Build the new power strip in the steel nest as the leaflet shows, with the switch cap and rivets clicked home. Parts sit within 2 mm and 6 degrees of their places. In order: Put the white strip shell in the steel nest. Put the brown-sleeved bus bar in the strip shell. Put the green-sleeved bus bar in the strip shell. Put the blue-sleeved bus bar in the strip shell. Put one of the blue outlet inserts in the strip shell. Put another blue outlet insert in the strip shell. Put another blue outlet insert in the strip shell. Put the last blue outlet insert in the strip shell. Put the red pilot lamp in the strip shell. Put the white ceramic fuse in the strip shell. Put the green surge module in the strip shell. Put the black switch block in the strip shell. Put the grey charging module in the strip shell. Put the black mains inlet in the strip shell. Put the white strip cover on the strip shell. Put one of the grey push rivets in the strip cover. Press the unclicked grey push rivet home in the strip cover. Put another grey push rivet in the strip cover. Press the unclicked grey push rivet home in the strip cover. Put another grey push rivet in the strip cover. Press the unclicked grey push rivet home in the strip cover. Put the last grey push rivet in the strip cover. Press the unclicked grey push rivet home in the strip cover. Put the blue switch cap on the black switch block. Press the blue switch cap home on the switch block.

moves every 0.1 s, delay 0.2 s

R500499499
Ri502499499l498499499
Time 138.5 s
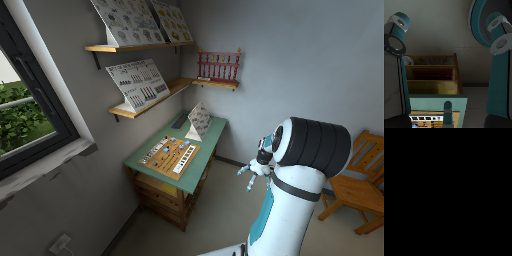C533 R588668377500600500402500480158t500410647i585472647m553573647r447573647l415472647e553542305

Ri510497495l490497495
Ri519494489l481494489
Ri518494489l482494489
Ri516495489l484495489
Ri512496491l488496491
hold
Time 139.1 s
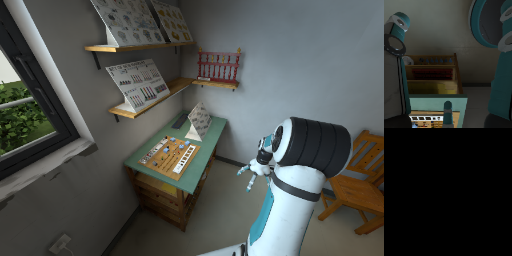C533 R588667377500600500402500480158t500410647i603466637m553573647r447573647l397466637e553542305

hold
hold
R500502499
R500508499e500509500
R500516499e500518499
R500523499e500522500
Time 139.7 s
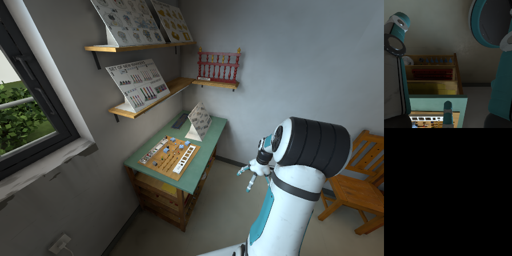C533 R588668377500600500402500480158t500410647i613463629m553573647r447573647l387463629e553542306

R500525499e501522502
R500524499e501522502
R500520499e500521500
R500518499e500520499
R500516499e499519498
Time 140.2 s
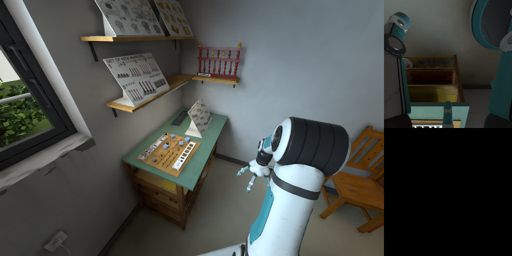C533 R588669377500600500402500480158t500410647i613463629m553573647r447573647l387463629e554541306

R500512499e498517497
hold
hold
hold
hold
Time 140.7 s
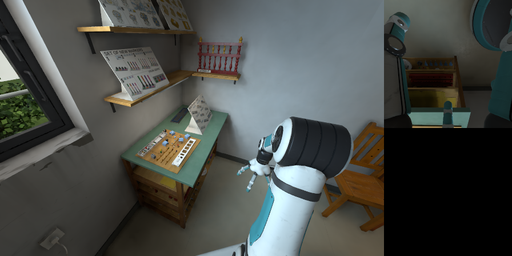C533 R588667377500600500402500480158t500410647i613463629m553573647r447573647l387463629e553542305

hold
R496495500t500503500m499498500r501498500
R489491500500501500500t500506500m497495500r503495500
R475492501500504500500t500509500m495493500r505493500
R462495502500507500500t500510500m494492500r506492500
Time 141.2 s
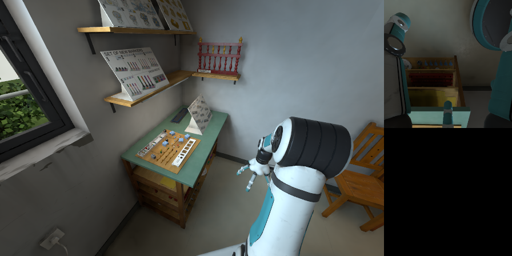C533 R587666377500600500402500480158t500412647i613463629m552571647r448571647l387463629e553541305

R452497503500513500500t500509500m494492500r506492500
R448498503500520500500t500507500m494491500r506491500
R446499503500524501500t500505500m494491500r506491500
R446500503501525501500t500505500m494491500r506491500
R447499503501525501500t500506500m497497500r503497500
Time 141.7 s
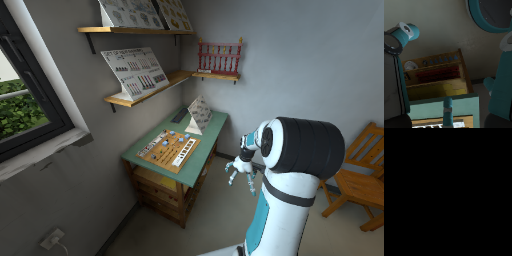C533 R563665379501600500400501505130t500426647i613463629m543559647r457559647l387463629e545539302

R447499503500525501500t500507500m497497500r503497500
R447500503500525501500t500503500m499500500r501500500
R447500503500525501500t500505501i499501501m494492500r506492500l501501501
R447499503500525501500t500498500i500501500m500500499r500500499l500501500
R447499504500525501500t500501500i500500499m500499500r500499500l500500499
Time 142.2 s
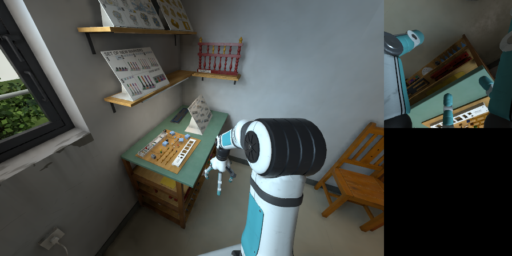C533 R534665381501600500414501550115t500433647i613463629m538553647r462553647l387463629e537538301

R447499504500526501500t500503499i501499499m499499500r501499500l499499499
R447499503500526501500t500517498i497501503m491488499r509488499l503501503
R447499503500525501500t500501500i501500500m500501500r500501500l499500500
R447499503501525501500t500498500
R447500503501525501500t500493500r495507500
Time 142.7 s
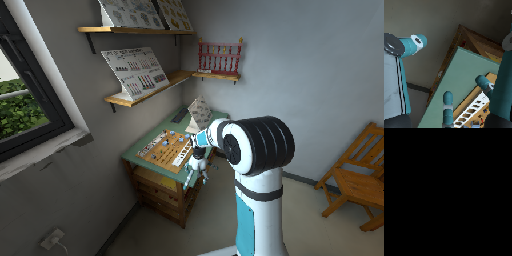C533 R504664383501600500447501585096t500443646i612464630m532545646r468545646l388464630e528540305

R448500504500525501500
R449502504500522501500m501501500
R451505503500517501500
R458510502500511501500
R469514502501505501500
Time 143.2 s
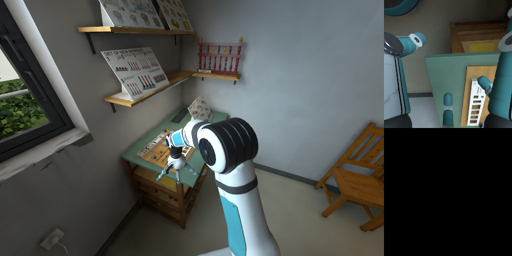C533 R475665385501600500489500599110t500437646i612464630m537551647r463551647l388464630e517545310

R483513501501502501500
R494510501
R499505500
R501501499
hold
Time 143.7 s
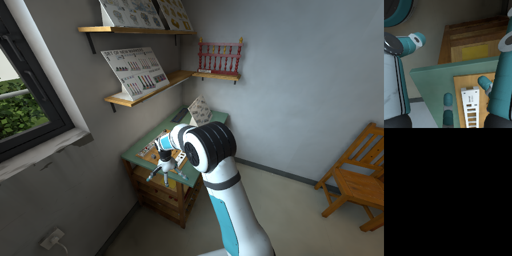C533 R463672386501600500497500600110t500437646i612464630m537551647r463551647l388464630e508551316

hold
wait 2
R501498499
R502498499
R502498499
hold
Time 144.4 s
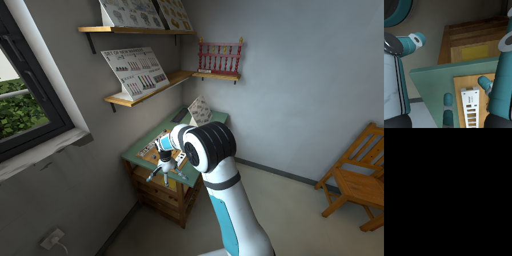C533 R463672386500600500497500600110t500437646i612464630m537551647r463551647l388464630e508551316

hold
hold
B501498501
B504495504
B507490506
B509486509
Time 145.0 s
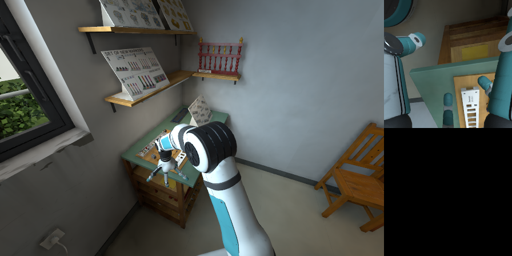C533 R463672386500600500497500600110t500437646i612464630m537551647r463551647l388464630e509551316

B512483511
B515479514
B518475516
B520472519
B522469521
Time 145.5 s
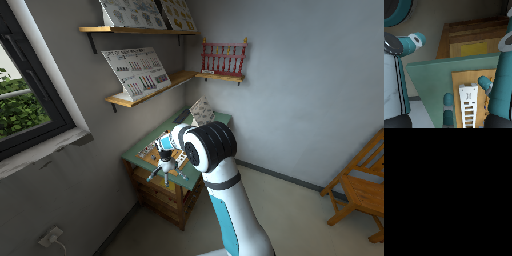C533 R463672386500600500497500600110t500437646i612464630m537551647r463551647l388464630e508551315

B525465523
B527462525
B529459527
B531457529
B534454531
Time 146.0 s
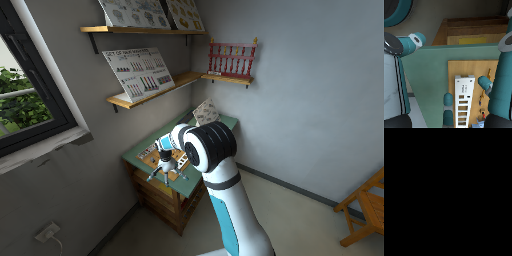C533 R463672386500600500497500600110t500437646i612464630m537551647r463551647l388464630e509551316

B535452532
B537449534
B538447535
B540446536
B541444537
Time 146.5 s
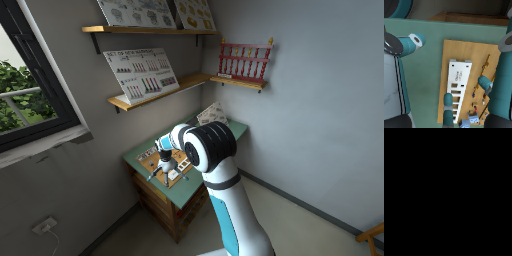C533 R463672386500600500497500600110t500437646i612464630m537551647r463551647l388464630e507551314

B542443538
B543442539
B543441540
B544441540
B544441540
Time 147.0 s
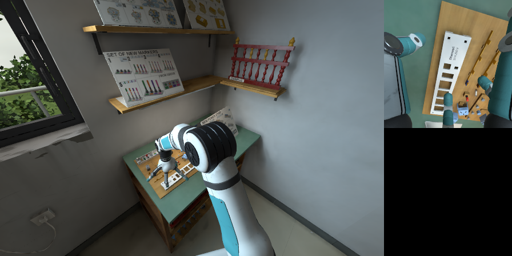C533 R463672386500600500497500600110t500437646i612464630m537551647r463551647l388464630e508551316

B544440540
B544440540
B544441540
B543442540
B542442539
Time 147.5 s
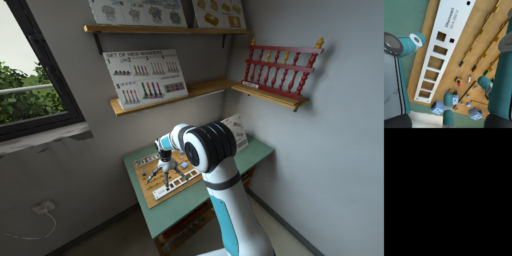C533 R463672386500600500497500600110t500437646i612464630m537551647r463551647l388464630e506551313

B542443538
B541445537
B539447536
B537448534
B536450533
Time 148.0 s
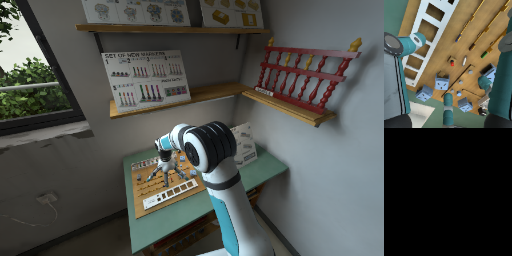C533 R462672386500600500497500600110t500437646i612464630m537551647r463551647l388464630e506551313

B535453532
B533455530
B530457528
B528460526
B526464524
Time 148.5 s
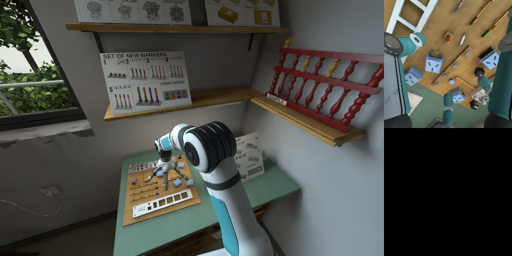C533 R463672386500600500497500600110t500437646i612464630m537551647r463551647l388464630e507551314

B524467522
B522470520
B519473518
B516477516
B513481513
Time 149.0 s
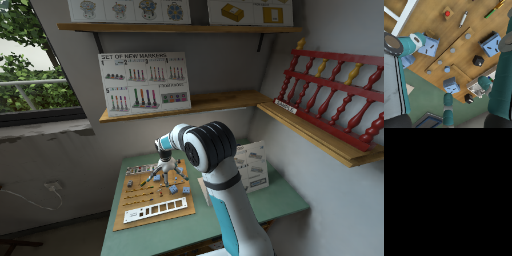C533 R462672386500600500497500600110t500437646i612464630m537551647r463551647l388464630e508551315

B511485510
B508488508
B505492505
B503496502
hold
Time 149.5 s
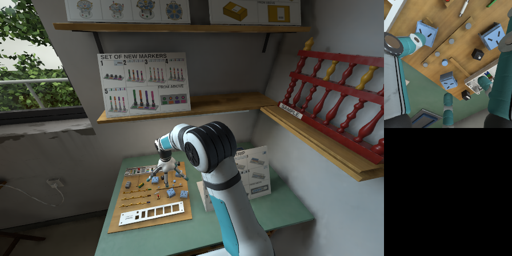C533 R463672386500600500497500600110t500437646i612464630m537551647r463551647l388464630e508551315

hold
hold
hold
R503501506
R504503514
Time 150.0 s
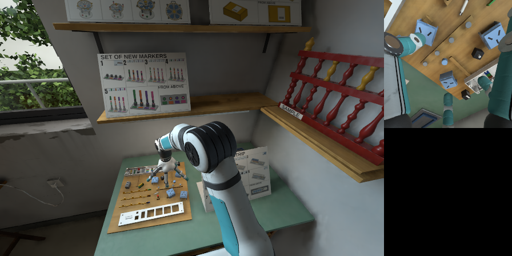C533 R463672386500600500497500600110t500437646i612464630m537551647r463551647l388464630e509551316

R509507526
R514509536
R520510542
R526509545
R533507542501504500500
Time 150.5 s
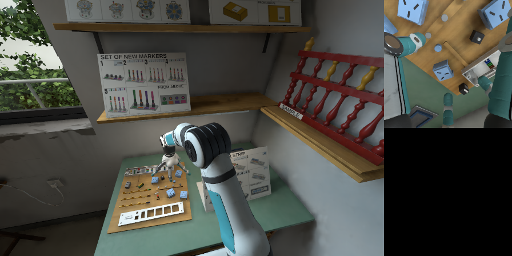C533 R467676399500600500497500600110t500437646i612464630m537551647r463551647l388464630e508556323

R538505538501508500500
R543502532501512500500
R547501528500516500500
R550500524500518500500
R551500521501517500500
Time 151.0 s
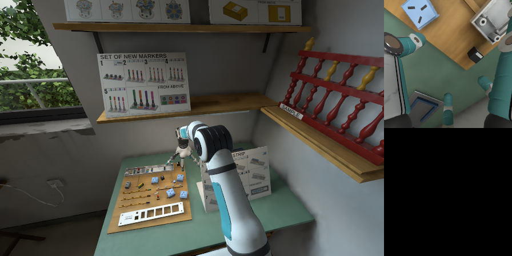C533 R489679422500600500515500599110t500437646i612464630m537551647r463551646l388464630e517567337

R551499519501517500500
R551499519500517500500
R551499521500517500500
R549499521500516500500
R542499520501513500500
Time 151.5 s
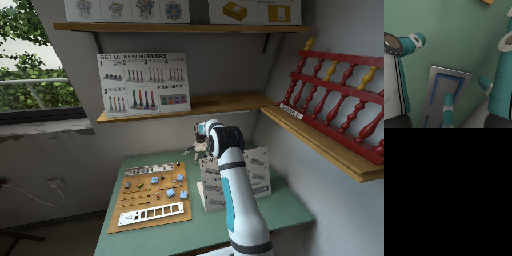C533 R514679433500600500543500590110t500437646i612464630m537551647r463551646l388464630e526570342

R533499518501509499500t500502500m499499500r501498500
R522499514t500505500m497496500r503496500
R513499508500501500500t500505500m495493500r503496500
R506499503t500505500m498496500r503496500
Rt500505500m497496500r503496500
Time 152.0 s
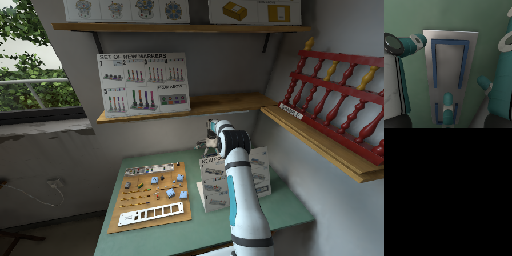C533 R533679442500600500558500581102t500441646i612464630m534548647r465548646l388464630e535578348

Rt500505500m498497500r503496500
Ri501499499m497496500l499499499
Rt500513498i499500501m492489498r507490499l501500501
Rt500501500i501499499m500499500r500499500l499499499
Rr499500500
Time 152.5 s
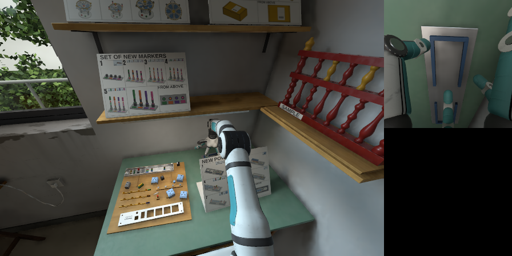C533 R533679443500600500558500581091t500447646i612464630m531543647r468544646l388464630e536578348

R500499499t500494501
Ri501500499l499500499
Rr500501500
hold
hold
R496499495t500503500m498498500r502498500
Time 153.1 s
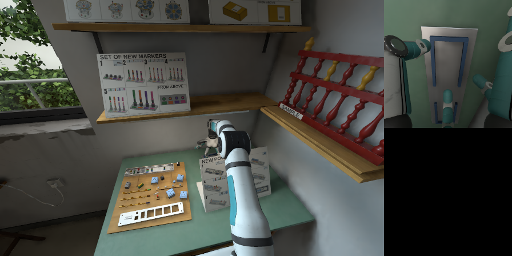C533 R533679443500600500558500581089t500447646i612464630m531542647r469542646l388464630e535578348

R490499489t500506499i501500499m496495499r503496499l499500499
R479498483500498500500t500501500i502499498m499499500r500499500l498499498
R469498478500496500500t500504500i502499498m498497500r502497500l498499498
R459499478500493500500t500499501m500501501r500500501
R454499480500490500500m500501500
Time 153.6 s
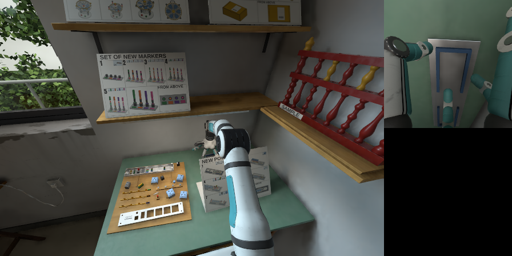C533 R524679436500600500556500583083t500451646i612464630m529540647r471540646l388464630e531572344

R451499483500488500500
R449499486500488500500t500499500
R449499489500488500500
R449499490500487501500
R449499491500487501500
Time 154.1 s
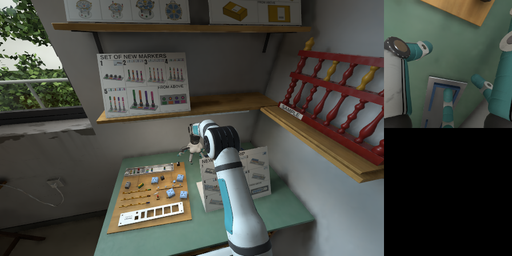C533 R500679429500600500539499592083t500450647i613463629m529540647r471540647l387463629e522569340

R449499492500488500500
R449499493500488500500
R449499494500487501500
R449499493500487501500
R449498492500488501500
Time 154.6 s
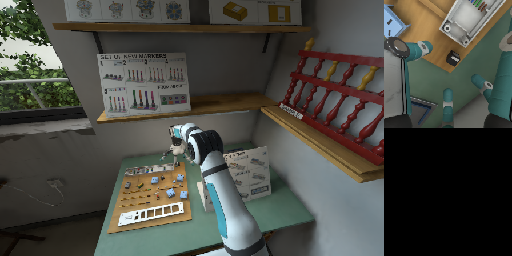C533 R468679424500600500514500599084t500450647i613463629m529541647r471540647l387463629e507574339

R449498491500488500500
R450499491500487500500
R450500489500489501500
R453500487500491501500
R460501486500494501500
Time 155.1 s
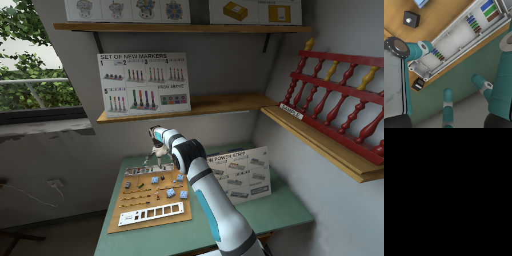C533 R443679420501600500492500600084t500450647i613463629m529541647r471540647l387463629e496583338

R469503487500497501500
R482505491
R492506494
R498504497
hold
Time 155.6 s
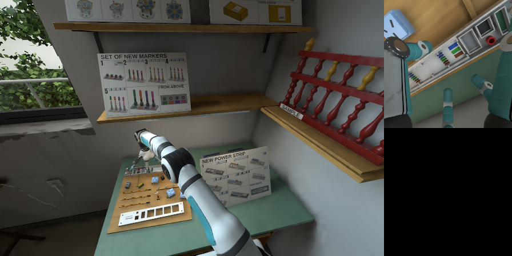C533 R425681414500600500485500599084t500450647i613463629m529541647r471540647l387463629e487592337

hold
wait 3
R502498499
hold
hold
R502499499
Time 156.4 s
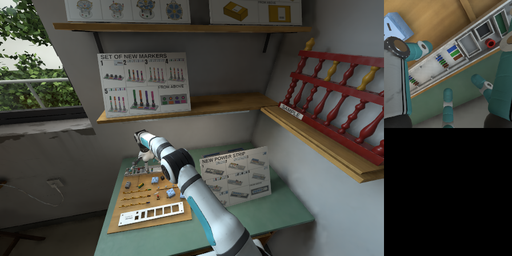C533 R425682414500600500485500599084t500450647i613463629m529541647r471540647l387463629e486592336

hold
R501500500
R501504500
R501510500
R500513500
R500514499
R501513499
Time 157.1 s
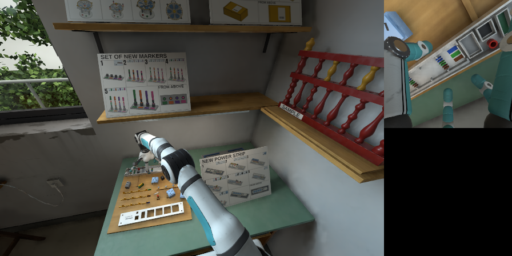C533 R425685414500600500485500599084t500450647i613463629m529541647r471540647l387463629e486594337

R501509499
R501504499
hold
hold
Rt500502500m499498500r501498500
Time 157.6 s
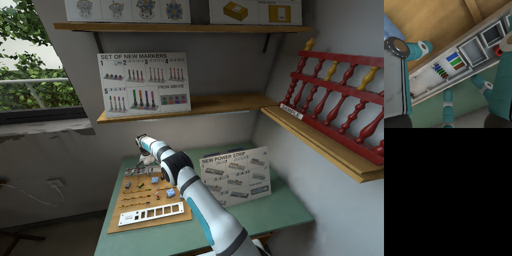C533 R425691414500600500485500599084t500450647i613463629m529541647r471540647l387463629e485597338

Rt500506500m497495500r503496500
Rt500509500m495493500r505493500
Rt500511500m494491500r506491500
Rt500506500m497496500r503496500
Rt500505500m497496500r503496500
Rt500505498m498497499r503497499
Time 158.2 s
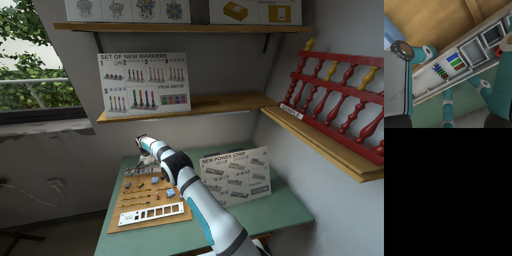C533 R425691414500600500485500599065t500460647i613463629m524533647r476533647l387463629e485597338

Rt500513495i497501503m493491496r507490496l503501502
Rt500521491i494502505m490485493r510485493l506502505
Ri492503507l508503507
Rt500521491m491484494r509483493l507502506
Rt500521491i494502505l506503505
Rr508482493
R502497499l505503504
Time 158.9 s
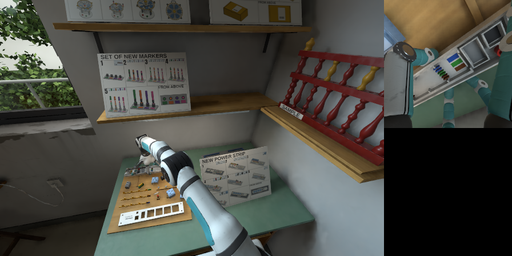C533 R425691414500600500485500599059t500463646i609464633m521531646r479532646l394464635e485597338

R502492499
R505485499
R518479496500503500500t500520492i494503505m492484494r506482494l505504504
R533477492500508500500
R544481493500519500500
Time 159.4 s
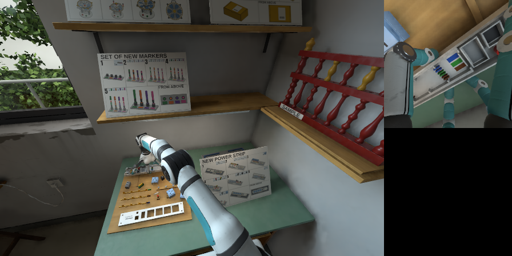C533 R426687414500600500485500599059t500463646i607464634m521531646r480532646l396464637e486594337

R550489495500529500500t500519492i494503505m493485494r505482494l506504504
R551495499500535500500
R548497501500538500500
R546498504499538499500i494503504m494485495r503481494l506504504
R546498506499538499500
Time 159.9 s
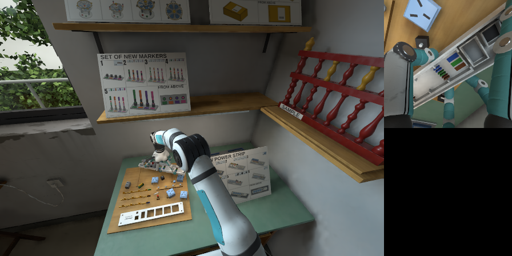C533 R451681412499600501533500594059t500463646i605465636m521531646r480532646l399465638e498574334

R546498508500539500500
R545499509500539500500i494502504l506505504
R545498510500538500500
R545499511500538499500t500518493i494502504r502481495
R546498513500539499500r501481495l506505504
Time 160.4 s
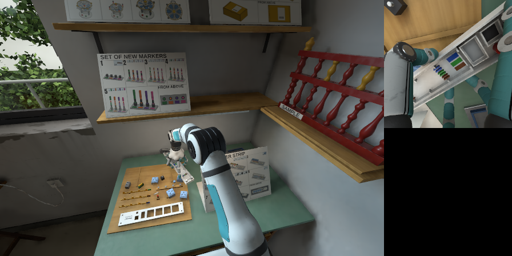C533 R475681416499600500588501547059t500463646i603466637m522531646r480532646l401465639e509567335

R546499514500539500500i494503504
R546498514500538500500i494503504m495486495r500481494
R546498515500538500500t500517493i494503504
R546498517500539500500
R547499518500539499500i494502504m495487495r499481495
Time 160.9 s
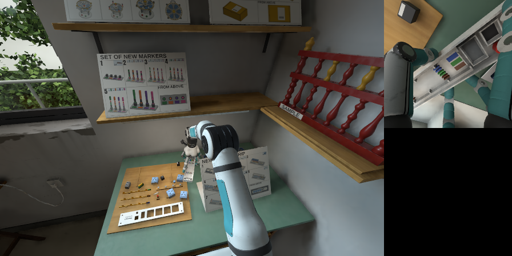C533 R500681424500600500597500475059t500463646i602467638m522530646r480532646l402465640e520567338

R547499518500538499500
R548499519501538500500
R549499520501537500500
R549498520500533500500t500518493i494502504m496487496r498481495l506505504
R550498521500523499500
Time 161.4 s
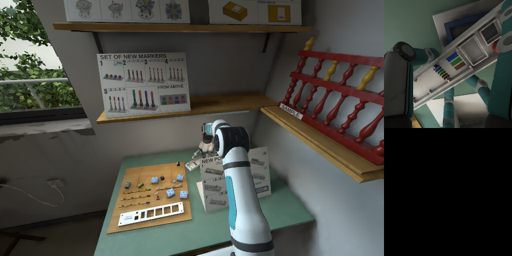C533 R526681435499600500555500416059t500463646i601467638m522530646r480532646l402465640e531571343

R551499521500513499500
R551501521t500517493m496488496r497481495
R549503521501500500500
R542507517i494502504r496481495
R533511512m497488496
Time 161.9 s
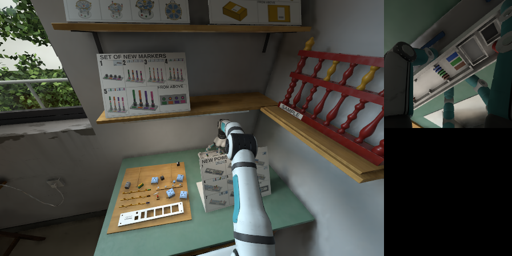C533 R553682446500600499527499404059t500463646i601467639m522530646r479532646l403465640e543583350

R520512507
R508510502
R502504500
hold
R500499499
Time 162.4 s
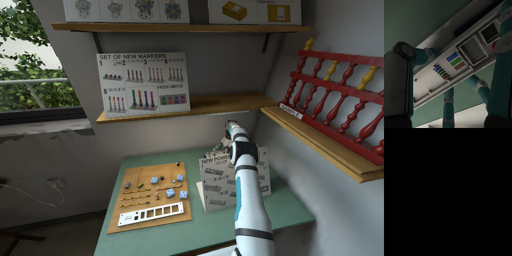C533 R565688451500600500528500404059t500463646i601467639m522530646r479532646l403465640e550596354

hold
hold
hold
R499498499
R498498498
hold
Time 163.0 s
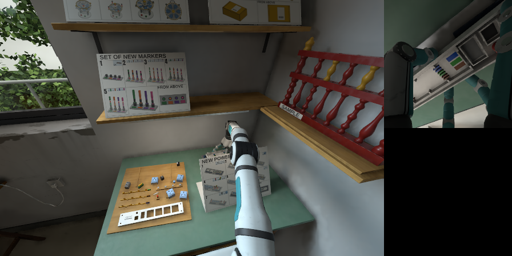C533 R565688452500600500528500404059t500463646i601467639m522530646r479532646l403465640e550596355

hold
hold
R499500499498501498500
R498501498496502496500
R497501498496503496500
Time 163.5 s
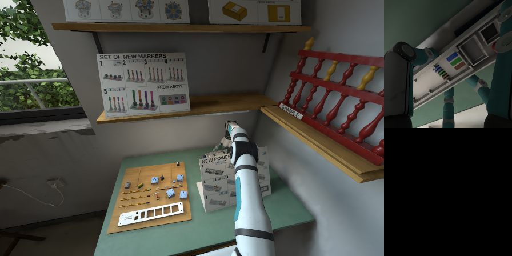C533 R565688451500600500527500404059t500463646i601467639m522530646r479532646l403465640e550596354

R498501498496503497500
R499502498497502498500
R500503498
R502501499
R504499500
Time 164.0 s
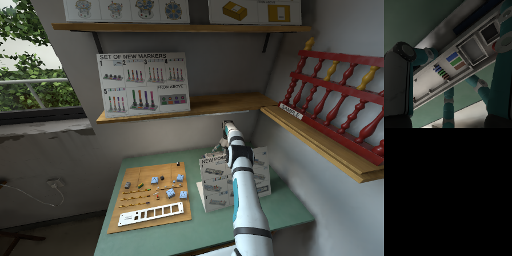C533 R564689451506600493523492403059t500462646i601467639m522530646r479531646l403465640e548603356

R503499500500500499500
R501500499501500498500
R500500500
R500499501
R500499501501500500500t501518493m497487496
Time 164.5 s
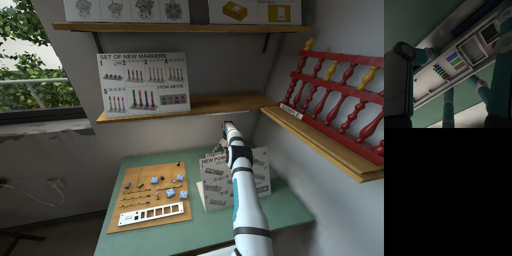C533 R565690451507600493523492403059t500463646i600467639m522530646r479532646l403465640e548604357

R500500500502500500500
R500501499504500501500
R500502498505500501500
R500502497505500501500
R500502497504500501500
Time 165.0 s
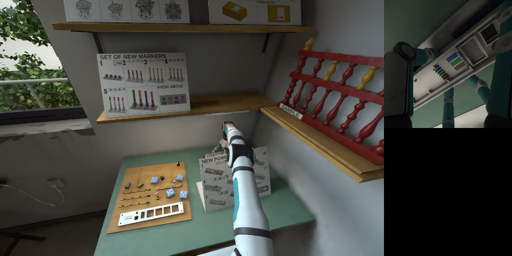C533 R565691452507600497523496403059t500463646i600467639m522530646r479532646l403465640e548601356

R500501497
hold
Rt501517494m498487496
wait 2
R500501499r496482496
R500503499t500513495i496501502m498491497r501489497l504504503
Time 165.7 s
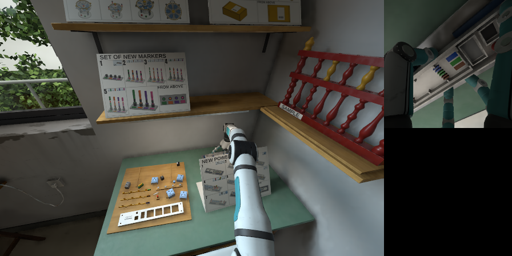C533 R565692451505600502523501403059t500462647i600467640m522530646r479531646l403464640e549595354

Rt500504498i499500501m500497499r499496499l501502501
Rt500499500i500499500m500501500r499500500l501500500
Ri499500500r499500500l501500500
R499502499i500501500m501501500r499500500
Rt500499500i499501500r499500500l501501501
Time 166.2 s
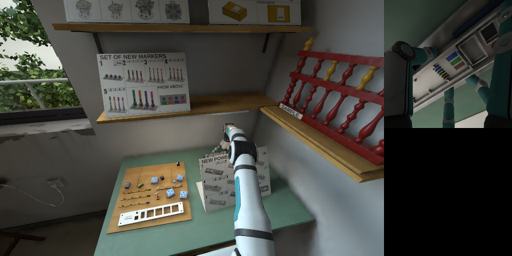C533 R565692451505600502523501403062t500460647i601467639m522531646r479533646l402463639e549595355

Rt500497500m503502500r497502500
Rt500493500i503499498m505505500r494505500l496501499
Rt500493500i508497494m505506500r492508500l494502497
Ri509497493r495505500l489501493
Ri510497492m502503500l489501492
Ri506498495r498502501l488500491
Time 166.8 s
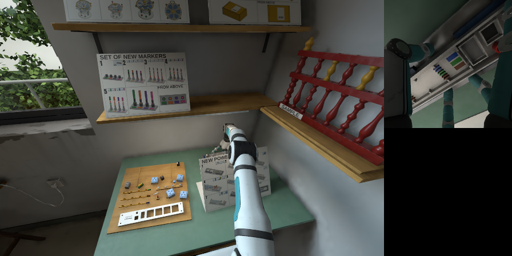C533 R565692451505600502523501403076t500453647i605466635m527537647r473538646l397464636e549596355

R500499499l494499495
R500494499r497503502l499499499
R499486498t500503500m499499500r499500501
R497475496t500506500m497496500r503495500
R492470492500499500500t500509500m495493500r506492500
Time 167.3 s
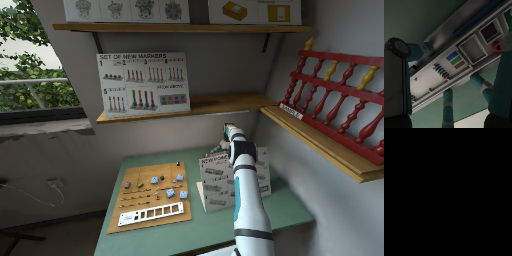C533 R565691451505600502523500403081t500452647i613463629m528538647r471540647l386464628e548595354

R478474484500496500500t500510500m493491500r507490500
R464483476499491500500t500511500m493491500r507490500
R455490474499484500500t500511500m493490500r507490500
R452496475499477500500t500511500m493490500r507490500
R450498476498471500500t500511500m493490500r507490500
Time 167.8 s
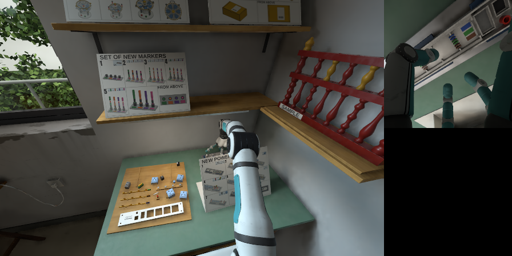C533 R553680443506600502533500406054t500466647i613463629m521528647r479529647l387463629e544580349

R450499477497468501500t500511500m493490500r507490500
R450499478498467501500t500512499m493490499r507490499
R450499478498466501500t500506499m496495499r504495499
R450499478498466500500t500505499m496495499r504495499
R450499478498466500500t500505498i499500501m497496498r504496498l502500502
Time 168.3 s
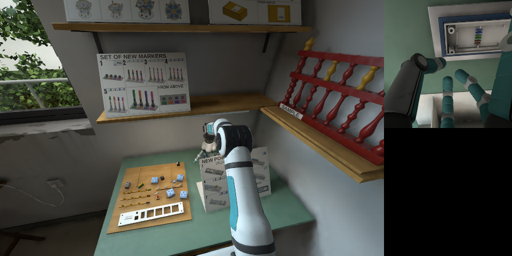C533 R522679430504600502583497445017t500484647i613463629m510514647r489514647l387463629e530567340

R450499478498467501500t500501500i500500499m499500500r501499500l501500500
R451499477498467501500t500501499i500501500m499499499r501498499
R452499477499466501500t500507496i498501502m496495497r504494496l502501502
R452499476499466501500t500499500i502499498m501501500r500500501l498499498
R452499475499467501500t500503498i501499499m498497498r502497498l498499498
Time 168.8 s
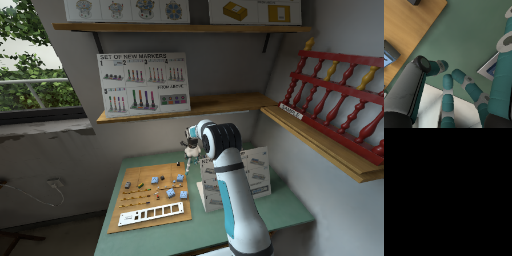C533 R498679419504600501600496500011t500487645i610464632m508511645r492511646l390464632e520563335

R452499474498467501500t500506496i498500501m496495496r505495496l501500501
R453499473498467501500t500510495i495502505m494493495r506493494l505502504
R454499473499467501500t500507496i494502505l507502505
R455499471499467501500t500502499i494502505m497498498r503498498l507503505
R455499469499466501500t500495503i494502505m500503502r500502501l506502504
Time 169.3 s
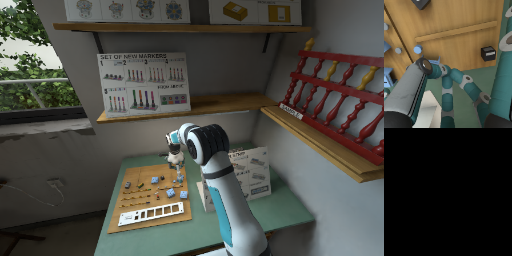C533 R471679405502600501580498560000t500495641i607465634m506507643r494506643l394465635e509561329

R456499468499466501500t500494504i494502504m501504503r499503502l506502504
R457499468499467501500i499500500m501503502l506502503
R458499467499467501500t500495503i510497492m501503502r499504502l488496490
R459499465500468501500i513496489l488496491
R461499463500473501500
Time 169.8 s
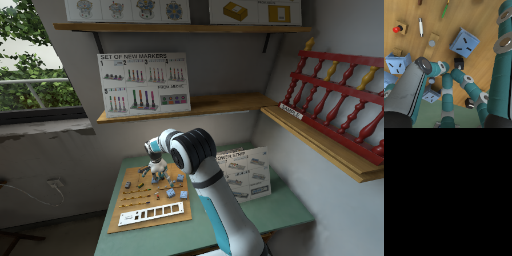C533 R446679388501600500528499596007t500489645i600467639m508510645r493509645l403468641e499560322

R463499463500478501500i504499496l495498496
R468500467499486501500i502499498l496499497
R475503473499493501500i502499498
R484506483
R493507491500499500500i504499496
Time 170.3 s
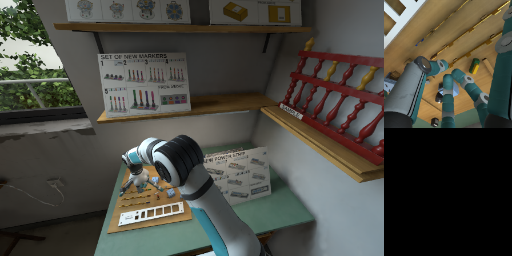C533 R426680370500600500487500599011t500486647i609465633m508511646r492511646l388464630e490560314

R499504496
R501500498
hold
hold
hold
hold
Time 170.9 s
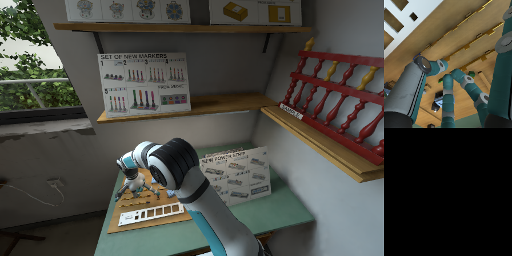C533 R422682366500600500485500599011t500486647i609465633m508511646r492511646l387464629e487562312

hold
R502499500
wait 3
R501504499
R501509499
R501513499
R500514499t500502500m499499500r500499500
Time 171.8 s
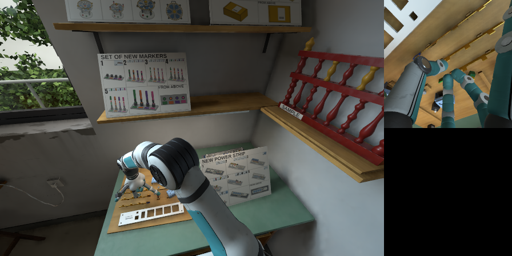C533 R422683366500600500485500599011t500486647i609465633m508511646r492511646l387464629e487562313

R501513499t500505500m497497500r502497500
R501509499
R501505499t500505500m497496500r503497500
R501501499t500505500m497496500r503496500
Rt500505500m496495501r504496500
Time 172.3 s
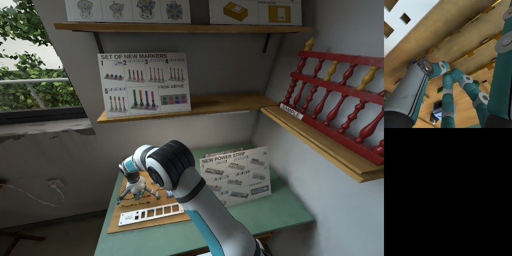C533 R422690366500600500485500599006t500490647i609465633m507509647r493509647l387464629e485565315

Rt500500499m496496502r505495502
Rt500503498i503499497m497497497r503497498
Rt500504497i501500499m496496494r503497495l503501502
Rt500507497i499500500m495496494r504496494l504501504
Rt500506498i499500501r504497496l505501504
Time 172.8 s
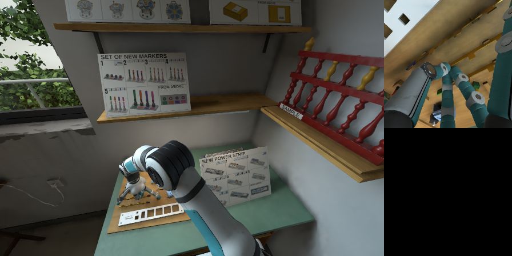C533 R422691366500600500485500599002t500492647i609465633m506507651r493507650l387464629e485565315

Rt500505498m496496497l506502505
Ri501500499m496495497
Rl504502503
R501498500l503501502
R501492500i498501501l503501502
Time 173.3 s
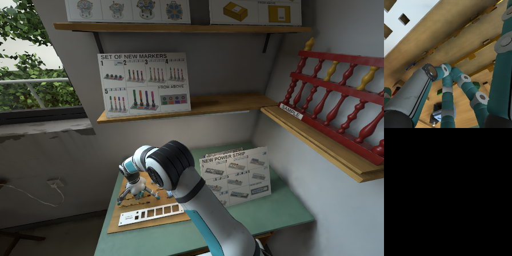C533 R422691366500600500485500599001t500494647i606465635m506508648r493508648l395466636e485566315

R502486501i497501502
R509479507i496501503
R518476515500499500500
R530480525
R538488532
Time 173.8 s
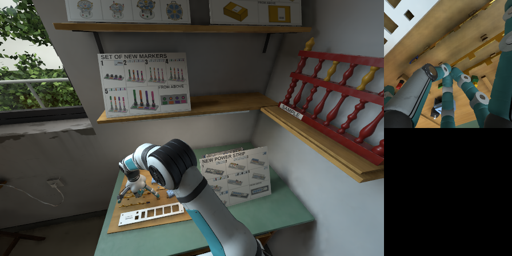C533 R425684369500600500485500599002t500494647i603467637m507508648r493508648l398467638e489562314

R542495535500499500500
R542497534
R543498533500499500500
R544499533500498500500
R545499533
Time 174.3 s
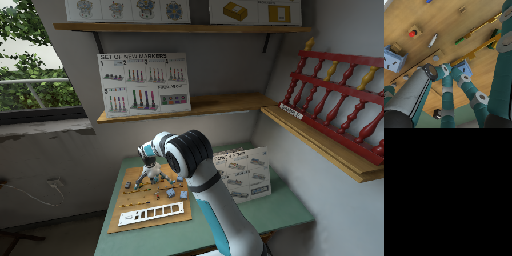C533 R443680384500600500483500599002t500494647i602467638m507508648r493508648l398467638e497560320

R546499532
R546499530501499499500
R547499529501498500500
R547498528
R548499528500499500500
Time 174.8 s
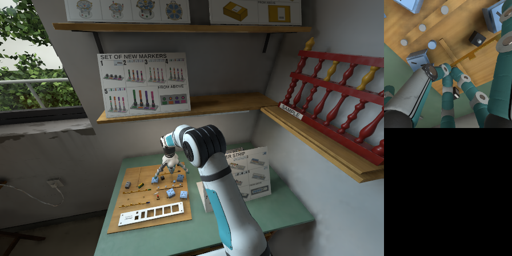C533 R467680402500600500481500598002t500494647i602467638m507508648r493508648l398467638e508561328

R549499527500498499500
R549499525
R549499524501499500500
R550499523501498500500
R551499522
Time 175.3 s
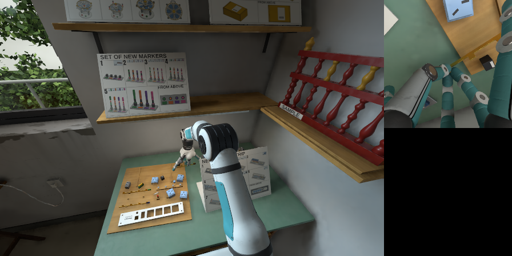C533 R496680419500600500477500597002t500494647i602467638m507508648r493508648l398467638e521564336

R551499522500498499500
R551499521
R551499521500499500500
R552499520500498500500m495496497r504497498
R552499519
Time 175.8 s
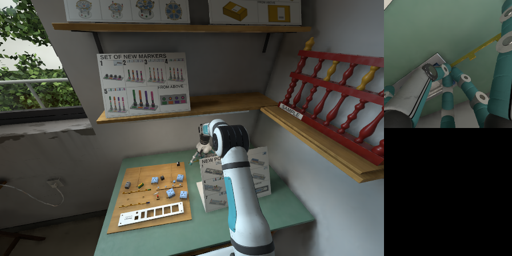C533 R521680430500600500474500597002t500494647i602467638m507508648r493508648l398467638e530568341

R551499519501499500500
R549499519r504495497
R543501517
R535504514
R522506508
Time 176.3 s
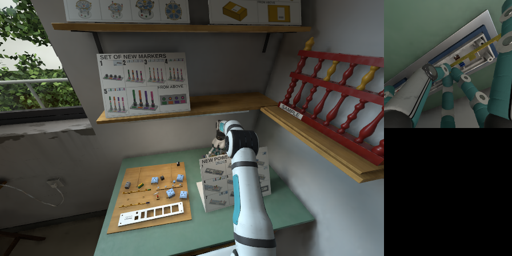C533 R549680442499600500472500596002t500494647i602467638m506508648r493508648l398467638e543578348

R511506503
R504503501
hold
R500499499
Rm496495497r505496497
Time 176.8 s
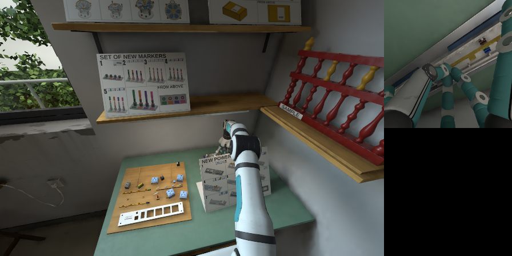C533 R560683446500600500472500596002t500494647i602467638m506508648r493508648l398467638e548586351

hold
hold
hold
R499499499
hold
hold
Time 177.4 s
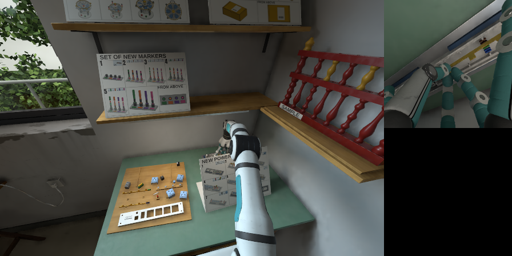C533 R560683446500600500472500596002t500494647i602467638m507508648r494508648l398467638e547585351

hold
R500500499503501501500
R500502500505502501500
R500504500504501501500
R500507499r506497497
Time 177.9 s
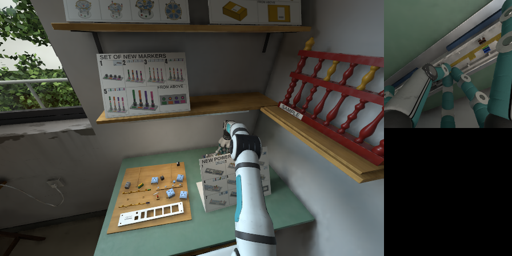C533 R559684446499600503473497596002t500494647i602467638m507508648r494508648l398467638e548584350

R500507499
R500506499
R500503499t500505497r503495497
Rm495495496
hold
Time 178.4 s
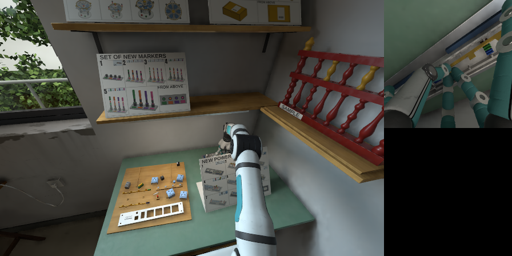C533 R559687446498600505474495596002t500494647i602467638m507508649r494509648l398467638e548584350

Rr504496497
hold
R500501500501500500500m496495497
R500502501
R499502500501500500500
R499501500
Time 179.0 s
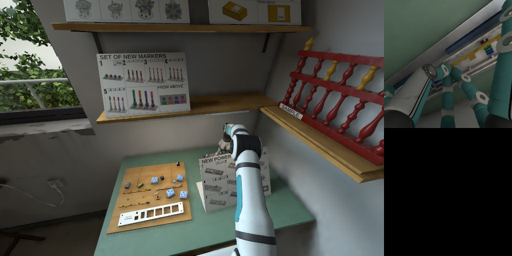C533 R559688447498600506474494596002t500495647i602467638m507508648r493508648l398467638e548585350

R500500500
R500500500
R500500500500501500500
R500500499
R500500499500501500500
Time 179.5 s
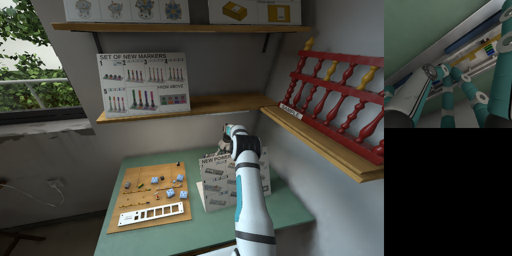C533 R559689447498600506474494596002t500495647i602467638m507508648r493508648l398467638e548585351

R500500499500502500500
R500500499500501500500
R500500499500499500500
Rr505496497
hold
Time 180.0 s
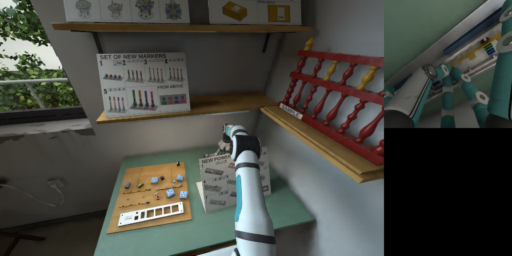C533 R559690447498600506476494597002t500495647i602467638m507508648r493508648l398467638e548586351

hold
Rt500502499m498497498r503498498
Rt500499500m499500500r499500500
Rm500501500
Rm500501500r499501500
Rt500499500m501501500
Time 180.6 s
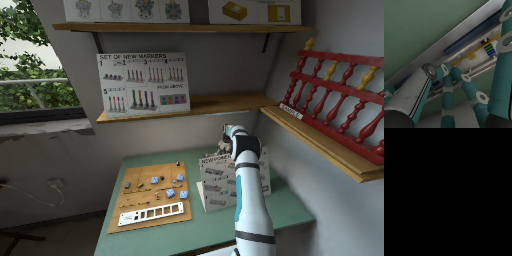C533 R559690447498600506475494597003t500493647i602467638m507509649r493509648l398467638e548586351

Rr500501500
Rt500497500m501501500r500501500
hold
Rt500497500
hold
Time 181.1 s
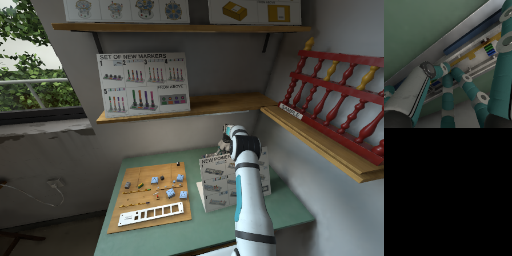C533 R559690447498600506475494597007t500492646i602467638m508510649r492510648l398467638e548586351

R500496498t500496500m501502499r499501499
R500490498t500496501r499501500
R494483497t500496501m501502500r499501500
R484477494t500499500i504499497m500500499r501500500l496498497
R470478489i508498494m499499499r501499499l493497494
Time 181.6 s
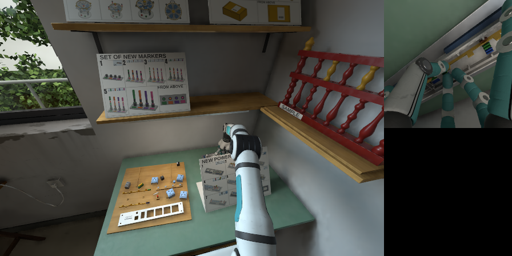C533 R559687447498600506475494597011t500488647i602467638m509511648r492511648l398467638e548585350

R458485484t500501500i509497493m498498499l491497493
R451492481500501500500i507498494r501499499l493498494
R449496480499501501500
R449498479499501501500i502499498l498499498
R450499478499501501500i503499497
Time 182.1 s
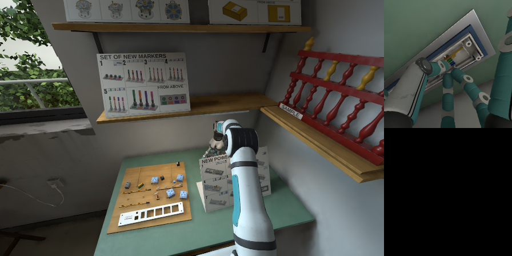C533 R535679439498600506476494597009t500488647i610464632m508510647r492510647l389464631e537571344

R450499478499501501500
R451499478499501501500i502499498
R451499477499501501500
R451498476499501501500
R452499475499501501500
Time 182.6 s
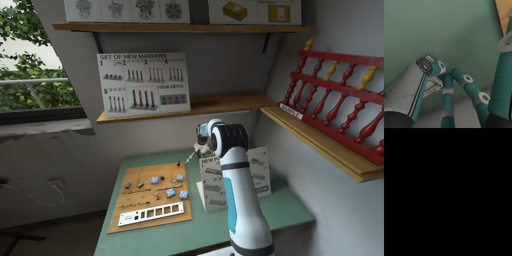C533 R510679428498600505478495597009t500488647i612464630m508510647r492510647l388463629e527566339

R453499475499501501500
R453499474498501501500
R453499474499501501500
R453499473499501501500
R453499473499501501500
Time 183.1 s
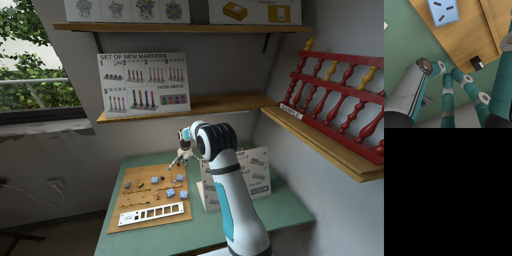C533 R484679415497600503480497598009t500488647i613463629m508510647r492510647l388463629e516562333

R454499473499501501500
R455499472499501501500
R454499471499501501500
R454499471499501501500
R455499471499501501500
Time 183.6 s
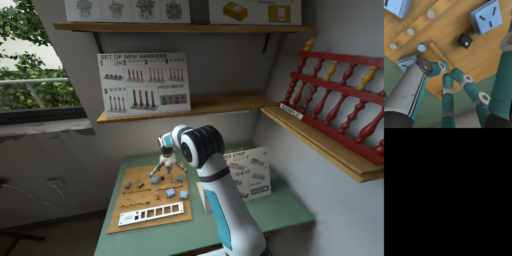C533 R457679400496600502482498598009t500488647i613463629m508510647r492510647l388463629e505561326

R455499471499501501500
R455498471499501501500
R455498472499501501500
R459500474
R465503477
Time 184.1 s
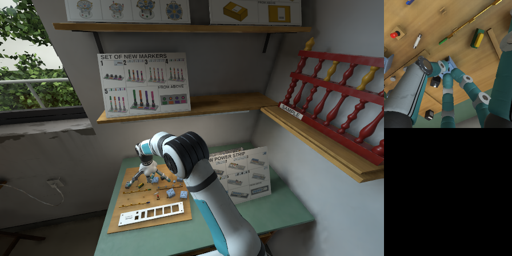C533 R432679384496600500484499599009t500488647i613463629m508510647r492510647l388463629e494562320

R475504484
R487506491
R495505495
hold
hold
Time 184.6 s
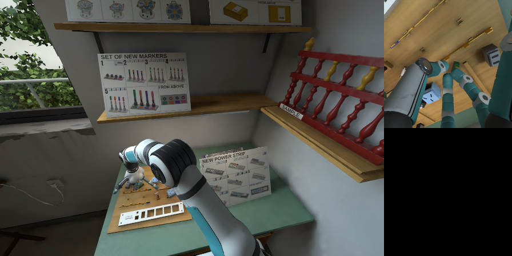C533 R417682375496600500485500599009t500488647i613463629m508510647r492510647l388463629e486566317

hold
hold
hold
R502499500
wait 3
R501504499
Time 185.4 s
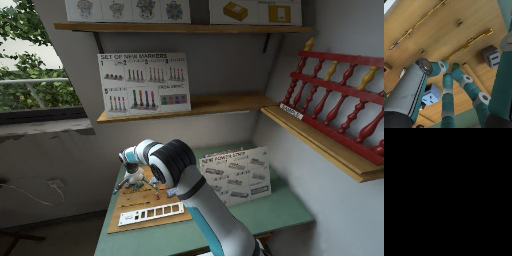C533 R417682375495600500485500599009t500488647i613463629m508510647r492510647l388463629e486567317

R501510499
R501514500
R501514500t500502500m498498500r501498500
R501512499t500505500m496495500r503496500
R501509499t500505500
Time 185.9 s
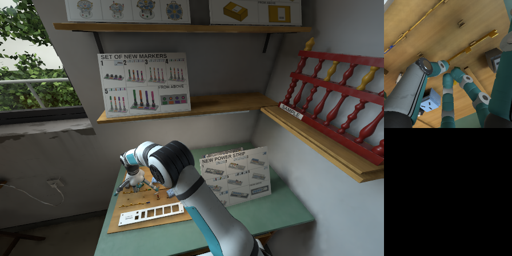C533 R417687375495600500485500599009t500488647i613463629m508510647r492510647l388463629e485569318

R501505499t500505499m495494501r505495501
Rt500502499m496495500
Rt500503497i498501502m496496495r504497496l504502503
Rt500503498i496501504m496496494l506502505
R501498499i495502504
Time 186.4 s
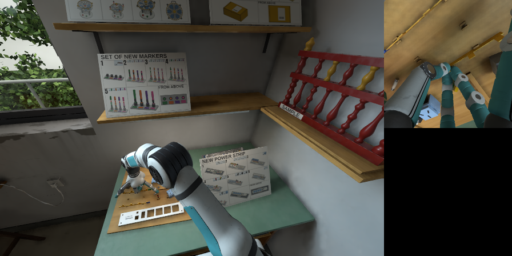C533 R417691375495600500485500599002t500492647i613463629m506507651r493507650l388463629e484571319

R501492499i496501504l503501503
R503486500l504501503
R510479505l504502504
R520476511l504502503
R532480518i499501501l503501502
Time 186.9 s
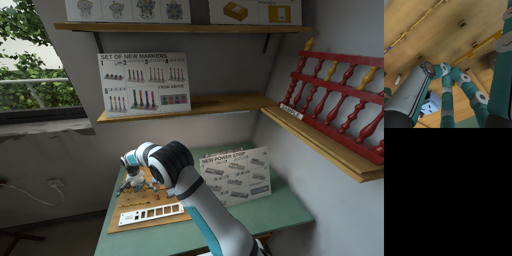C533 R418687376495600500485500599002t500493646i607465635m506507647r493507647l395465635e485569319

R542487523499499500500l501500501
R547494525l501500500
R548497525500499500500
R548498526l500500499
R548498526500498500500l499500500
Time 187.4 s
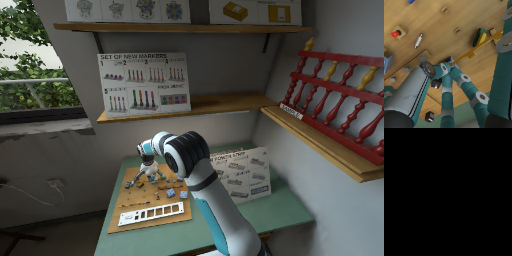C533 R438680387495600499484500599002t500493646i606466635m506507647r493507647l398467638e495562321

R548499525
R548499525l501500501
R548499525501499499500l501500500
R548499525501498499500l499500499
R548499525500498500500l500500499
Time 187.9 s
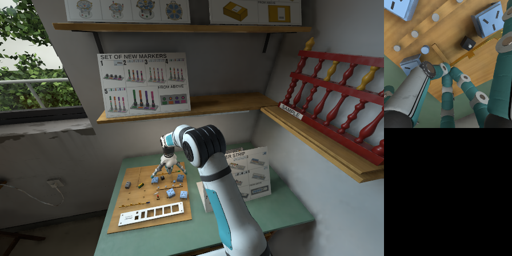C533 R467680403495600499481500598002t500493646i606466635m506507647r493507647l398467638e509560328

R548499525
R548499525500499500500l501500501
R548499524501498499500
R549499524
R549499524500499500500
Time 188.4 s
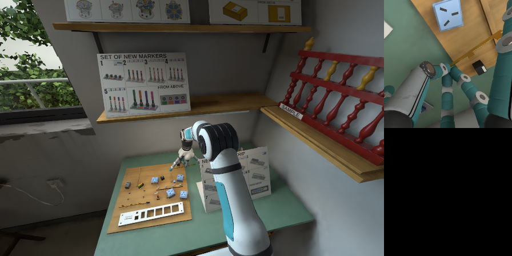C533 R490680416494600498478500598002t500493646i606466635m506507647r493507647l398467638e517562333

R549499524500499500500
R548499524501498500500
R548499523
R549499523500499499500
R549499523500499499500
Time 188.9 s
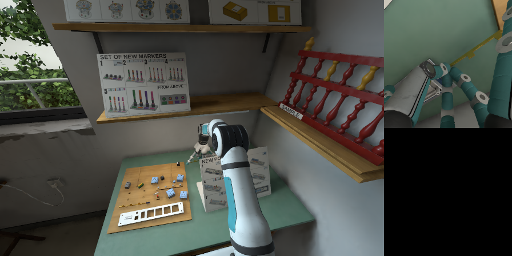C533 R516680429494600499475500597002t500493646i606466635m506507647r493507647l399467638e529567340

R549500523500498500500
R548499523
R547499522
R541501518
R533504514
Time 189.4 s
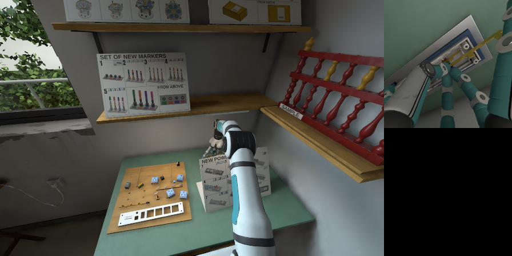C533 R543680442494600498473500596002t500493646i606466635m506507647r493507647l399467638e540578348

R520506509
R510506504
R503503501
hold
hold
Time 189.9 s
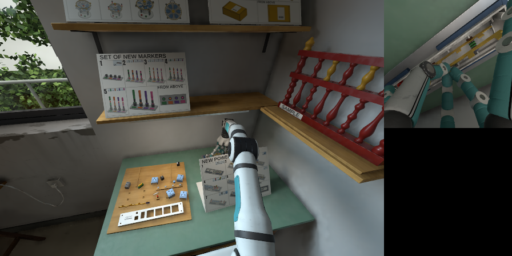C533 R555683448495600498473500596002t500493646i606466635m506507647r493507647l399467638e547590353

R500499499
hold
hold
R499499499
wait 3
R500501498502502499500
R499502498504504499500
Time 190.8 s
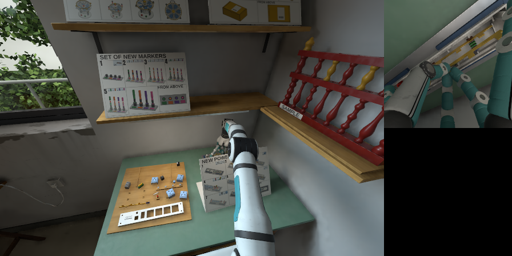C533 R555683448495600498473500596002t500493646i606466635m506507647r493507647l399467638e547590353

R499504498
R500506498502501500500
R500508499
R500505499
R500503499
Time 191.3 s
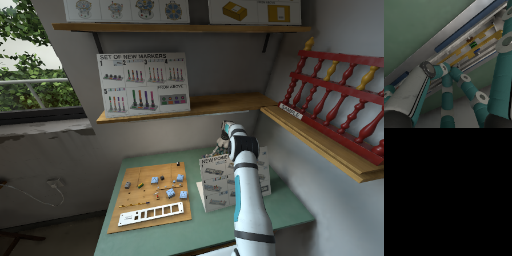C533 R555686448496600503476497597002t500493646i606466635m506507647r493507647l399467638e547587352

hold
hold
hold
R500500500
R500501500
R500501500500500499500
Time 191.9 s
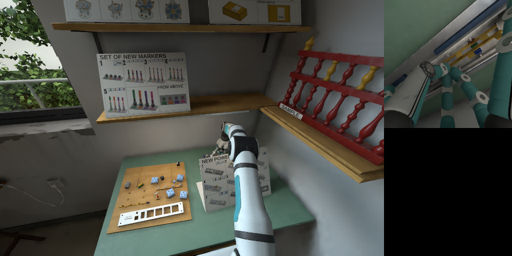C533 R555687448496600503476496597002t500493646i606466635m506507647r493507647l399467638e547588352

R500500500
R500500500
R500501500
hold
R500500500500501500500
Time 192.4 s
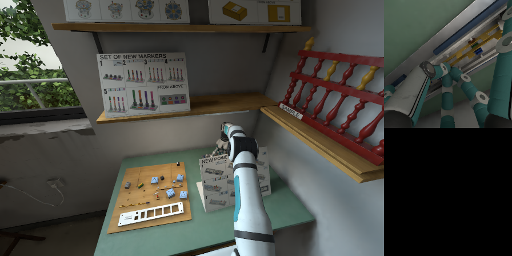C533 R555688449497600503476497597002t500493646i606466635m506507647r493507647l399467638e546589352

R500500500500502500500
R500501499
hold
R500500498
hold
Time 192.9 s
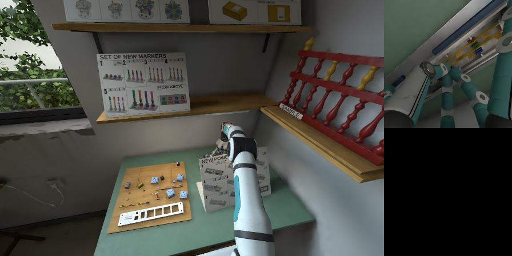C533 R555689449497600503478497598001t500493646i606466635m506507647r493507647l399467638e546589353

hold
hold
Rt500501499m498498499r502499499
R500499499t500501500m499500500r500499500
Rt500499500m500501500r500501500
Rm500501500r500501500
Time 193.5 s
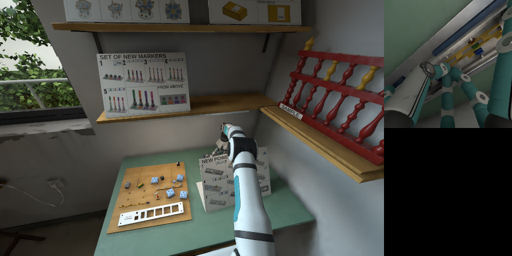C533 R555689449497600503478497598002t500492647i606466635m506507648r493507647l399467638e546589353

Rt500499499m501501499r500501499
Rt500499500
R500496499t500497500m501502500r499501500
R500490499t500495500i502499498m502504500r499503500l496499497
R494482496t500496500i504498496m501503500l493498494
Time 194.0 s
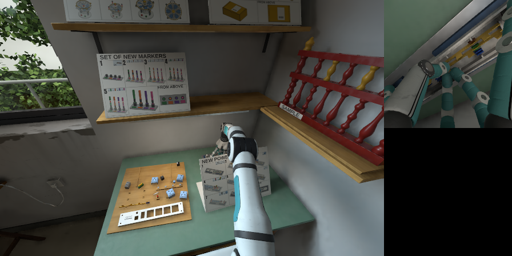C533 R555690449497600503478497598005t500491646i606466635m507508647r492508647l399467638e546589353

R484477489i505498495r500502500l491497493
R472478482i505498496l493498494
R460485477i504499497l495498496
R452492474
R450497474l497499497
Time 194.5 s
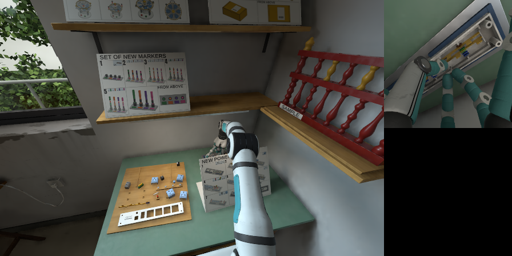C533 R548681445497600503478496598012t500486646i610464631m509511647r492511647l389464631e543580348

R451499475499501500500
R451499476m499500499
R450499476499501500500
R450499475
R451499474499501500500
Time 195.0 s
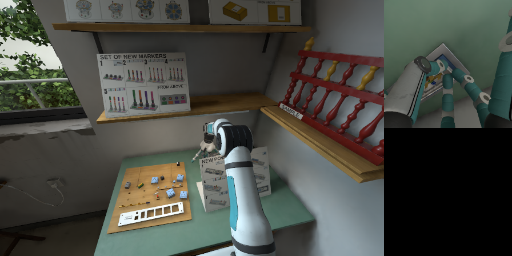C533 R521679431497600502479497598012t500486646i612464630m508511647r492511647l389464631e531567341

R452499474
R452498473
R452499472500501500500
R453499472
R454499471499501500500
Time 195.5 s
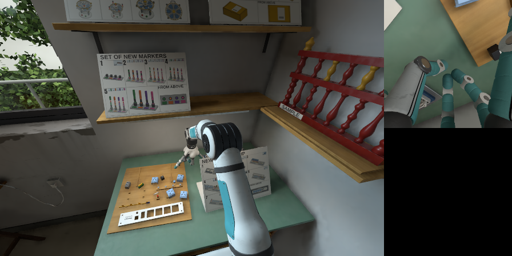C533 R491679416498600502481498598011t500486646i612464630m508511646r492511647l389464631e517561332

R455499469
R455499468499501500500
R456499467
R457499466499501500500
R459499464
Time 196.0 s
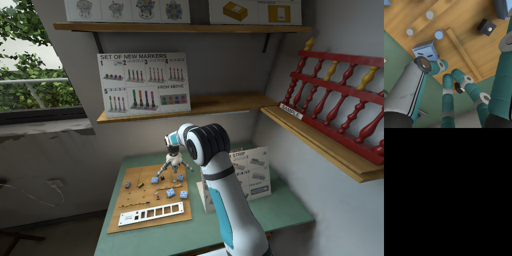C533 R468679401499600501483499598011t500486646i612464630m508511646r492511647l389464631e508559326

R460499463
R461498462500500500500
R462498460
R464499458
R466499457
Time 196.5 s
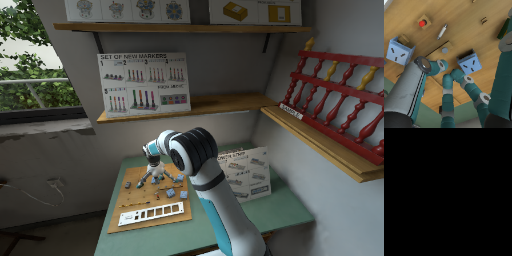C533 R444679382500600501484499599011t500486646i612464630m508511646r492511647l389464631e498557318

R470500460
R475502465
R483504474
R491506485
R497506493
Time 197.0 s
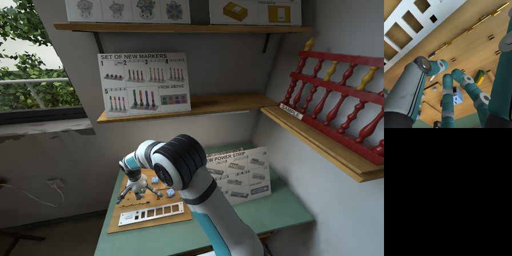C533 R427680360500600501484499599011t500486646i612464630m508511646r492511647l389464631e491557309

hold
hold
hold
hold
R501499499500501500500
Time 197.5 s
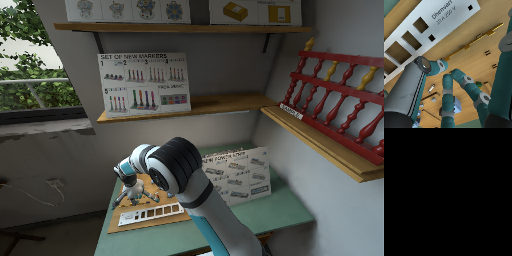C533 R424682356500600500484500599011t500486646i612464630m508511646r492511647l389464631e489557308

R502499499
hold
hold
hold
R501504500
R501509500
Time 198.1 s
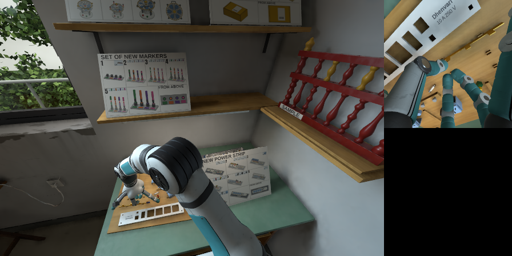C533 R424682356500600500484500599011t500486646i612464630m508511646r492511647l389464631e489557308

R500513500
R500514500t500502500m500499500r502498500
R501513499t500505500m498496500r503496500
R501509499r504496499
R501504499t500505500m497496500r504495499
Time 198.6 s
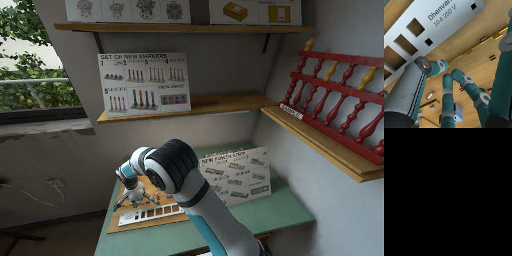C533 R424689356500600500484500599010t500487647i612464630m508511646r492510647l389464631e487560309

Rt500505500m496496500r505494502
Rt500505500m495495502
Rt500501499r503497497
Rt500503497i499500501m496497495r505495493l500500499
R501494499i497501502m496497494l502501501
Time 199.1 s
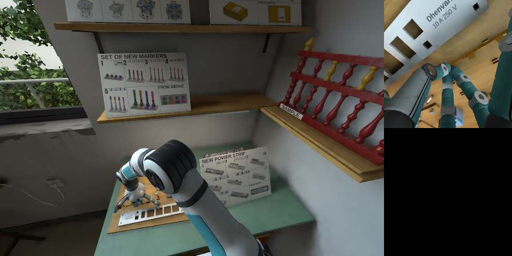C533 R424691356500600500484500599002t500493648i612464630m507507650r494507652l389464631e486561310

R502487500i496501503l502501502
R508479507i497501503l501500501
R515475515i494502505r504496497
R524479526
R532486535500499500500i497501502
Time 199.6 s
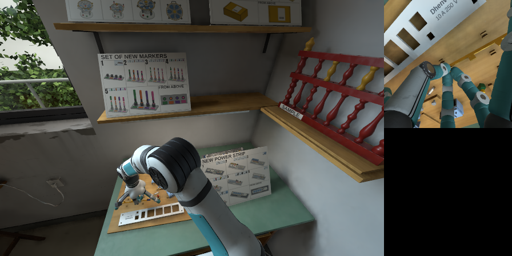C533 R427683360500600500484500599001t500493646i607465634m507507648r494507648l393465634e490557309

R536493539i499500501l501500500
R537497539500499500500i499500501
R537499538500499500500
R538499537i502500499l504502503
R539498537501499500500
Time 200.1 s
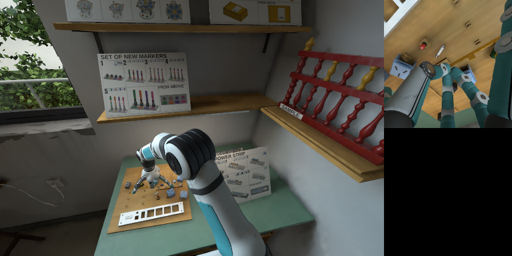C533 R445680380500600500483500598001t500493646i603466637m507507648r494507648l394465635e499557317

R540498536501498500500i503499498
R541499535
R541499535500499499500
R542499533500499499500
R543499531500499500500
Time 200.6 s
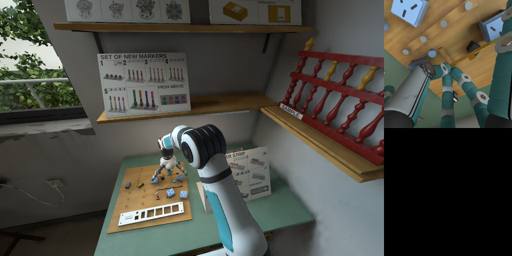C533 R465679399499600500481500598001t500493646i606466635m507507648r494507648l398467638e506558324

R544499530501499500500
R545499529501499500500i499500500
R546499528501498500500
R547499526i498501501
R548499524500499499500i496501503
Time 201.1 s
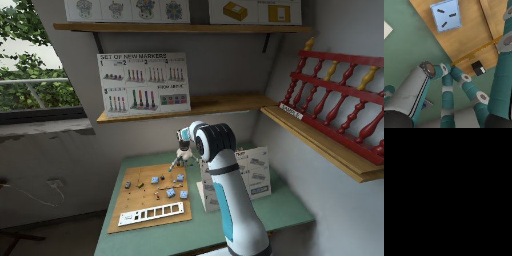C533 R488680416499600500478500598001t500493646i605466636m507507648r494507648l398467638e515562333

R549499523500499499500
R549499522500499500500
R549499522501499500500
R549499521501498500500
R549499521
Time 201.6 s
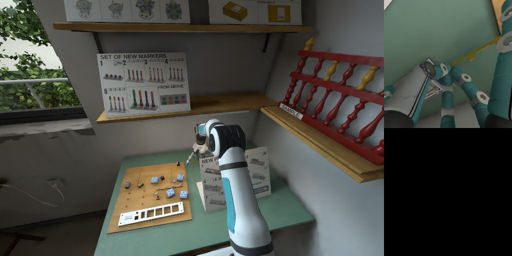C533 R515680429500600500476500597001t500493646i601467638m507507648r494507648l398467638e526567340

R549499522500499500500
R549499523500499499500
R548499523500499499500
R545499523
R539501521
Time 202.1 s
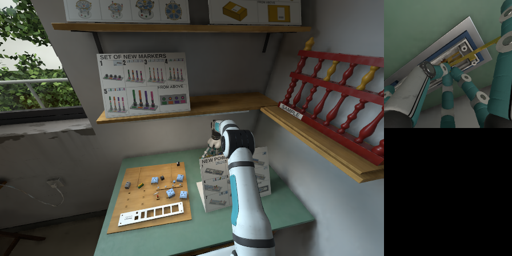C533 R541680442500600499473500596001t500493646i601467639m507507648r494507648l398467638e538576347

R531504517
R519506511
R510506505
R503503501501499500500
hold
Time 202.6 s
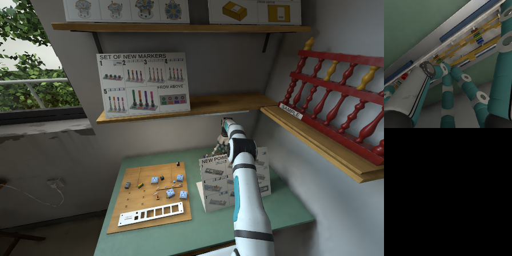C533 R558682451500600499473500596001t500493646i601467639m507507648r494507648l398467638e547592354

hold
R500499499
hold
hold
R499499499
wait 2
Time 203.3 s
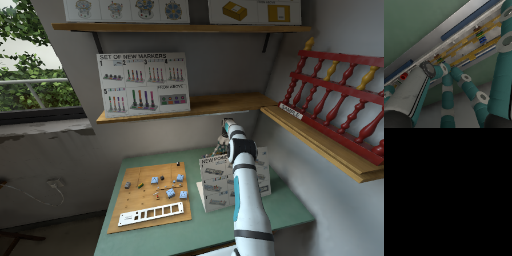C533 R558683451500600500472500596001t500493646i601467639m507507648r494507648l398467638e547592354

hold
R500501499502497503500
R500503499503495505500
R501504499502495505500
R501506499501496504500
R500508499501498502500
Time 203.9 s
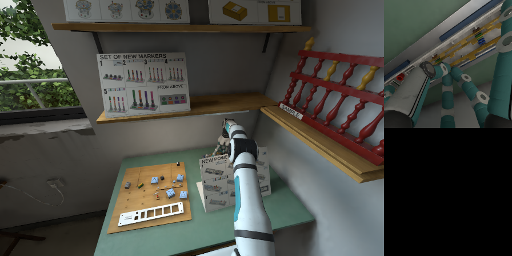C533 R558684452496600502468497595001t500493646i601467639m507507648r494507648l398467638e548591353

R500507499
R499503499500499500500
R500500499
hold
hold
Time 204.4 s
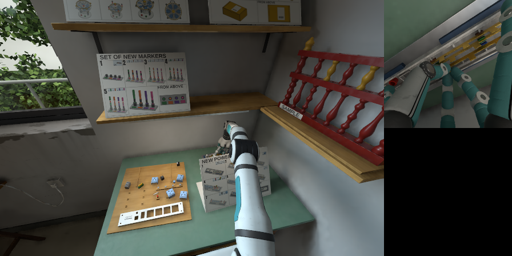C533 R558687452492600503464495593001t500493646i601467639m507507648r494507648l398467638e549593354

R500500500
hold
R500501500
R500501500
R500501500
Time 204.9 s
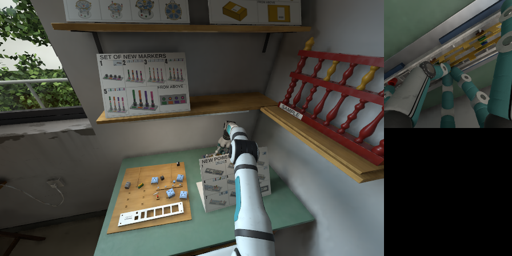C533 R558688452492600503464495593001t500493646i601467639m507507648r494507648l398467638e549594354

R499500500
R499500500
R500501499500501500500
R500501499500502500500
R500500499500502500500
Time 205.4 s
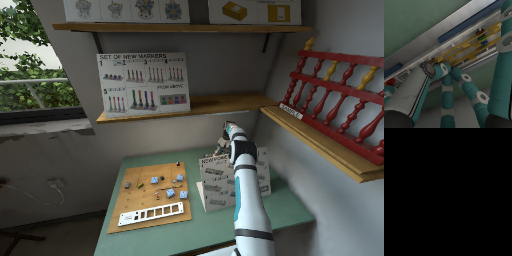C533 R558689453492600503464495593001t500493646i601467639m507507648r494507648l398467638e549595354

R500500499
R501500498500499500500
hold
R500499499
hold
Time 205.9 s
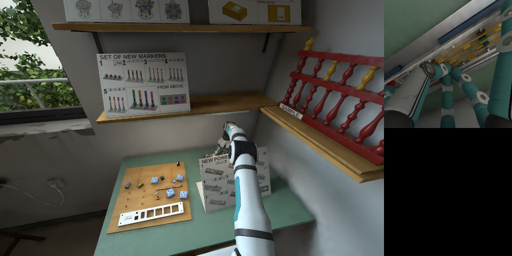C533 R558689452492600503466495594001t500493646i601467639m507507648r494507648l398467638e549595354

hold
Rt500502499m497498498r503497498
Rt500501499m499499499r501499499
Rt500499500m500501500r500501500
hold
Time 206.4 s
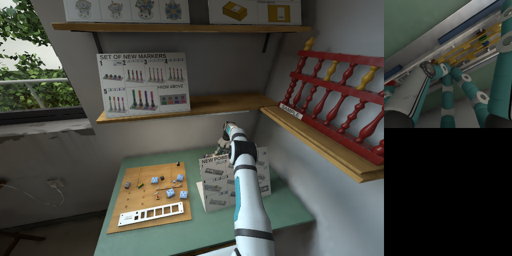C533 R558689452492600503466495594002t500493646i601467639m507507648r494507648l398467638e549595354

Rt500499500m500501500r499501500
Rt500499500m501501500r499501500
R500498499t500499500
R500493499m500501500r499502500
R500487499
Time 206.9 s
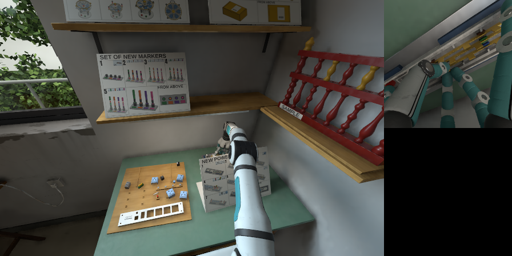C533 R558689452492600503466495594005t500491646i601467639m509508648r493507648l398467638e549595354

R500485499i504499497l496499497
R500486498i508498494m498499499r501500499l493497494
R500490499i509497493l491497493
Ri507498494l493498494
Rt500499500i505499496l495499496
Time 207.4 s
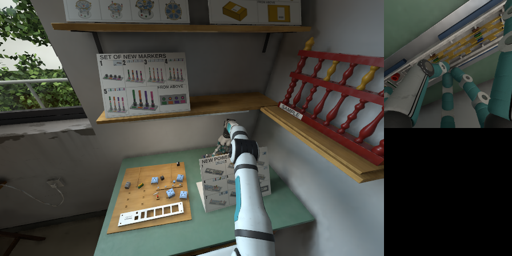C533 R558683452492600503466495594006t500490646i606465635m508509648r493509647l394466635e549592353

Ri503499497
R500498498t500498500m499501499r500501500
R499494496t500495500m501504499r498504500
R496489492t500492500i502499498m504507500r496507500
R486487483t500490500m506509500r495509500
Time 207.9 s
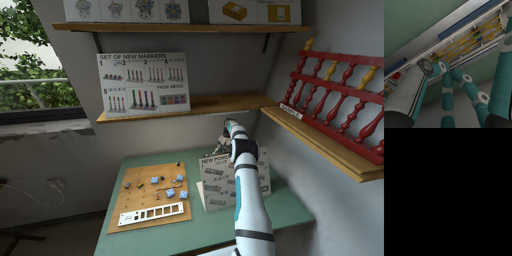C533 R558683452492600503466495594007t500489646i611464631m507509647r493509647l387464629e549592353

R475488474500501500500t500489500m507510500r493509500
R464491472499502499500t500489500m507510500r493510500
R456495475499503499500t500488500m507510500r493510500
R452499479499504499500t500489500m507509500r493510500
R451499481499504500500
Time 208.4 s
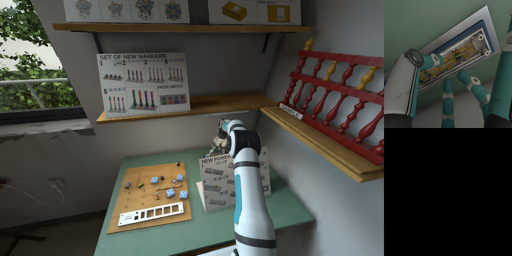C533 R542678440494600503468496595040t500472646i613463629m516522646r484522646l387464629e541574345

R450499482499504500500
R450498482499504499500
R450499483500504499500
R450499483500504500500
R450499482499504500500
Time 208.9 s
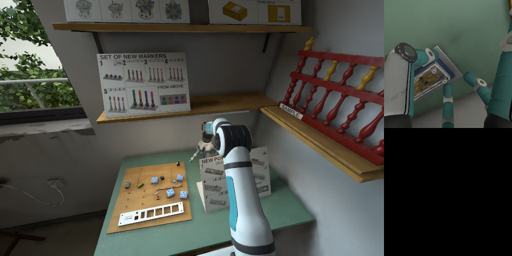C533 R517678432495600502475497597055t500464646i613463629m521528646r479529646l387464629e531568341

R451498483499504500500
R451499481499503499500
R451499480499503499500
R452499479500504500500
R453499479500504500500
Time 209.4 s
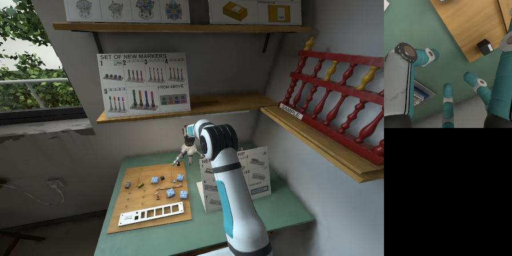C533 R490678422497600501482498598055t500464646i613463629m521529646r479529646l387464629e519565336

R453499477499503500500
R454499476499503500500
R455499474500503499500
R455499473500503499500
R456499471499503500500
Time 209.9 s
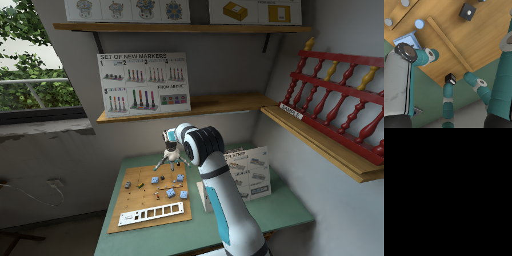C533 R463678410499600501489499599055t500464646i613463629m521529646r479529646l387464629e507565331

R459499471
R466501474500501500500
R473503479500501500500
R483505486
R492506493
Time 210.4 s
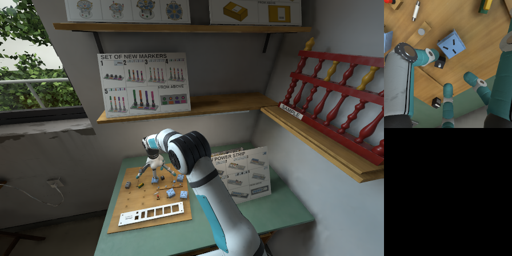C533 R441678395501600500493500600055t500464646i613463629m521529646r479529646l387464629e497565325

R498503497
hold
hold
hold
hold
hold
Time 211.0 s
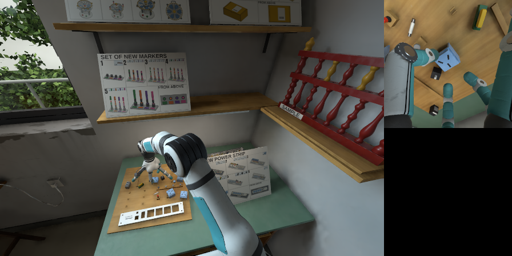C533 R438680393500600500493500600055t500464646i613463629m521529646r479529646l387464629e494566324

R502499499
R502499500
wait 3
R502504499
R502509498
R502514498500499500500
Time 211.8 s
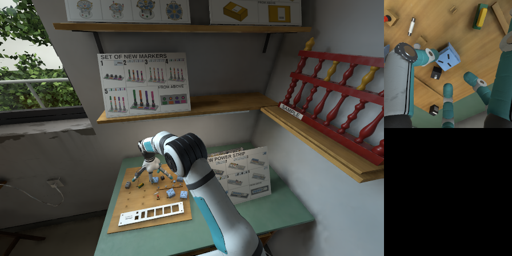C533 R438681393500600500493500600055t500464646i613463629m521529646r479529646l387464629e494566325

R501515499t500501500m499499500r501499500
R501513499t500505500m497497500r503496500
R501509499m495494500r505493500
Rt500504500m497497500r503496500
Rt500504500m498496500r503496500
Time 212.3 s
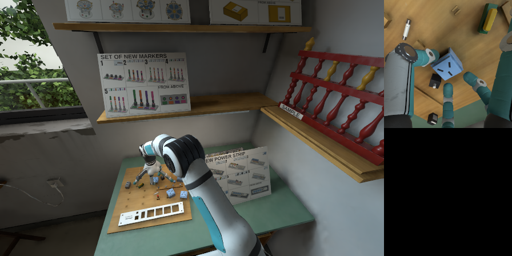C533 R438688392500600500492500600051t500467646i613463629m520527646r480527646l387464629e492570326

R501499500t500504500m498497500r502497500
Rt500501500m500499500r500499500
Rt500503498i499501501m498498498r502497498l502500502
Rt500506497i495502505m497496498r503496498l506502505
Ri493503507
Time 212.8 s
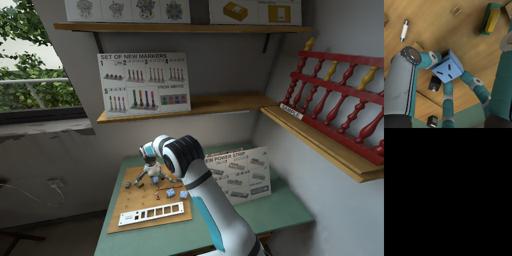C533 R438689393500600500492500600043t500470647i613463629m517524646r483523647l388464630e492570327

Rt500506498i493502506r502496498l506502505
Ri494502505r502495498l506502505
Ri495501503l506502505
Ri497501502l506502504
R501498499i498501501m499496499l505501504
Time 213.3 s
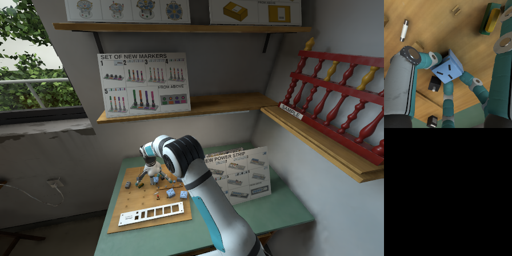C533 R438689393500600500492500600041t500471646i604466637m516523646r484523646l396466636e492570327

R501492499i495502503l504501503
R503486501l504501502
R510479508500499500500i494502503l501500500
R519474516500497500500i495501503l499500499
R531477524500493501500i495501502l502501501
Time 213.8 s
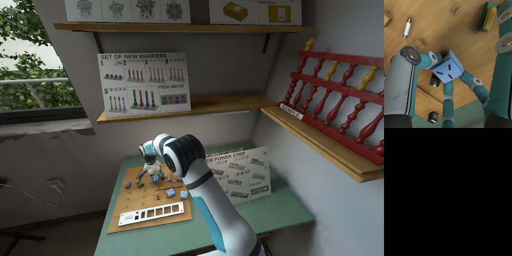C533 R439685393500600500492500600041t500471646i597469641m516523646r484523646l403469642e493569326

R541485527500488501500
R546491527501483501500
R548495524501479500500r501496499l503501501
R549497522501477500500
R550498520501477501500l503501501
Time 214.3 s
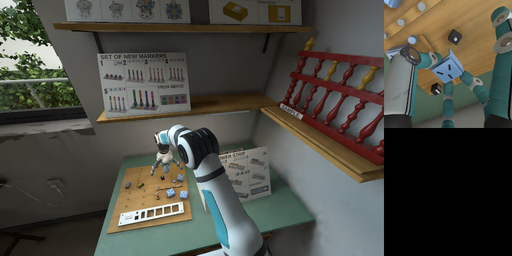C533 R458677407499600501470499595041t500471646i591470644m516523646r484523646l405469643e503564329

R551499519502477501500
R552500517502476500500
R552499517502476500500
R552498517501477500500
R552499516501477500500
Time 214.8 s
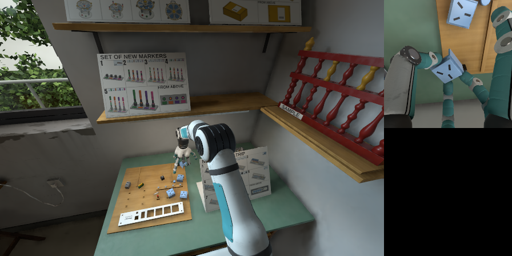C533 R486677418497600502432496573041t500471646i591470644m516523646r484523646l408471644e515562333

R552499516502476500500
R552499517502476500500
R551499517502476500500
R551500517502475500500
R551499517503475500500
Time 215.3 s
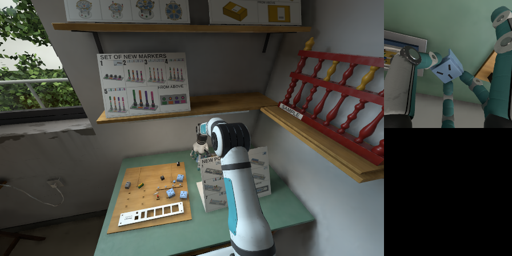C533 R514677427495600503407494536041t500471646i591470644m516523646r484523646l408471644e527564337

R551499519503476500500
R550499520503476500500
R550499521502478500500
R549499522502481500500
R547502523502486500500
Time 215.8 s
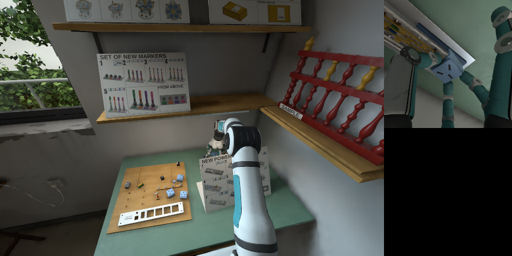C533 R541677438492600504401493490041t500471646i591470644m516523646r484523646l408471644e540570343

R545505523501492500500
R537510520501497499500
R527514516
R515513509
R506511503
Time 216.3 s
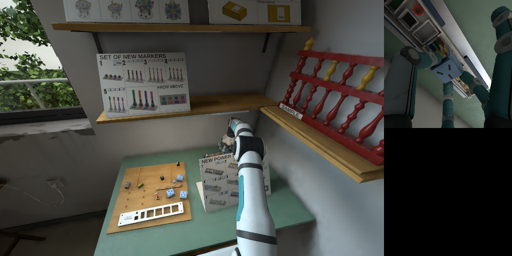C533 R564680450492600504404493472041t500471646i591470644m516523646r484523646l408471644e551587351

R502505500
hold
hold
R499499499m499495498r501495498
hold
hold
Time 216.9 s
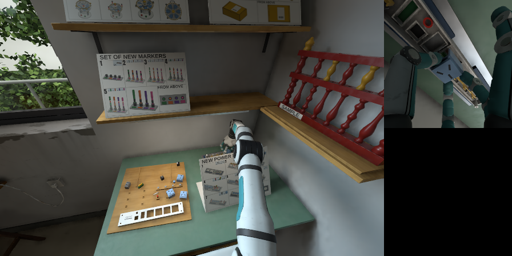C533 R567684452492600505404494472041t500471646i591470644m516523646r484523646l408471644e553593353

R499499499
hold
R499499499
hold
hold
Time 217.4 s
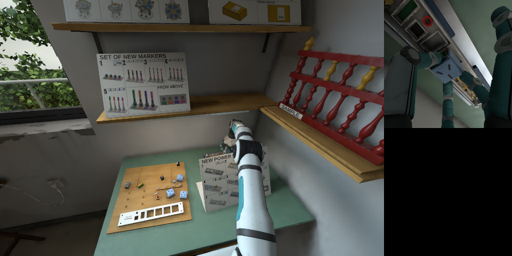C533 R567684452492600505404494472041t500470646i591470644m516523646r484522646l408471644e553593353

hold
R500500498
R499501499
R499502499500499500500
R500502499
R501501498
R501500498
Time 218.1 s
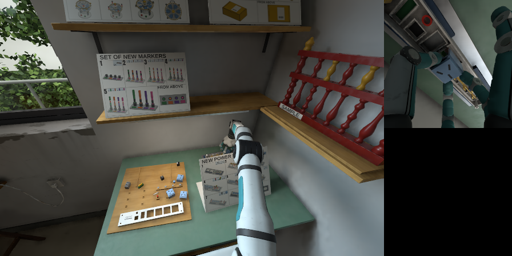C533 R567685452492600504404494471041t500470646i591470644m516523646r484522646l408471644e553594353

R501500498
R502500498
hold
R500500499499500499500
R499501499498500497500
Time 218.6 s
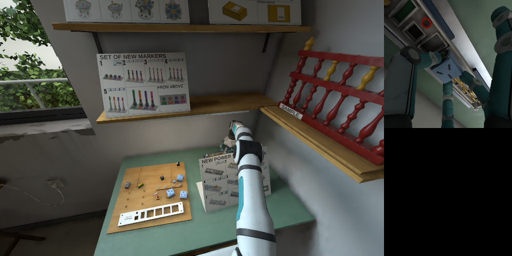C533 R567686452492600504404494471041t500470646i591470644m516523646r484522646l408471644e553594353

R498501500498500495500
R497500501498500495500
R496500501498500496500
hold
R499499499499500499500
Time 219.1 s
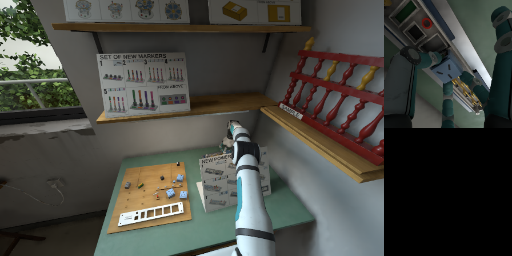C533 R567687452498600501404498471041t500470646i591470644m516523646r484522646l408471644e552597354

hold
hold
R500500499
R500501499
R500501498
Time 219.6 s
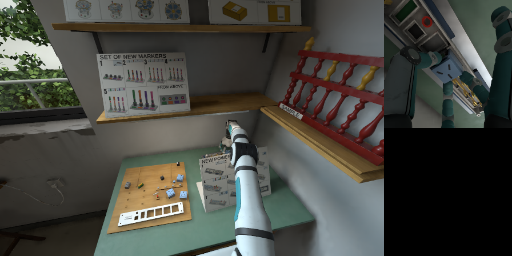C533 R566687453500600500404500471041t500470646i591470644m516523646r484522646l408471644e551599355

R500500498t500505498m499497499r501497499
Rt500502500m500499500r500499500
R500499499t500499500m500501500r500501500
Rm501501500
Rr499501500
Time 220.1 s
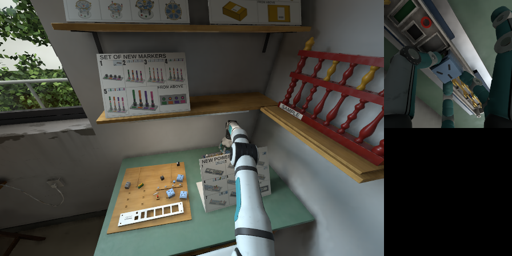C533 R566688452500600500404500472041t500470647i591470644m516523646r483522646l408471644e551599355

Rt500499500m501501500
Rt500497500m502502500r498502500
Rt500497500m502502500r498502500
Ri507498496m502502500r498503500l493498496
Ri512496493m502502500l486495492
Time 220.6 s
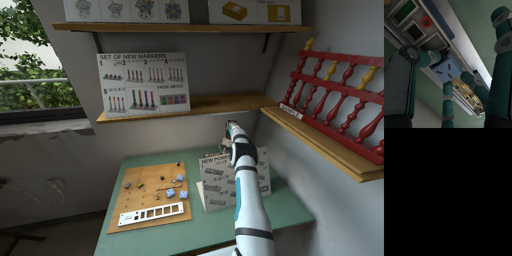C533 R566688452500600500404500471045t500468647i591470644m517525646r482524646l408471644e551599355

R500498499i513496492r499502500l484495490
R500493499i513496491l487495490
R499487498t500499500i510497492m501502500r499502500l492497493
R494481493500501500500t500498500i507498494r499502500l495498495
R486478487500503500500i505499496l497499497
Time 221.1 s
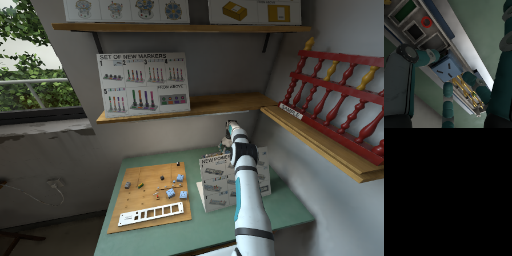C533 R566687452500600500404500471052t500466647i605466636m520527646r480527646l393465634e551598355

R474481478500510500500r499501500
R464489470500519500500
R458495468500527500500
R455498471500533500500l499500500
R453499475500535500500
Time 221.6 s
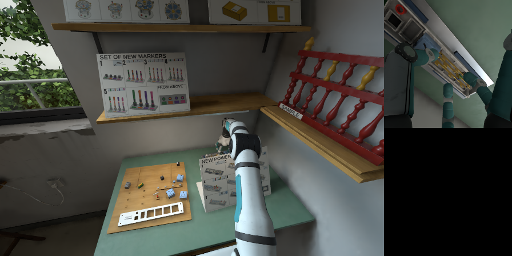C533 R556678444500600500401500487056t500464647i613464629m521529646r479529646l388463629e545580348

R452499478500536500500
R451499481500536501500
R450499483499535501500
R449499484499534501500
R449498485500534500500
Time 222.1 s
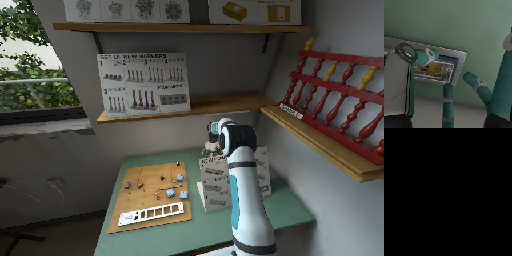C533 R530678431500600501414500551056t500464647i613464629m521529646r479529646l387463629e534567340

R451499482500533500500
R453499478500532501500
R456499474500532501500
R458499468500532501500
R462499464500530501500
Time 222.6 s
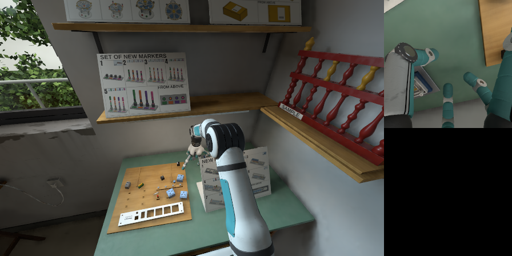C533 R502678421500600500461500592056t500464647i613464629m521529646r479529646l387463629e522563335

R467499462500527501500
R474500465500519500500
R481502471499510500500
R488504481499504501500
R495505489
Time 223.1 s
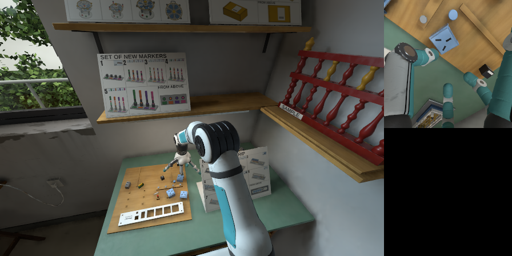C533 R482678403501600501511499599056t500464647i613464629m521529646r479529646l387463629e514556326

R499504495
R500501498500500500500
hold
hold
hold
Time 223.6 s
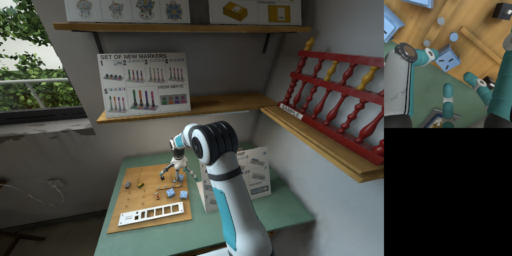C533 R478681397500600500515500599056t500464647i613464629m521529646r479529646l387463629e513555324

hold
R502499500
R503499500
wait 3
R501504500
R501510500
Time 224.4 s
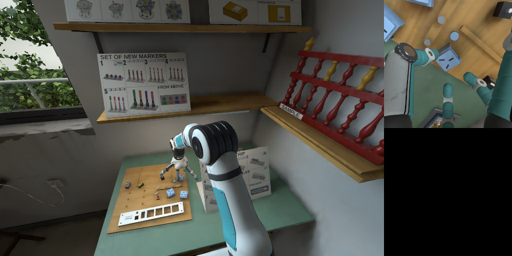C533 R479681397500600500515500599056t500464647i613464629m521529646r479529646l387463629e513555324

R501514500
R501514500t500502500m500499500r501499500
R501512499t500505500m497496500r503496500
R501509499t500505500m495493500r505493500
R501505499t500505500m497497500r503496500
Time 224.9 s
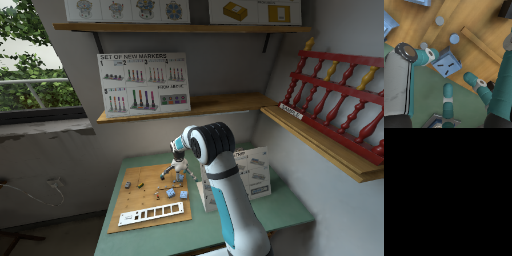C533 R479686398500600500515500599055t500464647i613464629m521529646r479529646l387463629e512558327

Rt500505500m497496500r503496500
Rt500502500m500499500r500499500
Rt500504498i497501503m498496499r502497499l502500501
R501498500t500506497i494502505m497495498r503496498l505502505
R502493500l506502505
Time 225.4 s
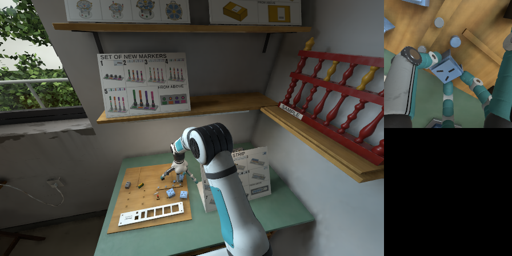C533 R479689397500600500515500599043t500470647i613464629m517524647r483524647l387463629e511559328

R503486502t500506498i494502505m497495498r503495498l506502505
R509479511500499500500i494502505l508502506
R516476522501497500500i494502505l504501503
R524481532501494500500i494502504
R530487538501492499500i494501504
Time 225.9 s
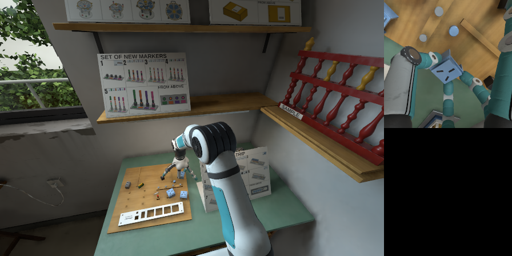C533 R482681403500600501513499599041t500471647i603467637m516523646r484523646l401468640e514557327

R534493539502490499500
R537496538502489499500i495501503
R539498535502489498500
R541499533503489498500
R543499530503489498500
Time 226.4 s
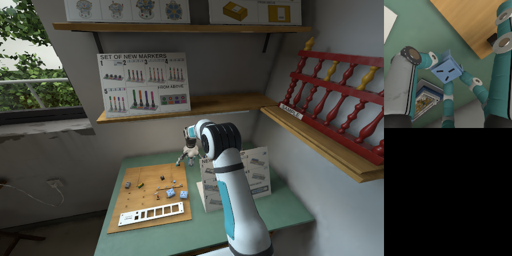C533 R499678422501600503496497600041t500471647i597468642m516523646r484523646l401468641e520562334

R546498526502490498500i498501501r501495499l498500499
R548499521502490498500
R550499517502491498500
R551499514502494499500i498501501m498495498r502495498
R552499513501497499500
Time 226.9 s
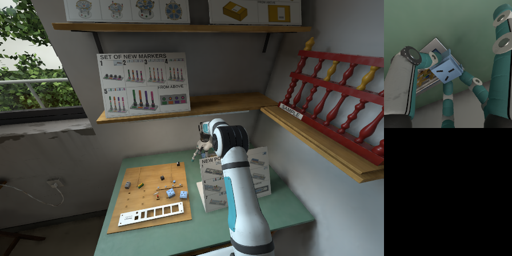C533 R523678437504600507476494597041t500471647i594469643m516523646r484523647l400468640e529569341

R551500513
R548499516
R539501517
R529504517
R518506512
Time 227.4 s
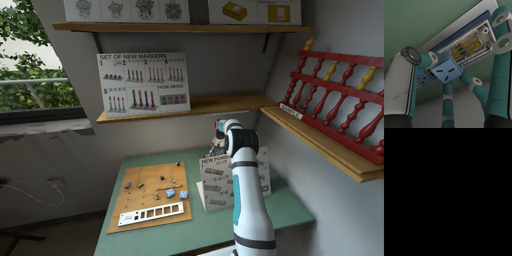C533 R550678445504600508472494596041t500471647i592470644m516523646r484522646l399468640e541575346

R508506507
R503503502
hold
hold
hold
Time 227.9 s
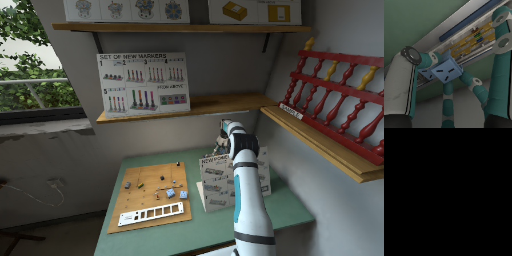C533 R557681450504600508472494596041t500471647i592470644m516523646r484522646l399468640e545583350

hold
hold
R499499499
hold
R499499499
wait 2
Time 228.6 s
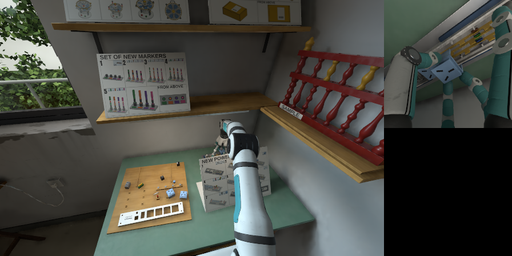C533 R556681450505600508472494596041t500471647i592470644m516523646r484522646l399468640e545582350

Ri499500500m499494498
R500500499
R500502499
R500504499
R500506500499500499500
R500507500
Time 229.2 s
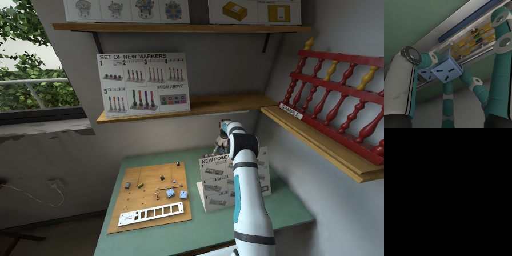C533 R556682450505600508472494596041t500470647i591470644m517522646r484522646l399468640e544583350

R500506499
R500504499
R500503499
R500502499
R500501498
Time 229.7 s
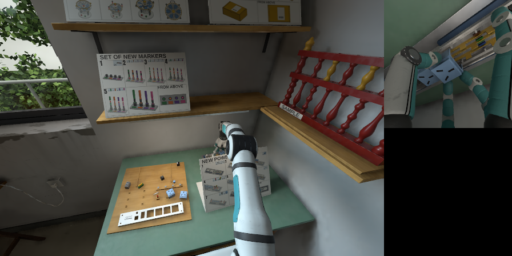C533 R556685450506600507472495596041t500470647i591470644m517522646r484522646l399468640e544585351

hold
R499499497
R499499497
R500500498499500500500
R500501499497500501500
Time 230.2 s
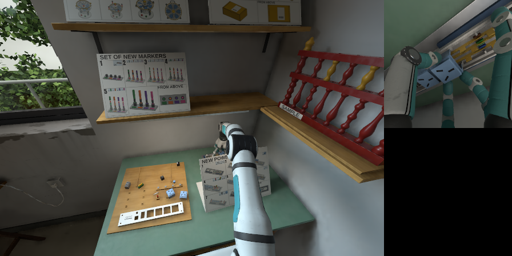C533 R556686450506600507472495596041t500470647i591470644m516522646r484522646l399468640e544585351

R501502500496500502500
R502502501496500502500
R502500502496500502500
R501499502497500502500
R501499501
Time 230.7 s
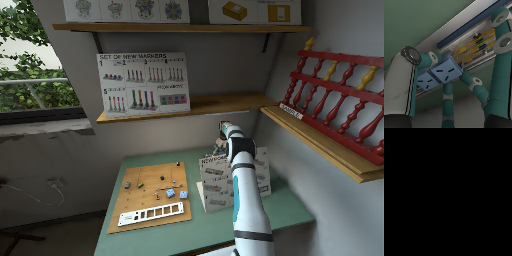C533 R556687450503600501472500596041t500471647i591470644m516522646r484522646l399468640e545590353

hold
R500498499500500500500
hold
hold
R500500499
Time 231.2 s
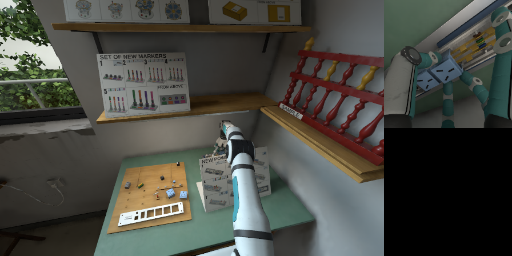C533 R556687451502600499472501596041t500470647i591470644m516522646r484522646l399468640e546594354

R501502499t500505498m499497499r501496499
Rt500502500m499499500r500499500
Rt500499500m500501500r500501500
Rm501500500r500501500
R500499499m501501500r499501500
Rt500499500m501501500
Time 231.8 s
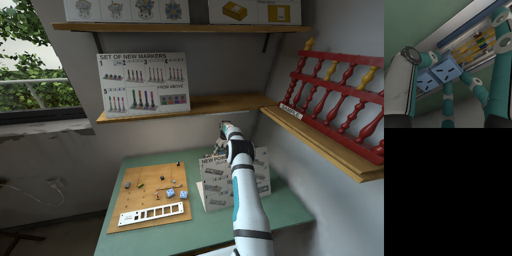C533 R557688451502600499472501596042t500469647i591470644m516523647r484523647l399468640e546594354

Rt500497500m502502500r498502500
Rt500496500m503503500r497503500
Ri506498497l497499497
Rt500499500i514496492m502502500r498502500l494498495
R500498499i516495490l493497494
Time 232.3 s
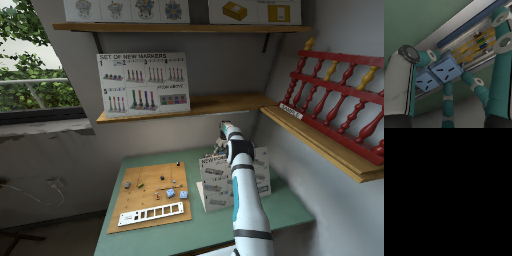C533 R556688451502600499472501596048t500466647i591470644m519525647r482525647l399468640e546594354

R500493499i512496491m500501500r499501500l491497492
R499486498i509497493m500501500r499501500l493497494
R494481493500501500500t500499500i506498495m501502500r499502500
R486480487500502500500l497499498
R473485479500508500500
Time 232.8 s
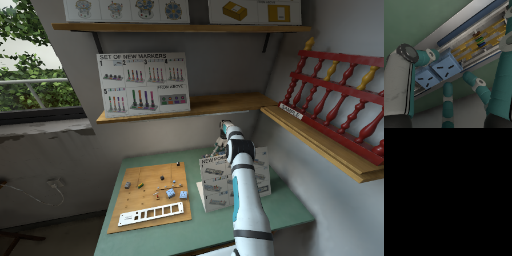C533 R556685450502600499472501596053t500465647i608465633m520527647r480528647l390464632e545592354

R461492473500515500500
R454497472500522500500i501500499l499500499
R452498475500527500500
R450499479500529501500
R449499481501530501500i502499498
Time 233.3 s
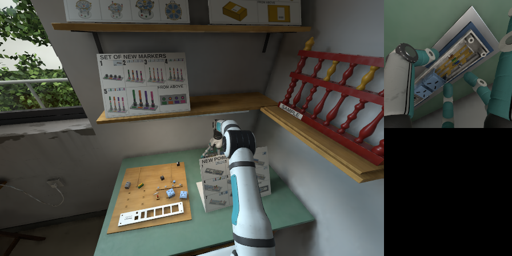C533 R537679438502600499499501600056t500464647i612464630m521529647r479529647l389464631e536573345

R449499481501530500500
R450498480500530500500
R452499476500530501500i501500499
R455499472500530501500
R462499464500530501500
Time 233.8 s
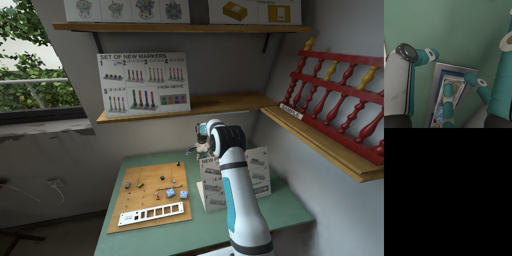C533 R509679428501600500553500585056t500464647i613463629m521529647r479529647l389464631e524567339

R468499458501530501500
R475498453500530501500
R482499449500531501500
R487499447500531501500
R491499446500530501500
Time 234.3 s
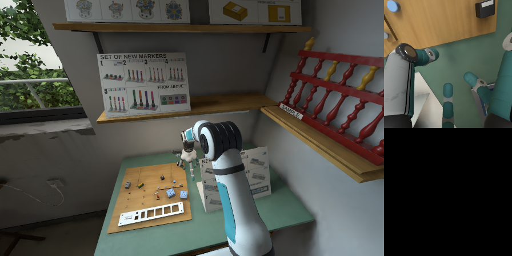C533 R492679409501600500588499547056t500464647i613464629m521529647r479529647l389464631e518558329

R494499447499526500500
R496499448499521500500
R499500454500513500500
R500500462500505500500
R500502474499501501500
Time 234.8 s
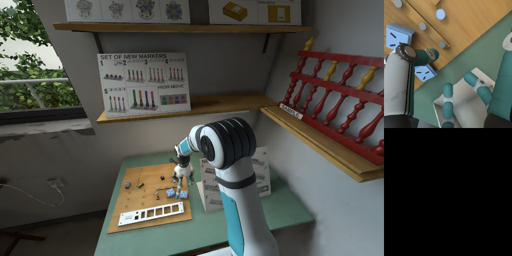C533 R486679380500600501600500497056t500464647i613464629m521529647r479529647l389464631e518546313

R501503486
R501502494499500500500
R501500498
hold
hold
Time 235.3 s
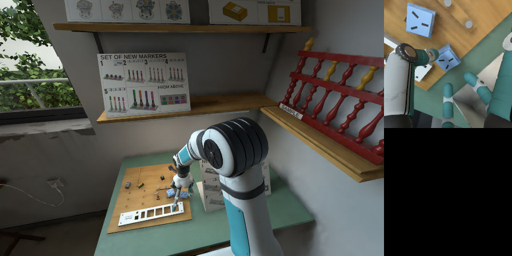C533 R486680368500600500600500492056t500464647i613464629m521529647r479529647l389464631e519543307

R501499499
hold
R502499499
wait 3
R501505499
R501510499
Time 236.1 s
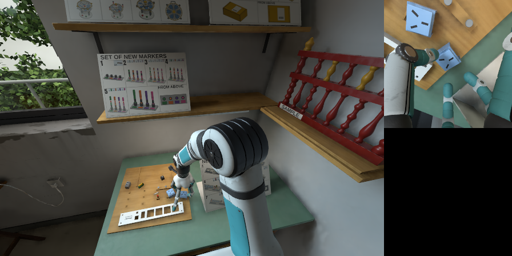C533 R486680368500600500600500492056t500464647i613464629m521529647r479529647l389464631e519543307

R501514500
R501515500t500503500m499498500r501498500
R501513499t500506500m497496500r503495500
R501509499t500506500m497496500
R501505499t500506500m497496500r503495500
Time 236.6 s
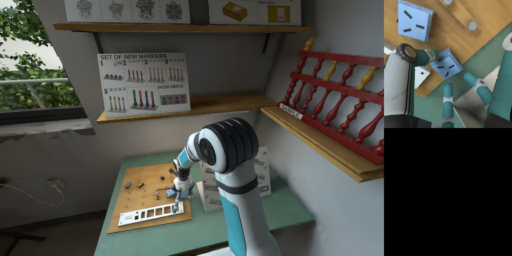C533 R486687368500600500600500492054t500466647i613464629m521528647r480528647l389464631e517545310

Rt500505500m497496500r503495500
Rt500502499m499499499r501499499
Rt500505497i497501502m498497498r502497498l500500499
R501498500t500507496i494502505m497495497r503495497l503501503
R501493500i494502505l506502505
R501486503i494502505l506502504
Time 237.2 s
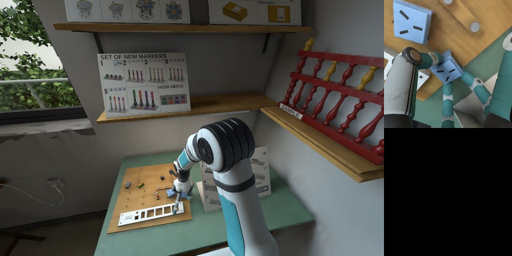C533 R486689368500600500600500492043t500471647i612464629m518525647r483524647l389464631e516546312

R501479515500498500500t500506498i494502505m498496499l505502504
R500476529500495500500i494502505l506502504
R500480542501487500500i494502504l506502504
R502487549501480499500i493502504
R505493552501475499500i493502504m498495498l505501503
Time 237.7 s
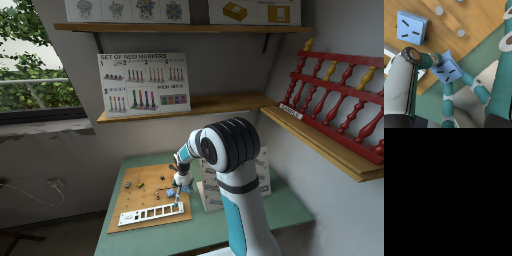C533 R486681375500600500600500496042t500472646i604467637m517524646r483524646l398467638e518545311

R508497553501471499500i493502504l505501503
R512498552502470499500
R516499551502470499500
R523499547502470499500
R531499543502469498500i498500501
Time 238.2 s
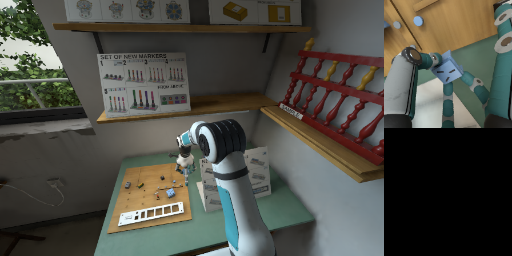C533 R489678403501600502590498543042t500472647i594470643m517524646r483524646l405469643e517554325

R539498536502469498500
R545499529501469498500
R550499521501468498500
R552499515501467497500
R553499513501467497500
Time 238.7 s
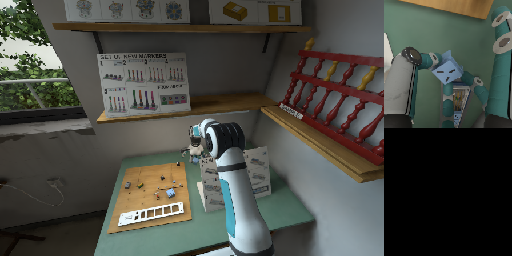C533 R510678426502600505546495589042t500472647i592470644m517524646r483524646l406469643e526564337

R552499514501467497500
R549499520501469497500
R544500526500473497500
R534502528500481497500m499495498r501495498
R523504527500490498500
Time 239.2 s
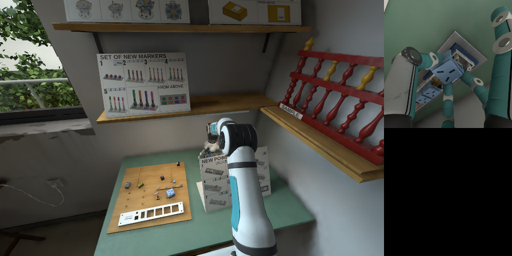C533 R535678435503600508492493599042t500472647i591470644m517524646r483524646l406469643e535567340

R512505519501496499500
R505506509
R502503503
R501501500
hold
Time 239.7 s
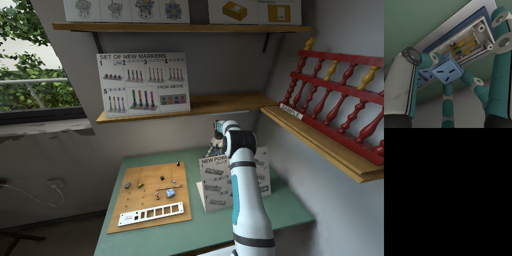C533 R546680446504600508472493596042t500472647i591470644m517524646r483523646l406469643e540578347

hold
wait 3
R499498499
hold
R500499499
hold
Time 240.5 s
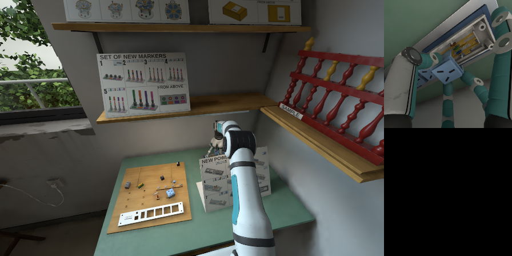C533 R546681447504600509473493596042t500472647i591470644m517524646r483523646l406469643e540578348

hold
R500501499
R500504500499499500500
R500507500
R501508500499500499500
R501507499
R500505499
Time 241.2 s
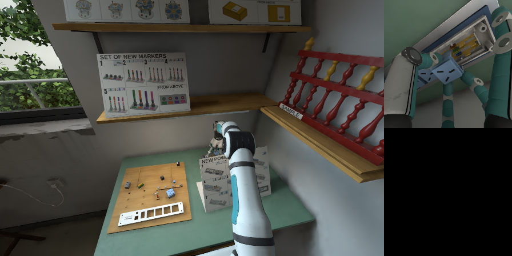C533 R546683447504600508472494596042t500472647i591470644m517524646r483523646l406469643e540580349

R500503499
R500503499
hold
R500501498
R499500497t500507497m499496499r500495499
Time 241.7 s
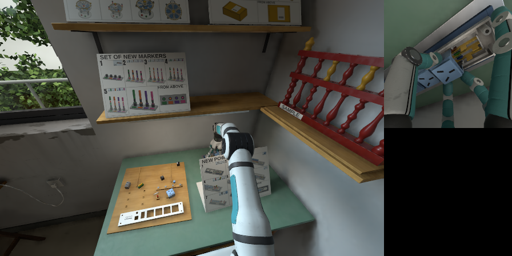C533 R546686447505600507472495596042t500472647i591470644m517524646r483523646l406469643e540581350

R499499497
R500499498499500500500
R500500499498500501500
R501501500497500502500
R501501500496500502500
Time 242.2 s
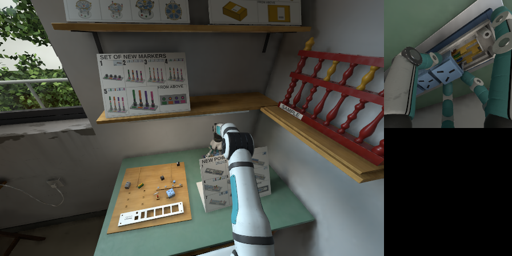C533 R546687446505600506472495596042t500472647i591470644m517524646r482524646l406469643e540581350

R502501502495500502500
R503500503496500503500
R502500502498500502500
hold
hold
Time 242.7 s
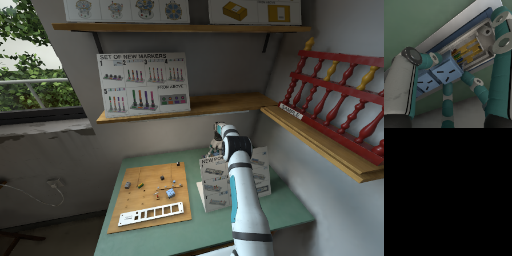C533 R546688447501600499472501596042t500472646i591470644m517524646r482524646l406469643e541588353

hold
R500500499
R500501498t500505498m499497499r501496499
R500501498t500502500m500499500r500499500
Rt500499500m501500500r500501500
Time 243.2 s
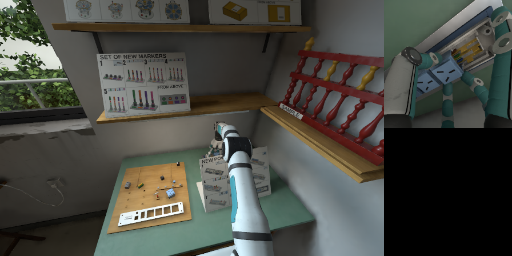C533 R546688448501600499472502596042t500472646i591470644m517524646r482524646l406469643e541589353

Rm501501500r499501500
Rt500499499
Rm501501500r499501500
Rt500497500m502503500r497503500
Rm503504500r497504500
hold
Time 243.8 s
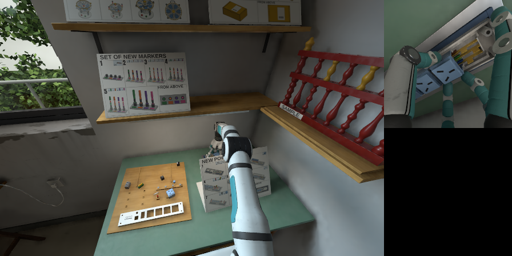C533 R546688447501600499472502596045t500470646i591470644m518525646r482525646l406469643e541589353

Rm501501500r499501500
R500498499
R500493499
R499486498t500497500i507498496m501501500r499501500l494498496
R494481493i513496492r500501500l488496492
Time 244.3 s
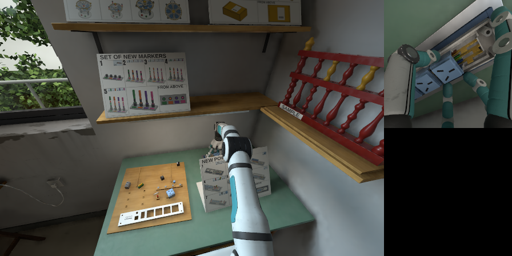C533 R546687447501600499472502596052t500467647i591470644m520528646r479528646l406469643e541588353

R487480485i515495490l487496491
R475486475500499500500i514496490l488496491
R464492468500497500500i510497492l492498493
R458496466500496500500l494498495
R456498466500496500500i503499497
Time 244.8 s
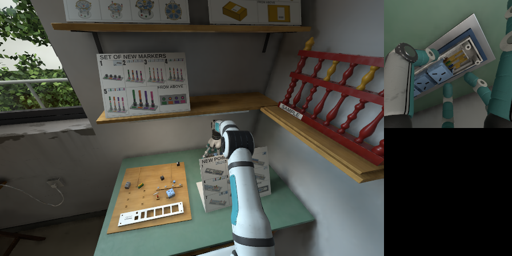C533 R538680439501600499471501596056t500464647i608465633m521529646r479529646l392465633e538578348

R456499466500495501500
R456499467500495501500i501500499
R457499466499495501500
R458499465499495501500
R459499463500495500500
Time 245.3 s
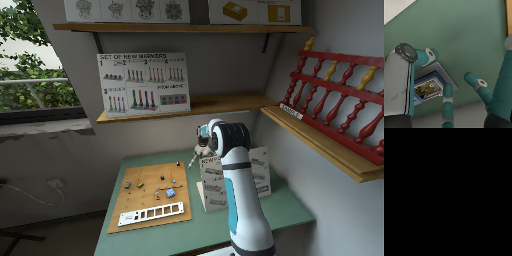C533 R513680421501600500463501593056t500464647i612463629m521529646r479529646l387463629e528564337

R460499462500496500500
R462499461500495501500
R463499460500495501500
R463499459500495501500
R464499459500495501500
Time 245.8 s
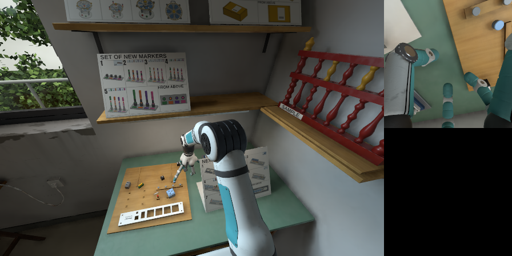C533 R489680399501600500453500588056t500464647i612464629m521529646r479529646l387463629e517554324

R465499459500495501500
R467499459499496501500
R471499463499497500500
R477499470500498500500
R485501479
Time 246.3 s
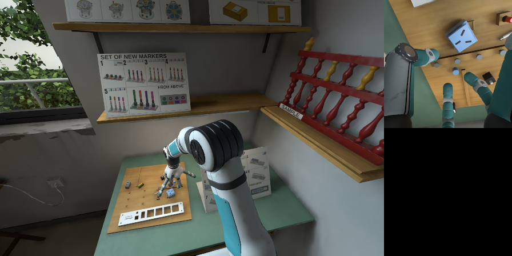C533 R471680379500600500447500585056t500464647i612464629m521529646r479529646l387463629e512549315

R492502488
R497501495499500501500
hold
hold
R501499499
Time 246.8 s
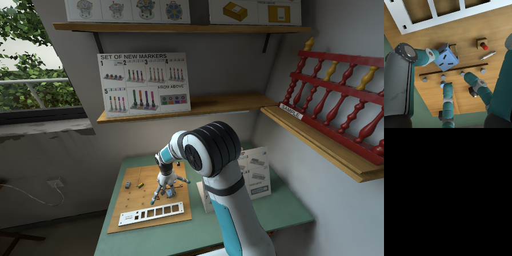C533 R465681371500600500446500584056t500464647i612464629m521529646r479529646l387463629e509548311

R501500499
R501504499
R502509499
R502514499
R501515499t500502500m500499500r501499500
R501513499t500505500m497496500r503496500
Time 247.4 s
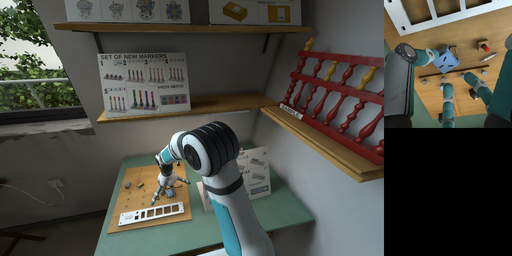C533 R465683371500600500446500584056t500464647i612464629m521529646r479529646l387463629e508549312

R501509500t500505500m495494500
R501504500t500505500m496495500r503496500
Rt500505500r503496500
R501499499t500505500m498496500r503496500
Rt500503498m499498499r501499499
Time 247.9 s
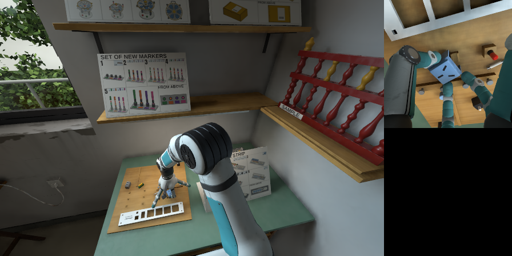C533 R465689371500600500446500584045t500469647i612464629m518525646r482525647l387463629e506551315

Rt500505497i496501503m497496498r502496498l503501503
Rt500506497i494502505l506502506
R502500499i494502505m497495498r503495498l507502506
Rt500506498i494502505l507502506
Ri494502505l506502505
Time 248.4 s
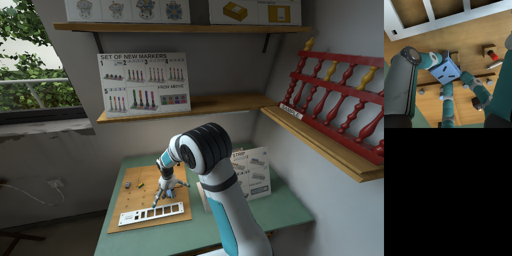C533 R465689371500600500446500584042t500471646i609464632m516524646r483524646l390464632e506551315

Ri494502504l506502504
Ri494502504l503501502
Ri494502504l502501501
R502495500i494502504l504502502
R502489501i494502503l505502503
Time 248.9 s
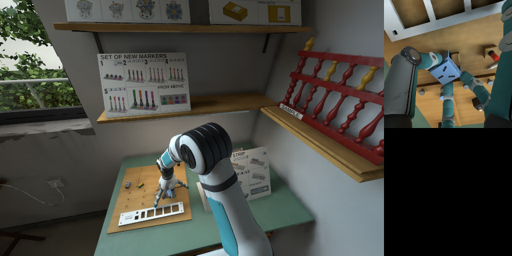C533 R465689371500600500446500584041t500471646i600468639m516524646r483523646l399467639e506551315

R507482507500502500500i494502503l505502503
R515477517500507500500m499495499l505502503
R522479525501516500500
R525485530501528500500
R526491529501536500500i499500501m498495498r501495499l502501501
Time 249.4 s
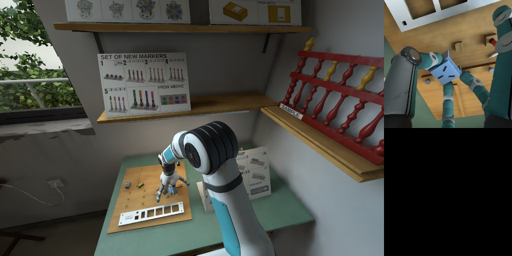C533 R469683375500600500450500586041t500471646i592470643m516523646r483523646l405469642e510549314

R524495527501538500500
R523497525501538500500
R523498525502538500500
R524499524502538500500
R524499523501539500500
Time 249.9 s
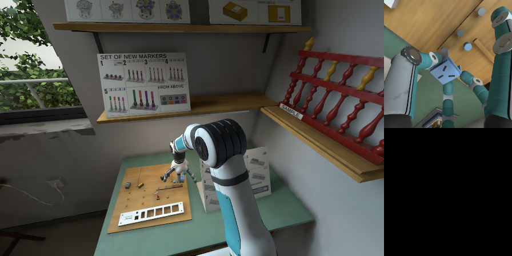C533 R481678390500600501512499599041t500471647i591470644m517523646r483523647l408471644e515550318

R524499523501539500500
R525499523502538500500
R525499523503538501500
R525499522502538501500
R526499522502538501500
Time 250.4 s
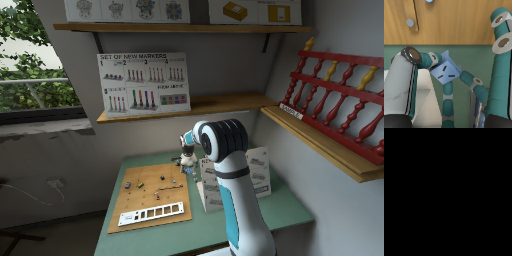C533 R494678404502600503575497566041t500471647i591470644m517523646r483523647l408471644e519554325

R526499521502538501500
R526499521502538501500
R526499521503538501500
R527499521503539501500
R526498521502539502500
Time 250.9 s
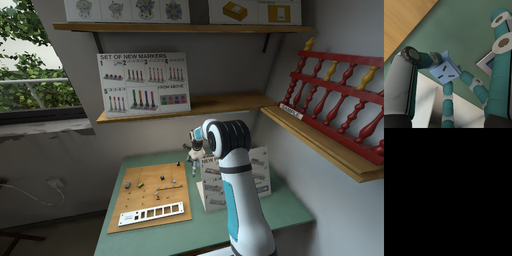C533 R508678416502600505600498498041t500471647i591470644m517523646r483523647l408471644e524558331

R526499521502538502500
R526499521503538502500
R526499522503538502500
R528499524503538502500
R528501525502532501500
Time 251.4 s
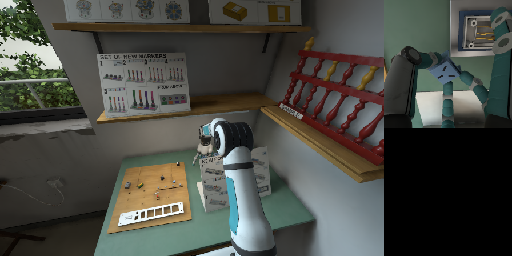C533 R523678429503600507567503426041t500471647i591470644m517523646r483523647l408471644e531565338

R526503525502523501500
R521505520502514501500
R513506512
R506505505500501500500
hold
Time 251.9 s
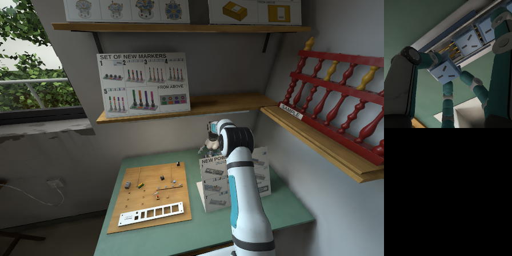C533 R536680442504600508528507404041t500471647i591470644m517523646r483523647l408471644e536574345

hold
hold
hold
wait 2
R500499499
hold
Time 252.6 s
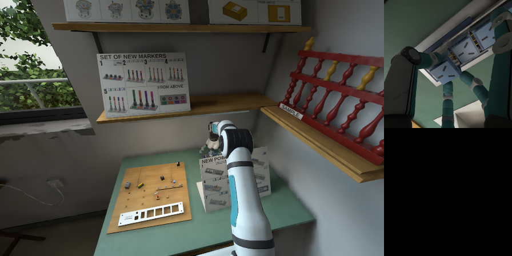C533 R537681443504600508528506404041t500471647i591470644m517523646r483523647l408471644e536575346

hold
R500501499
R500503500
R500505500501500500500
R501506499
R501505499
R501504499500501501500
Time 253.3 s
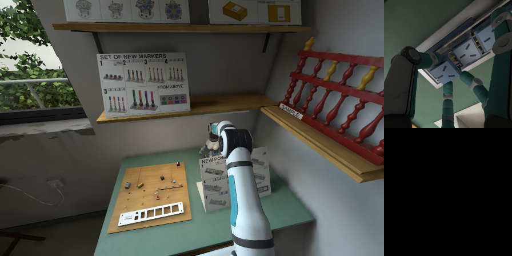C533 R537683443504600509528507404041t500471647i591470644m517523646r483523647l408471644e536575346

R500503499
R500503499
R500502499
hold
R500500497
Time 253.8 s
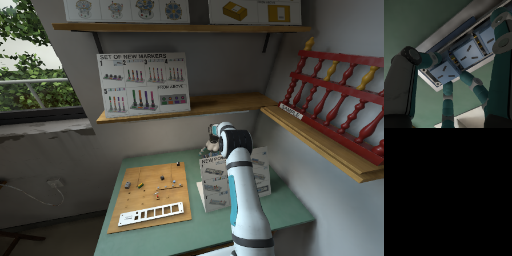C533 R537686443503600508527507404041t500471647i591470644m517523646r483523647l408471644e536576347

R499500497
R499500498
R500500499499500501500
R501501499497500502500
R502501500496500502500
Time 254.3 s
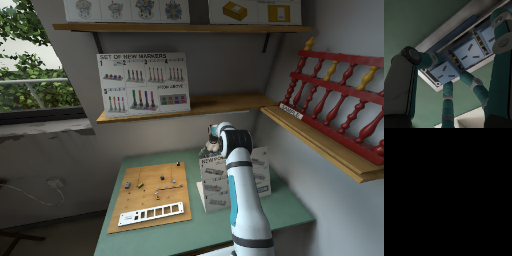C533 R536686443503600508527507404041t500471647i591470644m517523646r483523647l408471644e536576347

R501500502495500502500
R501499502496500502500
R501500501498500502500
R501499500r501495498
hold
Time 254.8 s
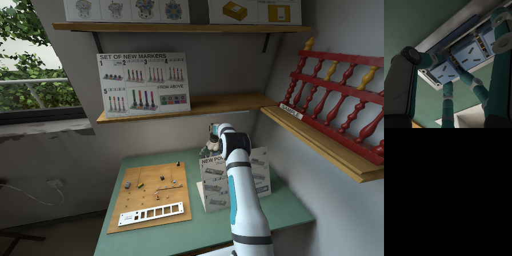C533 R537687443499600501527501404041t500471647i591470644m517523646r483523647l408471644e537582350

hold
R501500499
R501502499t500505498m499497498r501496498
Rt500502500m500499500r500499500
Rt500499500m501500500r500501500
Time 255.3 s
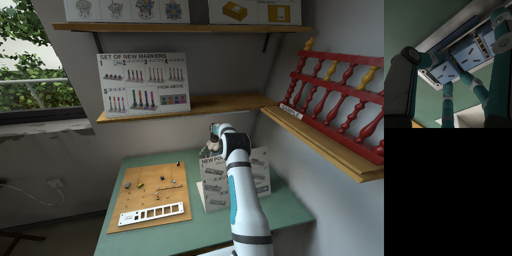C533 R537687443499600501527501404041t500471647i591470644m517523646r483523646l408471644e537582350

Rm501501500
Rr499501500
Rt500499500m501501500
Rt500497500m502502500r498502500
Rt500496500m502503500r498503500
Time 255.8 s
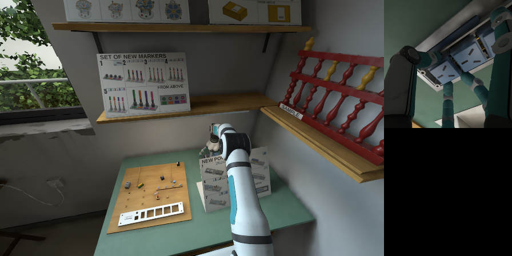C533 R537688443499600501527501404044t500469647i591470644m518524646r483524647l408471644e537582350

hold
hold
R501498499
R501493499
R500487498t500503500i522493485m499499501r501498500l479493485
R494482493t500506500m497496501r503495500
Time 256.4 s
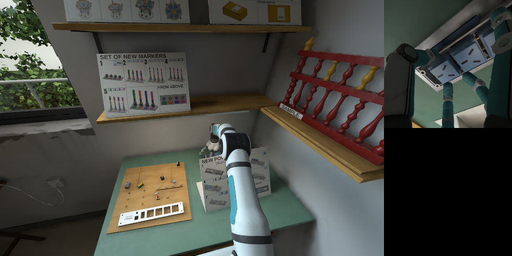C533 R537688443499600501527501404052t500465647i591470644m520527646r480527647l408471644e537582350

R487480487500499500500t500509500m495494500r505493500l483494487
R475484478500493500500t500511500m494492500r506491500
R465491471500486500500t500511500m493491500r507491500
R463496471500475499500t500506500m497495500r504495500
R466498475500467499500t500505499m496495499r503496499
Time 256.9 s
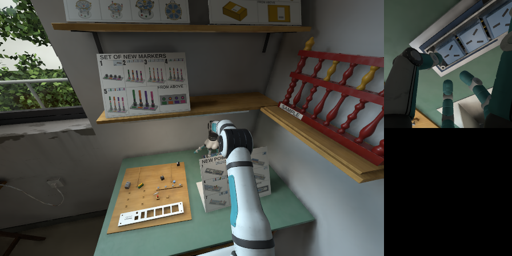C533 R531680438499600501531501405037t500474647i612463630m516522647r484521647l388464630e534573345

R469499479499463500500t500504498m498497498r502497498l501500501
R470499482499462500500t500507497i497501503m496495497r504495497l504501504
R470499483500463500500t500500499i500500499m500499500r500499500l499500500
R470499483500463501500t500501499i499500500m499498499r501499499l501500501
R471499484500462501500t500502499i497501503m498498499r501498499l503501503
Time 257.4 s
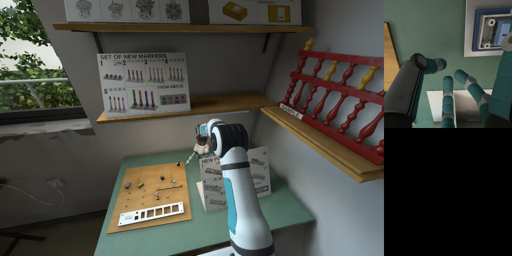C533 R512679425500600501580500440018t500484645i612463630m510514646r490514646l388464630e526565338

R471499484500462500500i495502504l506502505
R471499483500463500500i495502504l507502506
R471499483500463500500i495502504l506502505
R471499482500463500500t500501500i494502504m500499500r501499500l506502504
R472499481500463500500i494502504l503501502
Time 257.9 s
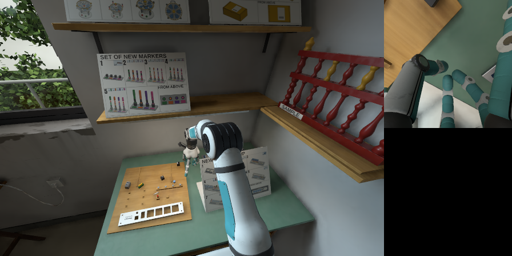C533 R495679416500600501600500507012t500487644i605466636m508512644r491511644l394465635e520561333

R473499480500462500500t500495503i509497493m502502502r498503502l494498495
R474499479500462500500l490497492
R475499477499463500500r498503502l491497492
R475499477499463500500i504499496l494498494
R476499476500462500500i504499496
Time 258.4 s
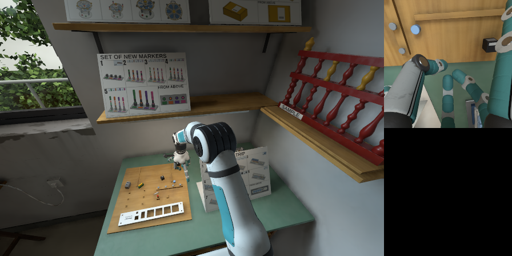C533 R480679406500600501570499571015t500484646i608465634m509513646r491513646l394465635e513559328

R478499474500462501500
R479499473500463500500i502499498
R480498473500463500500i502499498l499500500
R480499472499463500500
R481499471499463500500i504499496
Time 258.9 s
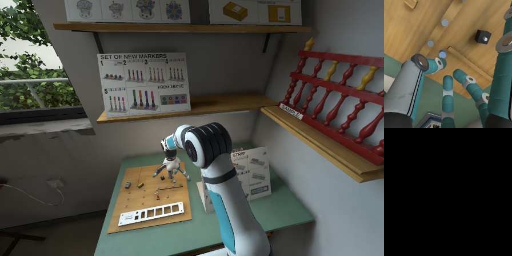C533 R466679393500600501506499600018t500482647i609465632m510513646r490514647l388463629e508555322

R481499468500463500500
R481499466500464500500
R482499467500473500500
R485500470499483500500
R489501478499491501500
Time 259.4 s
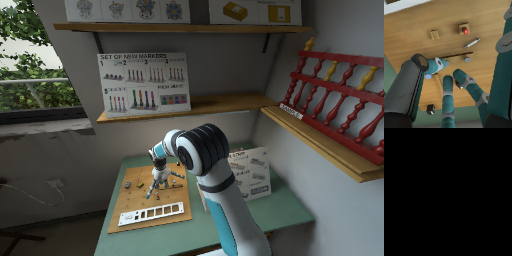C533 R455679376500600501439500579018t500482647i610465632m510513646r490514647l387463629e504552314

R494501487
R498501494
R500500497500500500500
R501499499
hold
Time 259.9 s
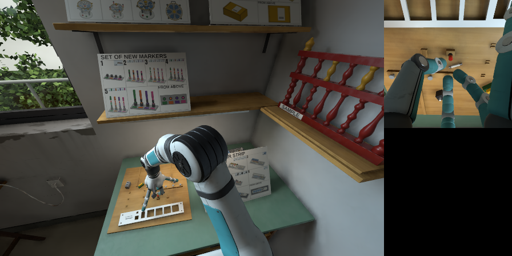C533 R449680366500600500427500568018t500482647i610465632m510513646r490514647l387464629e502550310

hold
hold
R502499499
hold
R502499500
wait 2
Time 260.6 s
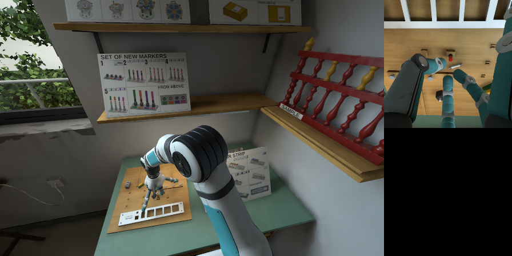C533 R450680366500600500427500568018t500482647i610465632m510513646r490514647l387464629e502550309

hold
R499504497
R498510496
R498514496
R499515497t500502500i503499497m499499500r501499500
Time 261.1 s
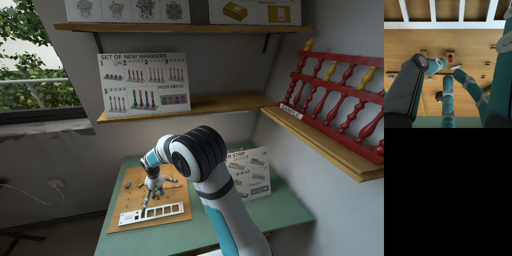C533 R449681366500600500427500568018t500482647i610465632m510513646r490514647l387464629e502550310

R500513497t500505500m498497500r503496500
R501509498t500505500
R501504499t500506500m497496500r503496500
R501501500t500506500m497496500r503496500
Rt500506500m497496500r503496500
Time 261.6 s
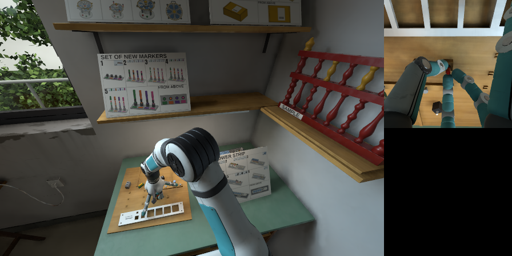C533 R449688365500600500427500568011t500487647i610465632m508511646r492511647l387464629e499553312

Rm497496500r504495500
R501499499t500503497m498498498r502497497
Rt500505496i500499500m497496497r503496496l503501503
Rt500506496i498501502l506502505
Ri497501503m498497498l506502506
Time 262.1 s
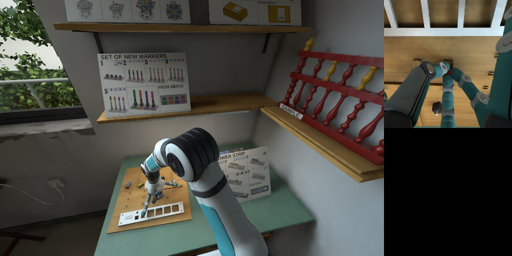C533 R448689365500600500427500568005t500490647i609464632m506509647r494508647l388464630e499554312

Ri497501503l505501504
Ri497501502l506502504
hold
R501498499t500505497i499500501m497497497l505502503
R501493499l505502503
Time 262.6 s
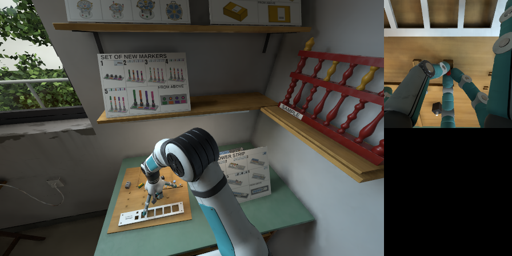C533 R448689365500600500427500568005t500491647i603467638m507509647r494509647l397467637e499554312

R501488499
R501486500
R501486500
R501491500
R501496499
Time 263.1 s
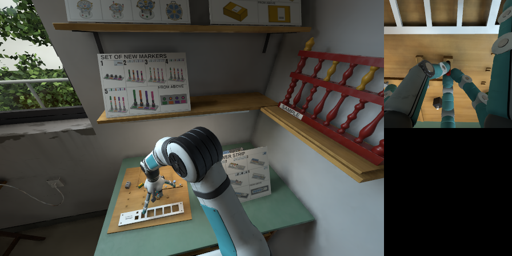C533 R448684365500600500427500568005t500491647i604466637m506509646r493509647l402468640e500552311

hold
hold
B500499500
B500491500
B500476500
B500461501
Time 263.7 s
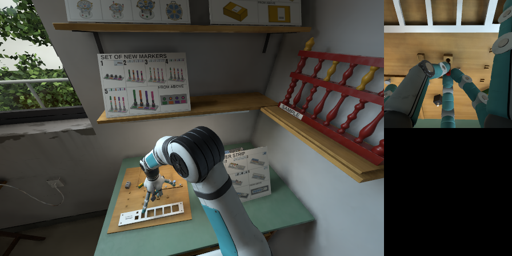C533 R449683365500600500427500568005t500491647i604466637m506509646r493509647l402469640e501551310

B500452501
B499449500
B499452500
B500462501
B500477500
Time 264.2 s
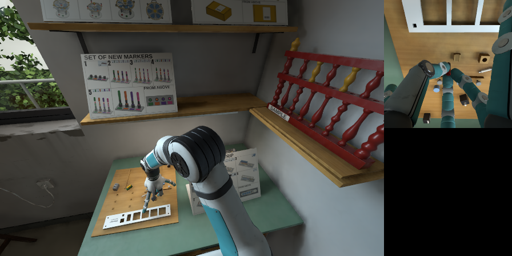C533 R449682365500600500427500568005t500491647i604466637m506509646r493509647l402469640e501551310

hold
hold
hold
hold
hold
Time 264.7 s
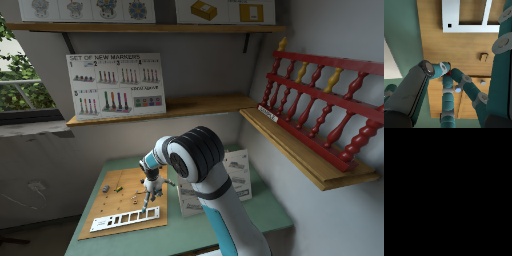C533 R448683365500600500427500568005t500491647i604466637m506509646r493509647l402469640e500551310

hold
hold
hold
R502495504
R504491511
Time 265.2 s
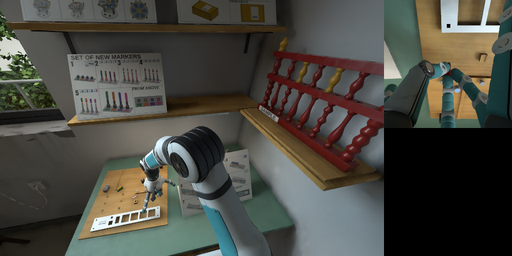C533 R448683365500600500427500568005t500491647i604466637m506509646r493509647l402469640e501551310

R507491524
R511494538
R515497547500501500500
R519498550
R522498549
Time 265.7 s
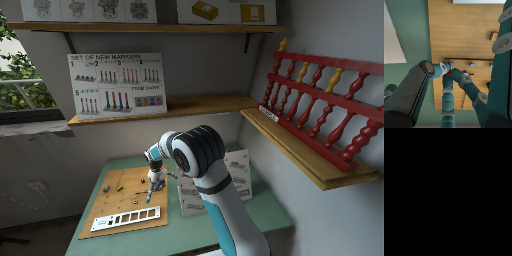C533 R452680378500600500427500568005t500491647i604466637m506509646r493509647l402469640e502553314

R526499548501501500500
R531499545
R536499541500501500500
R541499536
R545499530501501500500
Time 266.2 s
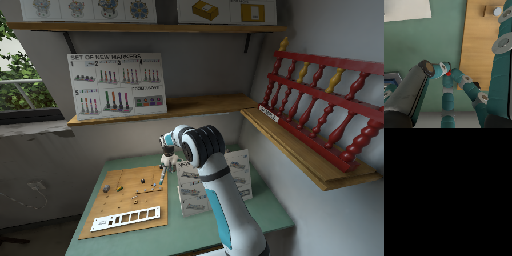C533 R468679406500600499428500570005t500491647i604466637m506509646r493509647l402469640e508562330

R549499524
R552498519501501500500
R554499516
R554499514
R554499513
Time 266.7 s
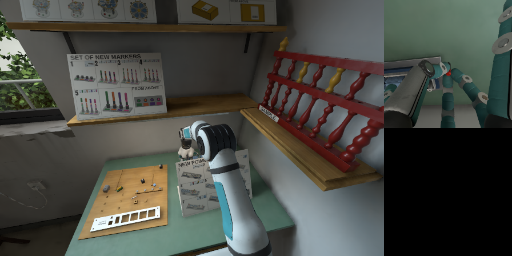C533 R491679419499600500429499571005t500491647i604466637m506509646r494509647l402469640e517564335

R554499514t500504498m498497499
R553499516
R552499518500499499500
R551499520
R550499523
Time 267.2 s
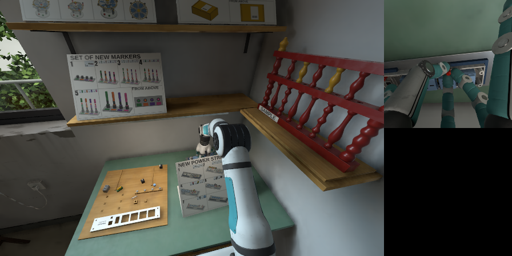C533 R520679428499600500429499571005t500491647i604466637m507509647r494509647l402469640e529565339

R548500526
R545500528
R539501526
R531503521
R519506514
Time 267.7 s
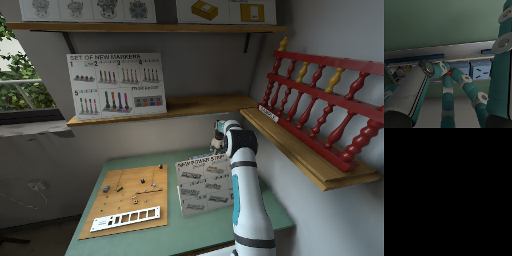C533 R546680442500600500429500570005t500491647i604466637m507509647r494509647l402469640e540576347

R509506507
R503503502
R501500500
hold
hold
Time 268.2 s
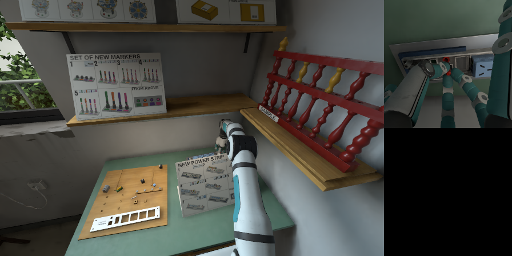C533 R554682447500600500429500570005t500491647i604466637m507509647r494509647l402469640e545586351

hold
hold
R499499499m498496498r503497498
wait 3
R502501498500500501500
R503503498501499502500
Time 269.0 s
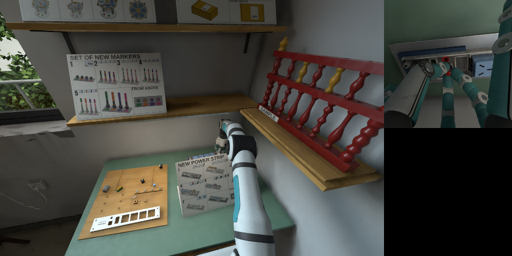C533 R553682447500600500429500570005t500491647i604466637m507508647r494509647l402469640e545586351

R504505498m497497497
R503505498501500501500
R501505499
R500503499
R500502499
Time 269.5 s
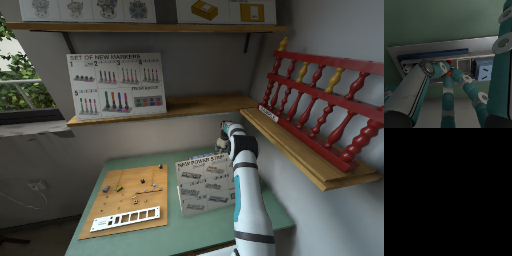C533 R555685447498600501428498570005t500491647i604466637m507509646r494509647l402469640e546586351

R500501499
hold
R500500499
hold
hold
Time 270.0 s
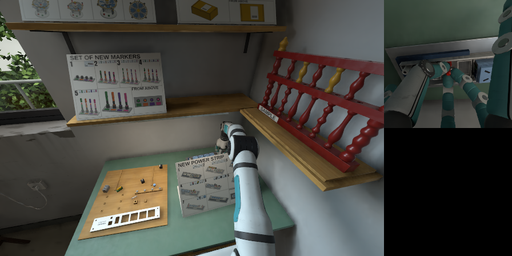C533 R555686447498600501428497570005t500491647i604466637m507509646r494509647l402469640e546586351

hold
R500500499
R500501499
R500501499t500503498m498498498r502497498
R500500499t500501499m499499499r501499499
Rt500499500m500501500r500501500
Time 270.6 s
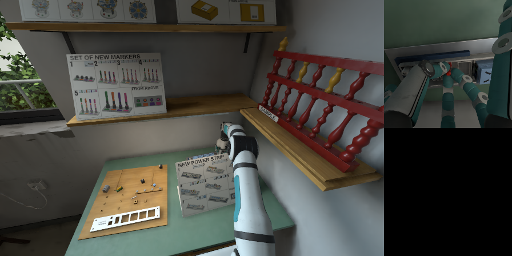C533 R555687447498600501428497570005t500491647i604466637m507509646r494509647l402469640e546587352

hold
Rt500499500m501501500r499501500
Rt500499500m501501500r499501500
Rt500497500m502502500r498503500
Rt500496500i502500499l497499498
Ri505498496r499502500l492497494
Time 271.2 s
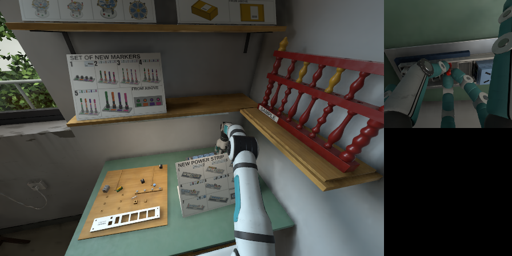C533 R555687447498600501428497570008t500489647i604466637m508510646r493510647l402469640e546587352

Ri505498496m500501500l489496492
R500498499i506498495l489496492
R500493499i505499495
R500487499i504499496l496499497
R500484499l498499498
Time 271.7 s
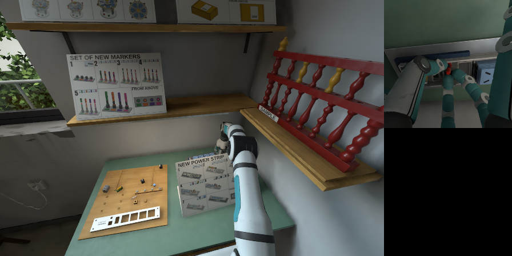C533 R555687447498600501428497570014t500485647i608464633m509512646r491513647l392465633e546587352

R501485499
R501491499
R500497499
hold
hold
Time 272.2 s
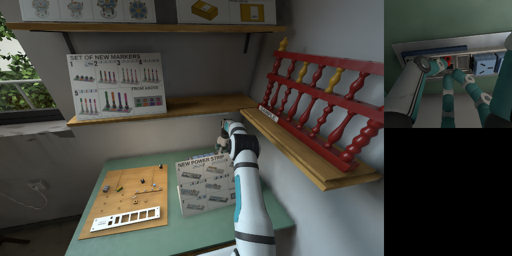C533 R555681447498600501428497570014t500485647i612463629m509512646r491513647l387463629e546584350

Rt500499500
Rt500489503m506509504r494508503
Rt500465507m521528508r479528507
Rt500442504m535548504r465548504
Rt500442498m536549498r464549498
Rt500457493m527537493r473537493
Rt500478493r486519493
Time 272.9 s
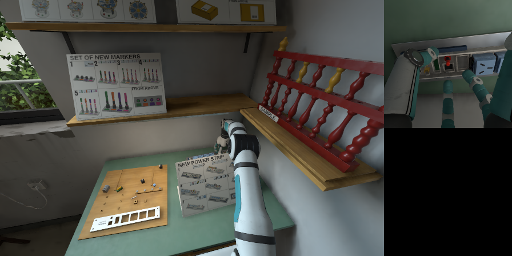C533 R555681447498600501428497570076t500452654i612463629m526536654r474536654l387463629e546584350

Rm506508496
hold
Rt500500499
R499498498t500508501m499499500r501499500
R495496496t500512501m497496500r503496500
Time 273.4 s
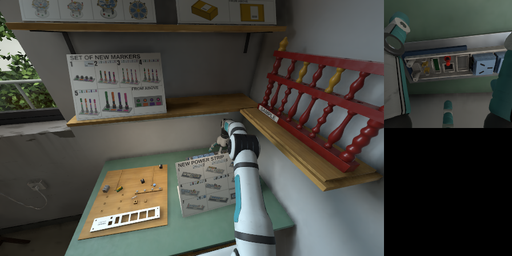C533 R555681447498600501428497570158t500409646i612463629m553572647r448572647l387463629e546584350

R488495493t500513501m495493500r505493500
R477495488t500510500m494492500r506492500
R468497485m494492499r506492499
R462498483t500504499m494492499r506492499
R461499483500499500500t500504499m494492499r506491499
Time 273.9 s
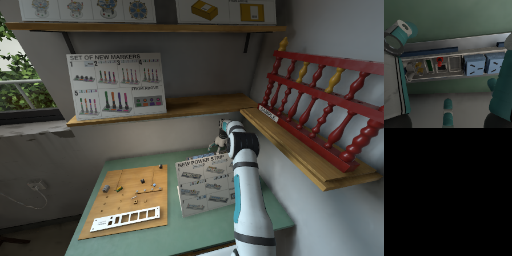C533 R549680444498600501428497570143t500424647i612463629m548565647r453565647l387463629e543579348

R460499483500496500500t500505500m494492500r506491500
R460499484500492501500t500506500m494491500r507491500
R460498485500486501500t500507500m493491500r507491500
R459499486500481500500t500507500m493490500r507491500
R459499487501476500500t500508500m493491500r507490500
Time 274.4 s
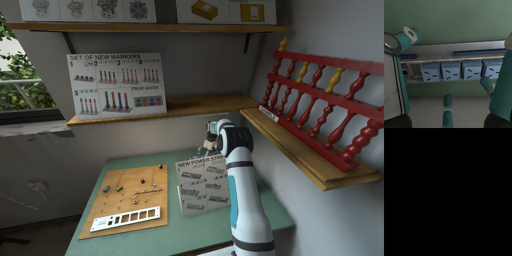C533 R528679436498600502424497565117t500431647i612463629m539553647r462552646l387463629e534571343

R460499487501473500500t500508500m493490500r507490500
R460498487501472500500t500508500m493490499r507490499
R459499486501472500500t500508500m493490495r507491495
R459499486501472500500t500509500m493491491r507491491
R460499486501472500500t500510500m494491489r506491489
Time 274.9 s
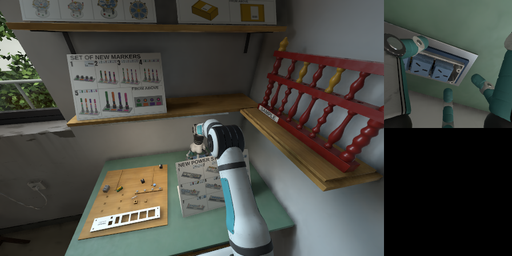C533 R505679429498600502403497525085t500443647i612463629m528539646r472538646l387463629e524567339

R461499485501471500500t500511496m494492491r506492491
R461499485501471500500t500511492m494492494r506492494
R461499484502472500500t500511489m494492498r506491498
R461499483502472500500t500511490m494492499r506492499
R462498481501472500500t500510494m494491500r506491500
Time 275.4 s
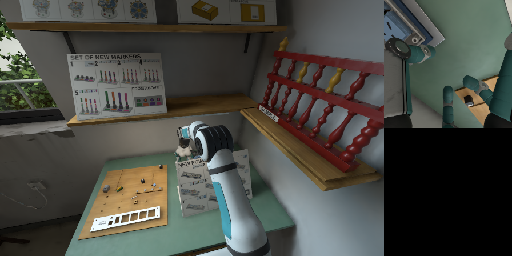C533 R482679421497600502405498470052t500459643i612463629m518525634r482525633l387463629e514566336

R463499480501472499500t500509497m497495500r503496500
R464499478501472499500t500507499m497496500r503496500
R464499477501472500500t500505500m497497500r502497500
R465499476501472500500t500505500
R466499475502472500500t500506500
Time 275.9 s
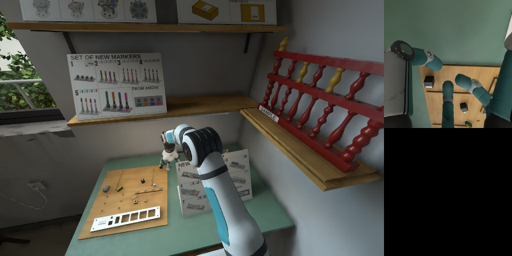C533 R461679411497600504434501425026t500474633i612463629m511515633r489515633l387463629e505565331

R466498474502472500500t500506500
R467498472501472499500t500505500
R468499471501472499500t500501499i499500501m499498499r501498499l501501501
R469499471501472499500t500502500i501500500m500500499r500500499l500501500
R470498470501472499500t500501500
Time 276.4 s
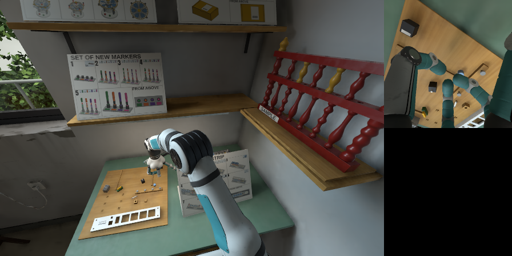C533 R441679397497600505482504402016t500483633i612463629m509513633r491512633l387463629e497564324

R471498469502472499500r500501500l499500499
R471499468502473500500
R472501468501475500500
R473503468501480499500
R474506468500485499500
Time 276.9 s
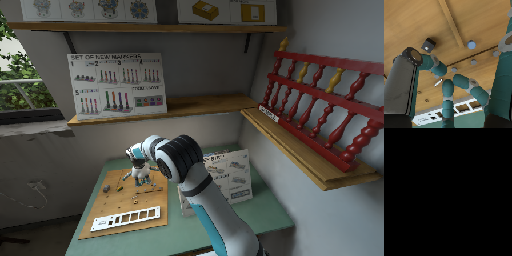C533 R424679381496600506535507407015t500484633i612464630m509513632r491512632l387464629e490563317

R478510471500491500500i502499498
R484514478500496500500
R491513487
R497510494500500501500i500500499
R500504498
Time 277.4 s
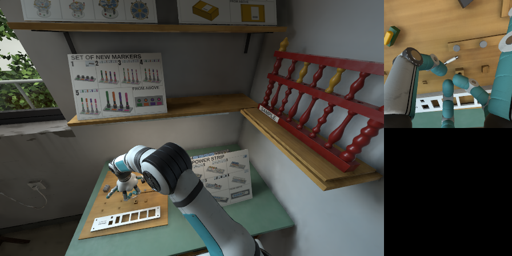C533 R411684365497600506557507418015t500484633i612464630m509513632r491513632l387464629e483565312

hold
hold
Ri500500501
hold
R502499500i500500501
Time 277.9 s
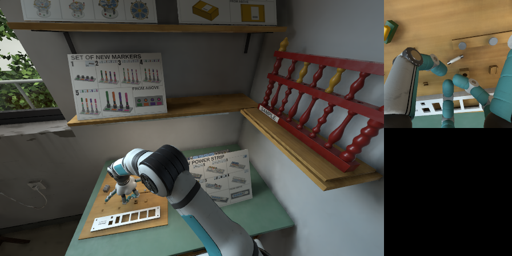C533 R410687364496600506557507418015t500484633i612464629m509513632r491513632l387464629e481567311

hold
hold
R502499499i501500499
R504503501
R506508503
R507513503500501500500i502499498
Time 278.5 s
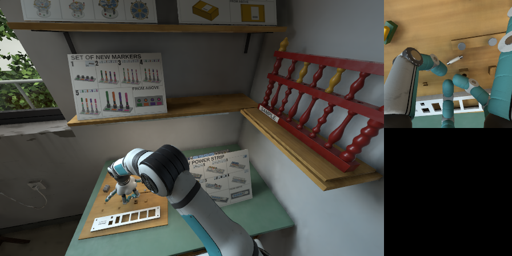C533 R410687364496600506557507418015t500484633i611464630m509513632r491513632l387464629e482566312

R507515503t500502500m499499501r500499501
R504514501t500505500m498496501r502496501
R502510500t500505500m497496500r503496500
R501505499t500505500m497495500r503495500
Rt500505499m496495499r504495499
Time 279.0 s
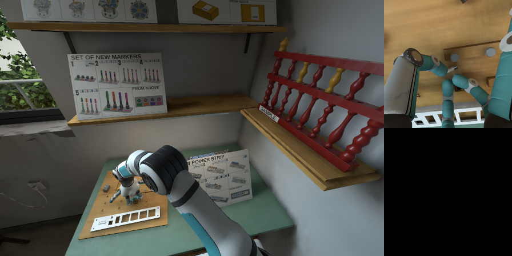C533 R413694366496600506557507418012t500486633i613463629m508512633r491512633l387464629e481569314

Rt500505500m496496500r504495500
Rt500501499m498499498r502499498
Rt500502497i498501502m497497496r503498496l502500502
Rt500503496i495502505m496496495r503497495l505501504
Rt500504497i493502506l506501505
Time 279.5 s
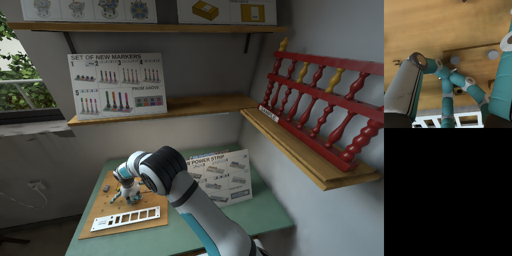C533 R413696366496600506557507418003t500491634i613463629m507508635r494508635l387464629e480570314

Ri493502506l506502505
Rt500504498i494502505l506502505
Ri494502504l506502505
Ri496501503l506502504
R501498500i497501502l506502504
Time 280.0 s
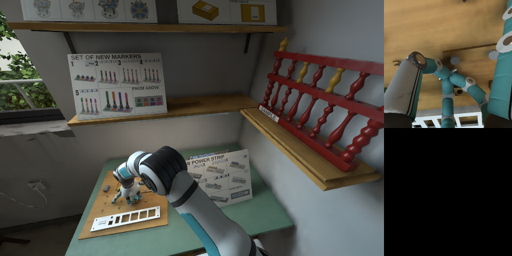C533 R413696366496600506557507418004t500491632i605466636m507508634r494508634l394466635e480570314

R501493500i496502503l506502504
R503486502i497501502l507502504
R508479511500501500500
R515476523500502500500i498500501l504501502
R524480533500505500500
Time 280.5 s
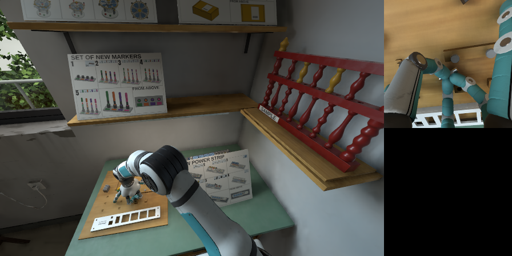C533 R414692367496600506557507418004t500491633i599468640m507508634r494508634l404469642e482568314

R531487538499508500500
R535492540499512501500t500503498i498501501
R537495538499516501500
R539497536499518500500
R541499533499519500500i498501501
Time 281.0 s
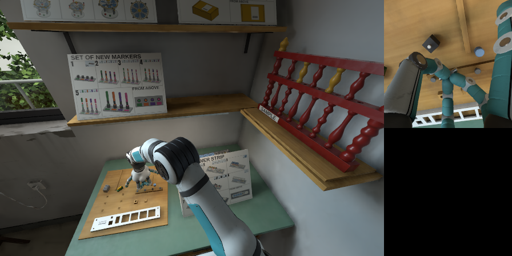C533 R426685384496600505546506411004t500491633i597468641m507508634r494508634l407469643e489566320

R544499531499519500500
R546499529499519500500
R546499527499519500500
R547499526500519500500
R548499525500519500500
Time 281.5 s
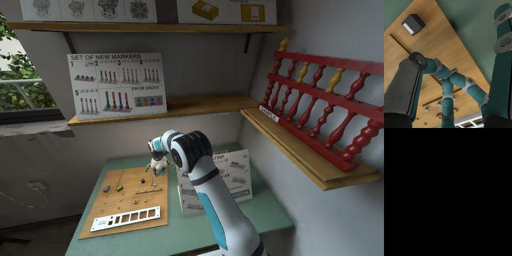C533 R449684402497600504512504401004t500491633i595469643m507508634r494508634l407469643e499566329

R549499523499519500500
R549499521499519500500
R549499521499519500500
R550499520499519500500
R550499519500519500500
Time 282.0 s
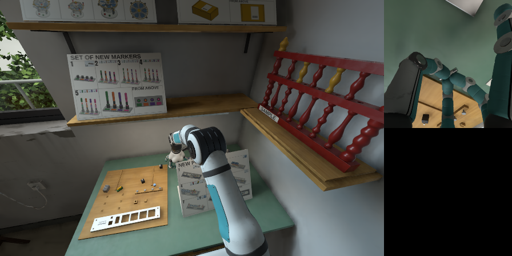C533 R475685416497600503475502403004t500491633i595469643m507508634r494508634l407469643e510567335

R550499519500519499500
R551499518499518499500
R551499518499518500500
R551499518500519500500
R550499518500519499500i499500501m495496495
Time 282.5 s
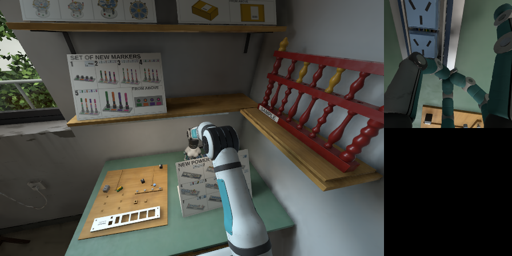C533 R505685428498600502440500420004t500491633i595469643m507508634r494508634l407469643e525570341

R550499519499519499500
R550499519499519500500
R550500519500519500500
R550499520500518499500i501500499
R549499521500517499500
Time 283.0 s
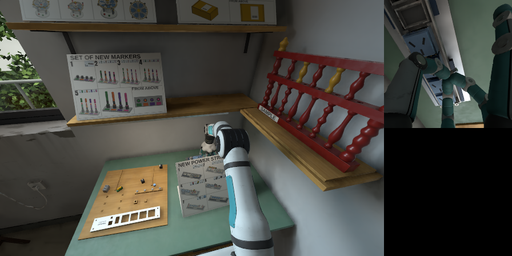C533 R532685438499600501415499447004t500491633i594469643m507508634r493508634l407469643e537577347

R548500522500514500500
R546501522500510500500i499500500
R539504519500506499500
R530507515500503499500
R518509510
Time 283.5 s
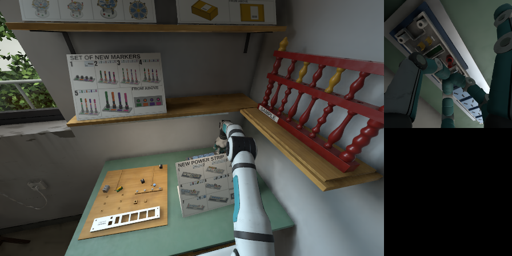C533 R556685450499600500405499470004t500491633i594469643m507508634r493508634l407469643e546590353

R508508504
R502504501
hold
hold
hold
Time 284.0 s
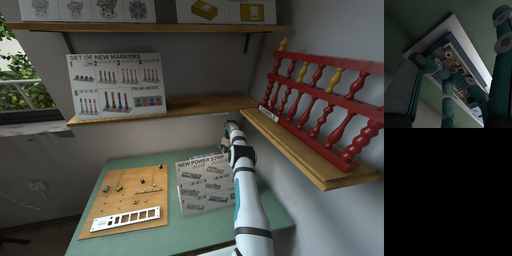C533 R565689455500600500404500473004t500491633i593470643m507508634r493508634l407469643e550603356

hold
hold
R499499498
hold
R499499499
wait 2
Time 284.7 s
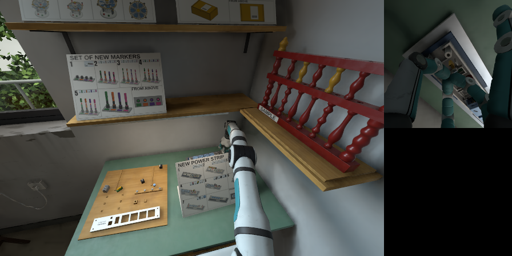C533 R565689454500600500404500473004t500491633i593470643m507508634r493508634l407469643e550603356

R500502499500501500500
R499506499
R499506498500501500500
R500503499
R500501499
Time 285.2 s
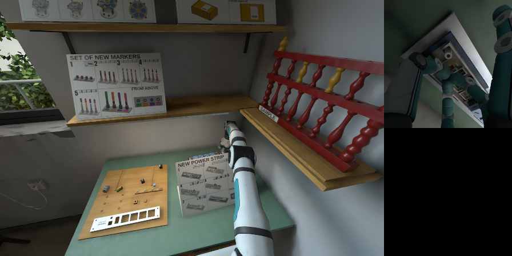C533 R565691455500600500404500474004t500491633i593470643m507508634r493508634l407469643e550604357

hold
hold
Rt500501500m498498498r502498499
Rt500500501m500500501r501500500
Rt500499500m500501500r500501500
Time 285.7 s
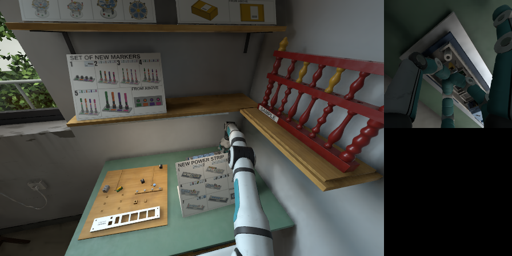C533 R565692455500600500403500474004t500491633i593470643m507508633r493508633l407469643e550605357

Rm501501500r499501500
Rt500498500m501501500r499501500
Rt500498500m501502500r499502500
Rt500494499i501500499m503505500r497505500l499500499
Rt500492500i510497494r496506500l490497494
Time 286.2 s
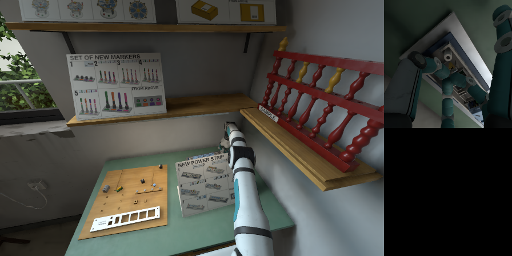C533 R565692455500600500403500474006t500490633i593470643m507508633r493508633l407469643e550605357

Rt500493500i515495491m503505500r496506500l488496492
Rt500498500i514495490m501503500r499503500l488496492
R500495499i510497492m500501500r501500500l490497493
R500490499i506498495r501499500l493498494
R501485497t500501500i504499496l495498495
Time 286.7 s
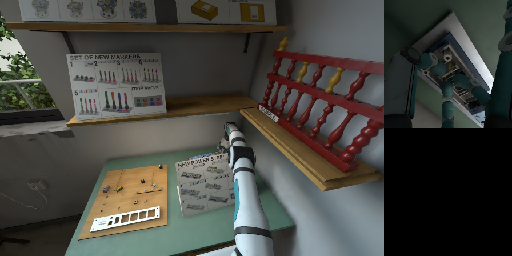C533 R564692455500600500403500474020t500482632i607465634m510514633r489515633l395466635e550605357

R501482494
R501482492l496499496
R501484492i504499496l496499496
R501489494i504499496
hold
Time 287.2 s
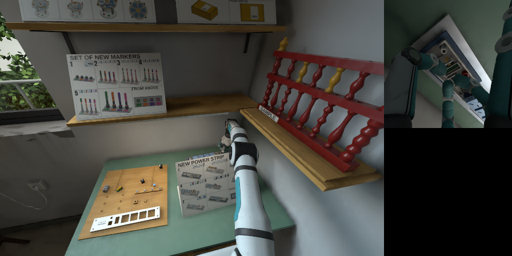C533 R565684452500600500403500474018t500483632i609465633m510514633r490514633l391465633e550595354

Ri504499496
Ri504499496
hold
Rt500497503m502502503r498502503
Rt500482512m510514511r490514511
Rt500461517m526536518r474536518
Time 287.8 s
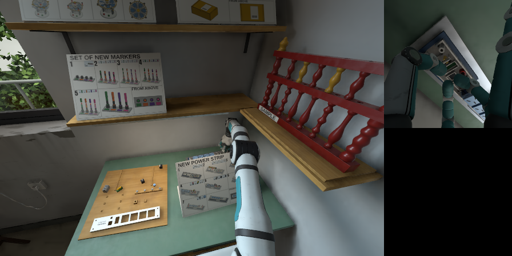C533 R565683452500600500403500474019t500483633i610465632m510514633r490514633l391465633e550594354

Rt500440512i502499498m537551512r463551512l498499498
Rt500445502m530542503r470542503
Rm520528496r480528496
Rt500485497i504499496m509513496r491513496
hold
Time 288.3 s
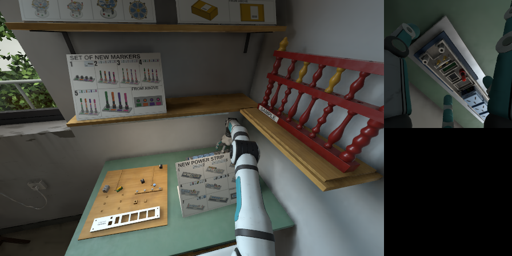C533 R565683452500600500403500474151t500414648i609465632m548567649r452567649l392465633e550594354

Rl496499496
R500498498t500503500i503499497m500500499r500500499l495499496
R497495497t500508500m498497500r502497500
R492492495t500511500m496494500r504494500
R479492489t500511500m495492500r506492500
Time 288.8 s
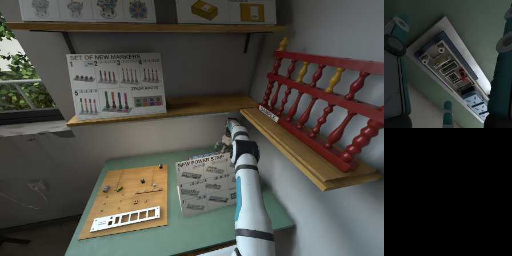C533 R565682451500600500403500474158t500412647i610465632m552572647r448572647l391465633e550594354

R465495483t500508500m494491500r506491500
R455497480t500506499m494492499r506491499
R450498479t500504499m494492499r506492499
R448498480t500504500m494492500r506491500
R448499481t500506500m494491500r506491500
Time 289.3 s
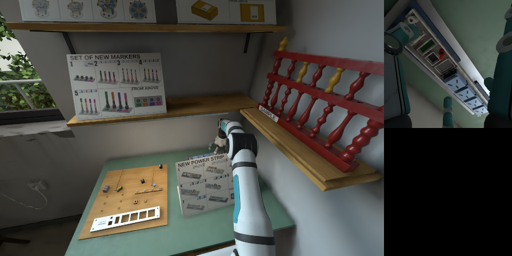C533 R548680444500600500403500474131t500426647i610465632m543559647r457559647l389464631e543582350

R448499483500502501500t500507500m493491500r507491500
R447499485500503501500t500508500m493491500r507491500
R447499486500506500500t500508500m493491500r507491500
R447499487500508500500t500508500m493491500r507490500
R447499487500510501500t500508500m493490500r507490500
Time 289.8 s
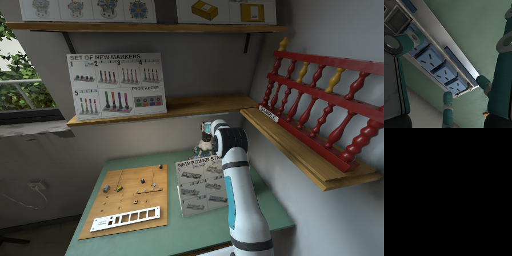C533 R519680435500600500403500478103t500436647i610465632m534547647r466546646l389464631e531573344

R447499487500511501500t500508500m493490500r507490500
R448498487500511500500t500509500m493490500r507491500
R448498487500511500500t500510500m493490500r507491500
R447499487500511501500t500511500m493490500r507491500
R447499487500511501500t500511500m493490500r507490500
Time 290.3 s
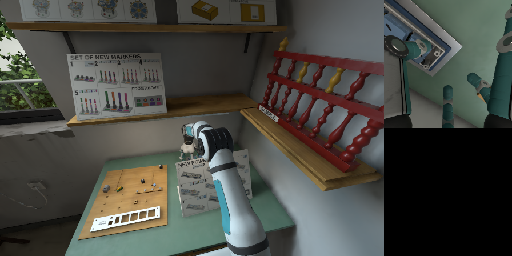C533 R490680428501600500400501498072t500449647i610465632m524533647r476532646l389464631e517571341

R448499486500511501500t500511500m493490500r507490500
R449499484500511501500t500511500m493490500r507490500
R449499483500511501500t500511500m496495500r503496500
R449499482500511500500t500511500m496495500r503496500
R449498481500511500500t500511500r502497500
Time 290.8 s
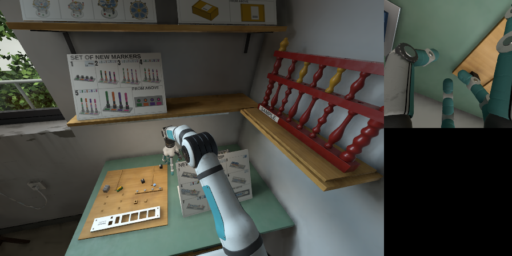C533 R457680420500600500402500521035t500468647i610465632m513518647r487518647l389464631e502575337

R450499479500511501500t500506499m499498499r501499499
R451499478500511501500t500503498i501499499m497496498r503495498l500500499
R451499476500511501500t500502500i503499497m500499500r501499500l498499498
R452499475500511501500t500500501r500501500l498499498
R453499473500511501500t500503499i501500499m499498499r501499499l498499498
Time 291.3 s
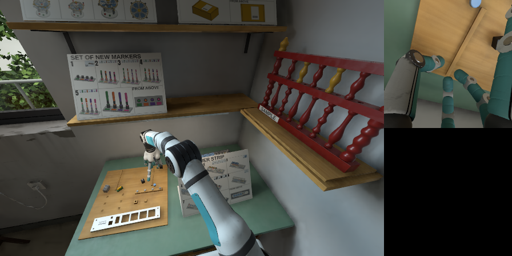C533 R432680410500600500408500540023t500478646i610464632m510514646r489515646l390464632e491580334

R454498472500511500500t500500501i502499498m500501500r500500501l498499498
R455498470500511500500t500503500r500500501l499500499
R456499469500509501500t500502499i502499498m499499499r500499499l500500499
R458499468500508501500t500502500i502499498m501501500r499500500l500500499
R463499470500506501500l499500499
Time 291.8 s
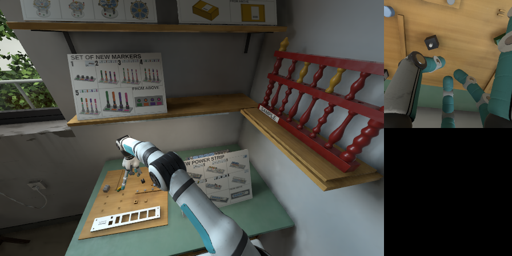C533 R406680395501600500419500558022t500480647i612464630m510514646r489515647l388463629e479588328

R469500474500503501500m501501501r500501501
R480502482
R489503489
R496502494
R500500497500500500500
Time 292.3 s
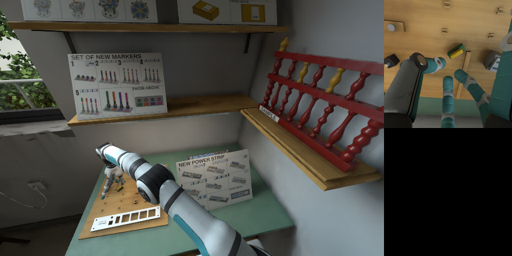C533 R389681382500600500423500564021t500481647i613463629m511515647r489515647l387463628e470597322

hold
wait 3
R502499500
R503499500
hold
R502498499
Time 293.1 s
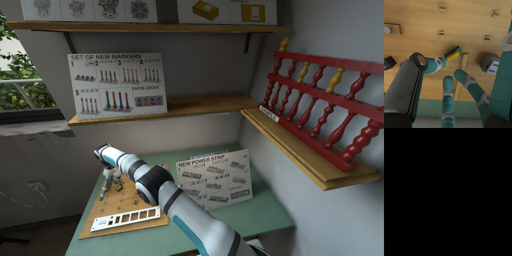C533 R388681381500600500423500564021t500481647i613463629m511515647r489515647l387463629e469598322

hold
hold
R500502497
R498505495
R496508493
R495510493
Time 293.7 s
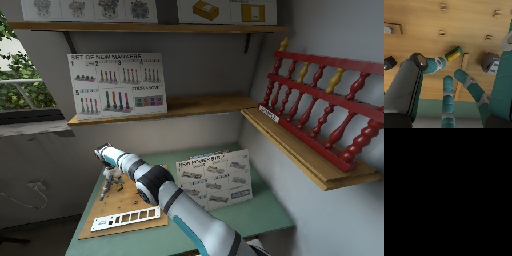C533 R388682381500600500423500564021t500481647i613463629m511515647r489515647l387463629e469598322

R497512494
R500512496t500502500m499498500r501498500
R501509498t500505500m497496500r503496500
R501506499t500505500m497496500r503496500
Rt500505500m496495500r503495500
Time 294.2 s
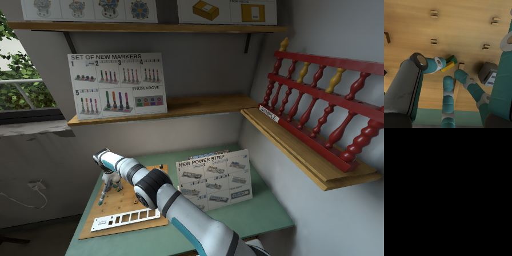C533 R386688378500600500423500564021t500482647i613463629m511515647r489515647l387463629e468601321

R502500499t500505500m496495500r503495500
Rt500505500m496495500r503495500
Rt500500499m498498499
Rt500504497i499501501m497496497r503497497l502500502
Rt500505496i496501504m497496496r503496496l505502505
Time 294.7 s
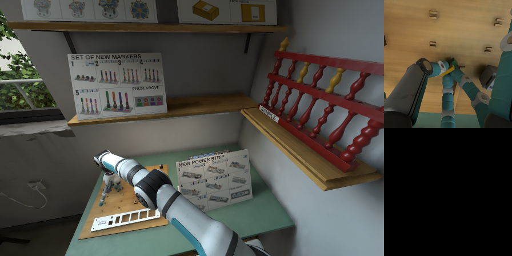C533 R386690378500600500423500564008t500488647i613463629m507509648r493510648l387463629e467602321

Rt500507497i494502505m496496497l506502505
Rt500506498i494502505l506502505
Ri494502505l506502505
Ri494502505m497495497l506502505
Ri494502504l506502505
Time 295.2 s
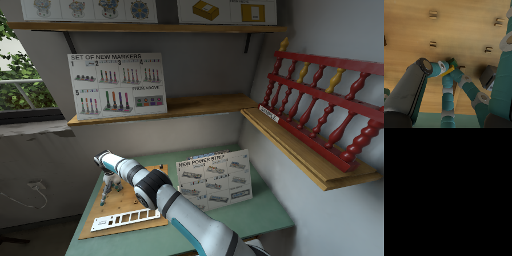C533 R386690378500600500423500564007t500489647i607465634m507509647r493509647l393465634e467602321

R501498499i497501502l503501502
R501493499
R503486501t500505497i497501502r503496498l499499499
R509478509i497501502l501500500
R517474519500501500500
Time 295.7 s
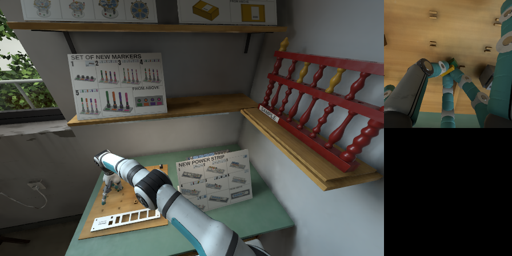C533 R386688378500600500423500564007t500489647i601467639m507509647r493509647l399467639e468601321

R528478528500504500500
R537485533500507500500l503501502
R542491533501511499500
R545495530501515499500
R548497527501517499500
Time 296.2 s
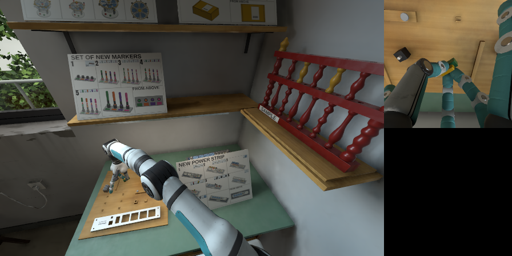C533 R399679392500600500428500570006t500489647i598468640m507509647r493509647l401468640e476592327

R550498524501518499500
R551498521501519499500
R551498519502519499500
R552499517502518498500
R553499516501518498500
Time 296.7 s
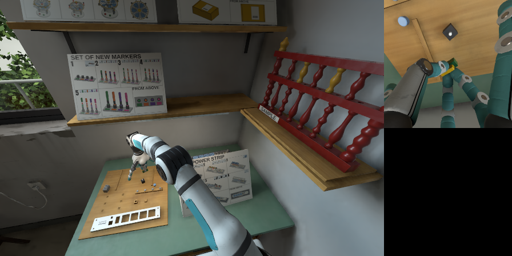C533 R423678405502600501452500588006t500489647i598468640m507509647r493509647l403468641e486583331

R553499515501519499500
R553498513502519499500
R553498512502519499500
R553499512502520500500
R554499511502520499500
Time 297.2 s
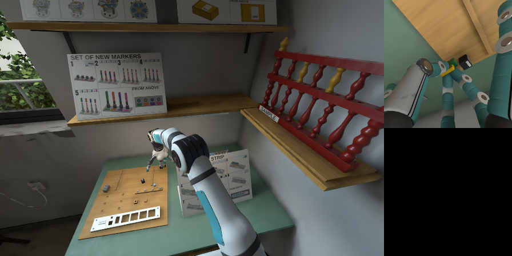C533 R451678414505600503486497599006t500489647i598468640m507509647r493509647l403468641e498573333

R554498511502520499500
R554499511503521499500
R554499511503521500500
R554499511503521500500
R554499511503522500500t500506497i499500500m496495497r503497498
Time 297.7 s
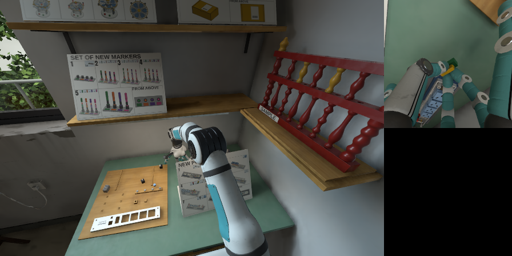C533 R481678421507600505525493597006t500489647i598468640m507509647r493509647l403468641e511567335

R554499511502522500500
R554498512503522500500
R553499513503522499500
R552499513503522500500
R552499515503522500500
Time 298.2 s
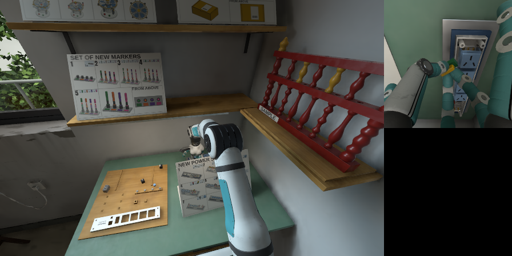C533 R510678427509599507562489578006t500489647i597468641m507509647r493509647l403468641e523564337

R553499517504522500500
R551500520504521500500
R550500522503519500500
R547502525502515500500
R543504528502511500500
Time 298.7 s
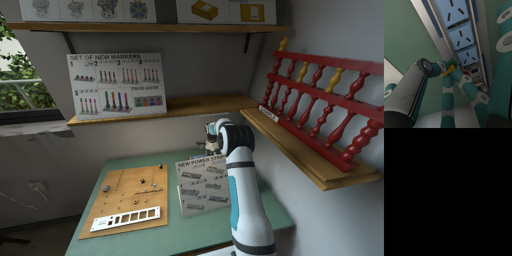C533 R538678437511599508588486545006t500489647i597468640m507509647r493509647l403468641e535568341

R534509527502507500500
R524513522
R513513513
R505510505501500499500
R501505501
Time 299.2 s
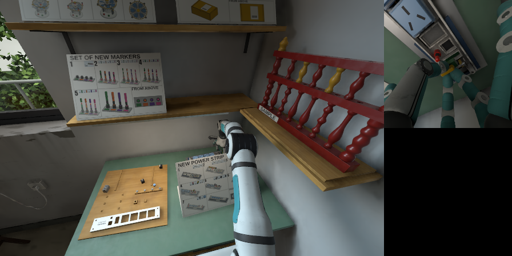C533 R559682451512599508595486527006t500489647i597468640m507509647r493509647l403468641e543584350

hold
hold
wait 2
R499499499
R498499499
hold
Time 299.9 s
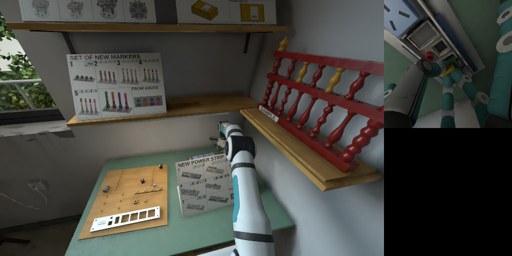C533 R560686453513599509595485527006t500489647i597468640m507509647r493509647l403468641e544587352

hold
hold
R500501499
R500503500
R500503500
R500501500
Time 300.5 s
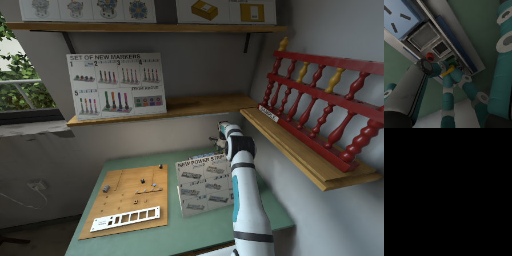C533 R559686453513599509595485527006t500489647i597468640m507509647r493509647l403468641e544588352

R500500499
R500500498
R500500497
R499499497500501501500
R500500498
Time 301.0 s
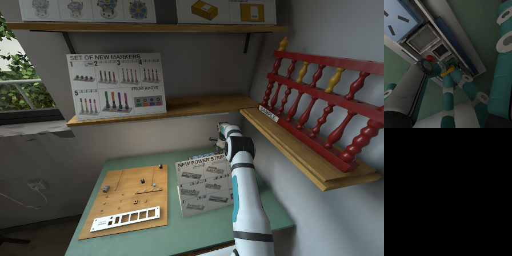C533 R559687453513599509595485527006t500489647i597468640m507509647r493509647l403468641e544588352

R501501499499500503500
R501501499497499505500
R502501500495500507500
R503501502495500507500
R504500503496500507500
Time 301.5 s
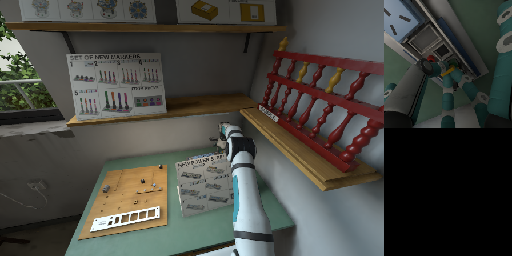C533 R559688453508600506596491527007t500489647i597468640m507509647r493509647l403468641e546592354

R502499501497500504500
hold
hold
hold
Rt500505497r502497498
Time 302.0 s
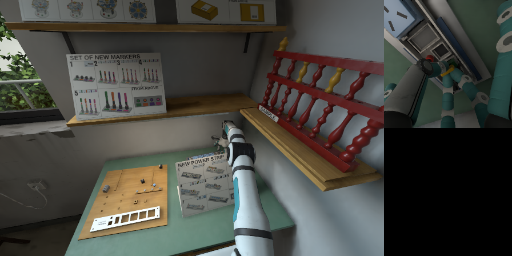C533 R560688453500600500596500527006t500489647i597468640m507509647r493509647l403468641e548598355

Rt500502499m499498499r501499500
Rt500499500m500501500r500501500
hold
Rt500499500m501501500r499501500
Rm501501500
Rt500498500m502502500r498502500
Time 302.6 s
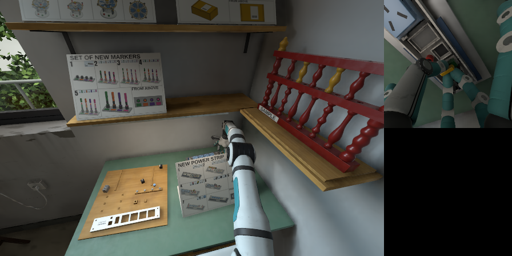C533 R560688453500600500596500527009t500487647i597468640m507510648r493510648l403468641e548598356

Rt500496500m503505500r497504500
Rm503505500r497504500
Rt500498499m503505500r497504500
Rt500500499
R500494499t500497500i507498496m505507501r496506500l493498495
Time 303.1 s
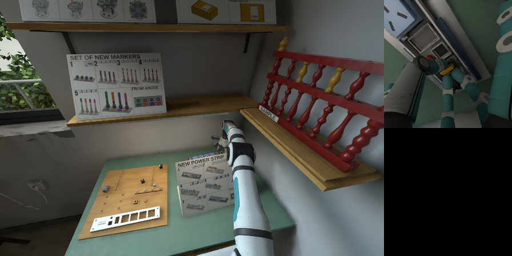C533 R560688453500600500596500527015t500484647i597468640m509512647r491512647l403468641e548598356

R500489499t500494500i510497493m507510500r494509500l489496492
R492484495t500492500i511497492m505507500l488496491
R481483490i509497493m502503500r498503500l491497493
R467486486500499500500i506498495m499500500l494498495
R455493482500498500500i504499497m499499500
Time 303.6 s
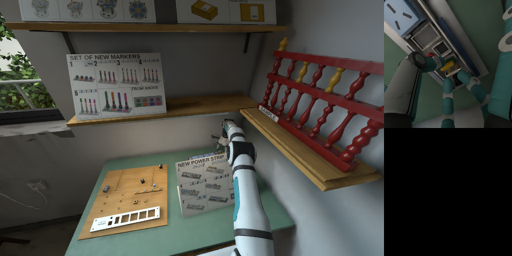C533 R559685453500600500596500527032t500478646i606465635m515521646r485520646l394465635e547595354

R450497481500497500500
R449498482500496500500
R448499484500496501500
R448499486500496501500
R448499488500496500500
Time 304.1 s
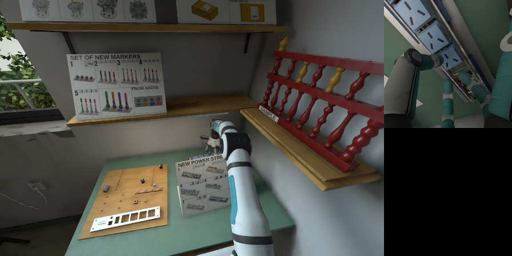C533 R533681443500600501595500532034t500475646i612464630m515521646r485520646l388463629e534579348

R448498489500495500500
R448499489500495501500
R448499490500496501500
R447499489499496500500
R447499489499495500500
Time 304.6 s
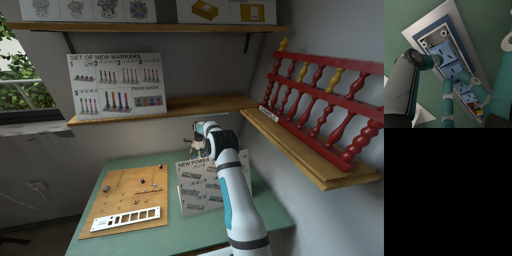C533 R506681438500600501592500539034t500475646i613464629m515521646r485520646l388463629e524576346

R449499488500495501500
R450499486500496501500
R450498483500496500500
R450499481500496500500
R451499478500496501500
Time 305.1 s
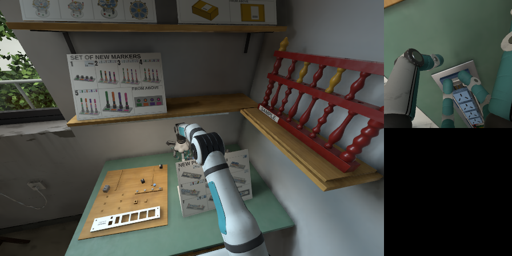C533 R474681431500600500588500548034t500475646i613464629m515521646r485520646l388463629e508579342

R453499476500496501500
R455498473500496501500
R456499470500495500500
R457499468500495500500
R459499466500496501500
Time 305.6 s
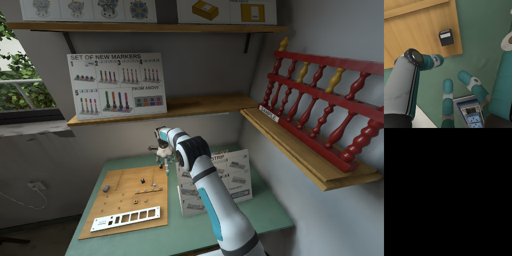C533 R448681418500600500584500554034t500475646i613464629m515521646r485520646l388463629e496579336

R462498464500497501500
R464498462500497500500
R469499465
R475499470500499501500
R484500479500499501500
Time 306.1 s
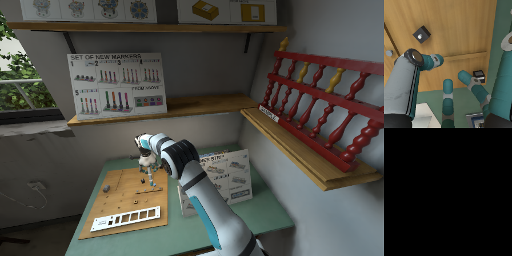C533 R428681401500600500580499560034t500475646i613464629m515521646r485520646l388463629e488577329

R491501487
R496501494
hold
hold
hold
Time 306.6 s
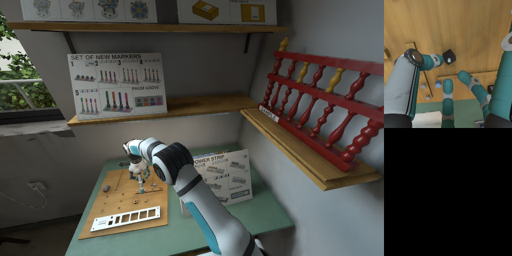C533 R419682391500600501579500561034t500475646i613464629m515521646r485520646l388463629e485576325

hold
hold
R502498499
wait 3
R500504501500501500500
R500510502
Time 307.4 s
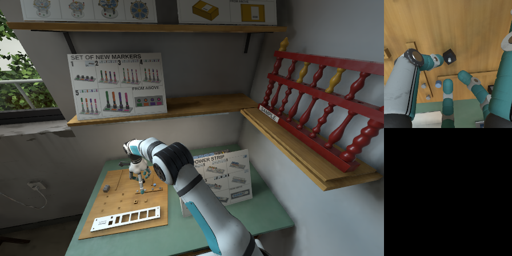C533 R419681391500600500579500561034t500475646i613464629m515521646r485520646l388463629e485575325

R500514502
R500515501500501500500t500501500m499499500r501499500
R500513500t500505500m497496500r503496500
R501510500t500508500m495493500r505493500
R501504500t500502500m499498500r501498500
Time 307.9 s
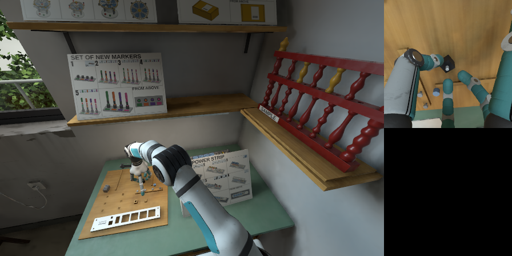C533 R419688392500600500580500559033t500476646i613464629m514520646r486520646l388463629e483579327

R501500499t500504498i498500501m498496498r502497498l501501501
Rt500504498i496501504m498497498r502497498l504502504
Ri494502505l505502505
R501498499i494502505r502497499l506502505
R501492500i494502505
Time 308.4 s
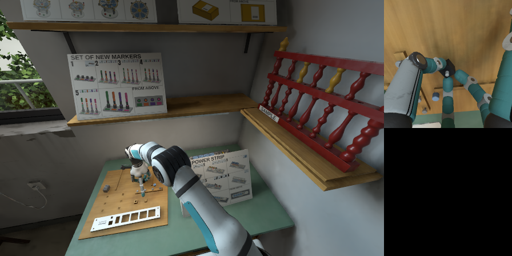C533 R419690392500600500580500559021t500482646i610464632m511515646r489515646l389464631e483581327

R504486502i494502505l504501503
R512479509500501500500i494502504m499497499l504501503
R522476516500503500500i497501502l504501503
R534480521500507500500
R544486522499512499500i498501501
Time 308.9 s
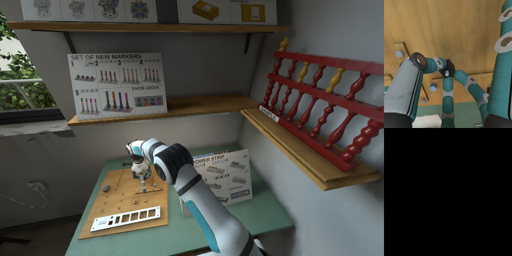C533 R422684395500600500581500558020t500482646i601467639m511515646r489515646l397467637e485578327

R549492519499517499500
R551496516500521498500
R552497513500523498500
R553499511500524498500
R553499510500524497500
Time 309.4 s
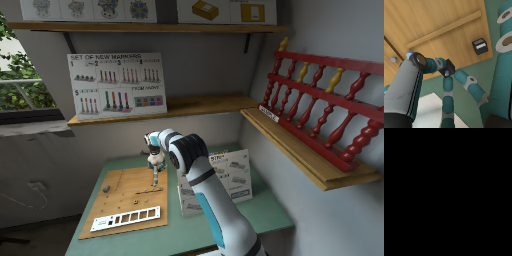C533 R446679406502600499595499532020t500482646i598468640m511515646r489515646l398467639e496571330

R553499509500523497500
R553499508500523497500
R554499507500524497500
R554499507500524497500
R553498508501523497500
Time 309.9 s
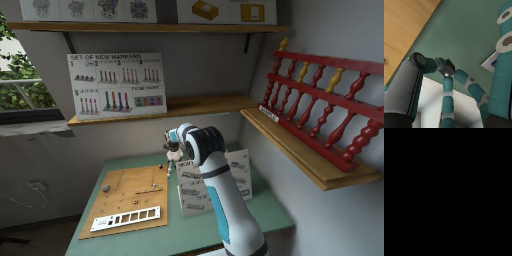C533 R478679411506600497598494482020t500482646i598468640m511515646r489515646l399467639e510564333

R553498508501523497500
R553499509501523497500
R552500511501523497500
R552499512501523497500
R552499514501524497500
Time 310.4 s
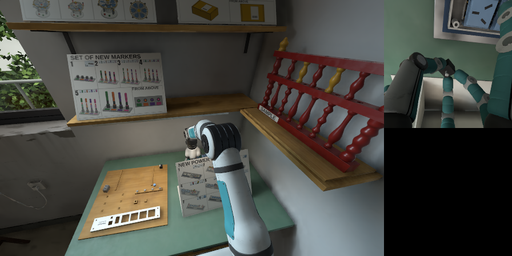C533 R504679416508600495583490445020t500482646i598468640m511515646r489515646l399467639e520563334

R551499516502524496500
R549499520502523496500
R547499524502522497500
R544500529502521497500
R541500533502518497500
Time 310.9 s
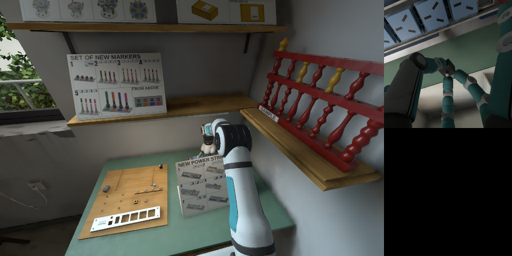C533 R532679426511599493550488414020t500482646i598468640m511515646r489515646l399467639e531566340

R533500535501511498500
R527501536501506498500
R520505534
R513508530501501499500
R507510521
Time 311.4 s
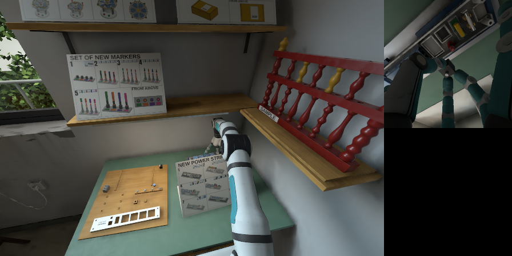C533 R550680445513599492527488404020t500482646i598468640m511515646r489515646l399467639e539584351

R503510511
R501506504t500504498i499500500r500498499
R501502500
hold
R500499499
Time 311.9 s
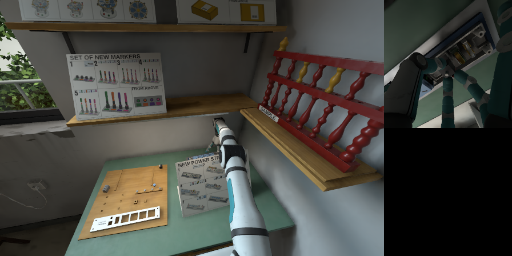C533 R553685453514599492527489404020t500482646i597468641m511515646r489515646l399467639e540603357

hold
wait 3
R499499498
hold
hold
hold
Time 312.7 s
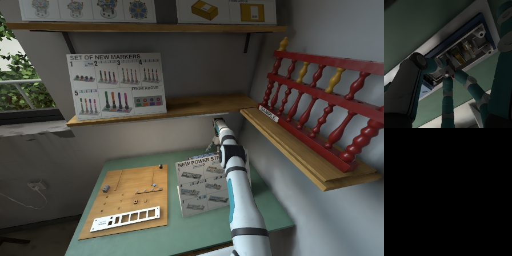C533 R553685453514599492527489404020t500482646i597468640m511515646r489515646l399467639e540603357

R501501499500500501500
R501503500
R501503500
R500503499
R500503499500500501500
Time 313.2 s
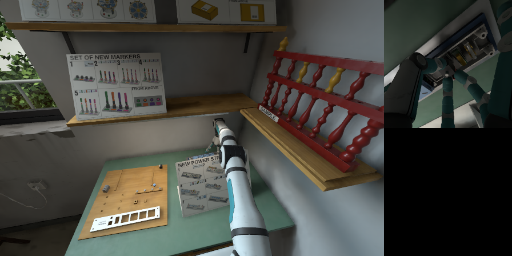C533 R553686453513599492527489404020t500482646i597468640m511515646r489515646l399467639e541604357

R500502499
R500501499
R499500499
R498500499
R498500500
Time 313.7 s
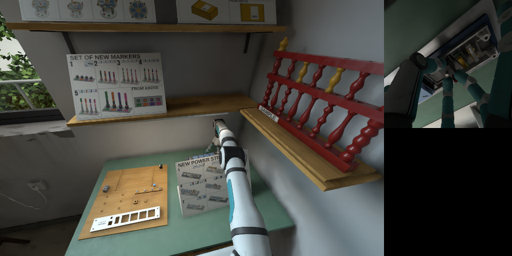C533 R553687453512599492527489404020t500482646i597468640m511515646r489515646l399467639e541606358

R499500500501500501500
R501500499502500502500
R502500497503500505500
R503501497504500507500
R504501497504500508500
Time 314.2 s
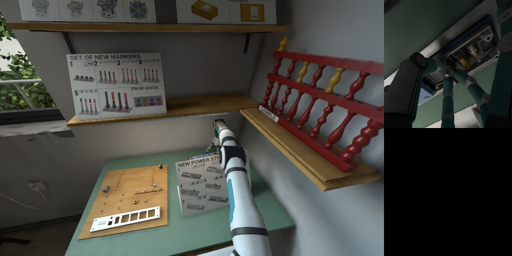C533 R552688453510599494527491404020t500482646i597468640m511515646r489515646l399467639e541605358

R504499498504500507500
R503499498503500504500
hold
R500499499r501498500
hold
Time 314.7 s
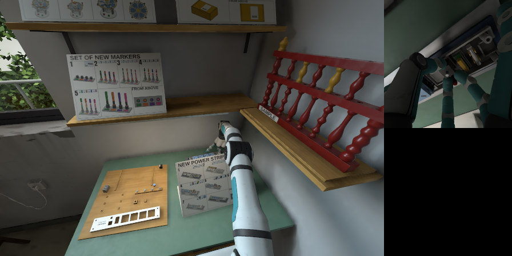C533 R553689453499600500528500404020t500482646i597468640m511515646r489515646l399467639e545597355

hold
Rt500502499m500498499r501499499
Rt500501500m500499500r500500499
Rt500499500m500501500r499500500
Rm500501500r499501500
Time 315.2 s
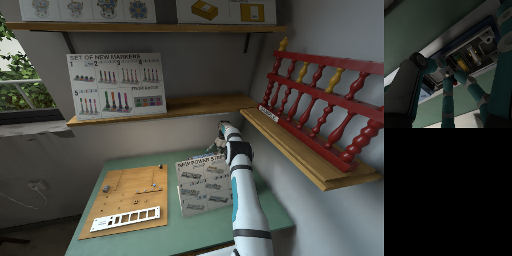C533 R553689453499600500528500404021t500482646i597468640m511515646r489515646l399467639e545596355

Rt500499500m501501500r499501500
Rt500498500m501501500r499501500
Rt500497500m502501500r498502500
Rm501501500
Rr499501500
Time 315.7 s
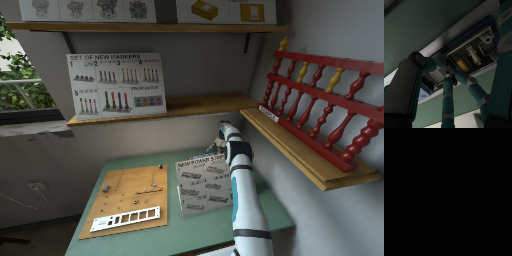C533 R553689453499600500528500404024t500481646i597468640m512517646r488517646l399467639e545596355

hold
R500498499
R500495499
R500491499i504499497l497499498
R500488498t500499500i509497494m501501500r500501500l493498494
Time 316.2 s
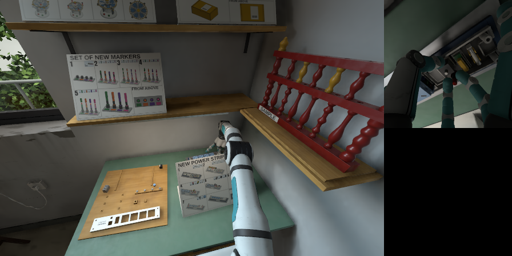C533 R553688453499600500528500404027t500478646i597468640m512517646r487518646l399467639e545596355

R500487498i509497494l492497493
R501489499t500499501i507498495l496499497
R501493499t500499501i506498495l496498496
Ri505498496
Rl495498495
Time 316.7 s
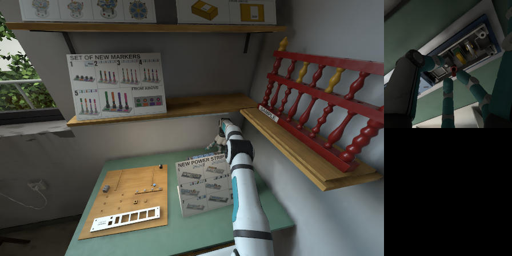C533 R553683453499600500528500404029t500477646i606466634m513518646r487519646l393465635e545594354

R500499499i503499498
Ri502499498
B500502500
B500512500
B500527500
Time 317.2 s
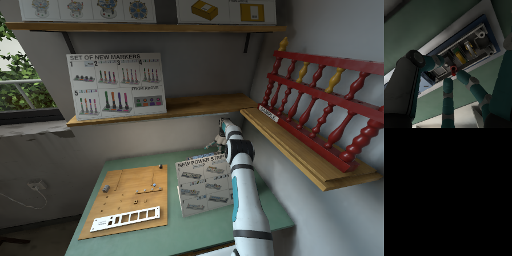C533 R553683453499600500528500404030t500477647i612463630m513518646r487519646l388463630e545594354

B500541500
B501547501
B501543501
B500531500
B500515500
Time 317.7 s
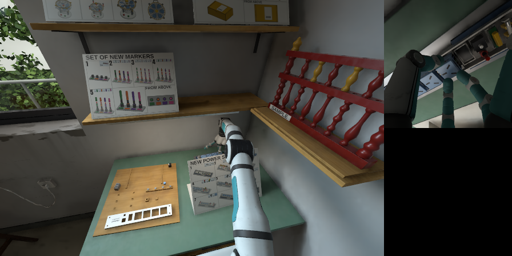C533 R553682453499600500528500404030t500477647i612463629m513518646r487519646l388463629e548593355

R504499499500500501500
R503500500
hold
hold
hold
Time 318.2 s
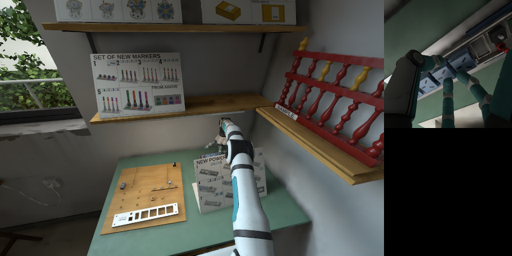C533 R553683453499600500528500404030t500477647i612463629m513518646r487519646l388463629e544594354

hold
hold
R496495496t500499500m501501500r499501500
R491491492500499500500t500495500m503504500r497504500
R479491485500497500500t500492500m505507500r495507500
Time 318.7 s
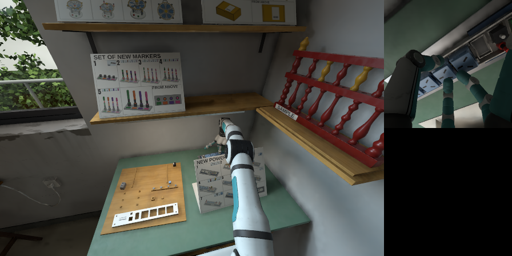C533 R553683453499600500528500404030t500477647i612463629m513518646r487519646l388463629e545594354

R467495477500494500500t500492500m505507501r495507501
R459497473500488500500
R455498471500482500500m502503500
R454499471500476500500r499501500
R454499472500473500500
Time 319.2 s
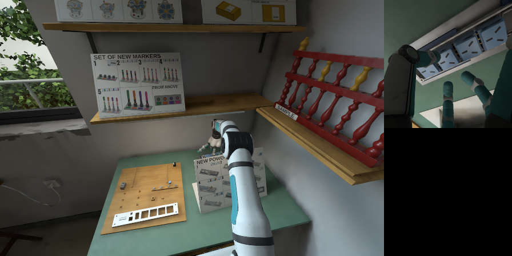C533 R535680441499600500545500411048t500468647i612463629m519526647r481526647l388463629e536577347

R453499473500472500500
R452499474500471500500
R452499475500471501500
R453499475500471501500
R453499475500471500500
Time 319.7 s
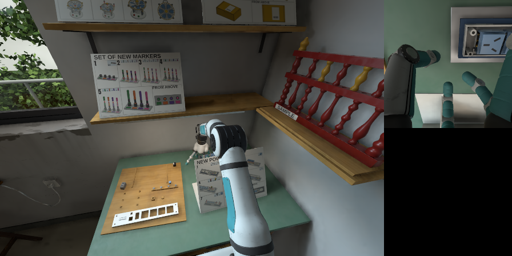C533 R511680428500600500581500442049t500467647i612463629m519527646r481526647l388463629e527568340

R452499476500471500500
R451499477500471500500
R451498478500471501500
R452499477499471501500
R452499478499471500500
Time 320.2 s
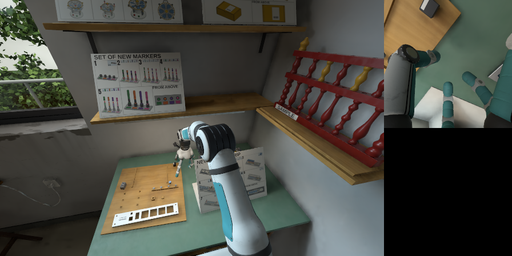C533 R481680414500600501600500500049t500467647i612463629m519527646r481526647l388463629e513563333

R451499479500471500500
R451499479500471501500
R451499480500471501500
R451499480500471500500
R450499480500471500500
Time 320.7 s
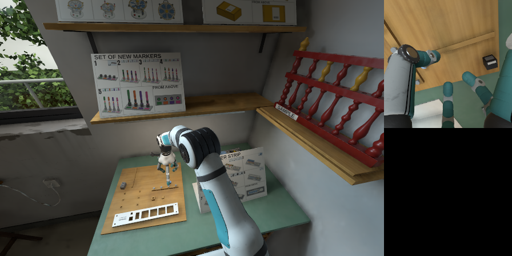C533 R457680404500600500587500549049t500467647i612463629m519527646r481526647l388463629e504564329

R450499481500472501500
R450498482500472501500
R450499482500471500500
R450499483500471500500
R450499484500472501500
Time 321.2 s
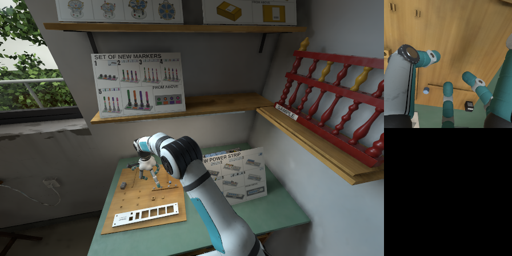C533 R428680393500600500549500587049t500467647i612463629m519527646r481526647l388463629e491570325

R449499485500477501500
R451499486500482500500
R457499488500488500500
R465499491500493501500
R477500494
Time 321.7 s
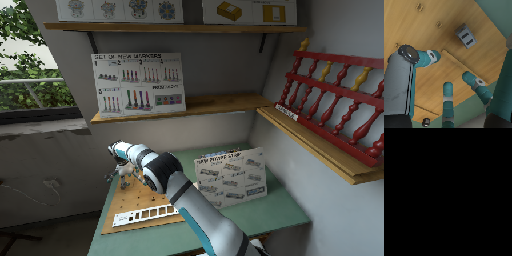C533 R401680386501600500506500600049t500467647i612463629m519527646r481526647l388463629e477584323

R487501496
R495500498
hold
hold
hold
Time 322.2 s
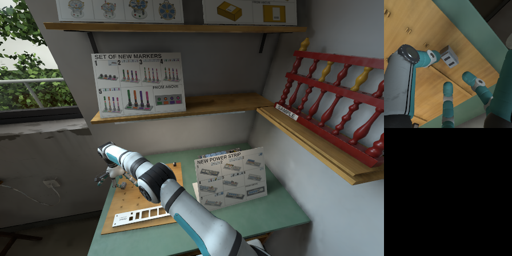C533 R391681383500600500502500600049t500467647i612463629m519527646r481526647l388463629e471596323

hold
hold
R502499500
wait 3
R500503499500499500500
R499509498
R499514498
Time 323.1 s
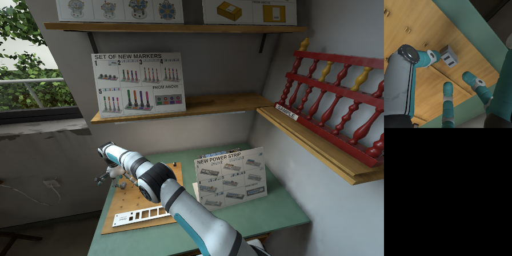C533 R391681384500600500502500600049t500467647i612463629m519527646r481526647l388463629e471596323

R499515499t500502500m499499500r501498500
R500512499t500505500m497496500r503496500
R501509499t500505500m495493500r503496500
R502504499t500505500m497496500r503496500
Rt500505500m497496500r503496500
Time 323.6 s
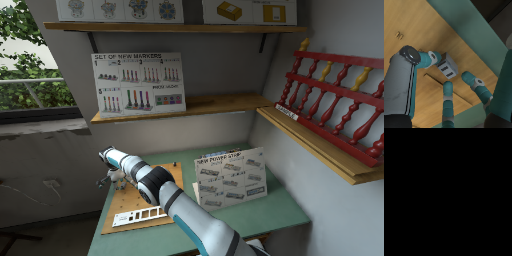C533 R390688383500600500502500600044t500471647i612463629m518525647r482524647l388463629e470601323

Rt500501500m500499500r501499500
R501498499t500503498i499501502m498497498r502497498l501501502
R501497499t500505497i496502503m497496497r503496497l505502505
R502492499i494502505m497496498l506502505
R504485501t500506498i494502505m497496499l506502505
R512477507i494502505l506502505
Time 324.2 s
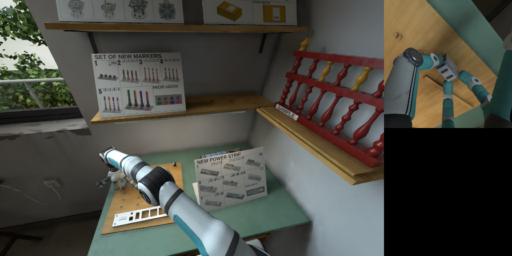C533 R390689383500600500502500600036t500474646i610464631m515521646r485521646l390464632e470601323

R523474513500499500500i494502505l506502505
R536477520i494502504r503496499l506502504
R545484524500498501500i494502504l503501502
R549490525500497501500i494502504l502501501
R550494524500496500500i494502504m497496498l503501502
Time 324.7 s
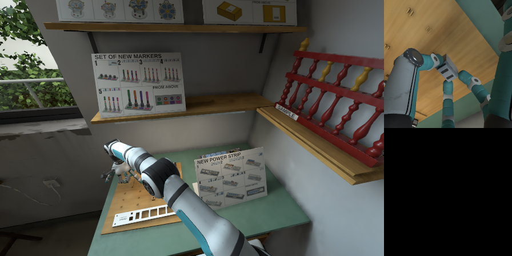C533 R402678391500600500500500600036t500475646i601467638m515521647r485521646l400467639e478586326

R551497522500495500500
R552498521501494501500i496501502l504501502
R553498520501494501500
R553498518501494501500
R554499516500494500500t500505498l502501501
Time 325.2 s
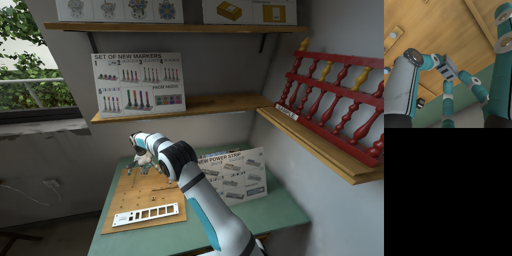C533 R426676402498600501492499600036t500475646i595469642m515521647r485521647l403468641e489576329

R554499514500495500500
R554499513501495501500
R555498511501495501500
R556498510500495501500
R555499510500496500500
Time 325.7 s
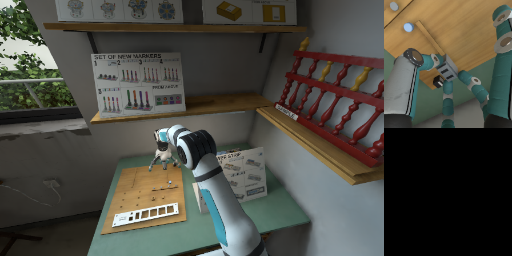C533 R455676411496600501481498598036t500474646i593470643m515521647r485521647l406470643e503567331

R555499509501497500500
R556499508501497501500
R556499508
R556499508500498501500
R555499508
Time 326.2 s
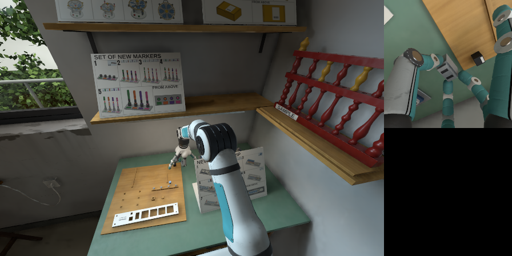C533 R485676417494600502474497596036t500474646i593470643m515521647r485521647l406470643e517561333

R555499509
R555498511501500501500
R555499512
R554499514
R553500517500501500500
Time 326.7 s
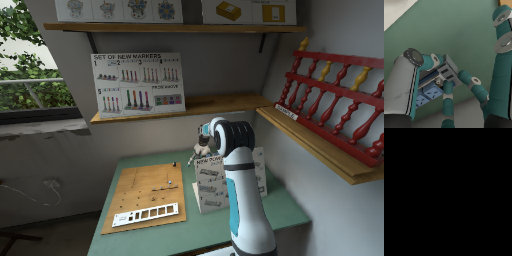C533 R515676423491600502472496596036t500474646i593470643m515521647r485521647l406470643e530560334

R552499520501501501500
R551499523
R549499526500500501500
R546500529
R542501531501500500500
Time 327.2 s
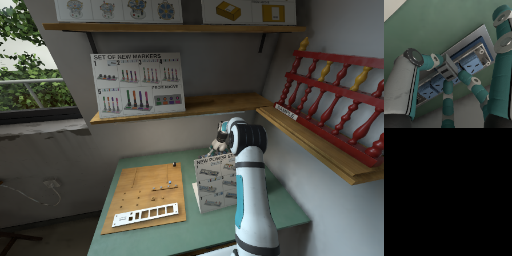C533 R547676435490599503473494596036t500474646i593470643m515521647r485521647l406470643e545571343

R539502531
R533507528501500500500
R526512525
R516513517
R507511507
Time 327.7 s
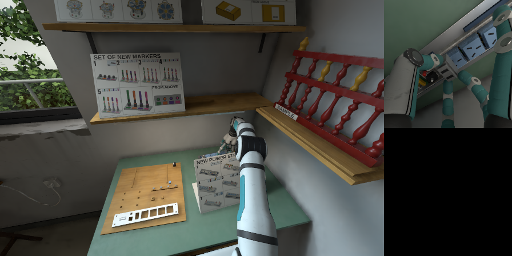C533 R566678449489599502473494596036t500474646i593470643m515521647r485521647l406470643e554589351

R502505501
R500501499
hold
hold
hold
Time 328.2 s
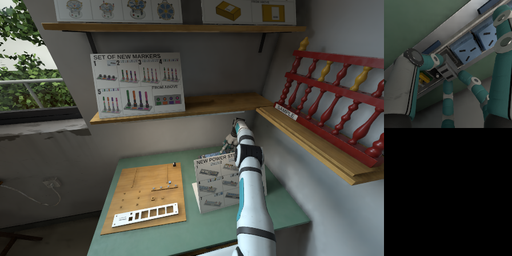C533 R571683454489599503473494596036t500474646i593470643m515521647r485521647l406470643e556601355

hold
R499499499
hold
R499499499
Rm496496498
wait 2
R499501498
R498503498499500500500
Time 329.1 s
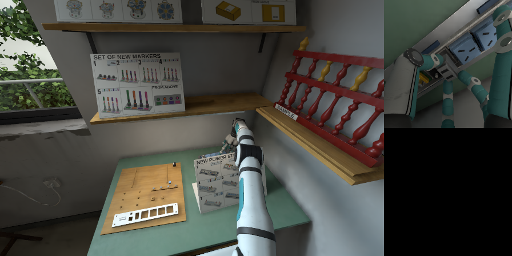C533 R570683454489599503473494596035t500474646i593470643m515521647r484521647l406470643e556601355

R498504498
R499505498499499499500
R499503498
R499502499
R500501499
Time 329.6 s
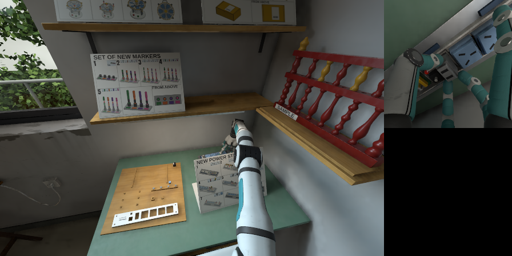C533 R570686454489599501472496596035t500474646i593470643m514521647r484521647l406470643e555603355

R501501498
R502500498
R502499497
R502500497
R501500499499500500500
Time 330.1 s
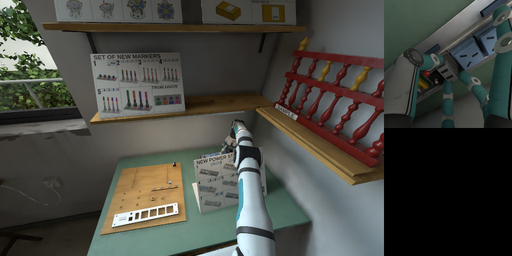C533 R570687454489599501472496596035t500475646i593470643m514521647r484521647l406470643e555603355

R500501499498500499500
R499500500497500498500t500503499i501500500m497496498r504497498
R498499500497500498500t500502499i503499499m498496498r503497498l498499499
R498500500498500498500i504499498l496499498
Rt500503499i504499498
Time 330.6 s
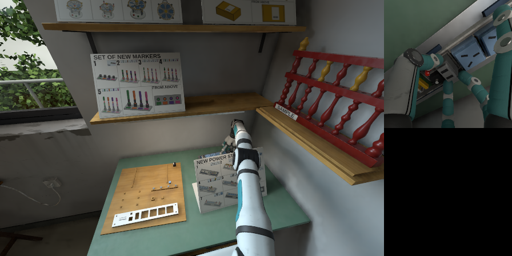C533 R570687454491600498472499596036t500474647i594469643m515521647r485521647l406469643e555607356

Rt500505499
Rt500505498i501500499m497497499
Rt500506497m497497498l500501500
Rt500504498m498497499l501501500
Rt500501500m499499500r501499500l501500500
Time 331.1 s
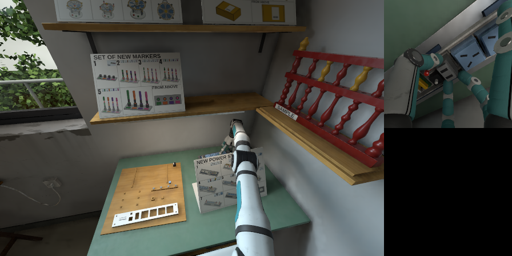C533 R570687454492600497472501596035t500474647i598468641m515520646r485521646l404468641e555612357

Rt500499501m501500500r500500499l499500500
Rt500499500i501500500r500501500l500500501
Rt500499500m501501500r499501500l499500500
Rt500499500r499501500
Rt500497500m503503500r498503500l499500499
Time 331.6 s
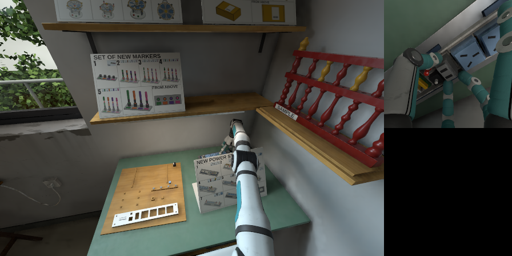C533 R570687454493600497472501596037t500472647i598468640m515521646r484522646l404468642e555612357

Rm503504500
Rm504504500r499501500
hold
R500498499m501500500
R500493498m499499500l499501500
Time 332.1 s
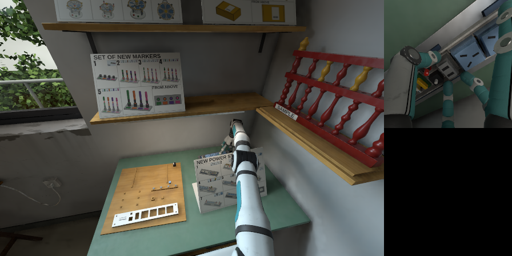C533 R570687454493600497472501596045t500469647i599468641m518524646r483524646l404468641e555612357

R498487497t500504499i514495489m499500500r501499500l483496487
R492483496500499500500t500506499m498497500r502496500
R484485494499498500500m498497500l487496490
R474490490500495500500
R465495485501491500500t500502500m499500500
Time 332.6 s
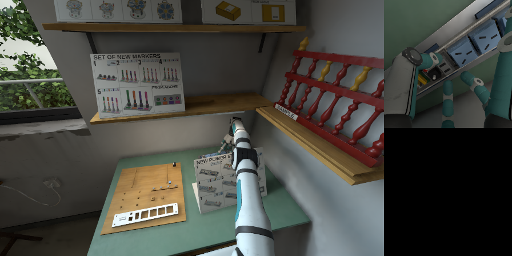C533 R567682453493600496470501595038t500474646i611464631m517523646r484522646l389464630e553604356

R457497483502486500500t500505498i498501501m498498499r503497498l503501503
R452498482502480500500t500499500i501500499m500501500r500501500l501500500
R449498482502476499500m499499501r500501501
R448499483502476499500t500497501r499501501l498499498
R447499484501476500500
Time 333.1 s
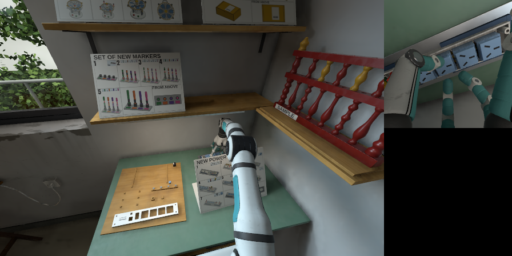C533 R546681446494600497447499585034t500476646i611464630m515522646r486520646l389464631e544586352

R448499485501476500500
R448498486502476499500
R448498486502476499500
R448499486501476500500
R448499487501476500500
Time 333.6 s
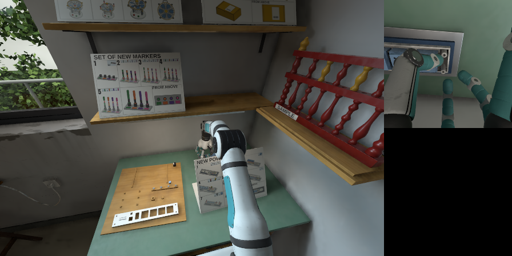C533 R514681437497600499412498548035t500474646i613463629m515521647r485521647l387463629e528575346

R448499488501477499500
R448499488501477499500
R448499489501477500500
R448499490501478500500
R453499491500483499500
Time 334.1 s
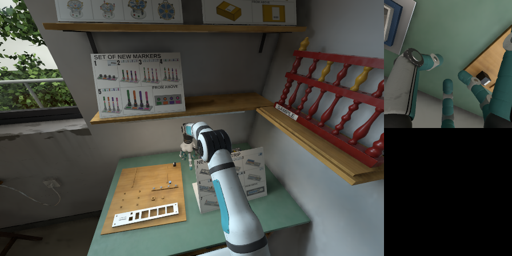C533 R485681431499600500400499504035t500474646i613463629m515521647r485521647l387463629e514575343

R461499492500489500500
R472499493500494501500
R482499496
R491500498
hold
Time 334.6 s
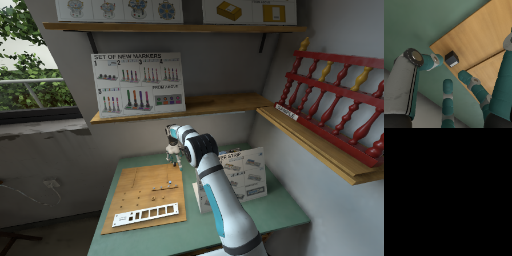C533 R467681428500600500401500485035t500474646i613463629m515521647r485521647l387463629e506579341

hold
hold
hold
hold
R503499499
hold
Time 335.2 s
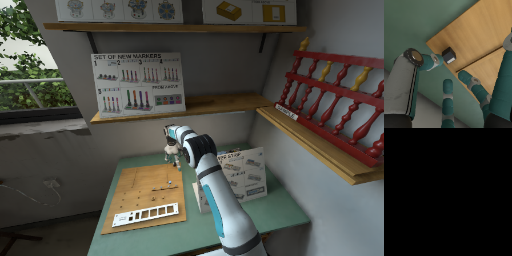C533 R465681427500600500401500485035t500474646i613463629m515521647r485521647l387463629e505579342

hold
hold
R501504498500499500500
R501509496500498500500
R502514496500497500500
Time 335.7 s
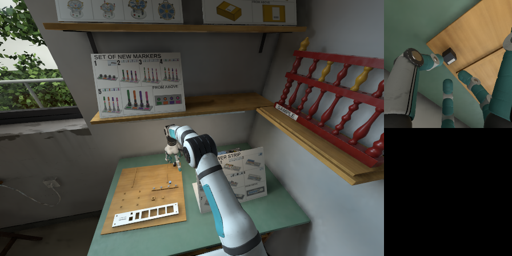C533 R465681427500600500401499485035t500474646i613463629m515521647r485521647l387463629e505579341

R502515497t500501500m499498500r501499500
R501513498501499500500t500505500m497495500r503496500
R501509499t500508500r505493500
R501505499500500500500t500505500m496495499r503496500
Rt500505500m496495500r503496500
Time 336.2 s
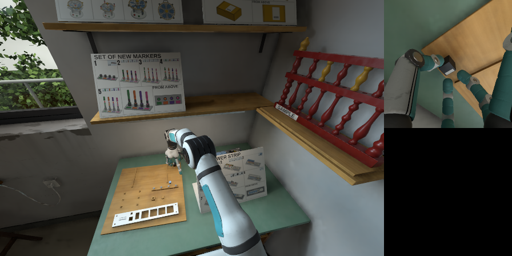C533 R465689426500600500402500481030t500477646i613463629m513518647r486519647l387463629e505581342

Rt500501499m499498499r501499499
Rt500504498i497501503m498497498r503496498l502501502
R501498499t500507496i494502505m497495496r504494496l506502505
R501495499i494502505r503495497l507502506
R501492499t500508496i494502505r503495497l506502505
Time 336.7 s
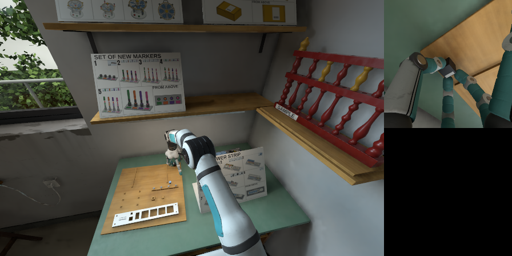C533 R465690426500600500402500482021t500481646i612464630m511515647r489515646l388464630e504582343

R501489499i494502505l506502505
R501488499i494502505m499495498l506502505
R501491500i494502504r502494497l506502504
Ri494502504l506502504
Ri494502504r501494497l503501502
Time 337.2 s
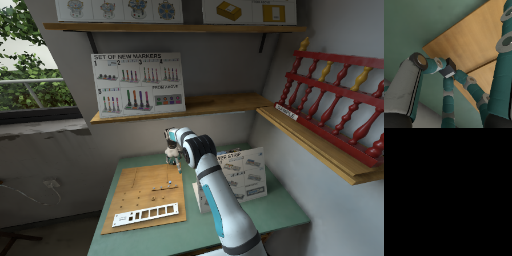C533 R465685426500600500402500482020t500482646i603467638m510514646r490515646l397467638e505580342

R501499499i494502504r501494498l505502503
B500499500
B500490500
Ri499500500l503501501 B499475500
B499461500
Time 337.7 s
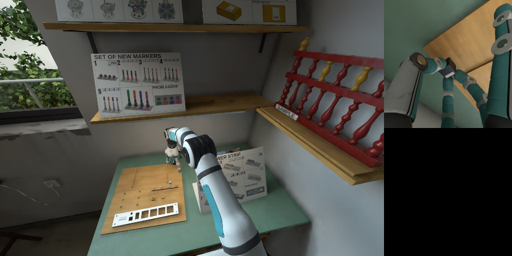C533 R466685426500600500402500482020t500482646i594470643m510514646r490514646l405469642e505580342

Ri499500500m499495498r501494497l503501501 B499453500
Ri498501501l504501502 B499453500
B499462500
Ri497501501 B500476500
hold
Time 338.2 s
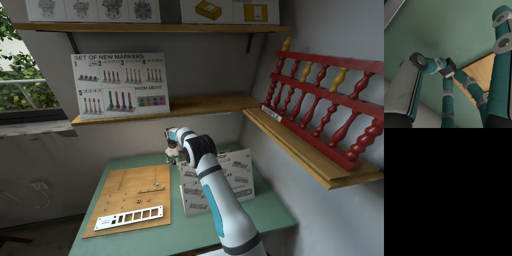C533 R465685426500600500402500482020t500482646i593470644m510514646r490514646l409471644e502580341

hold
hold
Ri499500500m500495498r500493497
hold
hold
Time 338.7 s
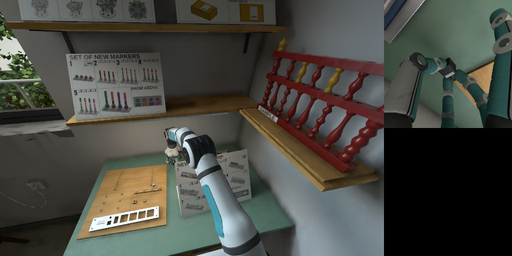C533 R465685426500600500402500482020t500482646i590471645m510514646r490514646l411471645e505580342

hold
hold
R503493498
R509486497
R523483494500502500500
R537484492500506500500
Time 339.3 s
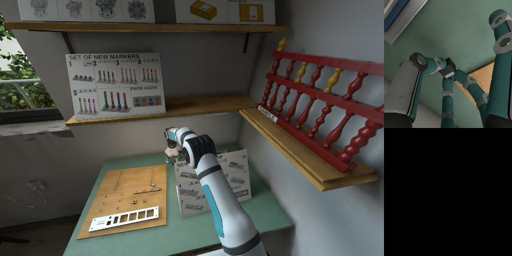C533 R466684426500600500402500482020t500482646i589471645m510514646r489514646l411471645e505579341

R546489492500518501500t500508496m501495499r500494498
R549494494500529502500
R548497497500535502500
R545498502500538502500
R543499506500538502500
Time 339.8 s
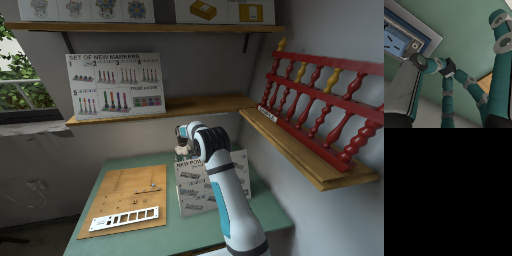C533 R485678423498600501400498507020t500482646i589471645m510514646r489514646l411471645e515567337

R542499510499538502500
R540499514499538502500
R539499518499539502500
R537499520499539502500
R536499521499538502500
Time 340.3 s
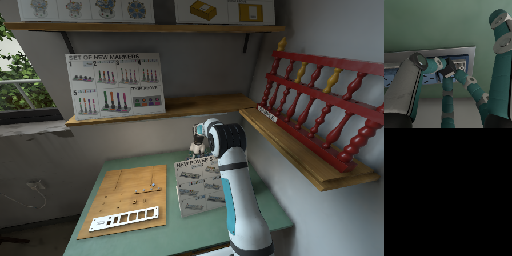C533 R508678427495600502431495572020t500482646i589471645m510514646r489514646l411471645e526565338

R535499521499538503500
R534499521499538503500
R534499521498538503500
R535499520498539503500
R535500519498539503500
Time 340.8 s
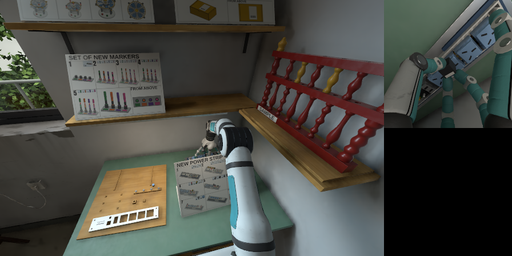C533 R529678440492600504505496600020t500482646i589471645m510514646r489514646l411471645e537574346

R535499517498538503500
R537499515497538504500
R538499514497538504500
R540500512497538504500
R542500510497535503500m502495499
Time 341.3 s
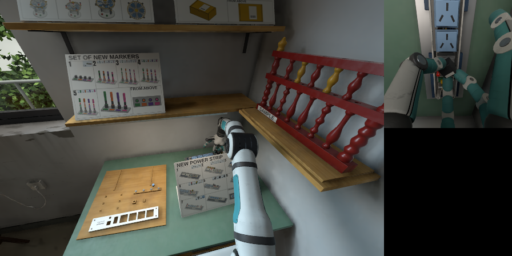C533 R546678450489599505566503575020t500482646i589471645m510514646r489514646l411471645e544583350

R541503508498526502500
R535506506499516501500
R522508503500507501500
R510508501
R504505499
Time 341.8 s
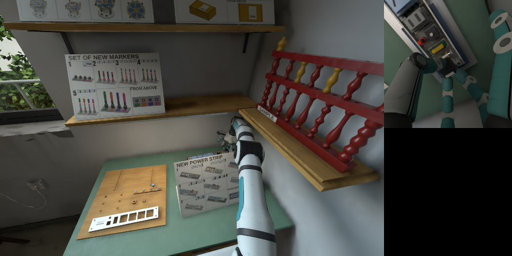C533 R568680455487599507595510529020t500482646i589471645m511514647r489514646l411471645e555596354

hold
hold
hold
hold
R499499499
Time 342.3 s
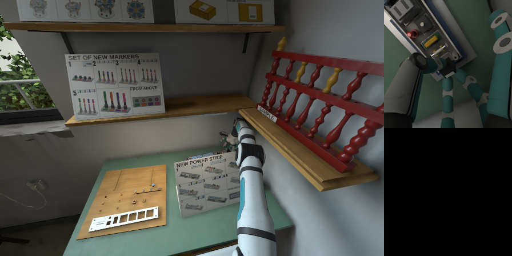C533 R571682456487599507595511528020t500482646i589471645m511514647r489514646l411471645e556599354

R498499499
hold
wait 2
R500500498
R501503498501500500500
R502504499
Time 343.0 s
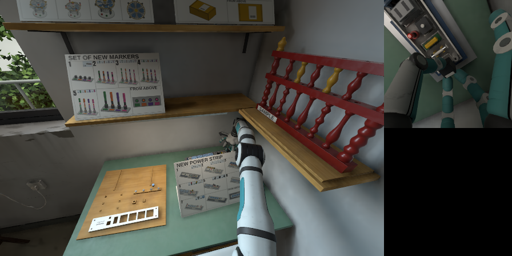C533 R570682456487599507595511528020t500482646i589471645m511514647r489514646l411471645e556599354

R502504499501500501500
R500503499
R500503499
hold
R500501498
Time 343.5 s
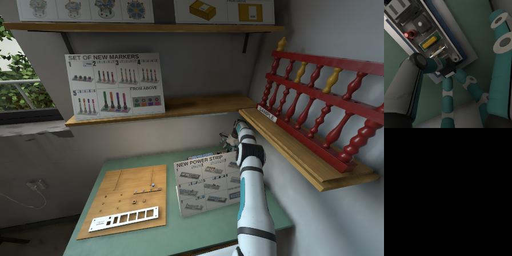C533 R571685456486599508595511528020t500482646i589471645m511514647r489514646l411471645e557599354

R500500497
R500499496
R500500497500500499500
R500501499499500498500
R499501500498500496500
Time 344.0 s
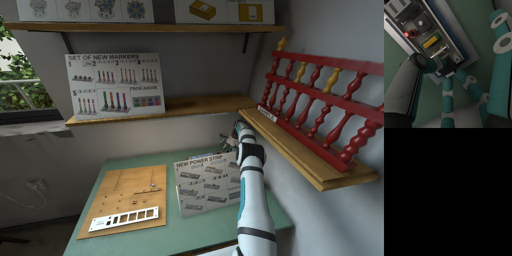C533 R571686455486599508595511528020t500482646i589471645m511514647r489514646l411471645e557598354

R498502500498500495500
R497502500497500493500
R497502500496500493500
R496500500497500495500
R497499499499500497500
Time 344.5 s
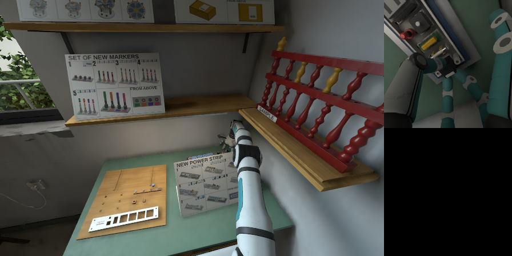C533 R570687456495600504596503528020t500482646i589471645m511514647r489514646l411471645e554601355

R498499499
hold
R499501499t500509495m501495498r499494498
R499501500
hold
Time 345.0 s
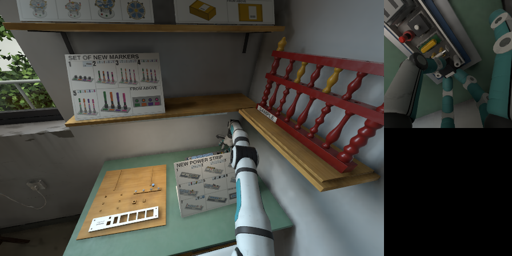C533 R570688456499600502596500528020t500482646i589471645m511514647r489514646l411471645e552604356

hold
hold
R500496498
R500493499
R500489499
R500488498
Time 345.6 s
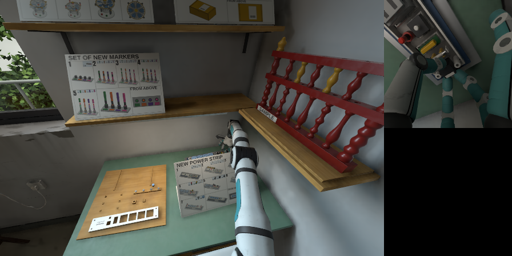C533 R570688456499600502596500528020t500482646i589471645m511515646r489514646l411471645e552604356

R500489499
R500492499
R500495498
R500497498
hold
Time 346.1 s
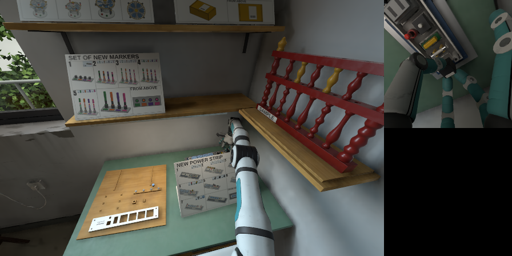C533 R570683456499600502596500528020t500482646i589471645m511515646r489514646l411471645e552602356

hold
hold
R501501498501500503500
R502503498503500507500
R503503498505500508500
R503503498505500507500
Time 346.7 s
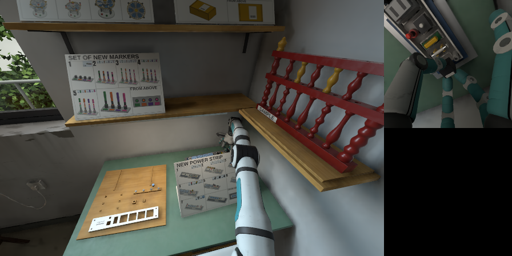C533 R570683456497600502596502528020t500482646i589471645m511515646r489514646l411471645e553602356

R501503498
R501503499501500502500
R500501499
R500500498t499508496m500495498r500493497
R500499497
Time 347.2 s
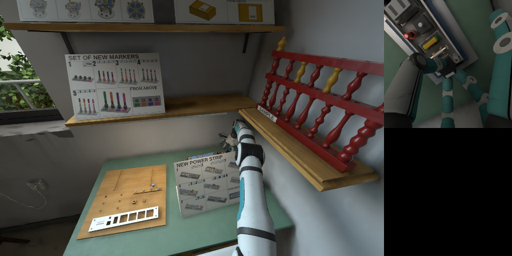C533 R570685456487599508595510529020t500482646i589471645m511515646r489514646l411471645e556599354

R501500497
R500500497500500499500
R499501498499500498500
R499501500498500496500
R499502500497500495500
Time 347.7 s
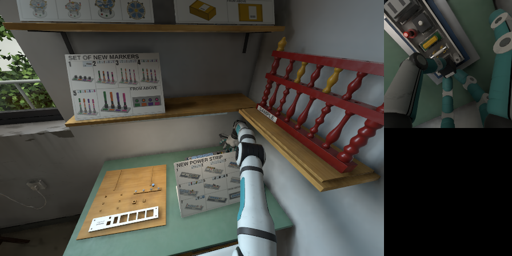C533 R571686455488599508595509529020t500482646i589471645m511514646r489514646l411471645e556598354

R497502500496500494500
R496502500496500493500
R496500500498500494500
R497499499499500497500
R498499498
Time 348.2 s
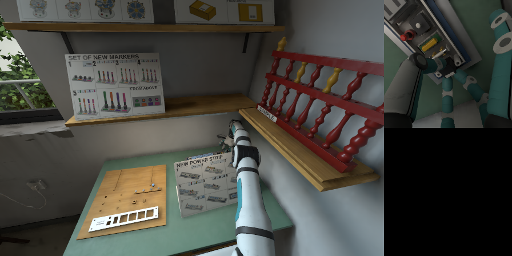C533 R570687456497600502596502528020t500482646i589471645m511515646r489514646l411471645e553603356

R498500499
R499501500
hold
R499501499
hold
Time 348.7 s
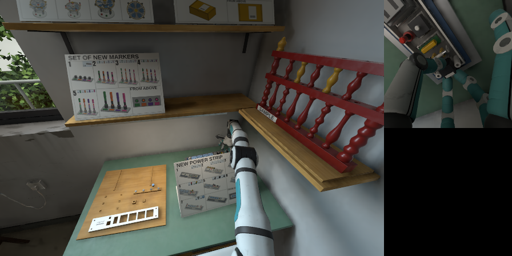C533 R569688456500600501596499528020t500482646i589471645m510515646r489514646l411471645e552605356

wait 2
Rt500504498m501497499r500497499
Rt500499500m500499500r500499500
Rm500501500r500501500
Rm501501500r499501500
Rt500499500
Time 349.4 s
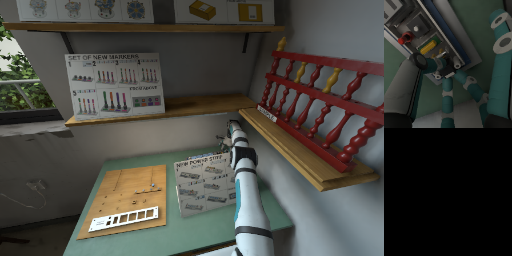C533 R569688456500600501596499528021t500481646i589471645m510515646r489515646l411471645e552605356

Ri502499499m502501500r499501500l498499499
Rt500497500i503499499m504503500r497503500l497499499
Rm503503500r498502500
hold
Rt500498500
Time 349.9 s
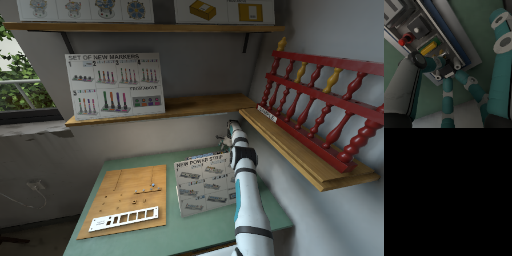C533 R569688456500600501596500528026t500479646i590471644m512517646r487517646l409470645e552605356

R500495499t500495500i505498497m501502500r498502500l495499497
R500490499t500490501i512496493m503505500r496506500l489497493
R495485496t500488501i515495490m505507500r495508500l488496492
R485482489t500489500i514496490m507509500r494510500l488496491
R471484483500498499500t500490500i510497492m507510500r493510500l489496491
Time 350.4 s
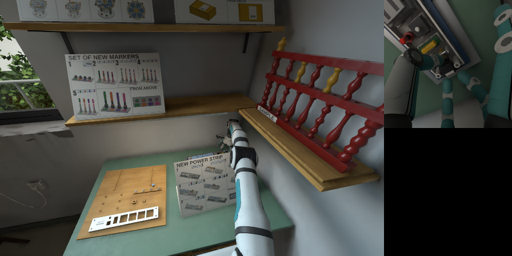C533 R569687456500600501596500528035t500473646i596468641m515521646r485520646l404469642e552605356

R460491477500495499500t500490500m508510500r493510500
R453496476500492500500t500489500i504499497m507510500r493510500l494498495
R450498477499489500500t500490500m507509500r493509500
R449499478499487500500t500494500
R449499480500486500500
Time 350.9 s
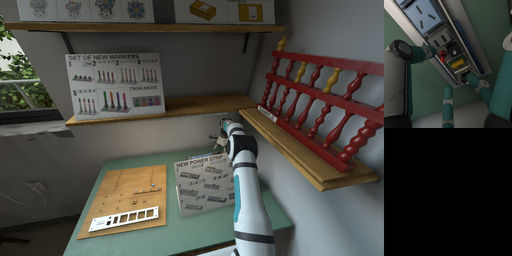C533 R552681447501600502594499535070t500456647i612464630m525534646r475534646l389464630e544583350

R449498481500485501500
R449499482499485501500
R449499484499485500500
R448499485500485500500
R448499485500485500500
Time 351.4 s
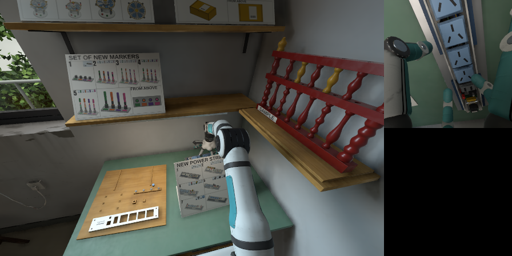C533 R521681436501600501579499561083t500450647i613464629m529540646r471540646l387463629e529572344

R448499486499485500500
R448499485499485501500
R449499484500485501500
R450499481500485501500
R451499479500486500500
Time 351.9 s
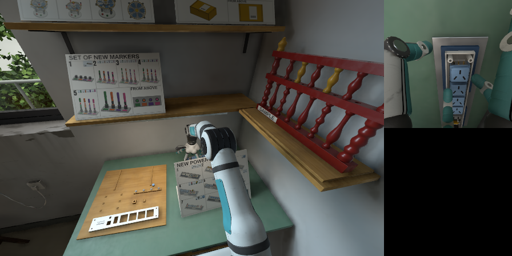C533 R495681429501600501561499580083t500450647i613464629m529540646r470540646l387463629e518571341

R452499477500486500500
R453498474500485501500
R455498471499485501500
R457499468499485500500
R459499465500485500500
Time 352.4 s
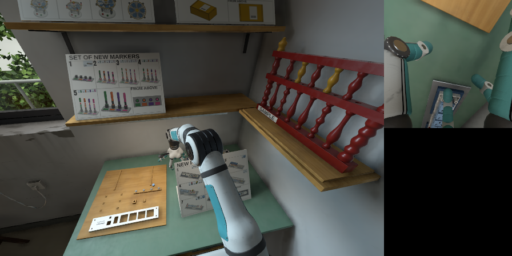C533 R465681416500600501533499594083t500450647i613464629m529540646r470540646l387463629e504569334

R462499462500485501500
R464499460499485501500
R466499458499485500500
R468498456500486500500
R470499455500486501500
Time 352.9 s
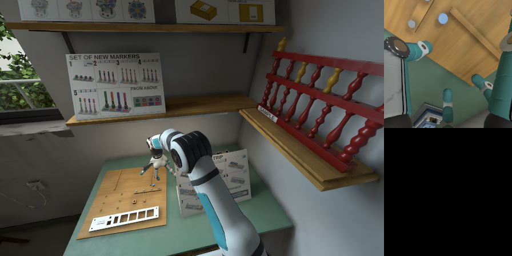C533 R445681398500600500508500600083t500450647i613464629m529540646r470540646l387463629e497566327

R472499454499488501500
R474499453499491500500
R475499452500494500500
R476498451
R477498450499499501500
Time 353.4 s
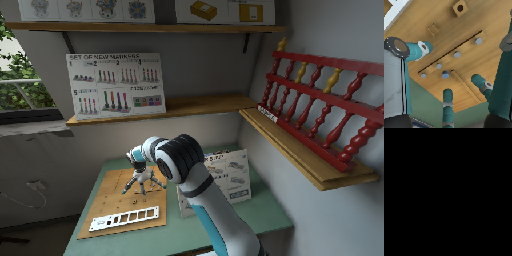C533 R428681373500600500484500599083t500450647i613464629m529540646r470540646l387463629e490561315

R478499451499499501500
R482501454
R485502461
R490504471
R494506484
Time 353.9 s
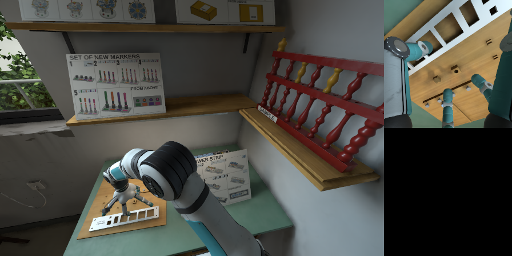C533 R416681347500600500481500598083t500450647i613464629m529540646r470540646l387463629e486558304

R498505493
R500502497500500500500
hold
hold
hold
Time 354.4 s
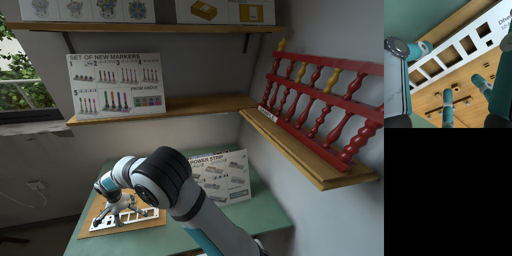C533 R412684338500600500481500598083t500450647i613464629m529540646r470540646l387463629e483558300

hold
hold
R503499500
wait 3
R501504499
R501509498
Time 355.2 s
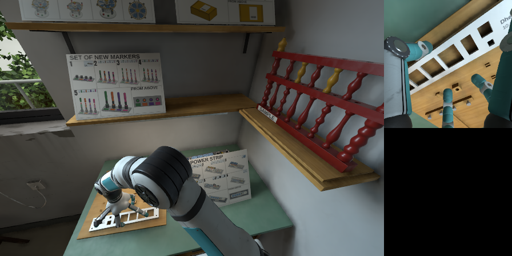C533 R413684339500600500481500598083t500450647i613464629m529540646r470540646l387463629e483558301

R501513498
R501515498
R501513499
R501509499
R501504499
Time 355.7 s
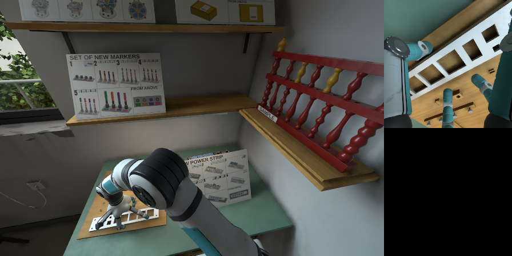C533 R413690338500600500481500598083t500450647i613464629m529540646r470540646l387463629e481561302

hold
hold
Rt500503500m498497500r502498500
Rt500507500m496495500r504495500
Rt500510500m494492500r506492500
Rt500510500m493491500r507491500
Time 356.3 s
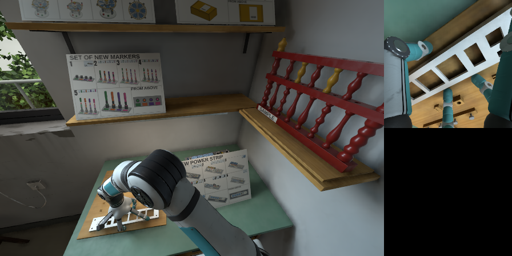C533 R412692338500600500481500598083t500451647i613464629m529540646r471540646l387463629e480562302

Rt500504499m498497499r502497499l501500501
Rt500501500m500499500r500500501l501500500
Rt500504499m498497499r502498499l501500501
Rt500510497i497501503m495493498r505493498l504501503
Rt500514495i494502506m493490496r507489496l506502505
Ri492502506m493490497
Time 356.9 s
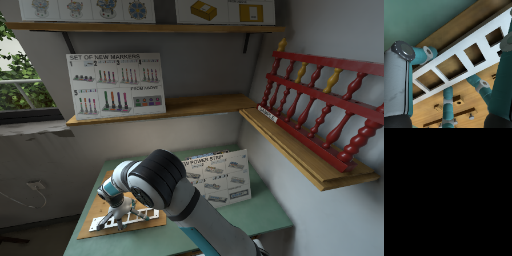C533 R412692338500600500481500598064t500461647i613464629m524533646r476533647l388463630e480562302

Rt500513496i493502506m494490497l506502505
Ri494502505m495490497l506502505
Ri494502505m496490497l506502504
Rl506502504
Rl506502504
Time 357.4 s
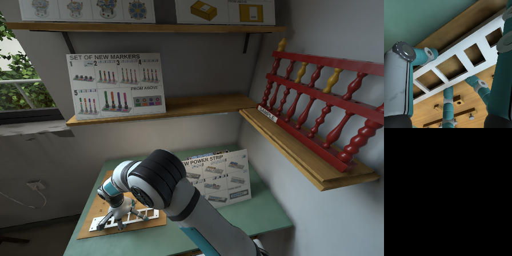C533 R412692338500600500481500598060t500462646i605466636m521531646r478531646l395466636e480562302

R501496500l506502504
R501490501
R504482507m497490497r504491497l506502504
R508476517500501500500m497489497l506502504
R514477529500506500500
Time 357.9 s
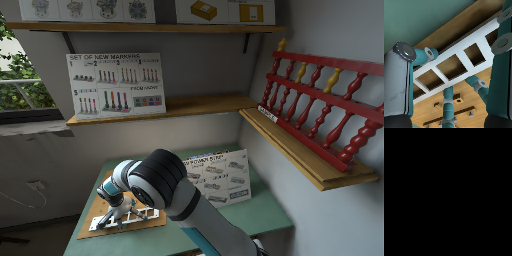C533 R413691338500600500481500598060t500462646i603466638m521531646r478531646l398467638e481561302

R519482539500512500500l506502504
R522488545500518500500
R523493547500525500500l506502504
R526496547500529500500
R527498546501531500500m497489497r504490497l507502504
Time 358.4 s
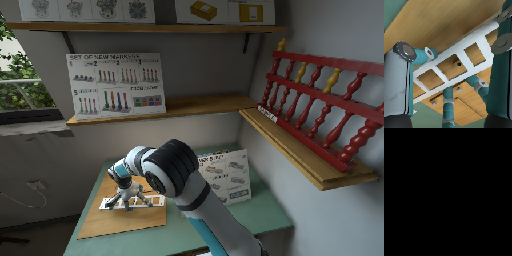C533 R420681356500600500497500600060t500462646i603466638m522531646r478531646l400467640e488558307

R529499544501533500500
R530499543501533500500
R532498543501533500500
R534499541500533500500
R535498539500532500500t500514495m498489497r503491498l506503503
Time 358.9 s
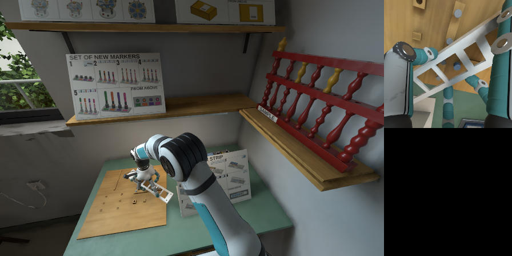C533 R435680381500600500555500584060t500462647i603466638m522531646r478531646l403468641e494561319

R537499538501532499500
R539499536501533499500
R541498534500533500500r503490497l506502503
R543498532500532500500
R544499530501532500500t500492504i512496490m500505503r499504502l479493486
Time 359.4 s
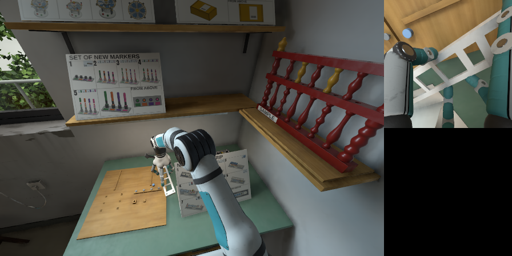C533 R454680403500600500594500535060t500462647i602466638m522531646r478531646l406469642e501565329

R545499528501532500500m501508503l481494488
R538499520501526500500l484495489
R519499509500513499500t500496501i504499496l493498493
R504499501i502500498
Rl497499497
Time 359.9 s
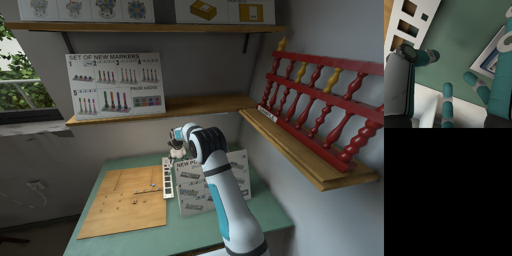C533 R477680418499600500597501477054t500465647i611464631m521528646r479528646l392465633e511568336

R501499499
R501498499t500498500m501502500r499502500l500500501
R498494497t500495500m503505500r497505500l500500501
R492492493500497501500t500492500m505507500r495508500
R482493486499488504500t500490500m506509500r493509500
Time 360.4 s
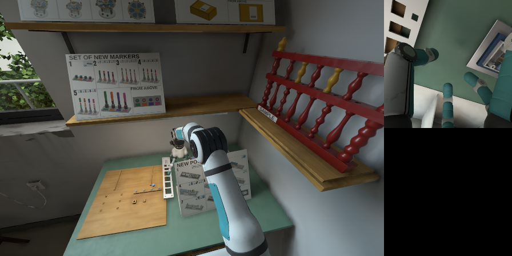C533 R478680419500600499597499475057t500463647i613464629m522529646r479529647l387463629e511568336

R473496480499480507500t500491500m505507500r494508500l499500499
R468499476500475508500
R467504475500475508500
R474510479500481507500m501501500l498499498
R483513486500489504500
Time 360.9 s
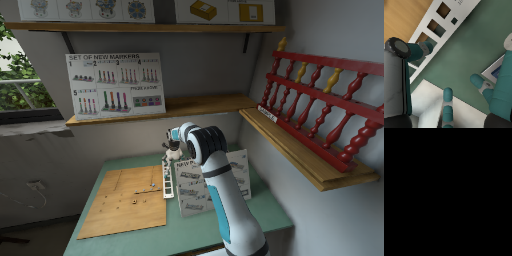C533 R466678411493600498600507501082t500451647i613464629m528539646r471540647l388464630e509565332

R492512493500496502500
R497509497500499501500l500500499
hold
hold
hold
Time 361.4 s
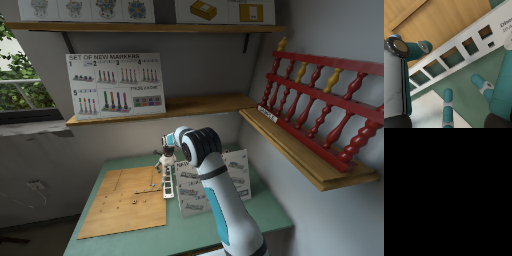C533 R457684404487599496597514521084t500450647i613464629m529540646r471540647l387463629e505566332

Rl500500501
R501501500
R500506500l500500501
R500511499
R500514499
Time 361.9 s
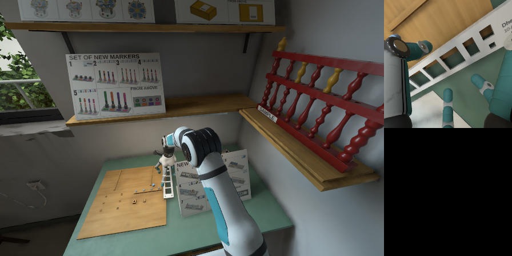C533 R457685404487599496597514521084t500450647i613464629m529540646r471540647l387463629e505566332

R500515499l499500499
R500512500
R501508500
Rl498499498
R501500499
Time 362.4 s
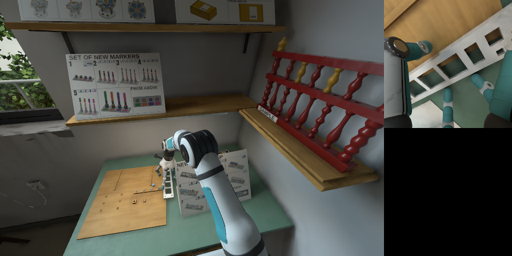C533 R456693404487599496597514521084t500450647i613464629m529540646r471540647l389464631e504570335

R501500499t500501500r501499500l499499499
Rt500505500m498497501r503496500
Rt500508500m496494501r505494500
Rt500511499m494492500r506492500
Rt500506500m493491500r504495500
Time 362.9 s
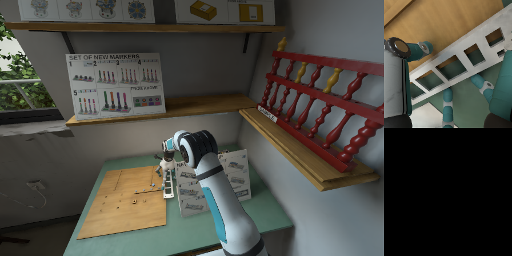C533 R456693405487599496597514521077t500454647i613464629m528538647r473538647l387463629e503570335

Rt500506500m496496500r503496500
Rt500501500m499500500r501498500
Rt500506498i498500502m498497499r503496499l501501501
Rt500511496i494502505m495493497r505493497l504502504
Rt500514495m493490496r507490496l507502506
Ri494502505l506502505
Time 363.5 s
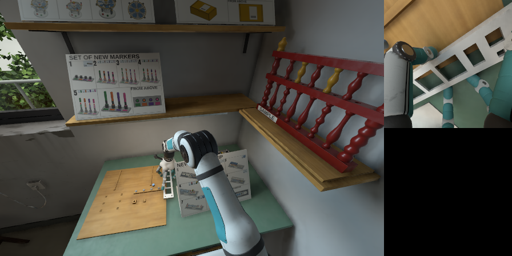C533 R456693404487599496597514521063t500461647i613464629m524533647r477532647l388463630e503570335

Ri494502505m494490497r506490497l506502505
Ri494502505r505490497l506502505
Ri494502505l506502505
Rt500513495i494502505m495490497
hold
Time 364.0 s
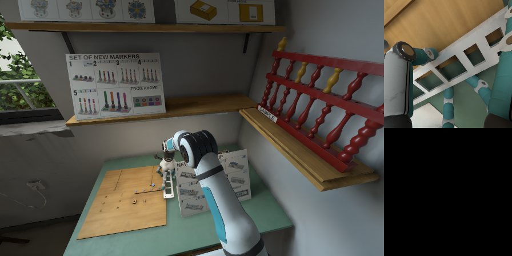C533 R456694404487599496597514521060t500462646i606465635m522532646r479532646l394466636e504570335

R501495499
R502490500
R507481505500501500500
R515473512500503500500
R524473519499508499500i496502503m496489497r504489497
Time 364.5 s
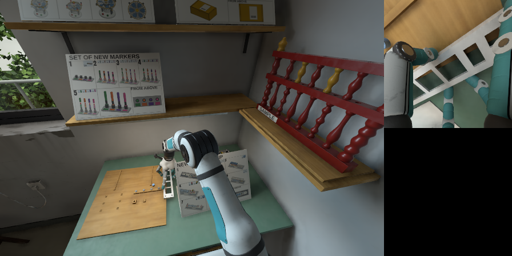C533 R457692404487599496597514521060t500462646i604466637m522532646r478532646l396466637e504569334

R533480525498516498500
R539487528498522497500
R542491528498526496500
R544494525498528496500
R545497523499528497500
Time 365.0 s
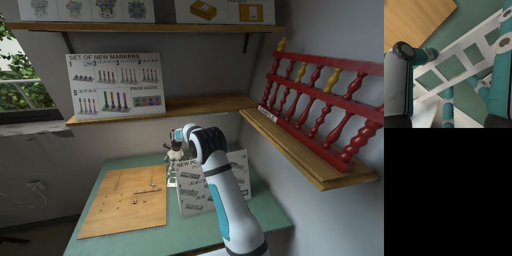C533 R471681416488599496599512498060t500462646i603466638m522531646r478531646l397466637e511567336

R546498521499529497500
R548499518499529496500
R549499514499529496500
R550498511500530497500m497489497r503489497l504502503
R551498508500531497500
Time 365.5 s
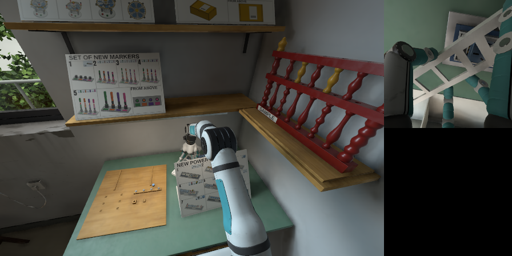C533 R498680429494600498581504441060t500462646i603466638m522531646r478531646l397466637e523571342

R551499506500531497500
R548500510500528497500
R544500517500524497500
R533504522500515498500
R521508524501506499500
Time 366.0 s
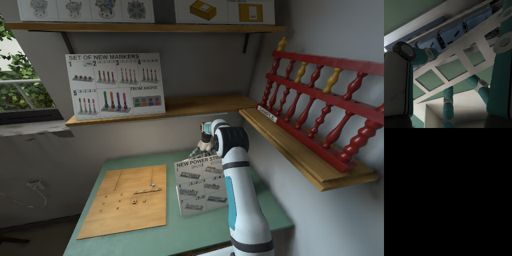C533 R522680434498600499541500409060t500462646i603466638m522531646r478531646l397466638e531571343

R510509518
R505508509
R502505503m497488497r502488497
hold
hold
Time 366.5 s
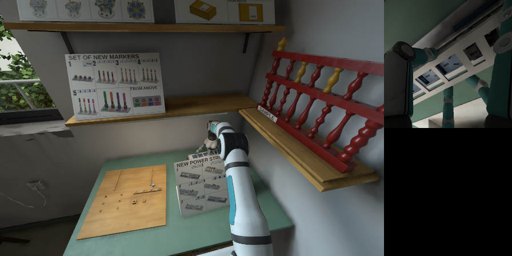C533 R533684444500600500528500404060t500462646i603466638m522531646r478531646l397466638e535582350

hold
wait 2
R499499499
Rt500514495m498488496
hold
R501499499500501500500
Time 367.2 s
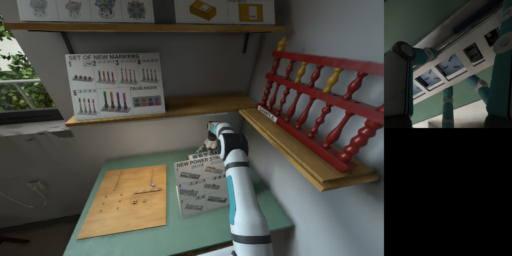C533 R533684445500600500528500404060t500462646i603466638m522531646r478531646l397466638e535582350

hold
R501499499501500500500
R501499498504500501500
R501500497506500502500
R501500497507500502500
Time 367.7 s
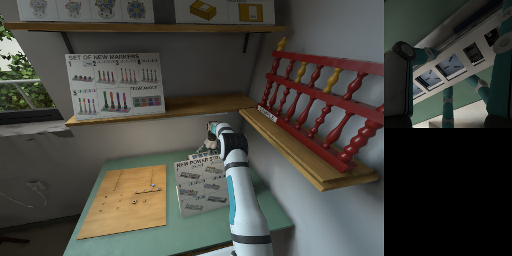C533 R533685445500600501527501404060t500462646i603466638m522531646r478531646l397466638e535582350

R501500497507500502500
R501500498
R501500499
R500500501m499488497r502489497
hold
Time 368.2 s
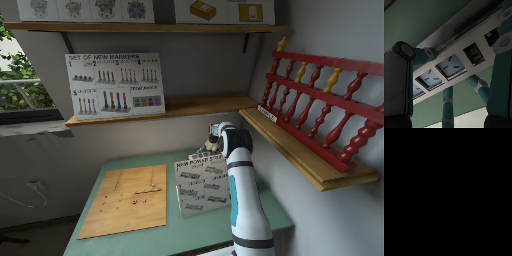C533 R533685444497599511527512404060t500462646i603466638m522531646r478531646l397466638e536576346

R500500499
hold
R500501499
R501501499
R501501498
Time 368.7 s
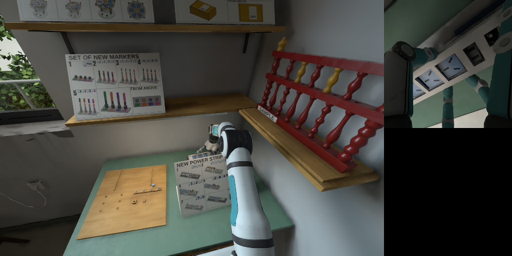C533 R533686444497599511527512404060t500462646i603466638m523530646r478531646l398466638e536576347

hold
R500500500
hold
R500500500498500500500
R500500499497500499500
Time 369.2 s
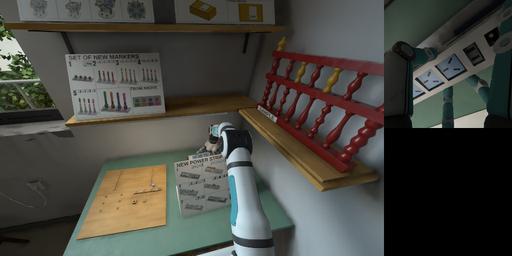C533 R533687444497599511527512404060t500462646i603466638m523530646r478531646l398466638e536577347

R500501500497500499500i496502503r501489497
R500501499497500499500
R501501499498500499500
hold
hold
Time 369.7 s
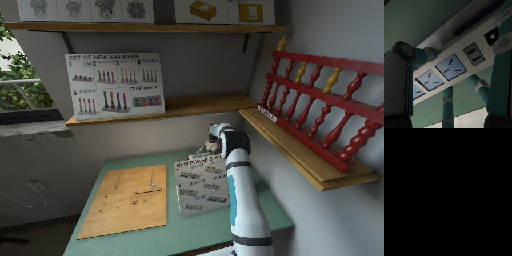C533 R533687445497600506527507404060t500462646i602467638m523530646r478531646l397466638e536580349

R500499499
R500497499
R500494499498500499500
R500492500497500498500
R501492500497500498500
R501494500497500498500
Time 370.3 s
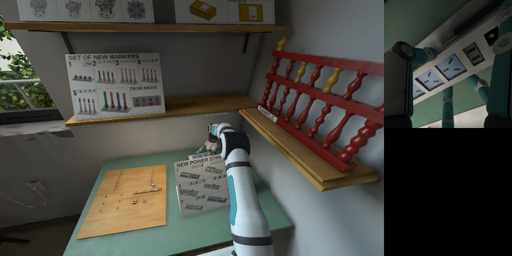C533 R533686444498600504527505404060t500462646i602467638m523530646r478530646l397466638e536580349

hold
R500498499499500500500
hold
hold
R501500499503500501500
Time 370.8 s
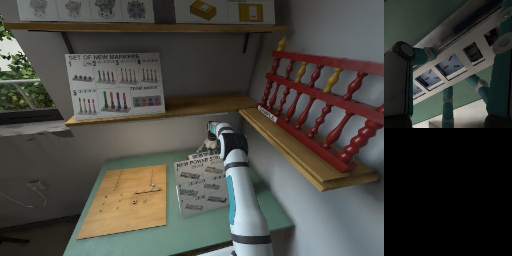C533 R533684444500600500527500404060t500462646i602467638m523530646r478530646l397466638e535582350

R501501498507500502500
R501501496508500502500
R501501497507500502500
R501501498505500502500
R500501499i497501502m500488497r500489497
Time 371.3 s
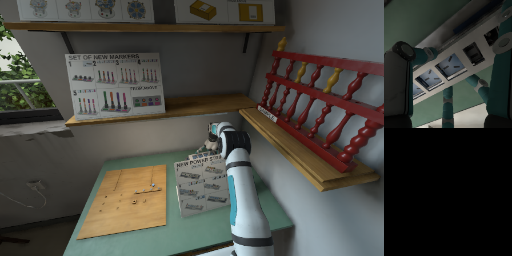C533 R533685444498600508527508404060t500462646i602467638m523530646r478530646l397466638e536577347

R500500500
hold
R500499500
R500500500i496502503
R500500499
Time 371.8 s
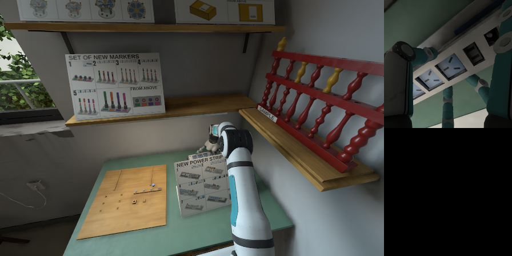C533 R533686444496599512527512404060t500462646i602466638m523530646r478530646l397466638e536576346

R501501498
R501501498500500500500
hold
R500500500
hold
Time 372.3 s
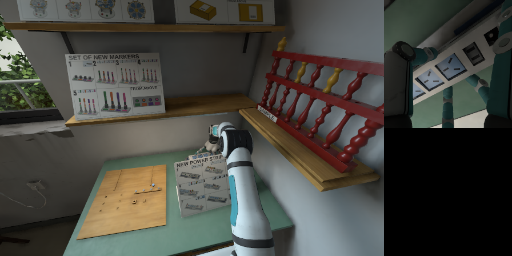C533 R533687444496599512527512404060t500462646i602466638m523530646r478530646l397466638e536576347

R500500500498500499500
R500500500497500499500
R500501499496500499500
R501500499496500499500
hold
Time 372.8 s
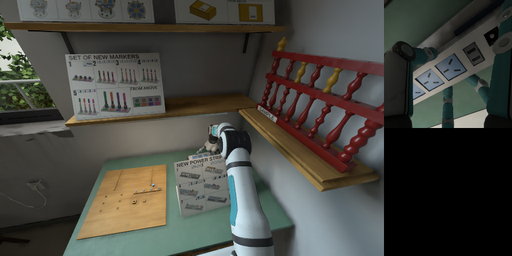C533 R533687445497600509527510404060t500462646i602467638m523530646r478530646l397466638e536578348

hold
hold
R500499499
R500500499t500511496i498501502m498492497r501493498l502501502
Rt500504499i499500501m500497499r500497499l501500501
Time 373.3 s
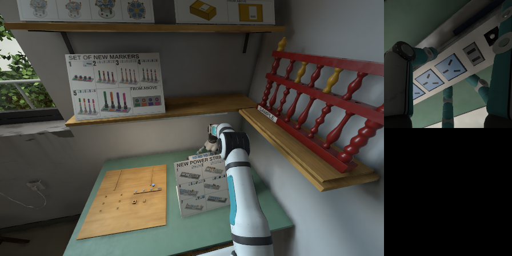C533 R533688444498600506527506404060t500462646i602466638m523530646r478530646l397466638e536580349

Rt500499500i499500500m501500500r499500500l501500500
Rm501501500r499501500l499500499
Rl500501500
Rt500500499i499501501m501501500r499501500l499500500
Rt500498500m502502500r498502500l499500500
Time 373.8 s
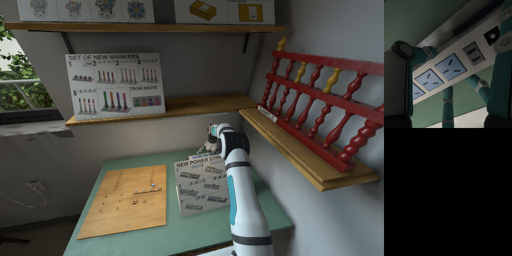C533 R533688444498600506527506404063t500459647i602466638m524532646r477532646l397466637e536580349

Rt500493500i501500500m505506500r495506500l498499498
Ri505499496m504506500l495499496
Rt500496500i506499495m502504500l493498494
Ri506499495l493498494
hold
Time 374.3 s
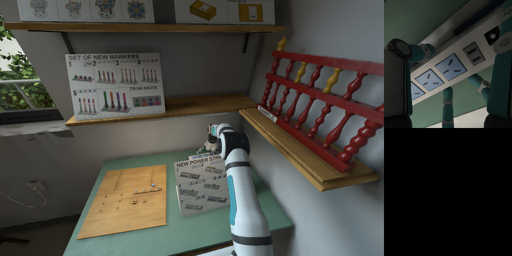C533 R533688444498600506527506404075t500454647i604466637m527536646r474536646l395465636e536580349

R500498499i504498497l497499497
R500493499i504498497
R499486498t500502500i505498495m499499500r501499500
R492481493t500505500m497496500r503496500
R482480487500499500500t500509500m495493500r505493500
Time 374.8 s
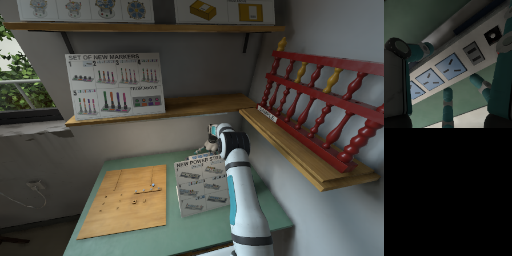C533 R533687444498600506527506404078t500453647i609465633m528538646r472538646l388463630e536580349

R470485479500495500500t500510500m494491500r506491500
R460492473499492499500t500511500m493491500r507491500
R456497470499490499500t500511500m493491500r507491500
R455499470499487499500t500511500m493491500r507491500
R455499470499486500500t500511500m493490500r507490500
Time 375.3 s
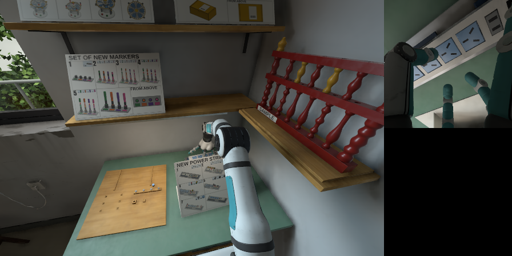C533 R520679436499600506533506406056t500464647i610464632m521529647r478530646l387463629e530570342

R455499470499487500500t500508500m493491500r507490500
R455499470499487500500t500504498i502499498m498497498r502497498l501500501
R455498470499487499500t500501500i503499497m499499500r501499500l499500500
R456499469499487499500t500503500m499498500r501498500
R457499468499486500500t500503499i502499498m498498499r502498499l501500501
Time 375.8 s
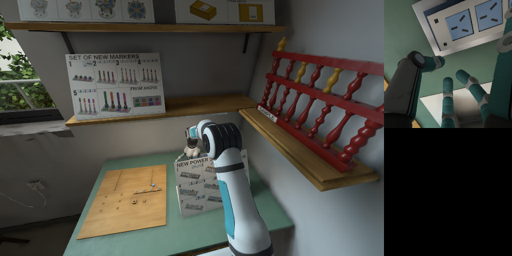C533 R495679420499600504555504417026t500479646i610464632m512517647r488517647l387463629e519562334

R458499467498486500500t500508496i500501500m495493497r505493497l503501503
R459498466498487500500t500501500i503499497m499499500r501498500l500500499
R460499465499487500500t500501500i502499498m499499500r501499500l500500499
R460499464499487500500t500504498i501500499m498497498r502497498l502501501
R462499463499487500500t500498501i503499497m501501501r499501501l497499497
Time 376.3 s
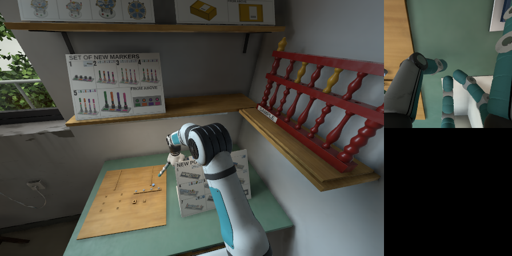C533 R469679400500600502576501435017t500484645i609465633m510514645r490513645l390464631e508558324

R464500462499489501500t500501499i502500498m499498499r501498499l497499497
R470501466499492501500t500504498i499500500m497496498r503496498l499500499
R477503472499496500500t500498502i504499496m501502502r499502502l495499495
R486505482t500498501i504498496m501501501r499501501l495499495
R493506491500499501500t500495503m503504502r497504502
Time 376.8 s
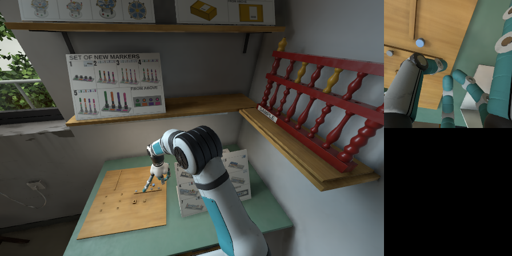C533 R449680381500600501588500452011t500487643i607465635m508511644r492511644l394465635e500556317

R498504496i505498495m502502501l495498495
Ri503499498r499502501l495498495
hold
Ri504499496
Rl498499498
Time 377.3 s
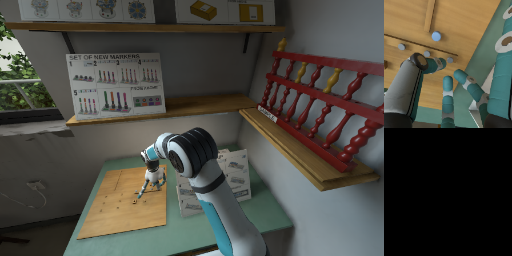C533 R446682378500600500588500453020t500482646i609464632m511514646r489514646l392465633e499556316

Ri502500498l498499498
hold
R502499500
Rl496499496
hold
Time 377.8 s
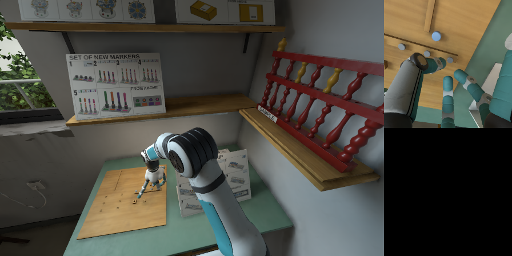C533 R446682378500600500588500453021t500482647i613464629m511514646r489515647l392465633e499556316

hold
R502504500
R502509501
R502513502
R502515501t500502500m499499500r501499500l495498496
R502513500t500505500m497496500r503496500
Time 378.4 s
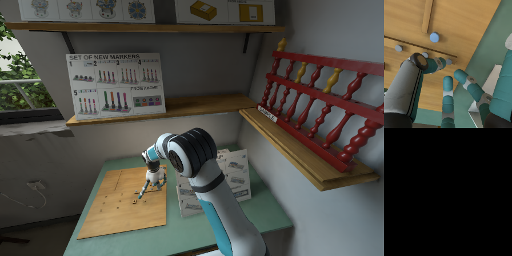C533 R446685378500600500588500453021t500482647i613464629m511514646r489515647l392465633e498558318

R501509500
R501504499t500505500m497496500r503496500
Rt500505500m497496500r503495500
R501499499t500505500m497496500r503495500
Rt500502499m499499499r501498499
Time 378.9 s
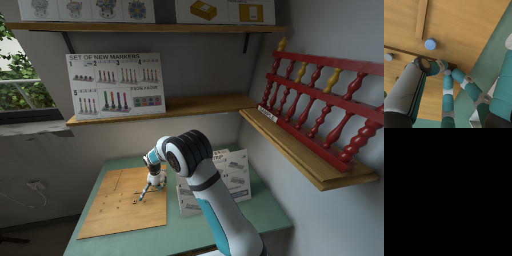C533 R447691379500600500588500453012t500487647i613464629m508511647r492512647l388463629e497560320

Rt500504497i497501503m497497497r503496497l503501503
Rt500506495i495501504m497496496r504496495l506502505
Rt500507496i494502505m496495497r504495496l506502505
Ri494502505l506502505
Ri494502505l506502505
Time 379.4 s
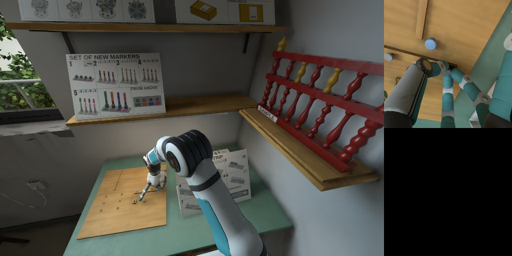C533 R447691379500600500588500453008t500488647i611464631m507510646r493510647l390464631e497560320

Rt500506497i494502505l506502505
Ri494502504l506502504
R501498499i494502504l506502504
R501493500i494502504
R502486502i494502504l505502503
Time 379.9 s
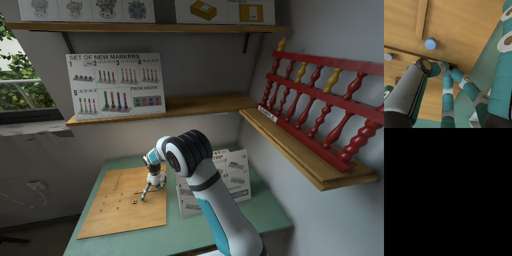C533 R447691379500600500588500453008t500488647i602467638m507509647r492510647l399467638e497560320

R506479511
R512476522
R520480533
R528486540
R534492541
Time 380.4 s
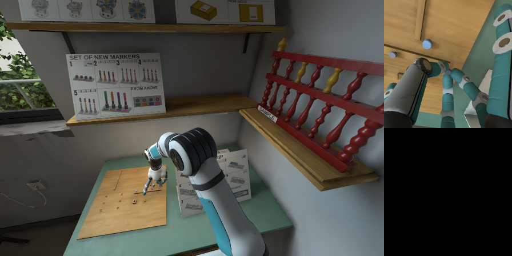C533 R449683384500600501588501453008t500488647i594469643m507509647r492510647l405469642e500558320

R537496539500499500500
R541499535
R544499533
R546499529500499499500l502500501
R547499527
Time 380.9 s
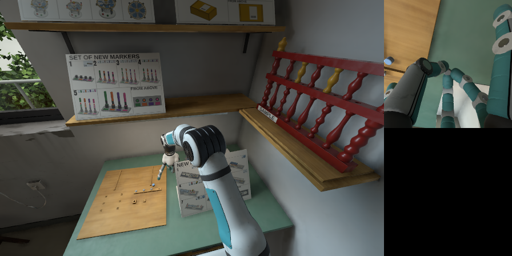C533 R467679405499600500589501454008t500488647i594469643m507509647r492510647l405469642e508562329

R548499525
R549499523501500500500
R550499521
R551499520
R551499519
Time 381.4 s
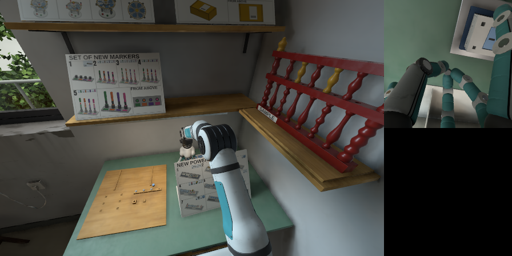C533 R493679420500600500589500455008t500488647i594469643m507509647r492510647l407469643e518565336

R551499518
R552499518500501500500
R552499518
R552499518500501499500
R551499517500501499500r505496498
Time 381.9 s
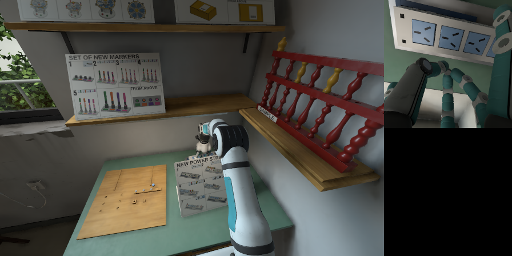C533 R521679431499600500589500454008t500488647i594469643m507509647r492510647l407469643e530569341

R551499518501501500500
R551500518501502500500
R550500518
R548499518
R542500517
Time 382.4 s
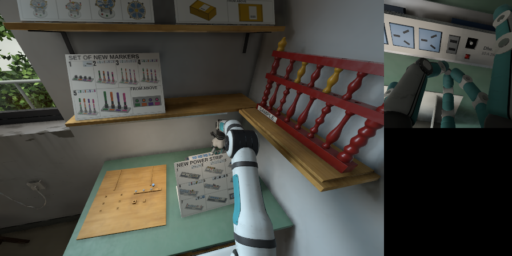C533 R549679441500600500588500452008t500489646i594470643m507509647r493510647l407469643e543577347

R534501514
R523503509
R513504504
R504502501
hold
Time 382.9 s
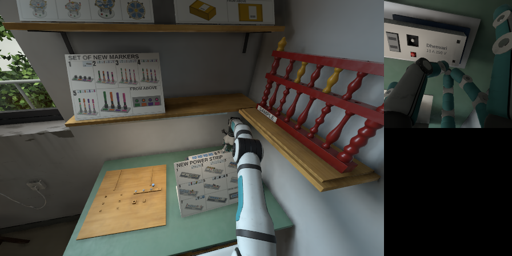C533 R570681450500600500588500452008t500489646i594470643m507509647r493510647l407469643e552593353

Rr504495496
hold
hold
hold
hold
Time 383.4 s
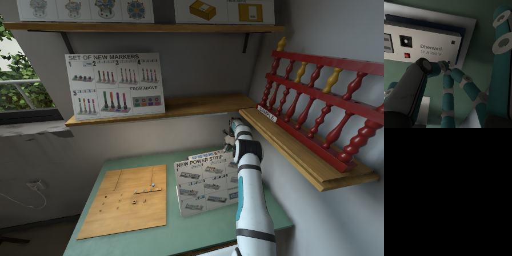C533 R570681450500600500588500452008t500488646i594469643m507509647r493510647l407469643e552593353

R499499499
hold
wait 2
R501501500
R501502501
R501503501
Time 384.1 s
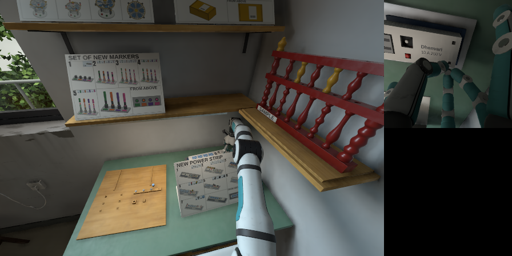C533 R570681450500600500588500452008t500488646i594469643m507509647r493510647l407469643e552593353

R501503500
R500503499
R500502499
R500501499m495495496r503495497
hold
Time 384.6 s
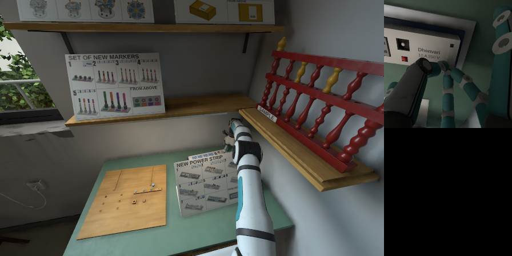C533 R571683451500600500588500452008t500488646i594469643m507509647r493510647l407469643e553595354

hold
hold
R500499499
R500501500
R500503499
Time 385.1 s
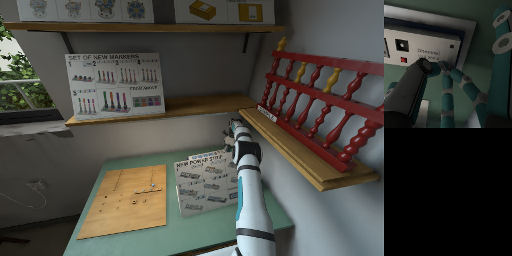C533 R571684451500600500588500452008t500488647i594469643m506509646r492510647l407469643e553595354

Rt500506497m497495497r505495497
hold
hold
Rt500503499m498498499r502498499
Rt500501500m499500500r499500500
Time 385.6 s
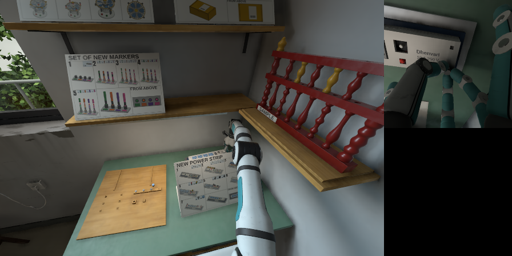C533 R571685451500600500588500452008t500488647i594470643m507509646r493510647l407469643e553596354

Rt500499500m500501500r499500500
Rr499501499
Rt500498499m501501499
Rr499501499
Rt500496500m502503500r498503500
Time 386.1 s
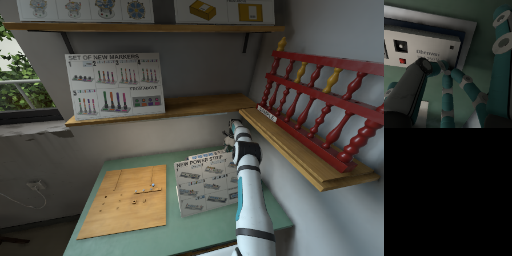C533 R571685451500600500588500452010t500487647i594469643m507511647r491511648l407469643e553596354

Rm502502500
Ri505498497r499502500l494498497
hold
R499498499
R499495499l499500499
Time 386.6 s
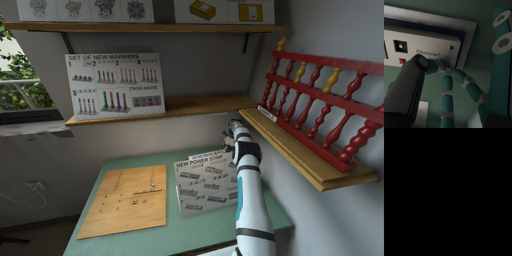C533 R571685451500600500588500452017t500484646i595469643m509513646r489514647l406469643e553596354

R500493499i505498496l496499497
R500493498i509497493l492498494
R500495498i511497492r501500500l490497492
R500497499i509497493m500501500l491497492
Ri506498495l493498494
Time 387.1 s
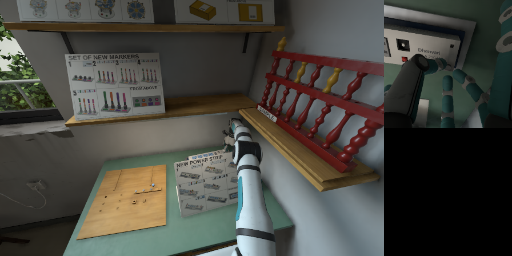C533 R571683451500600500588500452017t500483647i602466638m509513646r489514647l398467638e552595354

hold
Rt500504500i502500498m498497500r502497500l497499498
Rt500505500r503496500
Rt500505500i501500499m498496500r503496500
Rt500505500m497496500r503495500
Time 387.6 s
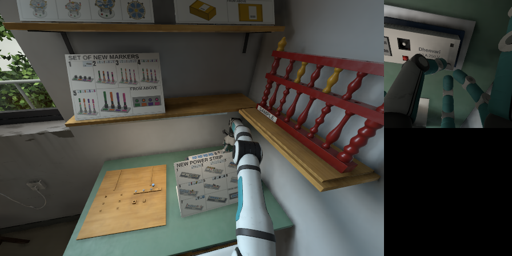C533 R571682451500600500588500452017t500484647i612464630m509513646r490513647l388464629e552595354

Rt500505500m497496500r503495500
Rt500505500m497496500r504495500
Rt500505500m496495501r505494502
Rt500504500m495495502r505495501
R500500499t500504498i502499498m496496498r505495497
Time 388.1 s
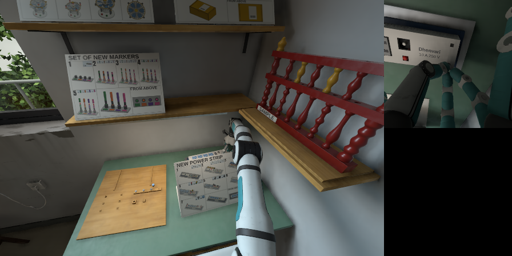C533 R571682451500600500588500452003t500492647i611464631m507508647r493507648l387463629e552595354

R500502499t500507496i500499500m494494494r508491495l502501502
R500504499t500506497i497501502m494495495r507493496l505502504
R500504499t500505498i497501503m495496497r506494497l505502505
R500505498i497501502m495496497l505501504
R500507498t500504498i496501503m495497497r506496497l505501504
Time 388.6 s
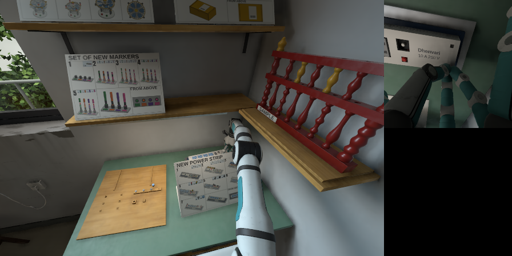C533 R571683451500600500588500452000t500495647i610464632m507506649r494505651l389464631e553595354

R500510499t500507496i497501502m493495496r507494496l502501502
R500512499i496501503r508493496l502501502
R500512499t500507496i497501502m493494495
Rl499500499
R499510499i498501501
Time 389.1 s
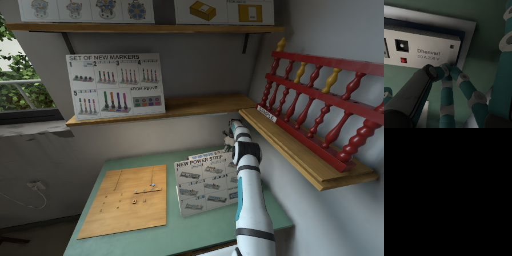C533 R571684452500600501588500452000t500495647i605466636m507505649r494504650l394466636e553596355

R499506499t500508495i498501501m493494495r508492495l499499499
R500501499t500509495i497501502m492493495r509492495l499499499
R500495498t500510494i496501503m492493494r509491494l500499500
R500493498t500509495i496501503l501500500
Rt500509495i496501503
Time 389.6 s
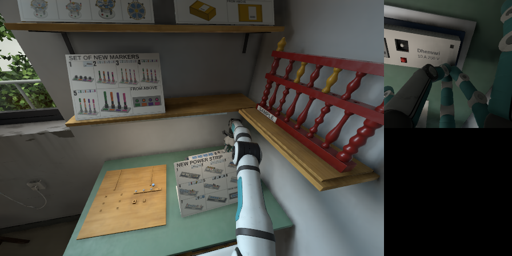C533 R571684452500600500588500452000t500495647i601467638m507505649r494504651l396466637e553596355

R500497499t500510494i497501502m491492493r510490493l501501500
Ri497501502l505502503
Rt500510494l506502504
Ri498501501m491491494r510489493l506502504
Ri497501501m492492494r510490493l507502504
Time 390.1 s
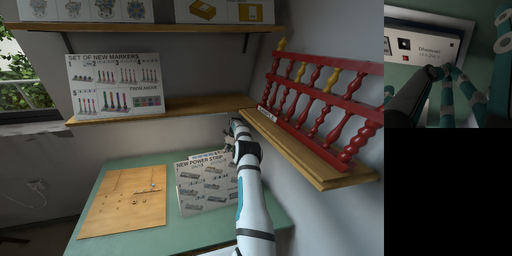C533 R571682451500600500588500452000t500496647i596469642m506505648r494505651l399467638e553595354

Rt500503498i497501501m495497497r506496497l506502504
Ri502499499m495497497r505496497l501500500
Rt500503498i507498496r505497497l494498497
Ri508497495l492498495
Rt500504497i506498496l493498496
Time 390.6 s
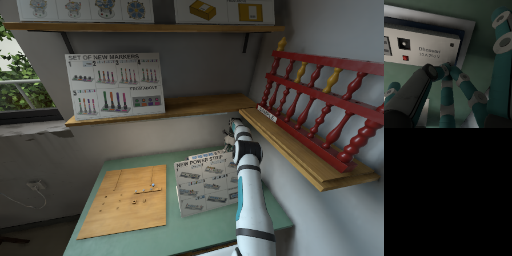C533 R571682451500600500588500452000t500494647i592470644m507505649r495504650l407470644e553595354

Rt500504497
R496497497t500501498i504499498m496499498r504500499l497499497
R491493496t500494499i508498495m500504498r499506499l493498495
R478493493t500488500i510497492m504509499r495511498l490497492
R463495488t500487500i509497492m505510499r493514499l490497492
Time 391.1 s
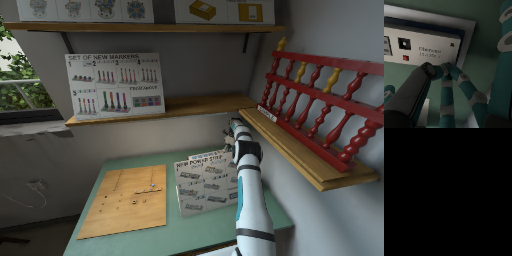C533 R570682451500600500588500452000t500493647i601467638m507505649r495504650l399467639e552594353

R453497485t500492500i504499496m503507499r494512498l495498495
R449498484t500497500i502499498m502504500r497506499
R447499483i502499498l498499498
R447499482r500500499l497499497
R448499481t500501500i504499496
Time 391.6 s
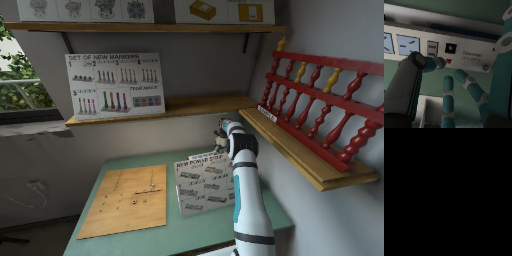C533 R550680445500600500588500452022t500480646i608465633m511514646r489516647l389464631e543581349

R448499480r500499500
R448498479500501501500m499500500r500499500
R449498478
R450499477r500499500
R451499476
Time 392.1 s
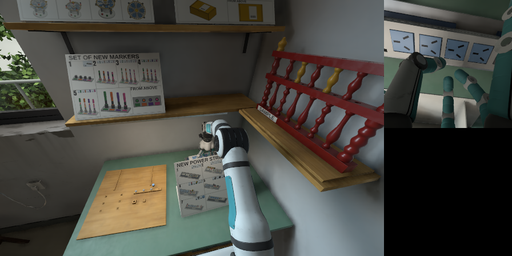C533 R518680434500600501587500451022t500481646i608465633m511515647r489516647l388464630e528570342

R451499475
R452499473
R453499472
R454499471
R454499469
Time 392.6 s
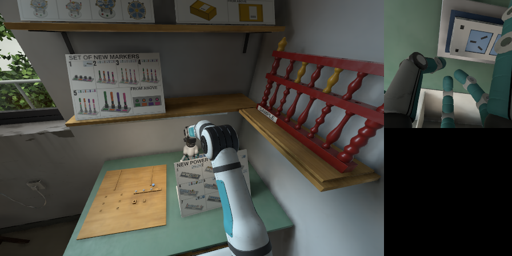C533 R493680422500600500587500451021t500481646i608465633m511515647r489515647l388464630e518566337

R455499468500499500500
R456499467
R457499467
R458498466
R459499464499499501500
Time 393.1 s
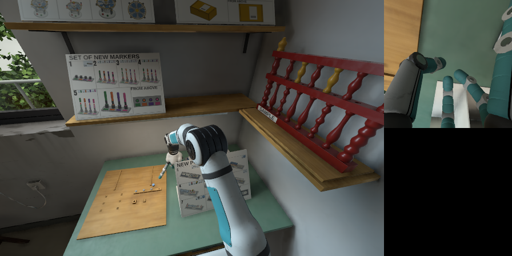C533 R468680405501600501588500452021t500481646i608465633m511515647r489515647l388464630e507562329

R459499463
R460499463
R465499465
R472500470
R481502479
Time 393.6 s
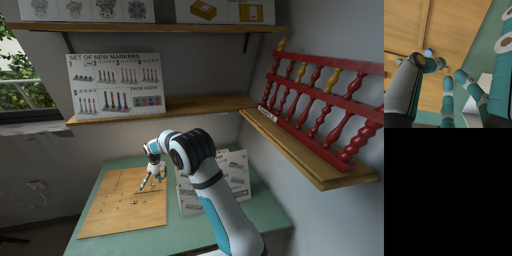C533 R444680386500600500588500452021t500481646i608465633m511515647r489515647l388464630e498560320

R489505488
R496504494
R499501498
hold
hold
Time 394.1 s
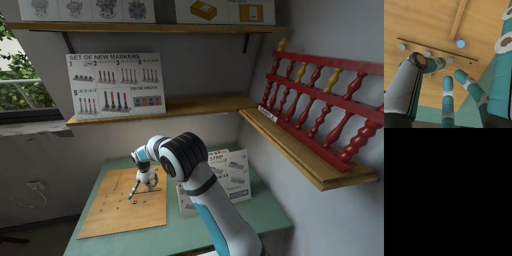C533 R435682376500600500588500453021t500481646i608465633m511515647r489515647l388464630e493560316

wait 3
R502498499
hold
R502499500
hold
hold
R502504500
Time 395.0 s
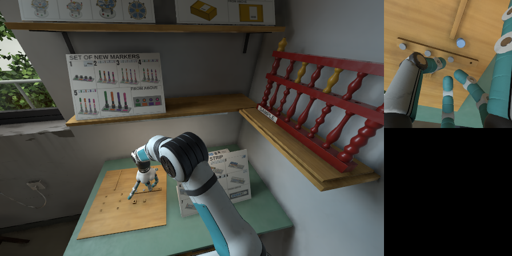C533 R435682376500600500588500453021t500481646i608465633m511515647r489515647l388464630e493560317

R503510501
R503514502
R502515502t500501501i505498496m499498500r501498500l499500499
R502513501t500504501m497496500r503496500
R501509499t500505500m497495500r503496500
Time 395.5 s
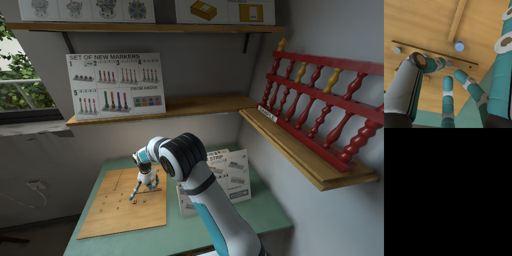C533 R435686377500600500588500453021t500481646i608465633m511515647r489515647l388464630e492562318

R501504499t500506500m497495500r504495500l498499498
R501501499t500506500m497495500r504495500
Rt500505500m497495500r504495500
R501500499t500502498m499498498r502497498
Rt500506496i497501503m497496496r504495496l501500501
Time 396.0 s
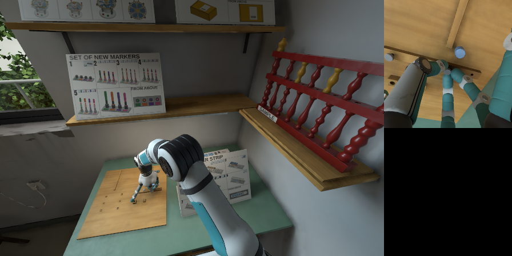C533 R436691377500600500588500453010t500487647i613463629m507510647r492511648l389464631e491564320

Rt500507495i494502505m496496496r504495495l504502504
Rt500506496i494502505l506502506
Ri494502505l507502506
Rt500505497i494502505
Ri494502505r503496497l505501503
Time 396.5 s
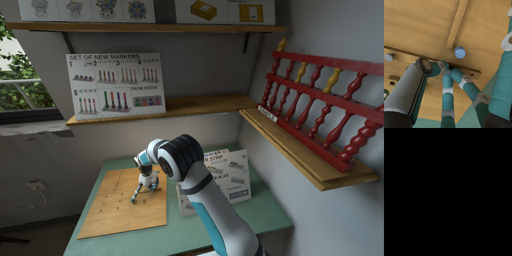C533 R436691377500600500588500453008t500488646i608465633m507509647r493510647l392465633e491564320

Ri494502504l503501502
R501498499i495502504
R501493499i496501503l504502503
R502487502
R507480510i501500499
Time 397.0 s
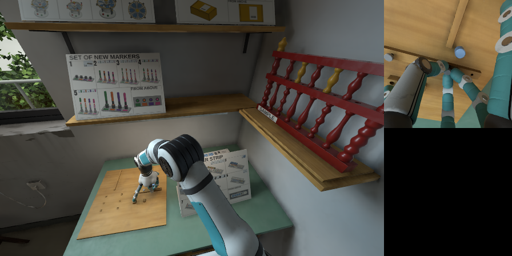C533 R436691377500600500588500453008t500488646i600467640m507509646r493510647l398467638e491564320

R513477520
R520481533
R526488541i498500501
R530494543
R532497541
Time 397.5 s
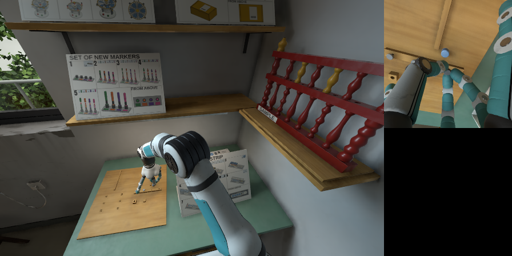C533 R442681388500600500588500453008t500488646i600468640m506509646r493510647l402468641e497563323

R535498539501501500500i498501501m497496497
R538498537
R542499534i498501501
R544499531i498501501
R544499529
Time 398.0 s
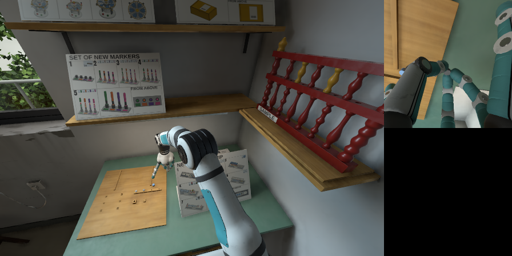C533 R458680408499600500588500452008t500488646i596469642m506509646r493510647l402469641e503567331

R544499529500500499500
R542499531
R540500532
R533499530
R526499524
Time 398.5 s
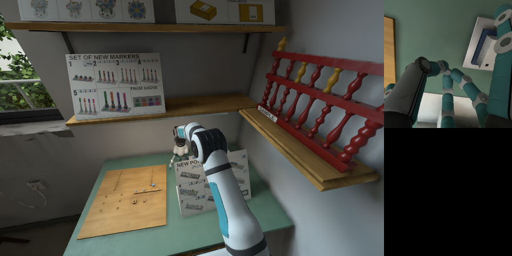C533 R482680426500600499588500452008t500488646i595469642m506509646r493510647l402469641e513572340

R517500516
R510502510
R505501504
hold
hold
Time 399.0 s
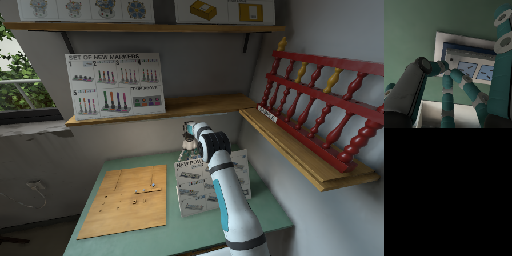C533 R494681438500600500588500452008t500488646i595469642m506509646r493510647l402469641e518579346

hold
R501501502
R501502505
R501503504
R501503501
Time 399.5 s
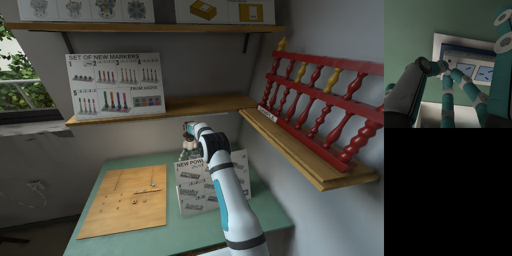C533 R494681438500600500588500452008t500488646i595469642m506509646r493510647l402469641e518580347

R501503500
R501502499
R501501499
hold
hold
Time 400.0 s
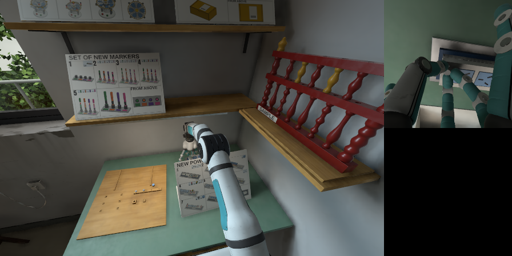C533 R494684439500600500588500452008t500488646i595469642m506509646r493510647l402469641e518582348

hold
hold
R501499500
R501501500
R501503499
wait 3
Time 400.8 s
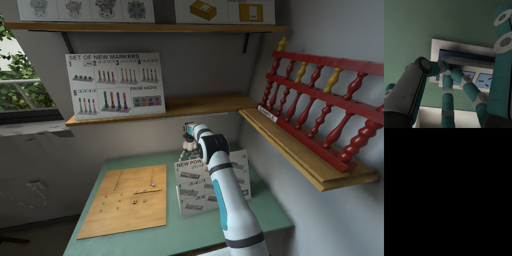C533 R494684440500600500588500452008t500488646i595469642m506509646r493510647l402469641e518583348

Rt500503499m499498499r502498499
Rt500499500m500499500r500499500
Rm500501500r500501500
Rm500501500r499501500
Rt500500499m500501500
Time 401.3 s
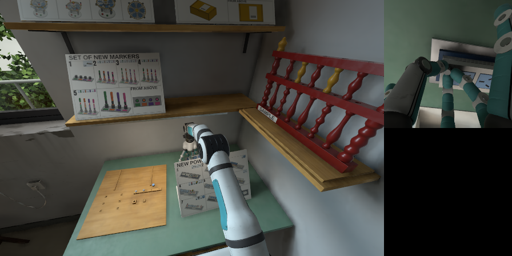C533 R494685440500600500588500452009t500487647i595469642m507509646r492510647l402469641e518583348

Rt500499500m501501500r499502500
Rt500497500m502503500r498503500
Rm501502500
Rt500499500
hold
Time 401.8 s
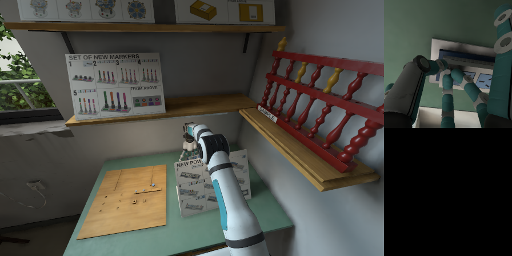C533 R494685440500600500588500452013t500485646i595469642m508511647r491512647l402469641e518583348

R501498500
R501495499
R501494499i507498495m501501500l494498496
R501493499i512496492l490497493
R501494499i513496491m501501500
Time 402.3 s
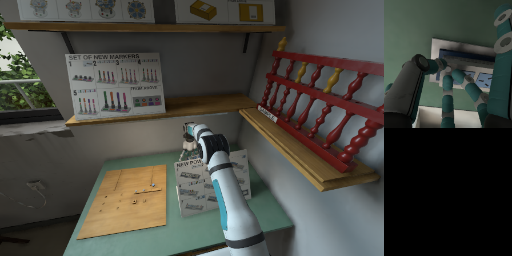C533 R494684440500600500588500452016t500484646i595469642m508512646r490513647l402468641e518583348

Ri510497493l494498495
Ri507497494l496498496
Rt500502500i505498495m499499500r502498500l494498494
Rt500505500m497496500r504496500
Rr504496500
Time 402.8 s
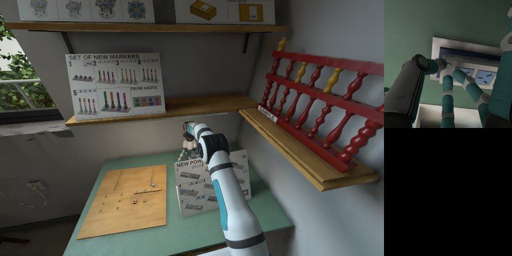C533 R494682440500600500588500452016t500484646i611464631m509513647r490513647l393465635e518582347

Rt500505500m497496500r504495500
Rt500505500m497495500r504495499
Rt500505500m497495500r504494501
Rt500505500m495494501r505494501
Rt500502499m495496500r504495499
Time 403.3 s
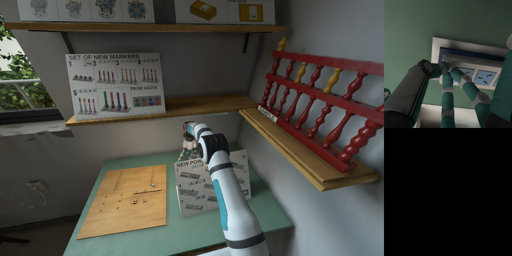C533 R494682440500600500588500452004t500491647i612463629m507508648r494508648l392465633e518582347

Rt500506497i499500501m494494495r507493495l497499497
R502501499t500511493i497501503m491491492r509490493l501500500
R502503499t500505498i494502505m495497497r506496498l505501504
R501505499i494502505l503501502
R501505499i495502504l499500499
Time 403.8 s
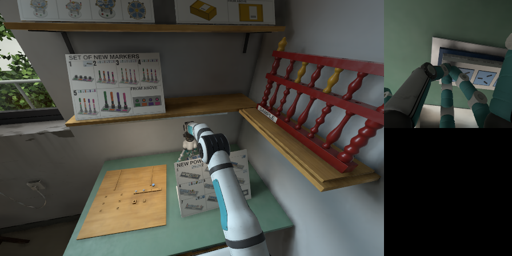C533 R494683440500600500588500452000t500494646i611464630m506505648r494504649l394466635e518582348

R501505499i496501503
R501508499t500507496m493495495r507494495l495498496
R501510499i497501502
R501512499i498501502m493495496r507494496
Ri498501502r507494496
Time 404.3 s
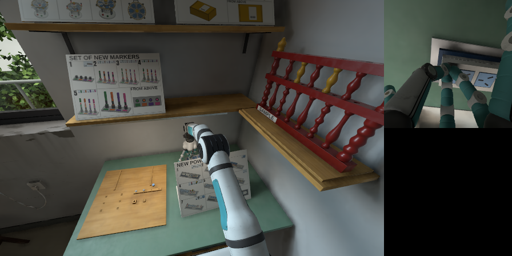C533 R494684440500600500588500452000t500494647i604466636m507505648r494504650l397466638e518583349

Ri498501502
R500508499
R500503499
R501498499m493495496
R501493499t500508495i499500501m492494495r508493495l499500499
R501493499t500509495i497501502m492493495
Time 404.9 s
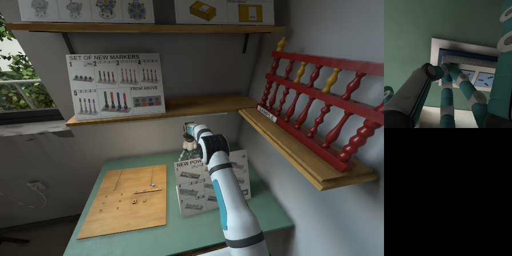C533 R494684440500600500588499452000t500494647i601467638m507505649r494504650l396466637e518583348

Ri496501503m491492495r509491494l500501500
Rt500510494i496501502m491492494r509491493l500501500
Rt500511494i496501502m490491493r510490493l500499500
R500498498t500511493l498499498
R496496495t500506496i504499498m494496495r507495495l496498497
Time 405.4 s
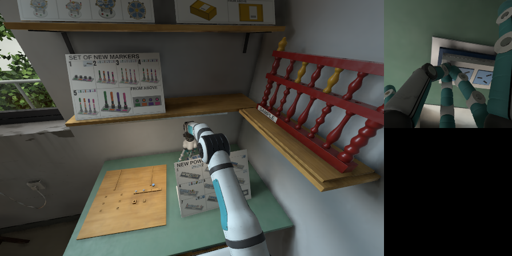C533 R494682440500600500588500452000t500494647i598468641m506504649r494504650l399468639e518582347

R490495491t500495499i511497493m501506499r500504498l493498494
R480496482t500488500i514496490m505512500r495511499l492498494
R470497473t500488500i511496491m505512500r496510497l489496490
R463498467i508497493m503507499r496508498l490497491
R460499464
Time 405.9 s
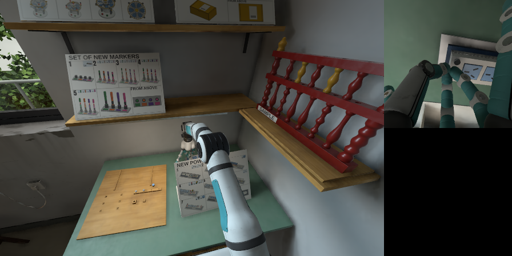C533 R489681435500600500588500452004t500490646i605466636m508508648r493507649l396466637e516578345

R459499463l496499496
R459498463l496499496
R460499463
R460499463
R460499462
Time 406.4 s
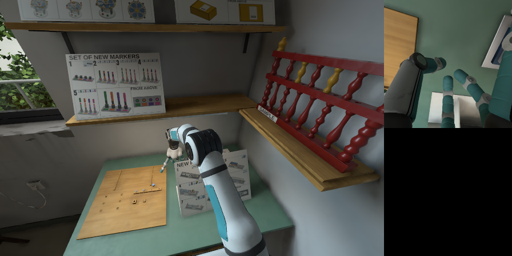C533 R465681414501600500588500452020t500482646i612463630m511515647r489515647l390464632e504568333

R461499461500499501500
R462499461
R462498461
R462499461
R464499461
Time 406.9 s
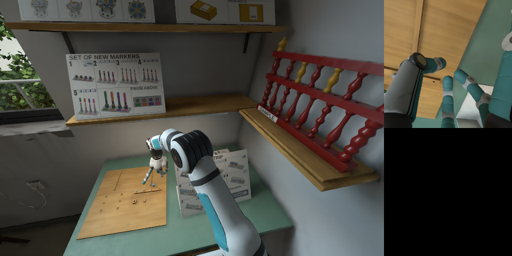C533 R443681394500600500588500453021t500482646i612463630m511515647r489515647l390464632e495564324

R469499465
R475500472
R483502481
R491503489
R497502495
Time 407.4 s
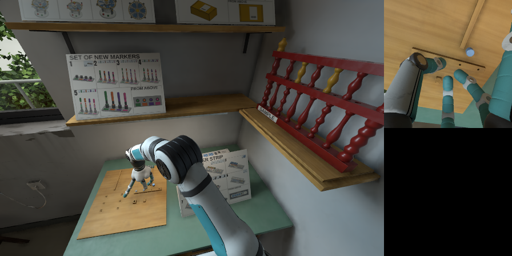C533 R427681377500600501588500453021t500482646i612463630m511515647r489515647l390464631e489563317

hold
hold
hold
R502504501
R503509503
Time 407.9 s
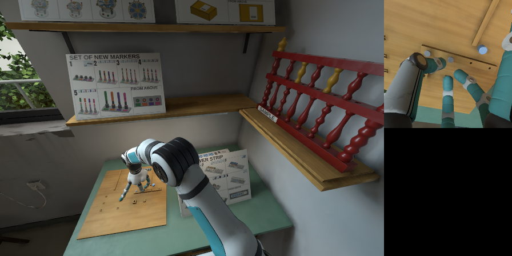C533 R424682374500600500588500452021t500482646i612463630m511515647r489515647l390464631e488564316

R503513503
R502515501t500501501m499498500r501498500l498499498
R502513500t500504501m497495500r503496500
R501509500t500505500r503496500
R501505499t500506500m496495500r503495500
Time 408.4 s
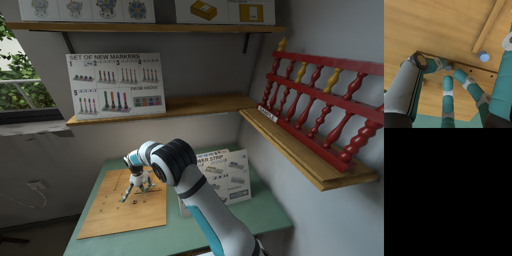C533 R424689375500600500588500453019t500482647i612463630m510514647r490514647l390464632e487567318

Rt500506499m496495499r503495499
Rt500504500m496495500r504495500
Rt500503498m498498498r502497498
R501499499t500506496i496501503m496496496r504495496l501500500
R501495499i494502505l504501503
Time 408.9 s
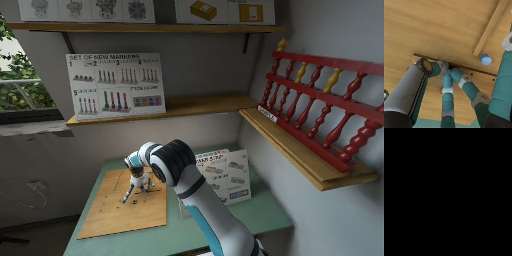C533 R424690375500600500588500453008t500487648i612463630m507509648r492510648l389464631e486568319

R502487501i494502505l505502504
R507479506i494502505l503501503
R514475513i494502505m497496498l501500501
R523477523i494502504
R531483531i494502504l501500500
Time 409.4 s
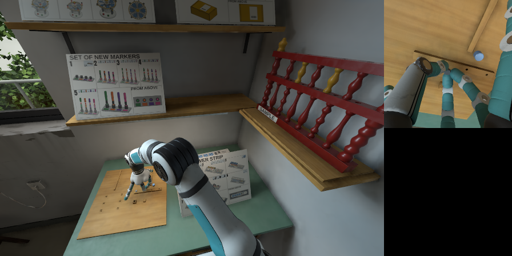C533 R426684377500600500588500453008t500488647i605466636m507509647r492510647l397467638e488566318

R535489535i494502504m497496497
R537493536i494502504
R538496536i495502503l504502503
R539498535l506502504
R539499534
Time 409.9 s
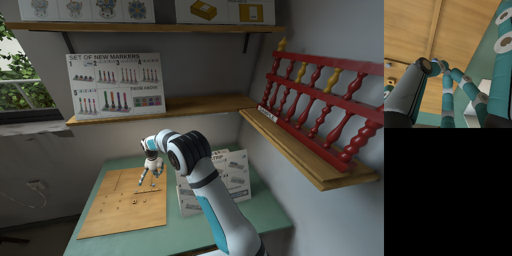C533 R444678395500600500588500453008t500488647i596468642m507509647r492510647l399467638e496564324

R540499533
R541499532
R543499530
R545498527
R546499523500501500500
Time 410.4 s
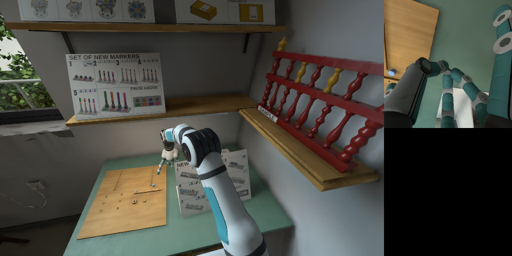C533 R465678414500600500588500453008t500488647i594469643m507509647r492510647l404469642e505567332

R547499518
R547500515
R540501515
R530503515
R518506511
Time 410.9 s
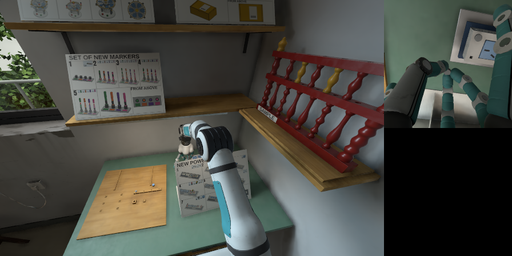C533 R490678425499600500588500452008t500488647i594469643m507509647r492510647l404469642e516568338

R509507506
hold
R502500500
hold
R501499499r505496497l501501500
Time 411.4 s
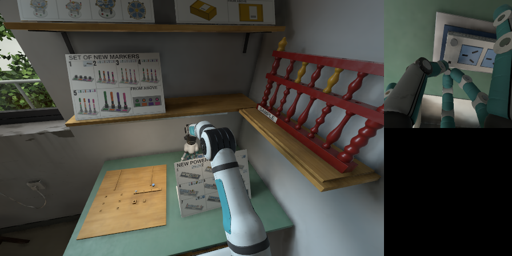C533 R497681430500600500588500452008t500488647i594469643m507509647r492510647l404469642e519572342

hold
R501500501l502501501
R502502503
R502503502
R502503500
R501503500
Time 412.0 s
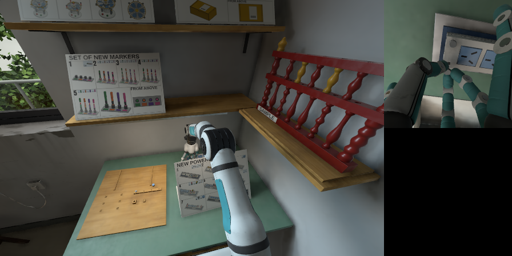C533 R497681431500600500588500452008t500488647i594469643m507509647r493510647l406470643e519572342

R501502499
R501501499
hold
hold
hold
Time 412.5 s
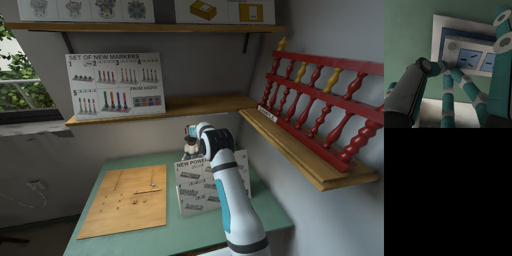C533 R497683431500600500588500452008t500488647i594469643m507509647r493510647l407470643e519573343

hold
hold
R501501499
R501502499
R501502499
Rr504495496
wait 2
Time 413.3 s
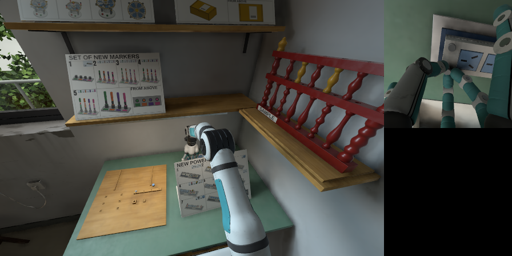C533 R497684431500600500588500452008t500488647i594469643m507509647r493510647l407470643e519574343

Rt500503499m498498499r502497499
Rt500501500m500500501r500500501
Rt500499500m500501500
Rm500501499r500501499
Rt500499499m501501499r500501499
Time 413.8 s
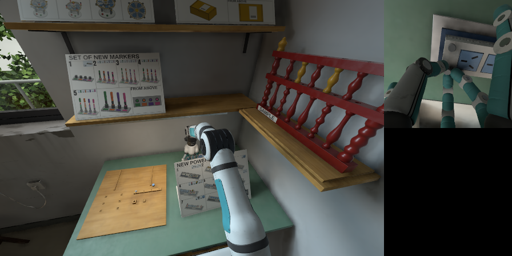C533 R497684431500600500588500452010t500487647i594469643m508510648r492511648l407470643e519574343

Rt500499499r499501499
Rt500496500m502503500r498503500
Rt500497500
Ri509497494l491497494
Ri510497493l489496493
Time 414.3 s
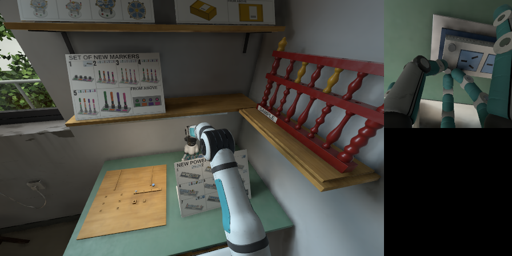C533 R497684431500600500588500452013t500485646i594469643m508511647r492512647l407470643e519574343

R501498500i509497494
R501496499m501502500
R501494499i505498497m501501500l496499497
R501493499i506498495l494498495
R501495499i506498495r500500499l493498494
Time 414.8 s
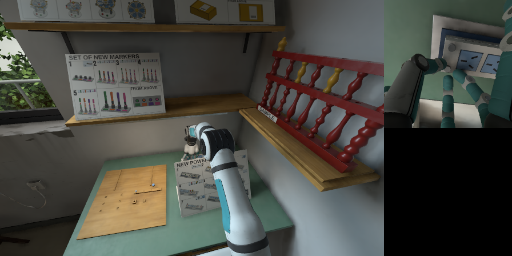C533 R497684431500600500588500452018t500483646i604466636m510513646r490514647l396466637e519573343

R501497499i505499496l494498495
Ri504499497
Rt500503500i502499498m498498500r502497500l498499498
Rt500505500m497497500
Rm497496500r502496500l499500499
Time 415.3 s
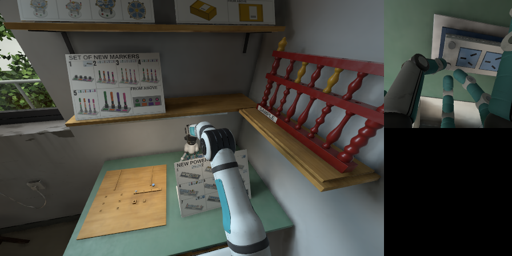C533 R497682431500600500588500452018t500483646i612464630m510514646r490514646l388464630e519573342

Rt500505500m497496500r503496500
Rt500505500m497496500r503496500
Rt500505500m497496500r503496500
Rt500505500m496495500r504495500
Rt500504500m495494502r505494502
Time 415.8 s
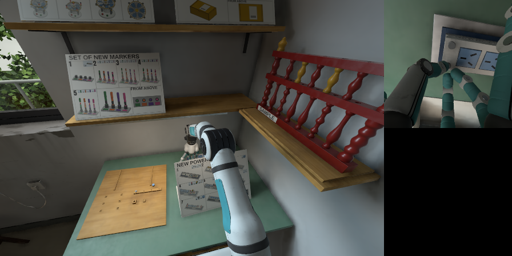C533 R497682431500600500588500452006t500490647i610464632m507509647r493509647l387464629e519573342

R501500499t500502499m496496500r504496500
R501502499t500507496i501500499m494493494r506494494l503501503
R501504499t500511494i498501502m491490492r509490492l506502505
R501505499t500505498i494502505m494496496r505496496
R501505499i496502503m494496497l506502505
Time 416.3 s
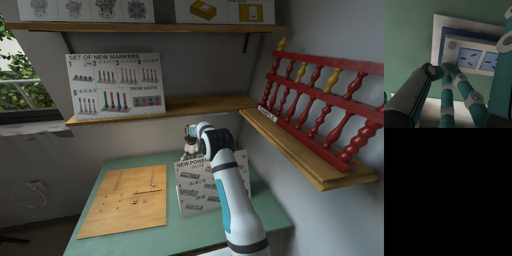C533 R497683431500600500588500452000t500494647i610464632m506505650r494505650l388464629e519573343

R501506499t500505498i498501501m493493496r507494496l506502505
R501509499t500505497i499500501
R502511499i497501502l504501503
R502512499r507493495
Ri499500500l501500500
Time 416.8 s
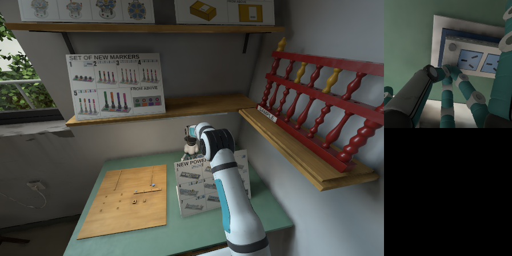C533 R497684431499600500588501452000t500497646i605466636m506506650r494506650l397467638e519574344

R501510499i499500500
R501506499
R501501499
R501495499
R501492499
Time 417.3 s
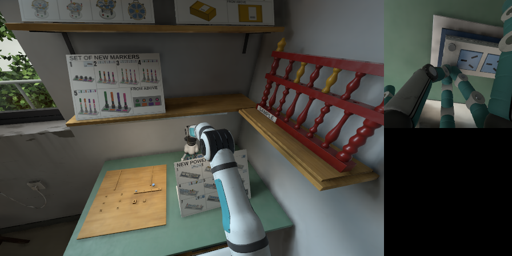C533 R497684432500600500588500452000t500496646i602467638m506506650r493506650l399467638e519574344

hold
Rt500507497i499500501m493493495r507493495l501500501
Rt500507496i498501502m492492494r508492494l503501502
Rt500508495i496501503m491491493l504501503
R499497498t500506496i498501501m493493494r507493494l502501501
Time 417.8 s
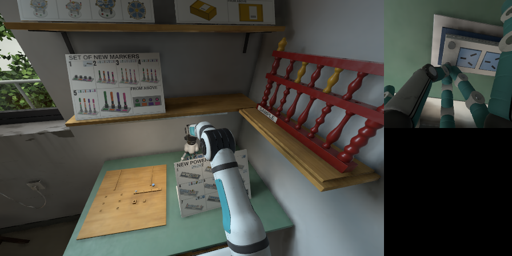C533 R497682431500600500588500452000t500496646i601467638m506506650r494506650l399467638e519573343

R496493496t500498498i505499496m497499496r503499496l495498496
R486491492500498500500t500489500i512496491m503507498r497507498l489496492
R473493485500494500500t500486501i514496490m505509498r494511500l489496492
R462495480501489500500m504508499r496508499l492498494
R457497476501483500500l495499495
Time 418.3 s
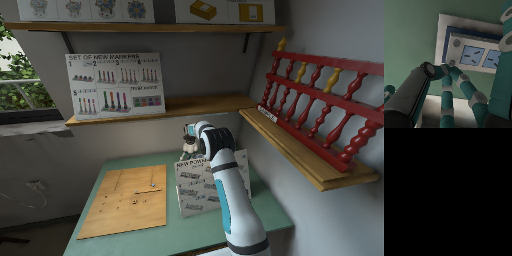C533 R494680429500600500588500453001t500493645i603467637m507506648r493507648l397466637e518571341

R456499474500479500500
R456499473499477500500
R456499472500477500500
R457499470500477500500l500500501
R457499469500477501500
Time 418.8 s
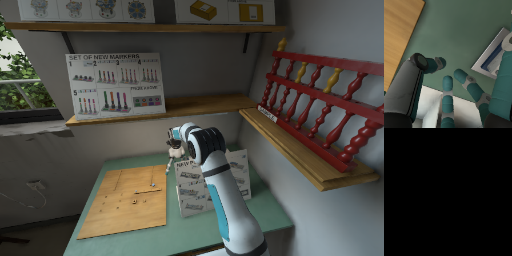C533 R471679417500600500599500484020t500482647i613464630m511514647r489514647l388464629e508568335

R458499469499477501500l500500501
R459499468499477500500
R460499467500477500500
R460499466500477501500l499499499
R461498465500477501500
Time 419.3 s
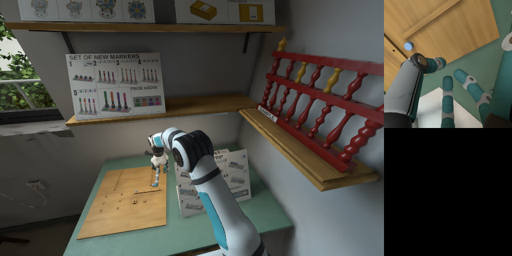C533 R444679398501600500595499532020t500482647i613464629m511514647r489515647l388464630e496566325

R461499465500478500500
R462499465500479500500l499500499
R465501469499483501500
R471502475499490501500
R479504482500495500500
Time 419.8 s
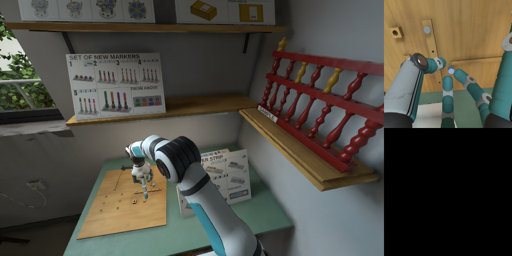C533 R425679381501600501576499566020t500482647i613464629m511514647r489515647l387463629e488566319

R488506489
R496505495
R500502498
hold
hold
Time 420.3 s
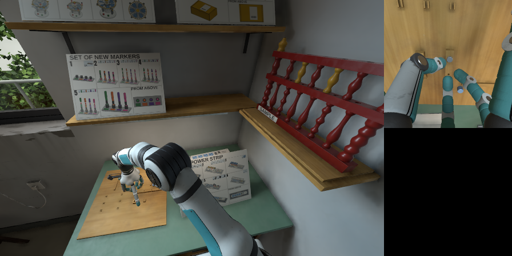C533 R414682373501600500568499573020t500482647i613464629m511514647r489515647l387463629e483569316

hold
R500504501
R500509502
R500514502
R500515501t500502500m498498500r501499500
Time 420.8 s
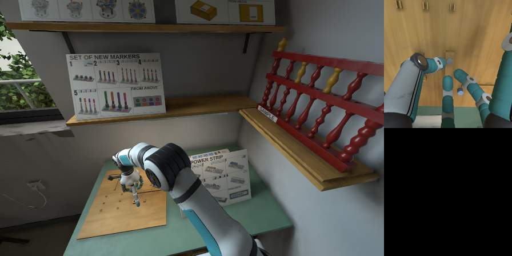C533 R414684373500600500568499573020t500482647i613464629m511514647r489515647l387463629e482569317

R500512500t500506500m496495500r503496500
R501509500
R501504500500500501500t500506500m496495500r503496500
Rt500506500m496495500r504496500
Rt500501499m498498499r501499499
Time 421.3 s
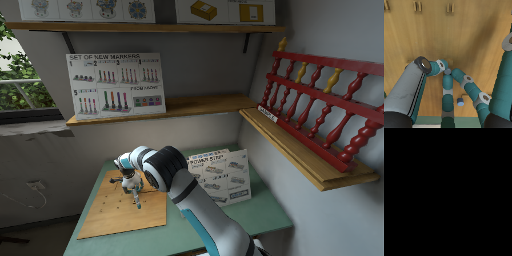C533 R414691374500600500568500573011t500487647i613464629m508510647r491512647l387463629e481574318

Rt500504497i499500501m497496496r503497497l502501502
R501499499t500506495i495501504m496495495r504495496l505502505
R501495499t500505497i494501505m498497497r502497498l506502505
R501489499t500504498i494502505l506502505
R501486499i494502505
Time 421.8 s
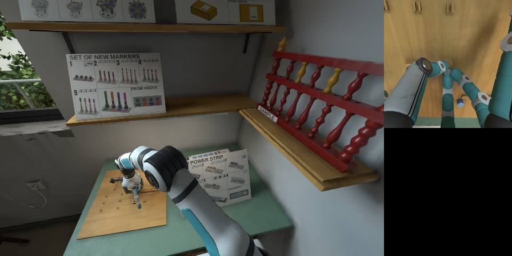C533 R413690374500600500568500573008t500488646i610464632m507509647r492510646l390464631e481574318

R501487499i495502504l505501504
R501492499
hold
Ri498501501l501500501
hold
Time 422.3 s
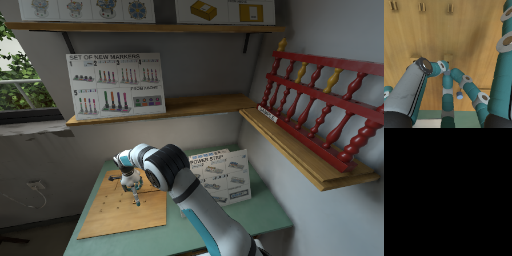C533 R413685374500600500568500573008t500488647i603467637m507509647r492510647l397466637e482571317

Ri498501501m498497499l499500499 B500499500
Ri498500501l498500498 B500491500
B500478500
B500470501
B500473501
B500486500
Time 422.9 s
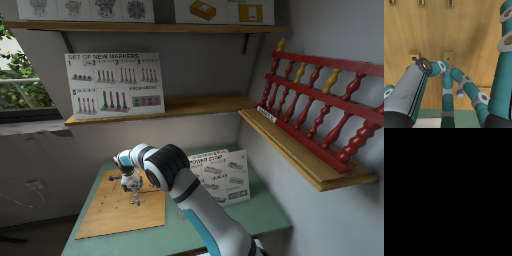C533 R415686374500600500568500573008t500488647i600467639m507509647r492510647l399467639e484571318

hold
hold
hold
hold
hold
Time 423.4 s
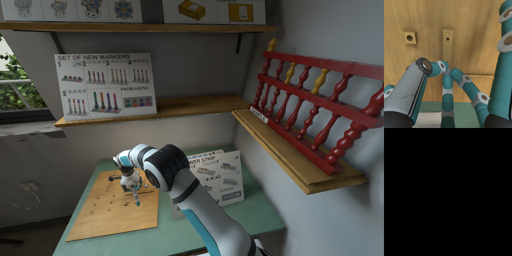C533 R413686374500600500568500573008t500488647i600467639m507509647r492510647l399468639e482571317

hold
hold
R502493501
R505487505
R513484516
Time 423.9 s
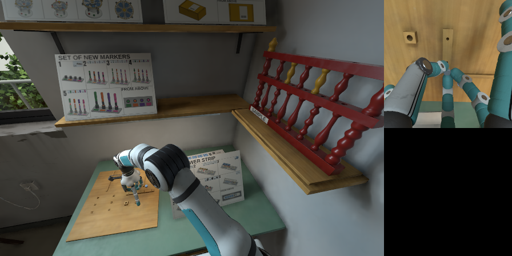C533 R413685374500600500568500573008t500488647i600467639m507509647r492510647l399468639e482571317

R522485527
R529489534500499500500
R534494538500498500500
R537498538500498500500
R539499536500498500500
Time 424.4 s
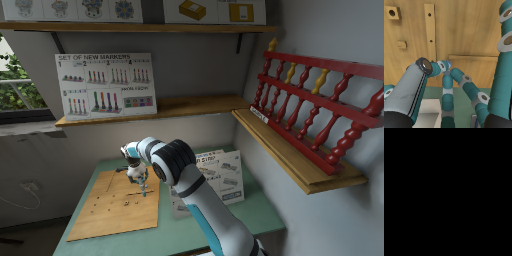C533 R422679385500600500568500573008t500488647i600467639m507509647r492510647l399468639e487569321

R540499534500497500500
R542499532501497500500
R544498530501497499500
R546498528
R547499525500498500500
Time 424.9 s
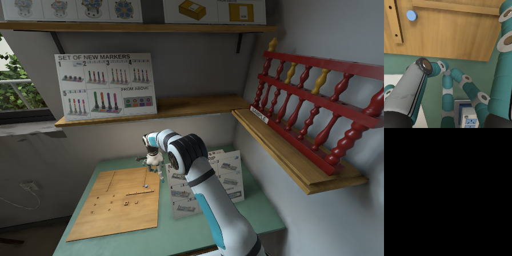C533 R445679406499600500564500577008t500488647i600467639m507509647r492510647l399468639e498570331

R548499523500497500500
R549498521
R550499519
R550499517
R551499517
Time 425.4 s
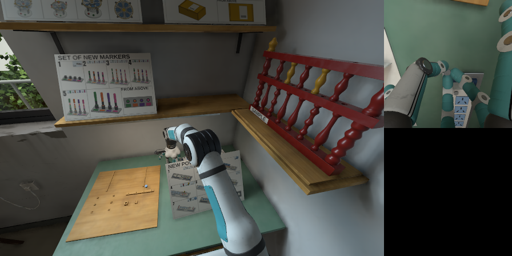C533 R468678419500600500561500579008t500488647i600467639m507509647r492510647l399468639e507570336

R551499517
R551499516500501500500
R551499516501502500500
R551499517501502500500
R550499517500503499500
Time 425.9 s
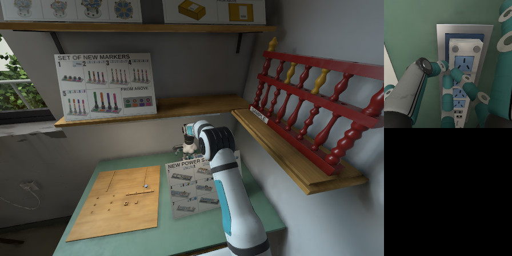C533 R496679428500600500561501579008t500488647i600467639m507509647r492510647l399468639e519570340

R550499518500503499500
R550499520500503500500
R549499521500503500500
R548499522500503500500
R548499523501503500500
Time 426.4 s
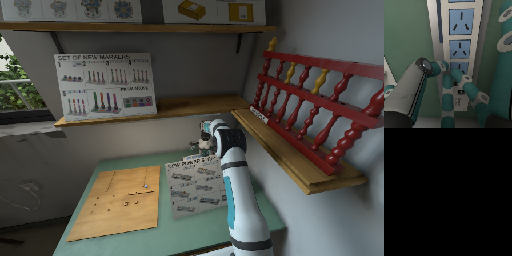C533 R523678439500600500565500576008t500488647i600467639m507509647r492510647l399468639e531575346

R547500524501503499500
R544500524m497497498
R538500522500501500500m497497497
R530501518t500505497i498501501m497496497l496498497
R519504511t500506497i497501502r503497498l497499497
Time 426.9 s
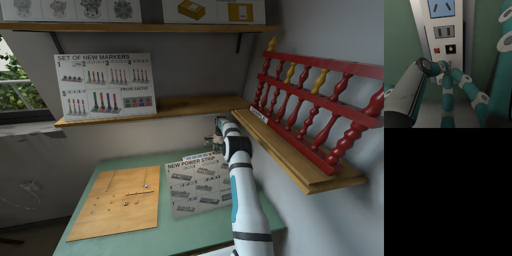C533 R549679452500600500569500572008t500488647i600467639m507509647r492510647l399468639e542590353

R510505505i496501502l498499498
R504503502i496501502r503496498
R501500500t500504498i499501501m498497498r502497498l504501502
Ri502500499
Ri503499499
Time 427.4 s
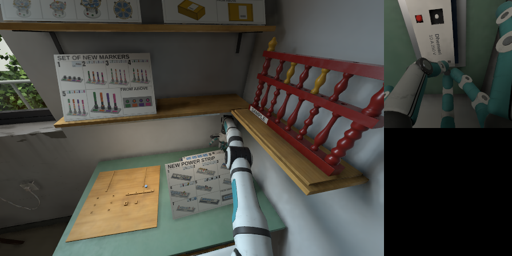C533 R558681458500600500569501572008t500489646i595469642m507509647r492511647l397467638e547606357

Ri503499499
hold
R499499498
Ri502499499l499500500
R499499498
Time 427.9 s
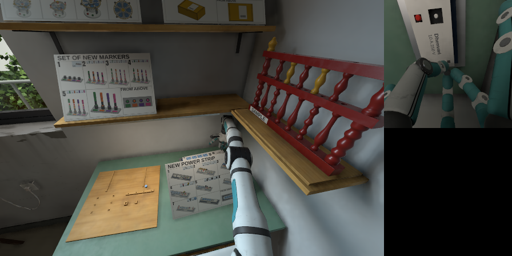C533 R558681458500600500569500572008t500488647i599468640m507509647r492511646l402468640e547606357

Ri503499498
Ri504499497
R500499498
R499500498
R498501499
R498503500
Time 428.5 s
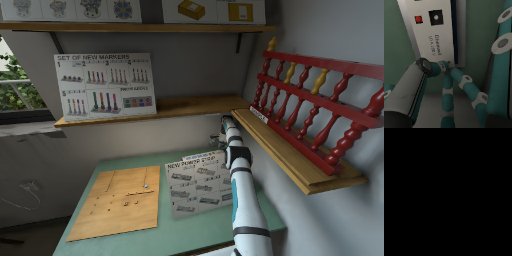C533 R558681458500600500569500572008t500488647i604466637m507509647r492511646l401468640e547605357

R499504499
R499503499
R500502499501500500500
hold
hold
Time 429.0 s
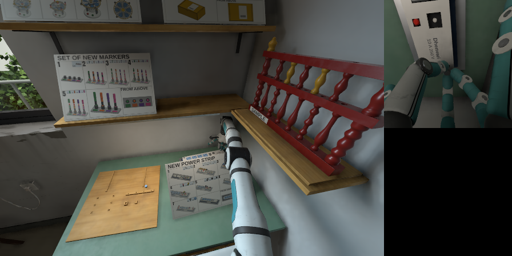C533 R557683458500600500569500572008t500488647i604466637m507509647r492511646l401468640e546607357

hold
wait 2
R500500498
R500501498
R500502499
R500502499
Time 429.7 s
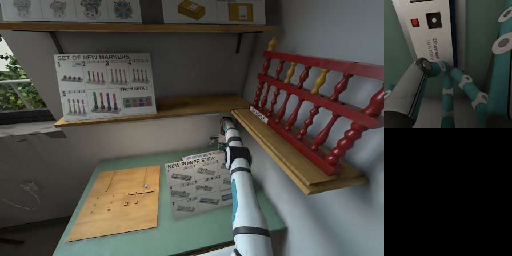C533 R557684458500600501569500572008t500488647i604466637m507509647r492511646l401468640e546606357

hold
R500500498r503497498
Rt500505497m497497498l501500500
Ri499500500r503496498l502501501
Rt500504498m498498499r502497499
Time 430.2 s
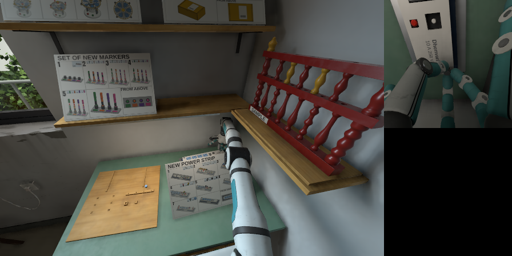C533 R557685458500600500569500572008t500488646i604466637m507509647r492511646l401468640e546606357

Rt500501499m499499499r501499499l499500500
Rt500499501i503499498m501500500r500500499
Rt500499500
Rt500499500m501501500r499501500
Rt500499499
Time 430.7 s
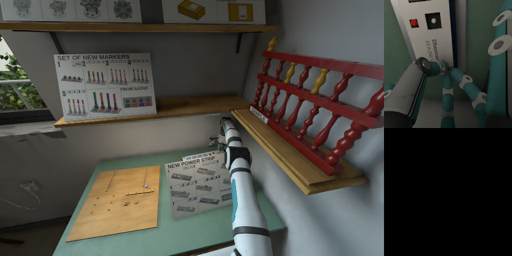C533 R557684458500600500569500572010t500487647i600467640m507510647r492511646l401468640e546606357

Rt500497500m502503500r498503500
hold
Ri504499497m502503500r499501500l494498495
Rt500499500i505498495l491497493
Rl490497492
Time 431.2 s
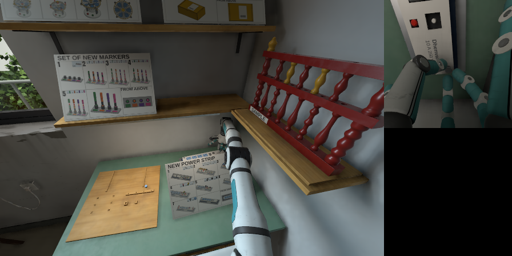C533 R557684458500600500569500572016t500484647i604466637m509512647r490514646l401468640e546606357

R500497498i504499497l492497493
R500494498l494498495
R500493498i504499497
R500495498i504499497
R500497499i504499497
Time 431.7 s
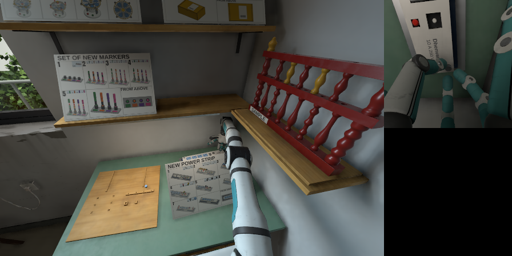C533 R557683458500600501569500572018t500484647i607465634m510514647r490513646l388464630e546605357

R500498499i504499496
hold
Rt500502500m498498500r501499500
Rt500505500m497496500r503497500
Rt500505500m497496500r503496500
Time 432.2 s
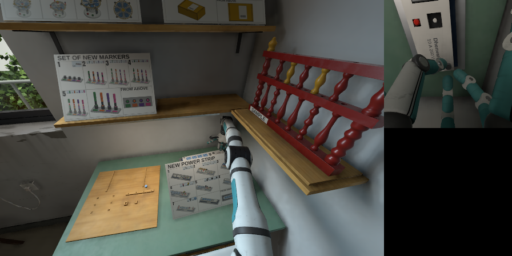C533 R557682458500600500569500572018t500484647i612464630m510514647r490513646l387463629e546605357

Rt500505500m496495500r503496500
Rt500505500m496495500r503496500
Rt500505500m496495500r503496500
Rt500505500m495494501r504496500
Rt500504500r505494502
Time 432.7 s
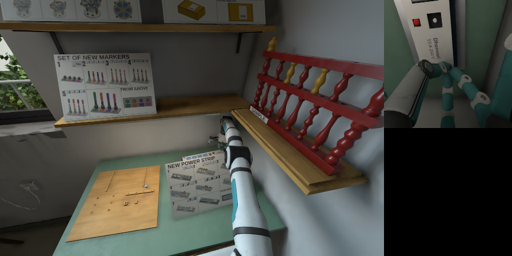C533 R557682458500600500569500572005t500491647i613464629m506508648r493509647l387463629e546605357

Rt500503499m495495499r505496500
R500501498t500507496i497501503m492491495r506494494l502500501
R500503498t500506497i494502505m494493496r506495493l504501504
R500504499t500505498m494495497r505497494
R500505499t500505498i495502504l505502504
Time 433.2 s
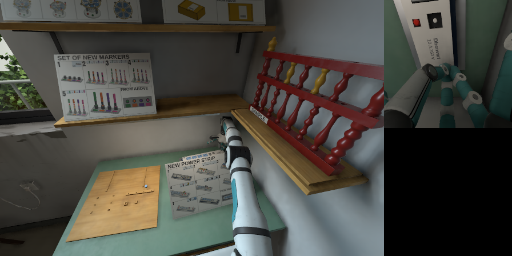C533 R557683458500600500569500572000t500494647i612464630m506505650r494505650l389464631e546605357

R500507498t500504498i497501503l503501502
R500509498t500506497i499500501m494495497
R500511498t500508495i498500501m493493495r507494495l502501501
R500513498t500510494i496501503m492492494r508493494l505502504
Ri494502504m491491494
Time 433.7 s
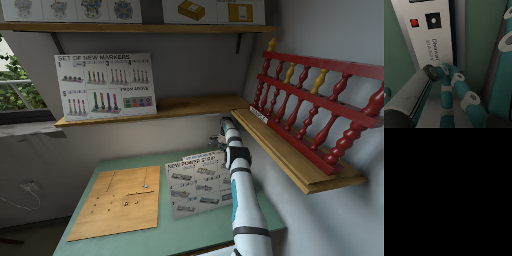C533 R557684459500600501569499572000t500494648i606466635m505504650r493506648l394465634e546606358

Rt500512493i494502504m490490493r509492493l505502504
R500508497i494502504l506502504
R500504497i493502504m491490493l507502504
R500498497i493502504l507502504
R500494497l506502503
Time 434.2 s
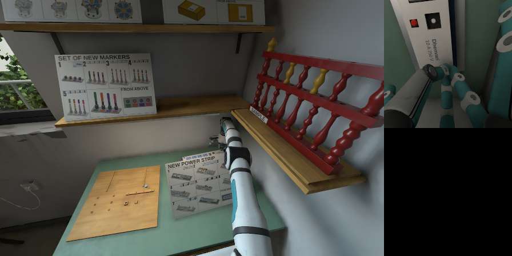C533 R557684459500600501569499572000t500495647i598468640m505504650r493505648l401468640e546606358

R500494498i497501502
hold
Rl501500501
hold
hold
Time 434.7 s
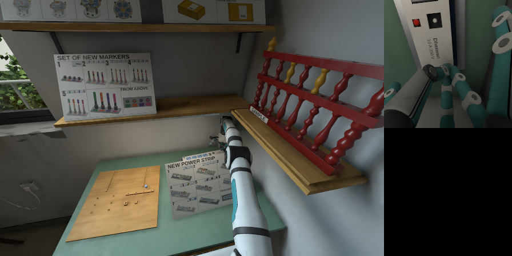C533 R557682458500600500569500572000t500495647i592470644m505504650r493505648l408470644e546605357

hold
Rt500507496i496501502m493493495r506495496l504501502
Rt500503498i500500499m495496497r505498498l500500499
Ri506498497l494498497
Ri510497494l490497495
Ri509497495r505497497l491497495
R499498497t500503498m495496497
R495496495t500497499i506498496m498501499r501502498l494498495
R486494491t500488500i510497492m504509499r496508499l490497492
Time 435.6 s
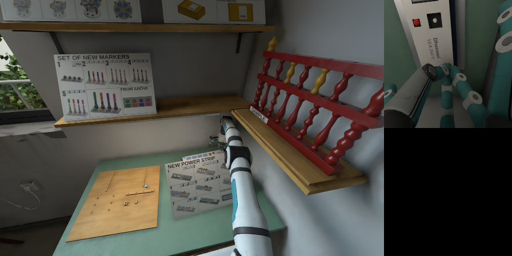C533 R557682458500600500569500572000t500494647i600467639m506505651r493506648l400467640e546604357

R473495485t500484500i512496491m508514499r494512499l488496491
R462497480m506511497
R454498478m505508498
R451498478
R450499479
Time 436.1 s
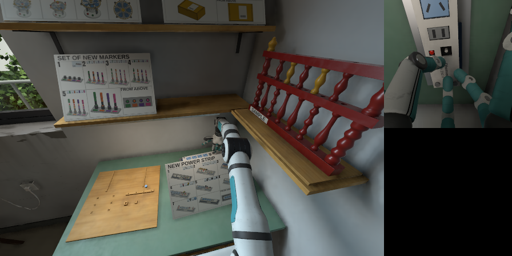C533 R543681451500600501569500572024t500479647i611464630m511515648r488516646l388464630e541590354

R450499480
R449499481t500501500m500500499
R449499481
R449499481
R449498482
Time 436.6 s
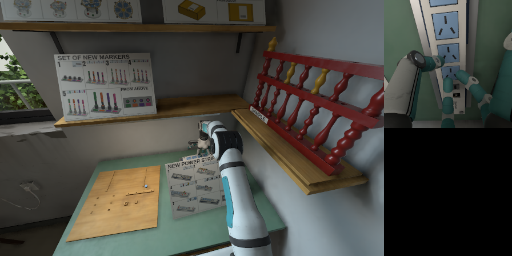C533 R513681439500600501569499572028t500478647i612463629m512518646r487518647l388463630e526577346

R450499481
R450499480
R450499478
R451499478
R452499477
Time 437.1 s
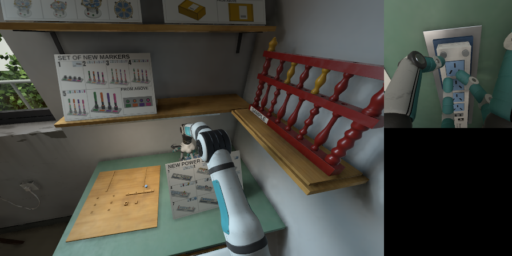C533 R487681430500600501569499572027t500479647i612463629m512518646r487518647l388463630e516574342

R453499475
R454498472
R455499470
R457499468
R458499467500499500500
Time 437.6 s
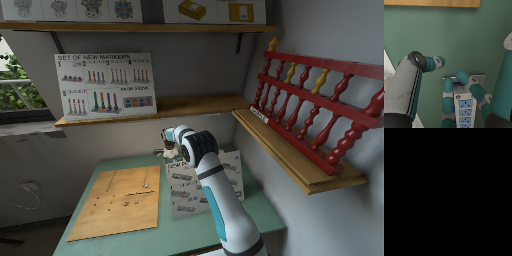C533 R460681416500600501569499572027t500479647i612463629m512518646r487518647l388463630e504572336

R460499464
R462499462
R465498460
R468499460
R474501465
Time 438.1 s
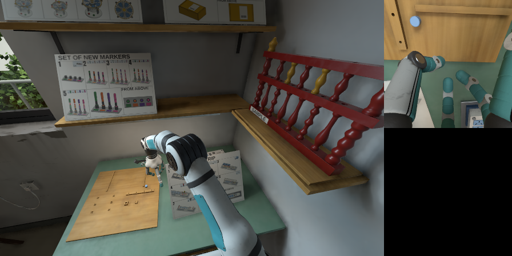C533 R438681397501600501569499573027t500479647i612463629m512518646r487518647l388463630e494569328

R481504472499499501500
R489507482
R495506491
R500503496
hold
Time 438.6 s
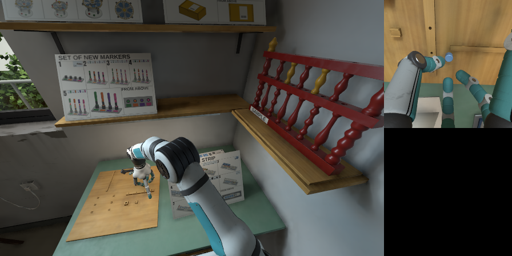C533 R426683383500600500568500573027t500479647i612463629m512518646r487518647l388463630e489567321

hold
R501499500
R500501500
R500505501
R499510502
R499513503
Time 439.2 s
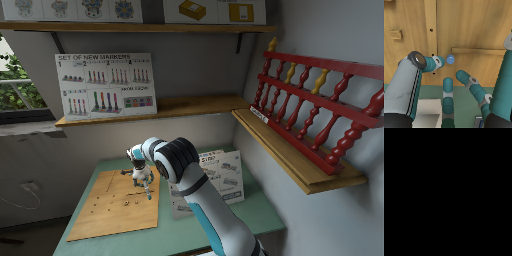C533 R426684382500600500568500573027t500479647i612463629m512518646r487518647l388463630e488568321

R500514502t500503500m499499501r502498500
R501512500t500506500m497496501r504495500
R501508499m495493500r505492500
Rt500505500m497495500r503495500
R501500499t500505500m496495500r503495500
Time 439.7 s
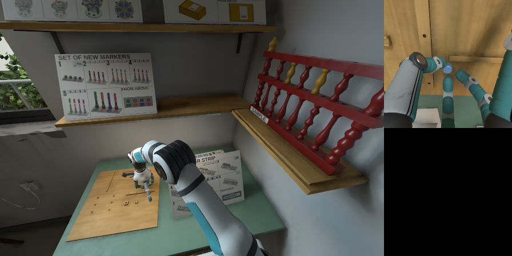C533 R426691383500600500568500573024t500481647i612463629m512517647r488516647l388463630e486572323

Rt500502499m499498499r502498499
Rt500505497i496501503m497496497r503496497l504501503
Rt500505496i494502505m497496496r503495496l506502505
Rt500507497i494502505m496495497r504495497l506502505
R502499500i494502505l506502505
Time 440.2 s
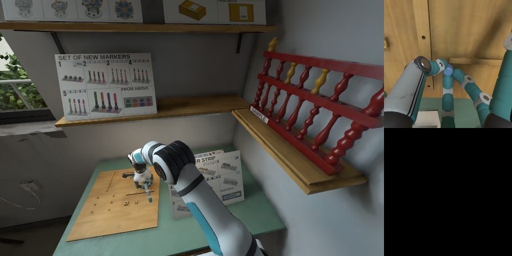C533 R425692383500600500568500573013t500485647i612464630m508512647r492511647l388464630e486573323

Ri494502505l506502505
R502498500i494502504l506502504
Ri494502504l506502504
Ri494502504r503495497l506502504
Ri494502504l507502504
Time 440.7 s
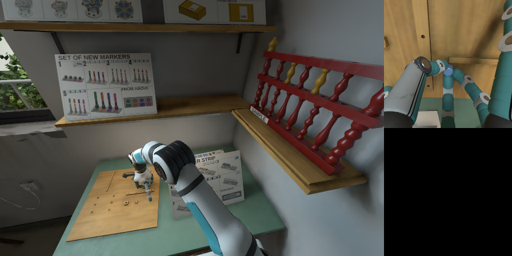C533 R426692384500600500568500573012t500486647i602466637m508512647r492511647l398467638e486573323

R501494500
R502488501
R506480509
R512476520
R519477532
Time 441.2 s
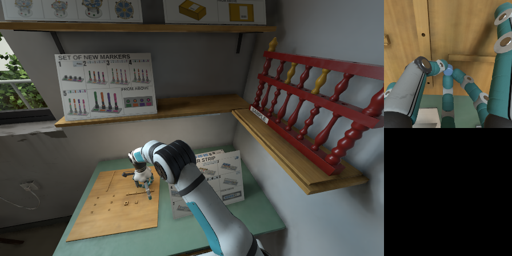C533 R426690384500600500568500573012t500486647i595469642m508512647r492511647l406469643e487571323

R526484540i499501501m497495497
R534491541
R539494538
R544497533501499500500
R547499528
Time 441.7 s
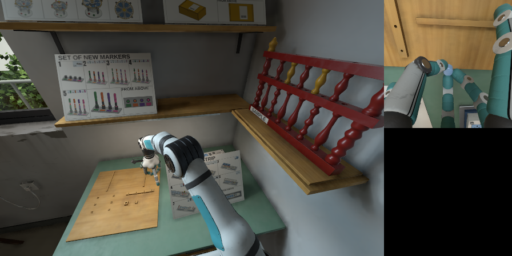C533 R438681402500600500568500573012t500486647i594469643m508511647r492511647l406469643e493572329

R550498523
R552498519500499500500
R553499516
R554499514
R554499513
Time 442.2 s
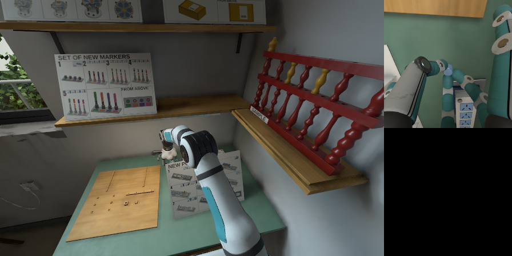C533 R463680417499600500567500574012t500486647i594470643m508511647r492511647l406469643e505571335

R555499512
R554499513500501499500
R554499514
R553499516
R553499518500501500500
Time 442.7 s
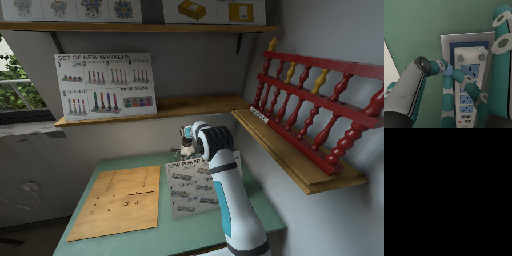C533 R492680424500600500567500574012t500486647i594470643m508511647r492511647l406469643e518568339

R552499520
R550499523501501500500
R548499525501502499500
R547499527
R541500526
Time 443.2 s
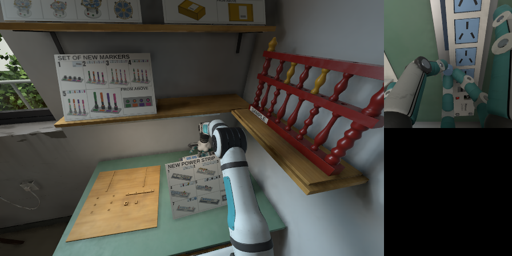C533 R521680435499600500568500573012t500486647i594470643m508511647r492511647l406469643e530572344

R534501523500500500500
R523503517
R513505510
R505504504
hold
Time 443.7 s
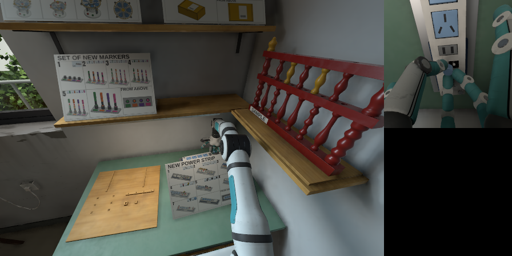C533 R541681448500600500569500572012t500486647i594470643m508511647r492511647l406469643e539586352

hold
hold
hold
Rt500507496i500500499m497496498r503496498
R499499499
hold
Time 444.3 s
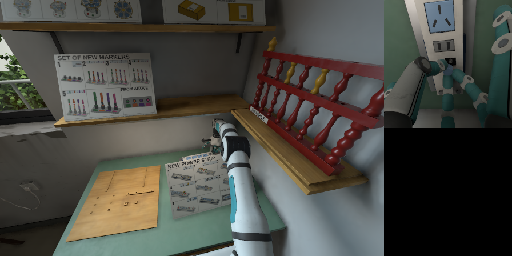C533 R542683450500600500569500572012t500486647i594470643m508511647r492511647l406469643e539588352

hold
hold
R499500499
R498500500
R497501501
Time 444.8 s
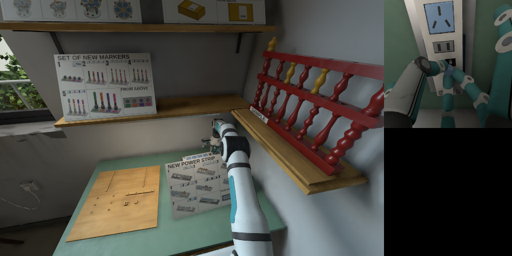C533 R542683450500600500569500572012t500487646i594470642m508512647r492512647l406469643e539588352

R497501501
R498502500
R499502499t500506497i500500501m496495497r504495497
R500502499
R500501499
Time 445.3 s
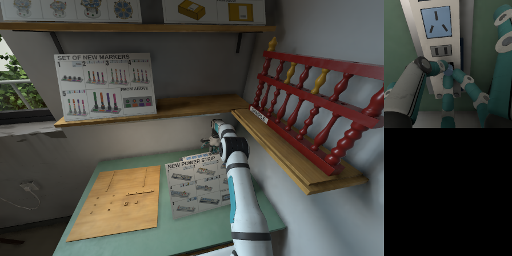C533 R540684450500600500569500572012t500487646i594470642m508512647r492512647l406469643e539589353

hold
R500500499
hold
hold
R500501499
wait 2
R500499499
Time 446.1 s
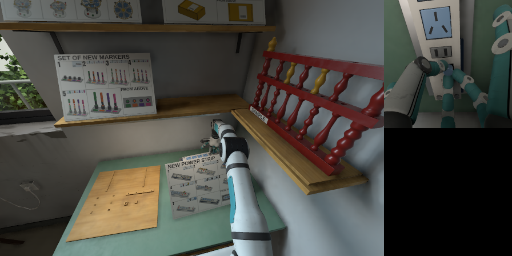C533 R540685451500600500569500572012t500487647i594470643m508512647r492511647l406469643e538590353

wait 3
Rt500504498m498497498r502497498
Rt500501500m500499500r500499500
Rt500499500m500501500r500501500
Rm500501500r499501500
Rt500499499m501501500r499501500
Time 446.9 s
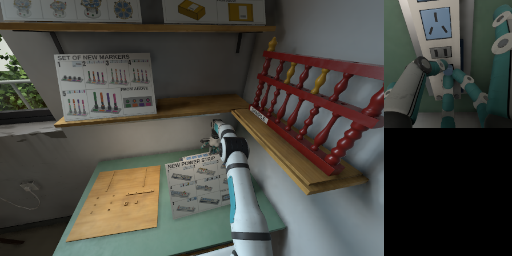C533 R540684450500600500569500572013t500486647i594470643m508512647r492512647l406469643e539590353

Rm501501500r499501500
Rt500496500m503504500r497504500
Rt500496500m503505500r497505500
Rt500498500m502504500r498504500
Rm501501500r499501500
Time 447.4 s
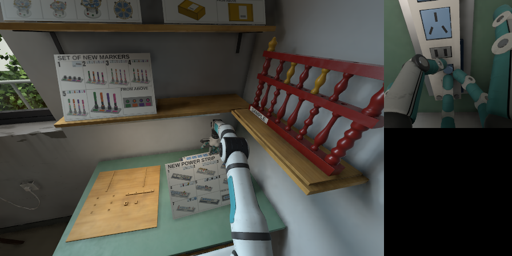C533 R540685450500600500569500572019t500483647i594470643m510514647r490514647l406469643e539590353

R501498499
R501496499
R501495499i507498496l493498496
R501494499i512496492l488497493
R501494499i514495489m500499500l487496491
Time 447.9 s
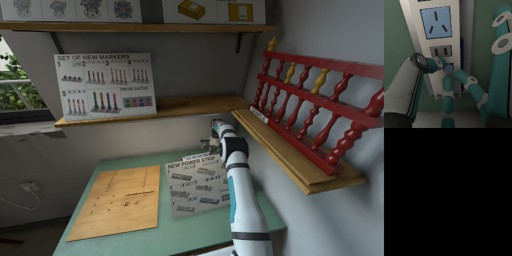C533 R540684450500600500569500572023t500482647i594470643m512516647r489516647l406469643e539589353

R500495499i512496491l488496491
Ri508497493l492497493
Ri505498496
Rt500503500i503499497m498497500r502497500l498499498
Rt500505500m496495500r503495500
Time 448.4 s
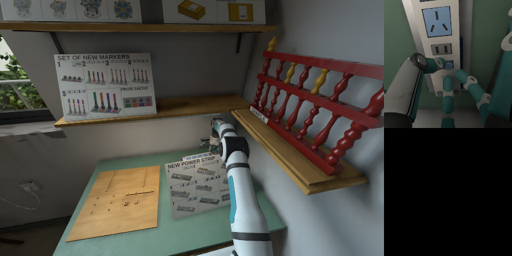C533 R540682450500600500569500572022t500481647i610464631m512516647r488516647l389464631e539588353

Rt500505500r503495500
Rt500505500m496495499r504495499
Rt500505500m496495499r504495499l499500499
Rt500505500m497495500r504495500
Rt500505500m497496500r503496500
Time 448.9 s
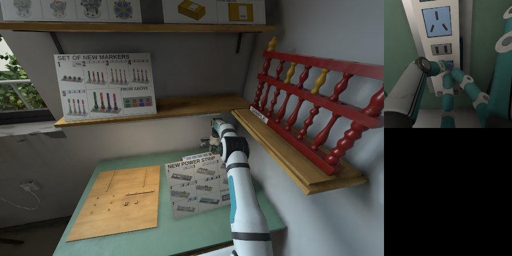C533 R540682450500600500569500572008t500489647i609464632m507510647r493510647l388463630e539588353

Rt500505500m495494502r505494502
R501500499t500502499m495496500r504495500
R501502499t500506497i502499498m494493495r506493495l500500499
R500504499t500510494i499500501m490489492r510489492l503501503
R500505499t500507497i494502505m493494495r507494496l508503507
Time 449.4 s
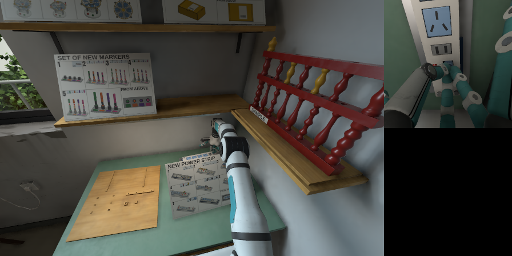C533 R540682450500600500569500572000t500493647i609464633m506506651r494505650l389464631e539589353

R500505499t500504499i495502504m495496497r506496498l505502504
R500507498i498501502l502501502
R500510498t500506496m493493495r508494495l499500499
R500513498t500510494i499500501m490490493r510490493l498499499
R500515498t500511493m489489493r511489493l501500500
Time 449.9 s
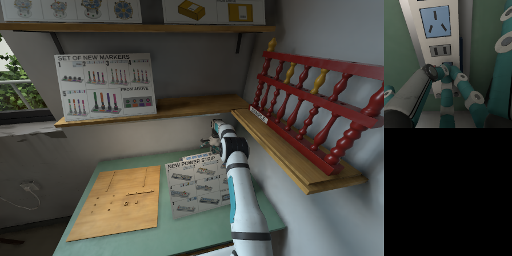C533 R540684451500600501569499572000t500495647i605466636m506505650r494505650l397467638e539589354

Ri497501503l502500501
R500513497i497501502l504501503
R500508497i497501502r511490492l506502504
R500503497i496501503l505502503
R500497497i496502503m490490492l502501501
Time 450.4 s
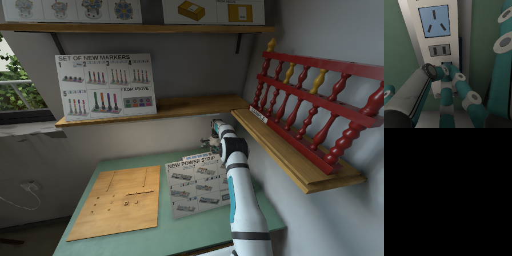C533 R540684452500600501569499572000t500495646i601467639m505504650r494503650l399467639e539590354

R500494497i497501502l502501501
R500494498i501500500l503501502
Ri501500499l504501502
hold
Ri501500499
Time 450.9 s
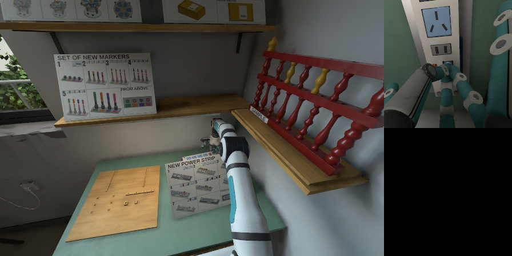C533 R540682451500600500569500572000t500495646i599468641m506504650r494504650l405469643e539589353

R500498498t500509494i504498497m491491493r510492493l499500500
R497496496t500495499i511496492m500503499r501503498l492498495
R491495492t500479501i515495488m511519499r490518500l484495489
R480496484t500470501m513522497r485525498
R469498477t500476500m514522499l488496491
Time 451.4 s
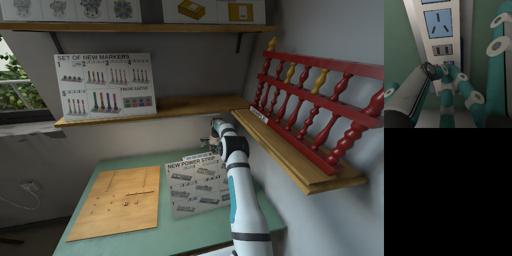C533 R539681450500600500569500572000t500493645i599468641m507505650r493505649l403469642e538587352

R461499474500499500500t500484500m510515499r490516498l493498494
R456499473t500493500m506508499r495507499
R454499474
R453499477500499500500
R453499479
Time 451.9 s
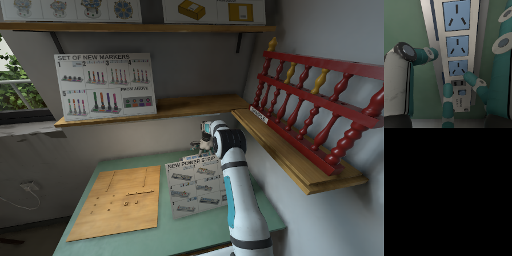C533 R517681436500600501569499573059t500462647i606466636m522530647r478530647l388464630e528573344

R452499480
R451499482
R451498483
R451498484
R451497485500501501500
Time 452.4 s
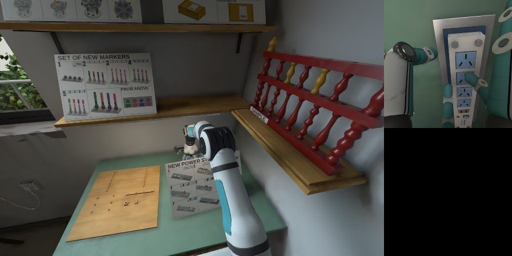C533 R493681427501600501568499573059t500462647i606466636m522530647r478530647l388464630e519570340

R452496485
R455496485500501501500
R462496487
R471496490
R481497494
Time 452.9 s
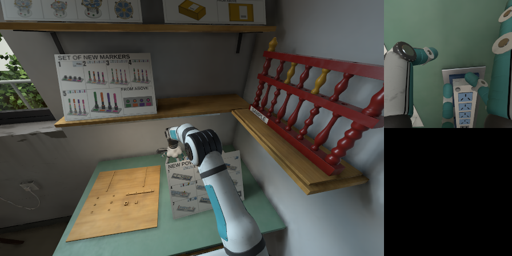C533 R466679419500600501569499572059t500462647i606466636m522530647r478530647l388464630e507570336

R490498496
hold
R500498499
hold
hold
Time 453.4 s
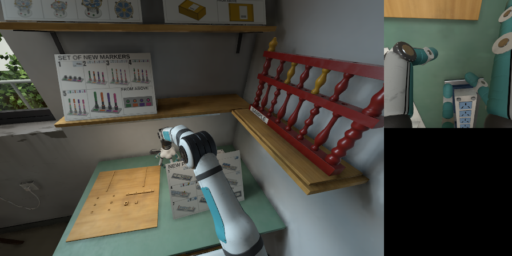C533 R459679416500600501569500572059t500462647i606466636m522530647r478530647l388464630e503571335

hold
hold
R502499499
R503499499
R502499500500501500500
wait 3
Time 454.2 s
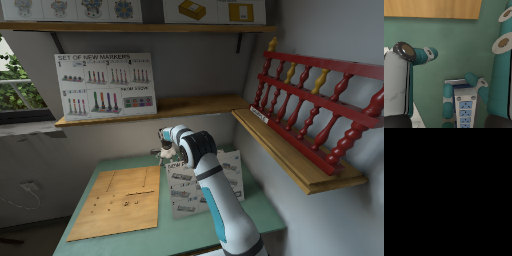C533 R459678417500600501570500572059t500462647i606466636m522530647r478530647l388464630e503572335

hold
hold
hold
hold
hold
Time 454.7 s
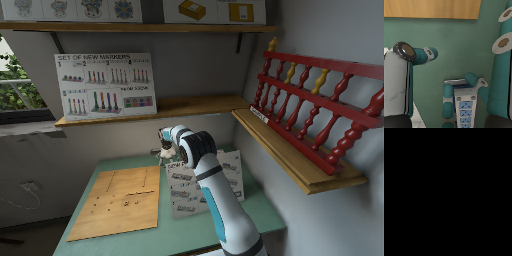C533 R459679417500600501570500572059t500462647i606466636m522530647r478530647l388464630e503572335

hold
hold
hold
hold
hold
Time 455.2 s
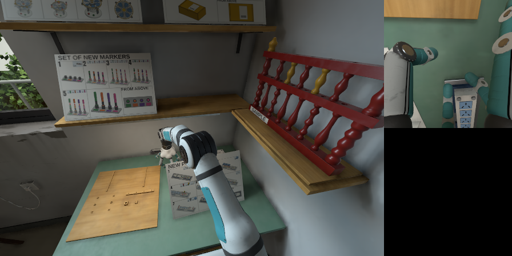C533 R459679417500600501570500572059t500462647i606466636m522530647r478530647l388464630e503572335

done
